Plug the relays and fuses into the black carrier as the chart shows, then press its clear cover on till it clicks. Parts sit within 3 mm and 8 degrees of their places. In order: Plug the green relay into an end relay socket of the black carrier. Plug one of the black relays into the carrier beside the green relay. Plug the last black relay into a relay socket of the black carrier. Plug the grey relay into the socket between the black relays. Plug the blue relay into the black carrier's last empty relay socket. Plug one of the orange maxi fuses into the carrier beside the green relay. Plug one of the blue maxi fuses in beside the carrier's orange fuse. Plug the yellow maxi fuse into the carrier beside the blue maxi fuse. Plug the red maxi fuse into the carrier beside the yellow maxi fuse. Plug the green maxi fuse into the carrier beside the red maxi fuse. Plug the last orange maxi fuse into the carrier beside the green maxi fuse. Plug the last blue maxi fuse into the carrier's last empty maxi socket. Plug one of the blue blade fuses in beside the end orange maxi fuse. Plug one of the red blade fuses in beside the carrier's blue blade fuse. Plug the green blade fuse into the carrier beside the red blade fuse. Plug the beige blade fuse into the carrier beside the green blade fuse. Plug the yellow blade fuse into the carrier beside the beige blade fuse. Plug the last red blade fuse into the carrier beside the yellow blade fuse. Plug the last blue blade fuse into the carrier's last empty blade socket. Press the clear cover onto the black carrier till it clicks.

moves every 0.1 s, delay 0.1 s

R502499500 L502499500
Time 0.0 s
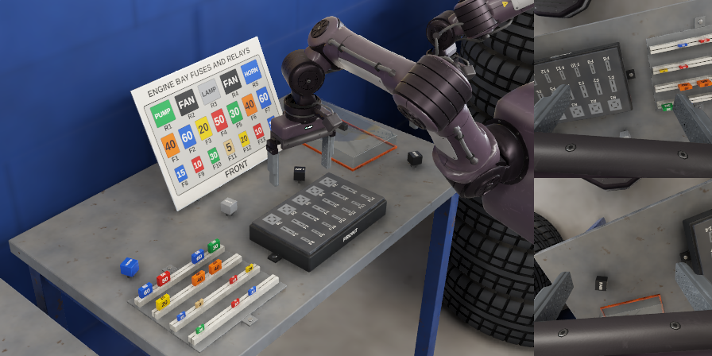C533 R598716633500600500414500449110e676620627 L519708564500600500414500449110e564633503

R502498500 L502498500
R501494500e498495500 L501493499e499494501
R501488499e498488500 L501487499e499488501
R501482499e498483500 L502482499e498482501
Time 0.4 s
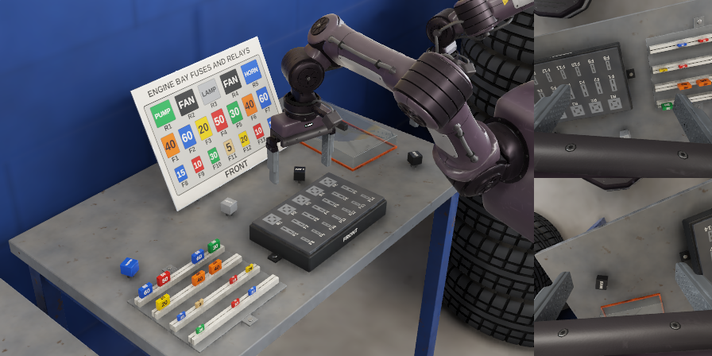C533 R598714633500600500414500449110e676619627 L519706564500600500414500449110e565632503

R502478499e499480500 L502478500e499480501
R502474500e500479499 L502474500e500477503
R502475500e500479499 L502475500e500478503
R501478500e498480500 L501478500e499479502
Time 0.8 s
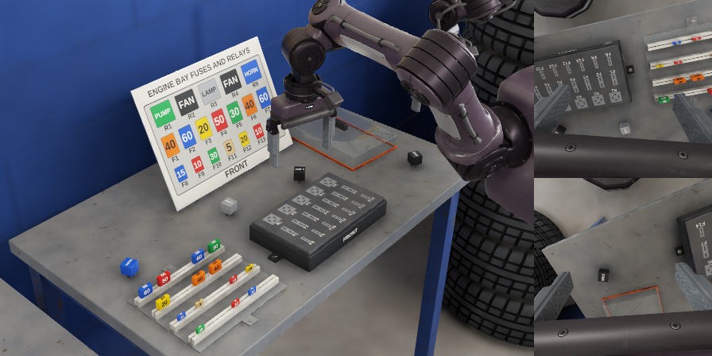C533 R598704633500600500414500449110e677611627 L519696564500600500414500449110e565623503

R501480499e498480500 L501479499e499480501
R501481499e498481500 L501480499e498480501
R502481500e498481500 L502480500e498480501
R502479500e499480500 L502479500e499480501
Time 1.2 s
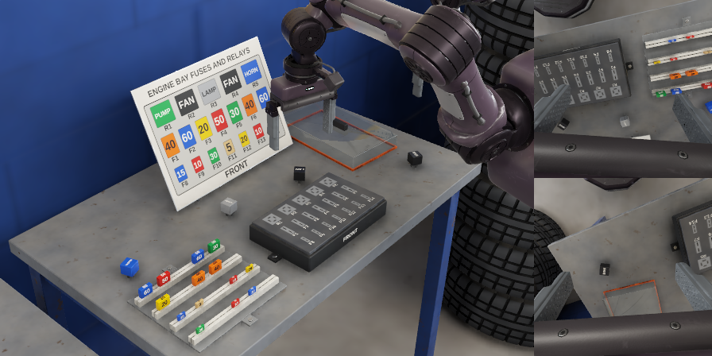C533 R598695633500600500414500449110e677602627 L519687564500600500414500449110e565614503

R502480499e498481501 L502480500e498480501
R502480499e498481501 L502479499e498480501
R502480500e498480500 L502479499e499480501
R502480500e498480500 L501479500e499480501
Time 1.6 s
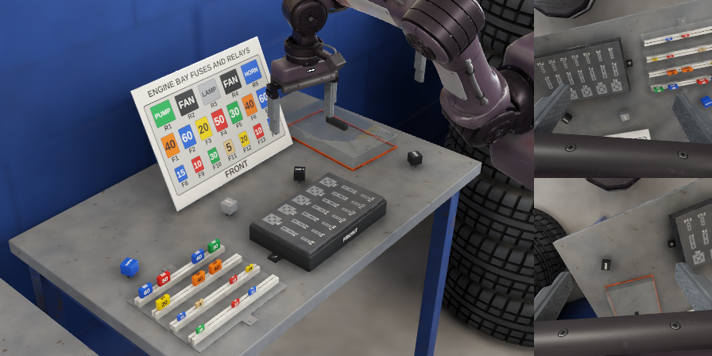C533 R598686633500600500414500449110e677593627 L519678564500600500414500449110e565605503

R502480499e498481501 L501480500e498480501
R501480499e498481501 L502480500e498480501
R501479500e498480500 L502479499e499480501
R502479500e498480500 L502479499e499479501
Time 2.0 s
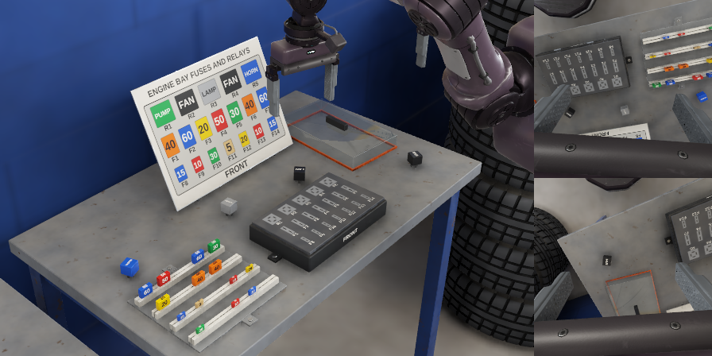C533 R598677633500600500414500449110e677584627 L519669564500600500414500449110e565597503

R502481500e498480500 L502480500e498480501
R502484499e496481501 L502484500e496481500
R502489499e496486502 L502489499e496486500
hold
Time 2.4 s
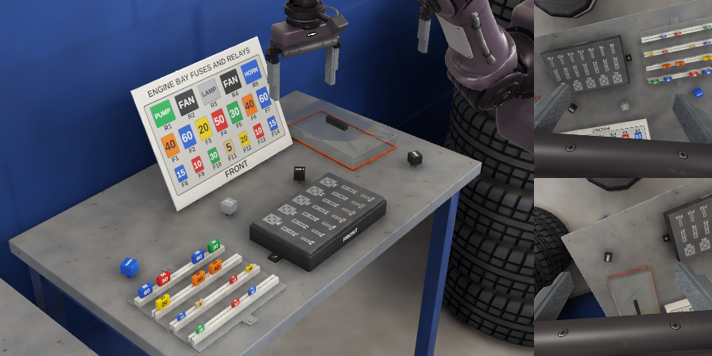C533 R598670633500600500414500449110e676575627 L519662564500600500414500449110e565588503

hold
hold
hold
L502498500
hold
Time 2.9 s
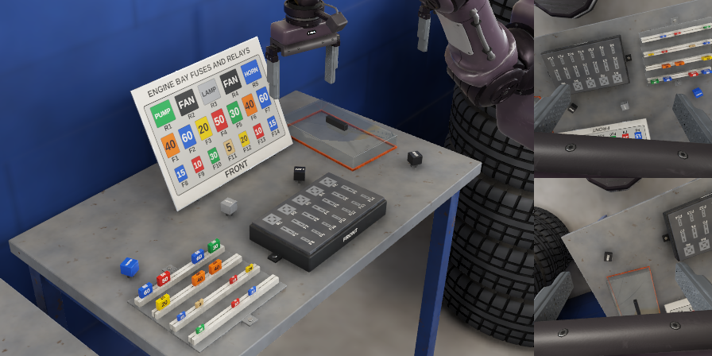C533 R598669633500600500414500449110e676574627 L519661564500600500414500449110e564586503

B502505504
B505514512
B509525521
B513534529
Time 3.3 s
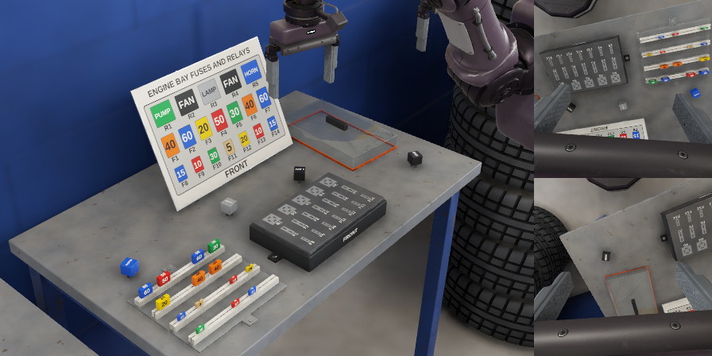C533 R596669632500600500415500447110e672574627 L518661562500600500415500447110e562586501

B516542535
B517548540
B518551542
B518551542
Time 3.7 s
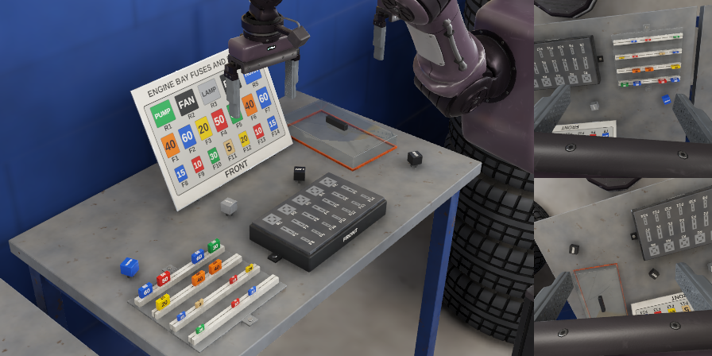C533 R568670622500600500421500439110e646574625 L498661544500600500421500439110e550586488

B517548541
B515544537
B513537532
B511529525
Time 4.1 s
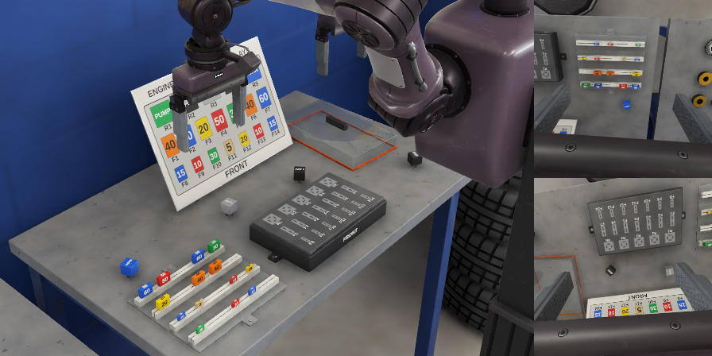C533 R538669605500600500429500429110e616574619 L478662519500600500429501429110e538586471

B507519516
B503509507
hold
hold
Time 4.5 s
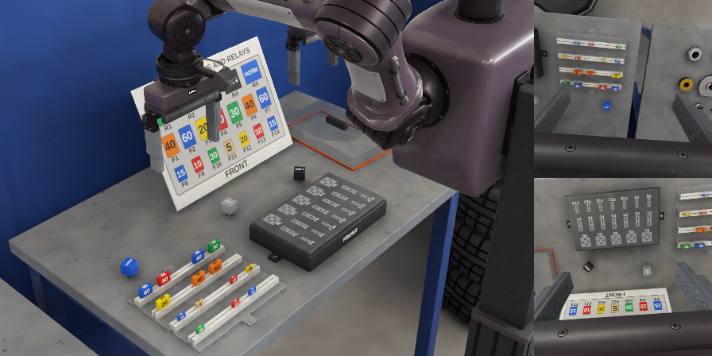C533 R526669597501600500433501426110e604574615 L470662508501600500433501426110e533586463

hold
hold
hold
R498500498
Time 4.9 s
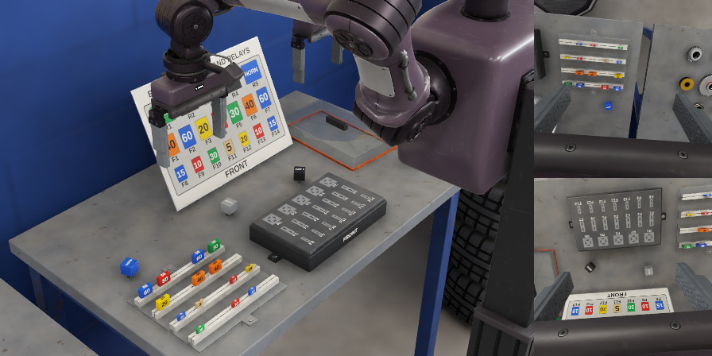C533 R528669598500600500433500426110e604574615 L472661509500600500433500426110e533586463

hold
hold
hold
hold
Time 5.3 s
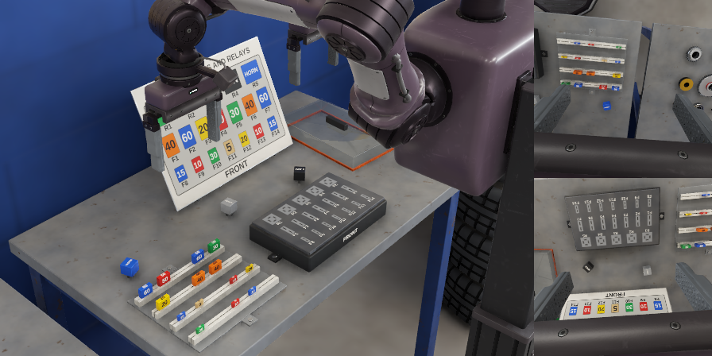C533 R526669597500600500433500426110e603574615 L471661508500600500433500426110e533586463

L501500499
R500500499 L499502497501502500500
L498504496503504500500
L497507495504506500500e496511490
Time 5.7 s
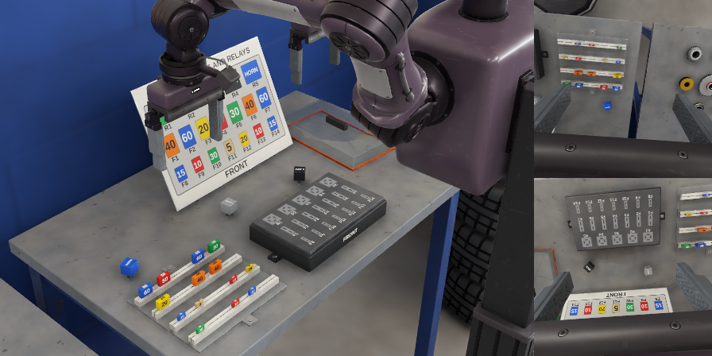C533 R527669598500600500433500426110e603574614 L471662508500600501432501427110e533587463

L497510493505508500500e494515486
L497513493507510500500e493518484
L496516493508513500500e493522482
L495521494508515501500e491526482
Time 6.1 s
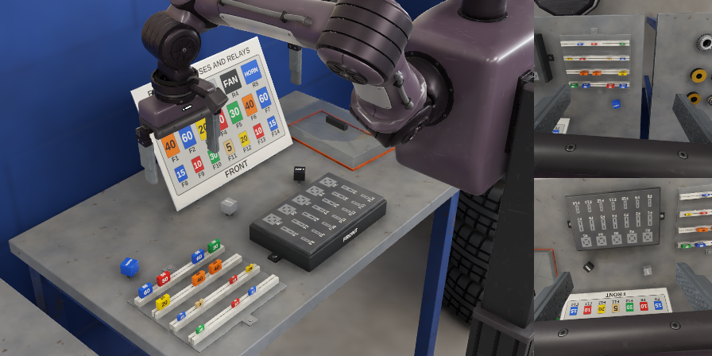C533 R527669597500600500433500426110e603574615 L469666505501600509424507436110e532593457

L495526497509518501500e489530482
L496531501510521502500e486534483
L496535505510524502500e483537485
L498537510510526503500e480539489
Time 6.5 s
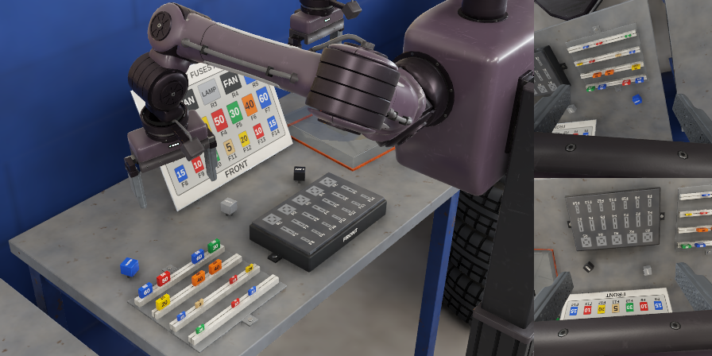C533 R527669597500600500433500426110e603574615 L466678504505597522409513460110e527606448

L500539517509529505500e479540492
L501540523509532506500e476540497
L502540529509534507500e472539504
L504538533508536508500e471536508
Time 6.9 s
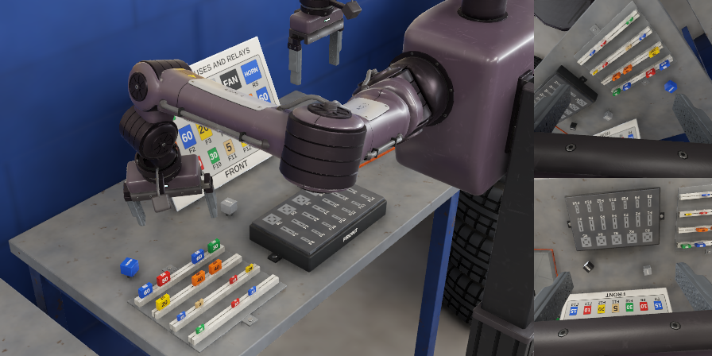C533 R527669597500600500433500426110e603574615 L465696511512594533401511505110e518623445

L506536536507538509500e469534513
L507533538507540510500e467531519
L507529538506541512500e468523523
L507526537504542513500e469516526
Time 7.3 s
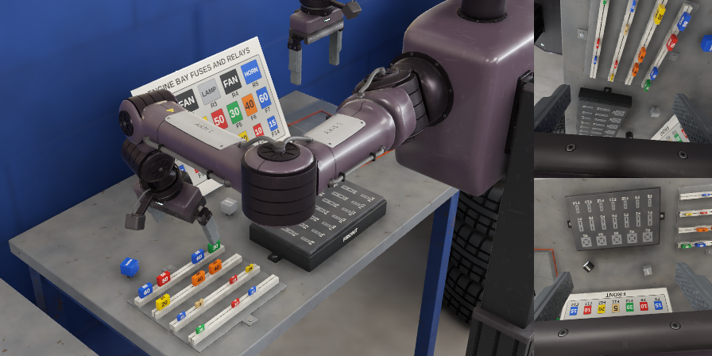C533 R527669597500600500433500426110e603574615 L467712526520591535420495559110e505638451

L506523534503541513500e470513528
Re497501498 L504519530501540513500e472507530
L501514525500539513500e475500530
L497510521499538514500e478497530
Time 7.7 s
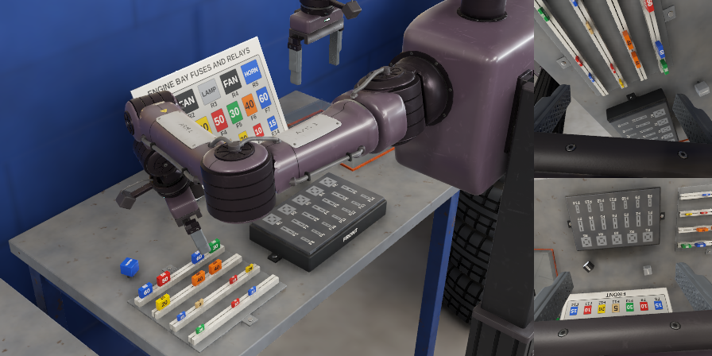C533 R527669598500600500433500426110e603574615 L469723541522594525472481594110e492644463

Re497501499 L497509516498535513500e481494529
L494506512497532512500e485491526
L491502509496529511500e487489525
L492501506495525510500e489489522
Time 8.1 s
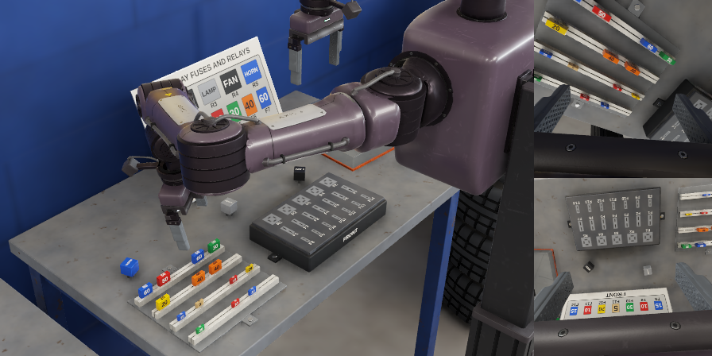C533 R527669598500600500433500426110e604574614 L466727549514598513529484594110e484641475

L492499505495521508500e491490520
L492499503496517507500e494492516
L493498501497513506500e496493513
L496497501498509504500e497495510
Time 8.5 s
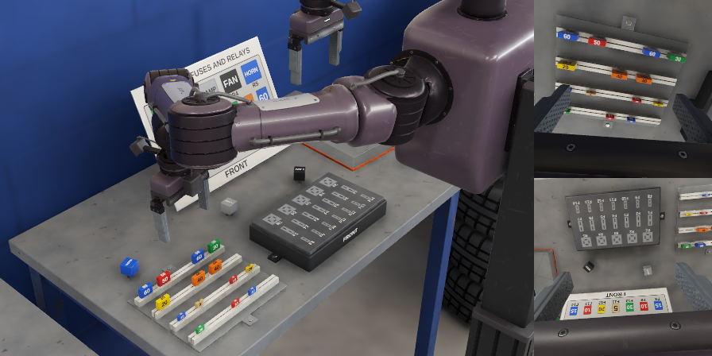C533 R527670598500600500433500426110e603573614 L462728552504600503560496580110e481637483

L498498500499505502500e498496507
hold
hold
hold
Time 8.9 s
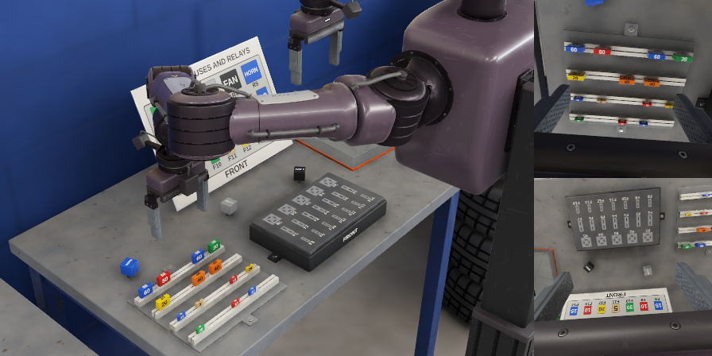C533 R527669597500600500433500426110e603573614 L460727552500600500567500574110e480635485

hold
hold
L504498500
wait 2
R502499501500500500460
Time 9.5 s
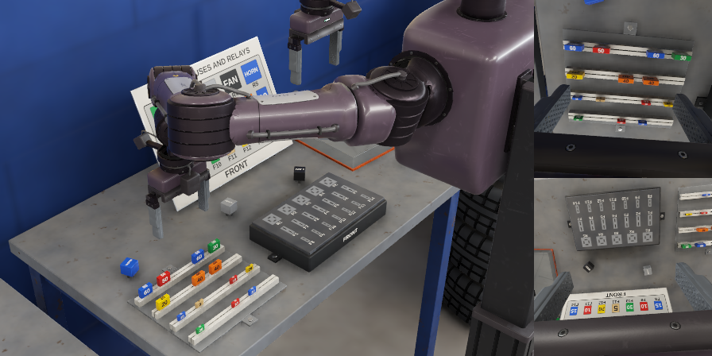C533 R527669597500600500433500426110e603573614 L461727552500600500567500574110e481635484

R503500508500503500460
R504500517500507500460
R507500531500512500500
R509499544500516500460
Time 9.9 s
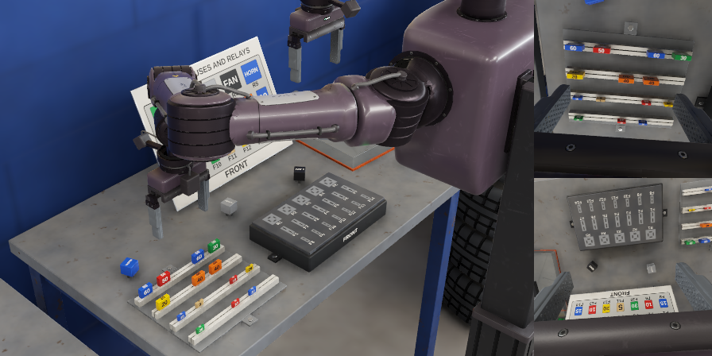C533 R527669601501600500429500429107e604574616 L460727552500600501567500574110e480635484

R510499553500520500460e508508525
R511499558500522501471e507513531
R511500559500523500500e506513529
R510500559501523500500e503514527
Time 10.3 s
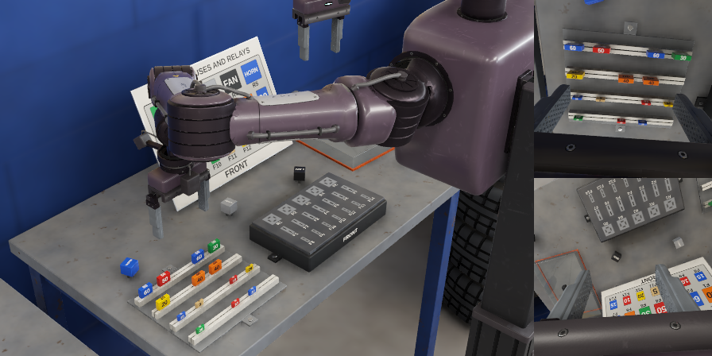C533 R531669623500600499412500452060e609577626 L461727552500600500567500574110e481635484

R510500558501522500500e502515525
R511501558501522500500e500516524
R511505559500523500500
R511511559500523500500e495519522
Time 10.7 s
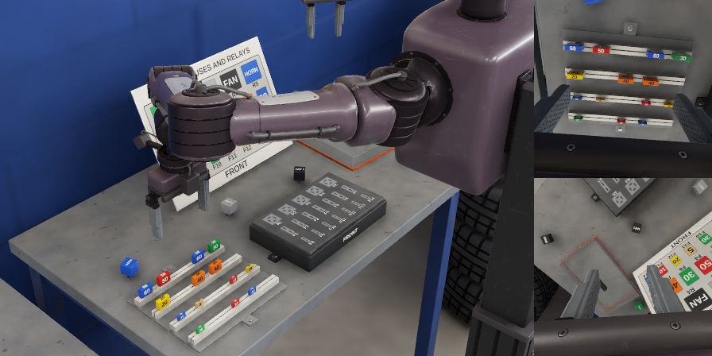C533 R535670649500600500401500485049e612583638 L460727552500600500567500574110e481635484

R511518558501522500500e493523523
R510525557501521500500e491525522
R509533553501520500500e490530524
R509539546501518500500e489533524
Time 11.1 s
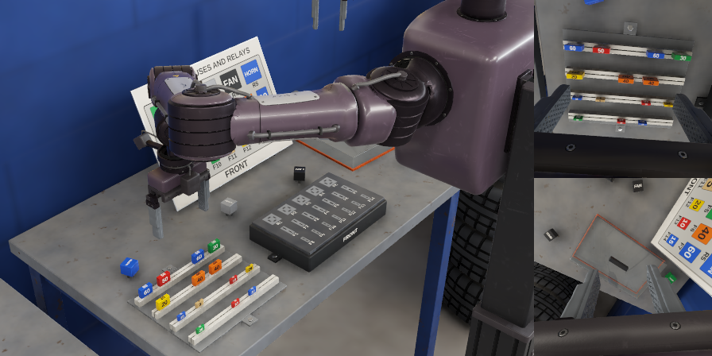C533 R539677675500600499402500519049e611592647 L461727552500600500567500574110e481635484

R507543536501514500500e491535522
R506545527501510501500e491534519
R504544516500506501500e493533516
R502538508500504501500e494529513
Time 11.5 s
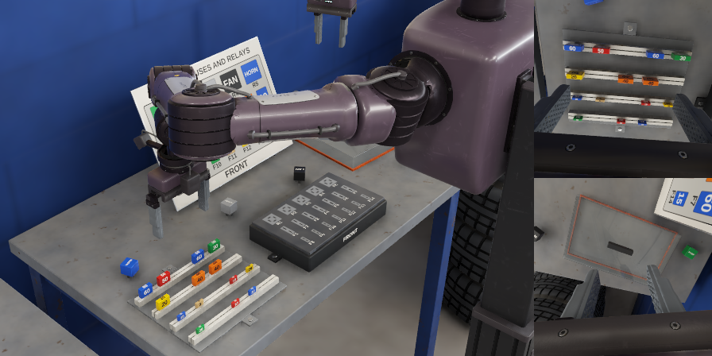C533 R542696692500600500409500540049e608606657 L461727552500600500567500574110e481635484

R501523502
R501507499501500500500
R501499498
hold
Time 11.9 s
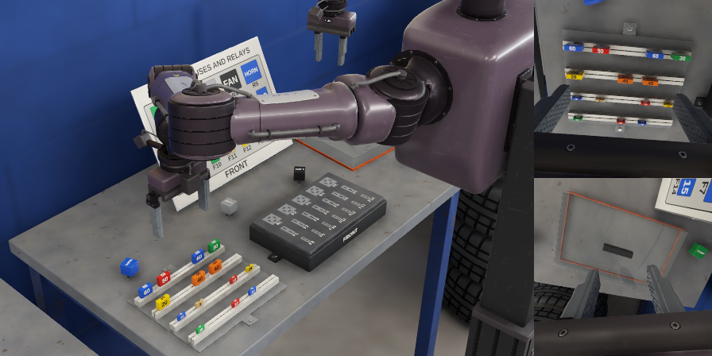C533 R543707694500600500410500544049e608614661 L461727552500600500567500574110e481635484

hold
hold
hold
R502499500
hold
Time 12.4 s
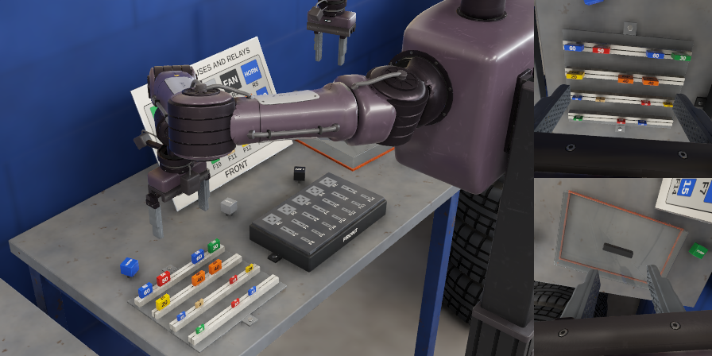C533 R543707694500600500410500543049e607614661 L461727552500600500567500574110e481635484

R502499499
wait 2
B502500500
B509498500
B519496500
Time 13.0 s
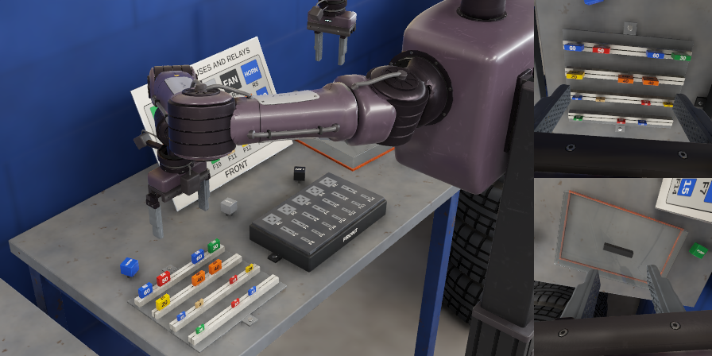C533 R543707694500600500410500543049e607613661 L461727552500600500567500574110e480635484

B529494500
B536492500
B539491501
B540491501
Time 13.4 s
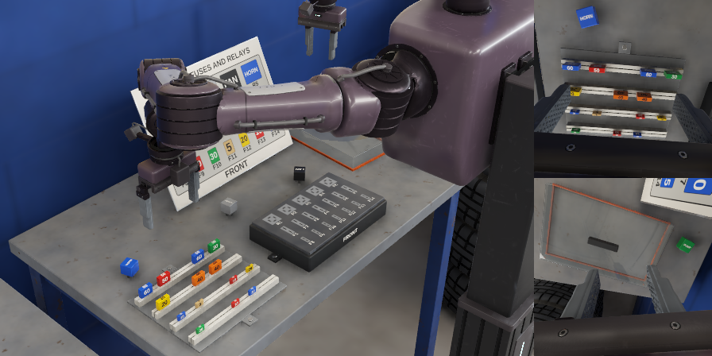C533 R536707703500600500410500543049e599614670 L454727561500600501567500574110e473635494

B538492500
B534492500
B527494500
B518496500
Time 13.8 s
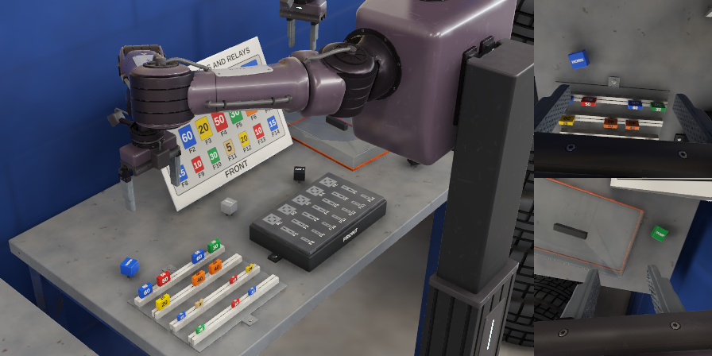C533 R525707718500600500410500543049e591613684 L443727576500600500567500574110e464635507

B509498500
hold
hold
hold
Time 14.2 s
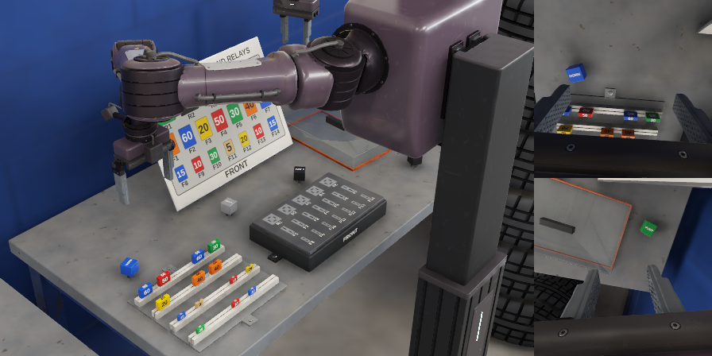C533 R522707722500600500410500543049e588613689 L440727580500600500567500574110e461635511

hold
hold
hold
hold
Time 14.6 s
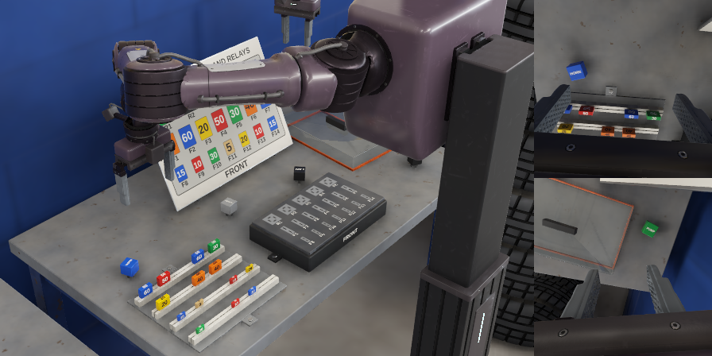C533 R523707722500600500410500543049e587614688 L441727579500600501567500574110e461635512

hold
R503501499500506500496
R504506502501514500500
R505512505501525499500
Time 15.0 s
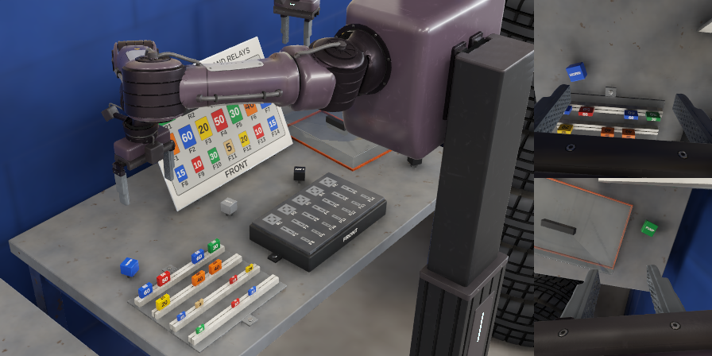C533 R523707722500600500411500546049e587614689 L441727579500600500567500574110e461635512

R506516507501534499500
R506518508501541499500
R507518508501545499500
R506517508501546498500
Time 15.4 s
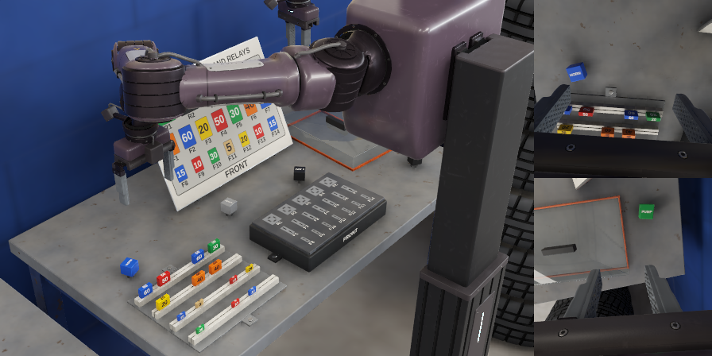C533 R524714725502600501444501583045e587620691 L440727580500600500567500574110e461635512

R504517509501547498500
R499516507501547498500
R496515506500546498500
R493513503499546498500
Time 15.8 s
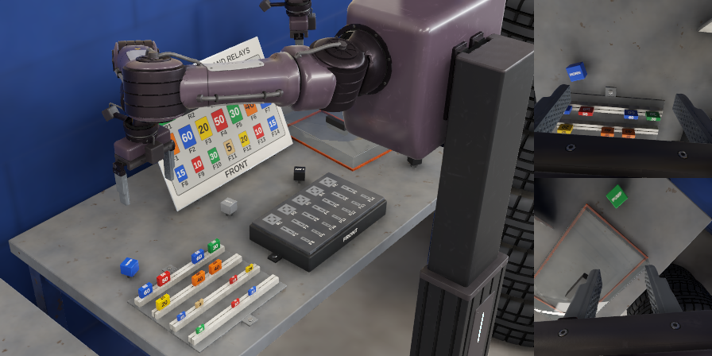C533 R525722729506600499512500599045e582629692 L441727579500600500567500574110e461635512

R492512500499546498500
R491512498499546499500
R491512497499547499500e478517488
R492512497499547499500e479513490
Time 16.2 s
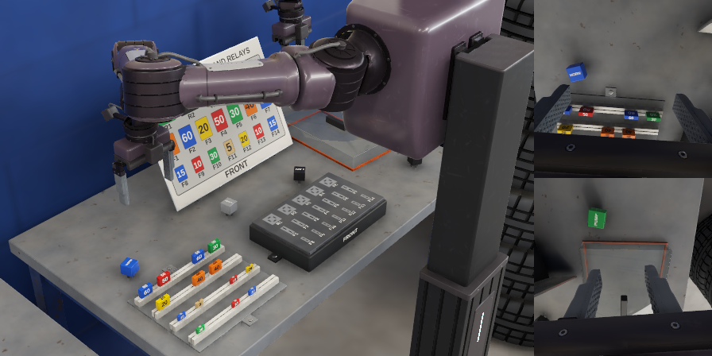C533 R521728730506600493573501568045e573638689 L440727580500600500567500574110e461635512

R490511497498546499500e482515490
R490513496498546500500e487516492
R491513496498546500500e493515495
R491513496498546501500e499513499 L501498501
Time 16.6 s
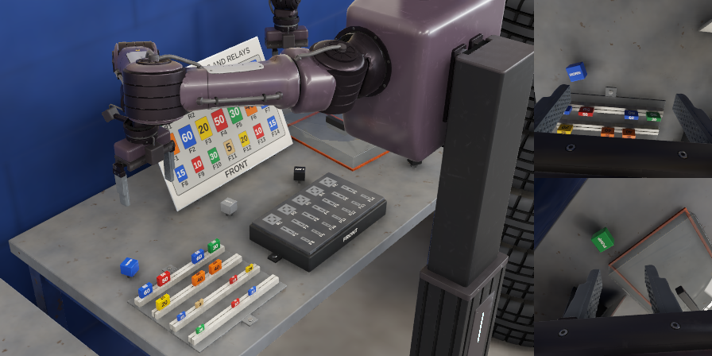C533 R516734729500599488600500504045e568644686 L441727579500600500567500574110e461636512

R492516495498545501500e502517501
R493515496498541501500e504516501
R494516497498536501500
R495516497499529501500
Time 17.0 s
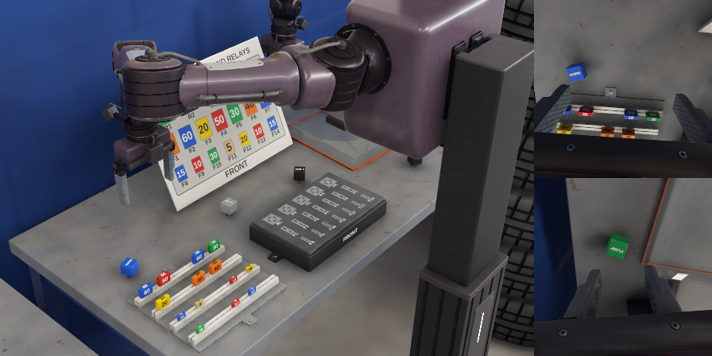C533 R511740728490599488581500441045e570649688 L441727580500600500567500574110e461635512

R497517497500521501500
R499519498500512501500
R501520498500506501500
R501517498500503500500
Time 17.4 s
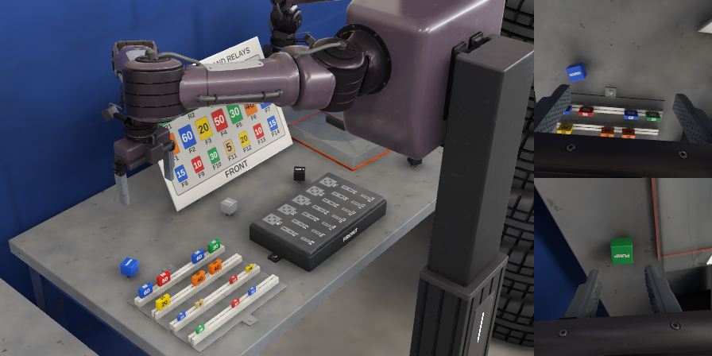C533 R508748728486599491557500418045e572655687 L441727580500600500567500574110e461635512

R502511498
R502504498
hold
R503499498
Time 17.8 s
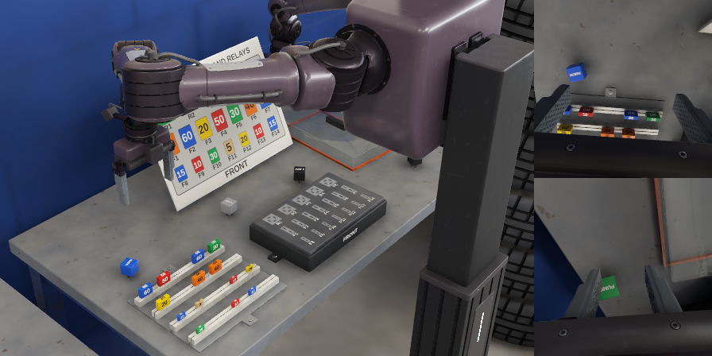C533 R508754728486599491554500416045e569659685 L440727580500600500567500574110e461635512

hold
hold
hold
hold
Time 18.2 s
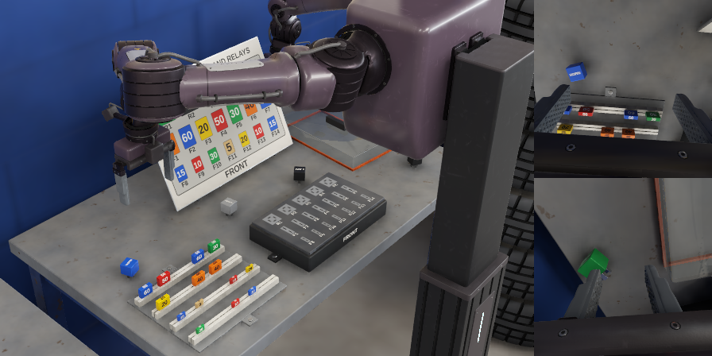C533 R508754728485599491554500416045e568659685 L441727580500600500567500574110e461635512

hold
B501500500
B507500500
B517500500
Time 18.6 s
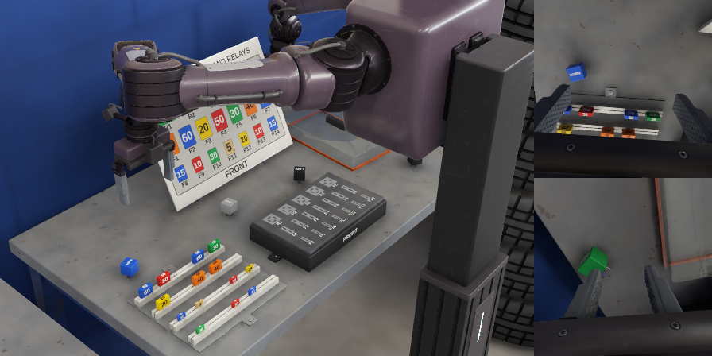C533 R508754728486599491555500416045e568659685 L441727580500600500567500574110e461635512

B525500500
B527500500
B521500500
B510500500
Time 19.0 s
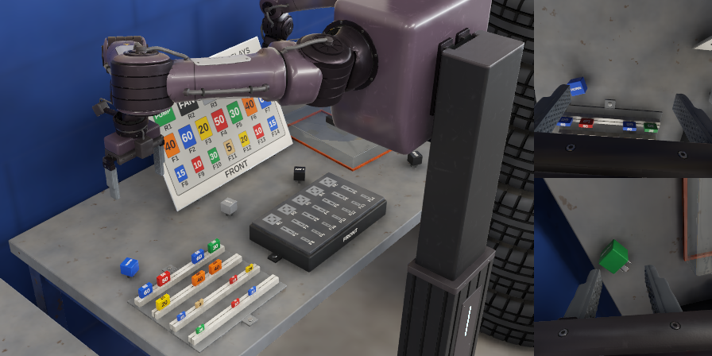C533 R501754734486599491554500416045e561659690 L433727586500600500567500574110e454635519

hold
hold
R507496494500500501500
R503501497
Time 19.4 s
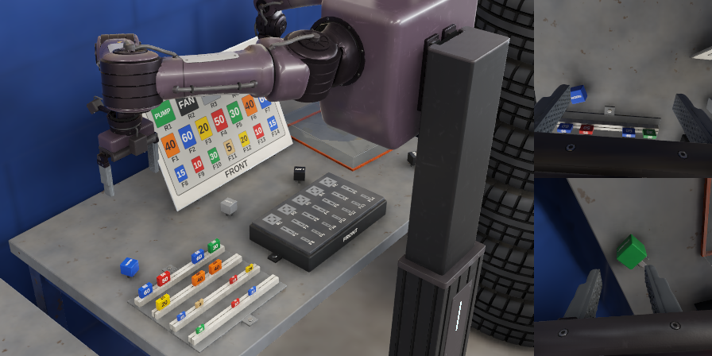C533 R499754736485599491555501416045e561658694 L432727587500600501567500574110e452635519

hold
hold
hold
hold
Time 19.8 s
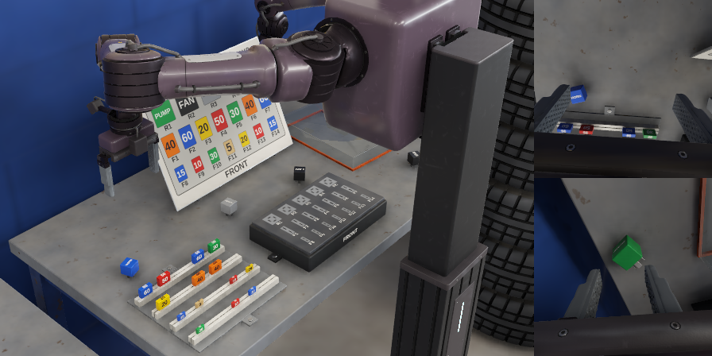C533 R499755736485598490555500416045e559659692 L431727588500600500567500574110e452635520

hold
R504498497501496500496
R503499497501491499500
R503500496502485497500
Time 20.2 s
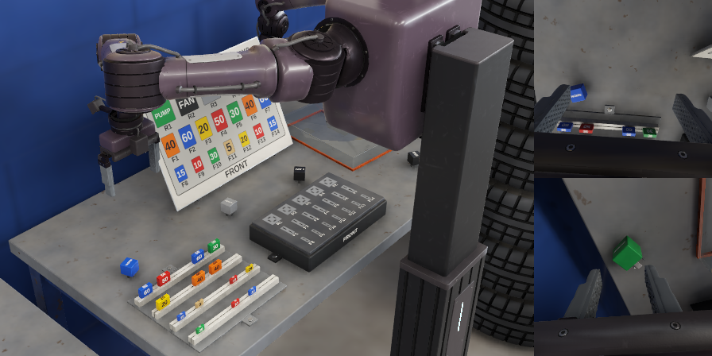C533 R500754736485599491557501418045e560659693 L432727587500600501567500574110e452635519

R504499496504479496500
R505498495505474496500
R507498495505473496500
R507499495505474497500
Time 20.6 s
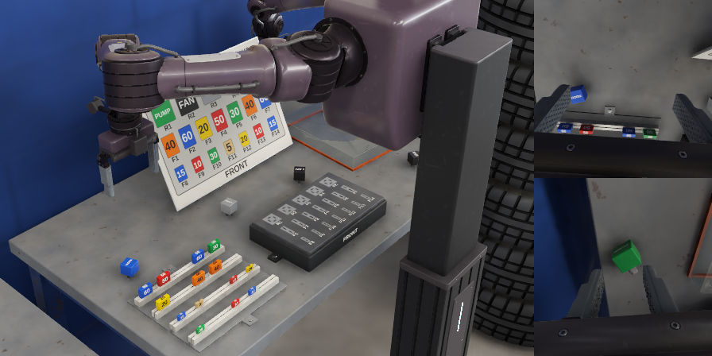C533 R500754735494600493579501438041e554658689 L432727587500600500567500574110e452635520

R507500497505477498500
R505500498504482498500
R504500498503487499500
R503500498502492500500
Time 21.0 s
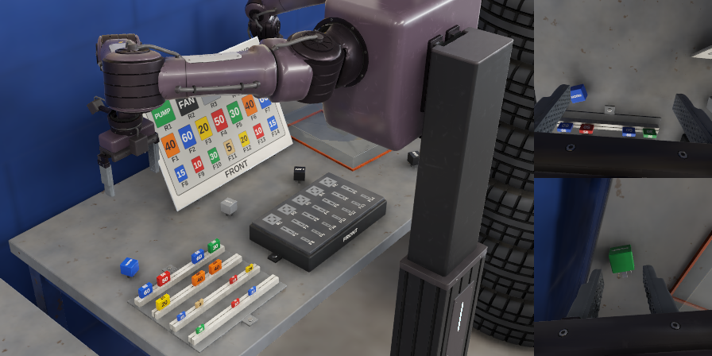C533 R501755734499600498595500469041e556655691 L432727587500600500567500574110e452635520

R503500498501496500500
hold
hold
hold
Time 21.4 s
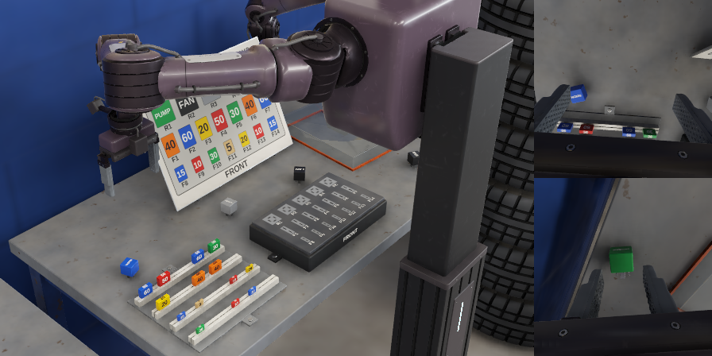C533 R501755734500600500597500477041e557654692 L432727587500600500567500574110e452635520

hold
R504499498
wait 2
R503499498
hold
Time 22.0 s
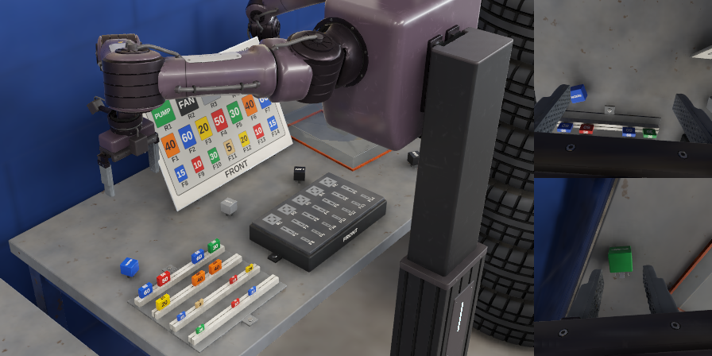C533 R502755734500600500597500477041e557654692 L432727587500600500567500574110e452635520

R502500499
R502504500
R502509500500499500500
R502514500
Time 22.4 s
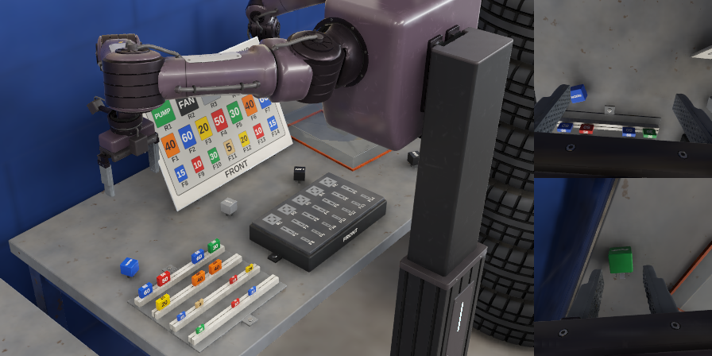C533 R502756734500600500597500477041e557655692 L432727587500600500567500574110e452635520

R502517499
R502515498
R502510498
hold
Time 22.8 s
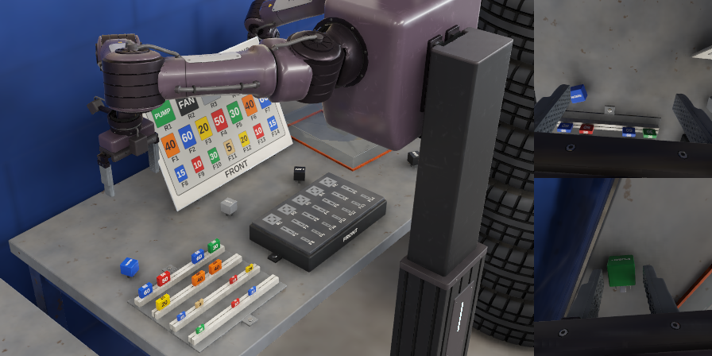C533 R501763735500600500597500478041e552661687 L432727587500600500567500574110e452635520

hold
hold
R504499498500500500460
R504499498500500500460
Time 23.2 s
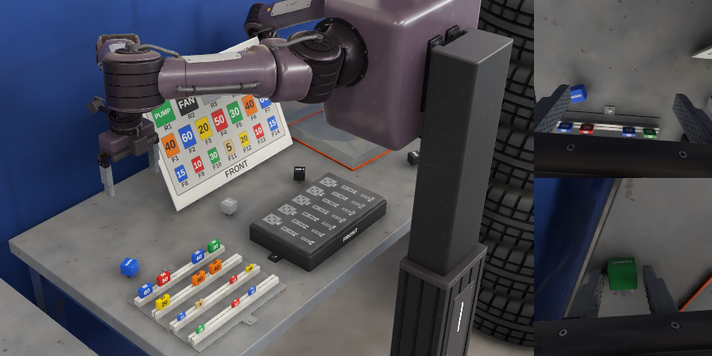C533 R501764735500600500597500478041e551662685 L432727587500600500567500574110e452635520

R503499498500500500460
hold
hold
R504498497500500501471
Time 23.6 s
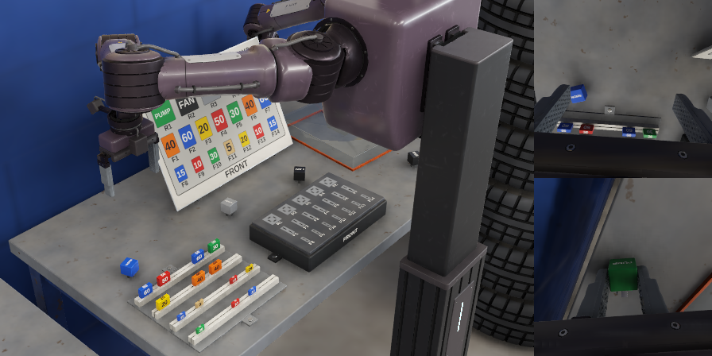C533 R501764735500600500597500478027e550663685 L432727587500600500567500574110e452635520

hold
hold
hold
hold
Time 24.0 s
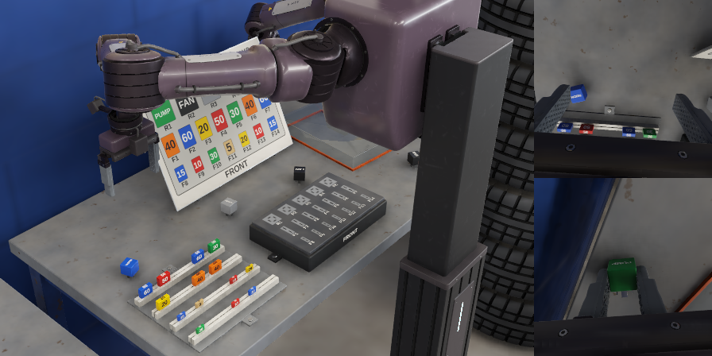C533 R501764735499600500597501478027e552662686 L432727587500600500567500574110e452635520

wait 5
R504498498
hold
hold
hold
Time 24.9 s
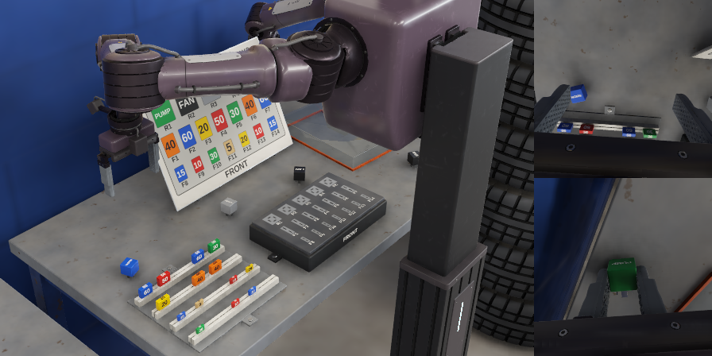C533 R502764735499600500597501478027e552662686 L432727587500600500567500574110e452635520

R504487497
R505473498
R513457504
R523451508
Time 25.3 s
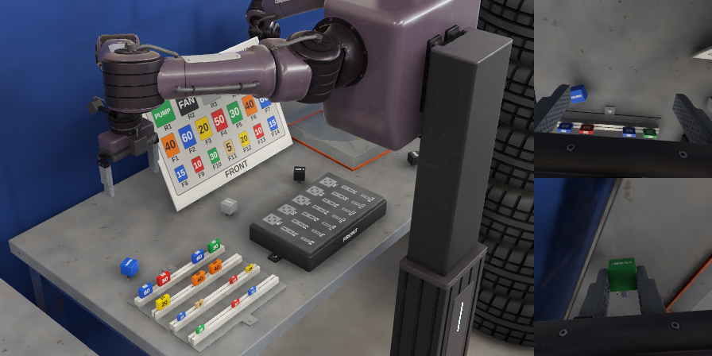C533 R502756735499600500598501478027e556657691 L432727587500600500567500574110e452635520

R539460506
R549478498e551477521 L502499500
R545490489e546486515
R533497481
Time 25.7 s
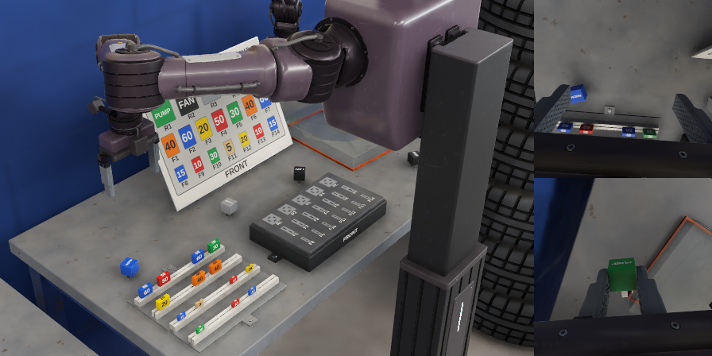C533 R519742736499600500597501478027e577643702 L432727587500600500567500574110e452635520

R519500483
R510500489500500499500
hold
hold
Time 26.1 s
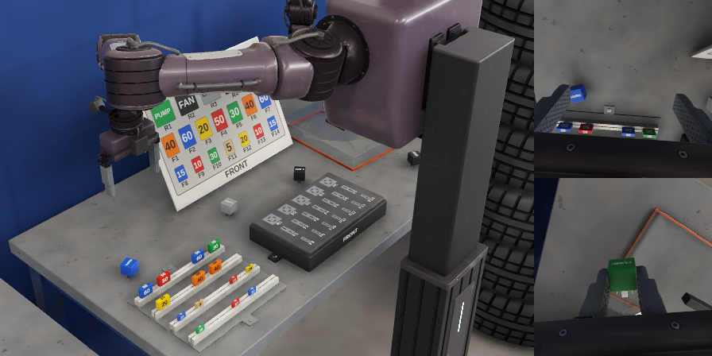C533 R526742730500600500597500478027e589642704 L432727588500600500567500574110e452634520

R502500499
hold
hold
R501499499 B492501500
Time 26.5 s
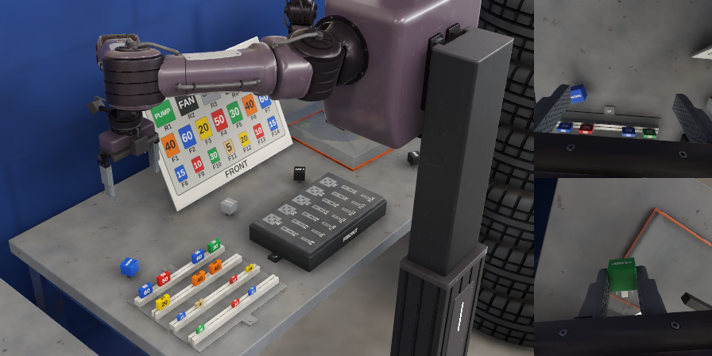C533 R526742730500600500597500478027e589642704 L432727588500600500567500574110e452634520

B479503500
B464504500
B452506500
B445507500
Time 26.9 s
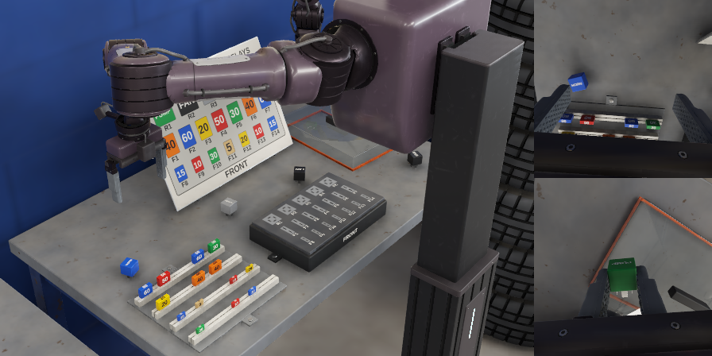C533 R533743723500600500597500478027e596641698 L438728580500600500567500574110e458634513

B442507499
B444506499
B450506500
B461505500
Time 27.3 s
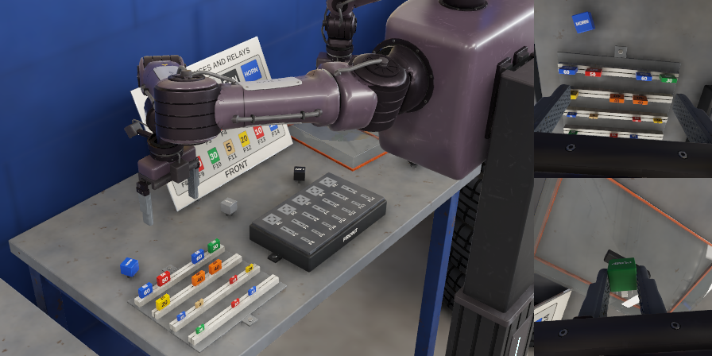C533 R551741702500600501597501477027e612642679 L457727560500600501567500574110e474634495

B474503500
B488501500
hold
hold
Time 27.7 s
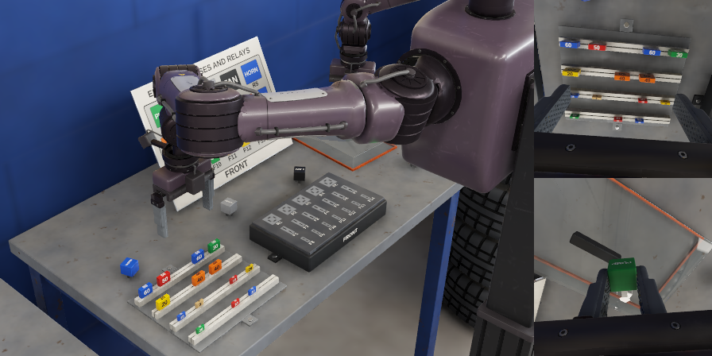C533 R557741695500600500597500477027e619642669 L463727552500600501567500574110e482634486

hold
hold
hold
hold
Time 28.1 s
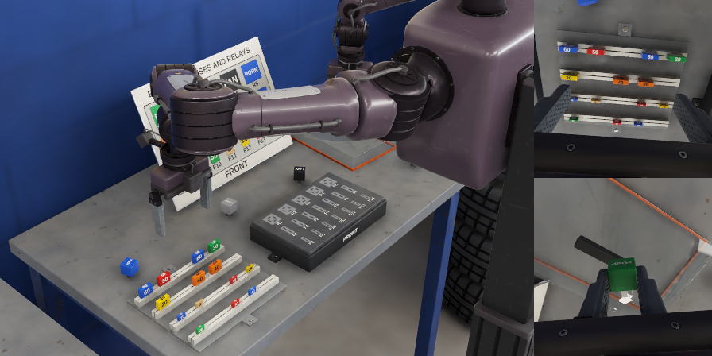C533 R556742696500600500597500477027e620642670 L462727554500600500567500574110e482634486

hold
hold
hold
R501480500
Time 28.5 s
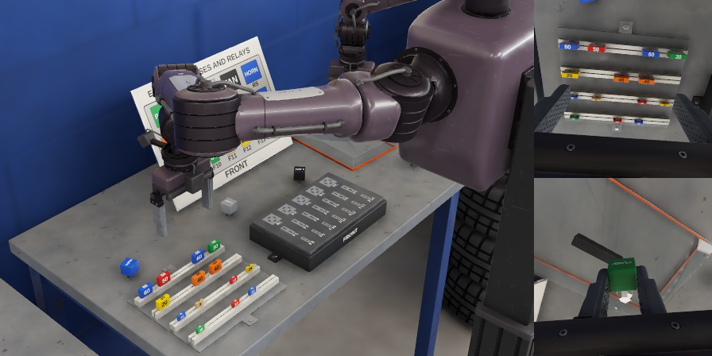C533 R557742696500600500597500477027e620642670 L462727553500600500567500574110e482634486

R502462498
R501466495
R501482491
R498491487
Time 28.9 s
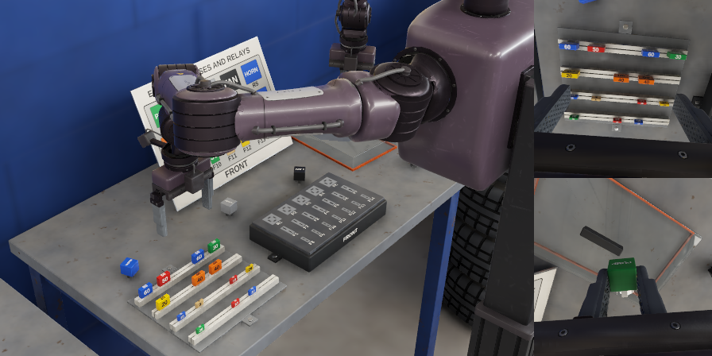C533 R557730694500600500597500477027e623637670 L462727553500600500567500574110e482634486

R496495483500499500500e495492499
R496498478502496500500e496491499
R496499476506491499500e495493499
R497499477511482499500e495494499
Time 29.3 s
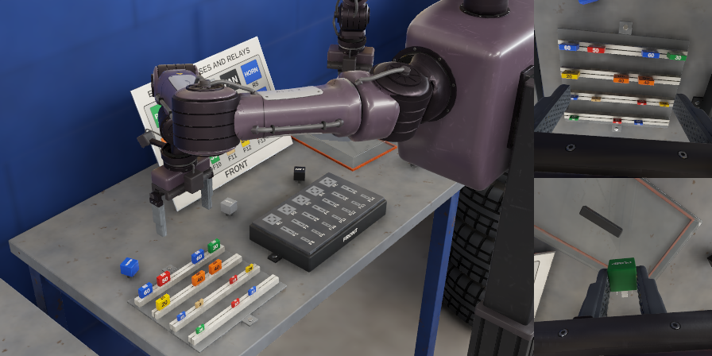C533 R555729687500600503598500482027e623634670 L462727553500600500567500574110e482634486

R496498479516473500500e497493499
R494499479519467502500e503498500
R492498480522463505500
R491498480522461509500
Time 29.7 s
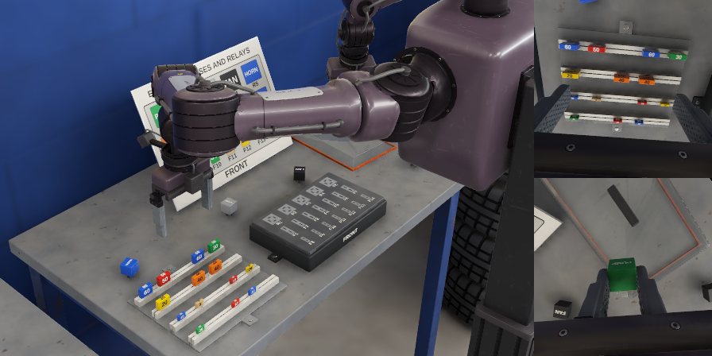C533 R552728677492596527597501525027e624632670 L462727553500600500567500574110e482634486

R490497479521460512500 L502499501500500500460
R491497479517464514500 L506498503500500500460
R493497481512470514500 L510498506500500500460
R493497483510472513500e545513493 L512499509
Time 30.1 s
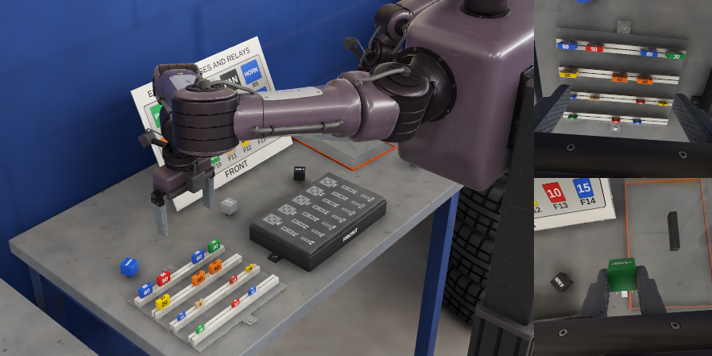C533 R547727668457581539568501573027e637635669 L463727554500600501567499574110e482634486

R492497482509472515500e541511490 L518499515
R491496480507472517500 L524499521500500500460
R492494479506471518500 L530498526500500500464
R492494475505467520500 L538496532
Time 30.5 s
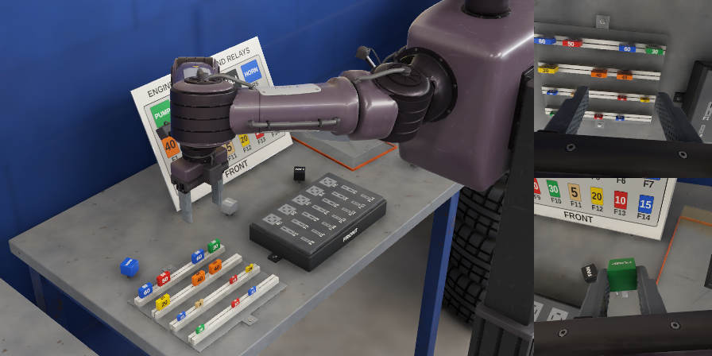C533 R543726659427565524532501595027e655640665 L472727562500600500567500574070e480634491

R493494471503465522500e518524491 L545494538e493488541
R495495469500465522500e508525494 L547492541e497483550
R497495467497463523500e493520501 L547491541e500487551
R498495467495467520500 L548490541e505485555
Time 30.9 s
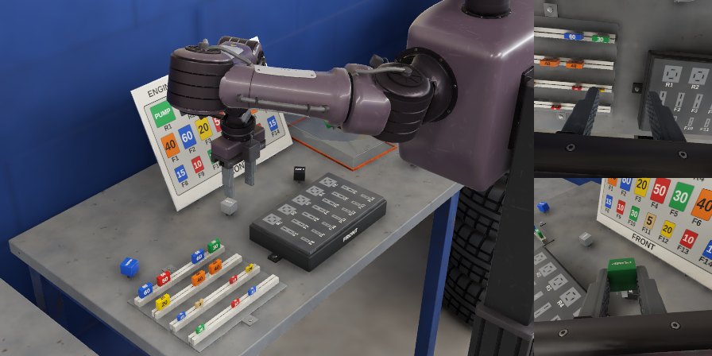C533 R540724647409538483482500598027e662648662 L491724578500600500567500574050e478630508

R497495468494471516500 L547488540e509484554
R498496468493475513500 L546486539e515483554
R498496468493478511500 L546485539e520483553
R498496470493482509500 L546483538e523487550
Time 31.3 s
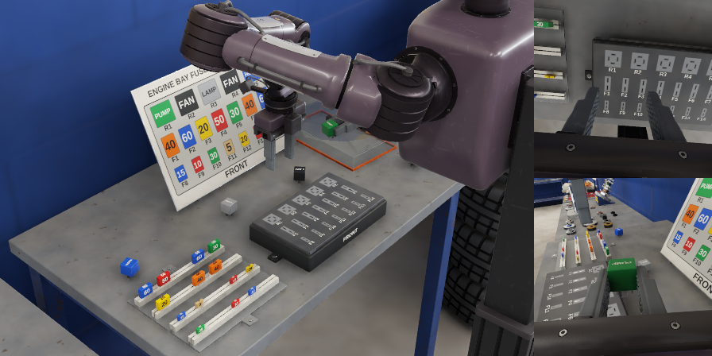C533 R538722633418514444443500582027e651654665 L512719597500600500567500574050e482623531

R499497472494485507500 L544482536
R498498475496489505500 L539483532e525492538
R497498479497493503500 L532486527e527486532
R497498483 L524489520e522488523
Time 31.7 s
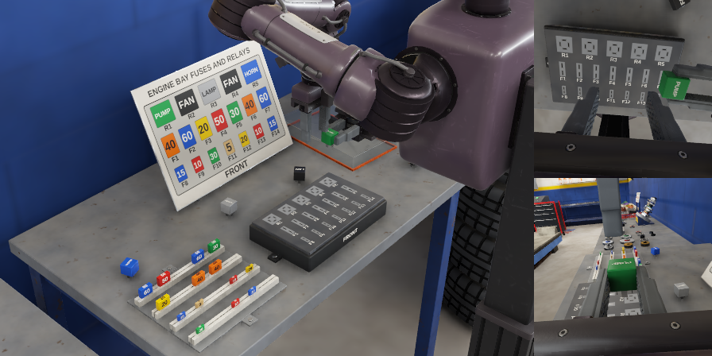C533 R537721622431501428428500569027e641660667 L530712612500600500567500574050e493618551

R499499487500499500500 L517494513
R499500491 L509502506
R499499495 L504507502
L501509500
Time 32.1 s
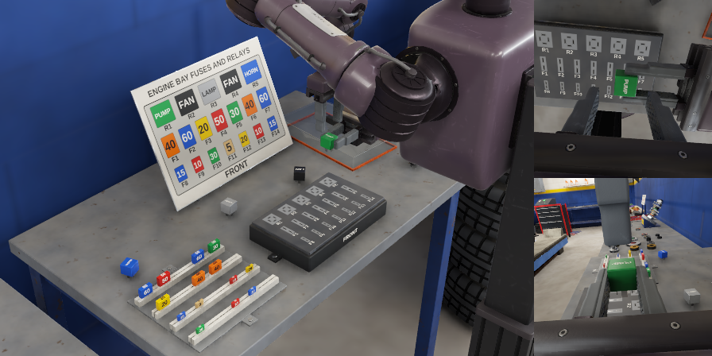C533 R537721618432500426426500568027e639661667 L537711618500600500567500574050e500615558

L500508499
L500504498
hold
hold
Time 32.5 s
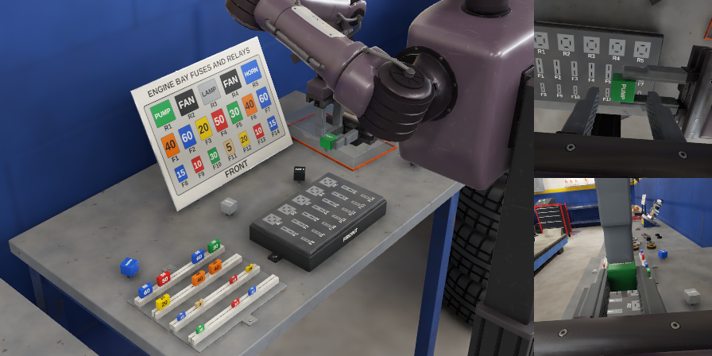C533 R537721618432500426426500568027e639661667 L537714618500600500567500574050e500617559

hold
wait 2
R499500499 L499500498
R497500499 L499500497
hold
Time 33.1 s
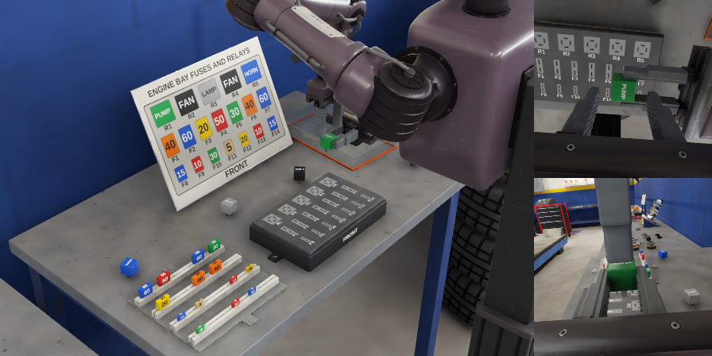C533 R536721618432500426426500568027e639661667 L537714618500600500567500574050e500617559

hold
L500499498
hold
hold
L499502499500501501500
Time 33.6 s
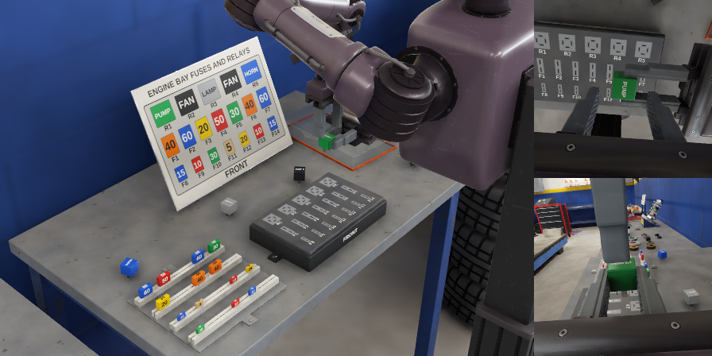C533 R536721618432500426426500568027e638661667 L537714618500600500567500574050e500617559

L497505500500502501500
L498508500500502500500
L500510499
L500512498
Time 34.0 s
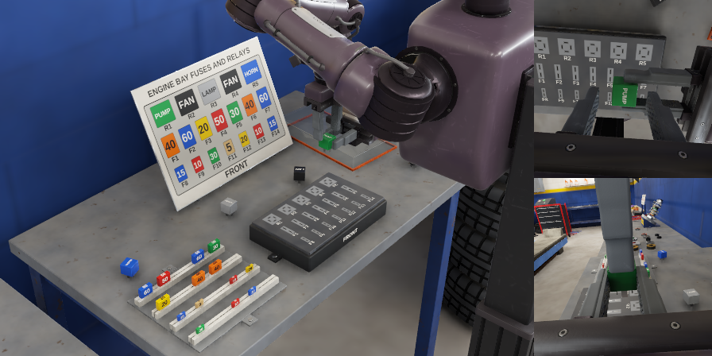C533 R536721618432500426426500568027e638661667 L536717618500600500569500573050e500618560

L500513498500500500460
L500510498500500500460
L500506498501500500460
L501502498501500500460
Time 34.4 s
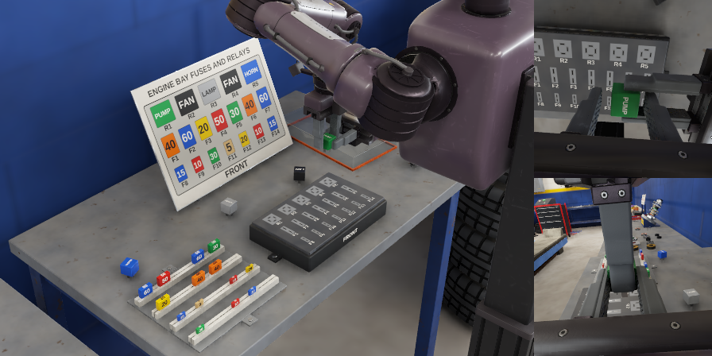C533 R536721618432500426426500568027e638661667 L536722618500600500569500573037e500621561

L500500498500500500469
R500499499
hold
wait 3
R501499499500499500514
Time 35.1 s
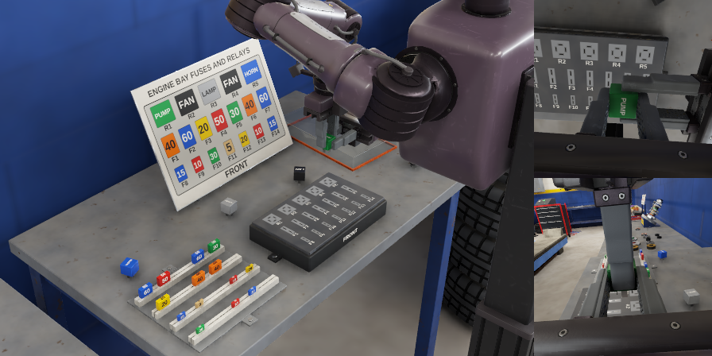C533 R536721618432500426426500568027e638661667 L536722618500600500569500573027e499621561

hold
R501499499500500500500
hold
hold
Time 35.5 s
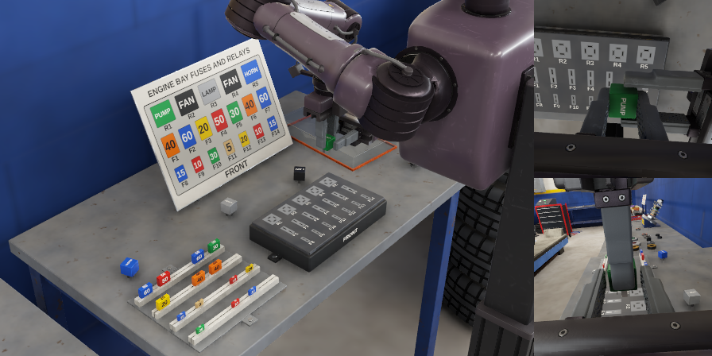C533 R536721618433500426426500567041e638661667 L536722618500600500569500573027e499621561

hold
R503500502
R509499508
R517499517
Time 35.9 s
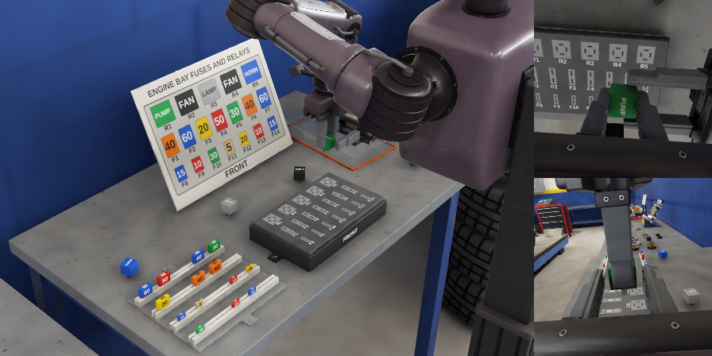C533 R537721619433500426426500567041e639661667 L536722618500600500569500573027e500621561

R524499526
R525500526502501499500 L497503495
R517502517504503496500 L490511489
R511505512508506492500 L478522480
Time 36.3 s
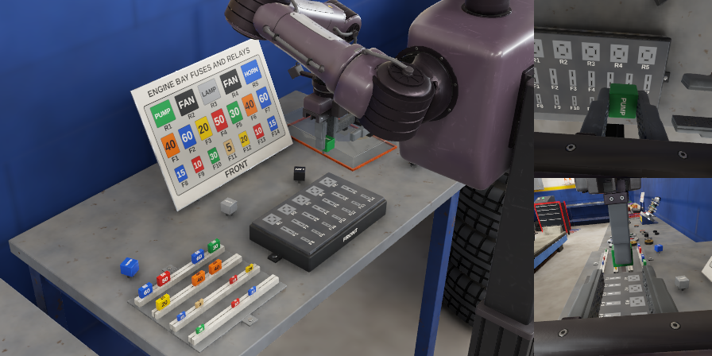C533 R547722630432503427427500568041e646658666 L535723617500600500569500572027e499622561

R513509516514509486500e530477494 L464532468500499500500
R519511522518512481500e542476487 L456533460
R525512526519514477500e543480482 L456527459e477507465
R528513528518514475500 L461519463500499500500e483503469
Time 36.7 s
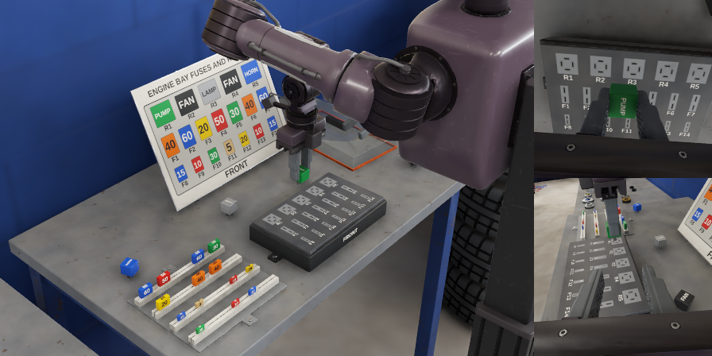C533 R553726638425534442439500579041e660648663 L519737604500600500568500573027e490627551

R530513529517514473500 L468512471
R530511529516515472500 L477510480
R530510530514515471500 L486514488
R531509530512515470500 L493516493
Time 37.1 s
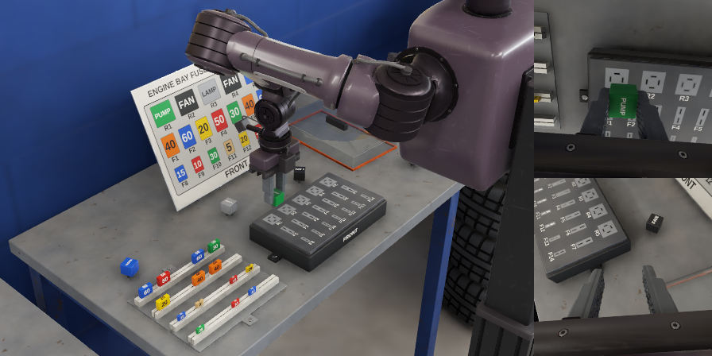C533 R567731651438573472458500591041e674644654 L506743593500600500568500574027e484628538

R531507529510515470500 L497514497
R530505527509514470500 L499509499e499511501
R529503524507513472500
R525501520505512476500 L500500498
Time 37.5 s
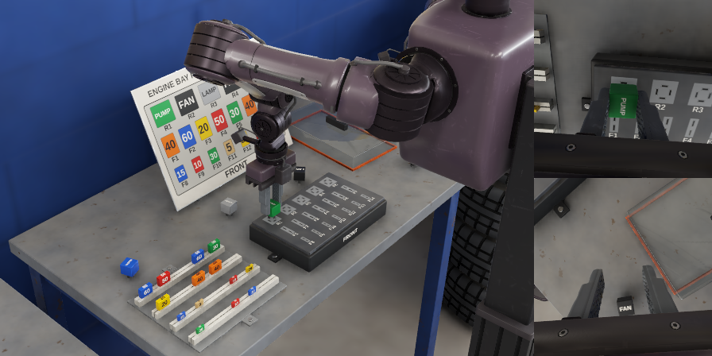C533 R581734664473596494479500598041e670643657 L505749592500600499568500574027e483632538

R519501514503510481500
R513500509502507486500e473492513
R508499505501504491500e481493508 L501499499
R504500501500502495500e488497506
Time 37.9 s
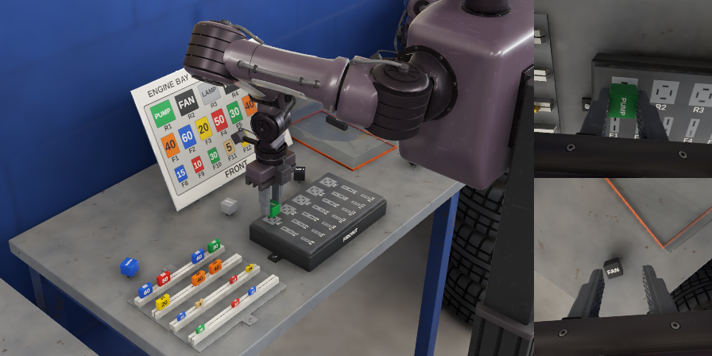C533 R588735671497600500492500600041e660640663 L505748592500600500568500574027e483632538

R502500499e493500503
Re496499502
hold
hold
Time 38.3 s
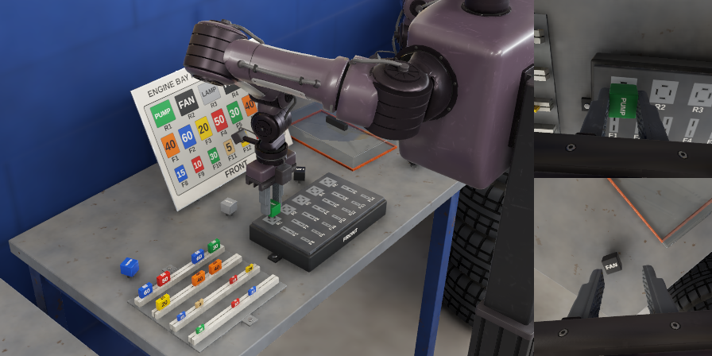C533 R589735671500600500493500600041e658640664 L505748592500600500568500574027e483632538

L499501497e498506496
L499503496e497510494
Re497498501 L499505496e498511497
L499506498e499509500
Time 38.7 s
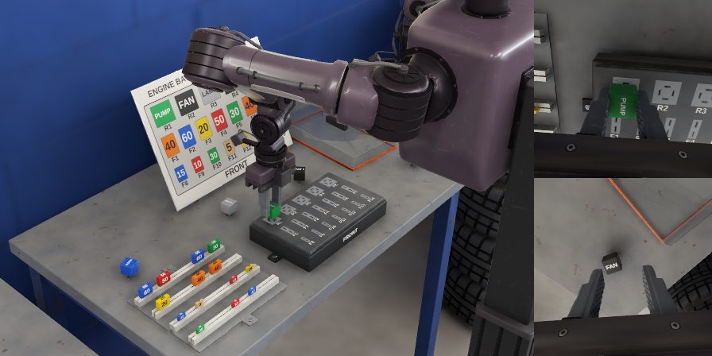C533 R589735671500600499493501600041e658640664 L504750591500600500568500574027e482635537

L500505499e499506500
hold
hold
hold
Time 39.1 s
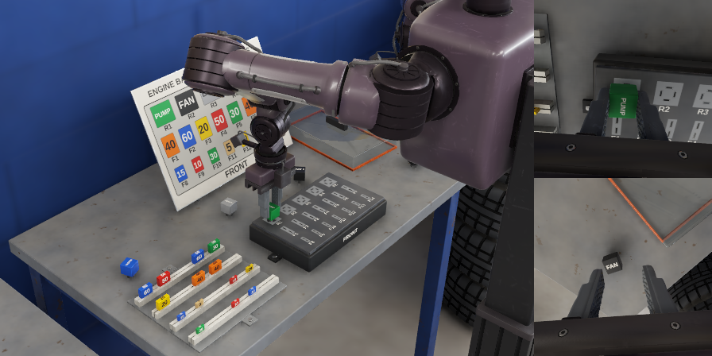C533 R589735671500600500493500600041e657639664 L504750591500600500568500574027e481636536

L500501498
L500497499
L501495500
L503495500
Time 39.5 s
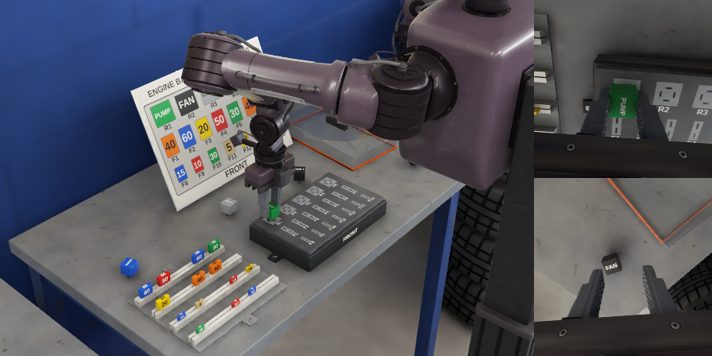C533 R589735671500600499493501600041e657639664 L504749592500600500567500574027e481636536

hold
L501499499
hold
hold
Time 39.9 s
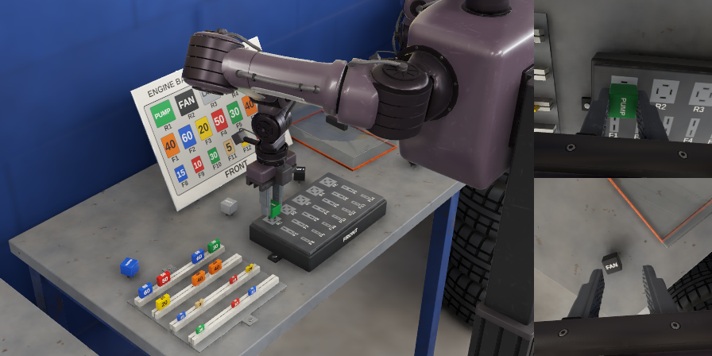C533 R589735671500600500493500600041e657639664 L505749592500600500568500574027e482636536

L501501499
L501502500501499500500
L501503499
L501504498
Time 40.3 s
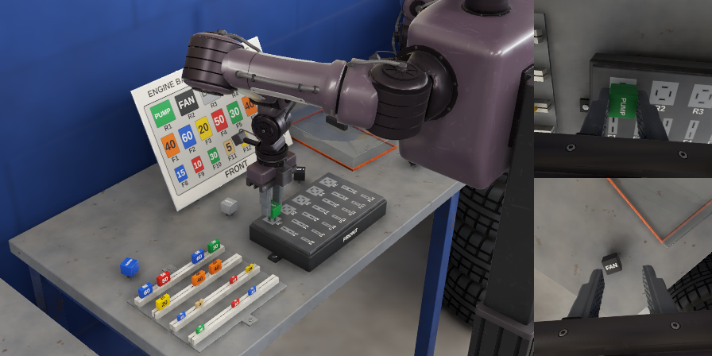C533 R589735671500600500493501600041e657639664 L505750592500600500567500574027e482636536

L500506498
L500508499
L501510499
L501512499
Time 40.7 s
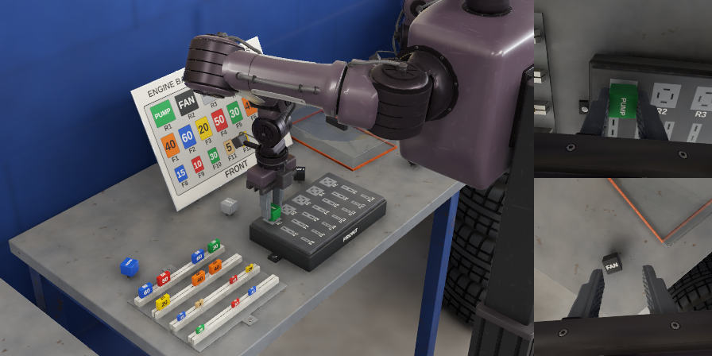C533 R589735671500600500493500600041e657639664 L505751592500600500567500574027e482637537

hold
L500511499
hold
hold
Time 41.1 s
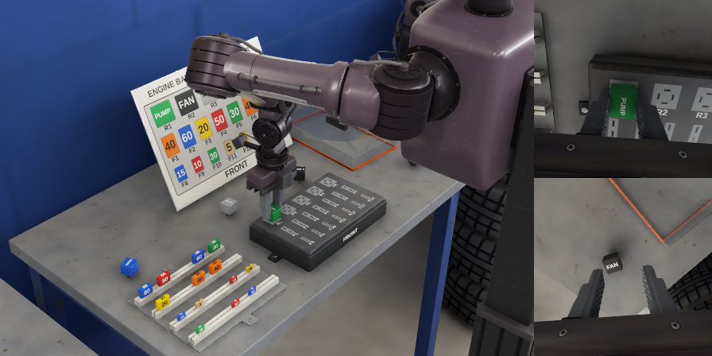C533 R589735671500600500493500600041e657639664 L505752592500600500567500574027e482638537

L501515499
L501519499e501515502
L501519499e500515500
Le500512500
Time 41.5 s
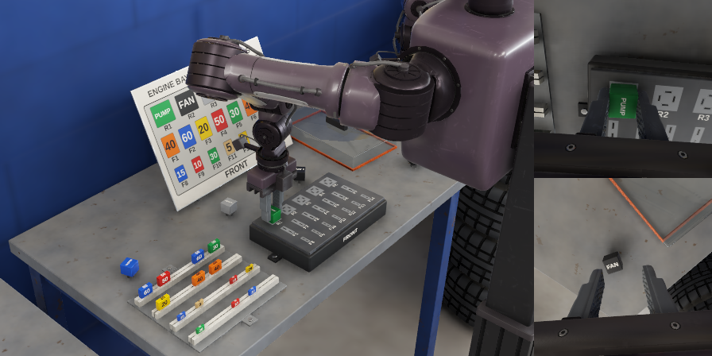C533 R589735671500600500493500600041e657639664 L505753592499600500567500574027e482639537

hold
hold
L501508499
L501502499500500500512
L501500499
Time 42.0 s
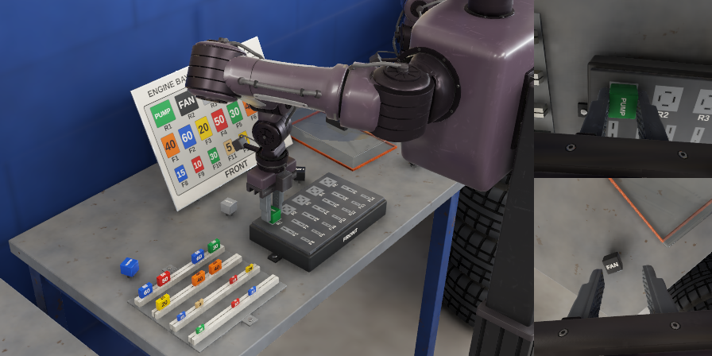C533 R589735671500600500493500600041e657639664 L505753592500600500567500574027e482640537

hold
hold
R500499498501500500509 L501498498
R493501495 L501488497
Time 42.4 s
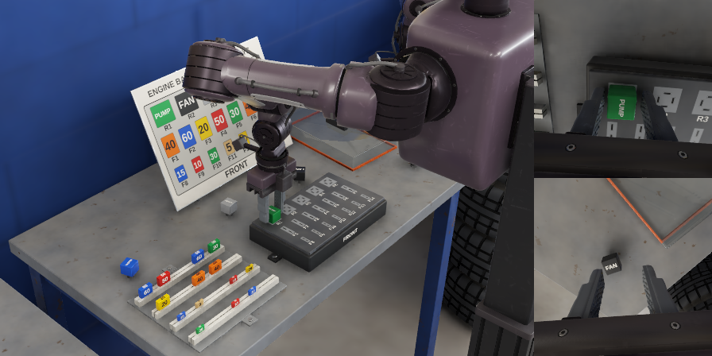C533 R589735671500600499493501600041e658640664 L505753592500600500567500574039e482640537

R484504492500501500500 L499479497
R470508488500502500500 L494482491
R458512484500503500500 L488490483
R449513481500503500500 L479495470
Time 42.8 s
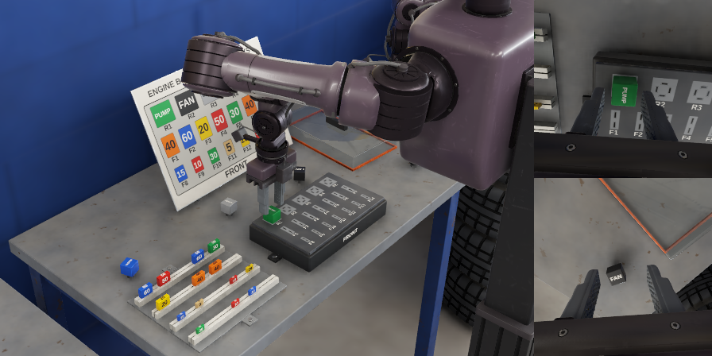C533 R582737669500600500495500600050e649639667 L504746591499600500567500574039e481636533

R443512478500503500500 L470496458e491501450
R442510477500504501500 L465495449e494506439
R443508477501504501500e438507495 L463493445e500506435
R445507478501503500500e438508490 L463489445
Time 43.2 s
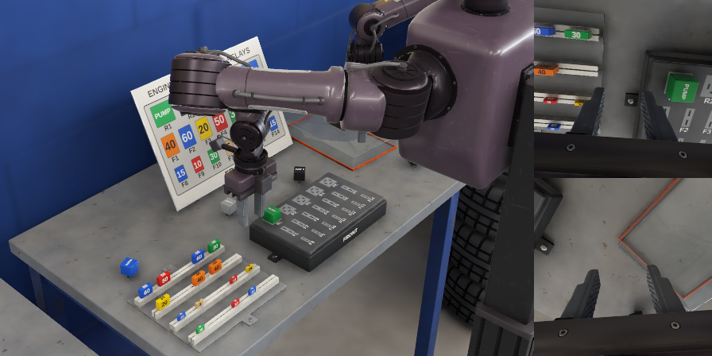C533 R557743661500600499500501600050e624642670 L492744575500600500567500574039e477636512

R447504480500503500500e443507485 L464487447
R453503483500503501500 L467487451e514503450
R459503486500503501500 L470486457500500500500e516506456
R470507489 L477489463
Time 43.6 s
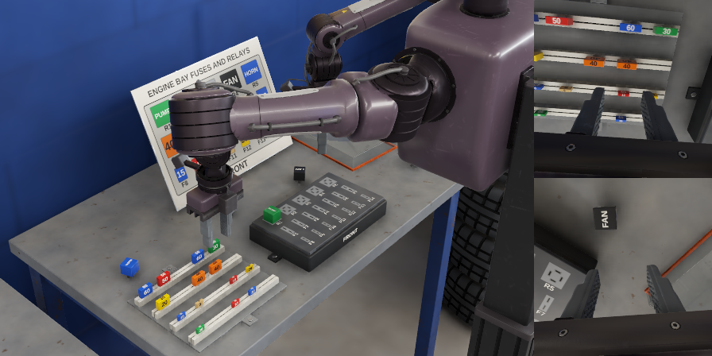C533 R534745652500600500505500600050e600644665 L475739552500600501567499574039e482637485

R479509492500501501500 L483490475
R489514497 L490493485
R496518499 L496495492
R500516500 L499497497499500500500
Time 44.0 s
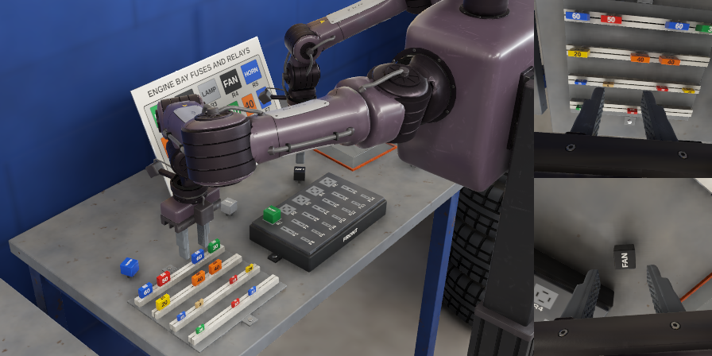C533 R523749648500600500507500600050e589648659 L467735539500600501567499574039e487638473

R501511500
R502505500
R502501500
hold
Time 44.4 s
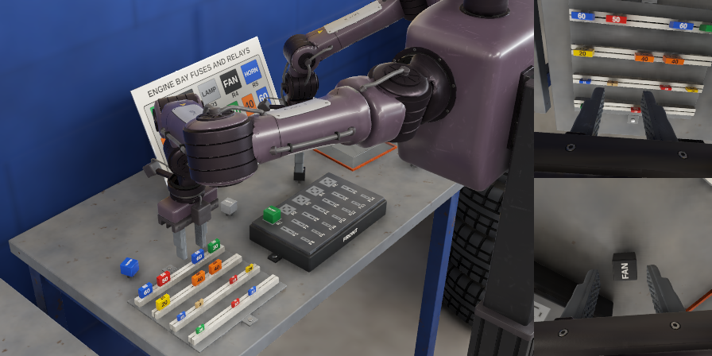C533 R522755648500600500507500600050e588651658 L466735539500600500567500574039e488638473

hold
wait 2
R503500501 L503499501
L503499502
hold
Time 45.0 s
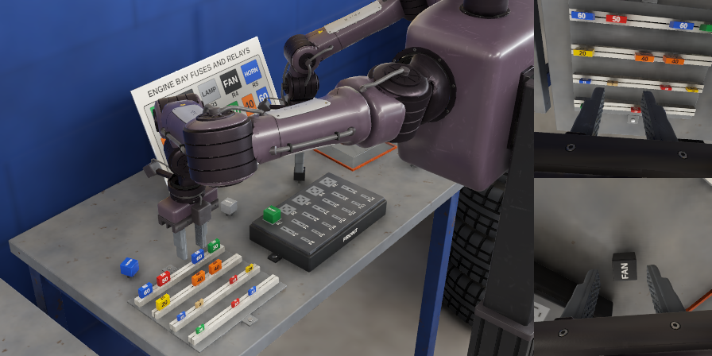C533 R523755648500600500507500600050e588651658 L466735539500600500567500574039e488638473

R502499500 L502499500
hold
hold
R501504500
R501510501500501500500
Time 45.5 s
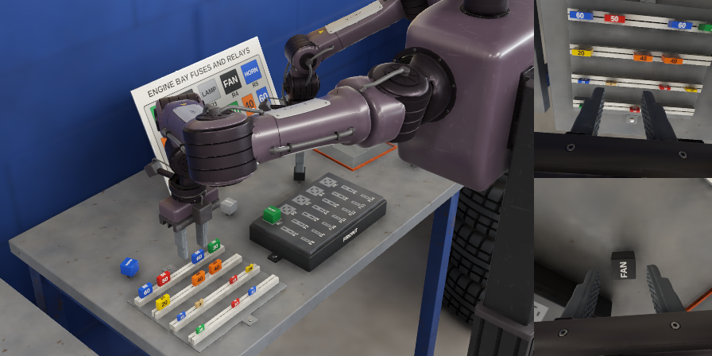C533 R523755648500600500507500600050e588651658 L467735539500600500567500574039e488638473

R502514501
R502515501500500500460
R501512500500500500460
R501507500500500500460
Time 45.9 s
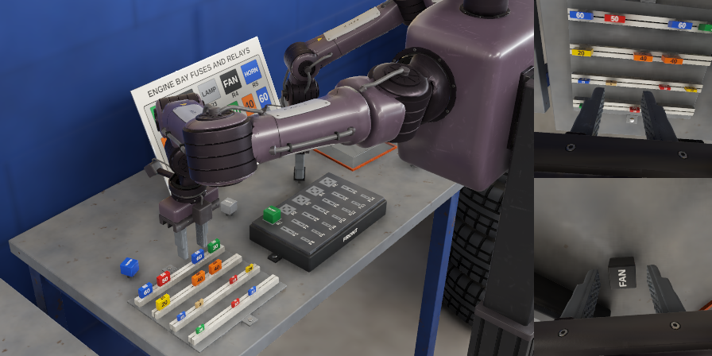C533 R523761649500600500508500600050e587654657 L467735539500600500567500574039e488638473

hold
R502500500500500501460
hold
hold
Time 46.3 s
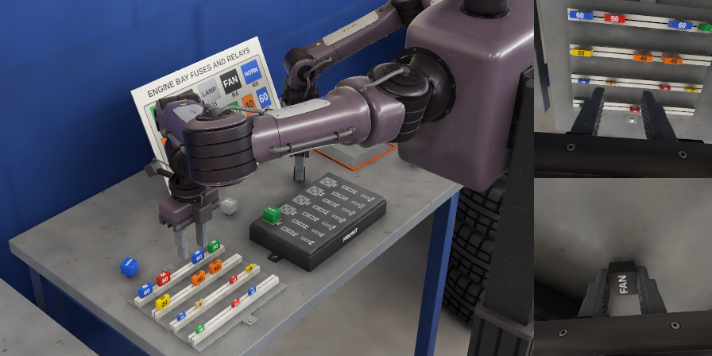C533 R523763649500600500508500600027e587655657 L467735539500600500567500574039e488638473

R501499500
hold
hold
R502480500
R502461498500501500500
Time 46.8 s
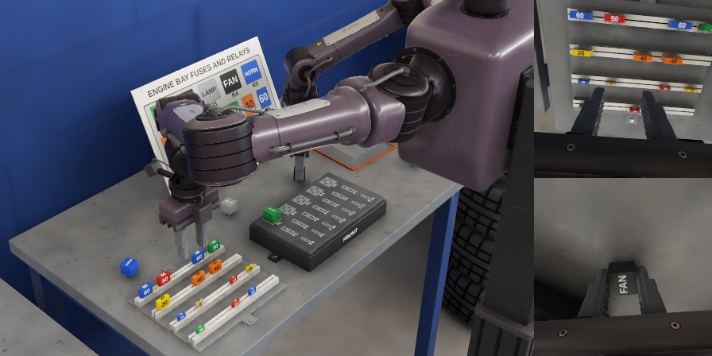C533 R523763649500600500508500600027e587656657 L467735539500600500567500574039e488638473

R500457492500503500500
R499464482500507500500
R495472467500513500500
R492480453500518499500
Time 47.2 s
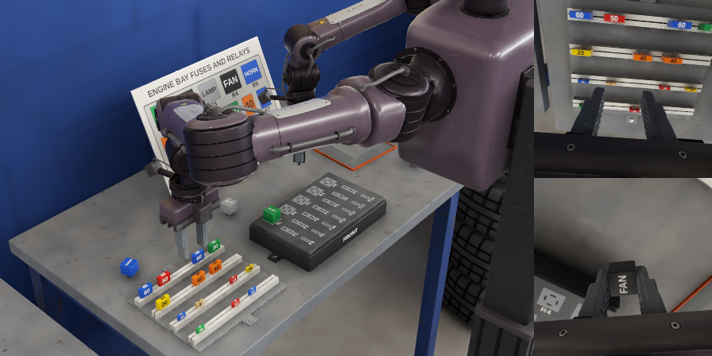C533 R522746645499600500513500599027e589648659 L467735539500600500567500574039e488638473

R491490444500522499500e473495481
R490497440500523500500e470496477
R491499444500522500500e470494474
R493500451500520500500e472490473
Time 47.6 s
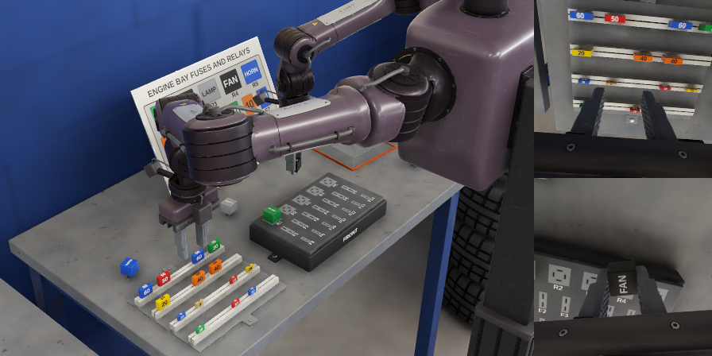C533 R517741622500600500543500590027e579646652 L466735539500600500567500574039e488639473

R495500461500516501500e479496478
R498504470500512500500e485507482
R498509482499508500500e490510487
R499515491499505500500e493511490
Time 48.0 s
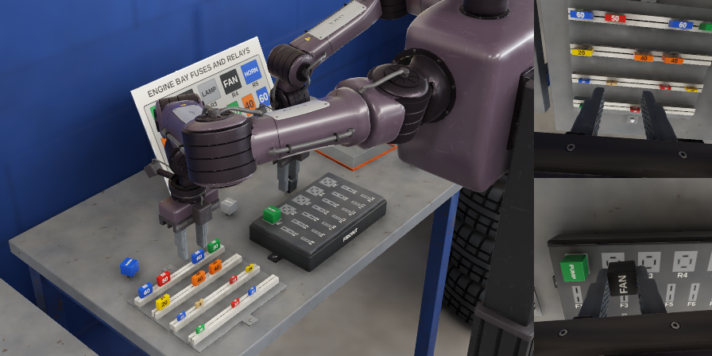C533 R514742603500600501564499577027e570645643 L467735539500600500567500574039e487638474

R501515496
R501511498500500501500
R502506500
hold
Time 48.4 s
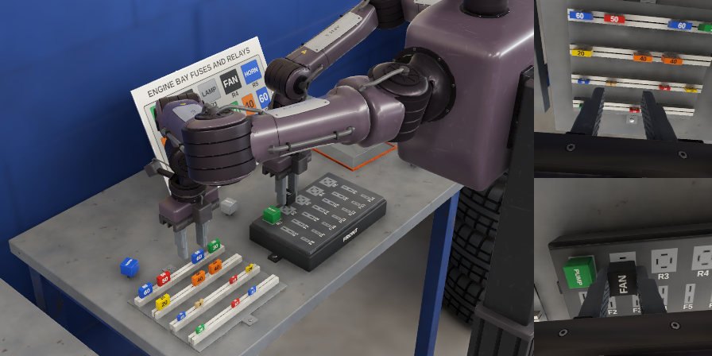C533 R513748601500600500567500574027e568649641 L467735539500600500567500574039e487638474

hold
hold
R501501501
R501502501
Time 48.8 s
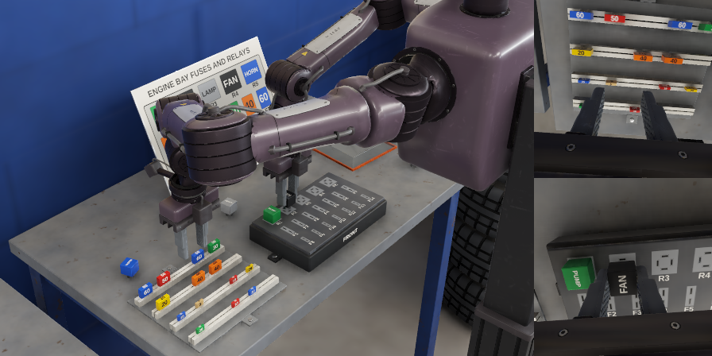C533 R514749601500600500567500574027e568649641 L467735539500600500567500574039e487638474

R502503500
R502504500
R501506500
R501508500
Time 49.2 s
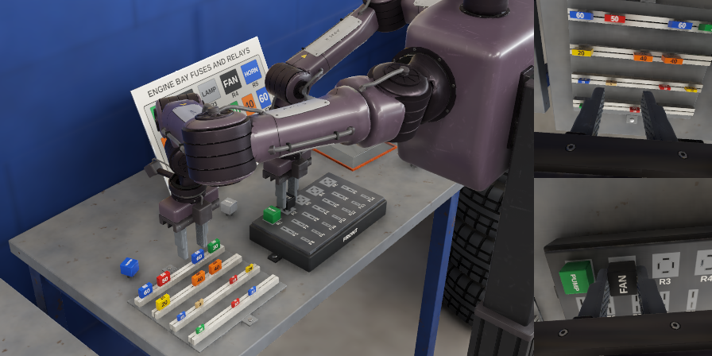C533 R514751601500600500567500574027e568650640 L467735539500600500567500574039e487638474

R501509500
R501510500
R501510501
hold
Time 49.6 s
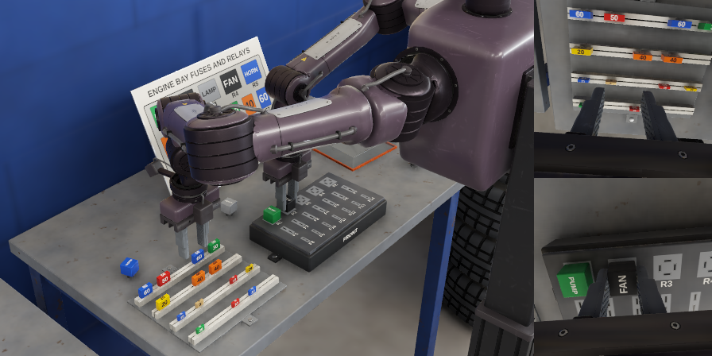C533 R514752601500600500567500574027e568651640 L467735539500600500567500574039e487638474

hold
hold
R502512500
R502515500
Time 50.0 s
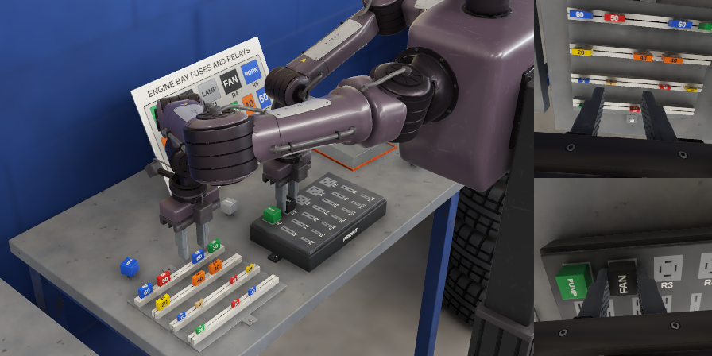C533 R514753601500600500567500574027e568651639 L467735539500600500567500574039e487638474

R502515500
hold
hold
R502508501
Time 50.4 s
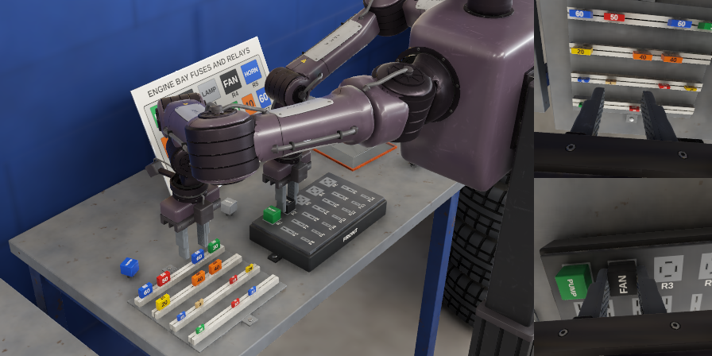C533 R514753601500600500567500574027e568652639 L467735539500600500567500574039e487638474

R502502501500501500512
R502500500
hold
hold
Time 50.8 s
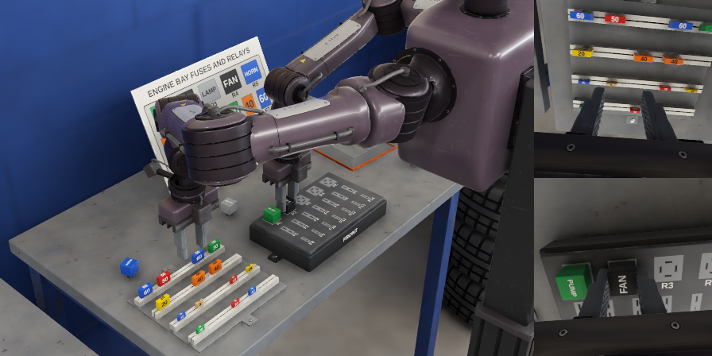C533 R514753601500600500567500574027e568652640 L466735539500600500567500574039e487638474

hold
hold
R501497500
R501487500
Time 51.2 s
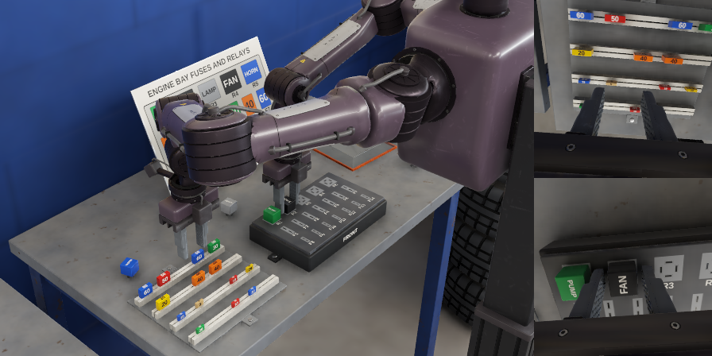C533 R514753601500600500567500574039e568652640 L466735539500600500567500574039e487638474

R503478501
R509481506500501501500
R517490512500502500511
R528496522500505500500
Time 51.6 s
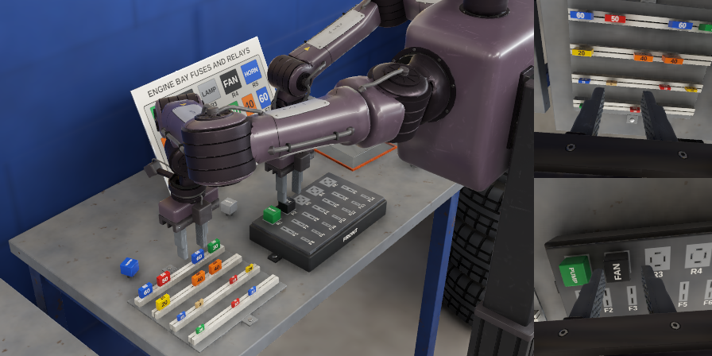C533 R516746603500600500568500573039e570648643 L466735539500600500567500574039e487638474

R539499531500507500500
R548500537500508500500e540495535
R551500540500509500500
R553499540500509500500
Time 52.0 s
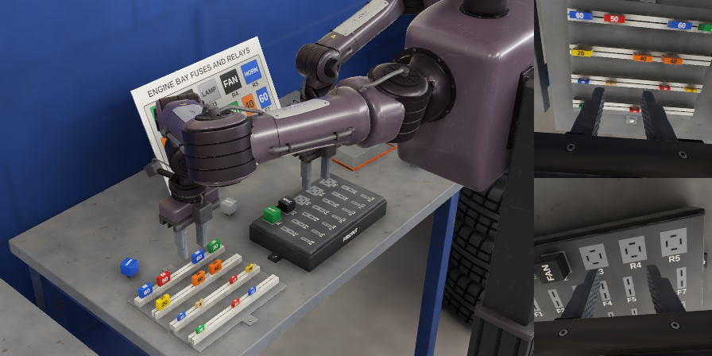C533 R533746617500600500576500565050e584646656 L467735539500600500567500574039e487638474

R552499540500509500500
R552500540500509499500
R552501540500509499500e560493516
R552500541500509500500e564493510
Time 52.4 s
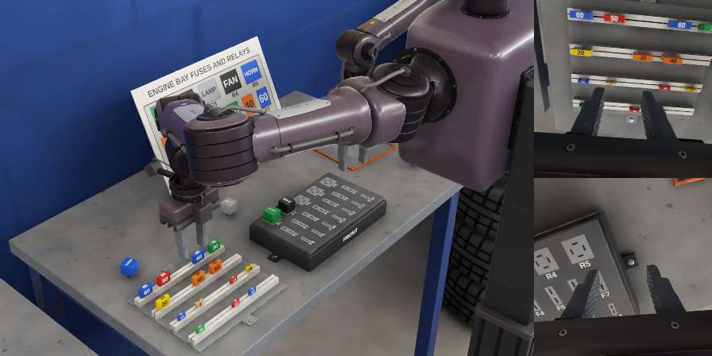C533 R556746634500600500584500554050e609645668 L467735539500600500567500574039e488639473

R552499541500509500500e565496503
R553500540500509500500e564497496
R551500539500509500500e560497491
R546500535500509499500
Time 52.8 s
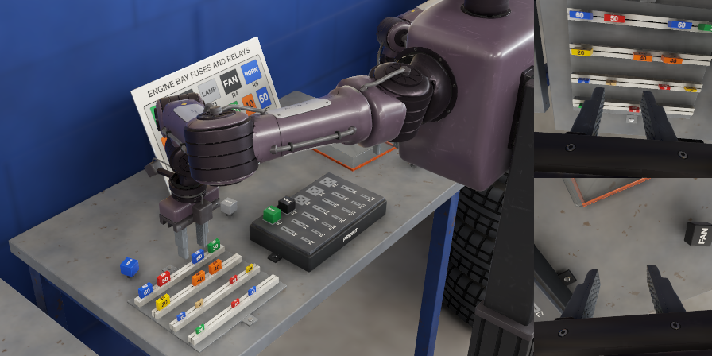C533 R579745652499600500591501542050e639642669 L467735539500600500567500574039e487638473

R540501531500507499500
R532503524501505500500
R523507517501504500500
R514514510500503500500
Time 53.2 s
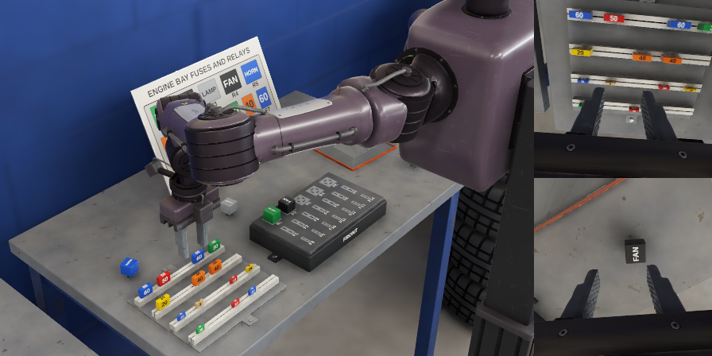C533 R595747664499600500594501533050e659643663 L467735539500600500567500574039e487639474

R507519505
R503517502
R501512500
R501506499
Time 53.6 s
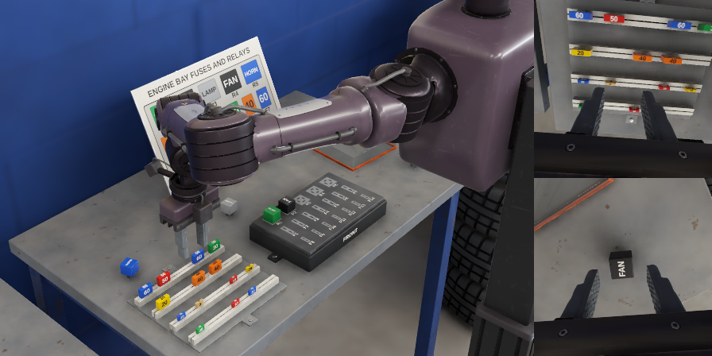C533 R597754667500600500595501531050e660644663 L467735539500600500567500574039e487639474

hold
hold
hold
hold
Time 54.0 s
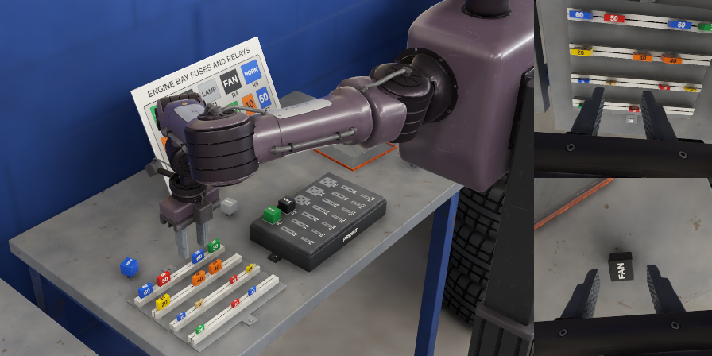C533 R597755666500600500595501531050e660644663 L467735539500600500567500574039e487639474

hold
R500499499
R499499499
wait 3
R501506499500499500500
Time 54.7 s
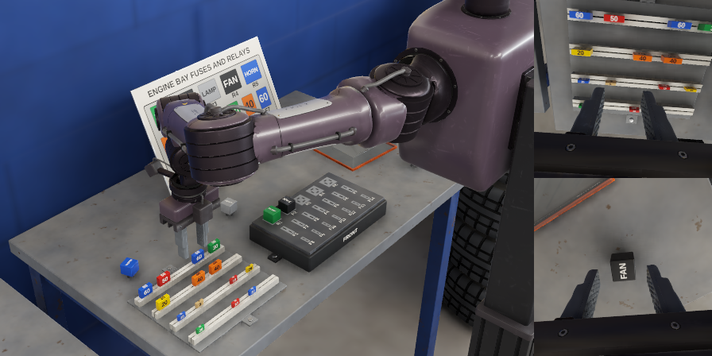C533 R597755666500600500595501531050e659644663 L467735539500600500567500574039e487639474

R501513499
R500515499500499500500
R500514499500499500460
R501510499500500500460
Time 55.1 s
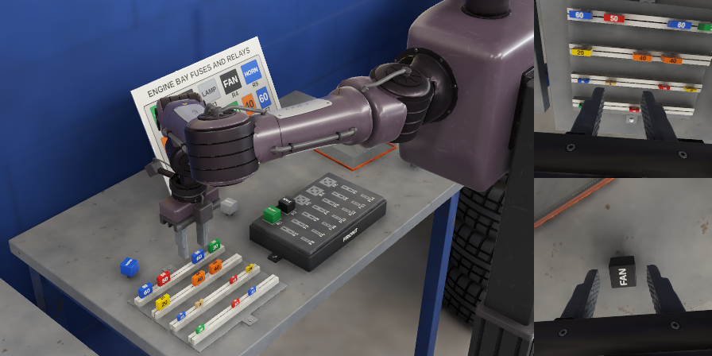C533 R597759666500600500595500532050e657646664 L467735539500600500567500574039e487639474

R501505499500500500460
R501502499
R501500499501500500460
R501499499500500500470
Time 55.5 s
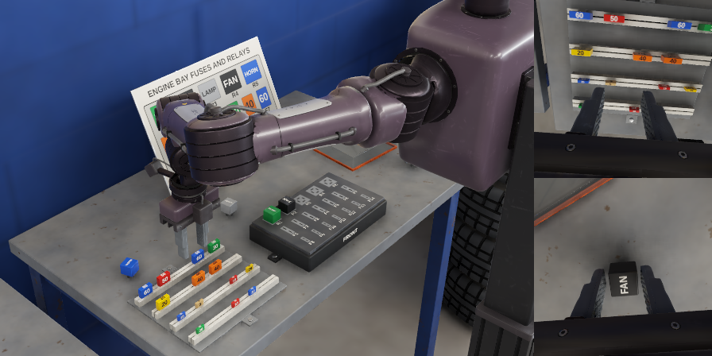C533 R597763666500600500595500533030e656647665 L467735539500600500567500574039e487639474

R500499499500500500500
hold
hold
hold
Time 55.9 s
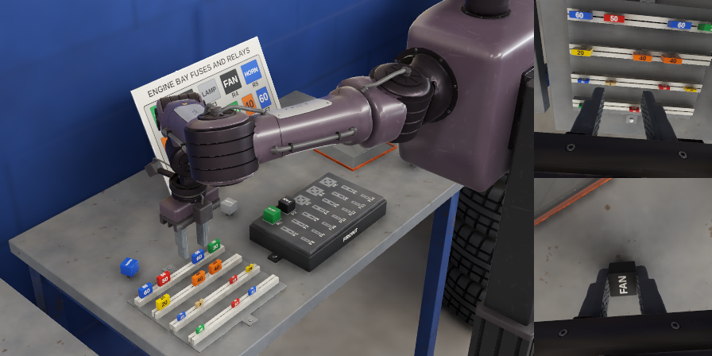C533 R597763666500600500595500533027e655647665 L467735539500600500567500574039e487639474

R501480500
R500461499
R494457494500498500500
R486463488500496500500
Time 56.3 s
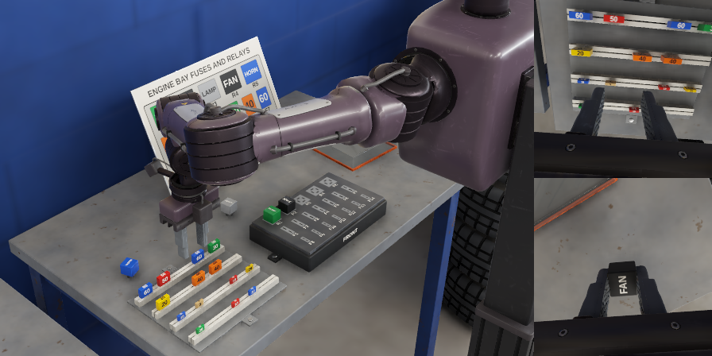C533 R596752666500600500594500533027e659645663 L467735539500600500567500574039e487639474

R471472479500494500500
R458481470500491500500
R451490465500489499500
R448497462500489499500
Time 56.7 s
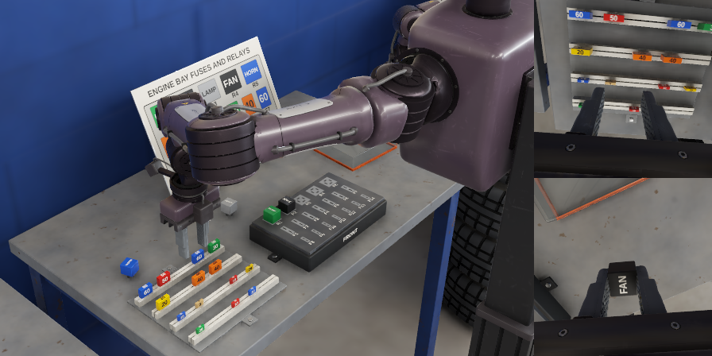C533 R582741656500600500590500543027e651643666 L467735539500600500567500574039e487639474

R446499460499489500500e429501507
R447499460499488501500e431500500
R448499461500488501500e432501493
R448500462500488501500
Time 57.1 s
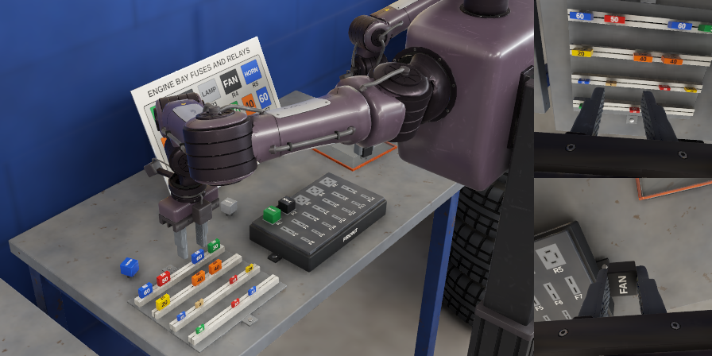C533 R558741639501600500581500559027e622643670 L467735539500600500567500574039e487638474

R451499464500489501500
R457499468500490500500
R466500475500492501500
R475503481500494501500
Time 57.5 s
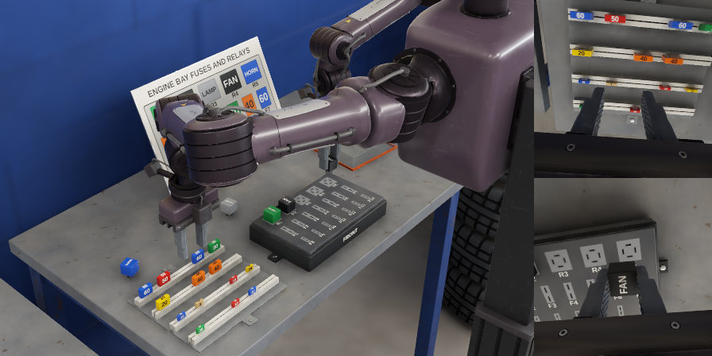C533 R536741624501600500571499571027e595644663 L466735539500600500567500574039e488639473

R485510488
R493515494500498501500
R498515498
R501511500
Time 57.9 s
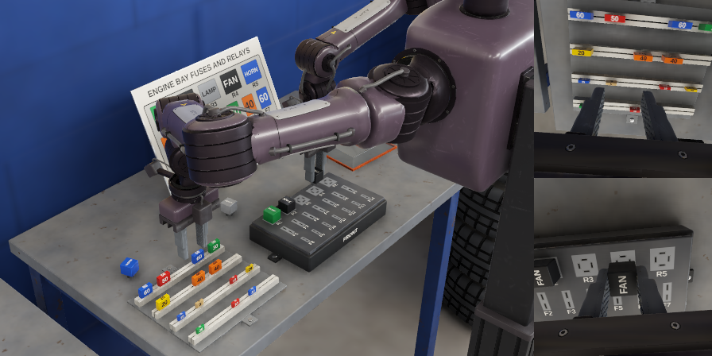C533 R530746620500600500567500574027e587647658 L467735539500600500567500574039e487639474

R501505500500500500500
R501501500
hold
hold
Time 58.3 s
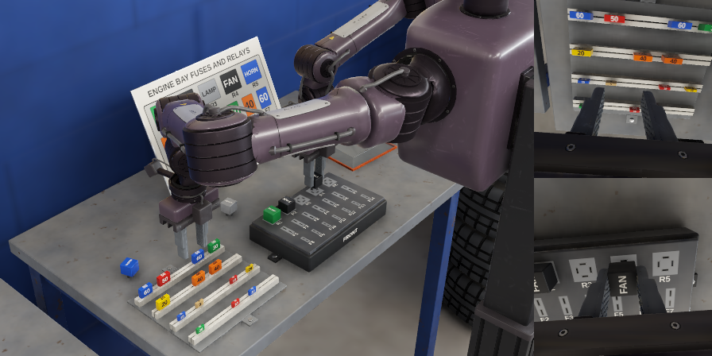C533 R530749620500600500567500574027e586649657 L467735539500600500567500574039e487639474

hold
hold
R502499501
R503499501
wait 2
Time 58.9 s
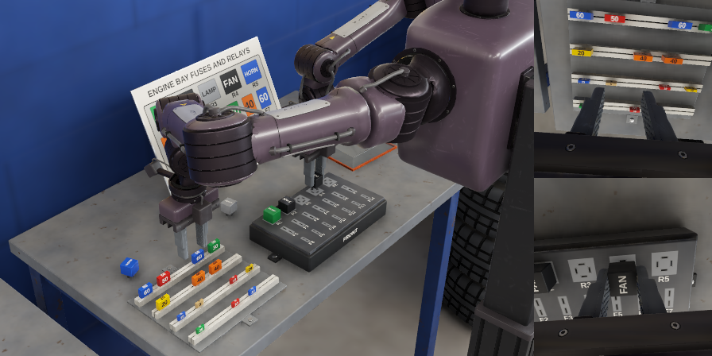C533 R530748620500600500567500574027e586649657 L467735539500600500567500574039e487639474

hold
R501501500
R501503500
R502504500
R502505500
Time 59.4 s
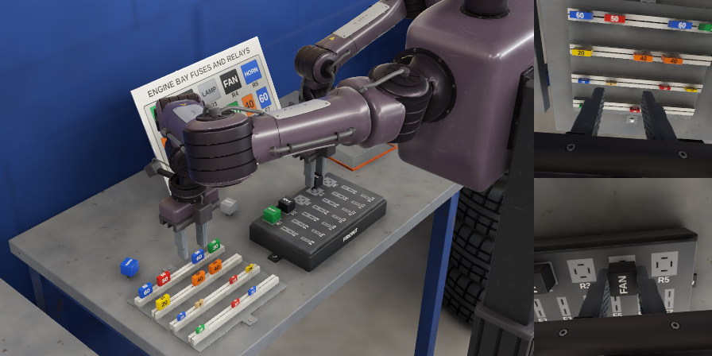C533 R530749620500600500567500574027e586650657 L467735539500600500567500574039e487639474

R502509500
R501513500
R501516501
R502519501
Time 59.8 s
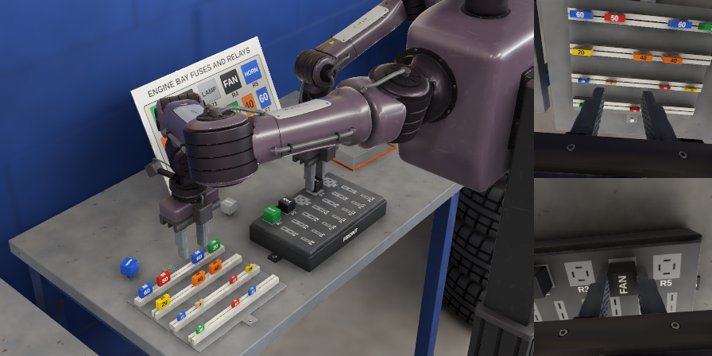C533 R530752620500600500567500574027e586651657 L467735539500600500567500574039e487638474

R502519501
hold
hold
hold
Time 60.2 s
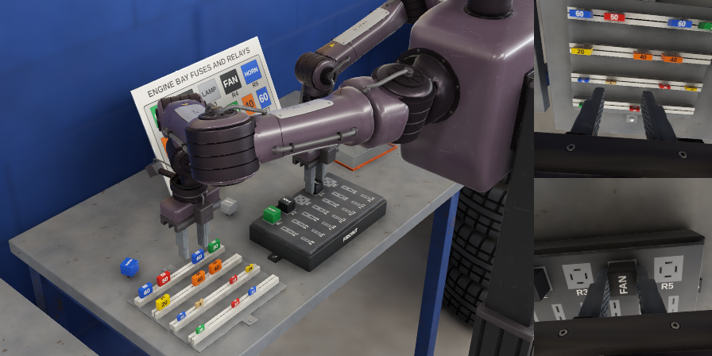C533 R530753620500600500567500574027e585652656 L467735539500600500567500574039e487638474

R502507501
R502501501500500500512e499496500
R501500501e498497499
hold
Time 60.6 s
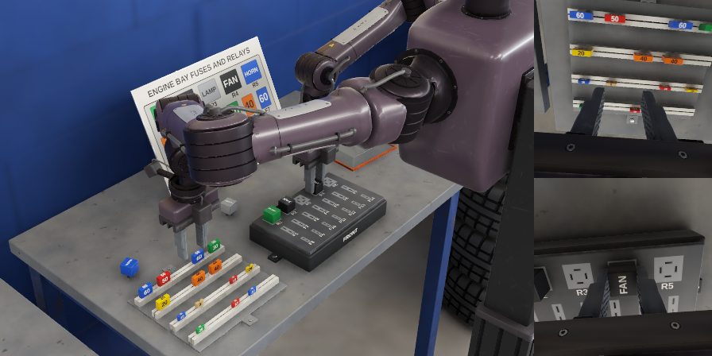C533 R530753620500600500567500574027e585651656 L466735539500600500567500574039e487639474

hold
hold
hold
R502497499 L502499501500500500511
R502487500 L503502509
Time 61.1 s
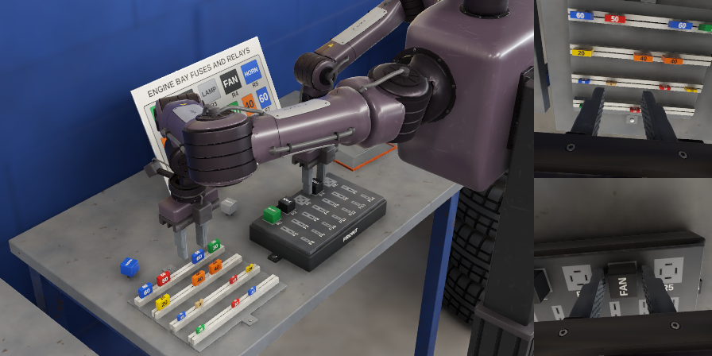C533 R530753620500600500567500574039e585651656 L466735539500600500567500574039e487638473

R502478502 L505505519
R503481508 L508508534500499500500
R506490516500501500503 L510510547
R509496531499502500500 L512512558500499501500e481500559
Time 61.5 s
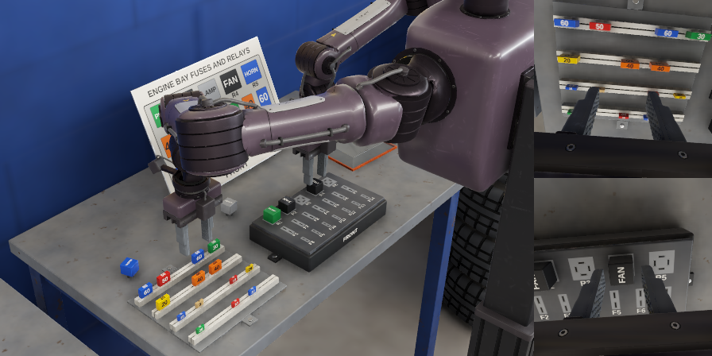C533 R530746621500600501567500574039e587648658 L468737547500600500567500575050e483638482

R511499544 L513512563500498501500e485501566
R513500553500502500500 L513510563500498500500
R515499557 L513508563501498500500
R516498558500502500500 L513506561
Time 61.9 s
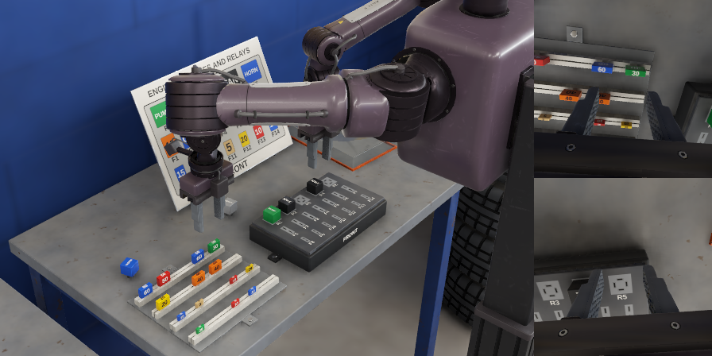C533 R535746639500600500569500572042e597645664 L473742574500600500565500576050e477639508

R515498558500503500500 L512505559500499501500
R515498558501503500500e515494505 L511503555500498500500
R515498559501502500500e510494504 L510502549
R514497557500502500500 L508504537
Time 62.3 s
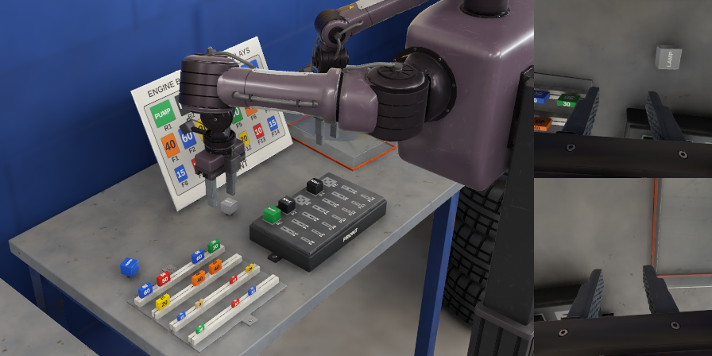C533 R541745665500600500572500570042e608643668 L478745600500600499563500578050e481643534

R513497554500502500500 L506508525501499501500
R512497547501502500500 L503513514
R510497540501502500500 L501518506
R508498530 L500517501
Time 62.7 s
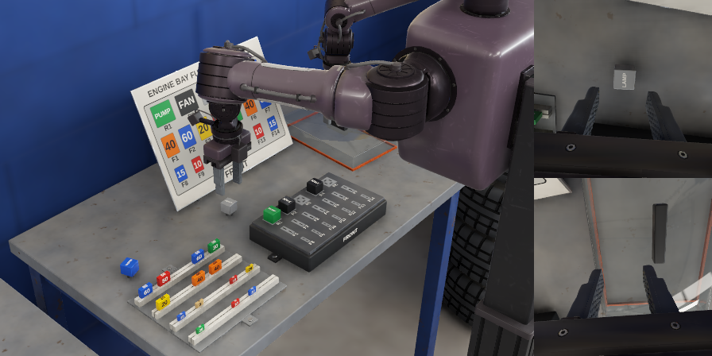C533 R547744689500600500574500568042e611642668 L481749613500600500562500579050e486647546

R506501520 L500512498
R503505511 L500505499
R502508505 L501501498
R501509501
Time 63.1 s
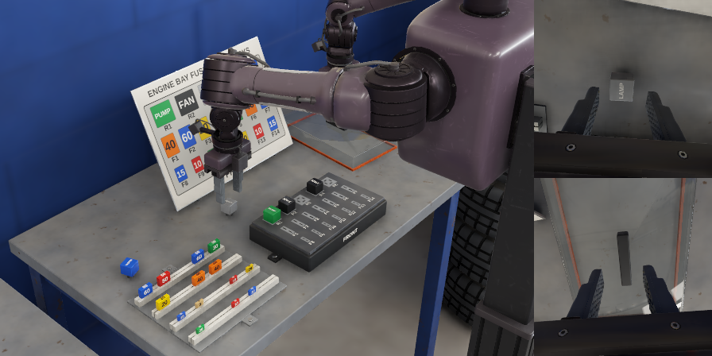C533 R550745700500600500574500567042e610643668 L481755614500600500562500579050e487650548

R501508499500501500500
R500504498
R500500498
hold
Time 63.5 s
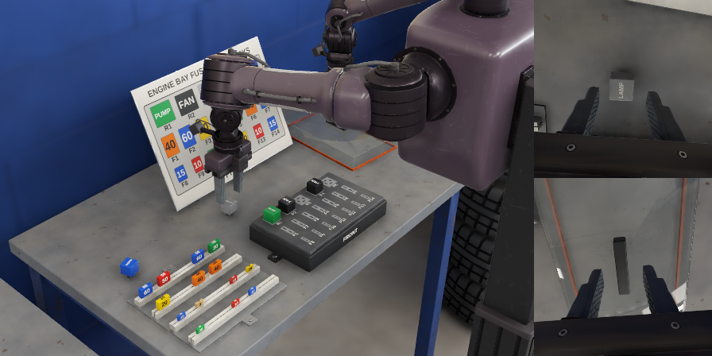C533 R550749701500600500575500566042e608645668 L481755614500600500562500579050e487650548

R501499498
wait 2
R500499497 L500500498
R500499496 L499500497
hold
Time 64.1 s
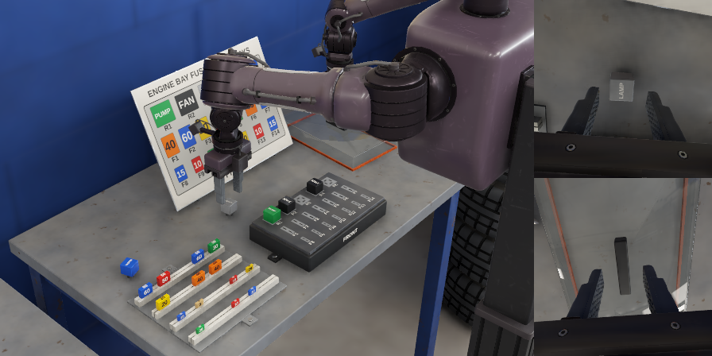C533 R549749700500600500575500566042e608645668 L481755614500600500562500579050e487650548

L500499497
hold
hold
L500506499500498500500
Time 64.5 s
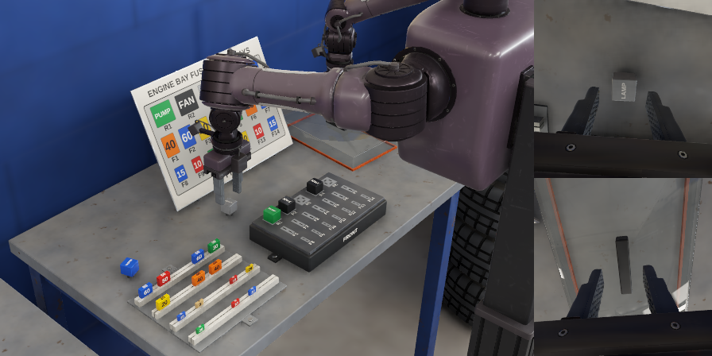C533 R549749700500600500575500566042e608645668 L481755614500600500562500579050e487650547

L499513499500496500500
L500515499500497500500
L500513499500499500460
L501510498500500500460
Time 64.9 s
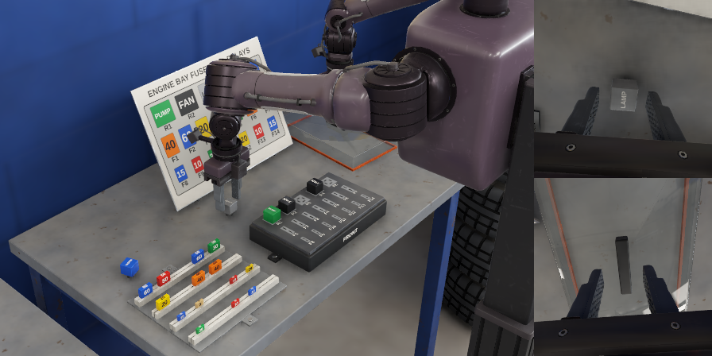C533 R549749700500600500575500566042e608645668 L480760614500600500559500581050e488653549

L501505498500500500460
hold
L500500498500500500460
L500500498500500500472
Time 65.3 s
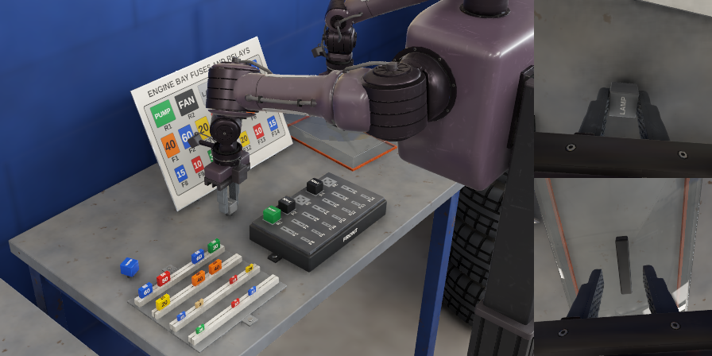C533 R549749700500600500575500566042e608645668 L480762614500600500559500581028e489655550

hold
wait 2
L500480498e498486499
L502462498
L508457498
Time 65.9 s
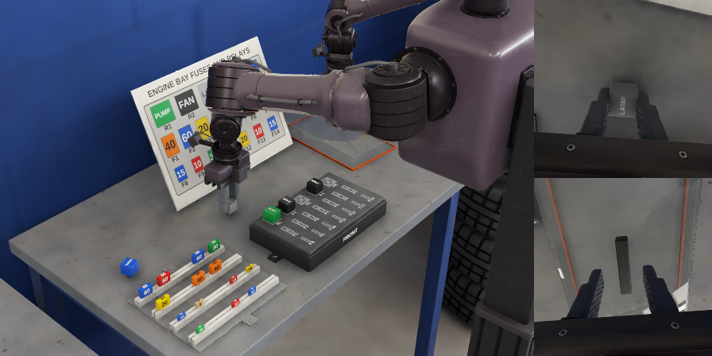C533 R549749700500600500575500566042e608645668 L480760614500600500559500581027e488653549

L517464496500501500500
L530471496500502500500
L542479496500503500500
L550489495500504500500
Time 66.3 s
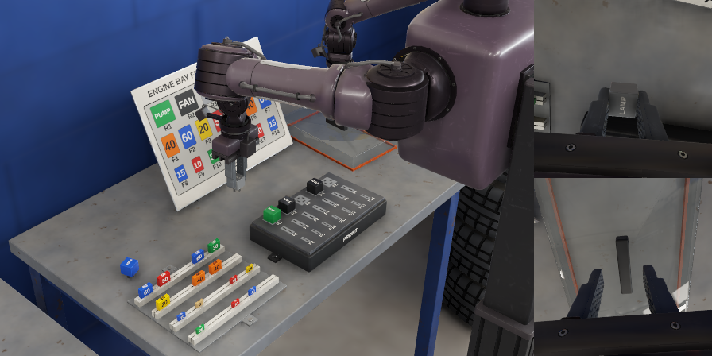C533 R549749700500600500575500566042e608645668 L488744613500600500560500580027e485644545

L553496495500504500500
L551500495500504499500
L545500495500504499500
L534502496500503500500
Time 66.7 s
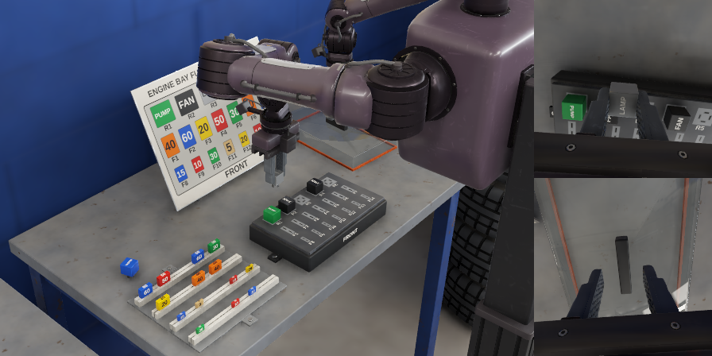C533 R550749700500600500575500566042e608645668 L510741611500600500565500576027e486644547

L524505496500502500500
L515511497
L508515498e504505506
L503514499e503505504
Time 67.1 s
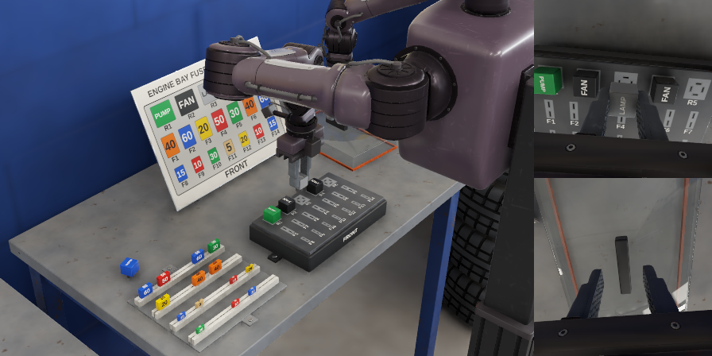C533 R550749700500600500575500566042e608645668 L521744610500600500567500574027e488646551

L500509499
L500505498
hold
hold
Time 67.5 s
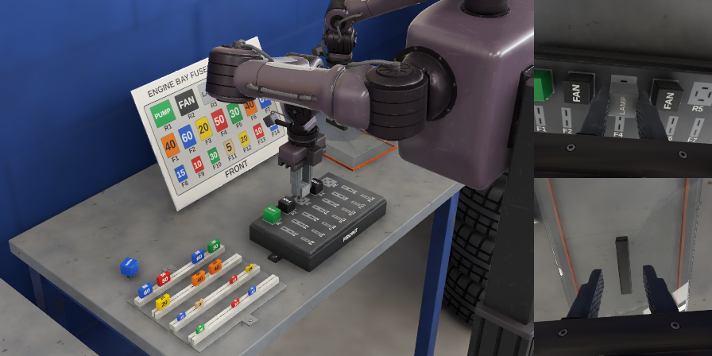C533 R549749700500600500575500566042e608645668 L522749610500600500567500574027e489648552

hold
L500500499
L500502500
L501504499
L501505499
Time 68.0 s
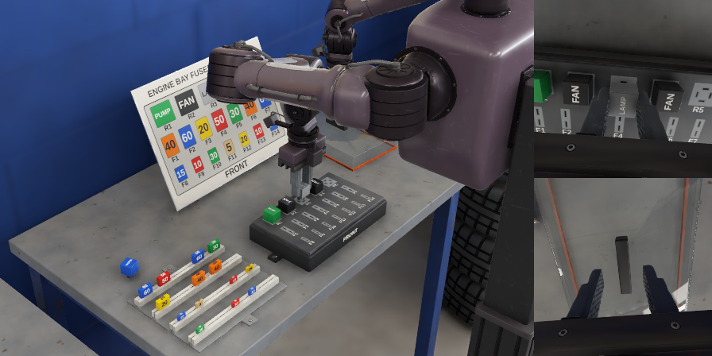C533 R550749700500600500575500566042e608645668 L522749610500600500567500574027e489649552

L500509498
L501513499
L501515499
L500518499
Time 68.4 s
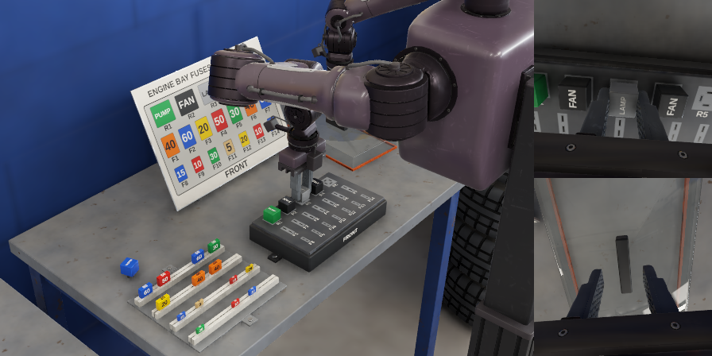C533 R550749700500600500575500566042e608645668 L522752610499600500567500574027e490650553

L500516499
hold
hold
hold
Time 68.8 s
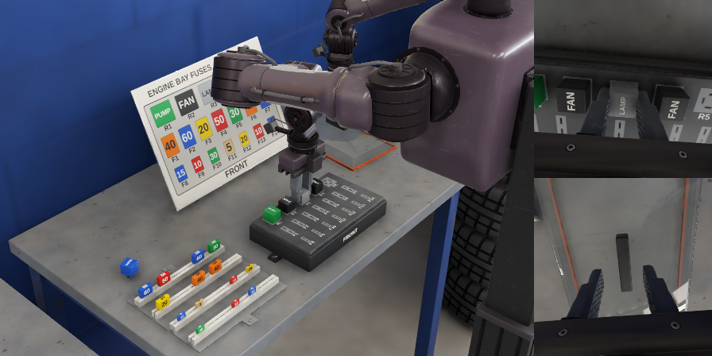C533 R550749700500600500575500566042e607645667 L522753610500600500567500574027e490651553

L501508499
L501501499500500500512
L501500499
hold
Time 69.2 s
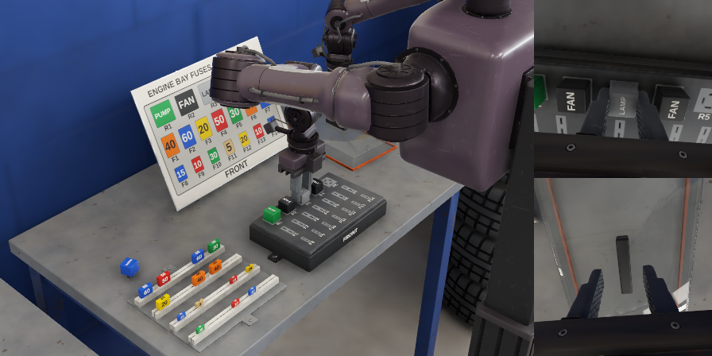C533 R549749700500600500575500566042e607646667 L522753610500600500567500574027e490651553

L501500499501500500500
hold
hold
L500497498
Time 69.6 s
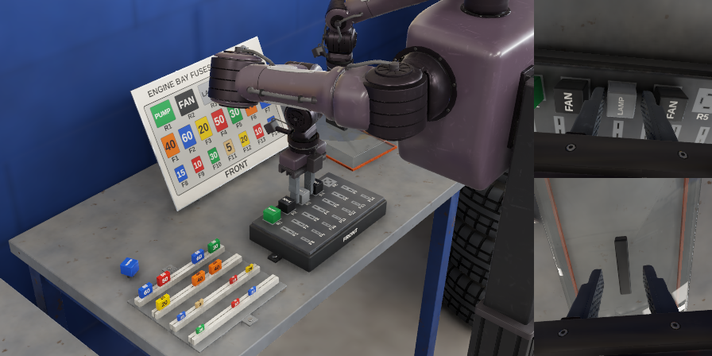C533 R550749700500600500575500566042e608645668 L522753611500600500567500574039e490651552

L500487498
L498478498
L493482495500499500500
L485491489500498500511
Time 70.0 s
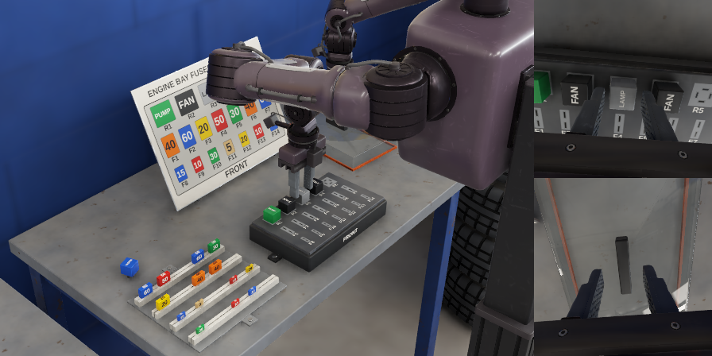C533 R549749700500600500575500566042e608645668 L522748610500600501567500574039e489648551

L471496481500497500500
L458499474500496500500
L449500469500495500500e484493462
L445500466500494500500e486492462
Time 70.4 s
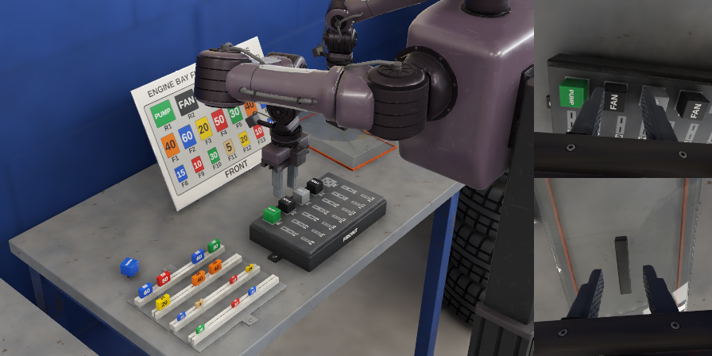C533 R550749700500600500575500566042e608645668 L510745603500600500564500577039e483646541

Re494499498 L445499467500494500500e490493462
L445499467500494500500
L445500466500494500500
L445501466500494500500
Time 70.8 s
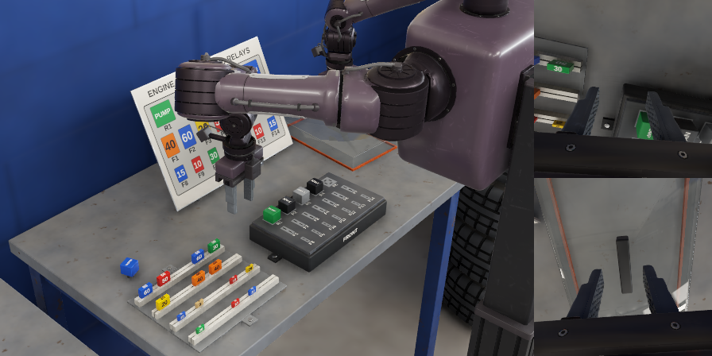C533 R549749700500600500575500566042e608644668 L485745590500600500556500583050e478642523

L444499467500494500500
L445499467500495500500
L446499467500495501500e499497489
L447499468500494501500
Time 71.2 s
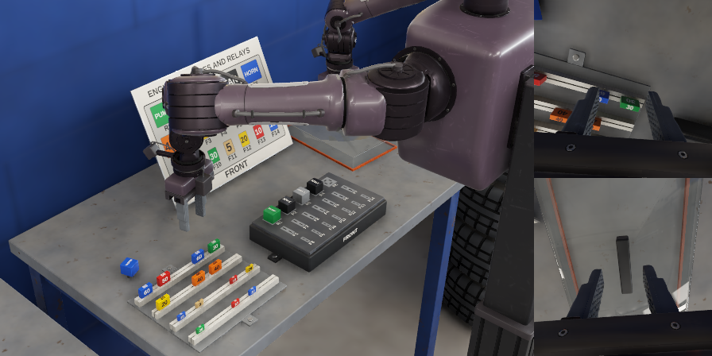C533 R549749700500600500575500566042e608645668 L460746575501600501549499587050e477642511

L452499472500494500500
L459501474499495500500
L468503480500497501500
L478506486500498501500
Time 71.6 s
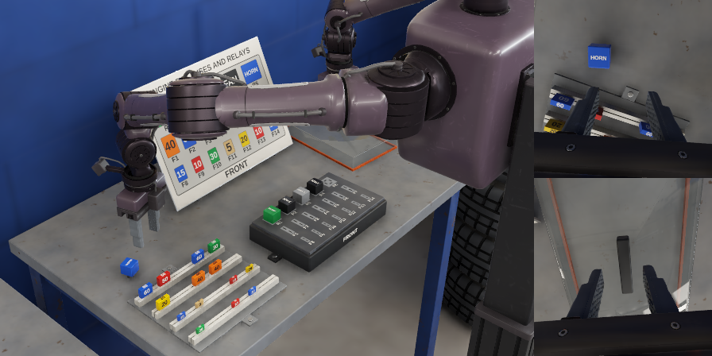C533 R549749700500600500575500566042e608644667 L438746563501600500542500591050e477642509

L488513491
L494518496
L498516498
L501511499
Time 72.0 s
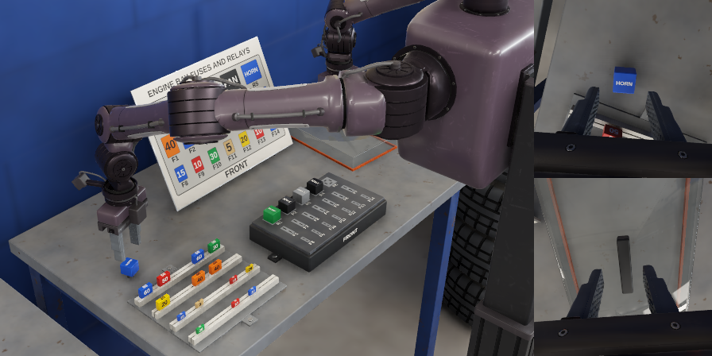C533 R549749700500600500575500566042e608644667 L431752558500600500540500592050e477645511

L502506500500499500500
hold
hold
hold
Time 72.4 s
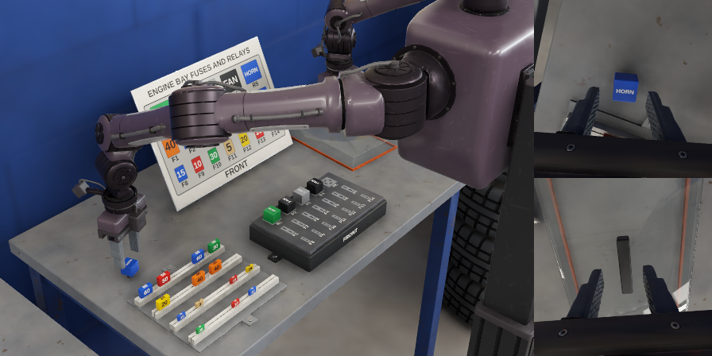C533 R549749700500600500575500566042e608644667 L431755559500600500539500592050e478648513

hold
hold
L503498500
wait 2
L501499499
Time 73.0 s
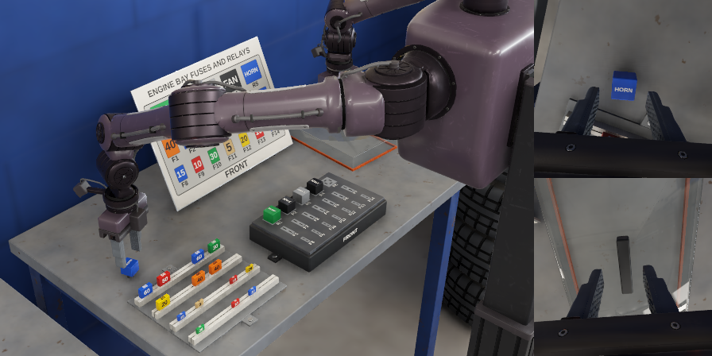C533 R549749700500600500575500566042e608644667 L431755559500600500539500592050e477647513

hold
L501501499
L501506500
L501512501500501500500
L501514501
L501513500500500501460
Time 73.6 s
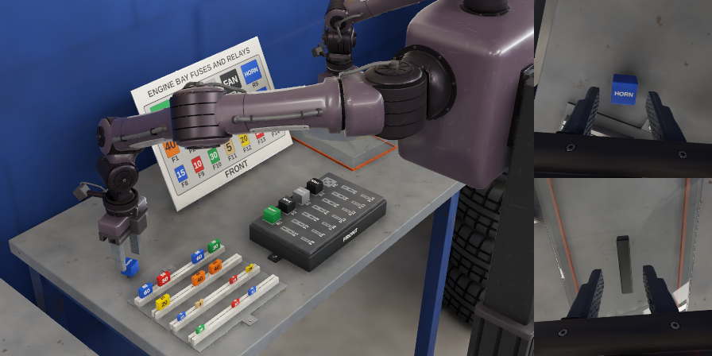C533 R549749700500600500575500566042e608644667 L431758559500600500540500592050e478649514

L501510499500500501460
L501505500501500500460
hold
L502499499500500500500
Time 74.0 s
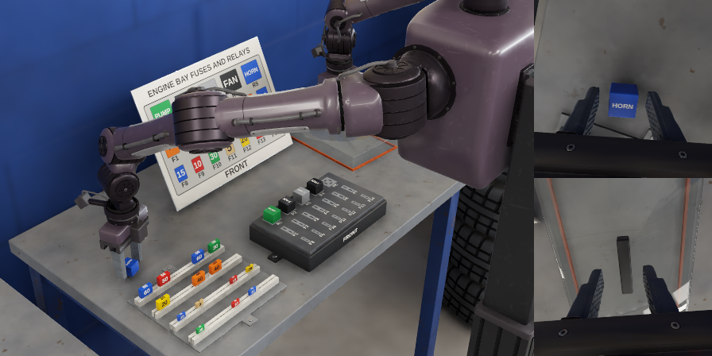C533 R549749700500600500575500566042e608644667 L430763559500600500540500592050e478652516

L502499499500500500460
hold
hold
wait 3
L502479499
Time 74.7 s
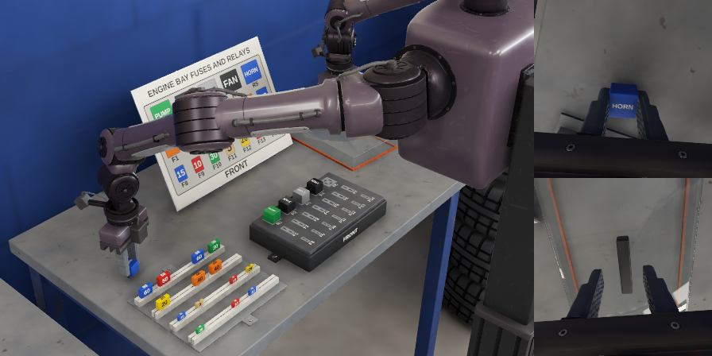C533 R549749700500600500575500566042e608644667 L431763559500600500540499592027e478652516

L503461500
L508456503500501500500
L516463508
Re494502499 L528471517500502500500e499483499
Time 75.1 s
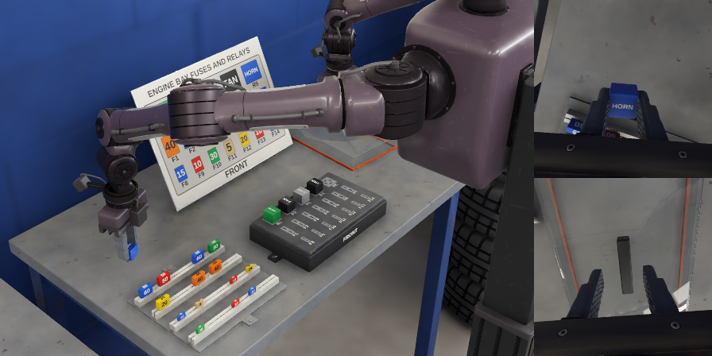C533 R549749700500600500575500566042e608644667 L432750560500600501540499592027e477645511

L539480525499504500500
L547489530499504500500
L552496533500504500500
L554500534500505500500
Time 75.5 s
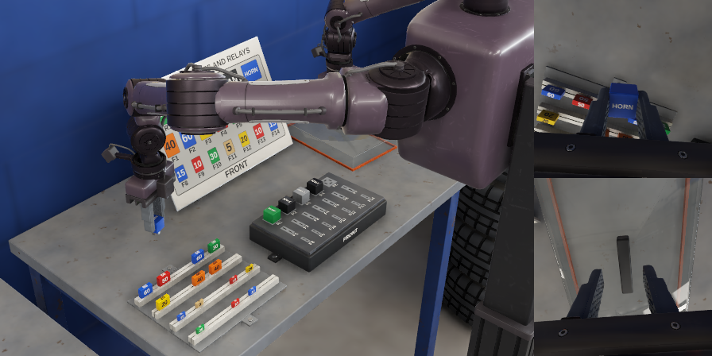C533 R549749700500600500575500566042e608644667 L447741570500600500544500590027e477639509

L553500534500505499500
L553499533500504499500e502501529
L553499533501504500500e503500531
L553499533501505500500
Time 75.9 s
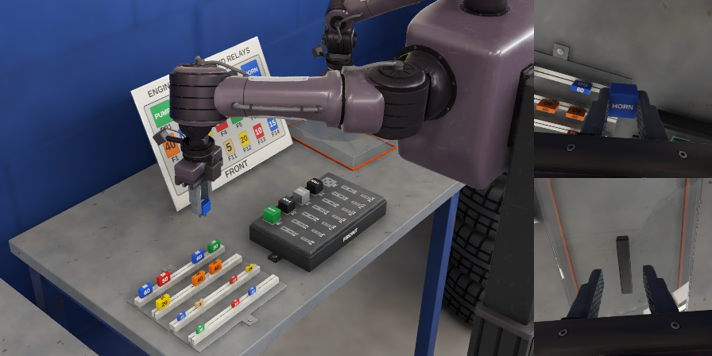C533 R549749700500600500575500566042e608644667 L471741585500600500550500586027e477640518

L553499534500505500500
L553500533500505500500
L553499533500504500500
L553499533500504500500
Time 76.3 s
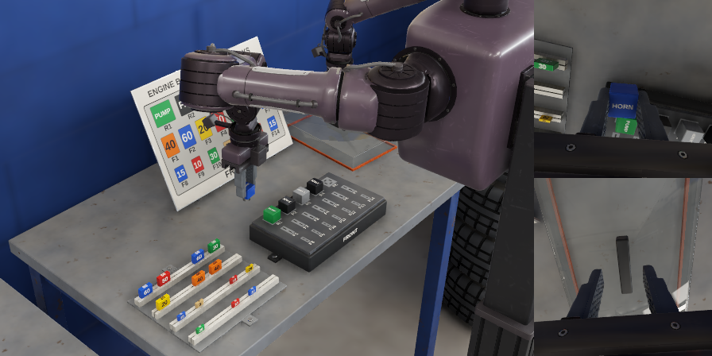C533 R549749700500600500575500566042e608645668 L494741600500600500557500582027e481642534

L552499533500505499500e521504545
L551499532501505499500
L550499532501504500500e528500542
L546499528501504500500e530495542
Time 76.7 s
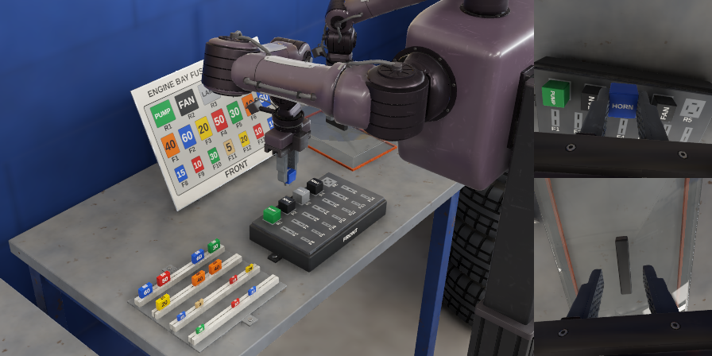C533 R550749700500600500575500566042e608645668 L517741615500600500562500578027e489644552

L539499524500504500500e530495535
L531501519e525504526
L523504513501501500500e519506519
L513510507501501500500e513508511
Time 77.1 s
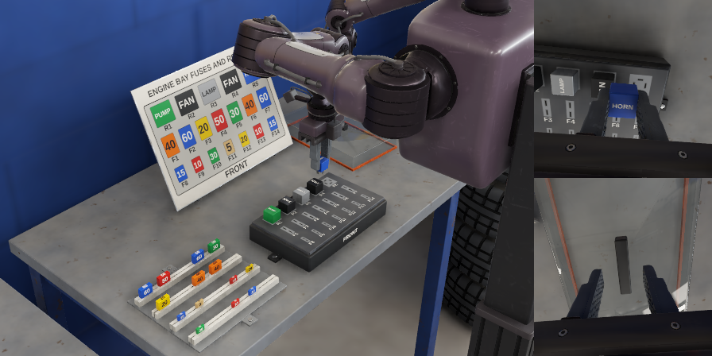C533 R550749700500600500575500566042e608644667 L535741626500600499566500575027e502643567

L506514503
L503514500
L501510499
L500505498
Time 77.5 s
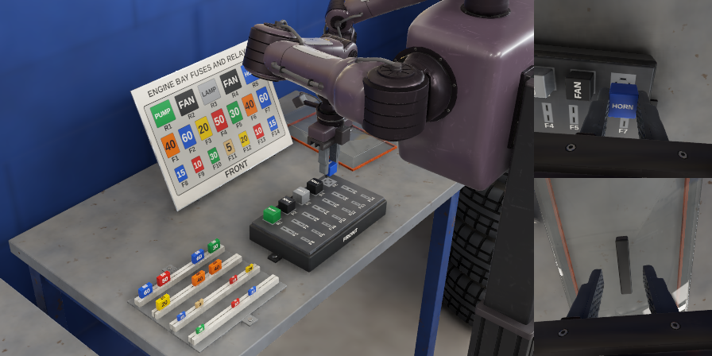C533 R549749700500600500575500566042e608645668 L539747629500600500567500574027e506646570

L500501498
hold
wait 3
L499499498
hold
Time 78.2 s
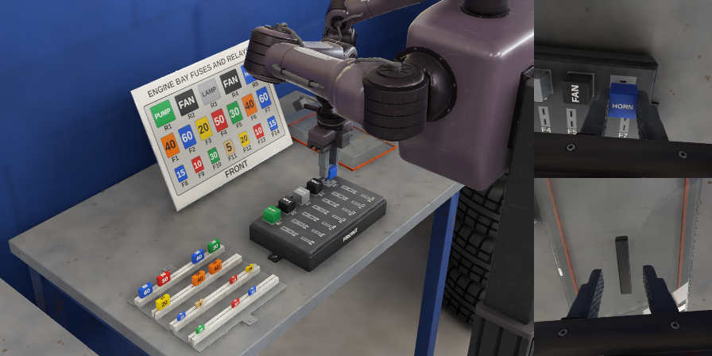C533 R550749700500600500575500566042e608645668 L539748629500600500567500574027e506647570

hold
hold
L500501498
L501503498500501500500
L501504499
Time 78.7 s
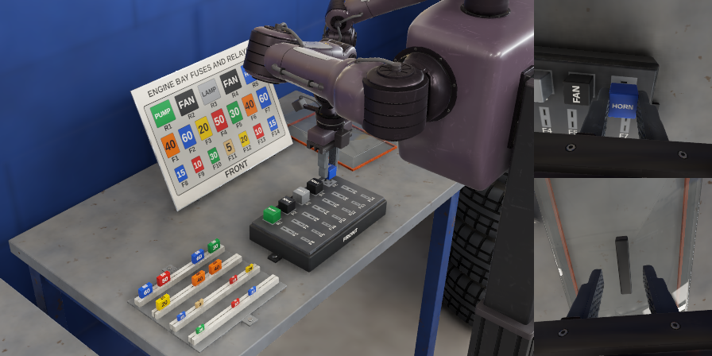C533 R550749700500600500575500566042e608645668 L538749629500600500567500574027e506647570

L500505499
L500509498
L500513498
L500516498
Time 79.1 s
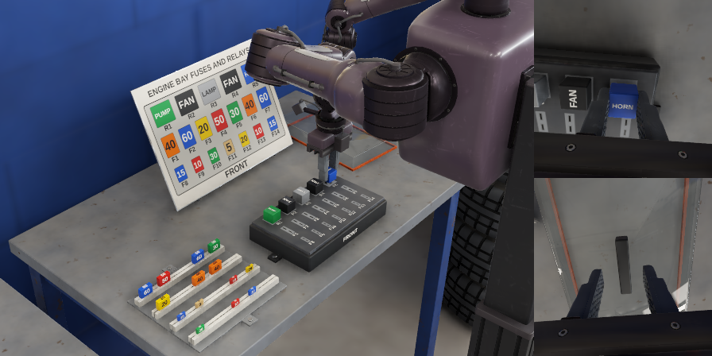C533 R550749700500600500575500566042e608645668 L539751629500600500567500574027e507649571

L500519498
L500518498
hold
hold
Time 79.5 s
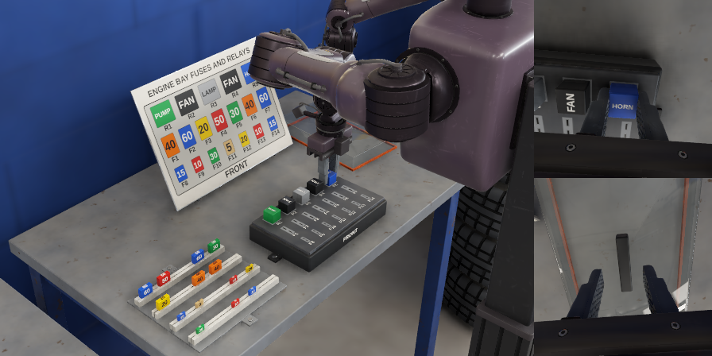C533 R550749700500600500575500566042e607645667 L539753629500600500567500574027e507650571

hold
L500508498
L500501498500500500512
L500500498
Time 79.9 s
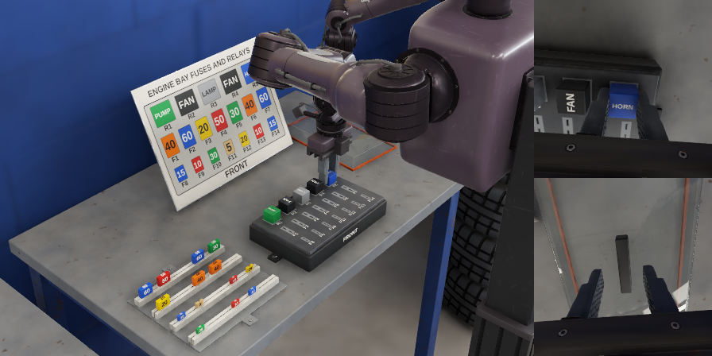C533 R550749700500600500575500566042e607645667 L539753629500600500567500574027e507650571

hold
hold
L501499498
hold
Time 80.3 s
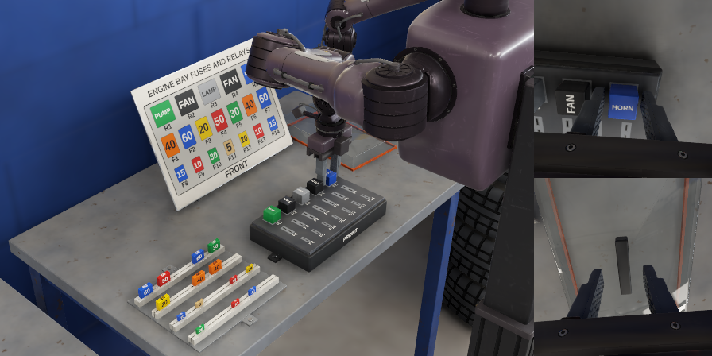C533 R550749700500600500575500566042e608645668 L539753629500600500567500574039e507650571

L500497498
L500487498
L499478497500499500500
L494481492500496500500
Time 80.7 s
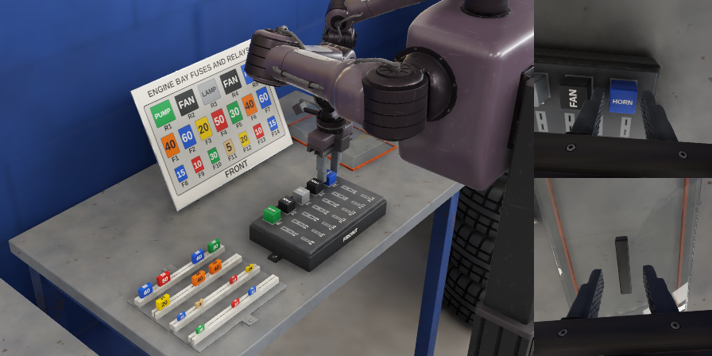C533 R549749700500600500575500566042e608645668 L539749629500600500567500574039e506649570

L488490484500492500487
L477496472500485500500
L467499461500479500500
L460500453500475500500e465501455
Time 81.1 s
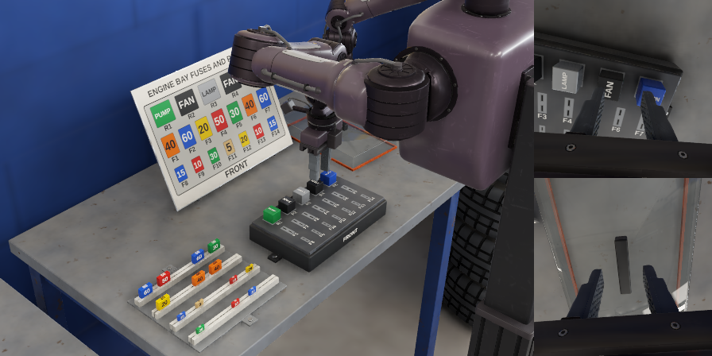C533 R550749700500600500575500566042e608645668 L531745620500600500553500585033e499646564

L458500450500474500500e468497452
L458500449500473500500
L458500449500472500500
L458499449500472500500
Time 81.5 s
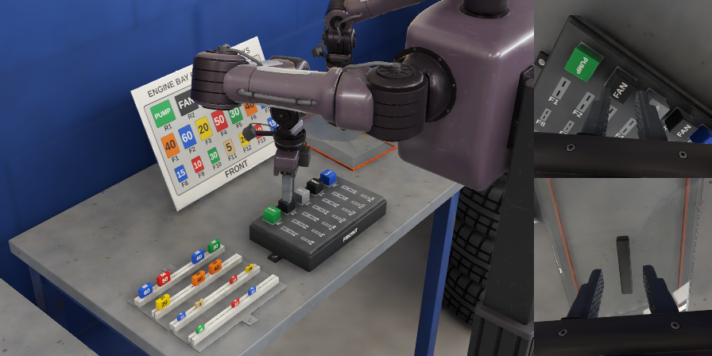C533 R549749700500600500575500566042e608645668 L512746599500600501515499599026e484646542

L457500449499473500500
L457500449499473500500
L457500449500473500500e498495445
L458500450500473500500
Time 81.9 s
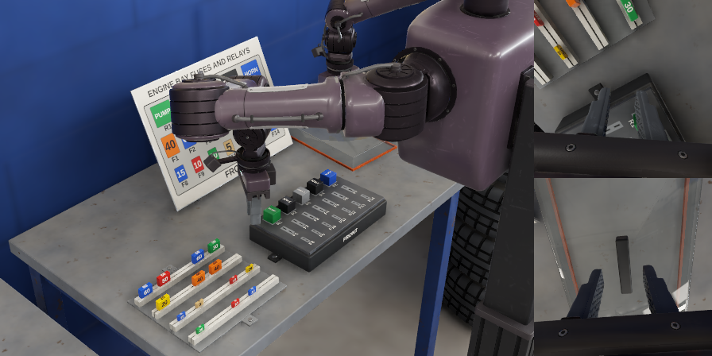C533 R549749700500600500575500566042e608645668 L493746577500600500473500596026e477646515

L459499452500473500500
L463500455500475500500
L467500460500479500500
L474502469499484500500
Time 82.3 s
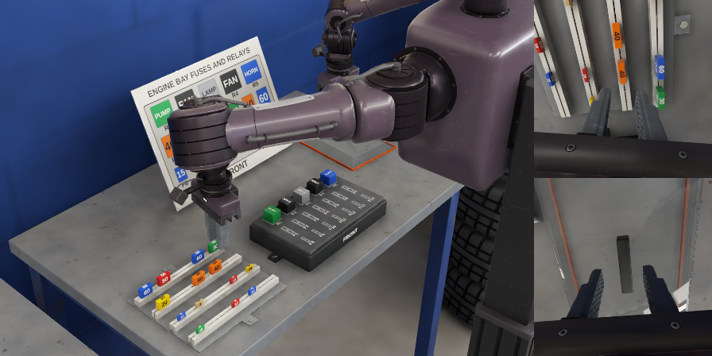C533 R549749700500600500575500566042e608645668 L475746557500600501438499579026e480644492

L482505478499488500500
L489511487500492500500
L495517493500496501500
L499516497
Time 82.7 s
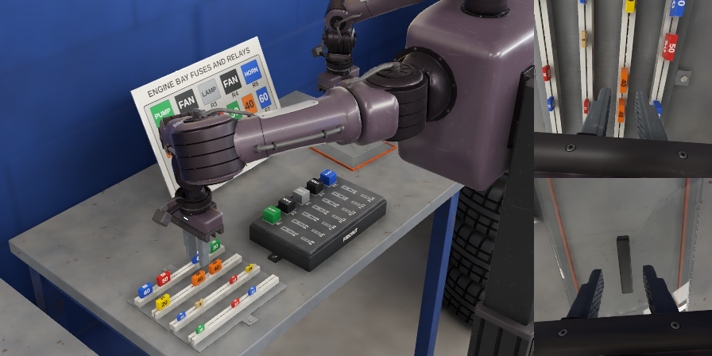C533 R549749700500600500575500566042e608645667 L467750548500600500426500567026e482645484

L501511499500500500500
L501505500
hold
hold
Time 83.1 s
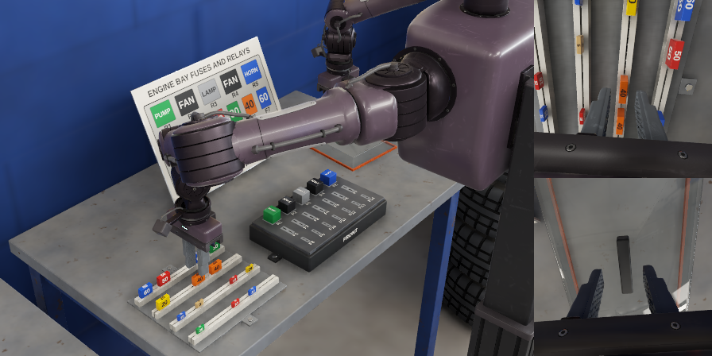C533 R549749700500600500575500566042e608645667 L467754548500600500426500567026e482647485

hold
hold
L501500500
L502500501
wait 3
L501510500e497501508
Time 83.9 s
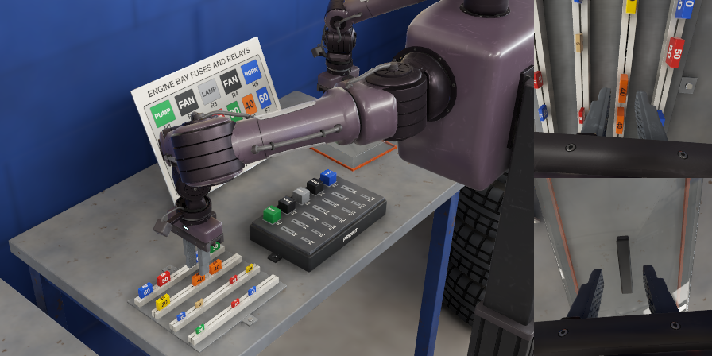C533 R549749700500600500575500566042e608645667 L467754548500600500426500567026e482647486

L501520500500500500474
L500517500
L501509499
L501503500
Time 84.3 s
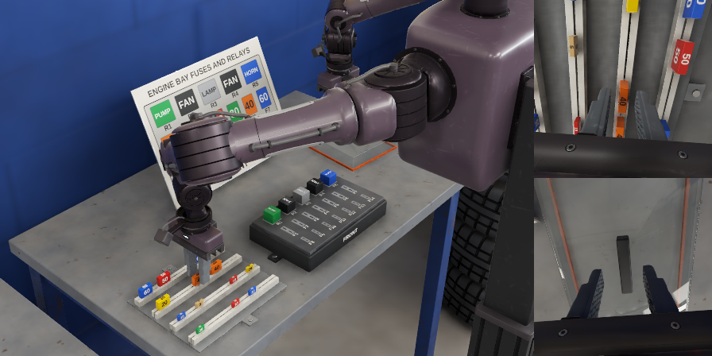C533 R549749700500600500575500566042e608645667 L467760549500600500426500567026e481649488

hold
hold
hold
hold
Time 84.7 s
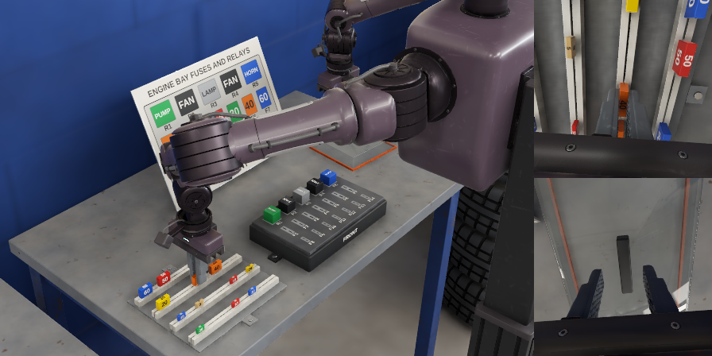C533 R549749700500600500575500566042e608645668 L467761549500600500426500567008e481649489

hold
L501481499
L502464500
L506463503500504500500
L511470505500509500500
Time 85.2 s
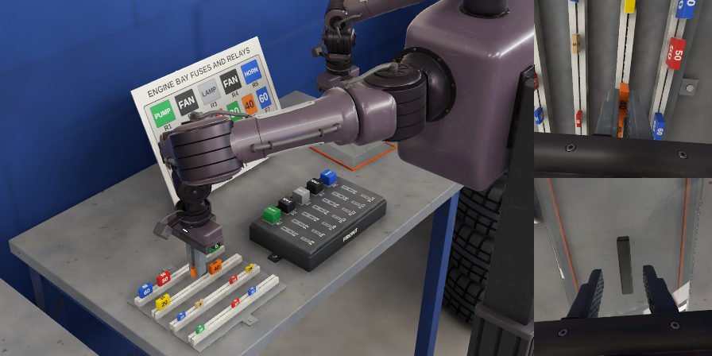C533 R549749700500600500575500566042e608645668 L467754549500600501426500567008e482647486

L517475512500516500500
L525480517499524500500e494492515
L530488522499529500500e492493522
L533494523500531500500
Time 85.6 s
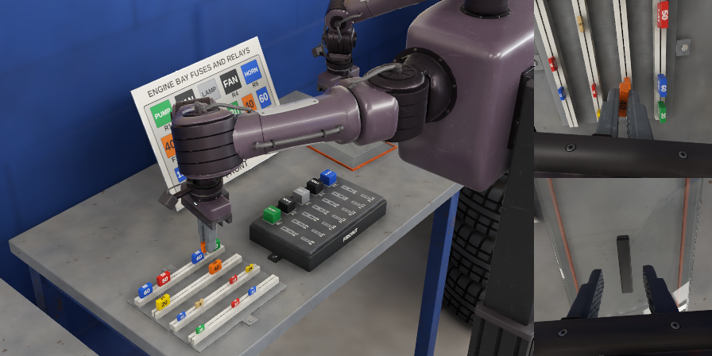C533 R549749700500600500575500566042e608645667 L474742554500600500444500583008e481643486

L534497523500532500500
L534499523500532500500
L534500523501532500500
L534500523501532500500
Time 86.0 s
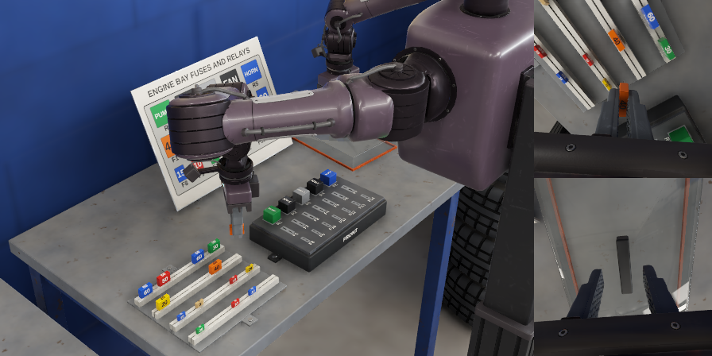C533 R549749700500600500575500566042e608645667 L489741564500600500490500599008e479642497

L533499523500532500500e496497537
L532499522500531500500
L529499520500528500500
L526500518500524499500
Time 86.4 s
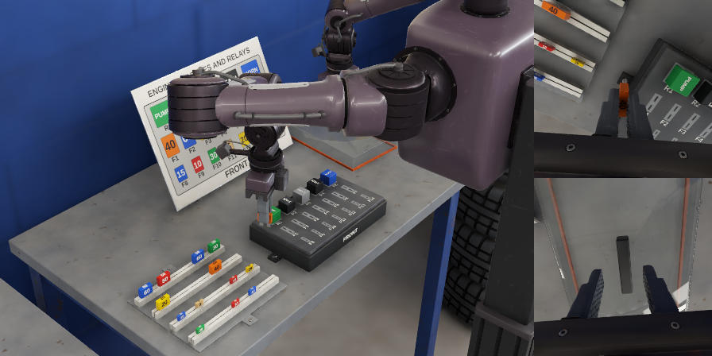C533 R549749700500600500575500566042e608645667 L503741574500600500538500593008e477642512

L520502514500519499500
L515505509501514500500
L509511505501509500500
L505515502500505500500
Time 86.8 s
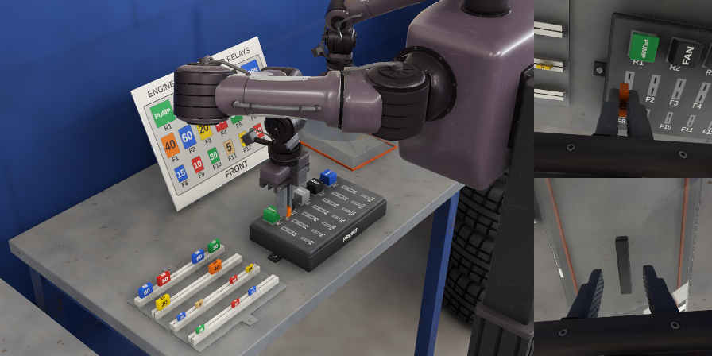C533 R549749700500600500575500566042e608645668 L512742581500600500564500577008e478643523

L502514500
L501510499
L500505498
hold
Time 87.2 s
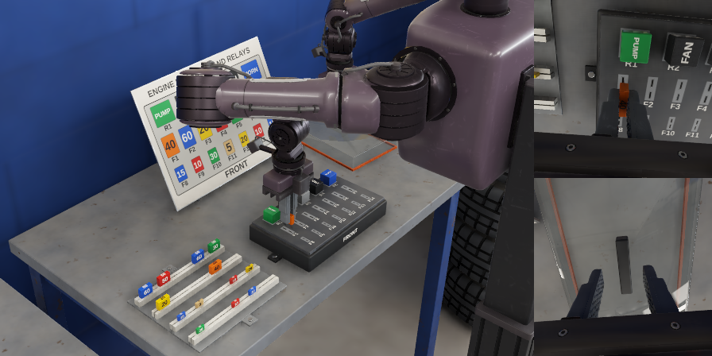C533 R549749700500600500575500566042e608645668 L514748582500600500567500574008e479646525

hold
L501499499
hold
L501501499
L501503499
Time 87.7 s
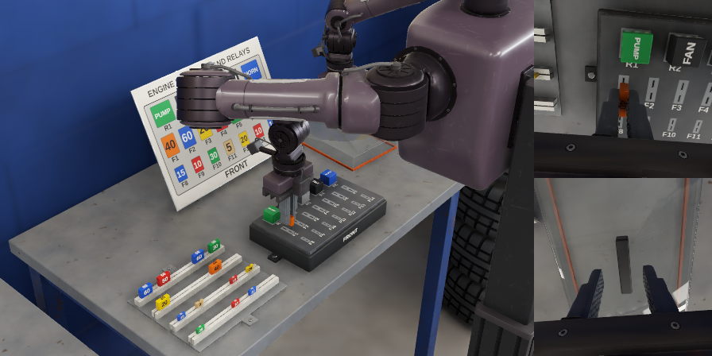C533 R549749700500600500575500566042e608645668 L514749582500600500567500574008e479646525

L501504499
L500505499
L500509499
L501514499e502506506
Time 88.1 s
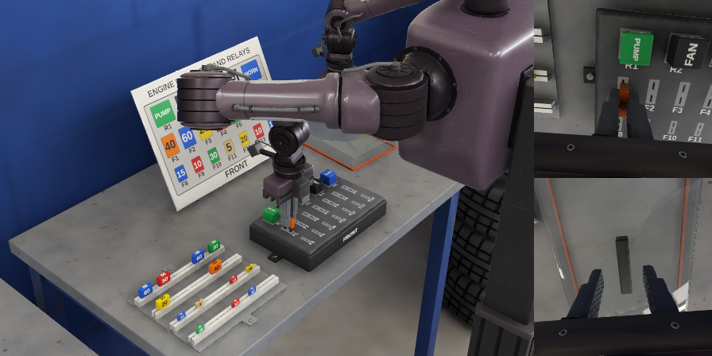C533 R549749700500600500575500566042e608645667 L514750582500600500567500574008e479647526

L501516499e502505507
L501517499e502508505
L501515499
hold
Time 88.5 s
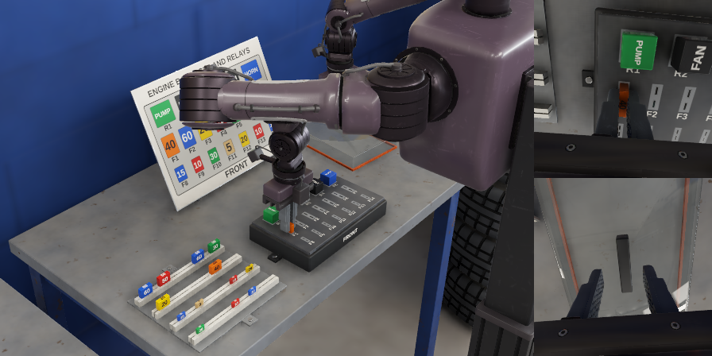C533 R550749700500600500575500566042e607645667 L514753581500600500567500574008e479648527

hold
hold
L501508499
L501501499500500500514
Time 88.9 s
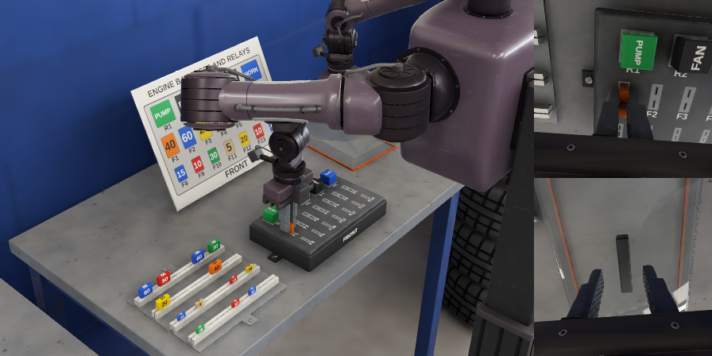C533 R550749700500600500575500566042e607645667 L514753581500600500567500574008e479648527

L501500499
hold
hold
hold
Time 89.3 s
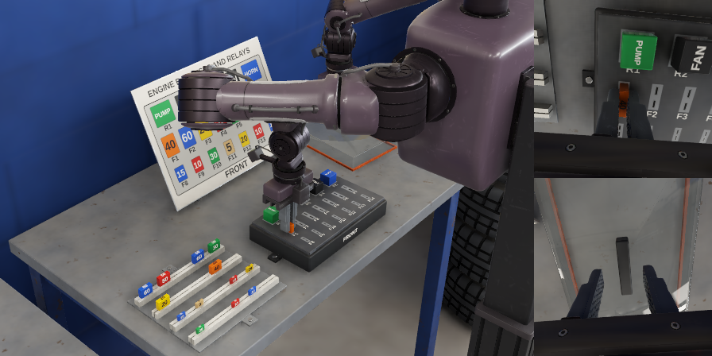C533 R549749700500600500575500566042e608645667 L514753581500600500567501574008e479648527

hold
L500497499
L500488499
L499479498500499500500
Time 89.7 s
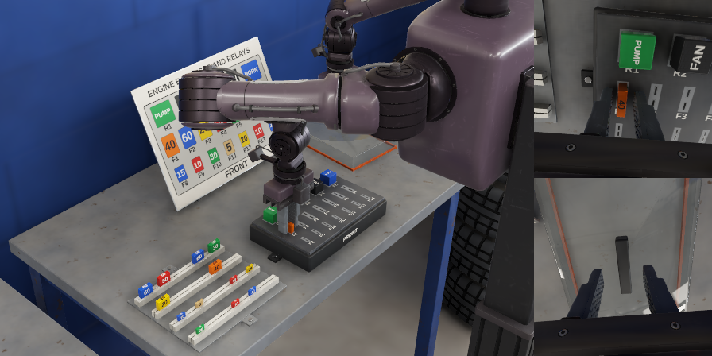C533 R549749700500600500575500566042e608645668 L514753582500600500567500574022e479648527

L494481495500496500500
L486488490500491500504
L474494482500483500500
L462498476500476500500
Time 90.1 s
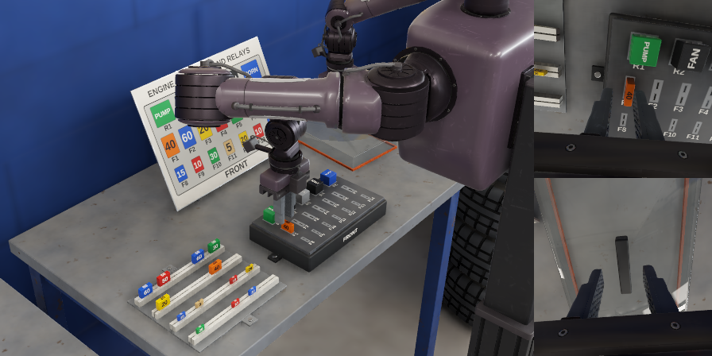C533 R550749700500600500575500566042e608645668 L511746580500600500562500578022e478644522

L454500471501471500500
L450500468501468500500e502496456
L449500467500467500500
R501499499 L449499468500468500500
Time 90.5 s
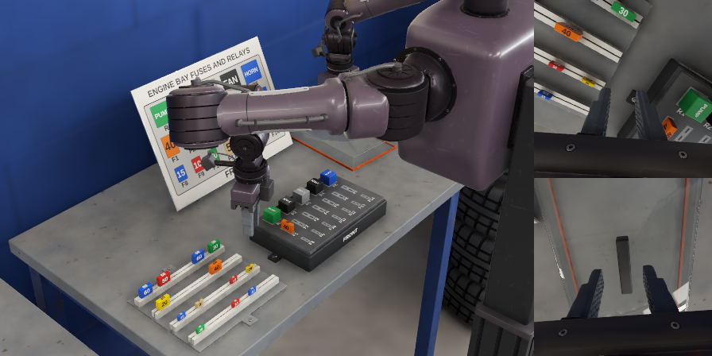C533 R549749700500600500575500566042e608645668 L491746568500600501524499597026e478643503

L450500468500468500500
L450499469500468500500
L450499469499468500500
L452500470499469500500
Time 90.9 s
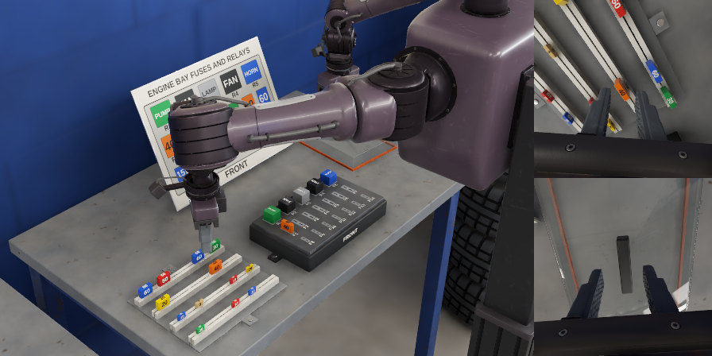C533 R549749700500600500575500566042e608645667 L468745555500600501475499597026e481643489

L457500473500472501500e501500496
L463500477500476501500e499500501
L471501482500481501500e498501504
L480505487500486500500
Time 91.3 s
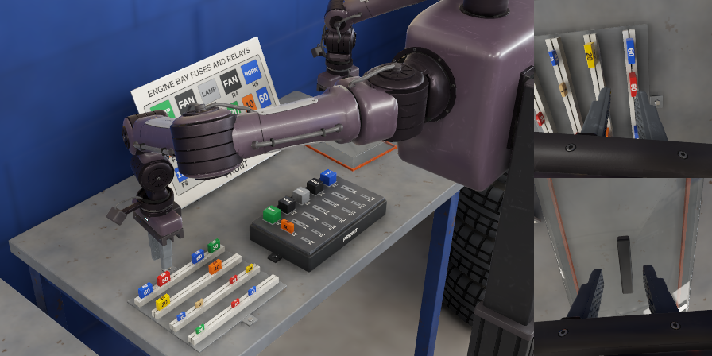C533 R549749700500600500575500566042e608645668 L448746543500600500437500577026e482643485

L489512492500492500500
L495516496500497501500
L499515499500499501500
L501511500
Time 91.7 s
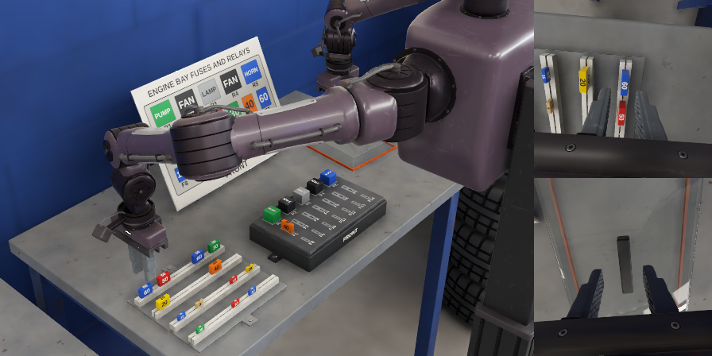C533 R549749700500600500575500566042e608645668 L442751539500600500426500567026e482645487

L502505500
hold
hold
hold
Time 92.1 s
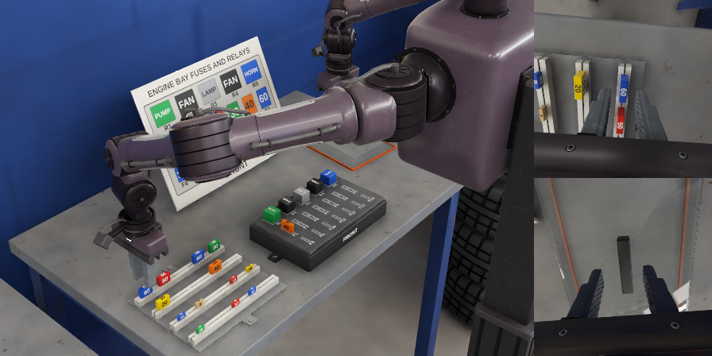C533 R549749700500600500575500566042e608645668 L442754539500600501426500567026e481647488

L501510500
L501520501500500500474
L501518501
L501510500
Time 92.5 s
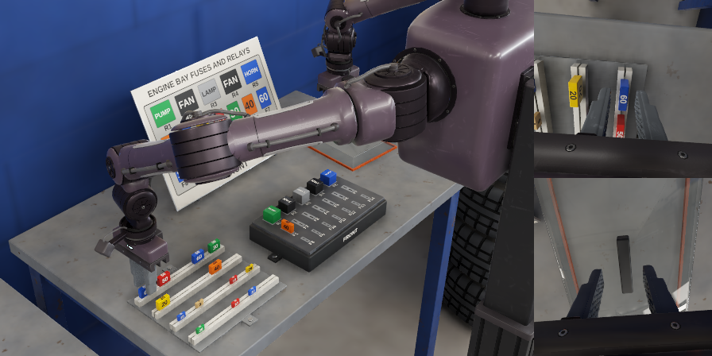C533 R549749700500600500575500566042e608645668 L442760539500600500426500567026e481648490

hold
L502500499
L501499500
hold
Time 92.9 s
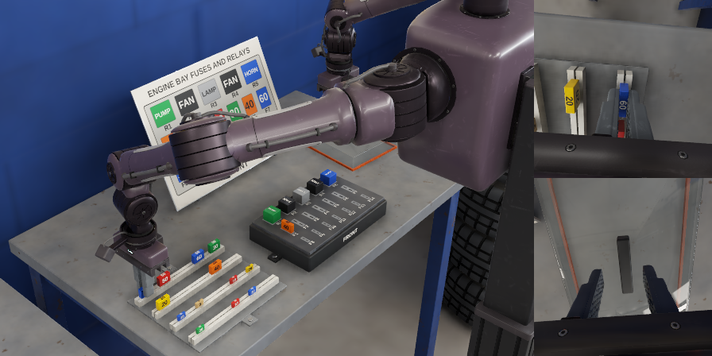C533 R549749700500600500575500566042e608645668 L442761539500600501426500567008e481650490

hold
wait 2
L501481500
L502464500
L508459504500504500500
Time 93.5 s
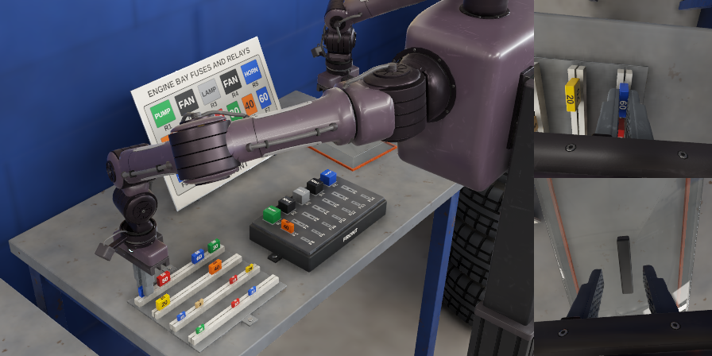C533 R549749700500600500575500566042e608645668 L442759540500600500426500567008e481649489

L518464509499509500500
L530473518499517500500e499488501
L541482526500524500500
L550491531500528500500
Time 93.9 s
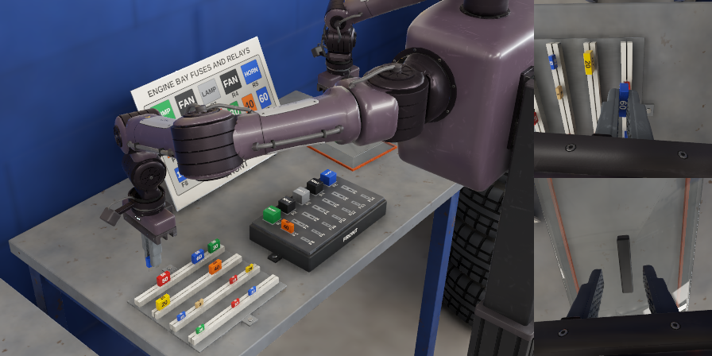C533 R549749700500600500575500566042e608645667 L449743544500600500436500577008e482643485

L554497534500530500500
L556499534500531499500
L556499534500532499500e491498532
L556499534500532500500e491497539
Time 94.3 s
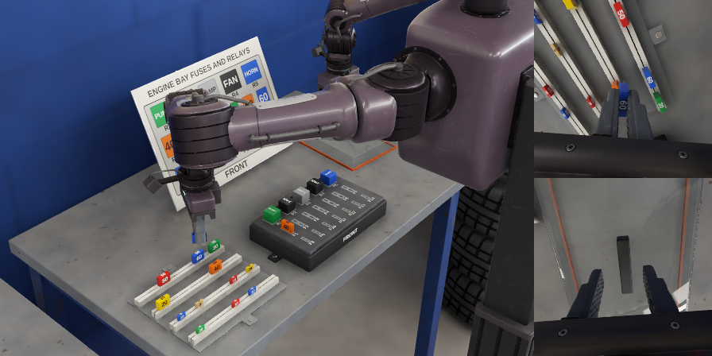C533 R549749700500600500575500566042e608645667 L471741558500600500477500597008e480642491

L556499535500532500500e493500545
L555500534500531500500e495501548
L553500533500530500500
L550499530500528500500
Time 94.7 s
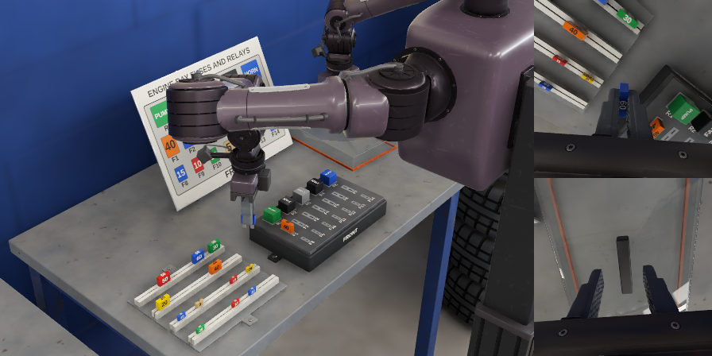C533 R549749700500600500575500566042e608645667 L496741573500600500525500597008e477641509

L544499526500525499500
L535501521501520499500
L526504515501515500500
L516510509500509500500
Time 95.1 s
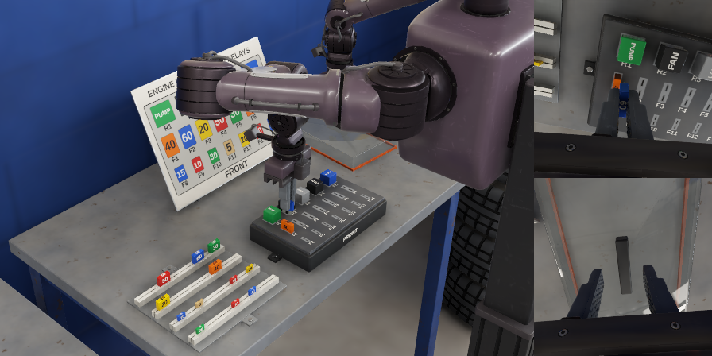C533 R549749700500600500575500566042e608645667 L515741585500600500560500580008e479643528

L508515504500505500500
L503515501
L501511499
L500505498
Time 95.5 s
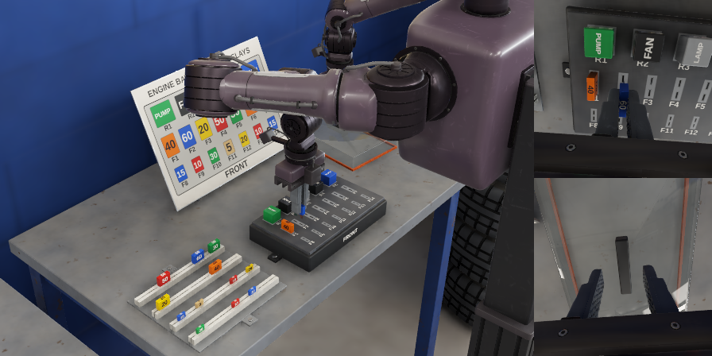C533 R549749700500600500575500566042e608645667 L520747588500600500567500574008e481646534

hold
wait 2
L500500499
hold
L501501499
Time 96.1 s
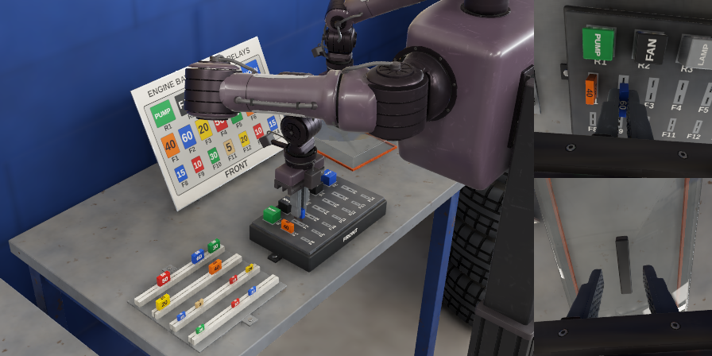C533 R549749700500600500575500566042e608645667 L520749588500600500567500574008e481647534

L501502499
L500503499
L500504499
L500507498
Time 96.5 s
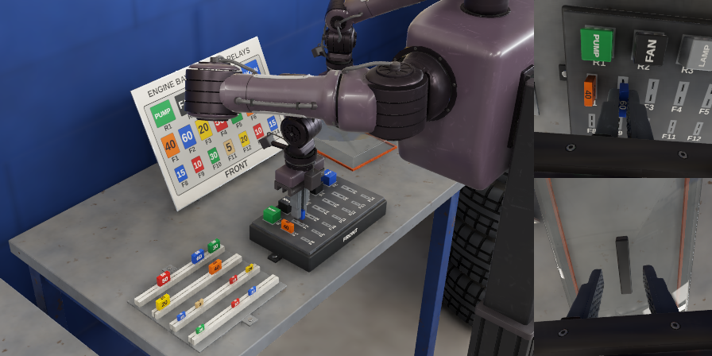C533 R549749700500600500575500566042e608645667 L520750588500600500567500574008e481648535

L500512498e501504503
L501516499e502505505
L501517499e501508502
L500517499
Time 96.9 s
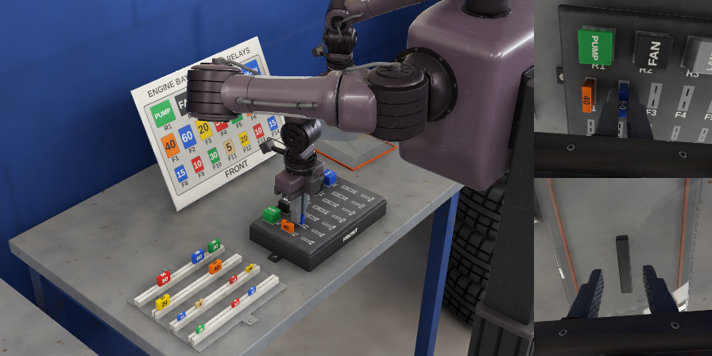C533 R550749700500600500575500566042e608645667 L520753588499600500567501574008e482649536

hold
hold
hold
hold
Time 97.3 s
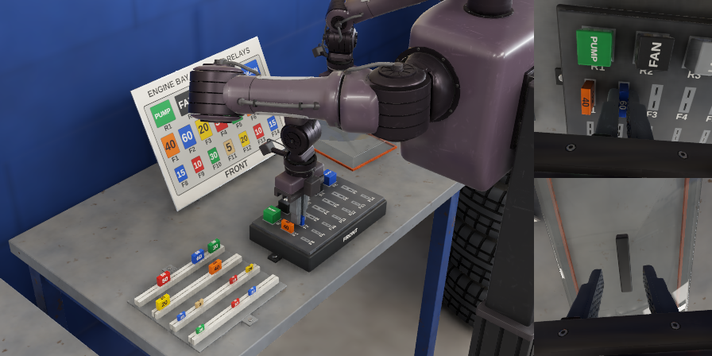C533 R550749700500600500575500566042e607645667 L520753588500600500567500574008e482649536

L501508499
L501501499500500500514
L501500499
hold
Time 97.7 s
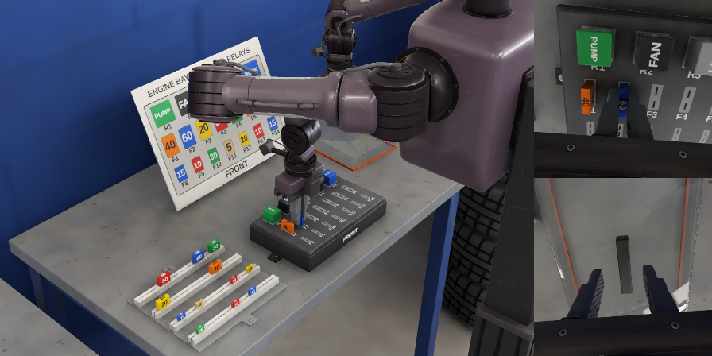C533 R549749700500600500575500566042e607645667 L520753588500600500567501574008e482649536

hold
hold
hold
L500497498
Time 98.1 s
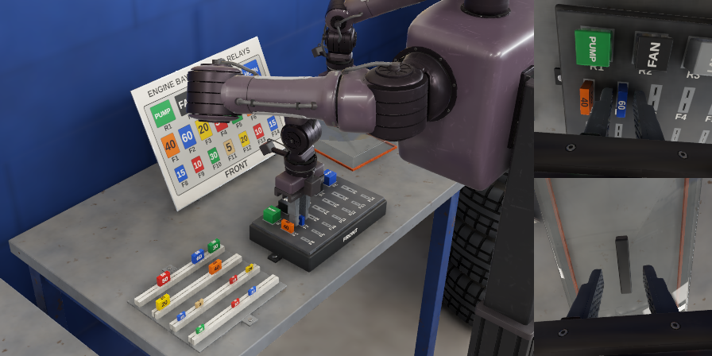C533 R550749700500600500575500566042e608645668 L520753588500600500567501574022e482649536

L500488498
L499479498501499500500
L494481494501496500500
L487488487500491500504
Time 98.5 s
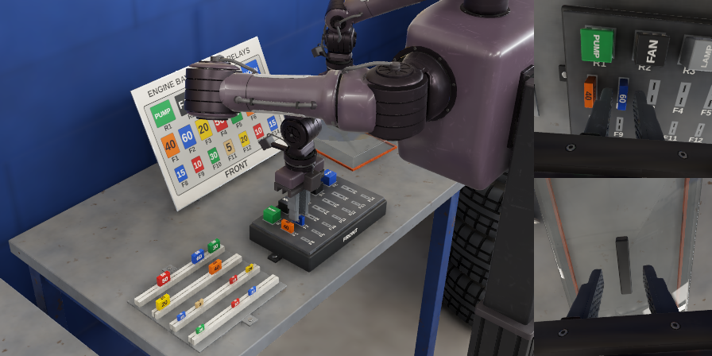C533 R549749700500600500575500566042e608645668 L519749588500600500567500574022e481647534

L475494477500483499500
L464498467500476499500
L456500460500471500500e495497447
L453500458500469500500e499494446
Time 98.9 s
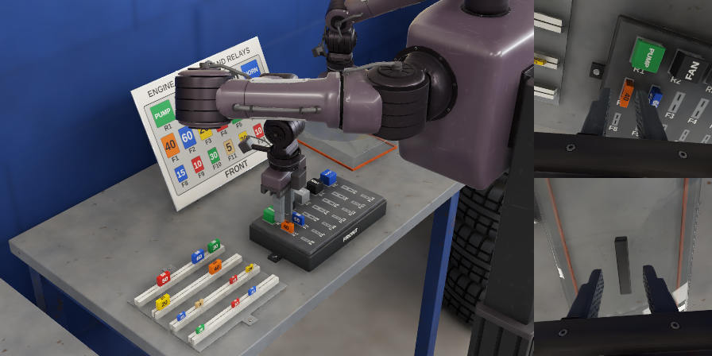C533 R550749700500600500575500566042e608645668 L509745579500600500547500588026e478645520

L452500457500468500500
L452500457500467500500
L452500457500467500500
L452499458499468501500
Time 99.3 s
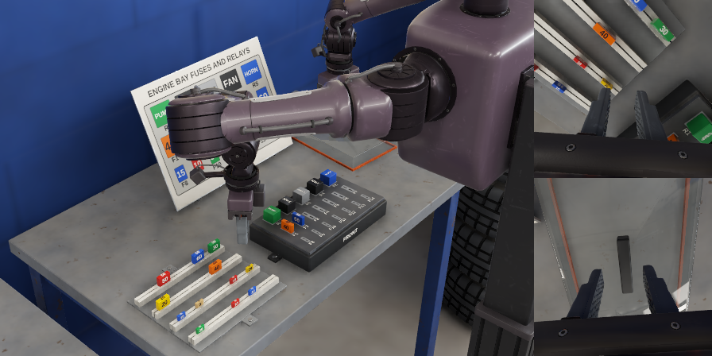C533 R549749700500600500575500566042e608644667 L487746561501600501499499600026e479643495

L453499459499469501500
L455500460500469500500
L459500463500472500500
L464500468500476500500e504498491
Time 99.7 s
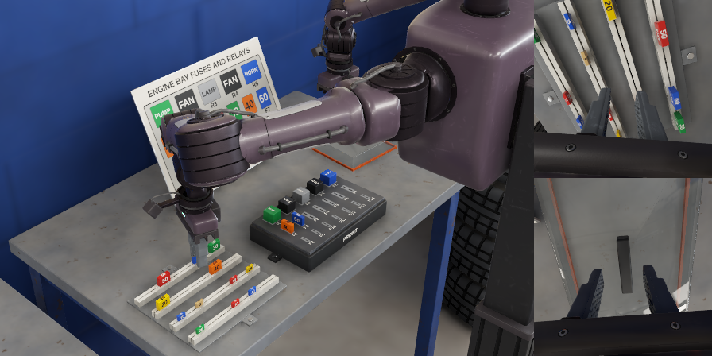C533 R549749700500600500575500566042e608645667 L466746543500600500453500588026e485644479

L473502475500481500500
L480505483500486501500
L489512490499492501500
L496516495499496500500
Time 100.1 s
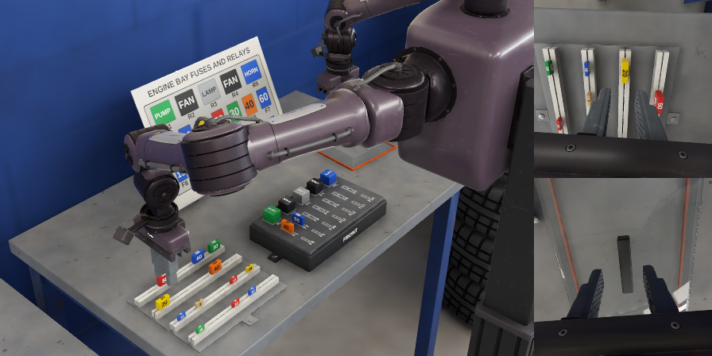C533 R549749700500600500575500566042e608645667 L453747532500600501428500570026e487643475

L500515498
L501510500
L501505500500500501500
hold
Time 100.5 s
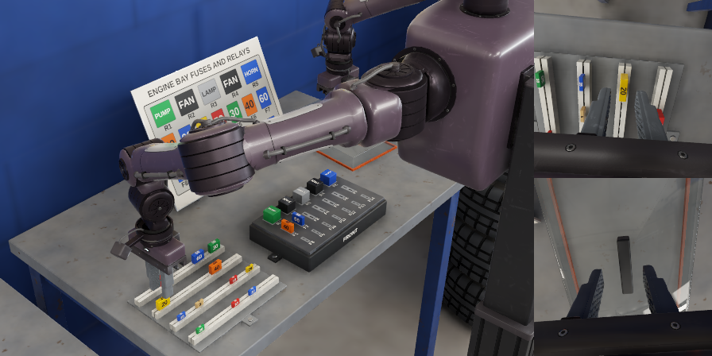C533 R549749700500600500575500566042e608645667 L451754530501600500426501567026e486645477

hold
L502510500
L501520501500500500474
L501518501
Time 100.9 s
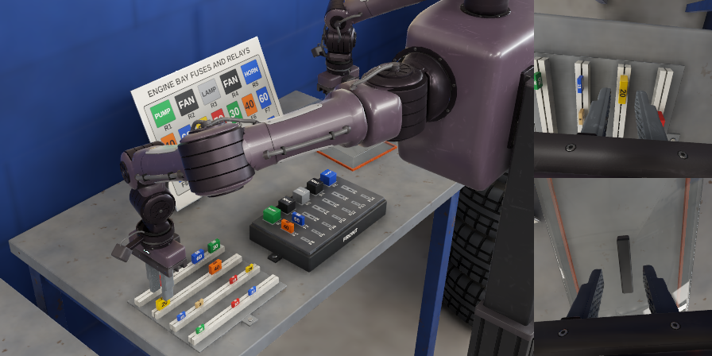C533 R549749700500600500575500566042e608645667 L451756530500600500426500567026e485646478

L501509500
L502503500
L502500499
hold
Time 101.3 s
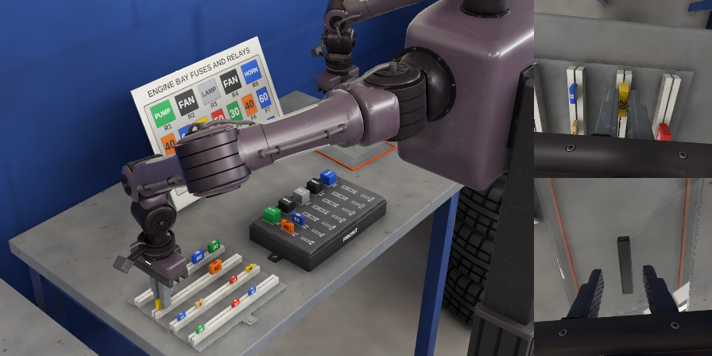C533 R549749700500600500575500566042e608645667 L451761531500600500426500567008e484648480

hold
hold
hold
hold
L501482499
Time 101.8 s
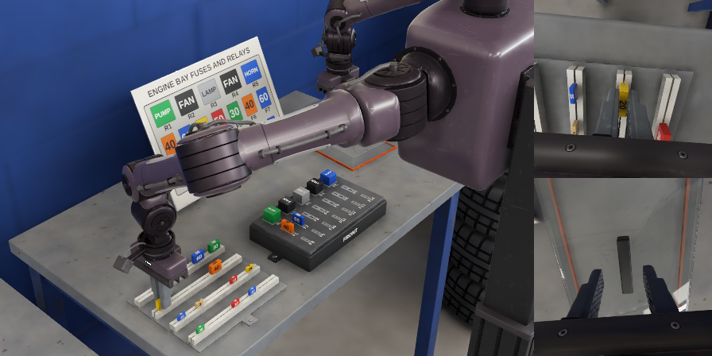C533 R549749700500600500575500566042e608645667 L451761531500600500426500567008e484648480

L502464500
L508458506501504500500
L517463513500510500500
L529473524500517500500e496491506
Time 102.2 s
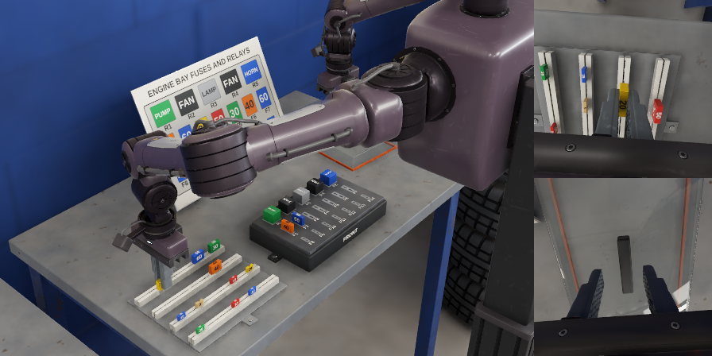C533 R549749700500600500575500566042e608645667 L453747532500600501429499570008e487645475

L540483535500523500500
L547491541500528500500
L551497543499531500500
L552500544500531500500e483499542
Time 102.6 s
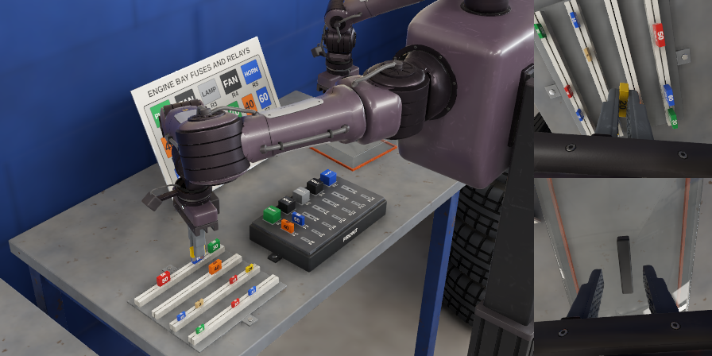C533 R549749700500600500575500566042e607644667 L471741548500600500460500591008e484642479

L552500545500531500500
L551499544500531500500
L552499544500531499500
L552499543500530499500e495500561
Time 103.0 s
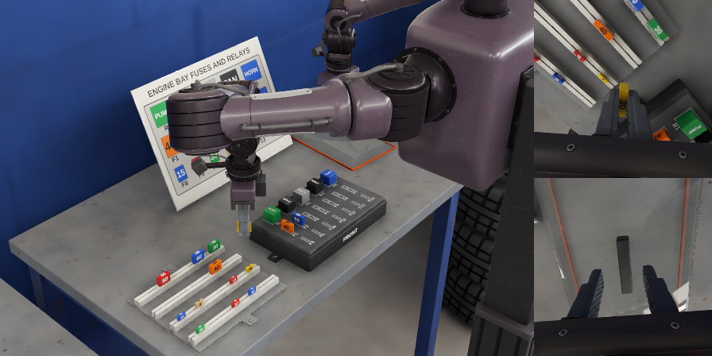C533 R549749700500600500575500566042e608645668 L493741567499600499506501600008e478642499

L551499543501530500500
L548499540501528500500
L544500536500526500500
L535501529500521500500
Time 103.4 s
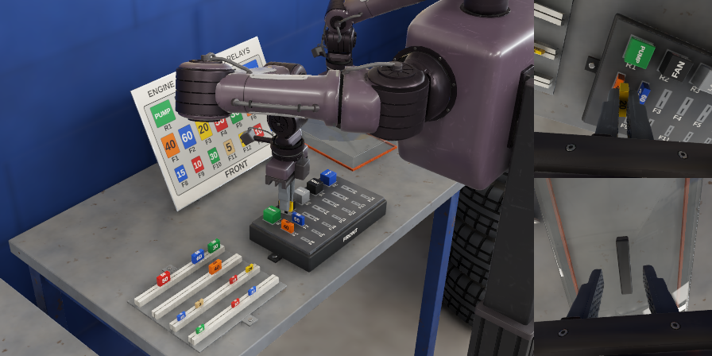C533 R549749700500600500575500566042e608645667 L515741586500600500549500587008e479643526

L526502522501516499500
L516509513501510499500
L508515506500505500500e507506516
L504515501500502500500
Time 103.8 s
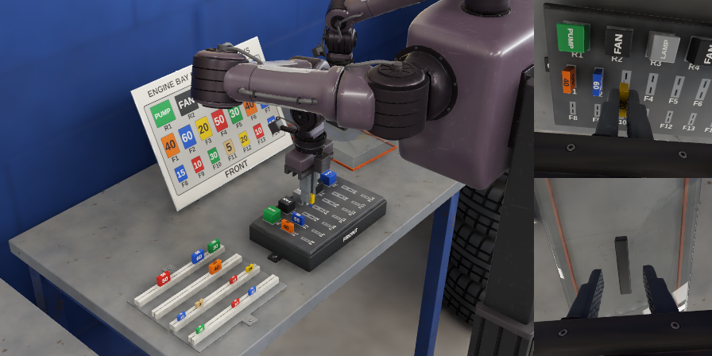C533 R550749700500600500575500566042e608644667 L525744594500600500566500575008e483645541

L501511500
L500506499
hold
L500500498
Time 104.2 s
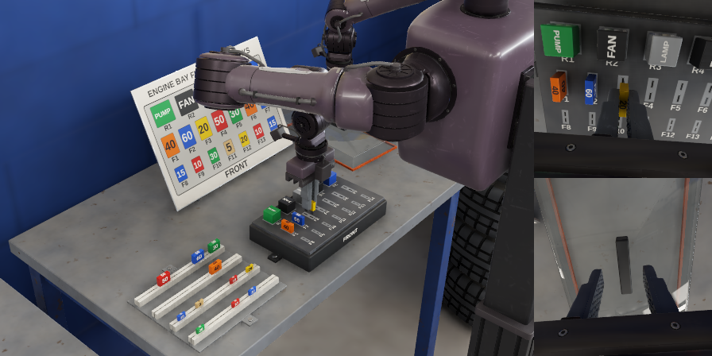C533 R549749700500600500575500566042e608645668 L526749595500600500567500574008e485647543

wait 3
L500499498
hold
hold
L500501498
L500503498
L500505498
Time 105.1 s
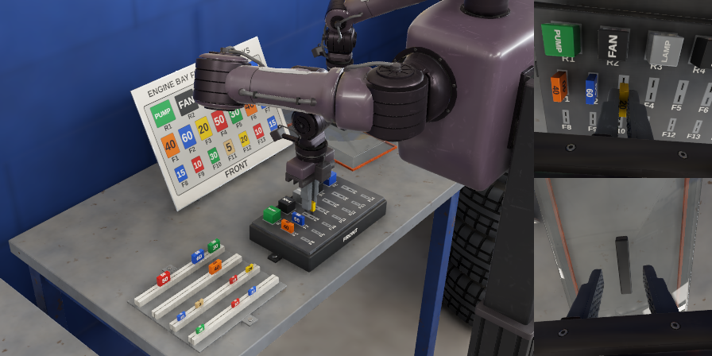C533 R549749700500600500575500566042e608645668 L526749595500600500567500574008e484647543

L500506499
L500509499
L500513498
L500516498
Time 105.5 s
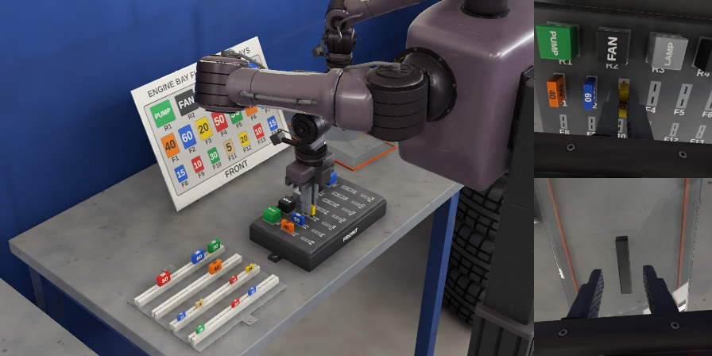C533 R549749700500600500575500566042e608645668 L526751595500600500567500574008e485649543

L500518498
L500515498500500500500
hold
hold
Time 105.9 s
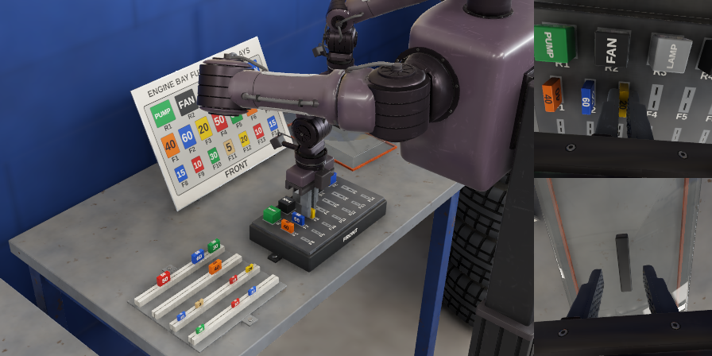C533 R550749700500600500575500566042e607645667 L526753595500600500567500574008e485650544

hold
L500508498
L500502498500500500514
L500500498
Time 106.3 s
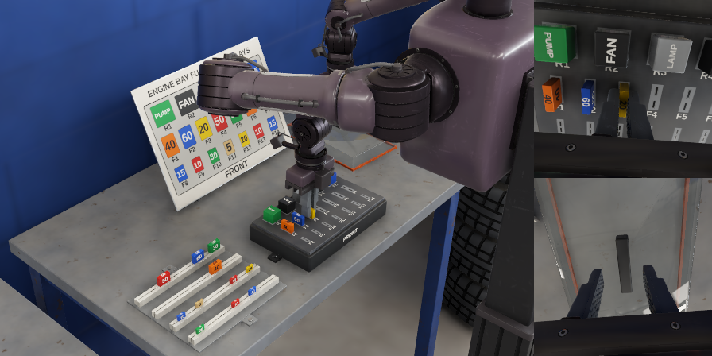C533 R550749700500600500575500566042e607645667 L526753595500600500567500574008e485650544

hold
hold
L502497498
L501488498
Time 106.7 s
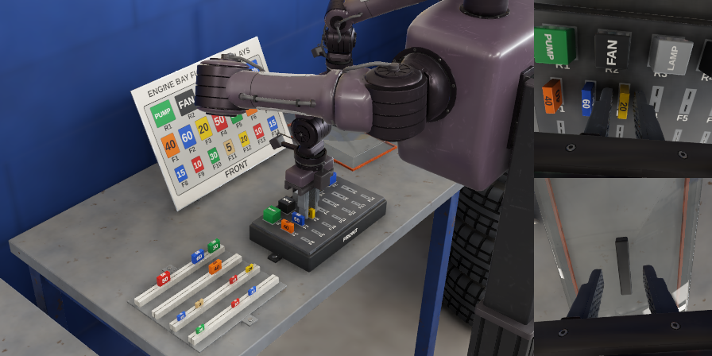C533 R549749700500600500575500566042e608645668 L525754595500600500567500574022e485650543

L499479498
L493481494500496500500
L485487489500490500504
L471494481500483500500
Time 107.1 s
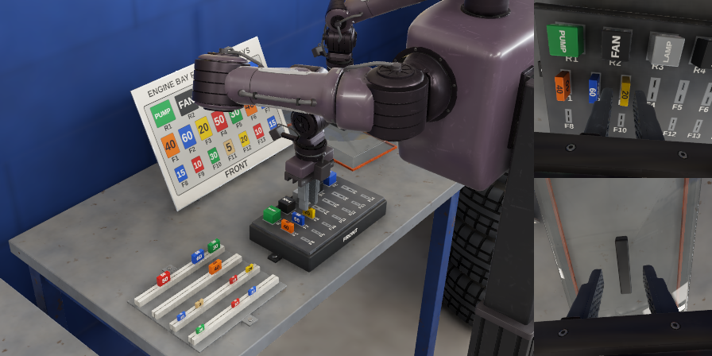C533 R550749700500600500575500566042e608645668 L524747594500600500565500576022e483647541

L459498473500476500500e487494459
L451500468500471500500
L448500466500469500500
L447500465500468500500
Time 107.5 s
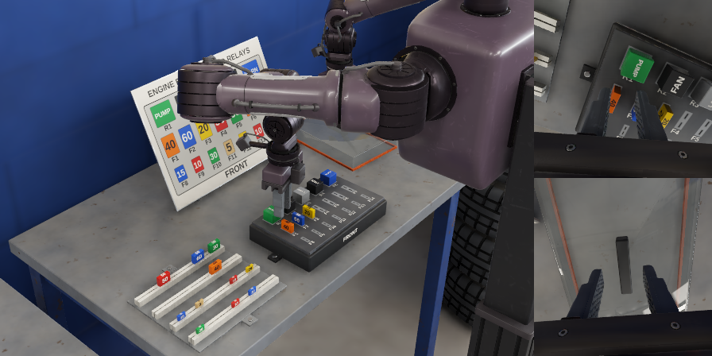C533 R549749700500600500575500566042e608644667 L508745584500600500536500593026e478644524

L447500465500468500500
L447500465500467500500
L446500466500467500500e504498466
L447500466500468500500e505498472
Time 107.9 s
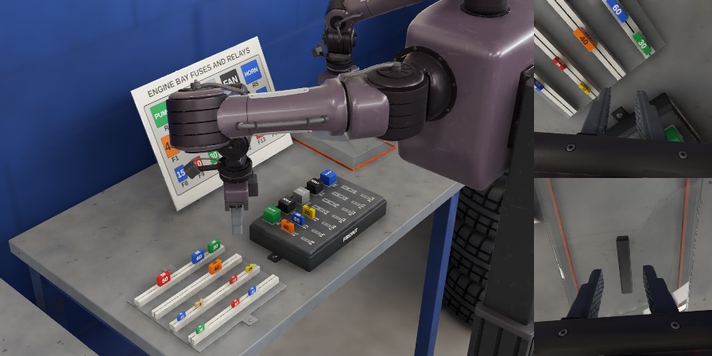C533 R549749700500600500575500566042e608644667 L484746569500600500487500599026e478645502

L449499467500470501500e504499480
L454499470500473501500e504500485
L460499474500475500500e502501492
L470502480500481500500
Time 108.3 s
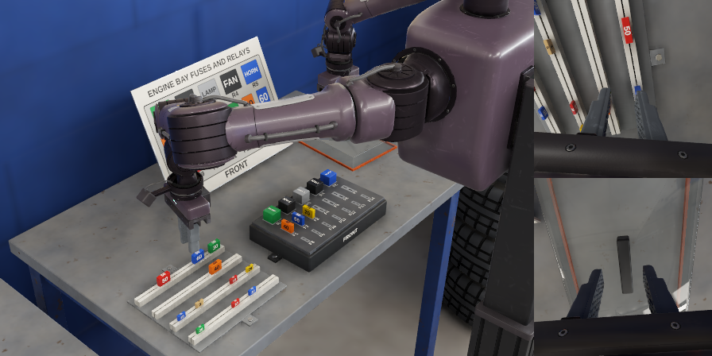C533 R549749700500600500575500566042e608645667 L461746555500600501444500583026e480644491

L479506486499487501500
L487512492499492501500
L494516496500496500500
L499515498
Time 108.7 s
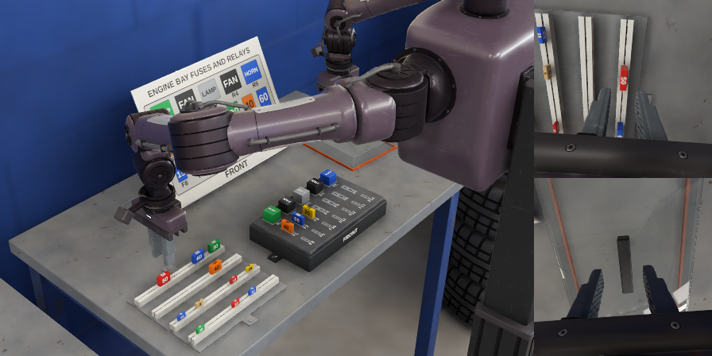C533 R549749700500600500575500566042e608645668 L450749549500600500427500568026e480645490

L501511500
L502505500500500501500
hold
hold
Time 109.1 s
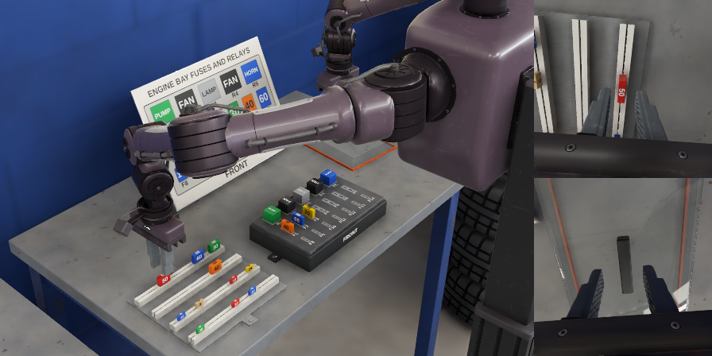C533 R549749700500600500575500566042e608645668 L449754548500600500426500567026e480647491

L501499500
hold
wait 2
L502499501
hold
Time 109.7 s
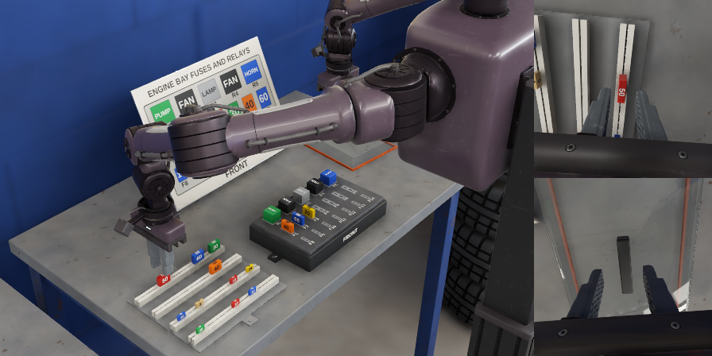C533 R549749700500600500575500566042e608645668 L449754548500600500426500567026e480647491

hold
hold
L501510499
L501520498500500500474
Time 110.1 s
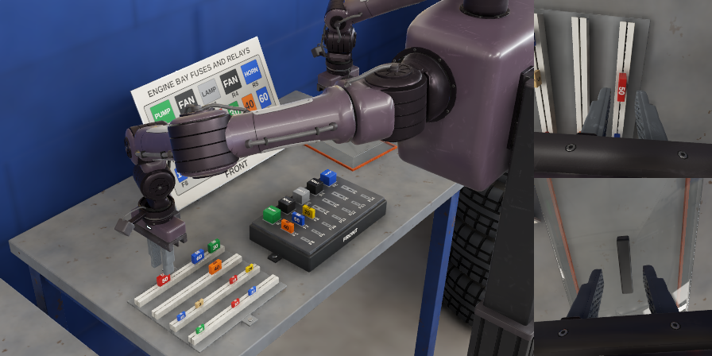C533 R549749700500600500575500566042e608645668 L449754549500600500426500567026e480647491

L501518498
L501510500
hold
hold
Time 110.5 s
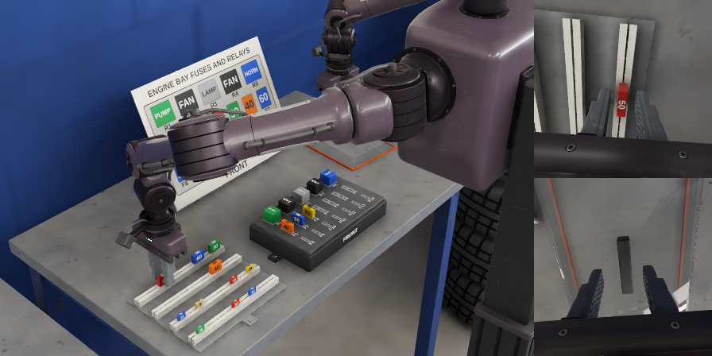C533 R549749700500600500575500566042e608645668 L449762548500600500426500567025e480650494

hold
hold
hold
hold
L501481499
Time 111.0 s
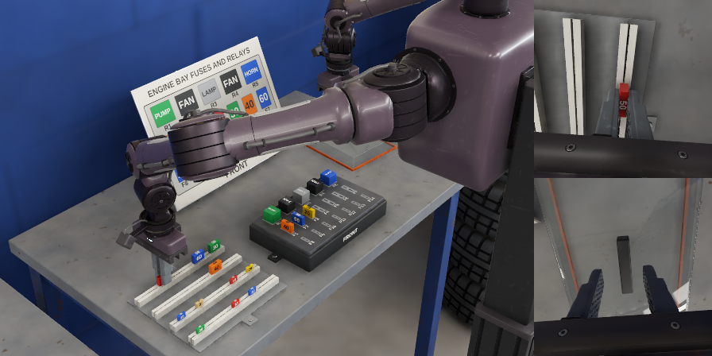C533 R549749700500600500575500566042e608645668 L450761548500600500426500567008e480650494

L503464500
L509459504500504500500e501482493
L518464510500509500500
L531473520500517500500
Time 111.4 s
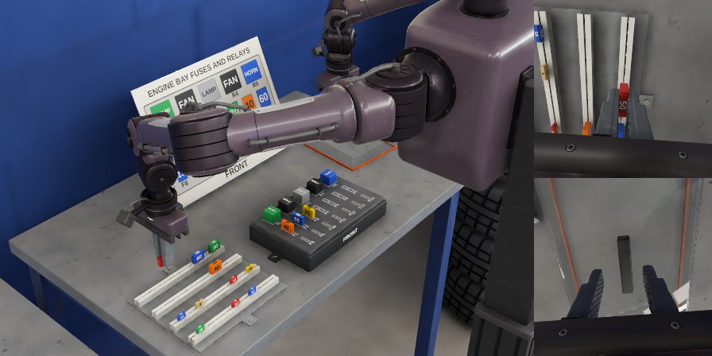C533 R549749700500600500575500566042e608645668 L452747550500600501429499570008e481645490

L544483528499524500500
L552491534499528500500
L556497536500530499500
L558500537500531499500e492499539
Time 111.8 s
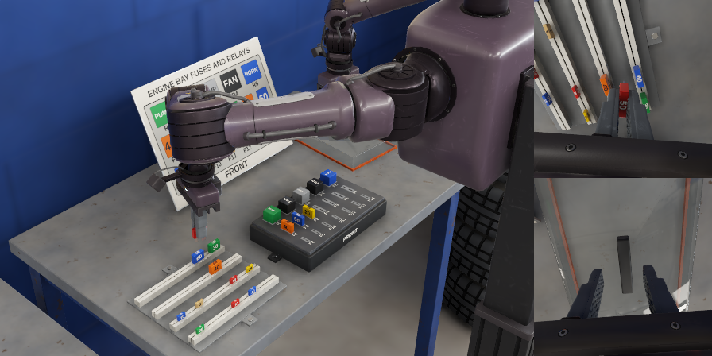C533 R549749700500600500575500566042e608645667 L471741563499600500459500591008e479643493

L558500536500531500500
L557499536500531500500
L557499536500531500500
L557499536500531500500
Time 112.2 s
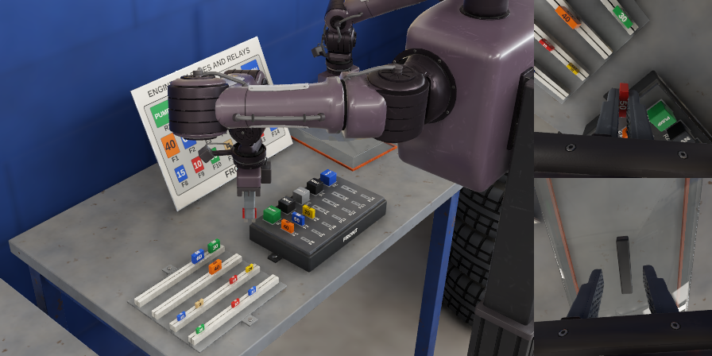C533 R549749700500600500575500566042e608645668 L496741579500600500506500600008e477643511

L555499536501530499500e510502557
L552500534501528499500e513500553
L547500530500526500500e517500551
L538501523500521500500
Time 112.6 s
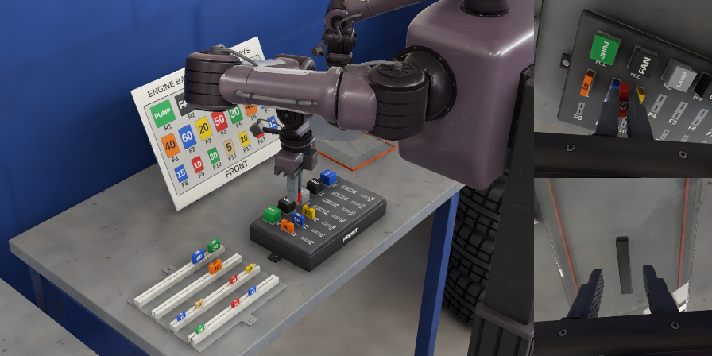C533 R549749700500600500575500566042e608644667 L520741594500600500549500587008e481643535

L529502517501515500500
L518509510501510500500
L509515504500505500500
L503515501500502499500
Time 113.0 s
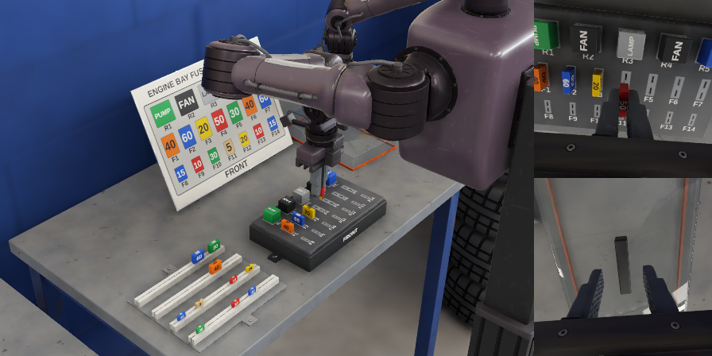C533 R550749700500600500575500566042e608645668 L531744601499600500566500575008e488645549

L501512500
L500506499
hold
hold
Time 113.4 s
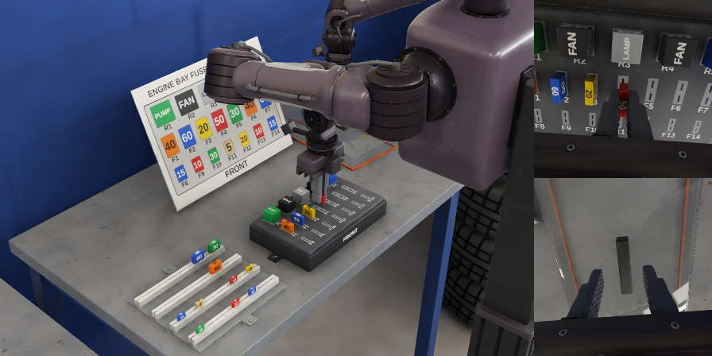C533 R549749700500600500575500566042e608645668 L532749602500600500567500574008e489648551

hold
hold
L499500498
L499500497
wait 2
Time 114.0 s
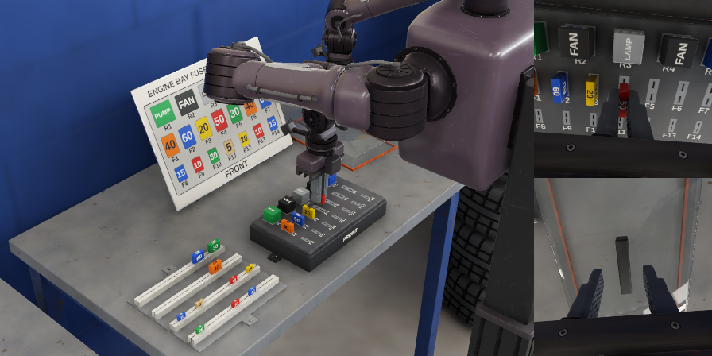C533 R549749700500600500575500566042e608645668 L531749601500600500567500574008e488648550

hold
L501501499
L501503499
L500502498
hold
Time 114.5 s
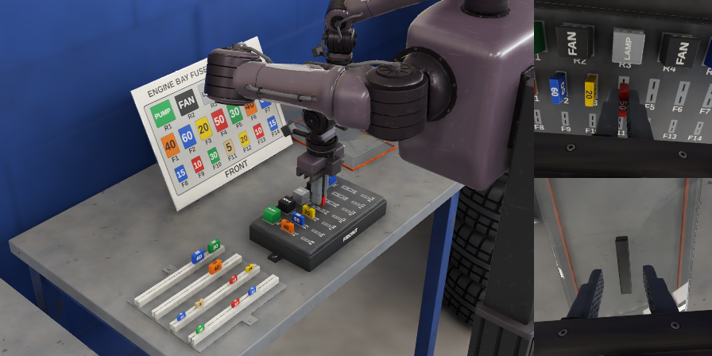C533 R549749700500600500575500566042e608645668 L532750601500600500567500574008e489649551

hold
hold
L500501499
L500504499
L501509499
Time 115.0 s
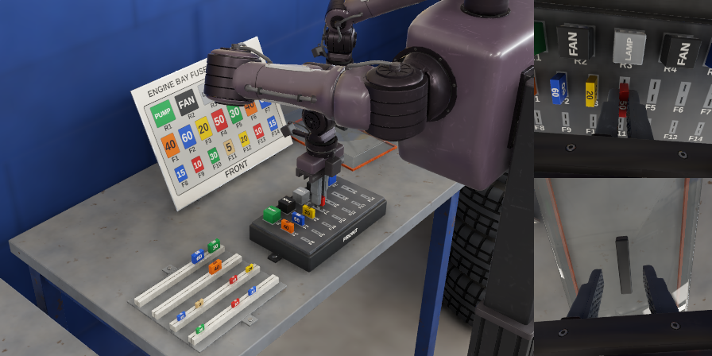C533 R549749700500600500575500566042e608645668 L531750601500600500567500574008e489649550

L500514498
L500517498
L500517498
L500514498
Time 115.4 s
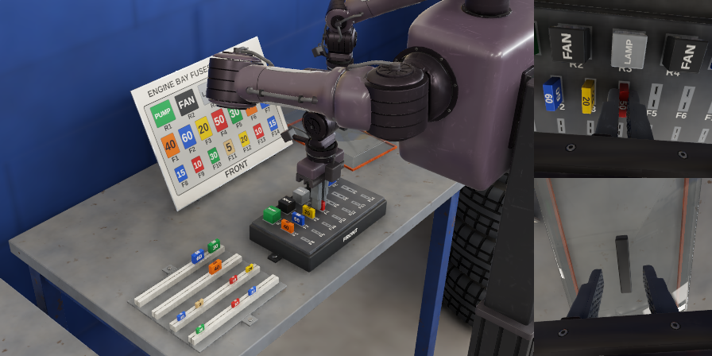C533 R550749700500600500575500566042e608645667 L532754601500600500567500574008e489651551

L500515498
hold
hold
L500507498
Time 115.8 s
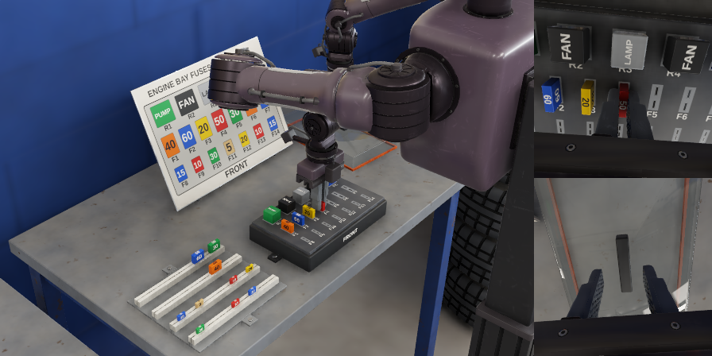C533 R550749700500600500575500566042e607645667 L532754602500600500567500574008e489651551

L500501498500500500514
L500500498
hold
hold
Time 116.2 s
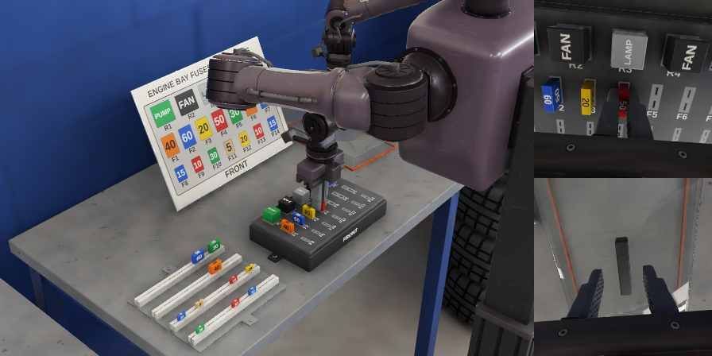C533 R549749700500600500575500566042e607645667 L532754601500600500567500574008e489651551

hold
hold
L500497499
L500488499
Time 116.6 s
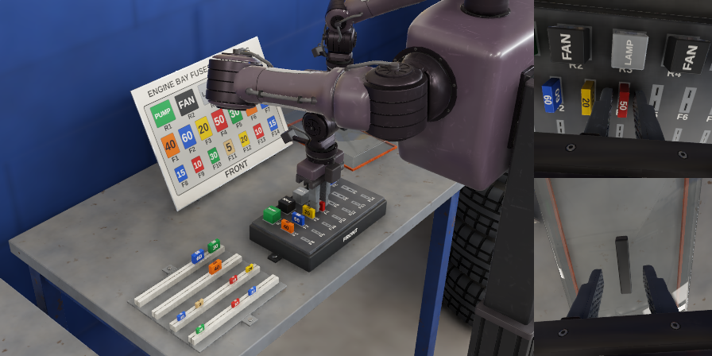C533 R549749700500600500575500566042e608645668 L532754601500600500567500574022e489651551

L499479498500499500500
L495481496500496500500
L489488493500491500504
L479494488500483500500e490495482
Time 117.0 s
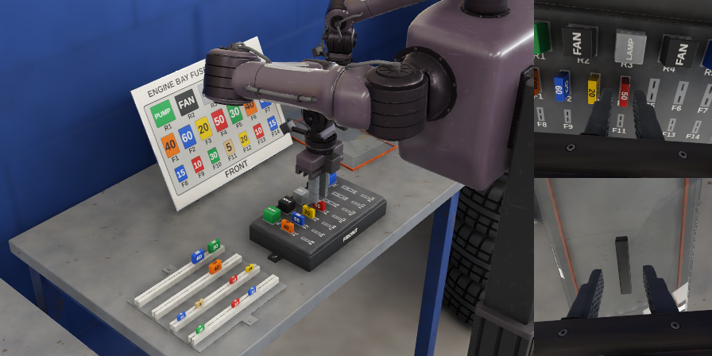C533 R549749700500600500575500566042e608645668 L531747601500600500565500576022e488648549

L469497484500476500500
L463499481500471500500
L460500479500469500500
L459500478500468500500
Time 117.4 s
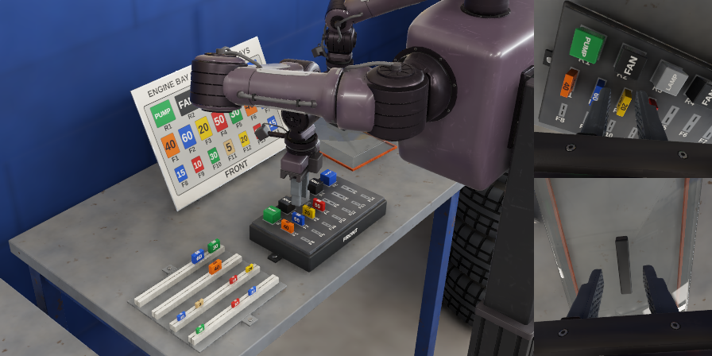C533 R549749700500600500575500566042e608645668 L518745595500600500536500593026e482647538

L459500479500467500500
L459500479500467500500
L459499479500468500500e496497472
L459499480500468501500
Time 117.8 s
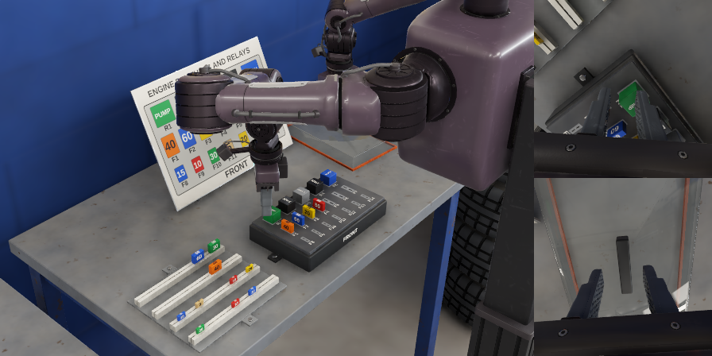C533 R549749700500600500575500566042e608645668 L500746587500600500487500599026e478647522

L460499481500469501500
L466500482500472500500
L470501484500476500500
L477503488500482500500
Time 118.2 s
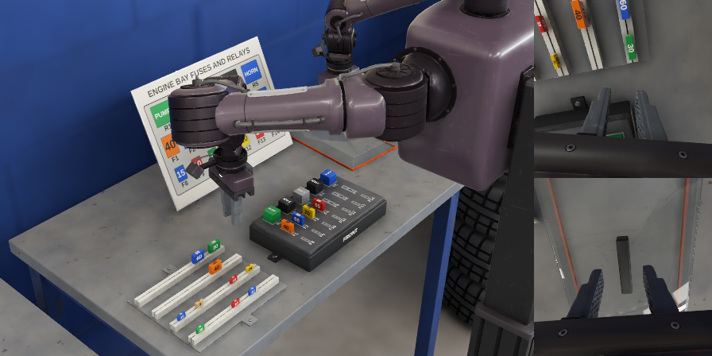C533 R549749700500600500575500566042e608645668 L482745579500600500443500582026e477647511

L484506492500487500500
L491512495500492500500
L496516497500496501500
L499515498
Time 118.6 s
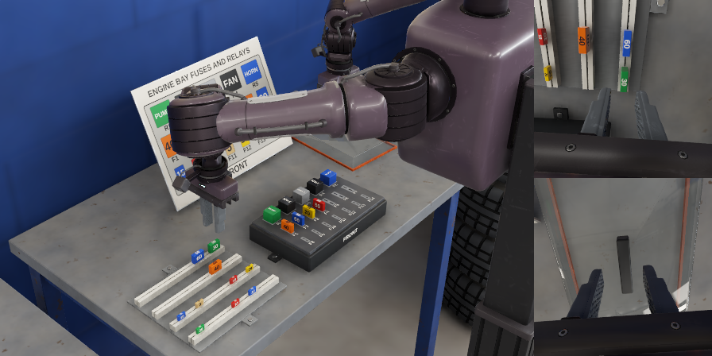C533 R549749700500600500575500566042e608645668 L474749575501600500427500568026e478649507

L501511499
L501505499500500500500
hold
hold
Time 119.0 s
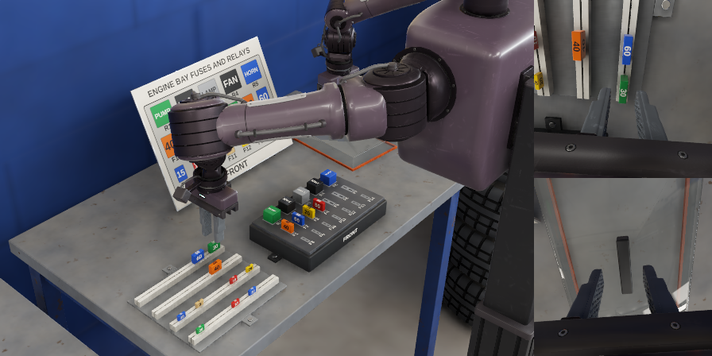C533 R549749700500600500575500566042e608645668 L474754575500600500426500567026e478651508

hold
hold
L501499500
L502499500
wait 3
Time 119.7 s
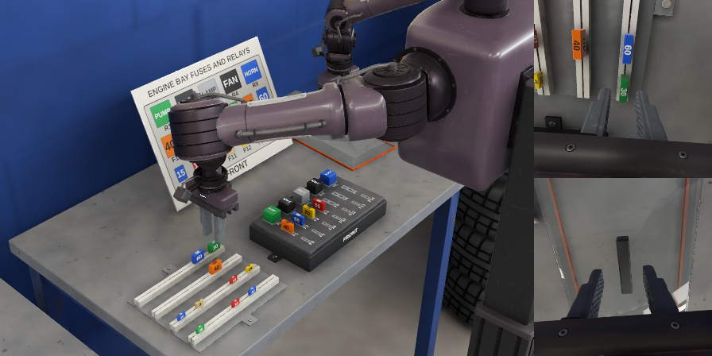C533 R549749700500600500575500566042e608645668 L474754575500600500426500567026e478651508

L501511500
L500521500500500500474
L500518500
L500509500
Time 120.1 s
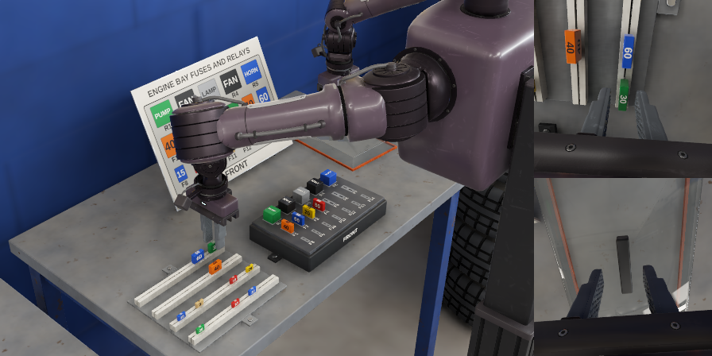C533 R549749700500600500575500566042e608645668 L474760575500600500426500567026e478653510

L501503499
hold
L501500499
hold
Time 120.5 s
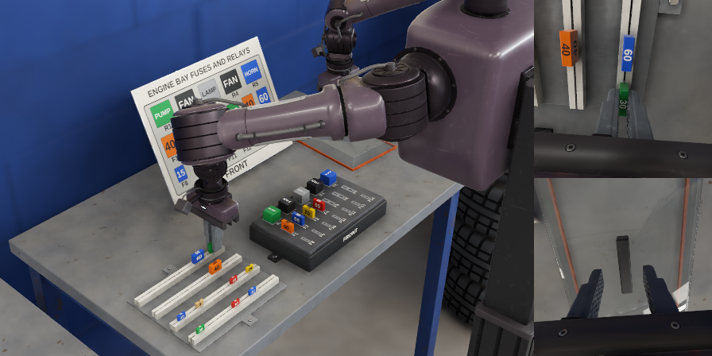C533 R549749700500600500575500566042e608645668 L474761575500600500426500567008e478655511

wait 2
L501482499e498489500
L502465500
L506461502500504500500
L514466505500509500500
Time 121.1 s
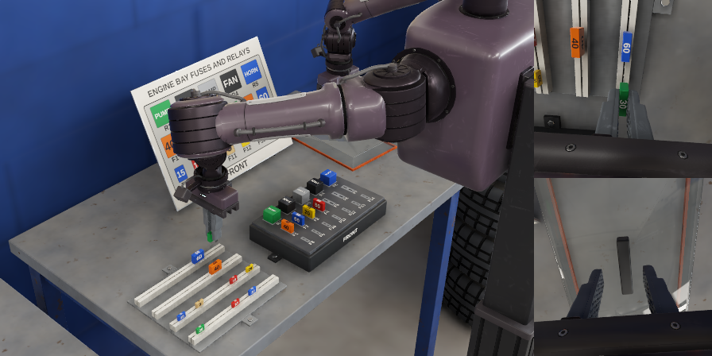C533 R549749700500600500575500566042e608645668 L474752575500600500426500568008e478650509

L524474511500517500500
L533481517500523500500
L541489521500528500500
L545495523500531500500
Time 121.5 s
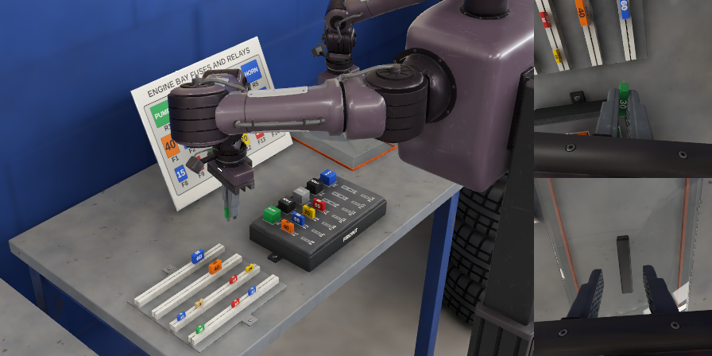C533 R549749700500600500575500566042e608645668 L486741581500600501449499586008e477646511

L546499523500532500500e504497540
L546500523500532500500e506496541
L547499523500533500500e509501542
L547499522500532500500e511503540
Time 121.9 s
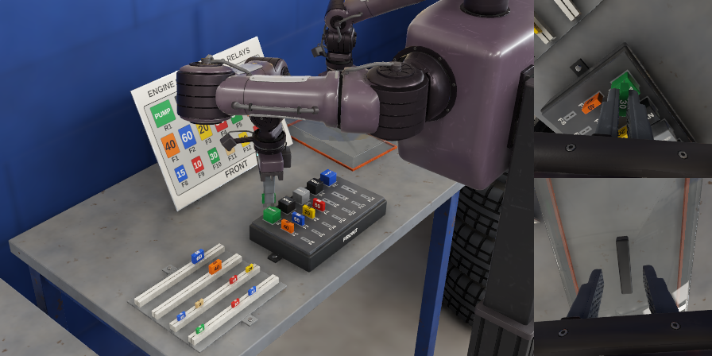C533 R549749700500600500575500566042e608644668 L506741592500600500496500600008e479644527

L545499522500531500500e514501541
L543500522500531500500e517500541
L540500520500528499500e518500537
L535499517501524499500e518499532
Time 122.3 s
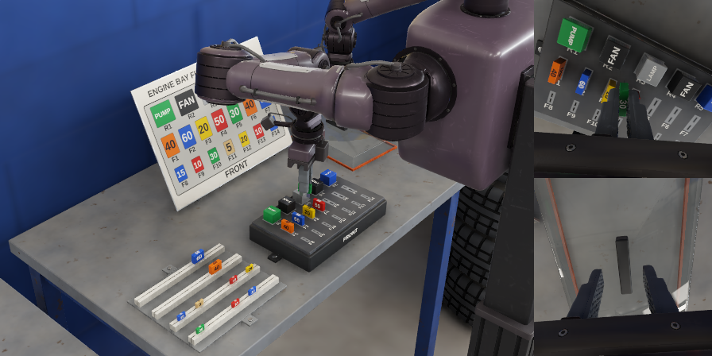C533 R549749700500600500575500566042e608645668 L526741602500600500543500590008e485645545

L527502512501519500500
L520505508500514500500
L512510505500509500500
L507514502501505500500
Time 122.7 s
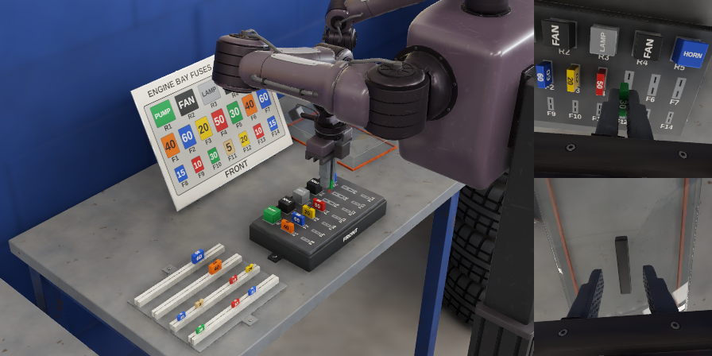C533 R550749700500600500575500566042e608644667 L537743608500600500565500576008e492645556

L503514500
L501510499
L500505499500500500500
hold
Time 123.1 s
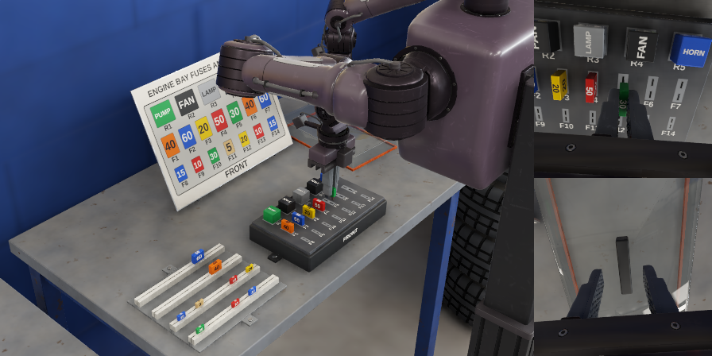C533 R549749700500600500575500566042e608644667 L538748608500600500567500574008e494648558

hold
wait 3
L499499498
hold
hold
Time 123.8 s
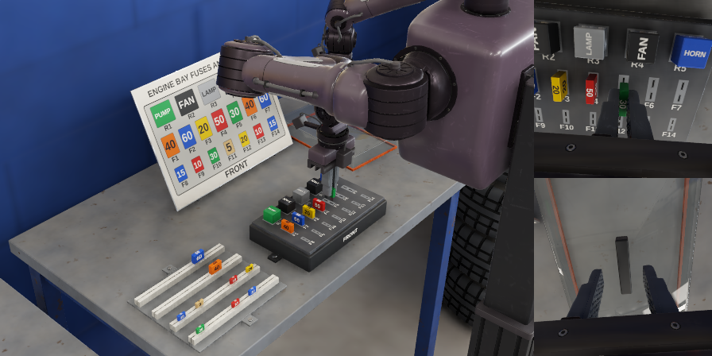C533 R549749700500600500575500566042e608644667 L538748608500600500567500574008e494648558

L500500498
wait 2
L501501498
L501503498
L500504499
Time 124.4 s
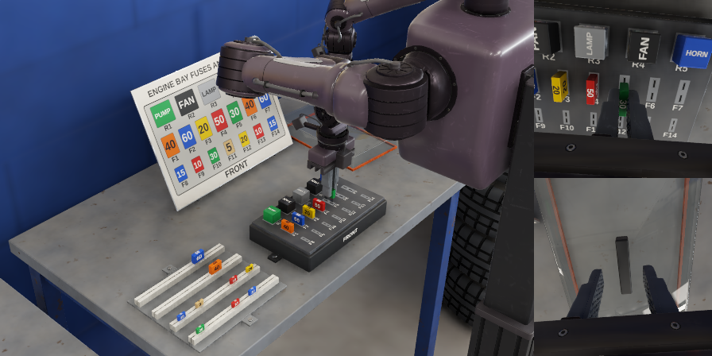C533 R549749700500600500575500566042e608644667 L538749608500600500567500574008e494649558

L500505499
L500509498
L500514498
L500516498
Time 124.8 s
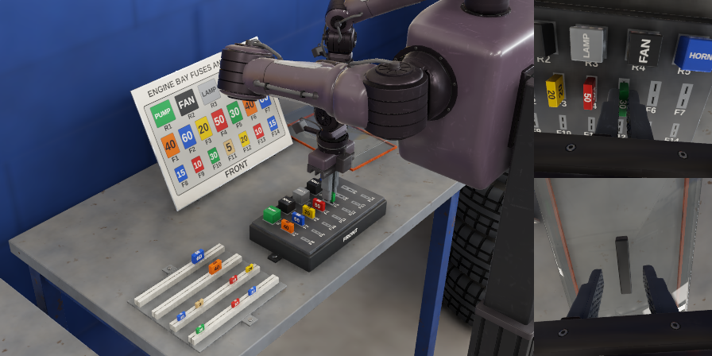C533 R550749700500600500575500566042e608644667 L538752608500600500567500574008e494650558

L500517498
L500515498
hold
hold
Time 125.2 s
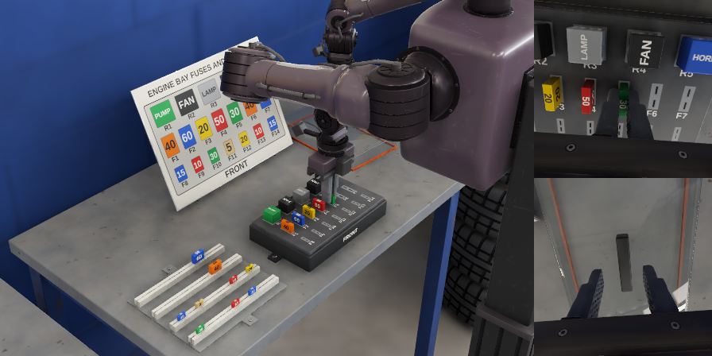C533 R550749700500600500575500566042e607645667 L538753608500600500567500574008e495651558

hold
L500508498
L500502498500500500514
L500500498
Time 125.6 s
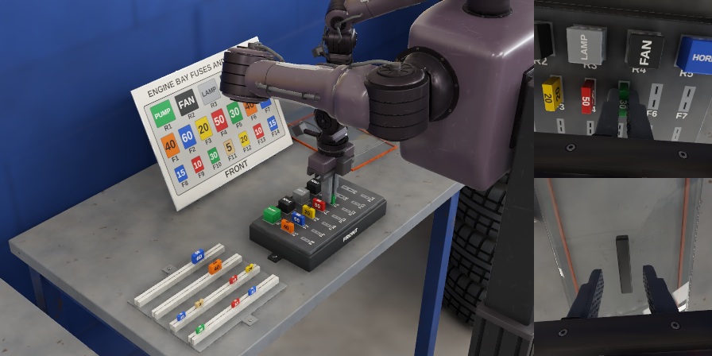C533 R550749700500600500575500566042e607645667 L538753608500600500567500574008e495651558

hold
hold
L501497497
L501488498
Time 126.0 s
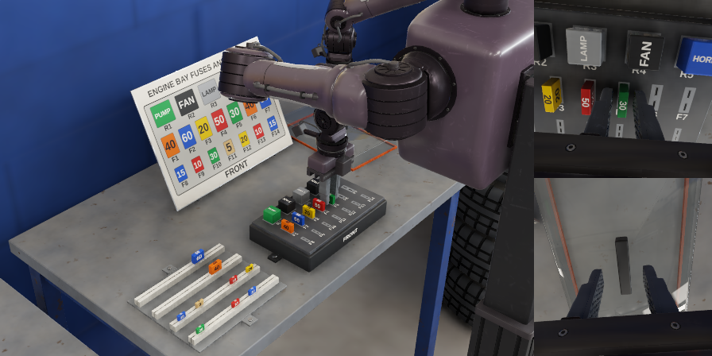C533 R549749700500600500575500566042e608645668 L538753608500600500567500574022e494651558

L499479498500499500500
L494481494500496500500
L487488488500491500504
L476494480500483500500
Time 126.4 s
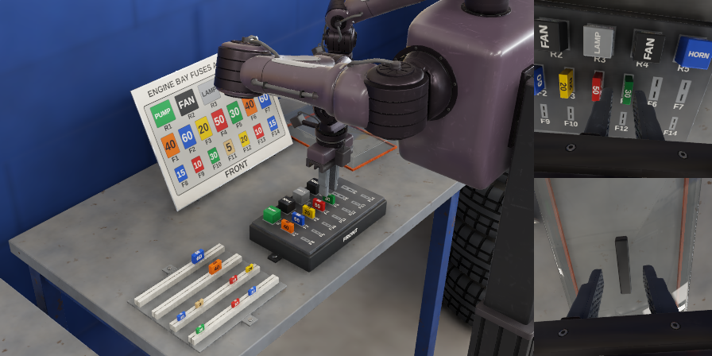C533 R550749700500600500575500566042e608644668 L536746607500600500564500577022e493648556

L467498471500476500500e479498465
L460500465500471500500e478499457
L457500462500469500500e479499450
L456500462500468500500e483499448
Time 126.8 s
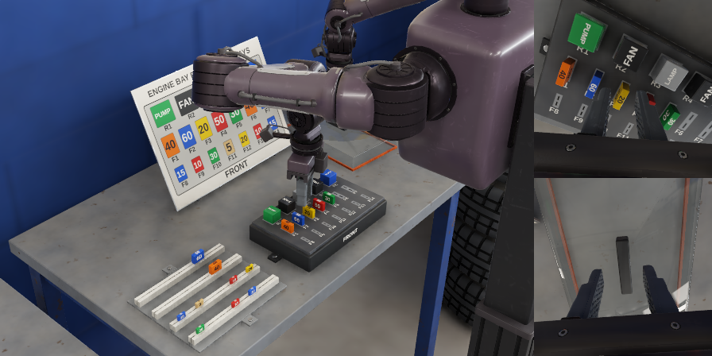C533 R549749700500600500575500566042e608644667 L521746594500600500530500595026e484647541

L456500462500467500500e488498449
L456500462500467500500
L456499462500468500500
L456499463500468500500
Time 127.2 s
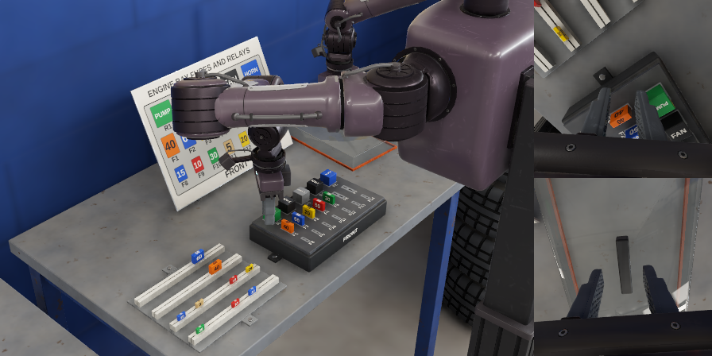C533 R549749700500600500575500566042e608645668 L501745578500600500481500598026e478646517

L458500464500469500500
L462500467500472500500
L467500472500476500500
L475503479500481500500
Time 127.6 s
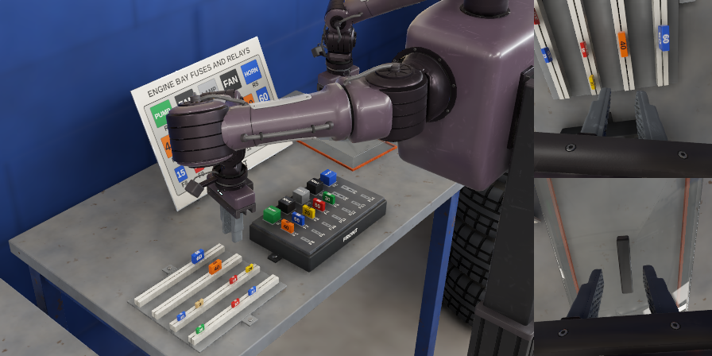C533 R549749700500600500575500566042e608645668 L483746563500600501440500580026e479646497

L483506485499487500500e501498494
L490512491499492501500
L495516496500496501500
L499515498
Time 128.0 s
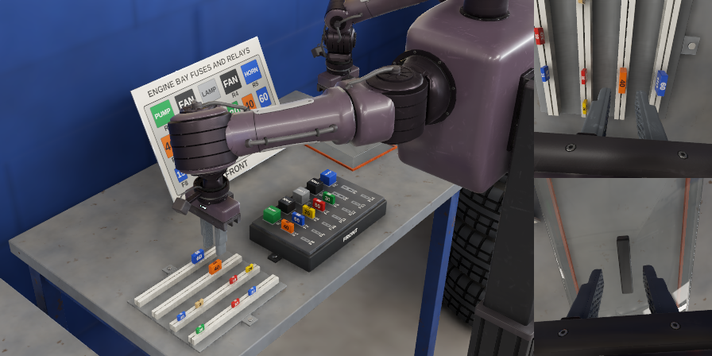C533 R549749700500600500575500566042e608645668 L475750558500600500426500568026e480646492

L501511498
L501505499
hold
hold
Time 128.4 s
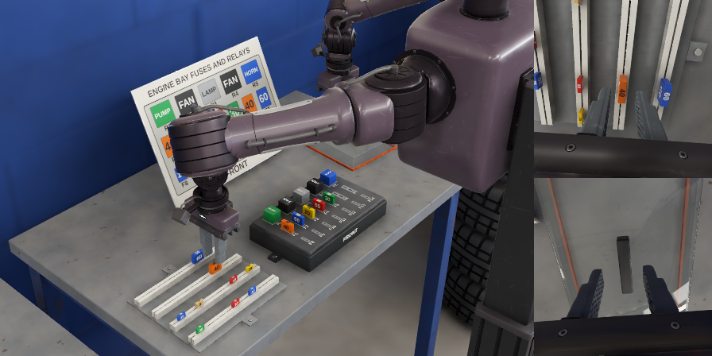C533 R549749700500600500575500566042e608645668 L475754557500600500426500567026e480648492

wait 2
L502499501
hold
L502500500
hold
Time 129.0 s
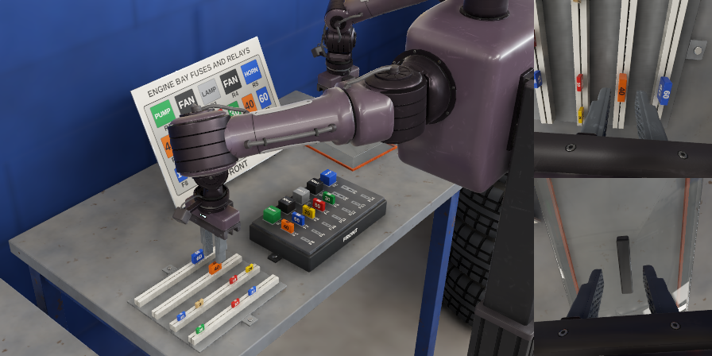C533 R549749700500600500575500566042e608645668 L475754558500600500426500567026e480648493

hold
hold
L501510499
L501520499500500500474
L501518499
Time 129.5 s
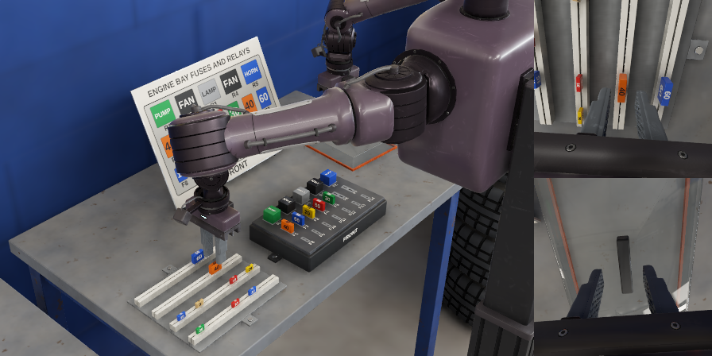C533 R549749700500600500575500566042e608645668 L475756558500600500426500567026e480649493

L500510499
hold
hold
L502499499
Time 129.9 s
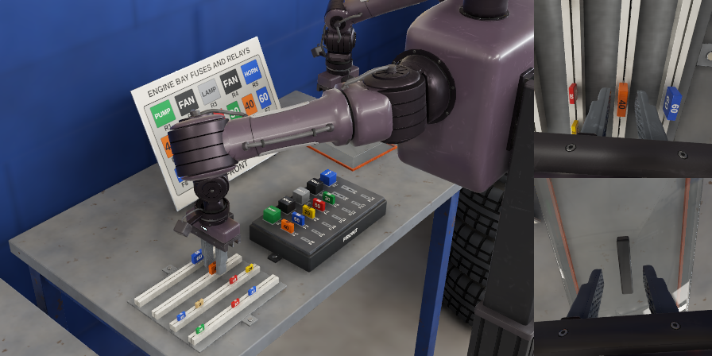C533 R549749700500600500575500566042e608645668 L475761558500600500426500567026e480651495

hold
hold
hold
L500482499
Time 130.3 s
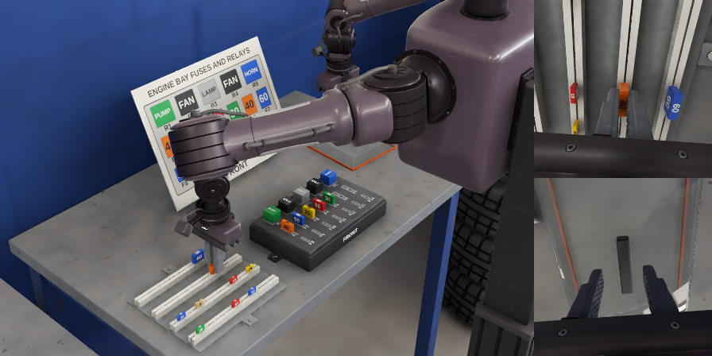C533 R549749700500600500575500566042e608645668 L476761557500600500426500567008e480651495

L501464500
L508460505500504500500
L516465511500509500500
L526473521500516500500e495491519
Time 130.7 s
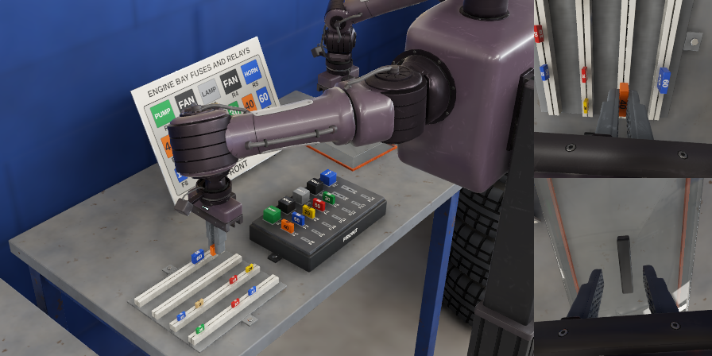C533 R549749700500600500575500566042e608645668 L477748559500600501429499570008e480647492

L536482530499523500500e492491534
L543491537499529500500
L547497540500531500500
L550499541500532500500
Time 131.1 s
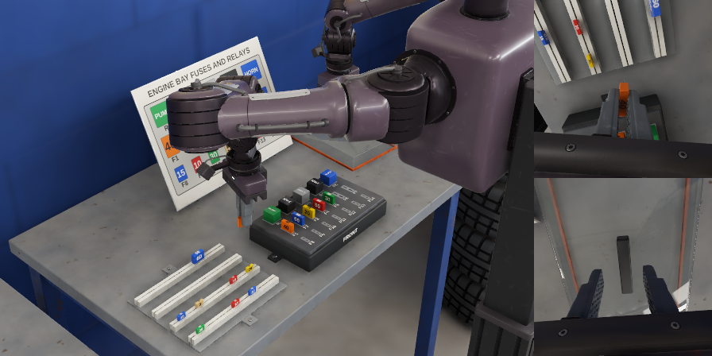C533 R549749700500600500575500566042e608645668 L493741573500600500460500591008e478644504

L550499540500532500500e504501560
L549499540501532500500e509499559
L548499540501532500500
L548499540500531499500
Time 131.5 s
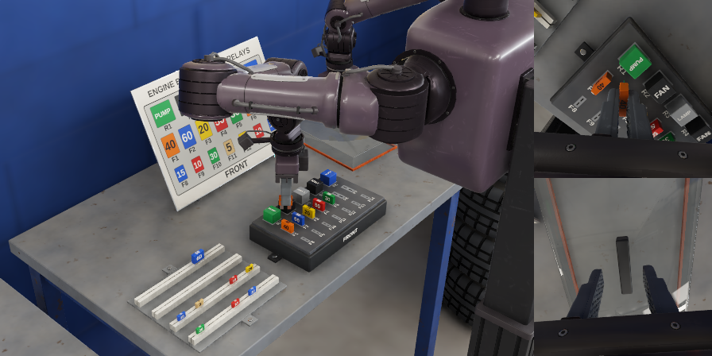C533 R549749700500600500575500566042e608645668 L515741591499600500508500600008e479644529

L547499538500531499500
L543500535501528500500
L538500530501525500500
L530501523500520500500
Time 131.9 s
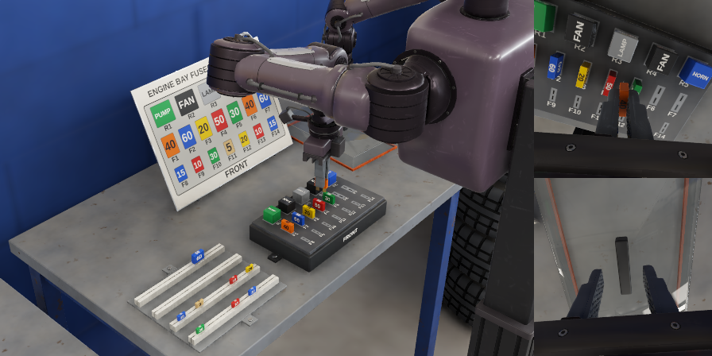C533 R549749700500600500575500566042e608645668 L535741608500600500550500586008e490645553

L522504517500514500500e520500524
L513510510501509500500e513502514
L506514505501505500500
L503514501
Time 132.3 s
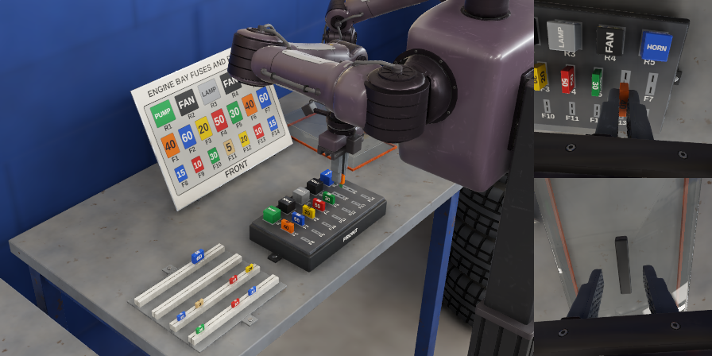C533 R550749700500600500575500566042e608645668 L544744615500600500567500575008e498646564

L501512498
hold
hold
hold
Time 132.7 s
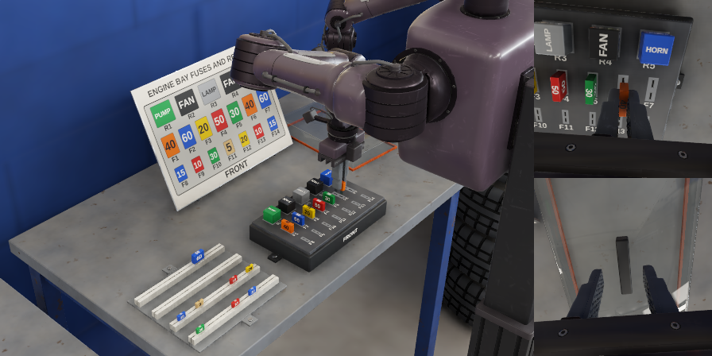C533 R549749700500600500575500566042e608645668 L544749615500600500567500574008e500648565

hold
hold
L499500498
L499500497
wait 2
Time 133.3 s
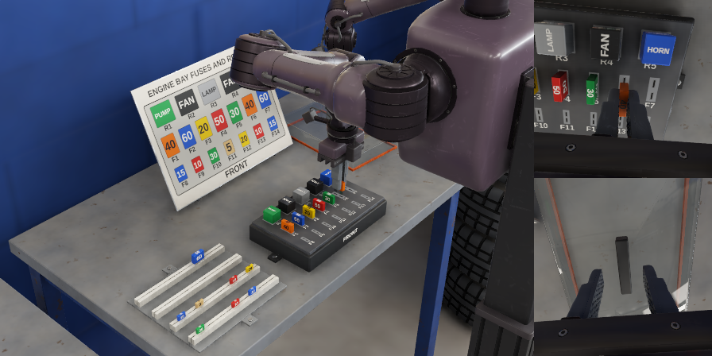C533 R549749700500600500575500566042e608645668 L544749615500600500567500574008e500648564

hold
L500501499
L500503499
L501504499
L501505499
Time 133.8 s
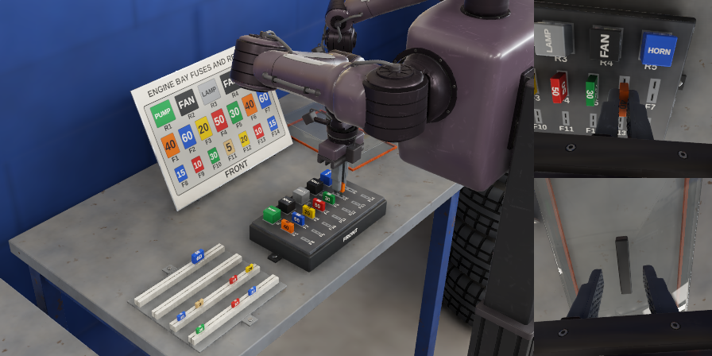C533 R549749700500600500575500566042e608645668 L544750615500600500567500574008e500649565

L500509499
L500513498
L500516498
L500518498
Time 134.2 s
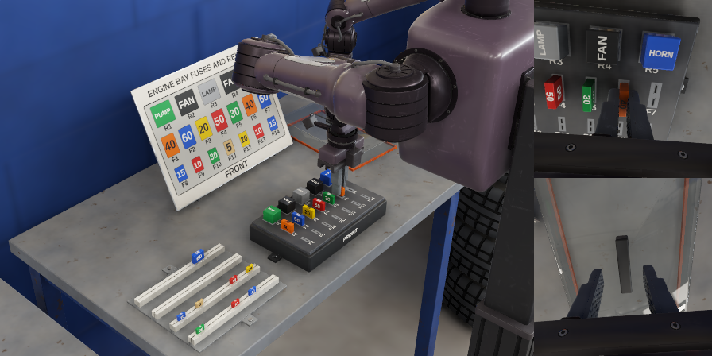C533 R550749700500600500575500566042e608645668 L544753615499600500567500574008e500651565

L500515498
hold
hold
hold
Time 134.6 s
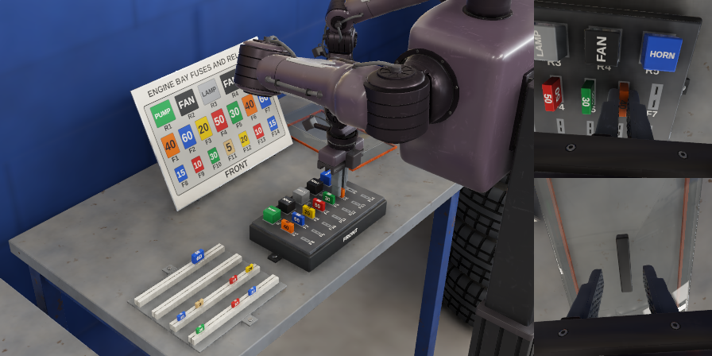C533 R550749700500600500575500566042e607645667 L544753615500600500567500574008e501651565

L500508498
L500501498500500500514
L500500498
hold
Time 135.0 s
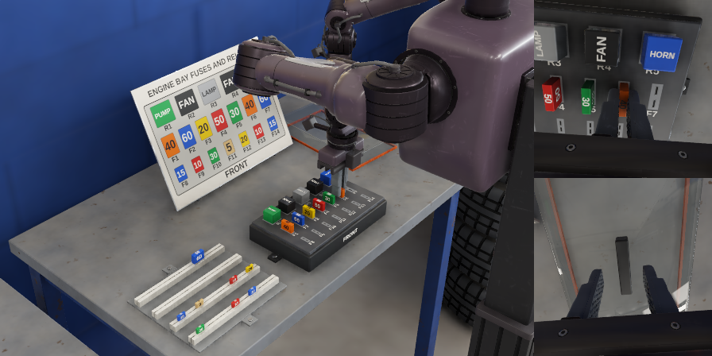C533 R549749700500600500575500566042e607645667 L544753615500600500567500574008e501651565

hold
hold
hold
L500497498
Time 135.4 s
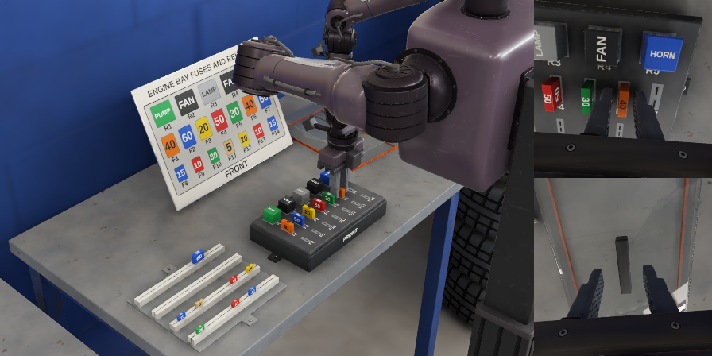C533 R549749700500600500575500566042e608645668 L544754615500600500567500574022e500651565

L500488498
L499479498
L493481494500496500500
L485487488500490500504
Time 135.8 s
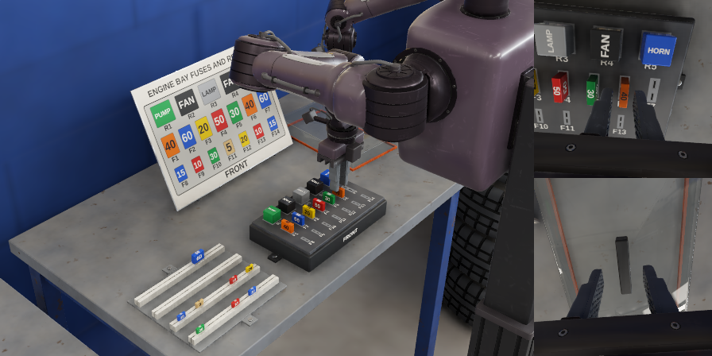C533 R549749700500600500575500566042e608645668 L543748614500600500567500575022e499649564

L471494480500483500500
L458498472500476500500
L450500466500471500500e471499455
L446500464500469500500e473497450
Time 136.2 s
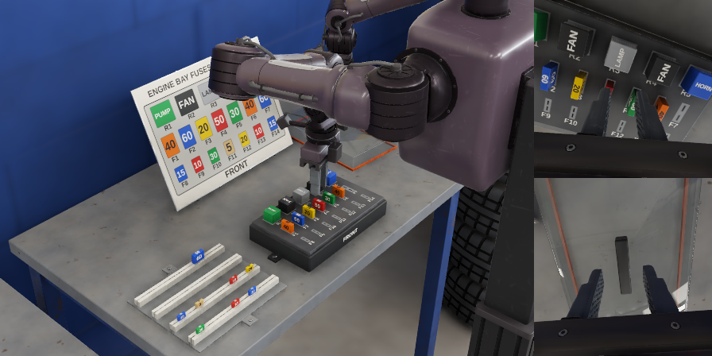C533 R549749700500600500575500566042e608645668 L529745605500600500542500591026e490647553

L445500464500468500500e478499449
L446500464500468500500e483500449
L446499464500468500500e488498451
L446499464500468500500e492497452
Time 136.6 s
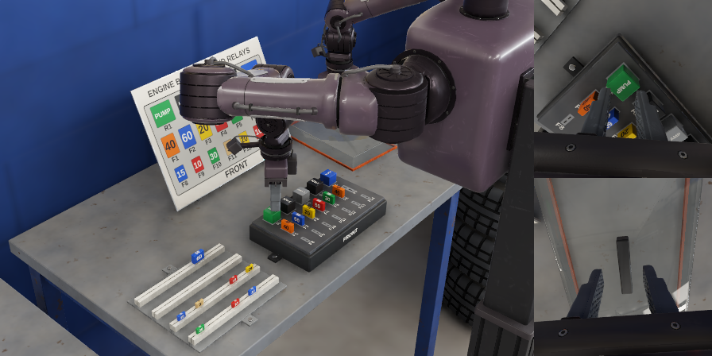C533 R549749700500600500575500566042e608645668 L504746590500600500494500600026e480647530

L446500464500469500500
L448501464500470500500
L452500468500472500500
L458499472500475500500
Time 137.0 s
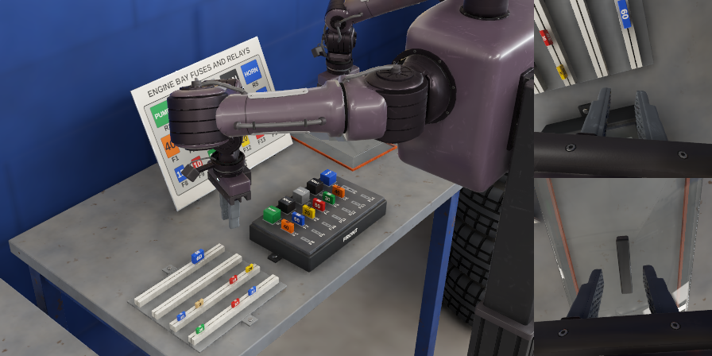C533 R549749700500600500575500566042e608645668 L480746575500600501449500586026e477646509

L468501478499481501500
L477505484499486501500
L486512491500491500500
L493517495500496500500
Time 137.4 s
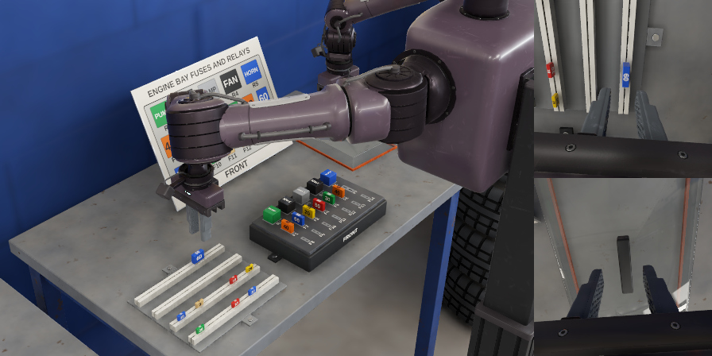C533 R549749700500600500575500566042e608645668 L467747566500600500427500569026e478647500

L498516498e499505509
L501511499e499502508
L501505500
hold
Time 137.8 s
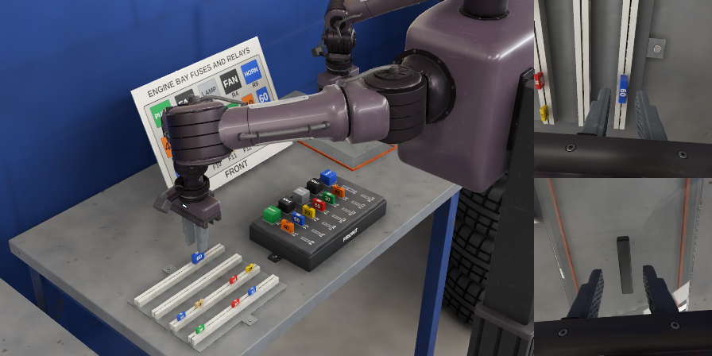C533 R549749700500600500575500566042e608645668 L465754566500600500426500567026e478649501

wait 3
L501499500
L502499501
hold
hold
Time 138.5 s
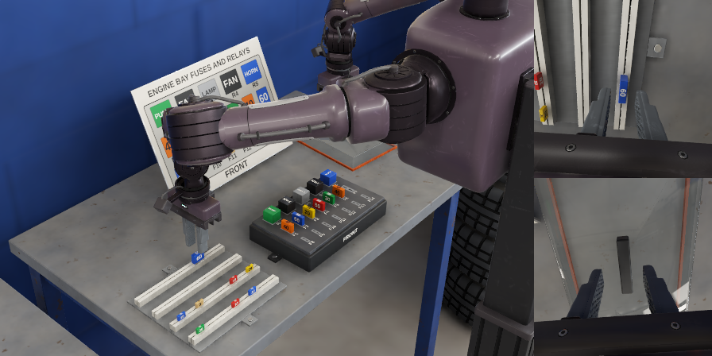C533 R549749700500600500575500566042e608645668 L466754566500600500426500567026e478649502

hold
L501511499
L501521500500499500474
L501518499
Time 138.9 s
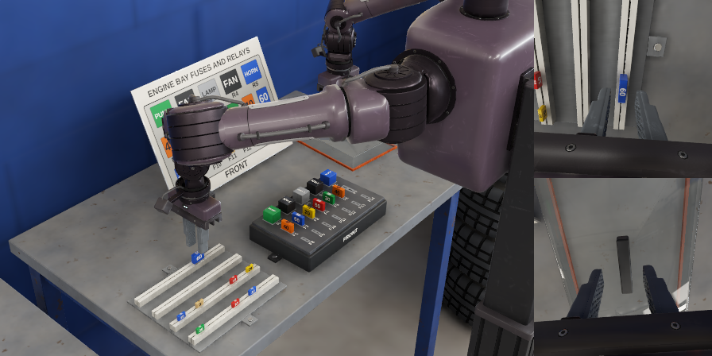C533 R549749700500600500575500566042e608645668 L466756566500600500426500568026e478650502

L501509499
L501503499
hold
hold
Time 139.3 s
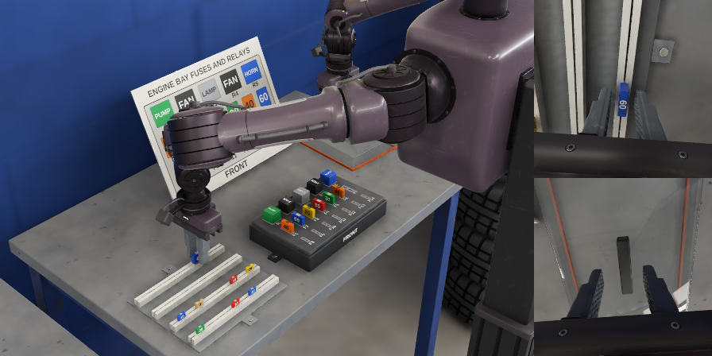C533 R549749700500600500575500566042e608645668 L466761566500600500426500567018e478652504

hold
hold
hold
L501482499
L502464500500501500500
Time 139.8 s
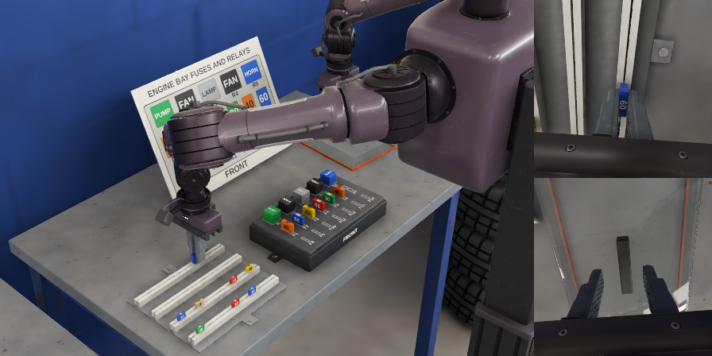C533 R549749700500600500575500566042e608645668 L466761566500600500426500567008e478652504

L508460503500504500500
L516465508500508500500
L527473517500514500500e497488514
L538481526500520500500
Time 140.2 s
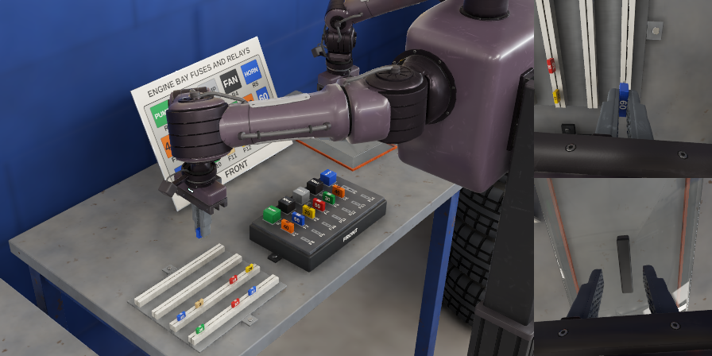C533 R549749700500600500575500566042e608645668 L470744569500600501432500573008e478646501

L546490531500524500500
L551497533500527500500
L553500534500528500500
L553499534500528500500e505500551
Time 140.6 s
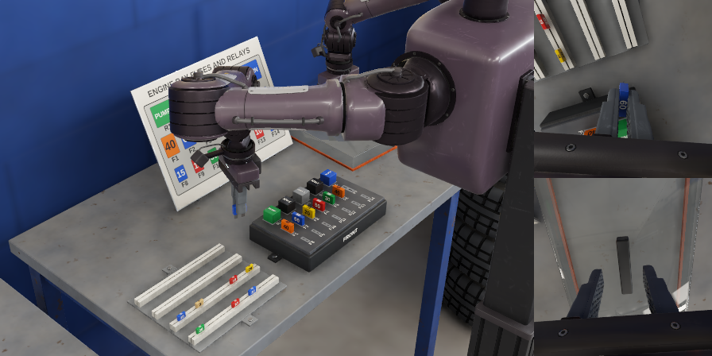C533 R549749700500600500575500566042e608645668 L491741583500600500464500593008e477644513

L553499533500528500500e509498553
L553500534500528500500
L552500534500528500500
L552499534501528499500
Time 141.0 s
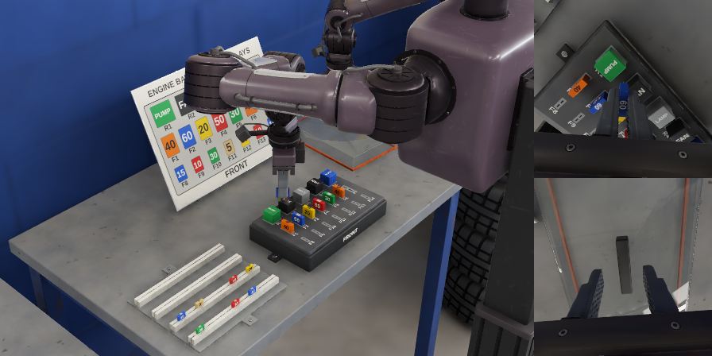C533 R549749700500600500575500566042e608645668 L514741598500600500507500600008e481644535

L551499533501527499500
L549499531500526500500
L545499528500524500500
L540500525501521500500e530498535
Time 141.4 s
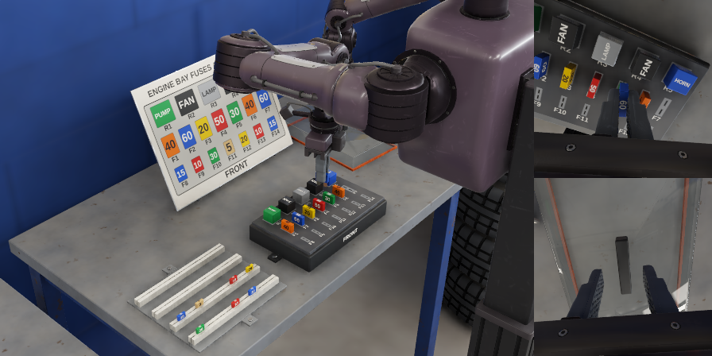C533 R549749700500600500575500566042e608645668 L536741613500600499546501589008e492645557

L531501519501517500500
L522504513500512500500
L513510507501507500500
L507515503501504500500
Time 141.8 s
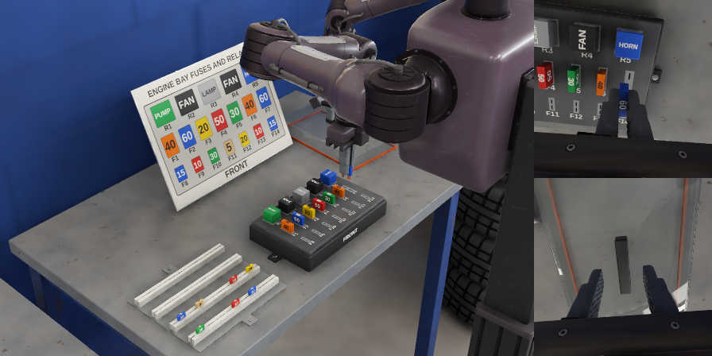C533 R550749700500600500575500566042e608645668 L549743621500600500565501576008e504645569

L503514500
L500510499
L500505499
hold
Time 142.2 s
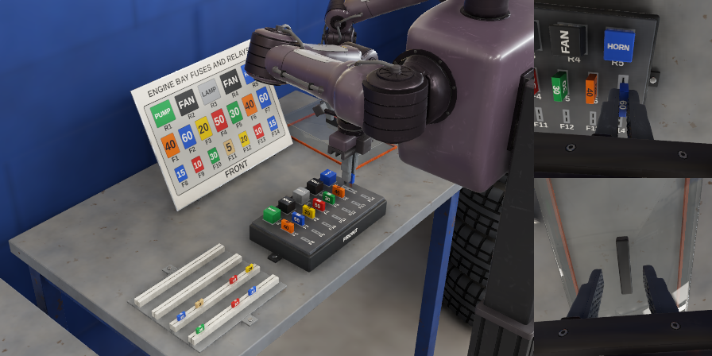C533 R549749700500600500575500566042e608645668 L550748622500600500567500574008e506648571

hold
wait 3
L499499497
hold
hold
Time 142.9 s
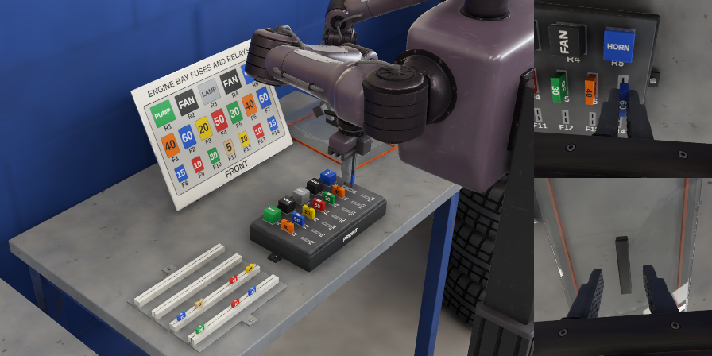C533 R549749700500600500575500566042e608645668 L550748621500600500567500574008e506649570

hold
L500501499
L500503499
L500504499
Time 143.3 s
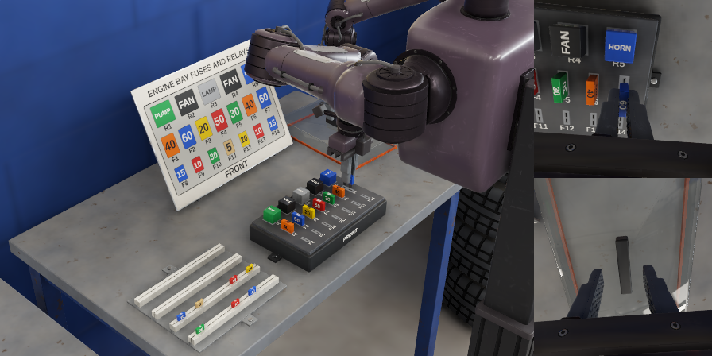C533 R549749700500600500575500566042e608645668 L550749621500600500567500574008e506649570

L500505498
L500509498
L500514498
L500516498
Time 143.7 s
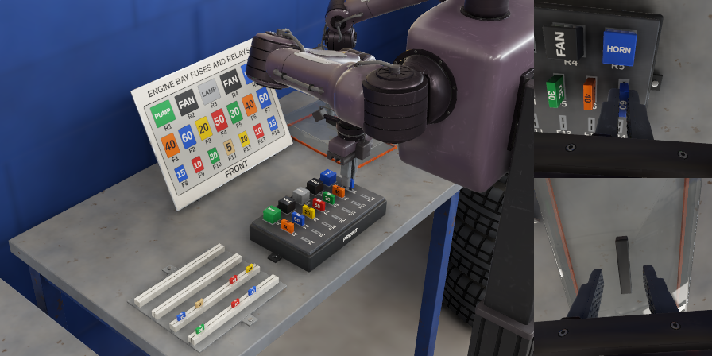C533 R550749700500600500575500566042e608645668 L550752622500600500567500574008e507650571

L500518498
L500515498
hold
hold
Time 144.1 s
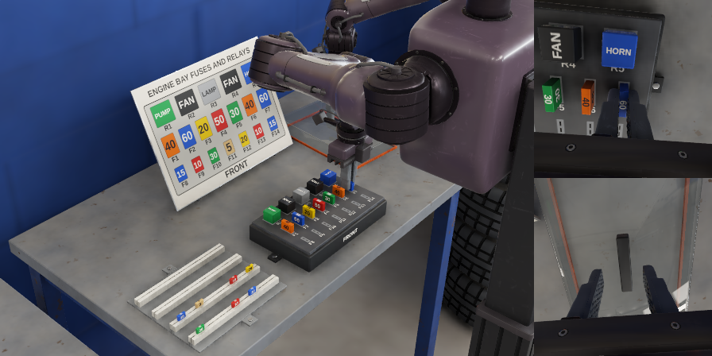C533 R550749700500600500575500566042e608645667 L550753622500600500567500574008e507652571

hold
L500508498
L500501498500500500514
L500500498
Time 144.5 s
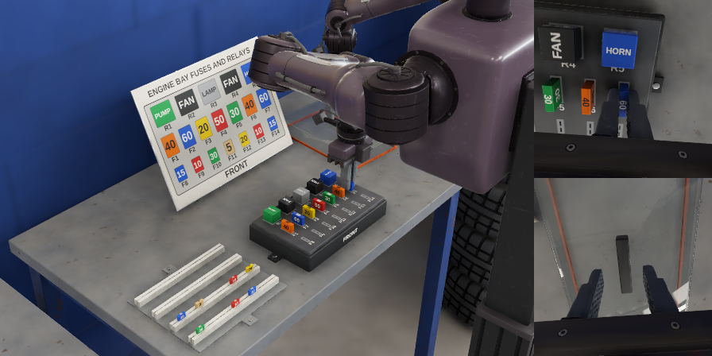C533 R550749700500600500575500566042e607646667 L550753622500600500567500574008e507652571

hold
hold
hold
hold
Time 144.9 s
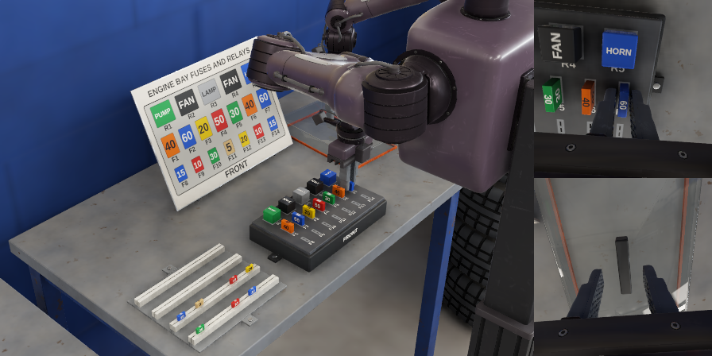C533 R549749700500600500575500566042e608645668 L550753621500600500567500574021e507652571

L500497499
L500488498
L499479497
L495481492500497500500
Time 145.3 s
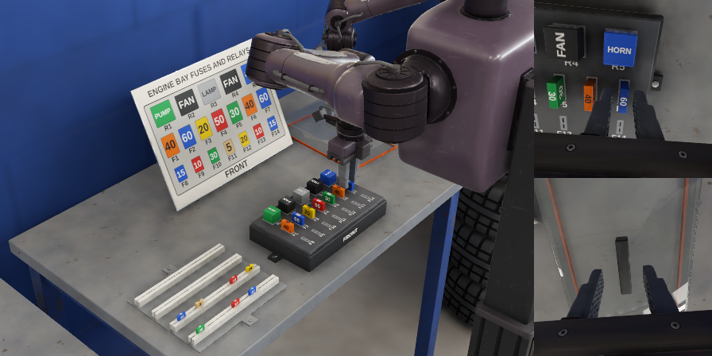C533 R549749700500600500575500566042e608645668 L550750621500600500567500574022e507651570

L488487485500494500500
L478494473500489500500
L467498462500483500500e468498466
L461500454500480500500e465498457
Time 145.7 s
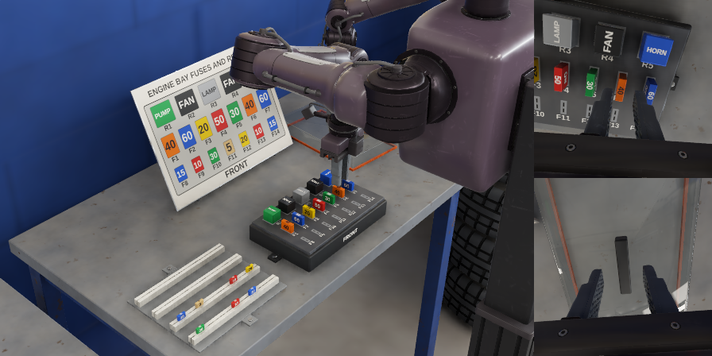C533 R550749700500600500575500566042e608645668 L542745613500600500557500582022e499648564

L458500450500479500500e466497450
L458500450500478500500e470497446
L459499451500478500500
L459500450499479500500
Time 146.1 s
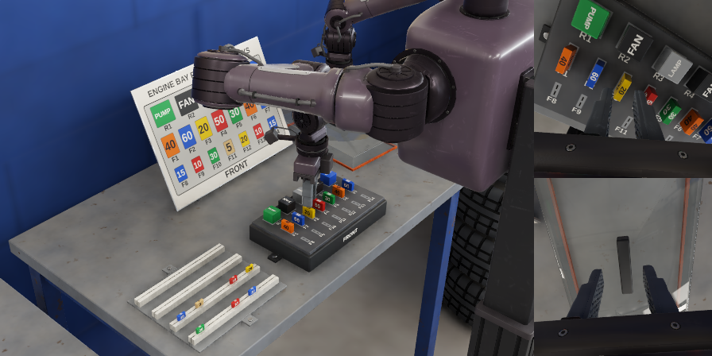C533 R549749700500600500575500566042e608645668 L523745592500600501527499596022e484646542

L458500450499479500500
L457500450500478500500
L457500450500478500500
L458500450500478500500e505495438
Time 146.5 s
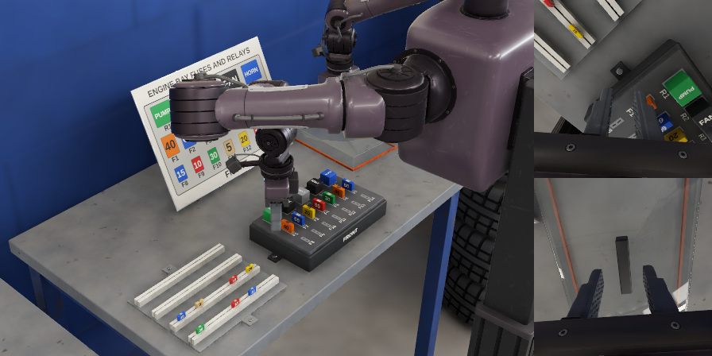C533 R549749700500600500575500566042e608645668 L505745571500600500494500600022e477645513

L458500450500478500500e511495442
L458499451500478500500e515496446
L458499451500478500500
L459500451499479500500
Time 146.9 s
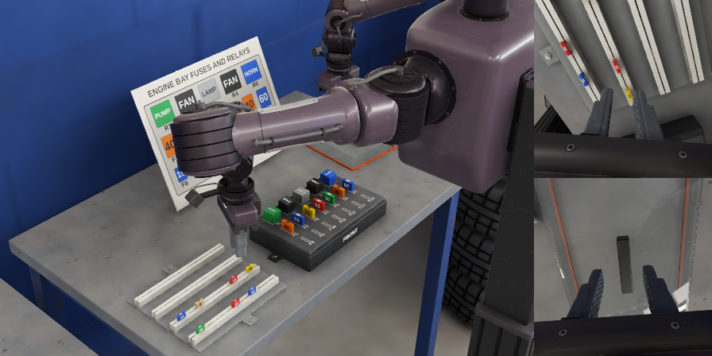C533 R549749700500600500575500566042e608645668 L486745550500600501461499592022e482643486

L460500453499479500500
L463500457500481501500
L468500462500484501500
L476504471499487500500
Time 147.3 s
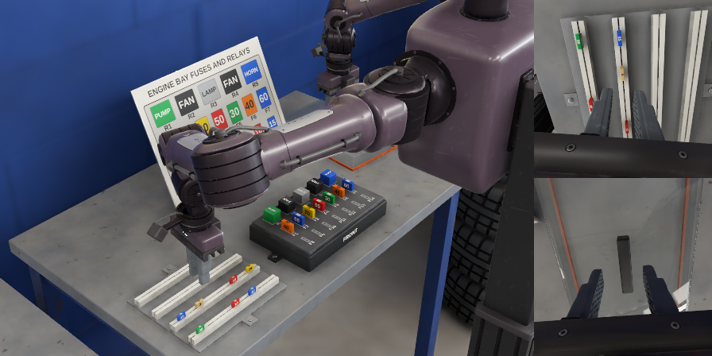C533 R549749700500600500575500566042e608645668 L468746530500600501436500576022e491644468

L483510479499490500500
L490517488500494501500
L495520494500497501500
L499517497
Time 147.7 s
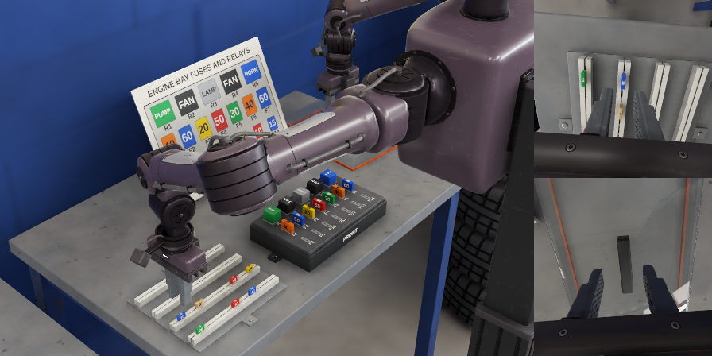C533 R549749700500600500575500566042e608645668 L461752522500600500426500567022e493645465

L501512499
L502506500
hold
hold
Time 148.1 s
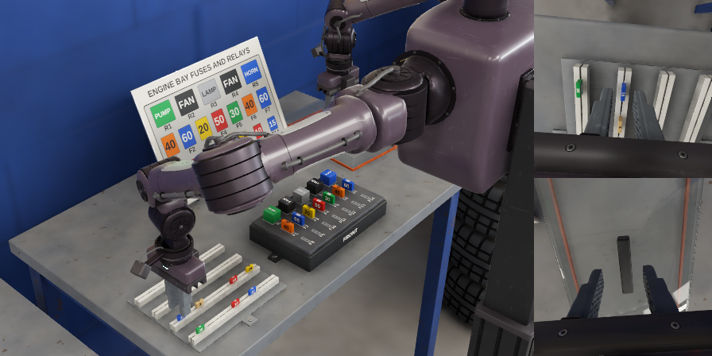C533 R549749700500600500575500566042e608645668 L461756521500600500426500567022e492646467

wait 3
L502499501
hold
L502499501
hold
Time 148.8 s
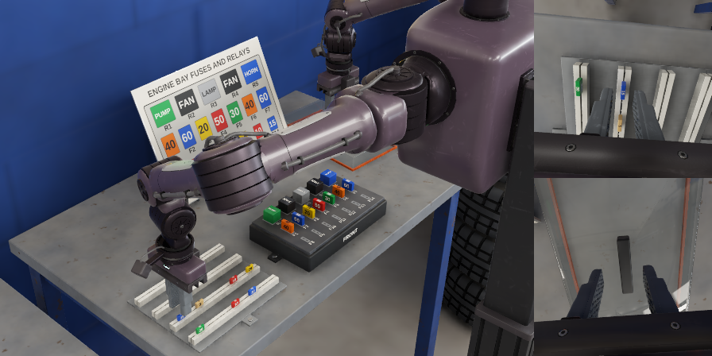C533 R549749700500600500575500566042e608645668 L461756522500600500426500567022e492646467

hold
hold
L501507500
L501515500500500500478e492501511
L501513500e493500510
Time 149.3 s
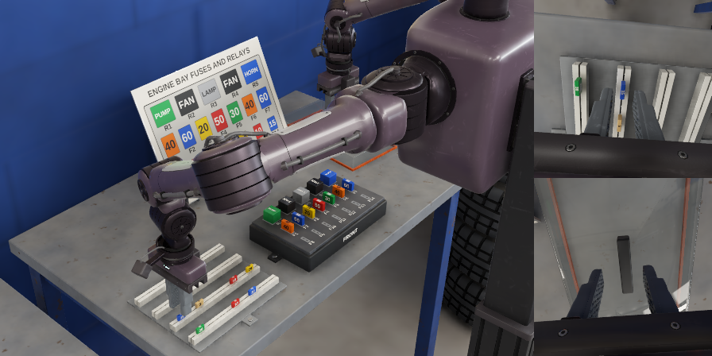C533 R549749700500600500575500566042e608645668 L461758522500600500426500567022e491646468

L501506500
L502502500
L502500499
hold
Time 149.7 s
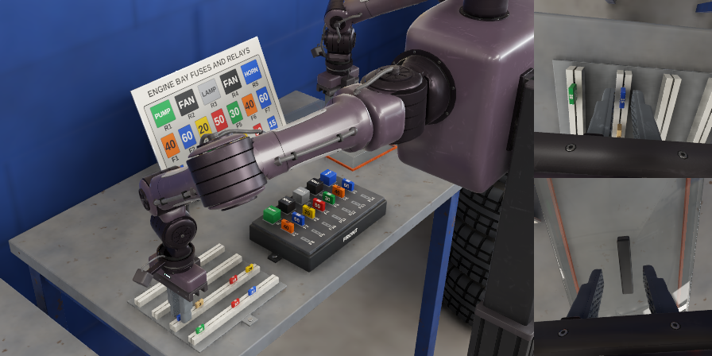C533 R549749700500600500575500566042e608645668 L461762522500600500426500567011e490646470

hold
hold
hold
L501484500
L502469500500501500500
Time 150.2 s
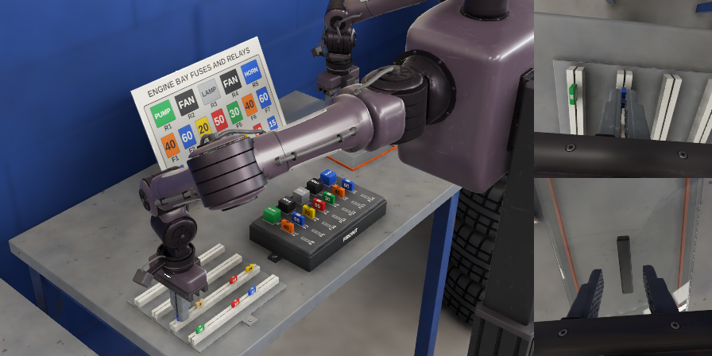C533 R549749700500600500575500566042e608645668 L461762522500600500426500567004e490646470

L507464504500504500500
L514467510500509500500
L524474519500516500500
L533481528500523500500
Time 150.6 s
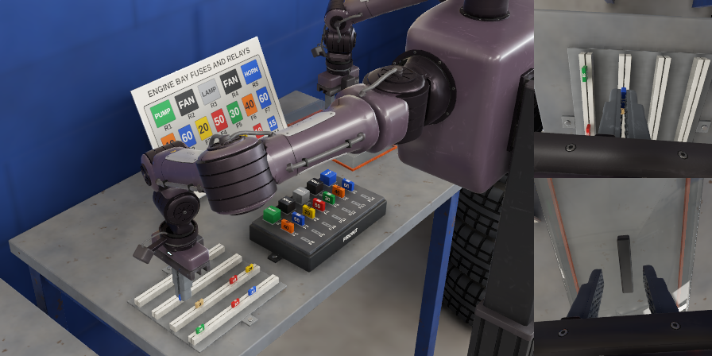C533 R549749700500600500575500566042e608645668 L464748524500600500431500572004e493644465

L540490533499529500500
L544496536500532500500e481496527
L545499537500532499500
L545499536500532500500
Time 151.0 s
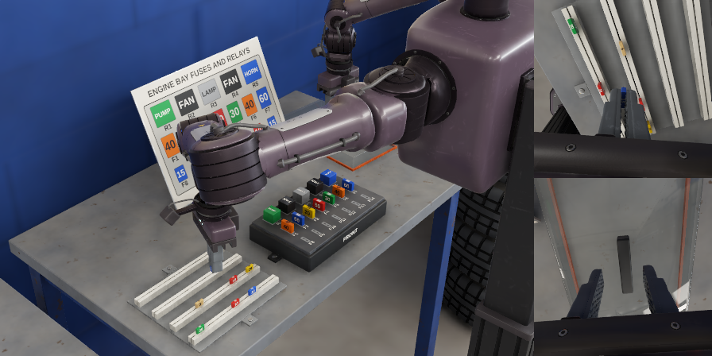C533 R549749700500600500575500566042e608645668 L480743538500600500466500594004e489643471

L546500536500532500500
L545500536500532500500
L544499536500532499500e483500556
L543499535501531499500e488498557
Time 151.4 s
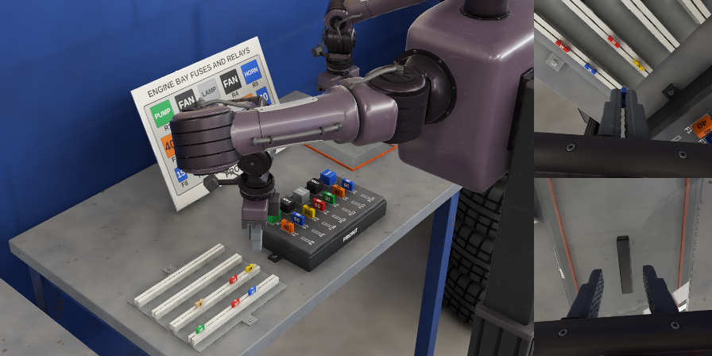C533 R549749700500600500575500566042e608645668 L499743554499600499514501599004e480643490

L540499531501528500500
L535500527500524500500
L527502521500519500500
L520504516500514500500
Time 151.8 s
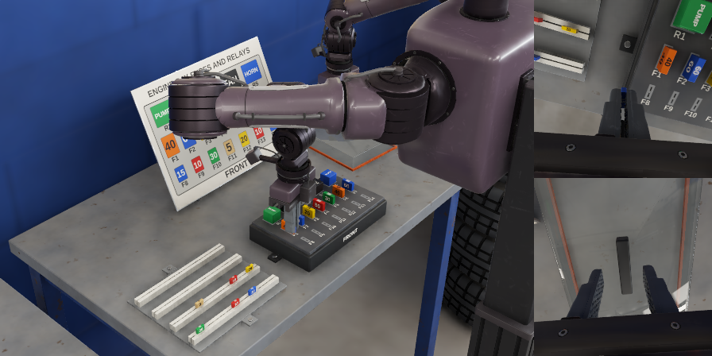C533 R549749700500600500575500566042e608645668 L517743568500600500555500584004e477643514

L512510509501509500500
L506515504501505499500
L503514500
L501511499500500500500
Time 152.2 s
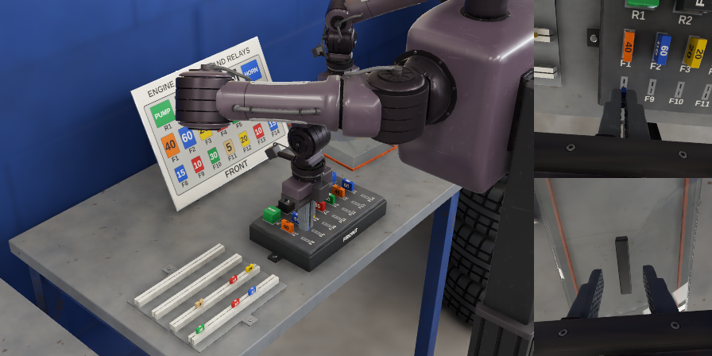C533 R549749700500600500575500566042e608645668 L523747573500600500567500574004e478647524

hold
L500501499
hold
hold
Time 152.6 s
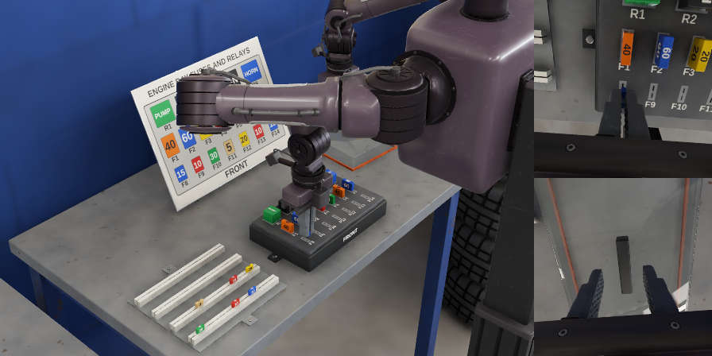C533 R549749700500600500575500566042e608645668 L523750573500600500567500574004e479648524

hold
hold
L500500498
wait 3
L500501499
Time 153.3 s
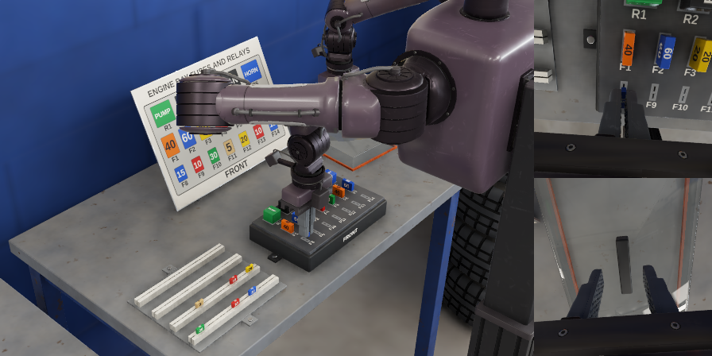C533 R549749700500600500575500566042e608645668 L523751573500600500567500574004e478648524

L500503499
L501504499
L501505499
L500508499
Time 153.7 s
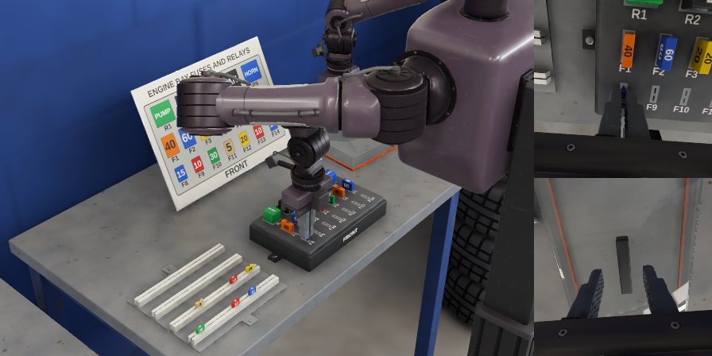C533 R549749700500600500575500566042e608645668 L523752573500600500567500574004e479649524

L500512498
L500516498
L500519498
L500518498
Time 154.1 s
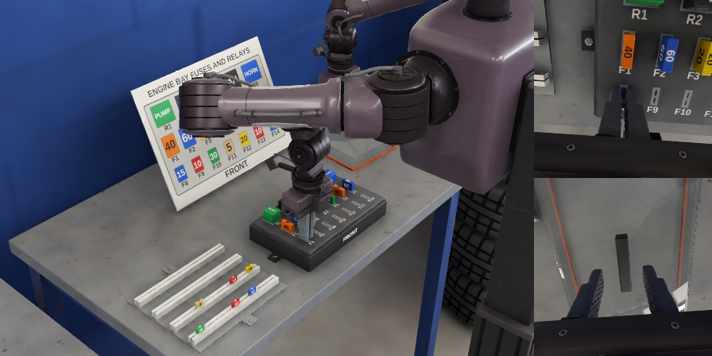C533 R550749700500600500575500566042e608645668 L523754573499600500567500574004e479650525

hold
hold
hold
L500508498
L500502498500500499516
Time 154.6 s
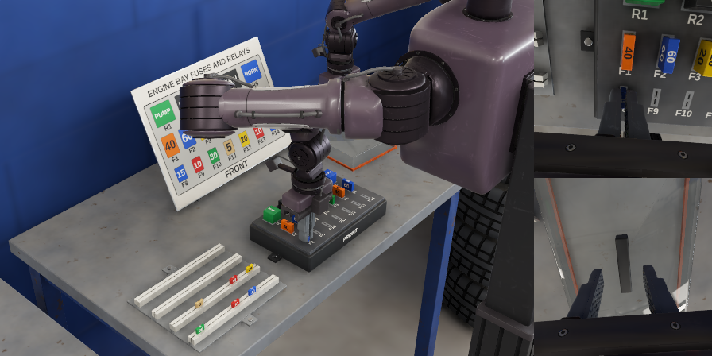C533 R550749700500600500575500566042e607646667 L523754573499600500567500574004e479651525

L501500498e501497502
hold
hold
hold
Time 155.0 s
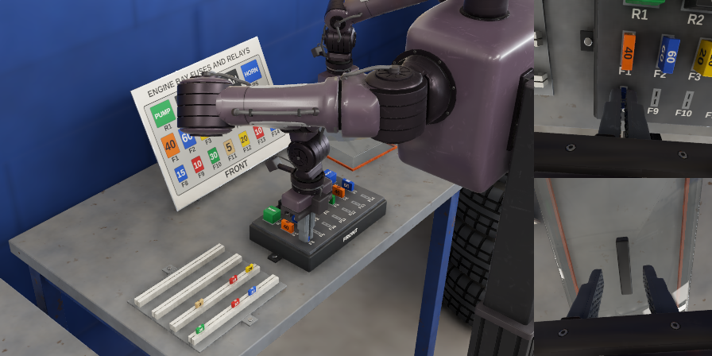C533 R549749700500600500575500566042e608645668 L523754573500600500567500574005e479650525

hold
L500498499
L500490499
L500482498500499500500
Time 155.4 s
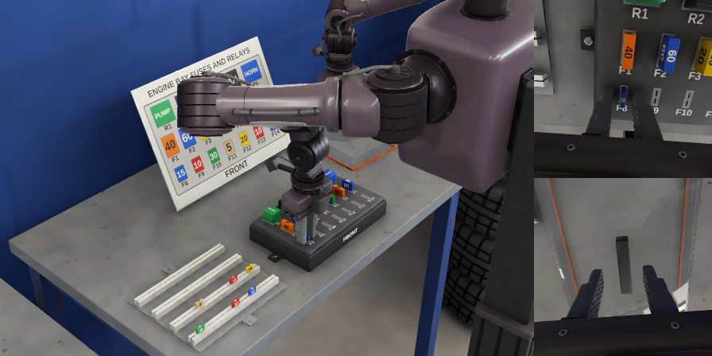C533 R549749700500600500575500566042e608645668 L523753573500600500567500574020e479650525

L497481495500495500500
L493485490500491501503
L487491483500484500500
L481496476500476500500
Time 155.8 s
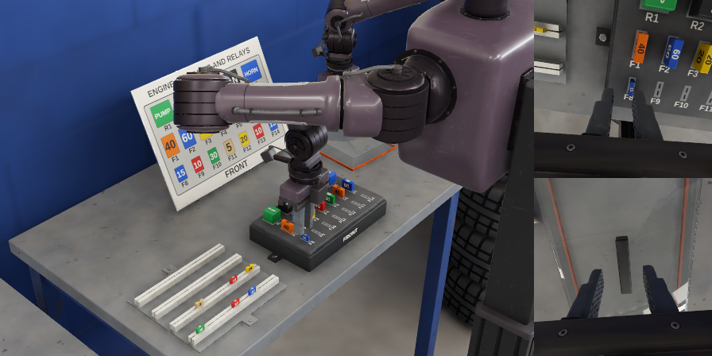C533 R549749700500600500575500566042e608645668 L521746570500600500559500580020e478646520

L477499472500471500500
L475500469500468500500
L475500468500467500500
L475500468500468500500e510498455
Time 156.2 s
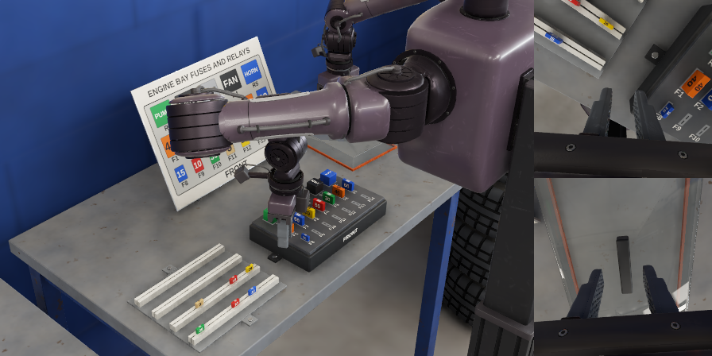C533 R549749700500600500575500566042e608645668 L510746558500600500518500598023e478645502

L475500469500468500500e512495459
L475500469500467500500
L475500469500468500500
L476500470499470500500
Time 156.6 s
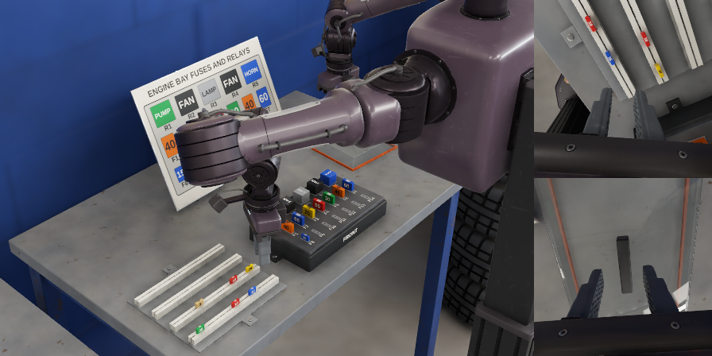C533 R549749700500600500575500566042e608645668 L498746544500600501468500595023e484644481

L478501474499472500500
L481503477500476501500
L486507482500481501500
L490511487500486500500
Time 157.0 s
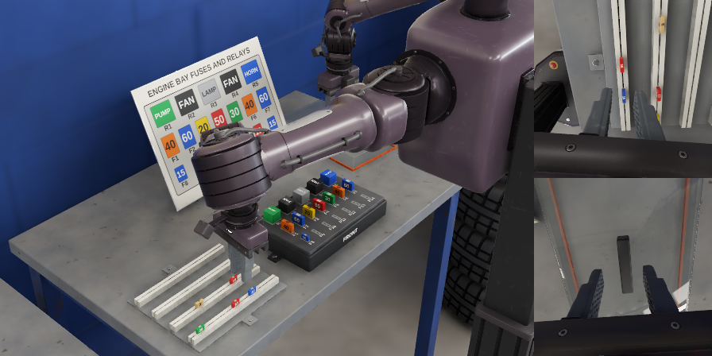C533 R549749700500600500575500566042e608645668 L489747534500600500434500575023e491645468

L495516492500492500500
L498518496500497500500
L500516499
L501511500
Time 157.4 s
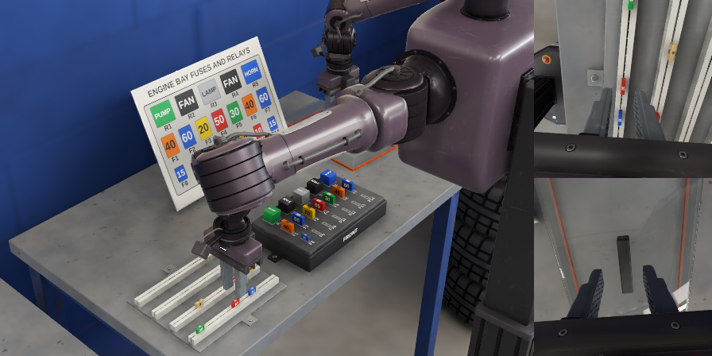C533 R549749700500600500575500566042e608645668 L486754531500600500426500567023e492646467

L501505500500500501500
hold
hold
hold
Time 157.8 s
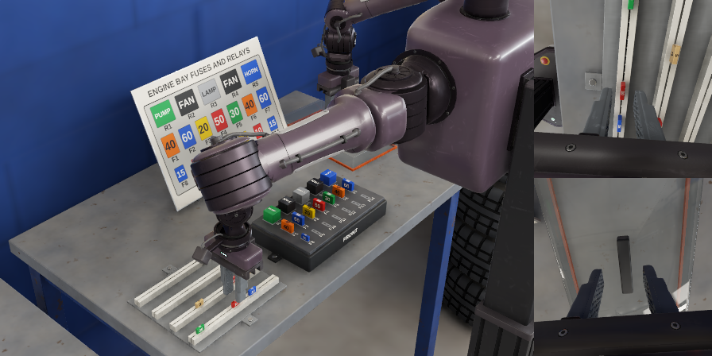C533 R549749700500600500575500566042e608645668 L486756531500600500426500567023e491646468

hold
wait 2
L502499501
hold
hold
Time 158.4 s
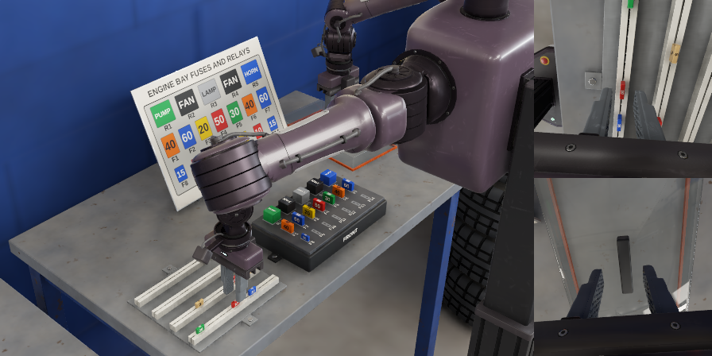C533 R549749700500600500575500566042e608645668 L486756531500600500426500567023e491646468

hold
L501508499
L501515499500500500477
L501513500
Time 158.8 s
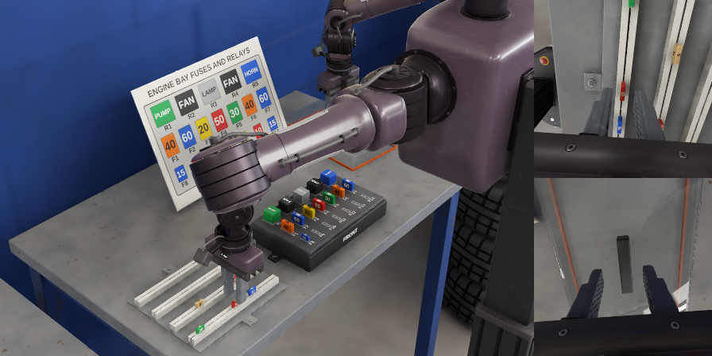C533 R549749700500600500575500566042e608645668 L487759531500600500426500567023e491647469

L501507500
L501503500
hold
hold
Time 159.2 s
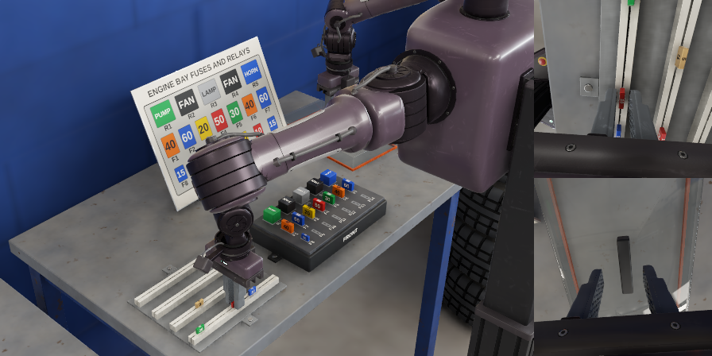C533 R549749700500600500575500566042e608645668 L486762531500600500426500567006e489648471

hold
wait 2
L501484499
L502469500
L505465504500504500500
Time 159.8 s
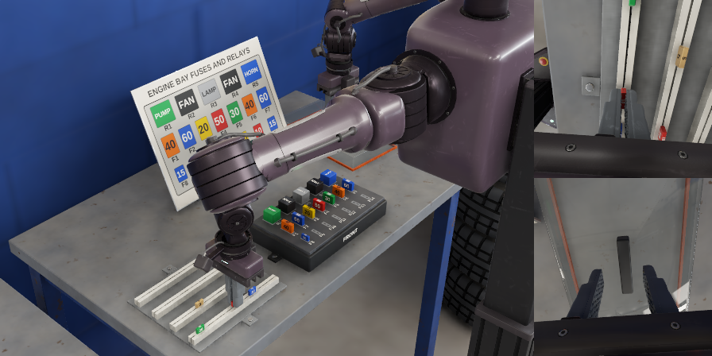C533 R549749700500600500575500566042e608645668 L487759531500600500426500567004e490647469

L509469509500509500500
L516475517499516500500e489494513
L523482526499523500500e481494526
L527489532500529500500
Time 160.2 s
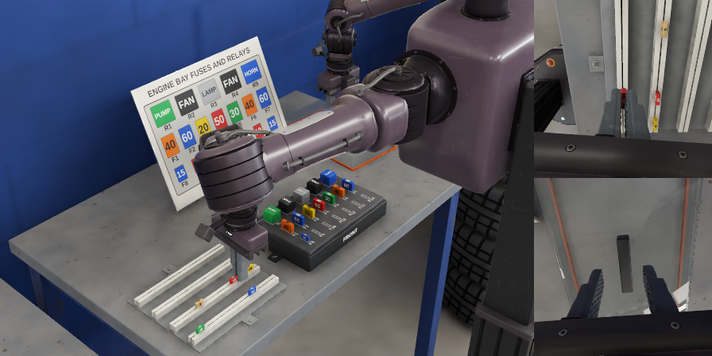C533 R549749700500600500575500566042e608645668 L491746535500600500436500577004e491645469

L530495534500531500500
L531499534500532500500
L531500534500532500500
L531499535500532499500e485499556
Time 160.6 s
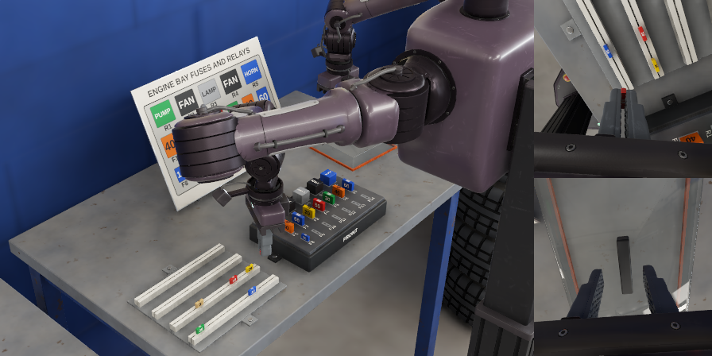C533 R549749700500600500575500566042e608645668 L503743550499600500477500597004e482644486

L531499535500532499500e489498557
L530499534501532500500
L530500533501531500500
L527500529500528500500
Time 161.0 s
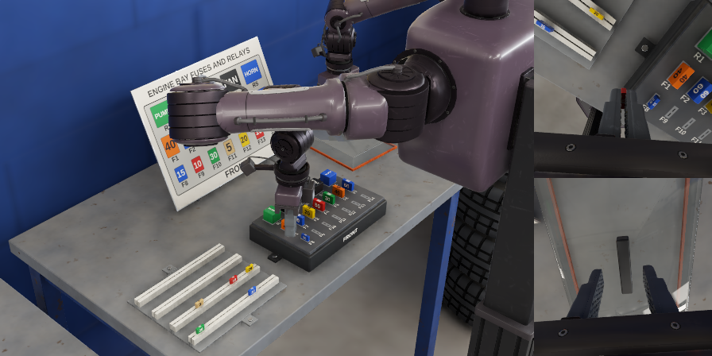C533 R549749700500600500575500566042e608645668 L516743565500600500526500596004e477644511

L524499526500524500500
L519501520501519500500
L514505514501514500500
L508511508500509500500
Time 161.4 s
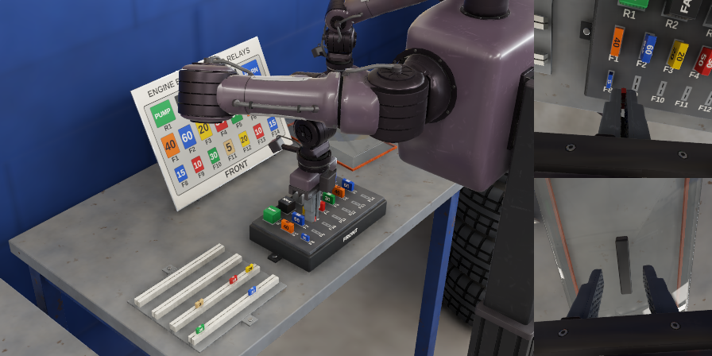C533 R549749700500600500575500566042e608645668 L527743577500600500560500580004e479645529

L504515503500505500500e503507510
L501514500e502505505
L500510499
L500505499
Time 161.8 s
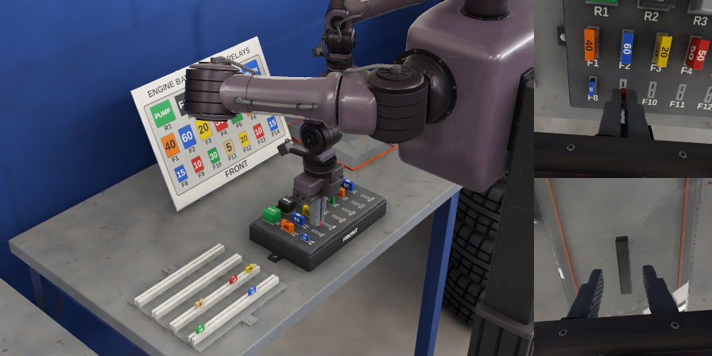C533 R549749700500600500575500566042e608645668 L529749580500600500567500574004e481648534

hold
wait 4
L500500498
hold
hold
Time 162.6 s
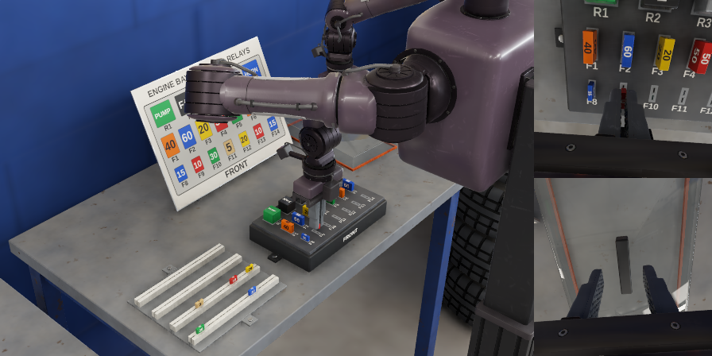C533 R549749700500600500575500566042e608645668 L529751580500600500567500574004e481649534

hold
L501501498
L501502498
L500504499
L500505499
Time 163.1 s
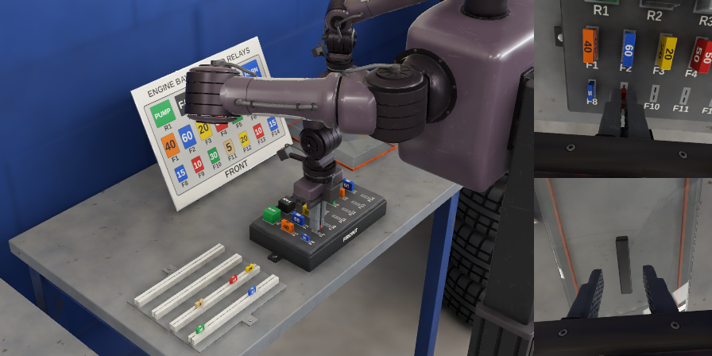C533 R549749700500600500575500566042e608645668 L529751580500600500567500574004e481649534

L500508499
L500512498
L500515498
L500518498
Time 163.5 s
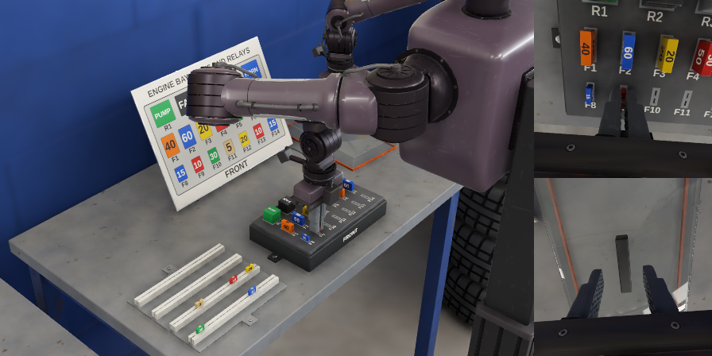C533 R550749700500600500575500566042e608645668 L529753580499600500567500574004e481650535

L500518498
hold
hold
L500508498
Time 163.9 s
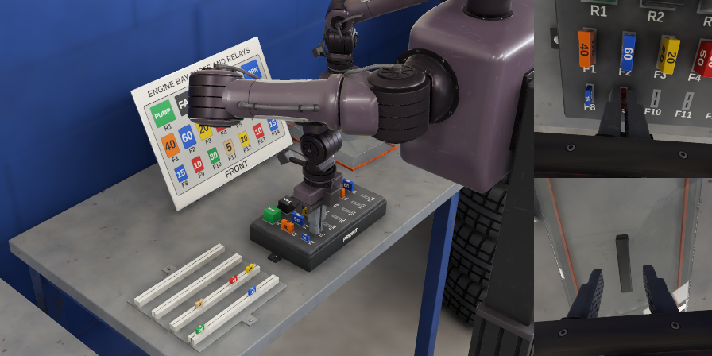C533 R550749700500600500575500566042e607645667 L529754580499600500567500574004e482651535

L500501498500500499516
L500500498
hold
hold
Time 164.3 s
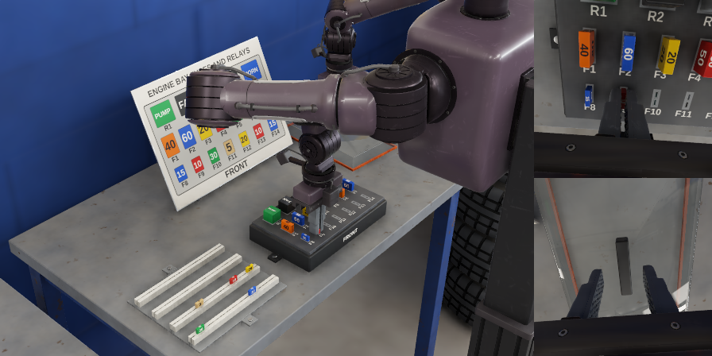C533 R549749700500600500575500566042e608645667 L529754580500600500567500574005e481651534

hold
hold
L501498499
L501490499
L499481498500499500500
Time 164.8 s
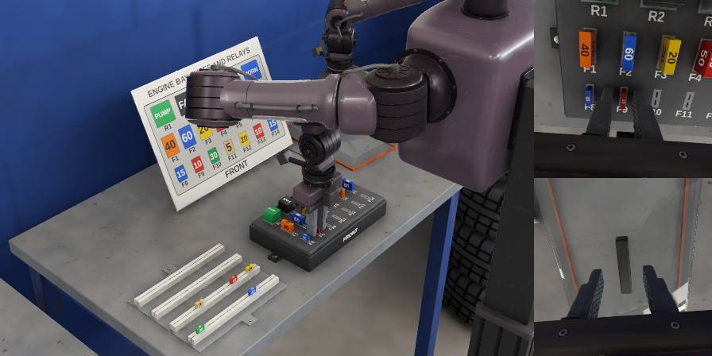C533 R549749700500600500575500566042e608645668 L529754580500600500567500574020e481651534

L495480492500496500500
L489484485500491500503
L479491474500483500500
L469497463500476500500e492493447
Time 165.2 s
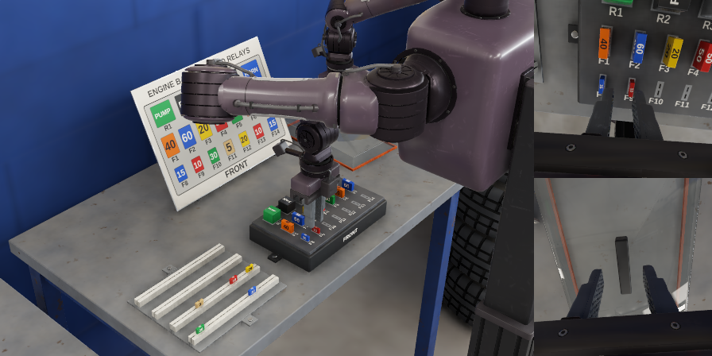C533 R550749700500600500575500566042e608645668 L526746577500600500562500579020e479647529

L462500455500471500500e497493436
L460500451500468500500
L459500450500468500500
L459500450500468500500
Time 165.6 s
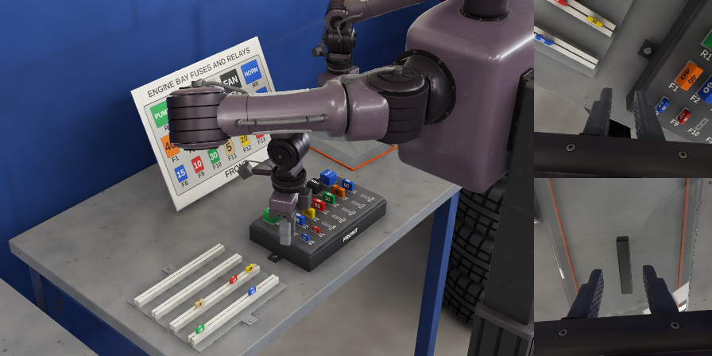C533 R549749700500600500575500566042e608645668 L511746559500600500524500597023e478644501

L459500450499467500500
L459499451499467500500
L459499452500468501500
L461500453500469501500
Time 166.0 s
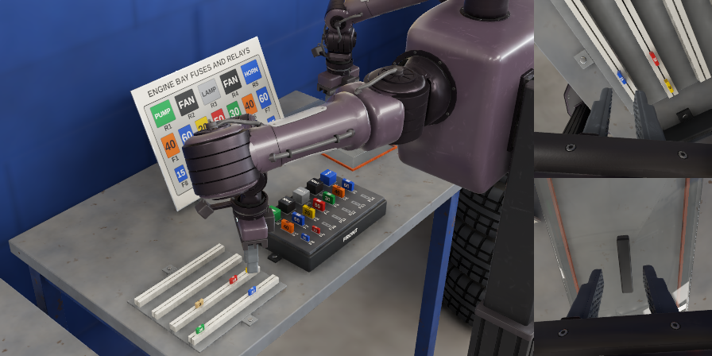C533 R549749700500600500575500566042e608645668 L492745538501600500475500597023e489644471

L466500458500472500500
L470501463499476500500
L476505472499481500500
L483511480500486500500
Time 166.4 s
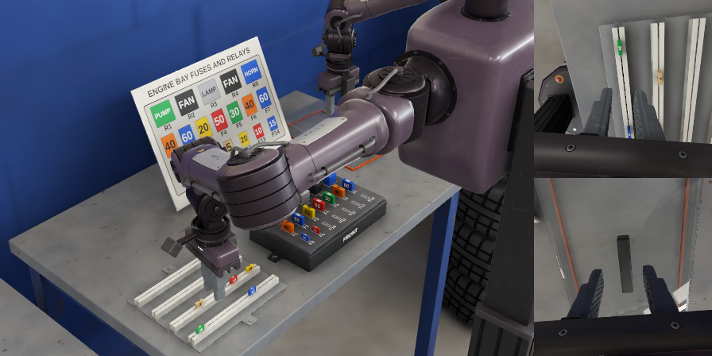C533 R549749700500600500575500566042e608645668 L476746519500600500437500577023e501645457

L491517488500492501500
L496520494500496501500
L499517498
L501511499
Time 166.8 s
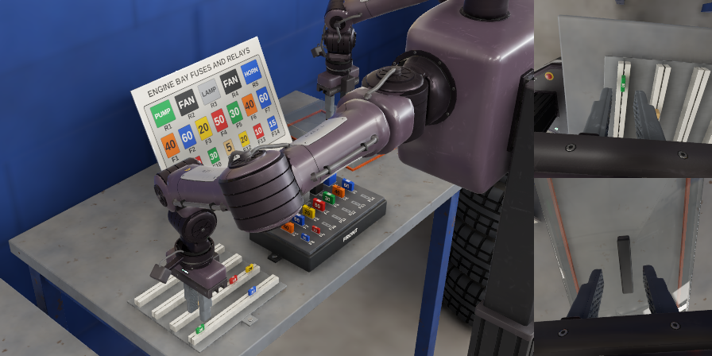C533 R549749700500600500575500566042e608645668 L470753513500600500426500567023e501645457

L502505500
hold
hold
hold
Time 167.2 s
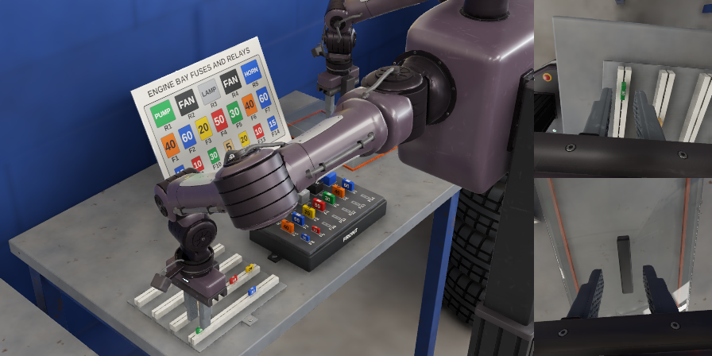C533 R549749700500600500575500566042e608645668 L470756513500600500426500567023e500645458

hold
L501499501
L502499501
hold
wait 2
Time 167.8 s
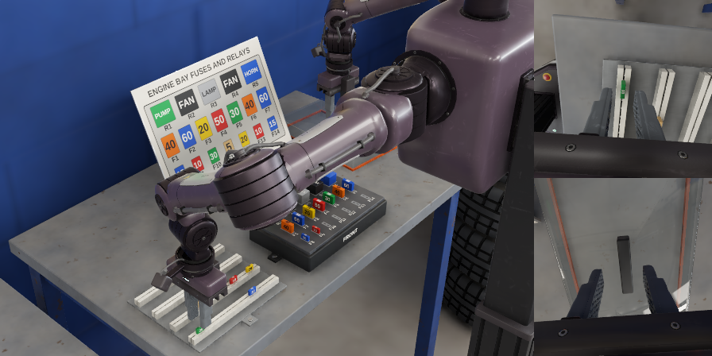C533 R549749700500600500575500566042e608645668 L470756513500600500426500567023e500645458

L501508500
L501515500500500500477
L501513500
L501507500
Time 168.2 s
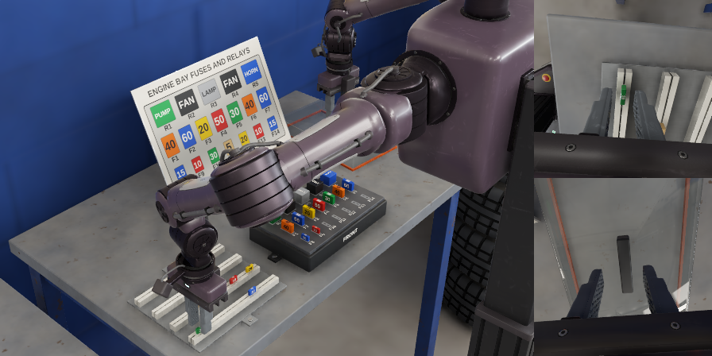C533 R549749700500600500575500566042e608645668 L471761513500600500426500567023e498646460

hold
L502500500
hold
hold
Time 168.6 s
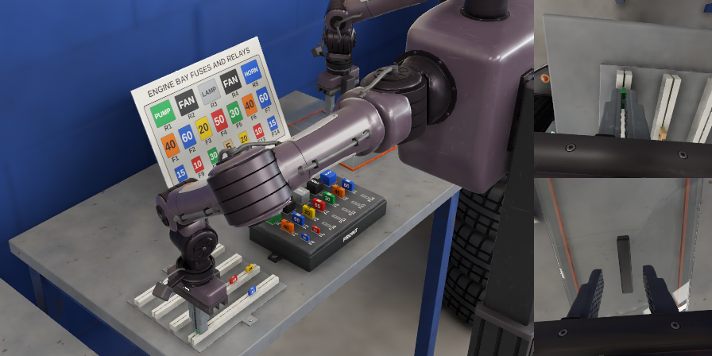C533 R549749700500600500575500566042e608645668 L470762513500600500426500567004e497646460

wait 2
L501484500
L502469501
L507463506500504500500
L515465514499509500500
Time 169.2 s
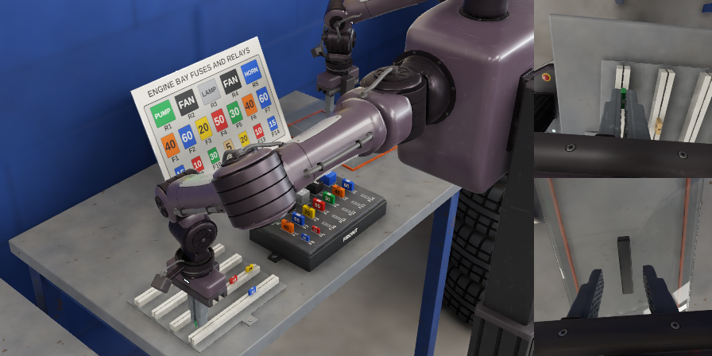C533 R549749700500600500575500566042e608645668 L470755514500600501426500567004e500645458

L525473528499517500500
L534482539500524500500
L540491547500528500500
L544497550500530500500e465499543
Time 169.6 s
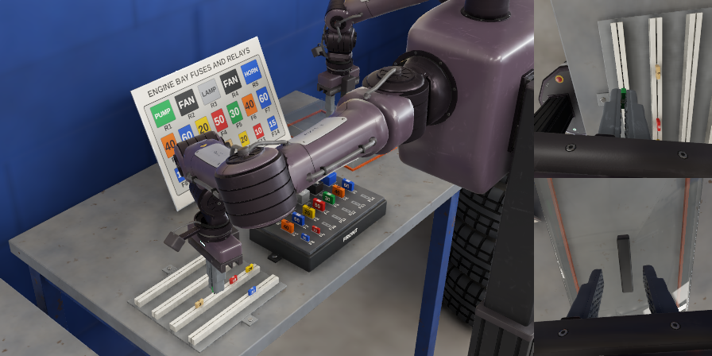C533 R549749700500600500575500566042e608645668 L481743525500600500445500583004e498645459

L546500551500531500500e463499555
L545499550500531500500e465499563
L545500550500531499500e471503571
L545499551500531499500e477504576
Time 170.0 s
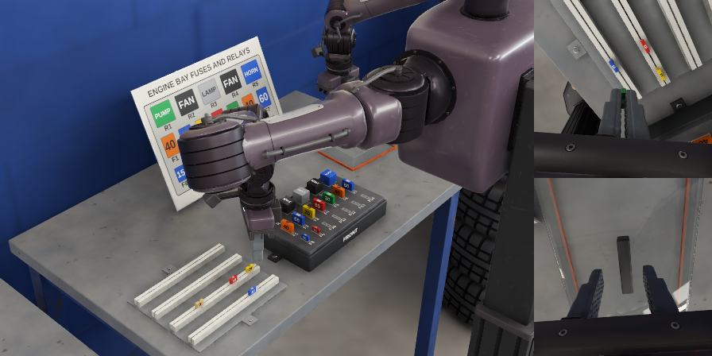C533 R549749700500600500575500566042e608645668 L500743547499600500488500599004e483644481

L545499550501531500500e487503579
L544499549501530500500
L542499546500528500500
L539499542500526500500e510497568
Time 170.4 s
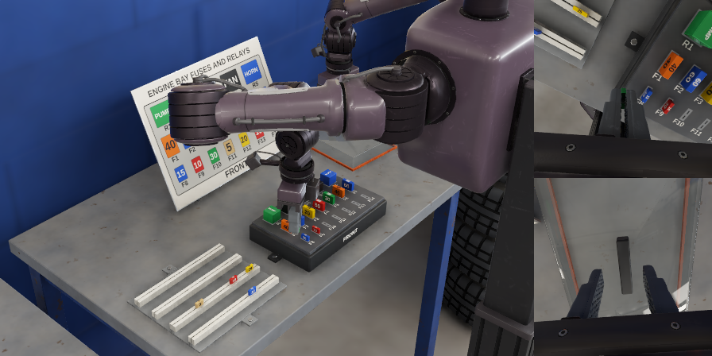C533 R549749700500600500575500566042e608645668 L519743569500600500535500594004e477646516

L531501533501521500500e514490555
L523503525501516500500e513495539
L514509515500510499500e509503523
L507515507500506499500e506510512
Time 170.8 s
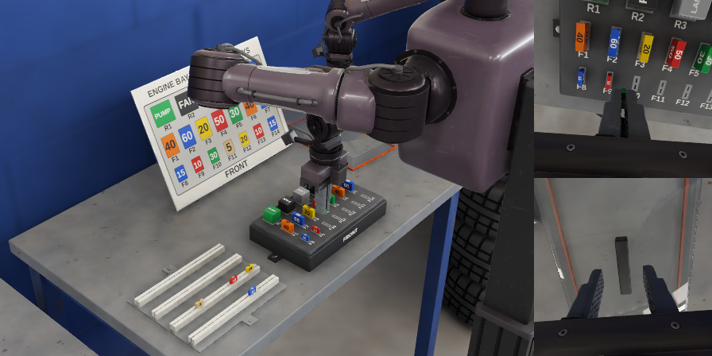C533 R550749700500600500575500566042e608645668 L533744584499600500563501578004e483644540

L502515502e503510505
L501512499
L501506499
hold
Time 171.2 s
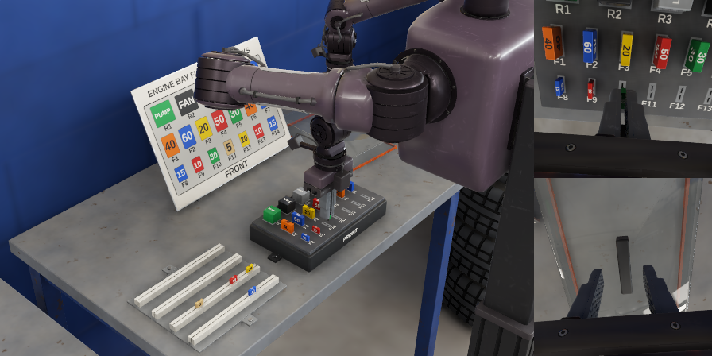C533 R549749700500600500575500566042e608645668 L535750587500600500567500574004e485648544

hold
hold
hold
hold
L499500497
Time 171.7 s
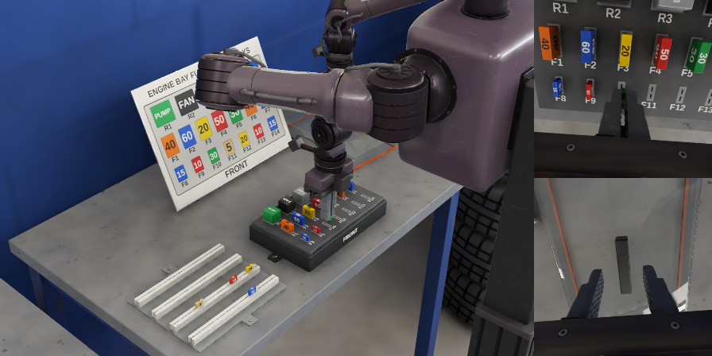C533 R550749700500600500575500566042e608645668 L535750587500600500567500574004e485648544

hold
L500500497
L500500498
hold
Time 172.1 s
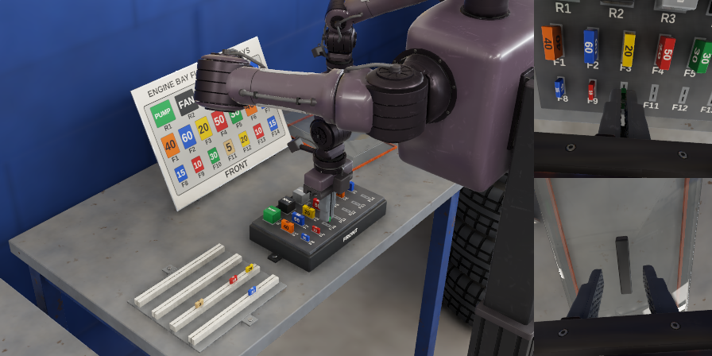C533 R549749700500600500575500566042e608645668 L535750586500600500567500574004e485648544

hold
L500501499
L501503499
L501504499
L500504499
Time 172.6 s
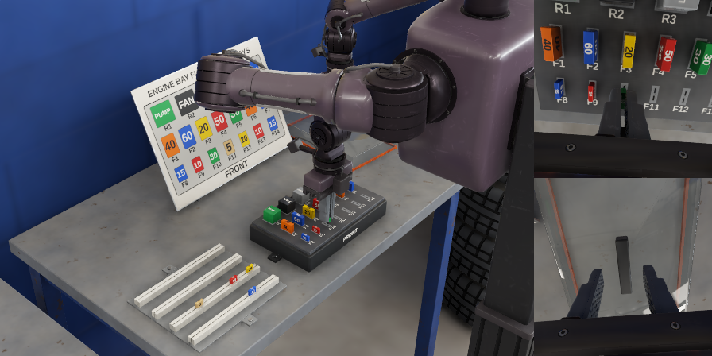C533 R549749700500600500575500566042e608645668 L535751586500600500567500574004e485649544

L500508498
L500512498
L500514498
L500516498500500500500
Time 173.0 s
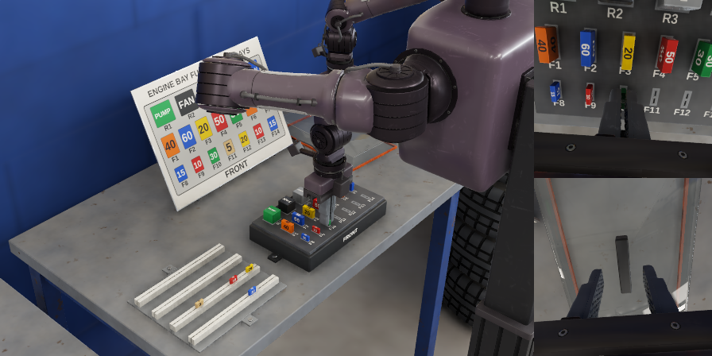C533 R550749700500600500575500566042e608645668 L535753587500600500567500574004e485650544

L500515498
hold
hold
hold
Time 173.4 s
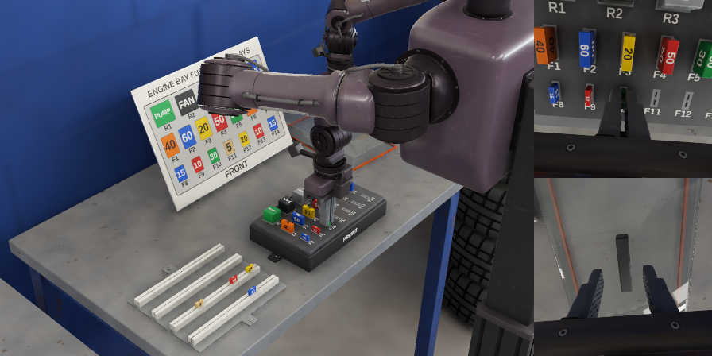C533 R550749700500600500575500566042e607645667 L535754587500600500567500574004e485650544

L500508498
L500502498500500500516
L500500498
hold
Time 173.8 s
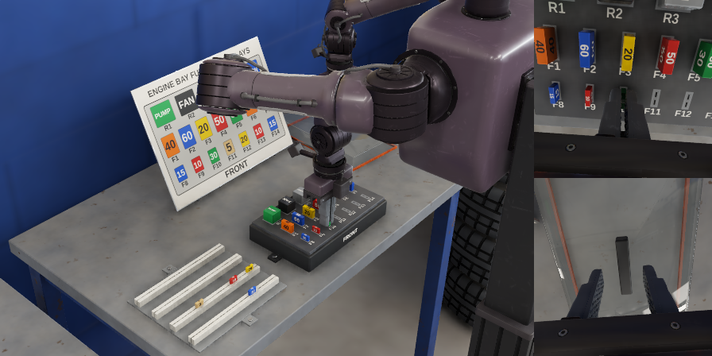C533 R549749700500600500575500566042e607645667 L535754587500600500567500574004e485651544

hold
hold
hold
L500498499
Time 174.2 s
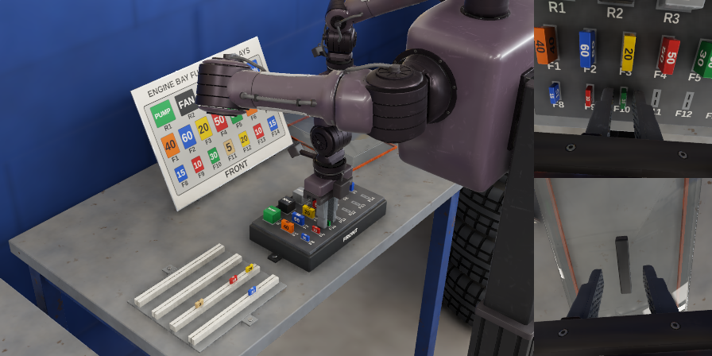C533 R549749700500600500575500566042e608645668 L535754586500600500567500574020e485651544

L500490499
L499482498500499500500
L495481493500496500500
L488485486500491500503
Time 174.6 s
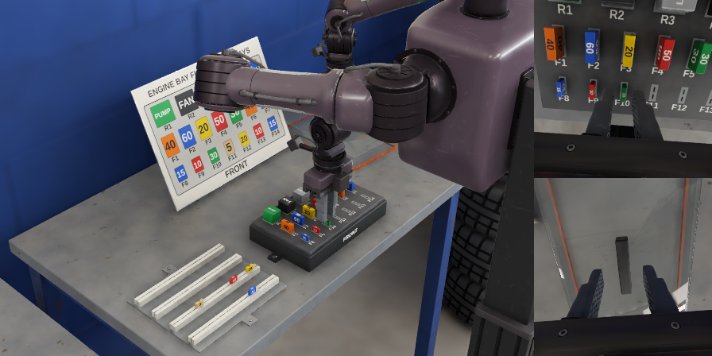C533 R549749700500600500575500566042e608645668 L534749586500600500566500575020e485648543

L475491477501483500500
L464497469500476500500e484493451
L458500462500471500500e488494443
L455500459500468500500e492496435
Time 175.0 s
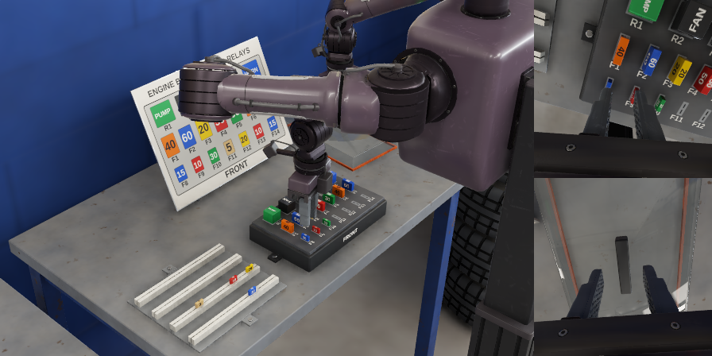C533 R549749700500600500575500566042e608645668 L522745576500600500542500591023e479645528

L454500458500468500500e499498433
L453500458500468500500e506498435
L453500458500467500500e512497441
L453500459500467500500
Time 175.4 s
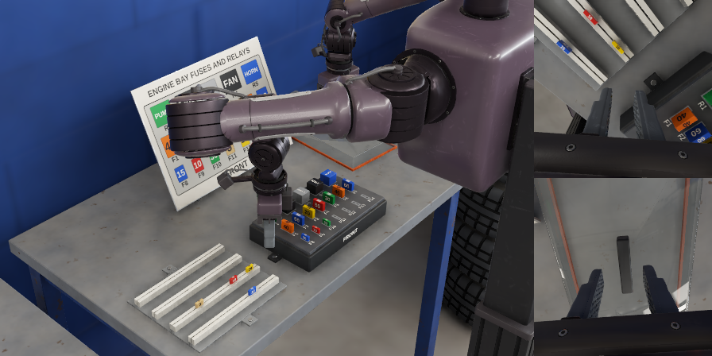C533 R549749700500600500575500566042e608645668 L501746558500600500493500600023e478643499

L454499460500468500500
L456499461499469500500
L460500464499472501500
L466501469500476501500
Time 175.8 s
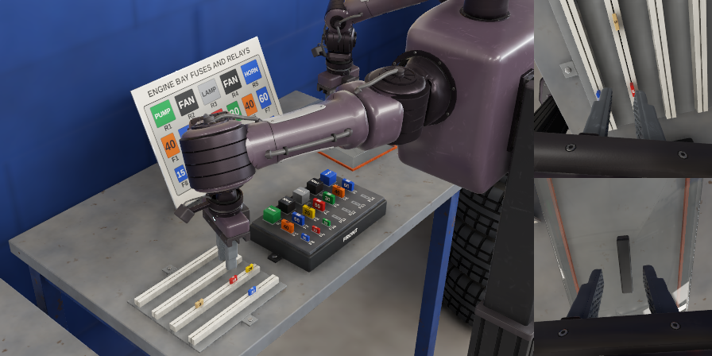C533 R549749700500600500575500566042e608645668 L481746541501600500448500585023e486643476

L474505476500481500500
L482511483500487500500
L489517491499492501500
L495520495499496501500
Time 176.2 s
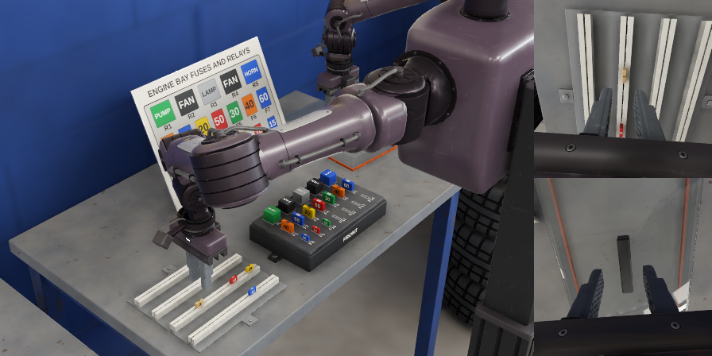C533 R549749700500600500575500566042e608645668 L470749531500600500427500569023e490644469

L499517498e493500510
L501512499
hold
L502501500
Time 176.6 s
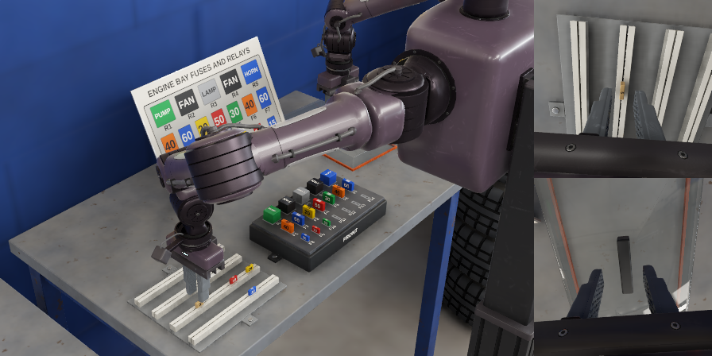C533 R549749700500600500575500566042e608645668 L468756531500600500426500567023e489645472

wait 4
L502499500
hold
L502499500
hold
hold
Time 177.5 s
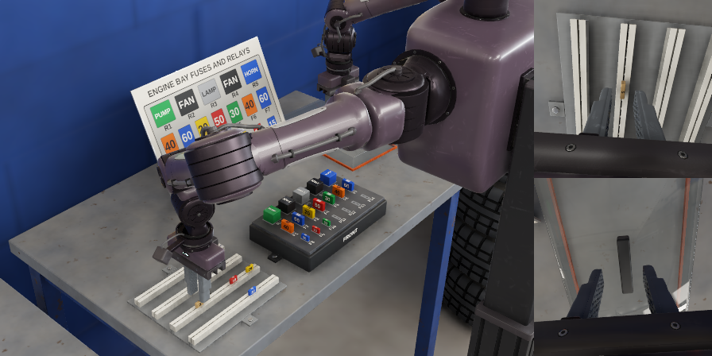C533 R549749700500600500575500566042e608645668 L469756531500600500426500567023e488645472

L502508500
L502515500500500500477
L501513499
L500507500
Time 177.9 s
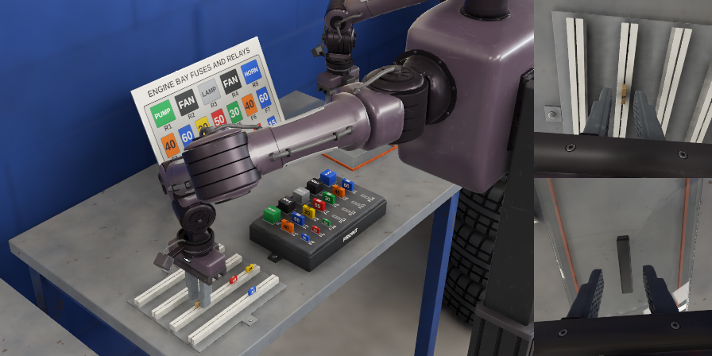C533 R549749700500600500575500566042e608645668 L469761531500600500426500567023e487646474

hold
hold
hold
hold
hold
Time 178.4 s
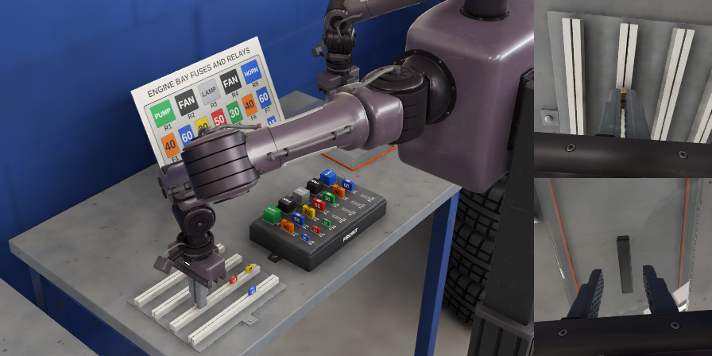C533 R549749700500600500575500566042e608645668 L469762531500600500426500567004e487646475

L501484499
L503469500
L508463505500504500500
L516465512500509500500
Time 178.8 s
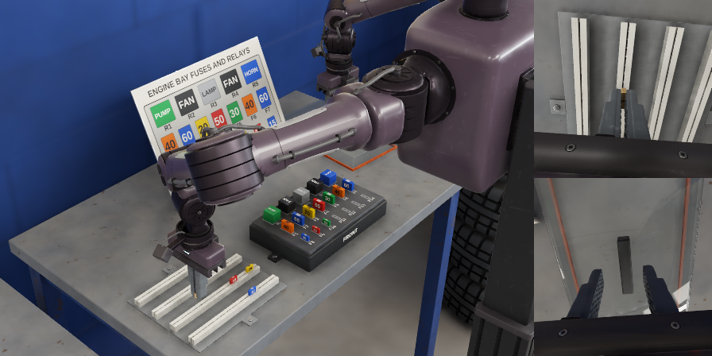C533 R549749700500600500575500566042e608645668 L469753531500600500427500568004e489645471

L528474523500516500500
L539483534500524500500
L545491540499528500500e478495539
L549497543499530499500e477495550
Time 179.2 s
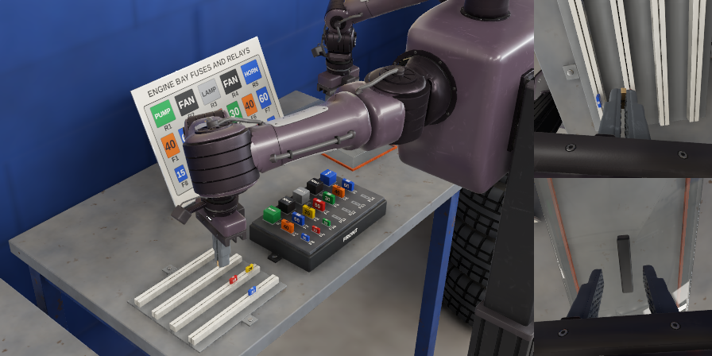C533 R549749700500600500575500566042e608645668 L483743543499600500449499586004e487643474

L550500543500531499500e478498556
L551500543501532500500e482500561
L551499543501531500500
L551499543500531500500
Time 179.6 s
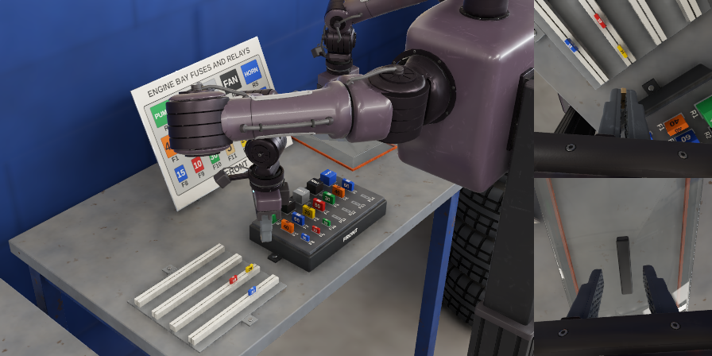C533 R549749700500600500575500566042e608645668 L505743562500600500495500600004e478642497

L551500542500531500500
L550499542500531499500e509504570
L546499539501528499500e515500563
L542500535501525500500
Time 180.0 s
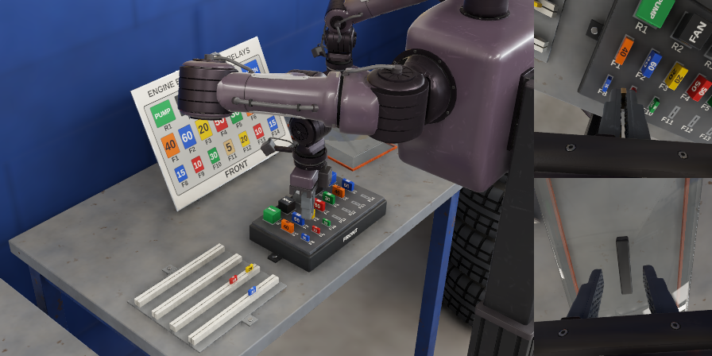C533 R549749700500600500575500566042e608645668 L526743581500600499541501591004e479644529

L534501527501521500500
L525503519500516500500
L515509512500510500500
L508515506501505500500
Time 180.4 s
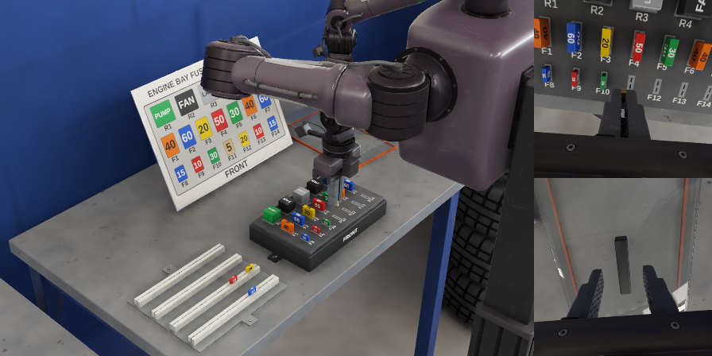C533 R550749700500600500575500566042e608645668 L540744592500600500565501576004e487645549

L503515502501502499500
L500511499
L500506498
hold
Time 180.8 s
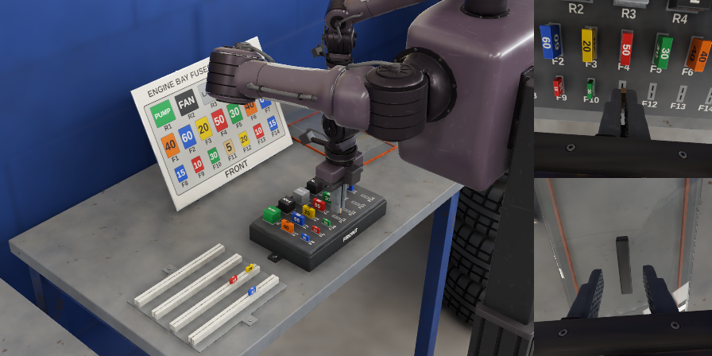C533 R549749700500600500575500566042e608645668 L541750593500600500567500574004e489649552

hold
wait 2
L499500498
hold
hold
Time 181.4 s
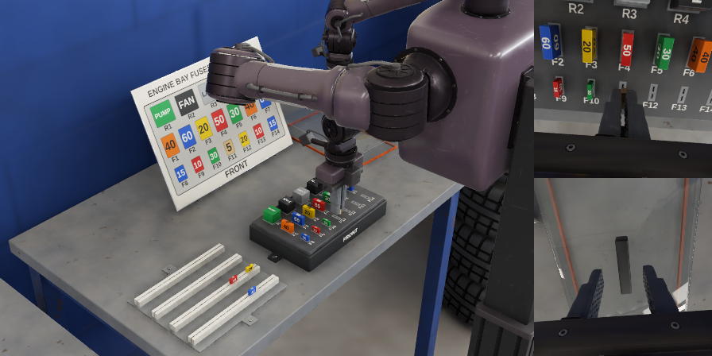C533 R549749700500600500575500566042e608645668 L541751593500600500567500574004e489649552

L500499498
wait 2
L500501499
L500503499
L501504499
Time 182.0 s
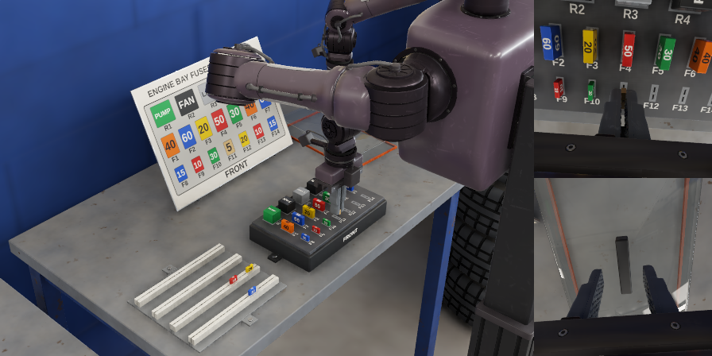C533 R549749700500600500575500566042e608645668 L541751593500600500567500574004e489649552

L501505498
L500508498
L500512498
L500515498
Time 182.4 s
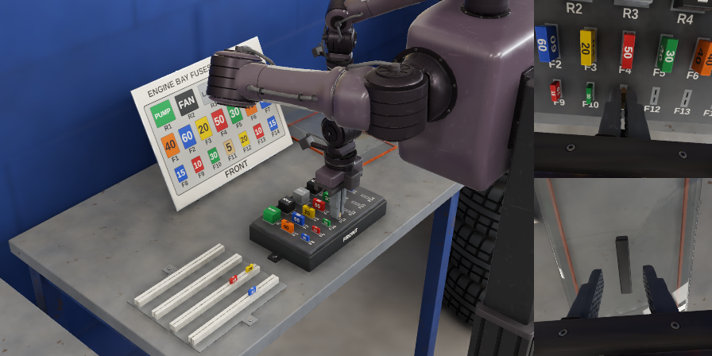C533 R550749700500600500575500566042e608645668 L541753593500600500567500574004e490650552

L500517498
L500515498
hold
hold
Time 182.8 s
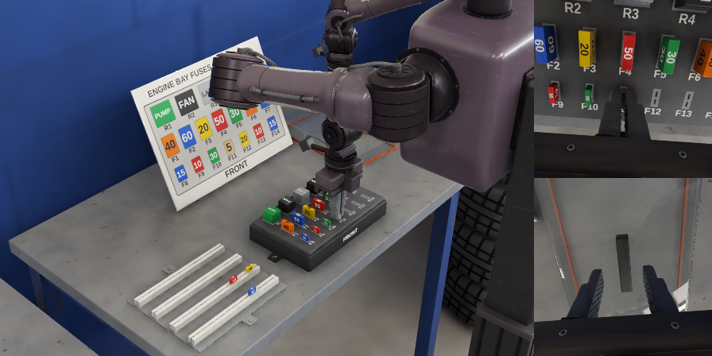C533 R550749700500600500575500566042e607645667 L541754593500600501567500574004e490651552

hold
L500508498
L500501498500500500516
L500500498
hold
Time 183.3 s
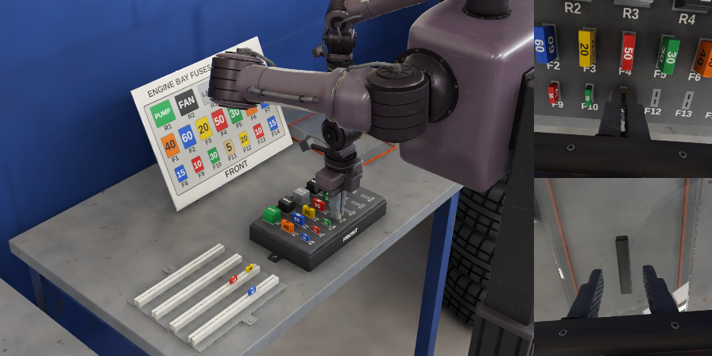C533 R549749700500600500575500566042e607645667 L541754593500600500567500574004e490651552

hold
hold
hold
L500498499
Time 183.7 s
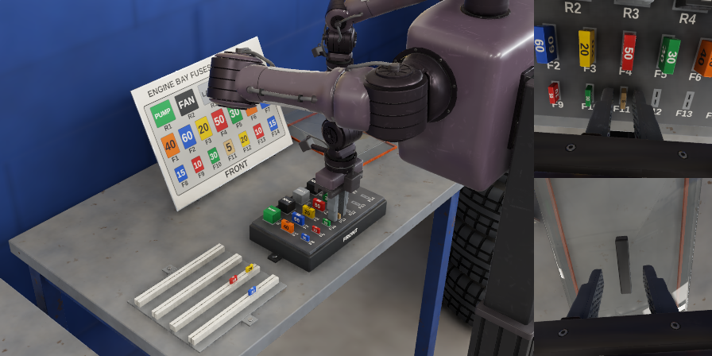C533 R549749700500600500575500566042e608645668 L541754593500600500567500574020e490651552

L500490499
L500481498500499500500
L496481495500496500500
L491485491500491500503e492488489
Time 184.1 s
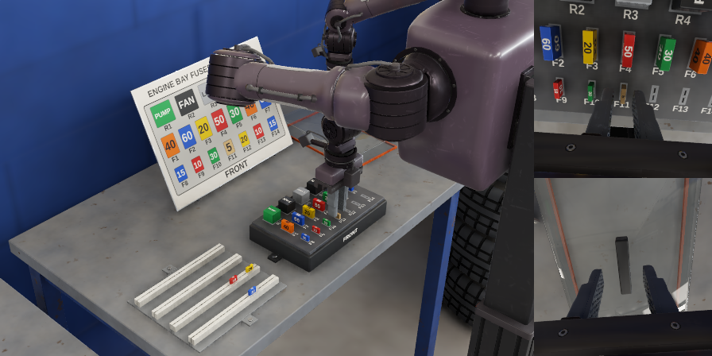C533 R549749700500600500575500566042e608645668 L541750593500600500567500574020e489649551

L482491485500483500500e489494480
L474496480500476500500e484497469
L469499475500471500500e484501462
L467500473500468500500e486501459
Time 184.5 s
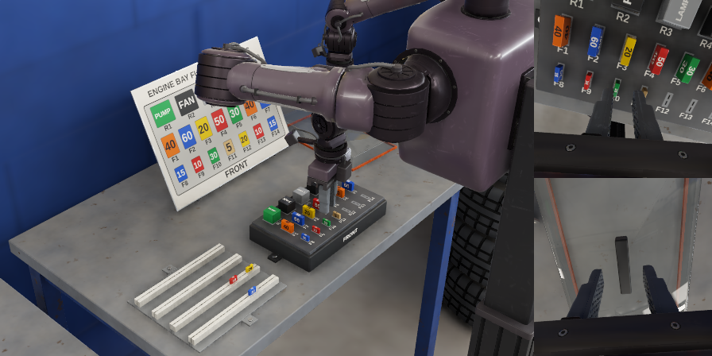C533 R549749700500600500575500566042e608645668 L533745588500600500547500588020e484646542

L467500472500468500500
L466499473500468500500
L466500473500467500500
L466500473500467500500
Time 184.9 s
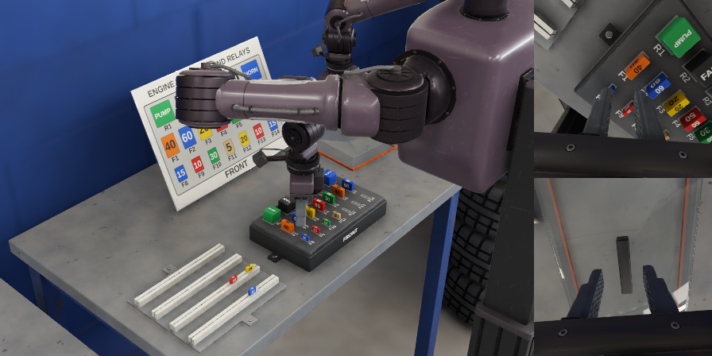C533 R549749700500600500575500566042e608645668 L518745576500600500500500600023e478646522

L467500474500468500500
L468500475500470500500
L471501477500473500500e504497469
L475503480500476500500
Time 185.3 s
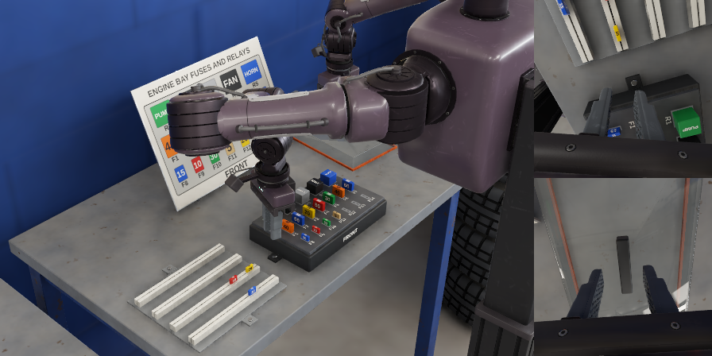C533 R549749700500600500575500566042e608645668 L503746565500600501452500588023e478646502

L481507485500481500500
L487511489499486500500
L492516493499492501500
L496519496500496501500
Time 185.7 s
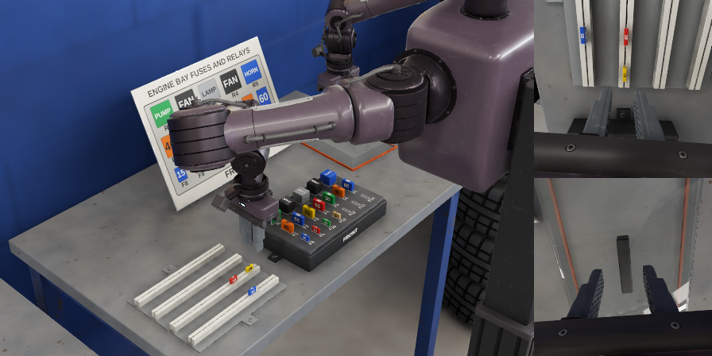C533 R549749700500600500575500566042e608645668 L494749558501600500428500570023e479646494

L499516498
L501511499
L501505500
hold
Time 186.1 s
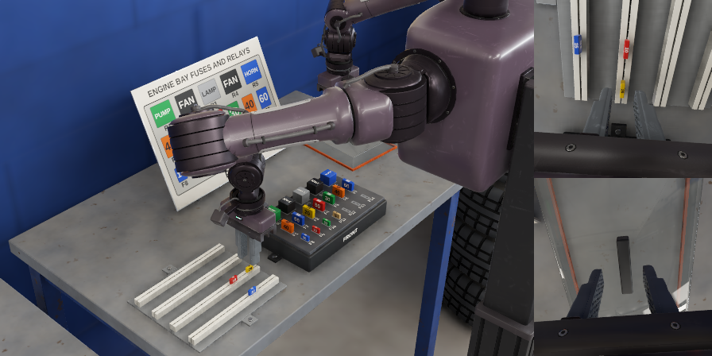C533 R549749700500600500575500566042e608645668 L493756557500600500426500567023e479649494

hold
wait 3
L502500500
hold
hold
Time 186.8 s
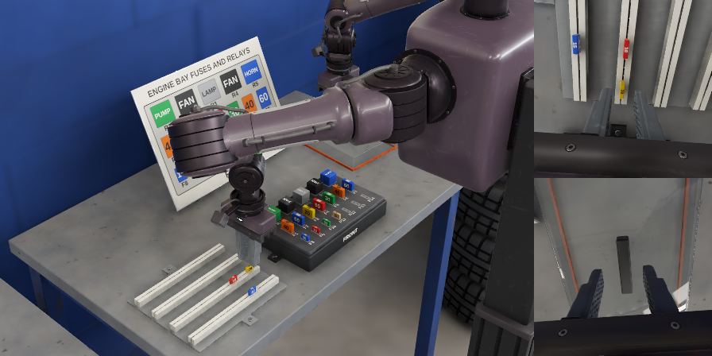C533 R549749700500600500575500566042e608645668 L493756558500600500426500567023e479650495

hold
L501508499
L501515498500500500477
L501513498
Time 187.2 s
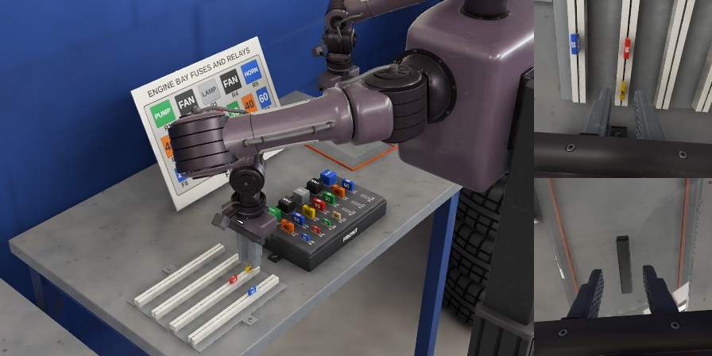C533 R549749700500600500575500566042e608645668 L493759558500600500426500567023e479650495

L500507499
L500503500
hold
hold
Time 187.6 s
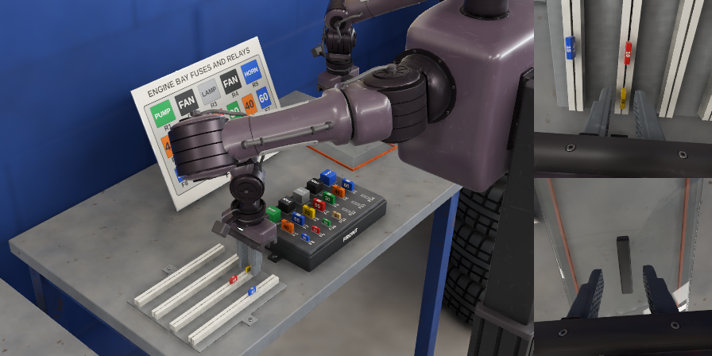C533 R549749700500600500575500566042e608645668 L493762558500600500426500567023e479652496

hold
hold
hold
hold
hold
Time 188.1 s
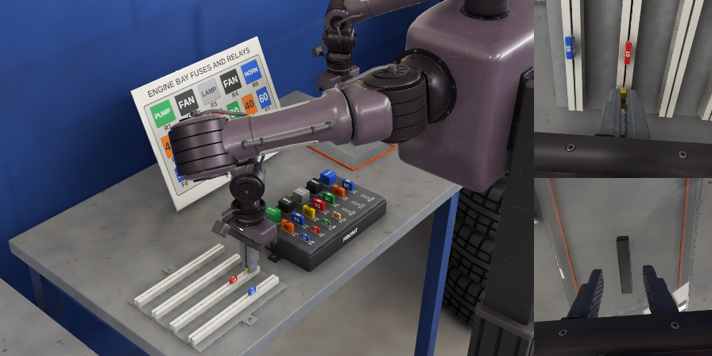C533 R549749700500600500575500566042e608645668 L493762558500600500426500567004e479652496

L501483499
L502468500500501500500e499485494
L506466503500504500500e498484498
L512470507500509500500e498488507
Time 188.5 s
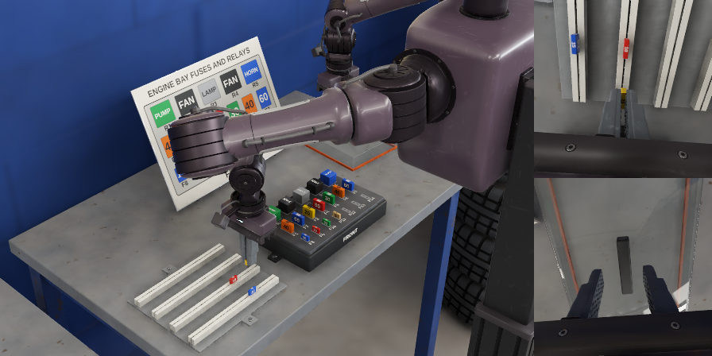C533 R549749700500600500575500566042e608645668 L493755558500600500426499567004e479649494

L520475515499516500500
L528481522499523500500
L535489527500529500500
L538496529500531500500
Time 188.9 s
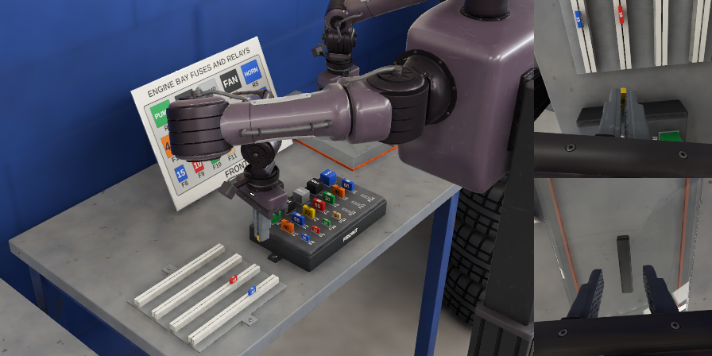C533 R549749700500600500575500566042e608645668 L501744564500600500444500583004e478645501

L539499530500532500500
L540500529500532500500e504499554
L540500529500532500500
L539499529500532500500
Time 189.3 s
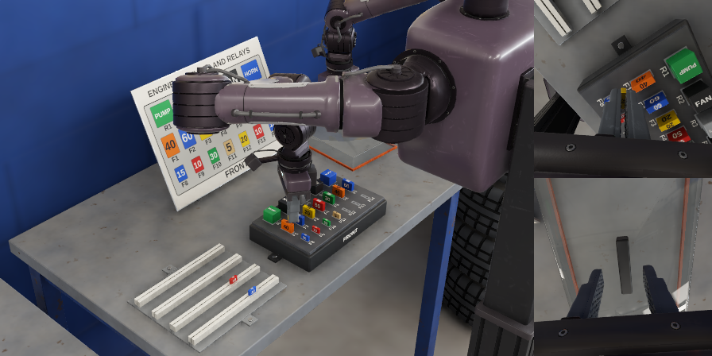C533 R549749700500600500575500566042e608645668 L518743577500600500489500599004e478645523

L538499529500532499500
L537500528501531499500
L534500525501528500500
L529499522501524500500
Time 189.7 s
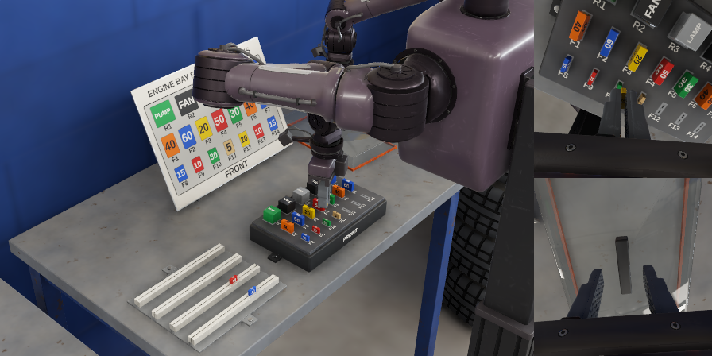C533 R549749700500600500575500566042e608645668 L535743590500600500538500593004e485646545

L523501517500519500500e516498526
L517505512500514500500e514500520
L510510506500509500500e509504512
L505514503501505500500
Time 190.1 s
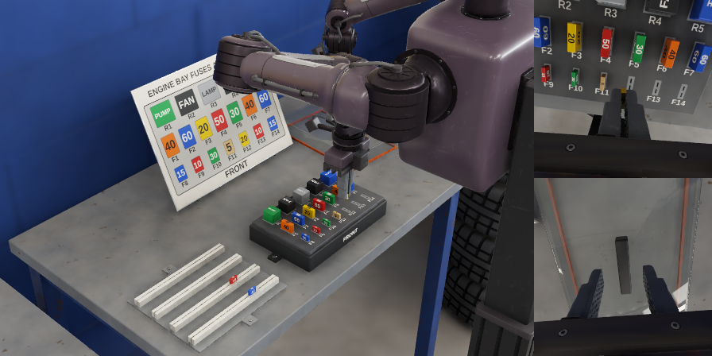C533 R550749700500600500575500566042e608645668 L546744599500600500564501577004e493646558

L502514500
L500510499
L500506498
hold
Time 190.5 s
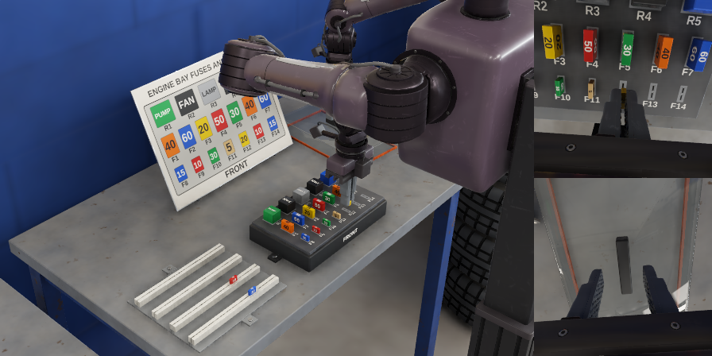C533 R549749700500600500575500566042e608645668 L547750600500600500567500574004e495649559

hold
hold
L500499499
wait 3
L500501498
L500503498
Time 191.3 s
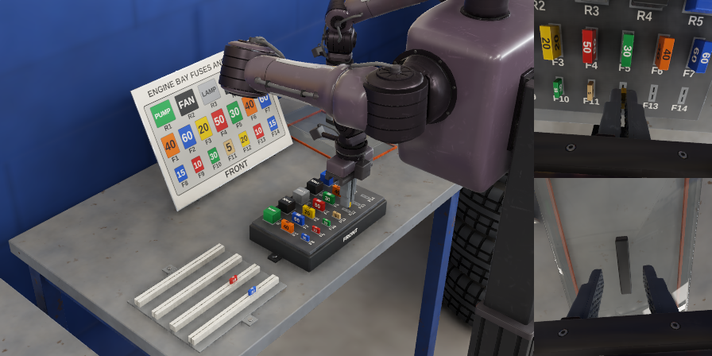C533 R549749700500600500575500566042e608645668 L547751600500600500567500574004e495649559

L500504498
L500504499
L500508499
L500512498
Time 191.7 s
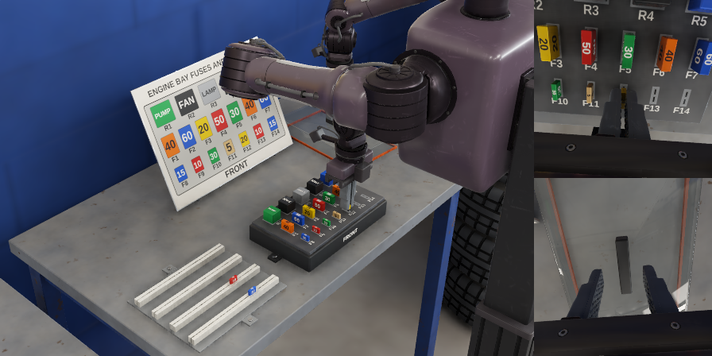C533 R549749700500600500575500566042e608645668 L547752600500600500567500574004e495650559

L500515498
L500517499
L500515499
hold
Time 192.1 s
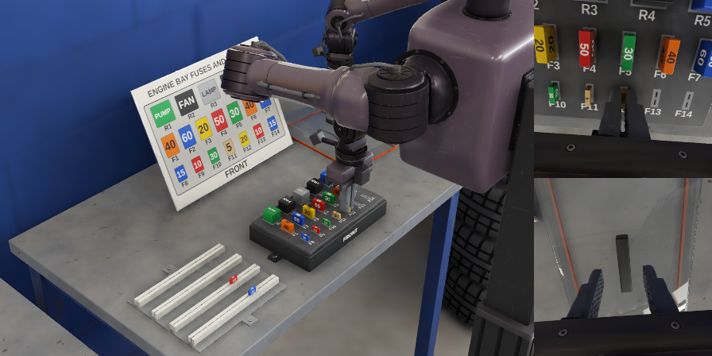C533 R550749700500600500575500566042e608645667 L547754600500600500567500574004e495651560

hold
L500508499
L500501498500500500516
L500500499
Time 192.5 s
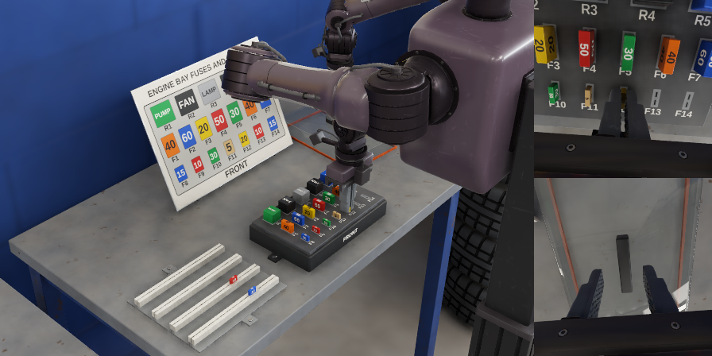C533 R550749700500600500575500566042e607646667 L547754600500600500567500574004e495651560

hold
hold
L501497497
L500489497
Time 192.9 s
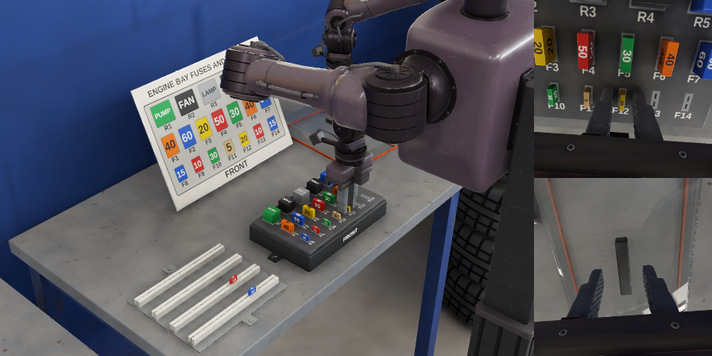C533 R549749700500600500575500566042e608645668 L547754600500600500567500574020e495652560

L499481498500499500500
L495480494500496500500
L488484489500491500503
L476491479500483499500
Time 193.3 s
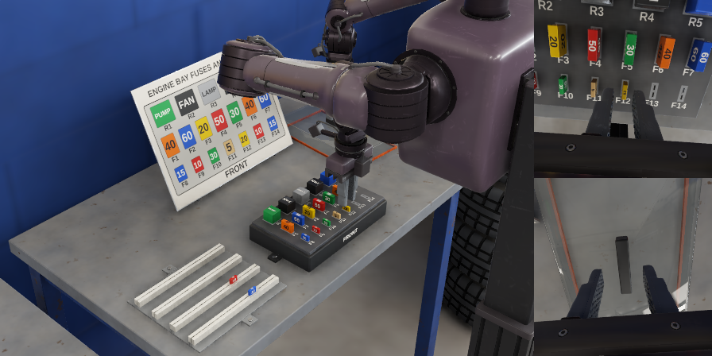C533 R549749700500600500575500566042e608645668 L546748599500600500565500576020e494648558

L467497471500476499500e476497461
L460500465500471500500e476496454
L457500462500468500500
L456500461500468500500
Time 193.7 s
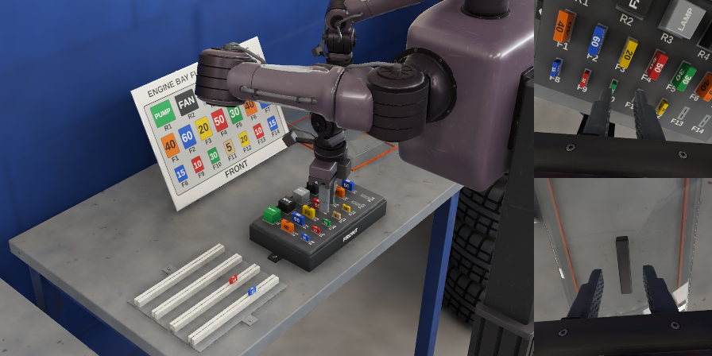C533 R549749700500600500575500566042e608645668 L532745588500600500536500593023e484646542

L456500461500468501500
L457500462500467500500
L456500462500467500500e498495441
L456500462499468500500
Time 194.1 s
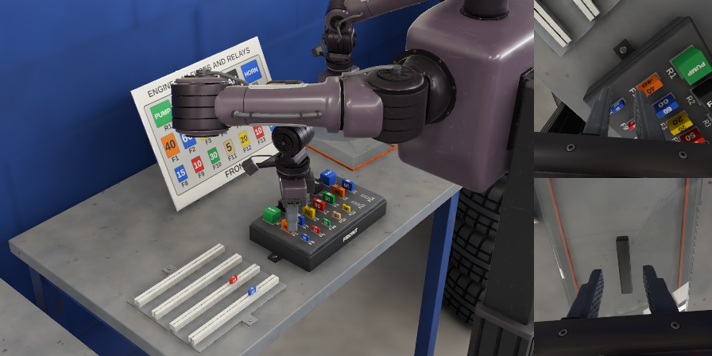C533 R549749700500600500575500566042e608645668 L513745572500600501487499599023e477646514

L458499464499469500500
L463500467500472500500
L468501472500476501500
L475506478500482501500
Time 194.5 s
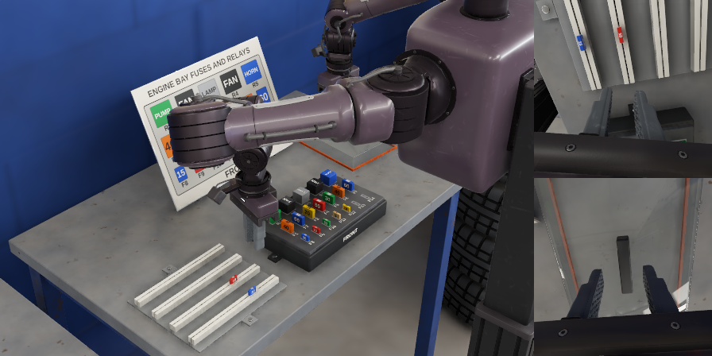C533 R549749700500600500575500566042e608645668 L494746556501600500443500582023e480644491

L483511484500487500500
L490517490499492500500
L495520496500496500500
L499517499
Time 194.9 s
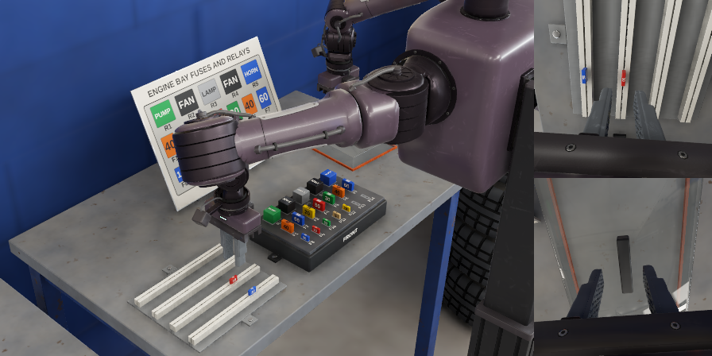C533 R549749700500600500575500566042e608645668 L485750549500600500427500568023e483646484

L501512499500500501500e497502509
hold
hold
hold
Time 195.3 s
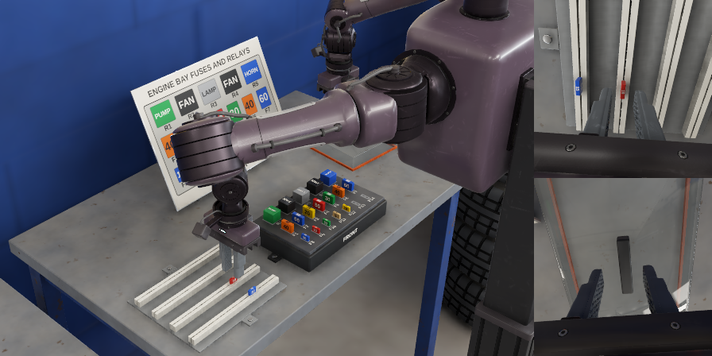C533 R549749700500600500575500566042e608645668 L485756549500600500426500567023e482647486

hold
hold
hold
L501500500
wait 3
L501508499
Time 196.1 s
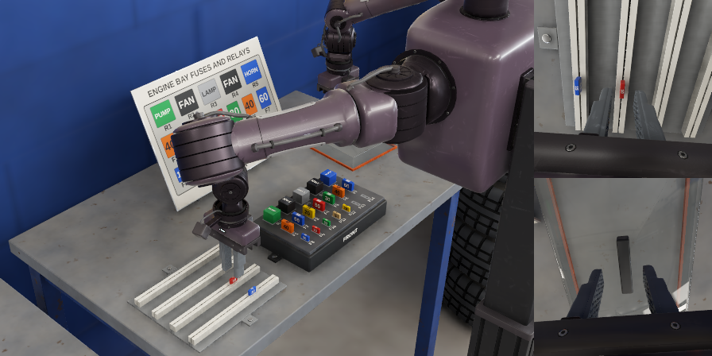C533 R549749700500600500575500566042e608645668 L485756549500600500426500567023e482647486

L501515499500500500477
L502513499
L501507499
L501503499
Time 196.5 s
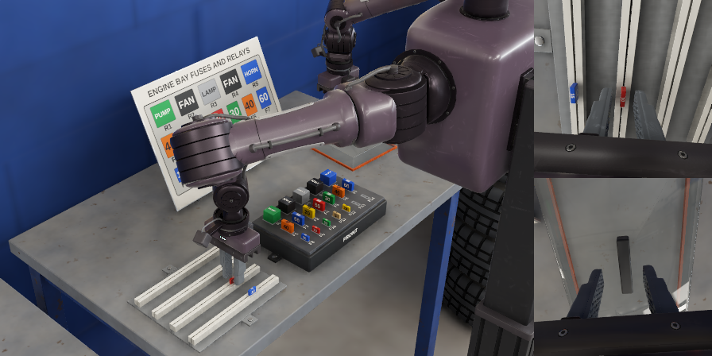C533 R549749700500600500575500566042e608645668 L485761549500600500426500567016e481649487

hold
hold
hold
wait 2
L501484500
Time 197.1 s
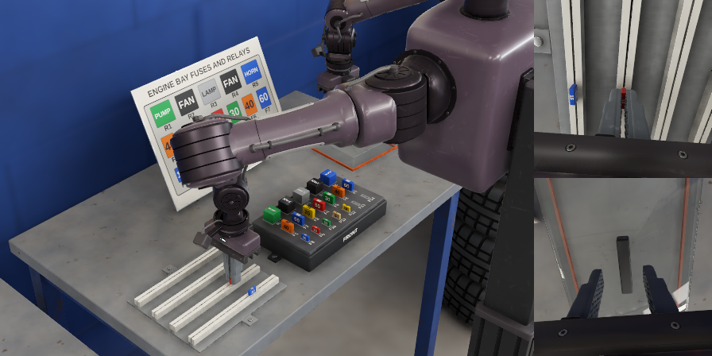C533 R549749700500600500575500566042e608645668 L485762549500600500426500567004e481649487

L502469501
L507464504500504500500
L514466510500509500500
L525474521500516500500e492490522
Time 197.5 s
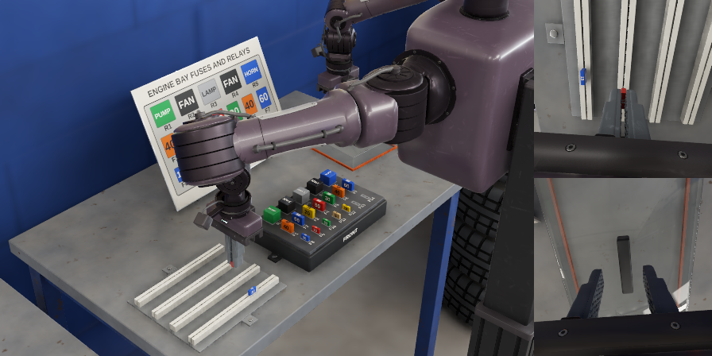C533 R549749700500600500575500566042e608645668 L487749550500600500429500571004e482646484

L536482531499523500500
L543491538499529500500
L547497541500531500500
L549499541500532500500e496503567
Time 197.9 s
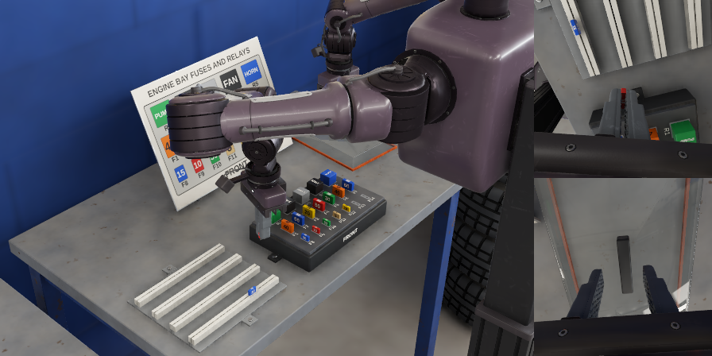C533 R549749700500600500575500566042e608645668 L503743564500600500460500592004e478643499

L550499541500532500500e502502570
L549500540501532500500e510503568
L549500540501532499500e516502565
L548499540500532499500
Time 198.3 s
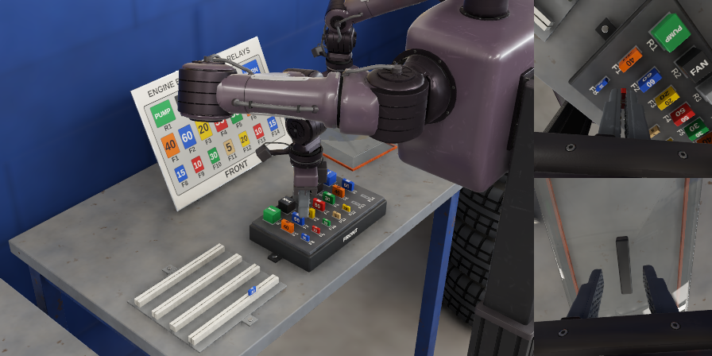C533 R549749700500600500575500566042e608645668 L524743582500600500508500600004e479645529

L547499539500531500500
L543499536501528500500
L538499531501525500500
L530501524501520500500
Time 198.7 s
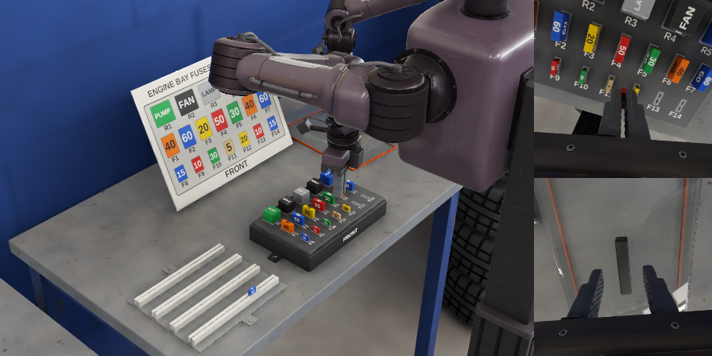C533 R550749700500600500575500566042e608645668 L544743599500600500551500586004e491645554

L522504516500514499500
L513510509500509499500
L506515505501505500500
L502515501
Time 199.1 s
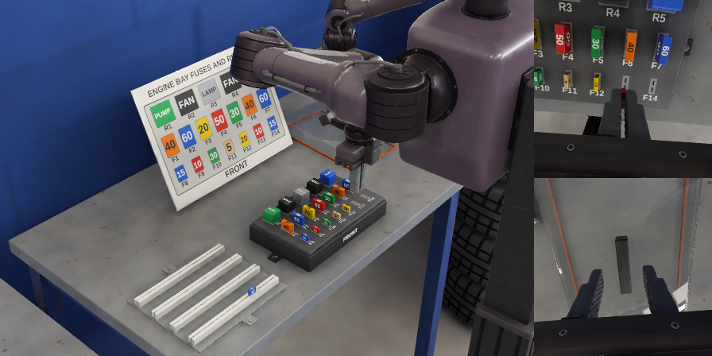C533 R549749700500600500575500566042e608645668 L553746606500600499567500575004e499647565

L501511499
L500506499
L500501499
hold
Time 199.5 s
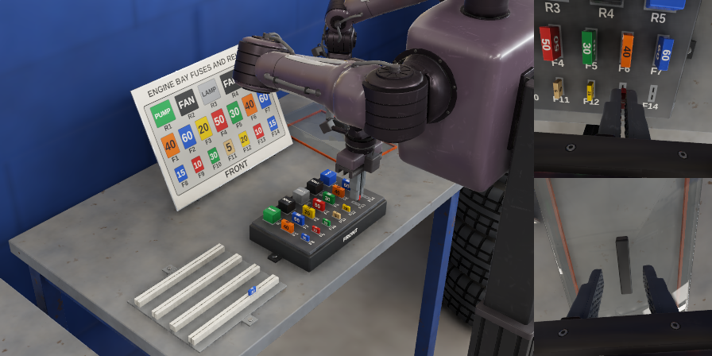C533 R549749700500600500575500566042e608645668 L553751607500600500567500574004e501650566

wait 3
L500499498
hold
hold
L500501498
L500503498
L500504498
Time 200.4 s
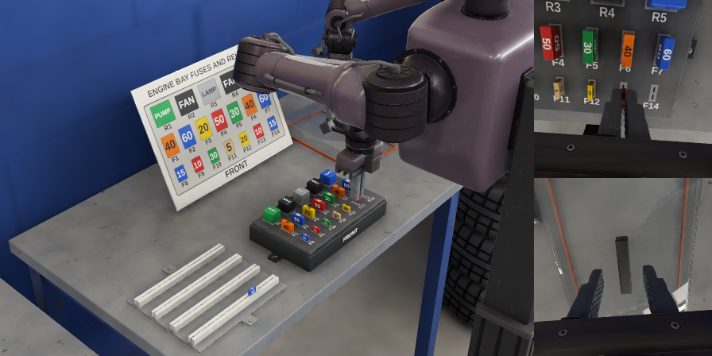C533 R549749700500600500575500566042e608645668 L553751606500600500567500574004e501650565

L500505499
L500508499e502501502
L500511498
L500515498
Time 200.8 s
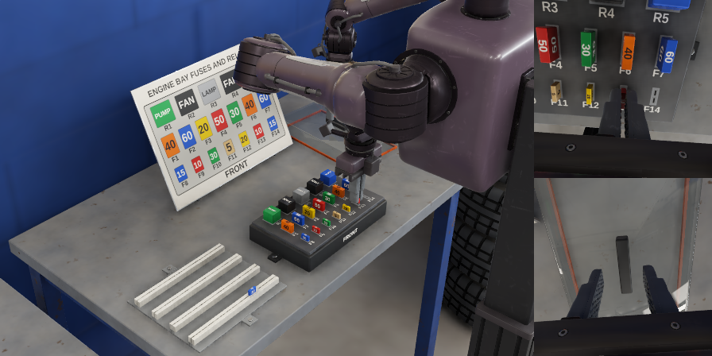C533 R549749700500600500575500566042e608645668 L553753607500600500567500574004e501650566

L500518498
L500516498
hold
hold
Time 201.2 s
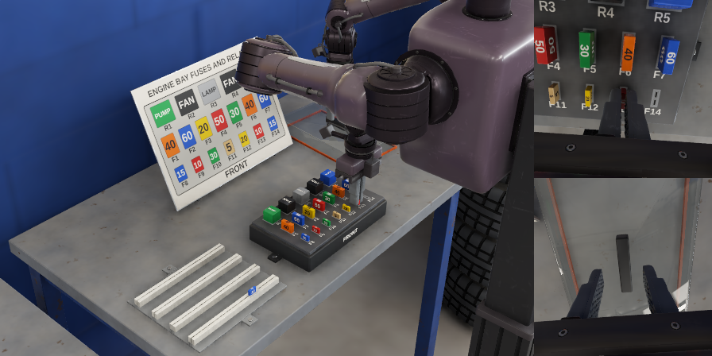C533 R550749700500600500575500566042e608645667 L553754607500600500567500574004e502651566

L500508498
L500501498500500500516
L500500498
hold
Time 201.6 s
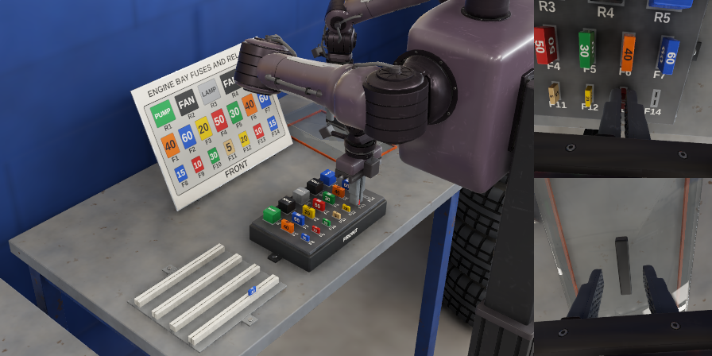C533 R549749700500600500575500566042e608646667 L553754607500600500567500574004e501651566

hold
hold
hold
L500498499
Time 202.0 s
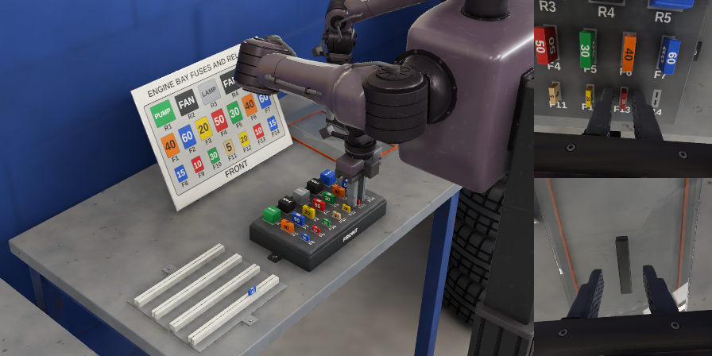C533 R549749700500600500575500566042e608645668 L553754606500600500567500574020e501651566

L500490499
L499481497500499500500
L495480492500496500500
L489484485500491500503
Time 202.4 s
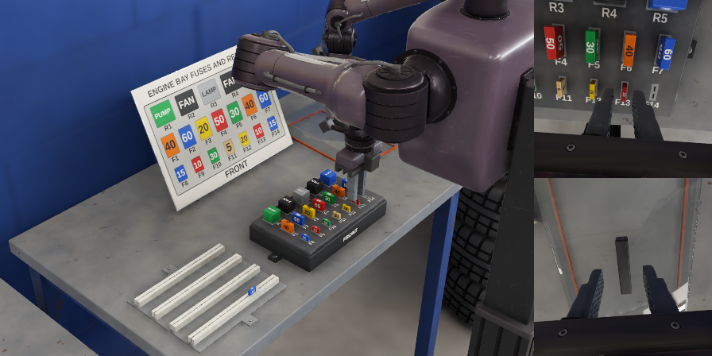C533 R549749700500600500575500566042e608645668 L552749606500600500566500575020e500649565

L478491473500483500500
L469497463500476500500
L463500455500471500500
L459500451500468500500e470499443
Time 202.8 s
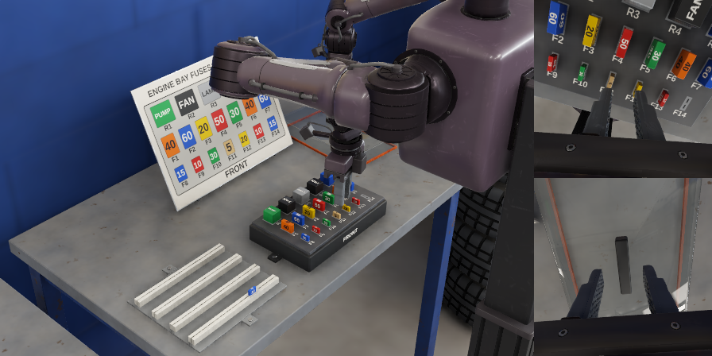C533 R549749700500600500575500566042e608645668 L542745594500600500542500591023e491647554

L459500450500468500500e474497437
L459500451500468500500e480495433
L459500451500468500500
L459500451499468500500
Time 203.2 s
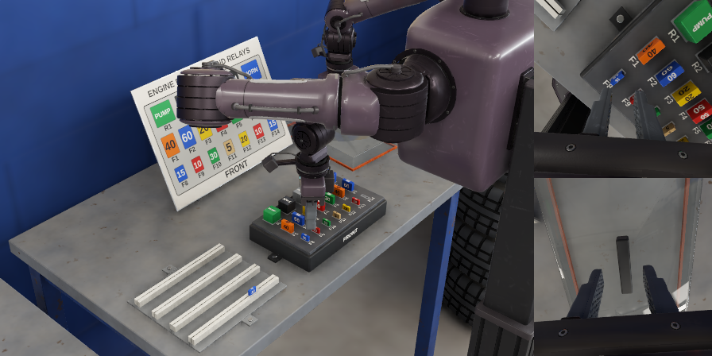C533 R549749700500600500575500566042e608645668 L523745572500600501493499600023e479646526

L460500451499468500500
L460500452500468500500
L464500457500472500500
L470501463499476500500
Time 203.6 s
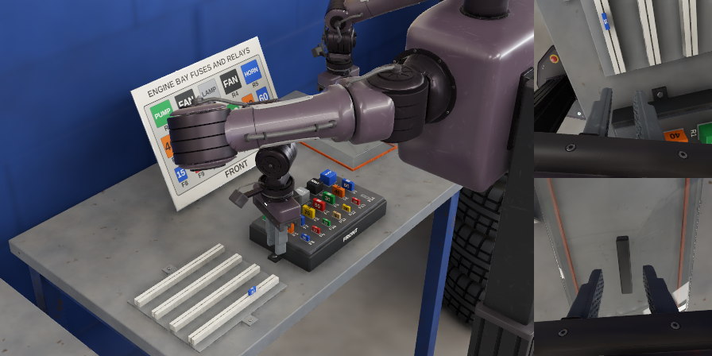C533 R549749700500600500575500566042e608645668 L505746552501600501448500585023e480645493

L477506471499481501500
L483511479500486501500
L490517488500492500500
L495520494500496500500e498503506
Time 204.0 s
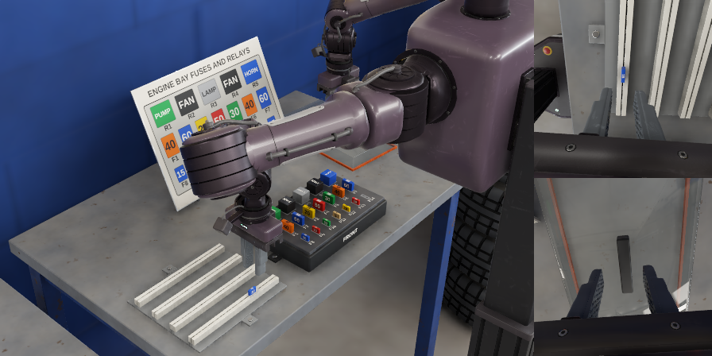C533 R549749700500600500575500566042e608645667 L495749540500600500427500569023e486645476

L499518498
L500511499
L501505499
hold
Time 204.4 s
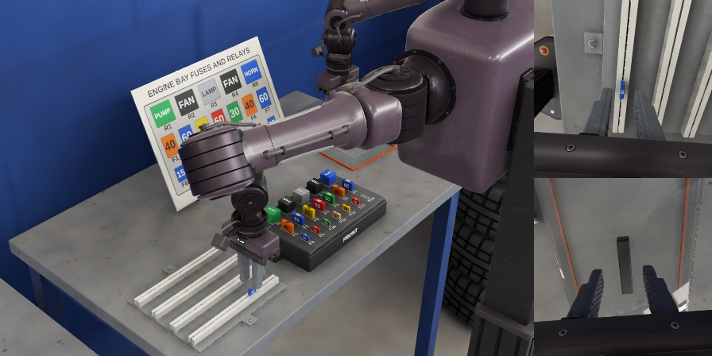C533 R549749700500600500575500566042e608645668 L494756540500600500426500567023e486647477

hold
hold
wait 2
L502500501
hold
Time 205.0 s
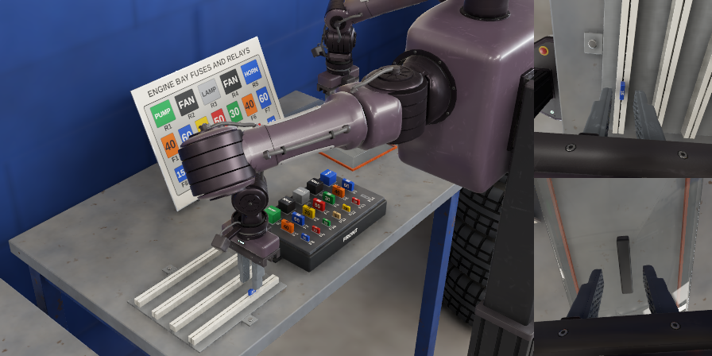C533 R549749700500600500575500566042e608645668 L494756540500600500426500567023e486647477

hold
hold
L501507499
L501515499500500500477
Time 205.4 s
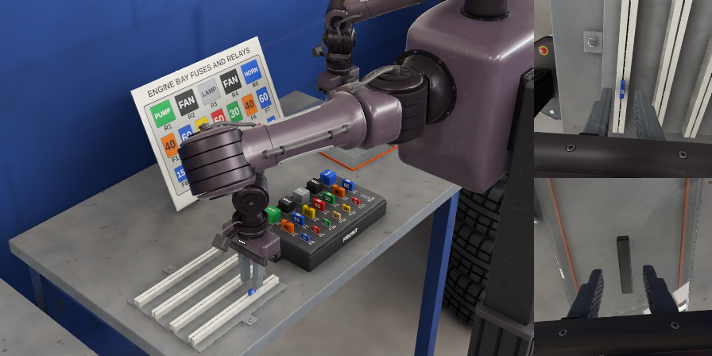C533 R549749700500600500575500566042e608645668 L495756540500600500426500567023e485647477

L501513499
L501507499
L502503500
hold
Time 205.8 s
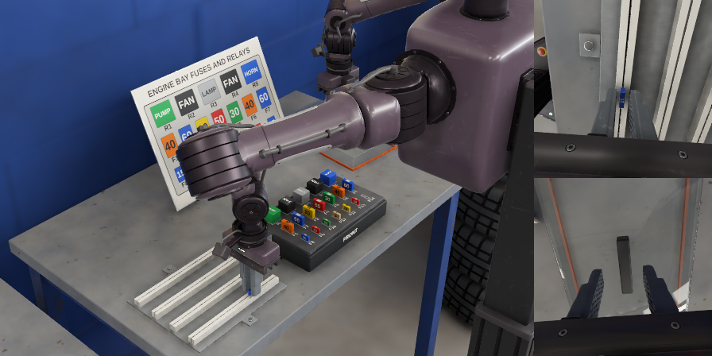C533 R549749700500600500575500566042e608645668 L494762540500600500426500567006e485649479

hold
hold
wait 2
L501485499
L502469500
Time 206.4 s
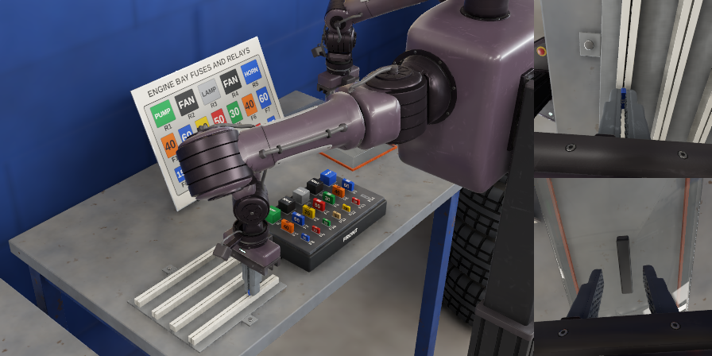C533 R549749700500600500575500566042e608645668 L495762540500600500426500567004e485649479

L507463506500504500500
L514465514499509500500
L524473528499517500500e483491534
L534483540500524500500e478493554
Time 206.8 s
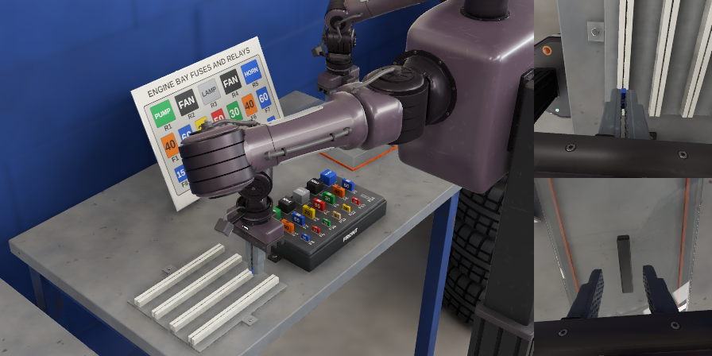C533 R549749700500600500575500566042e608645668 L498747543500600500431500572004e485645478

L540492547500528500500e480498570
L544497549500530500500e486502578
L546499550500531500500e496505583
L546499550500531500500e505505582
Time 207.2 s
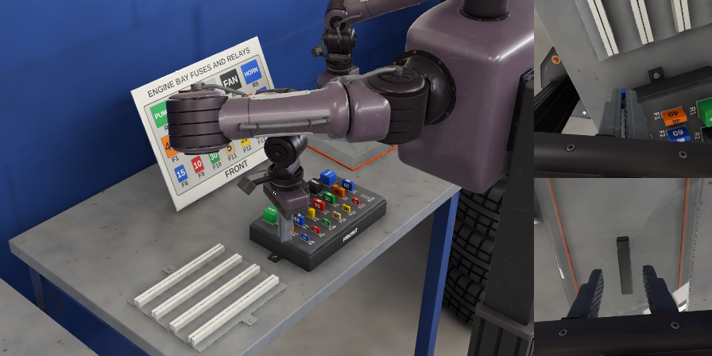C533 R549749700500600500575500566042e608645668 L514743562500600500465500594004e477644506

L546500550501531500500e513502577
L545499550501531500500
L544499550500531500500
L544499549500531500500
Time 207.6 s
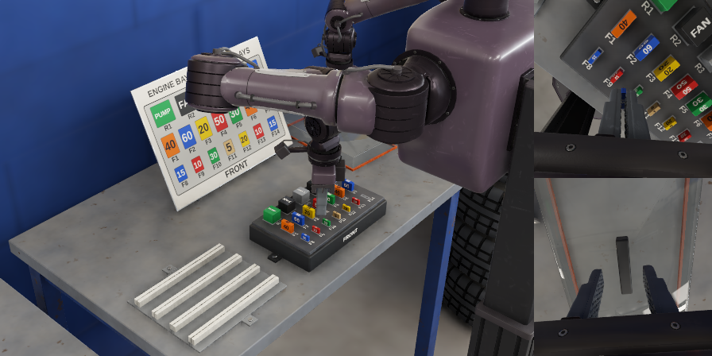C533 R549749700500600500575500566042e608645668 L534743585500600500512500599004e483645541

L542499545501529499500
L537499540501526499500
L529501532501521500500
L522503524501516500500
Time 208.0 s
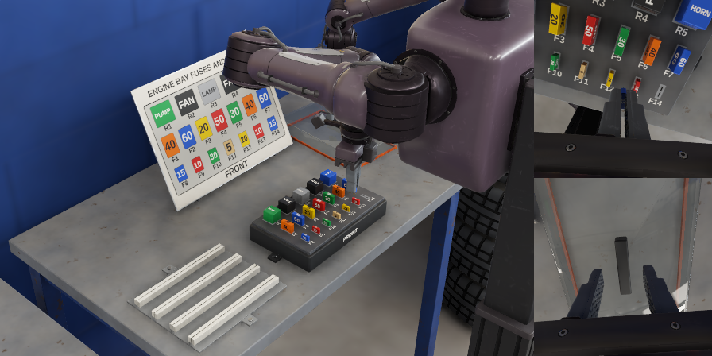C533 R550749700500600500575500566042e608645668 L552743605500600499553501585004e498646564

L514509514501510500500e519502516
L508515507501505500500
L503515502
L500512500
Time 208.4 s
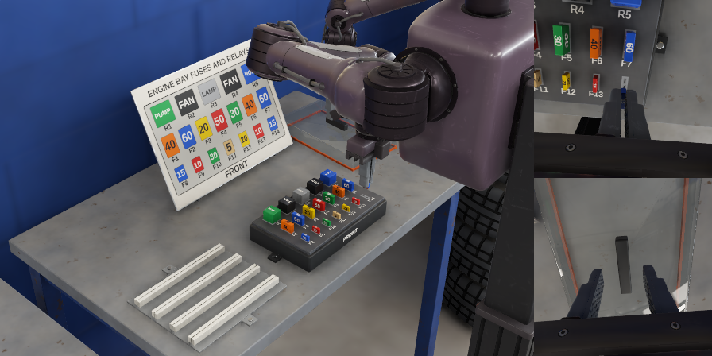C533 R550749700500600500575500566042e608645668 L559747613500600500567500574004e507647571

L500506499500500500500
hold
L500499498
hold
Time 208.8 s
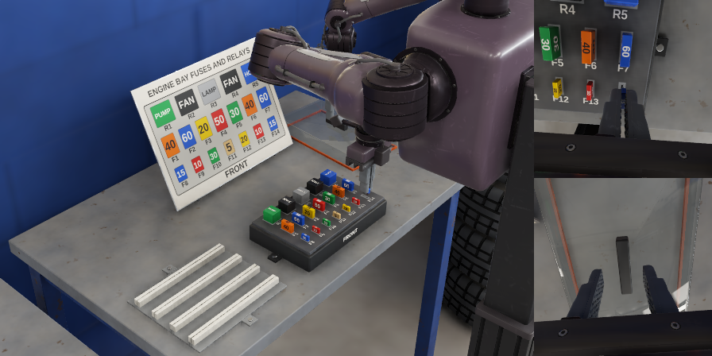C533 R549749700500600500575500566042e608645668 L559750614500600500567500574004e508649572

hold
hold
L499499498
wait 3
L500501498
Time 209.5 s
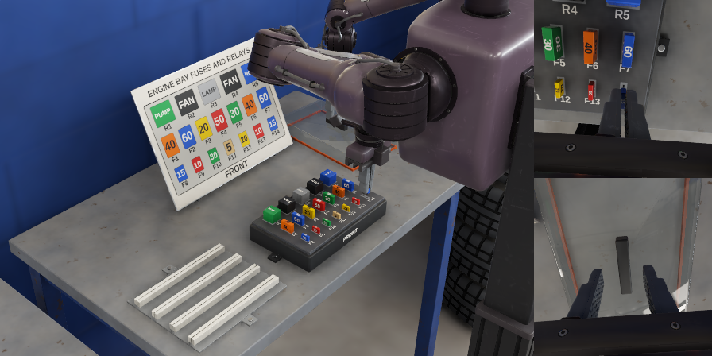C533 R549749700500600500575500566042e608645668 L559750613500600500567500574004e508649571

L500503498
L500504498
L500505498
L500508498
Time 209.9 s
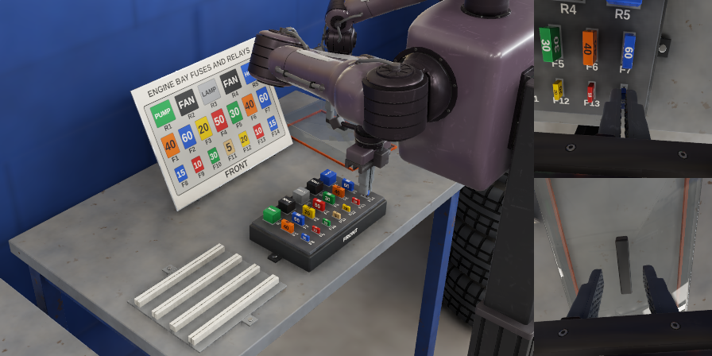C533 R549749700500600500575500566042e608645668 L559752613500600500567500574004e508650571

L500512498
L500515498
L500518498
L500516498
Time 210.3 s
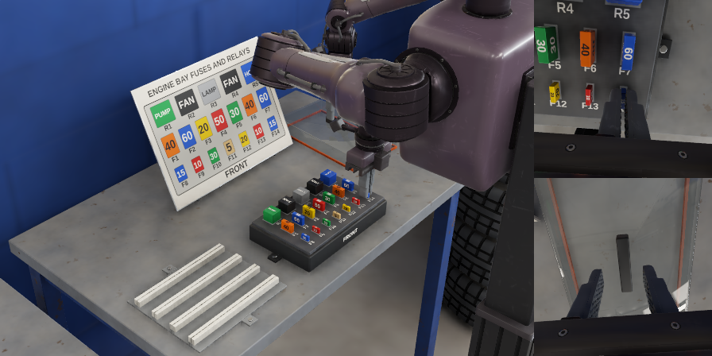C533 R550749700500600500575500566042e608645667 L559754613499600501567500574004e508651572

L500515498
hold
hold
L500508498
L500502498500500500516
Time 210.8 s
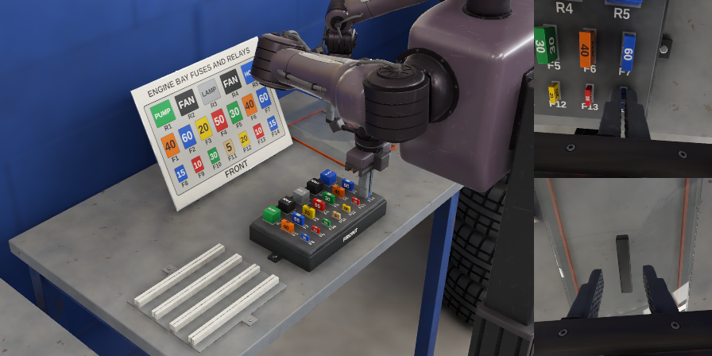C533 R550749700500600500575500566042e607645667 L559754613500600500567500574004e509651572

L500500498
hold
hold
hold
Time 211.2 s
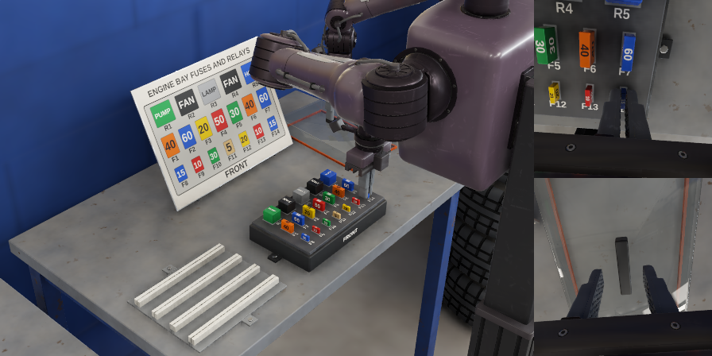C533 R549749700500600500575500566042e608645668 L559754613500600500567500574012e508651572

hold
R501501498 L500498499
R501509499 L500490499
R502515500500500500460 L500481498
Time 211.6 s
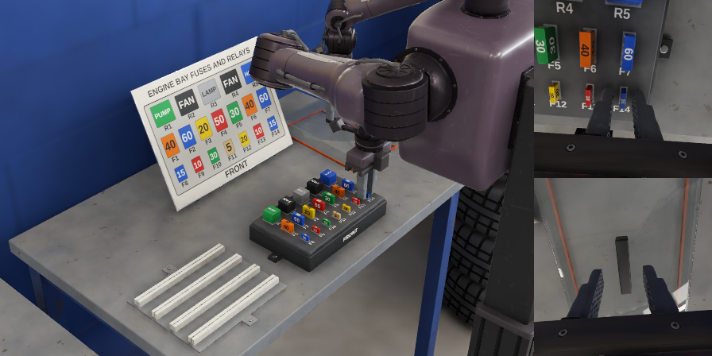C533 R550750700500600500575500566042e608645668 L559753613500600500567500574020e508651572

R502513499500500500460 L500481498
R501508498501500500460 L500484499
R500503498501500500462 L500491498
L501497498
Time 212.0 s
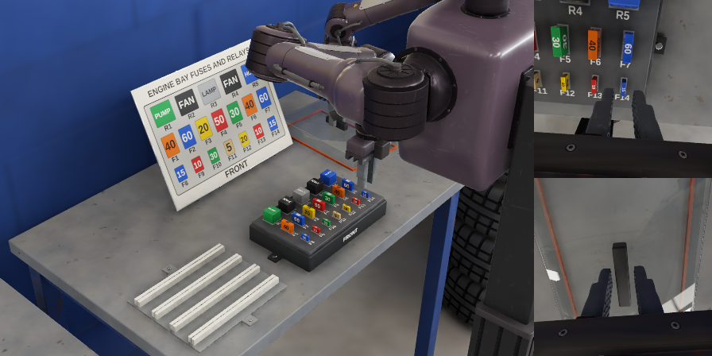C533 R550755700500600500575500567016e606648667 L559746613500600500567500574020e507647571

hold
hold
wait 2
R501487498 L494499493
R501475498 L486499486
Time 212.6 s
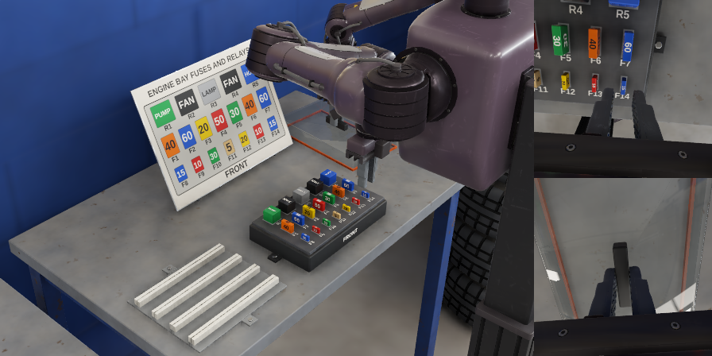C533 R550755700500600500575500567013e606648667 L559746613500600500567500574020e507647571

R499464499 L475499475
R500459496 L466499466e469490470
R501462492500502500500 L458498460
R503470485500505500500 L455497456
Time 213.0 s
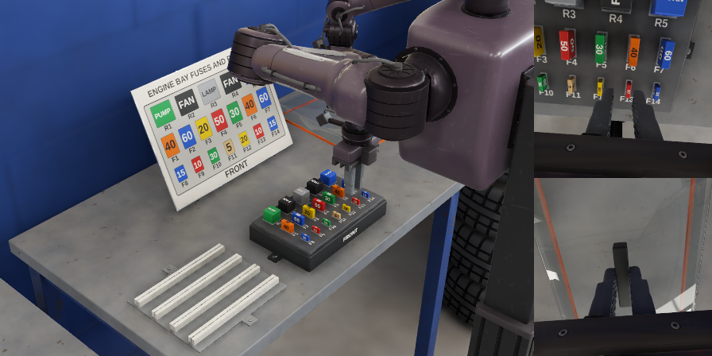C533 R550742700500600500575500567013e610641668 L549745604500600500567500574020e497644562

R505477475500510500500 L454497455
R506484464500515500500 L454496456
R504491454500518500500 L454496456
R503497447499520500500e507500501 L454495455e485487439
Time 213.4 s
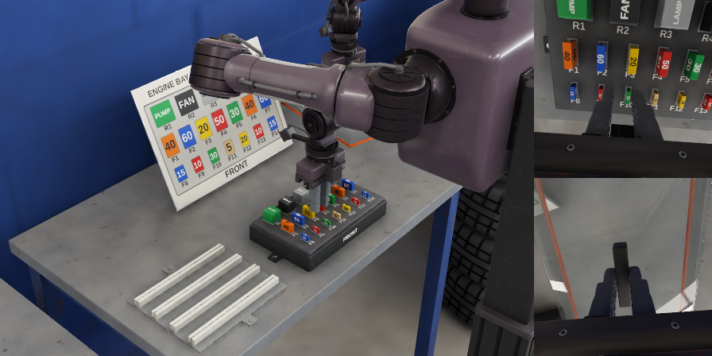C533 R551732690500600501584500554013e618637669 L528744585500600500567500574020e482640539

R501499443499522500500e498495499 L453494455
R498498443500523500500e493497499 L453493456
R495498443500523500500e486501499 L454493456e504504431
R494499443499522500500e480497497 L454492456
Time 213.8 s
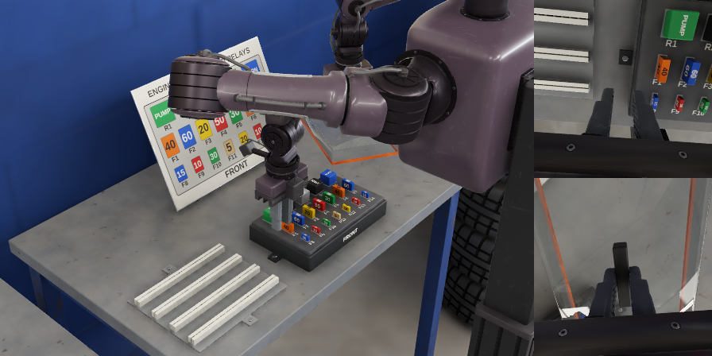C533 R551731667500600501597500524013e620636670 L507741566500600500567500574020e478635509

R492499444499522500500e474496495 L453492455
R490499445500523500500e469494493 L455491458
R488499446500523500500e465495491 L460491462
R487498447499522500500e463498488 L465491466
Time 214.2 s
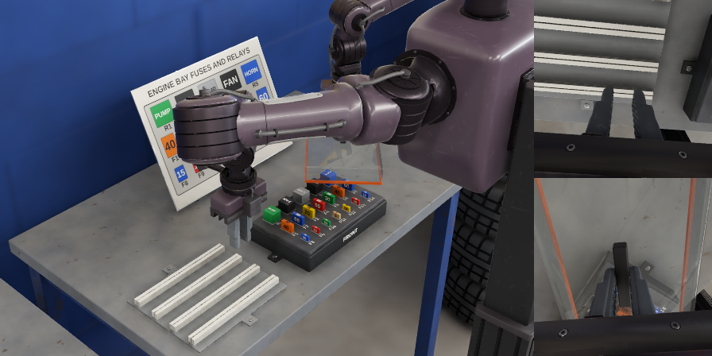C533 R547731642500600501599500489013e610634668 L487738548500600501567500574020e484637481

R485499448499522500500e460496484 L472493473
R485499450500522500500e459498481 L480495480
R485498454500520500500e462501480 L488495488
R486499460499518500500e466496478 L494497494
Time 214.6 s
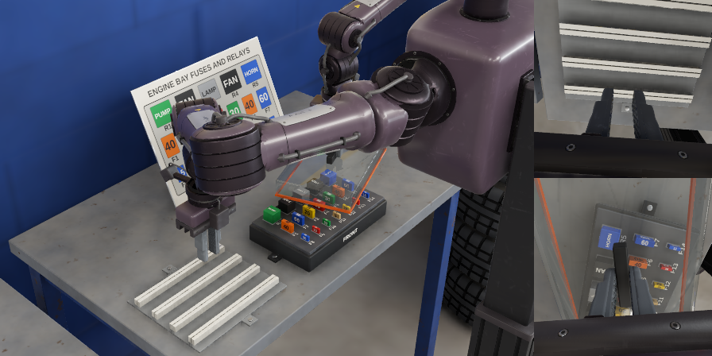C533 R540731619500600501590500457013e593633661 L473735535500600501567499574020e491639469

R488500468499515501500e472496479
R491501474500511501500
R494507482500508500500
R496512489500505500500 L502499500
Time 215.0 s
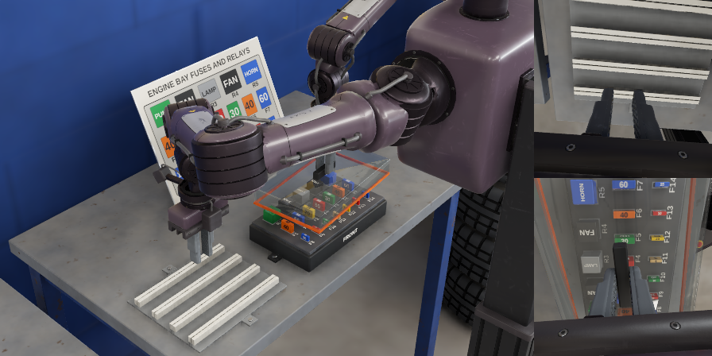C533 R534732604500600500578500437013e580633653 L471735534500600500567500574020e491639468

R499514494500503501500
R501513497
R501507499
R501502500500500500500
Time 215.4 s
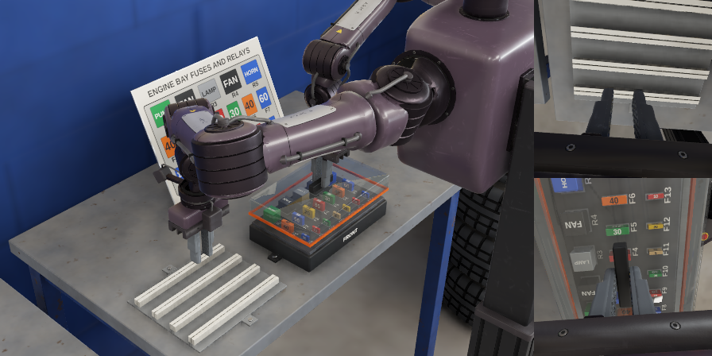C533 R532738601500600500574500433013e577638650 L471735534500600500567500574020e491639468

hold
R502498500
hold
hold
R502498501 L502499500
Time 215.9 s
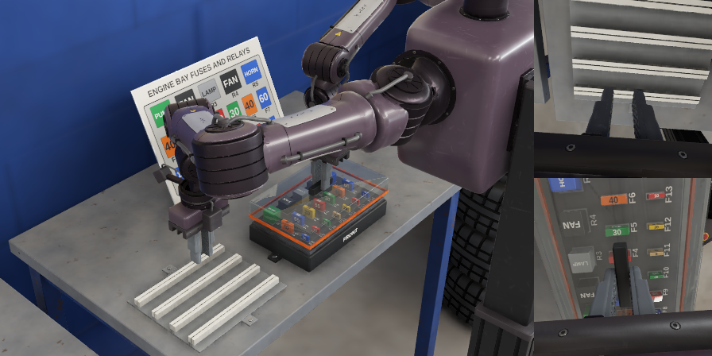C533 R532739601500600500574500433013e577638650 L471735534500600500567500574020e491639468

R502498502 L503499501
hold
hold
L502499500
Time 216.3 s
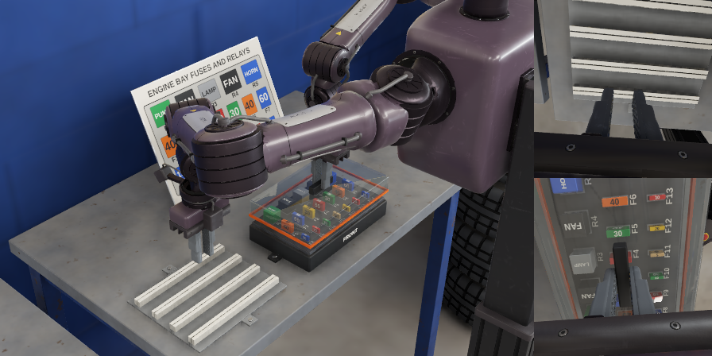C533 R532739601500600500574500433013e577638651 L472735534500600500567500574020e491639468

hold
R502501500
R502505500
R502508500
R502508500
R501507500
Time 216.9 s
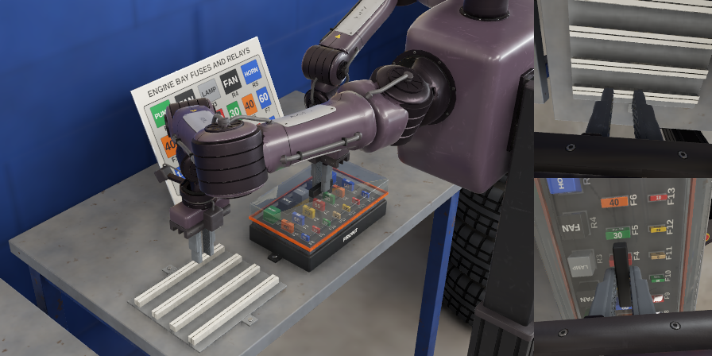C533 R532741601500600500574500433013e577639650 L472735534500600500567500574020e491639468

R501508500
R502509500
R502509501
R502513501
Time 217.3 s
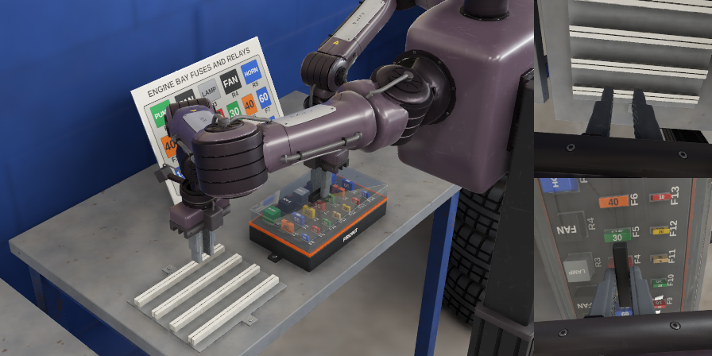C533 R532744601500600500574500433013e576641650 L472735534500600500567500574020e491639468

R502515501
R502517501e497507497
hold
hold
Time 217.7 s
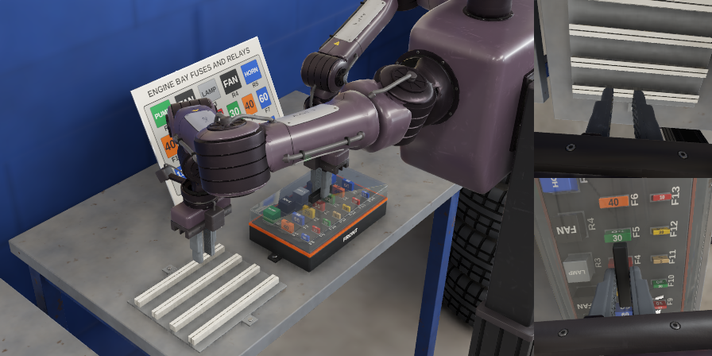C533 R532744601500600500574500433013e576641650 L472735534500600500567500574020e491639469

R502510501 L500499501
R502503501
R502500500
R502497500
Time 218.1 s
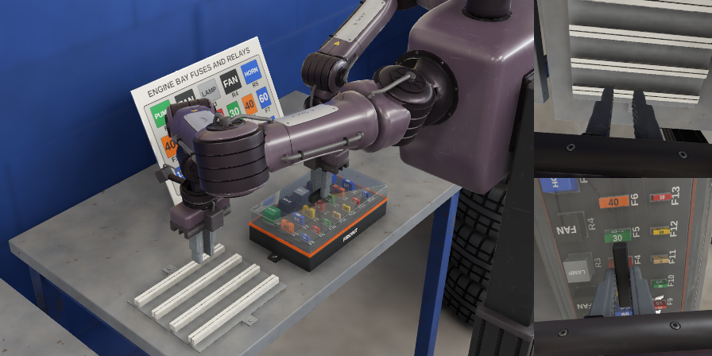C533 R532744601500600500574500433013e576641650 L472735534500600500567500574020e491639469

R502496500
hold
hold
hold
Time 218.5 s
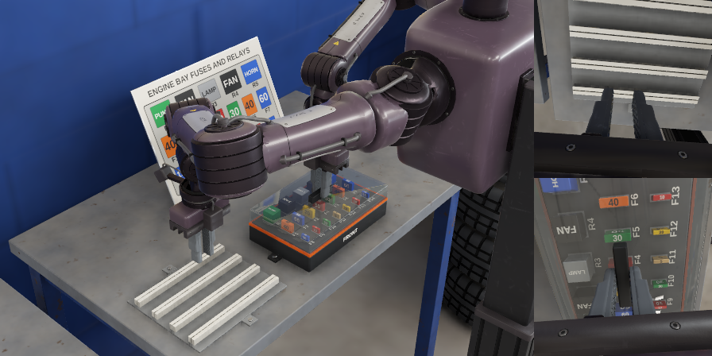C533 R532744601500600500574500433013e576641650 L472735534500600500567500574020e491639468

R502497500500500500527
hold
hold
hold
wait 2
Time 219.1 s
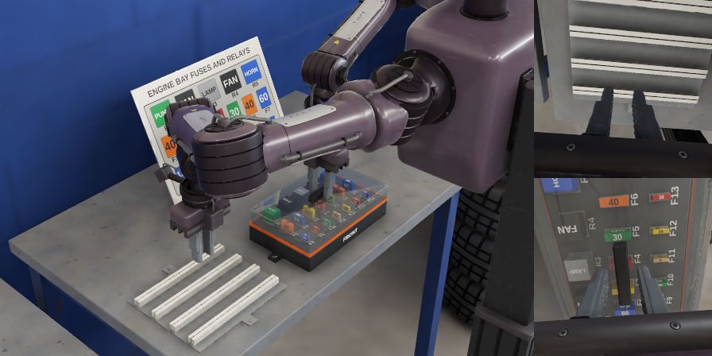C533 R532744601500600500574501433037e576641650 L472734534500600500567500574020e491639468

R501492501
R501478500
R505476503500499500500
R511488509500497500500
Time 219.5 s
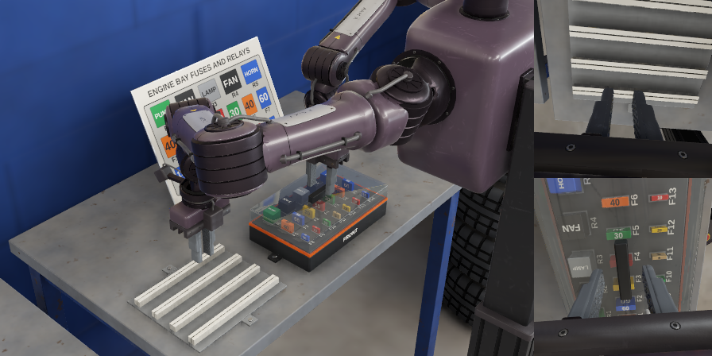C533 R532739601500600500574501433040e577638651 L472735534500600500567500574020e491639468

R519497519500494500500e517491513
R528500531500490500500
R536499540500487500500
R542499545500485500500
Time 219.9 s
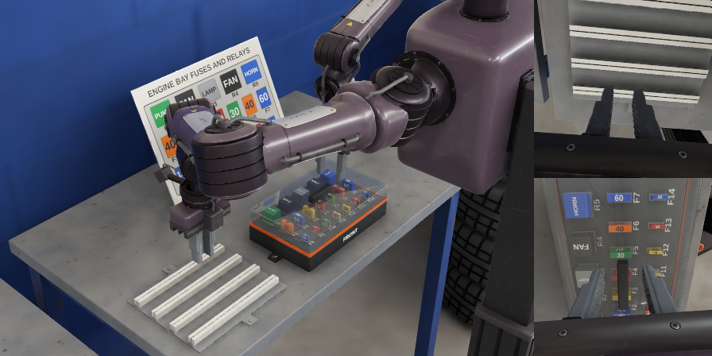C533 R540736609500600501580501440040e586634657 L472735534500600500567500574020e491640468

R544499547500485500500
R544499547500485499500e558491519
R543499547500484499500e559495513
R542498546500484500500e566505509
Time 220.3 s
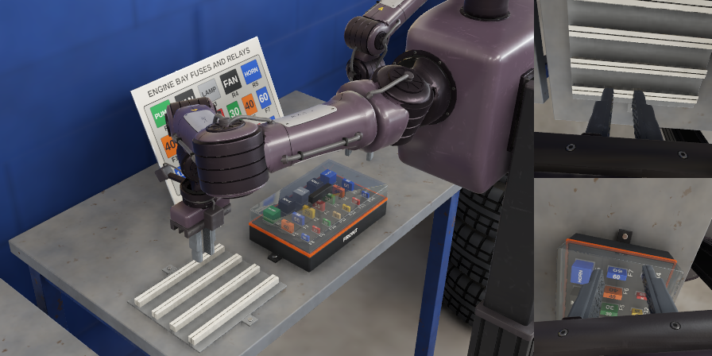C533 R558736630500600500592500460040e611631667 L472734534500600500567500574020e491639468

R543498546500484500500e567511503
R544498547500484500500e565514496
R541498545501485500500
R538499541501487500500
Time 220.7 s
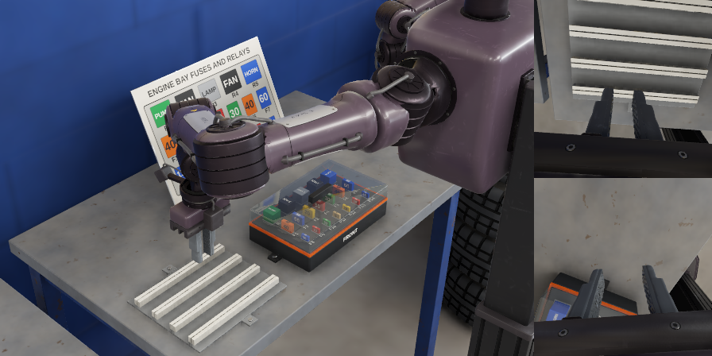C533 R576735650500600499599500483040e641634669 L472735534500600500567500574020e491640468

R531498533501489500500
R524498525500491499500
R516499517500494499500
R509499510501496500500
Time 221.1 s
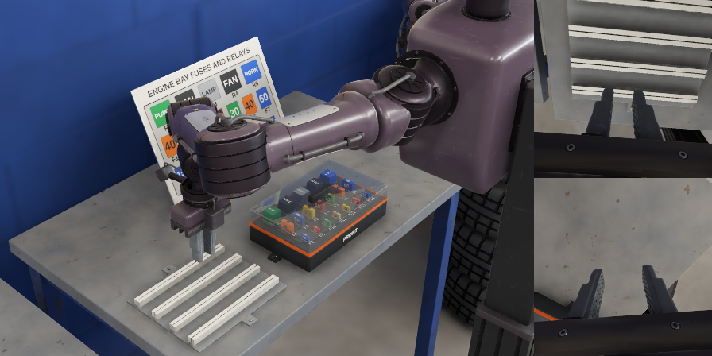C533 R591735665500600500600500500040e659638663 L472734534500600500567500574020e491640468

R504499505
hold
hold
hold
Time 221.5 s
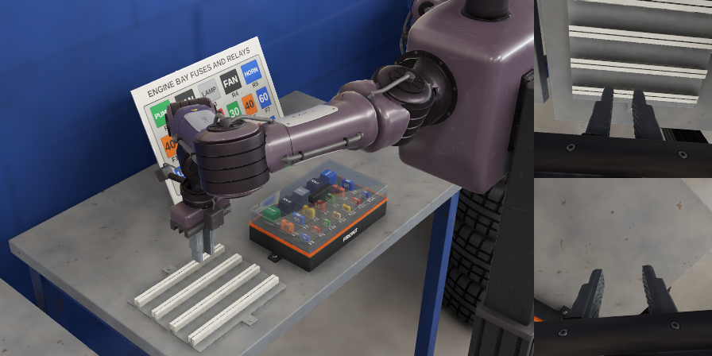C533 R593734668500600500600500503040e662639662 L472735534500600500567500574020e491640468

hold
hold
R500500498
hold
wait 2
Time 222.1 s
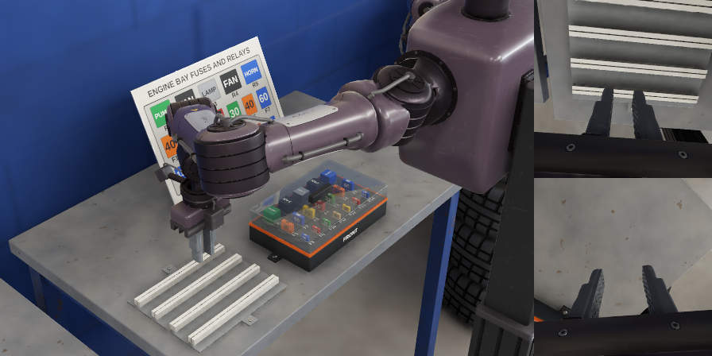C533 R593735668500600500600500503040e661639662 L472735534500600500567500574020e491640468

hold
hold
hold
hold
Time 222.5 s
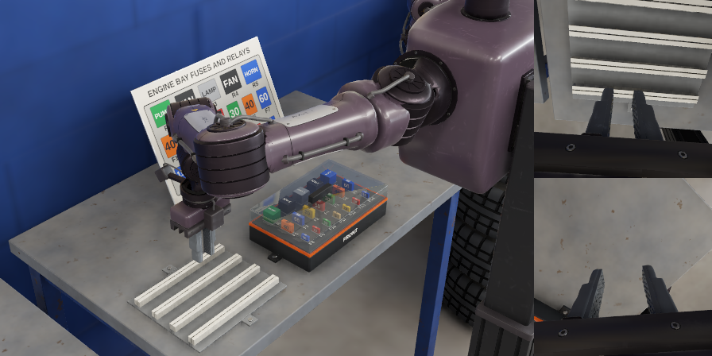C533 R593735668500600500600500503040e661639662 L472735534500600500567500574020e491640468

hold
hold
hold
hold
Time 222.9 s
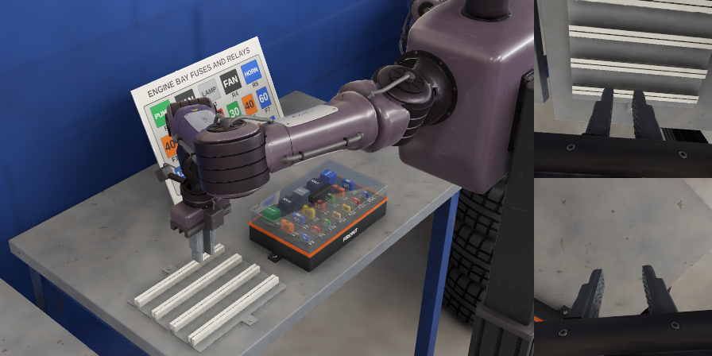C533 R593735668500600500600500503040e661639662 L472735534500600500567500574020e491640468

done
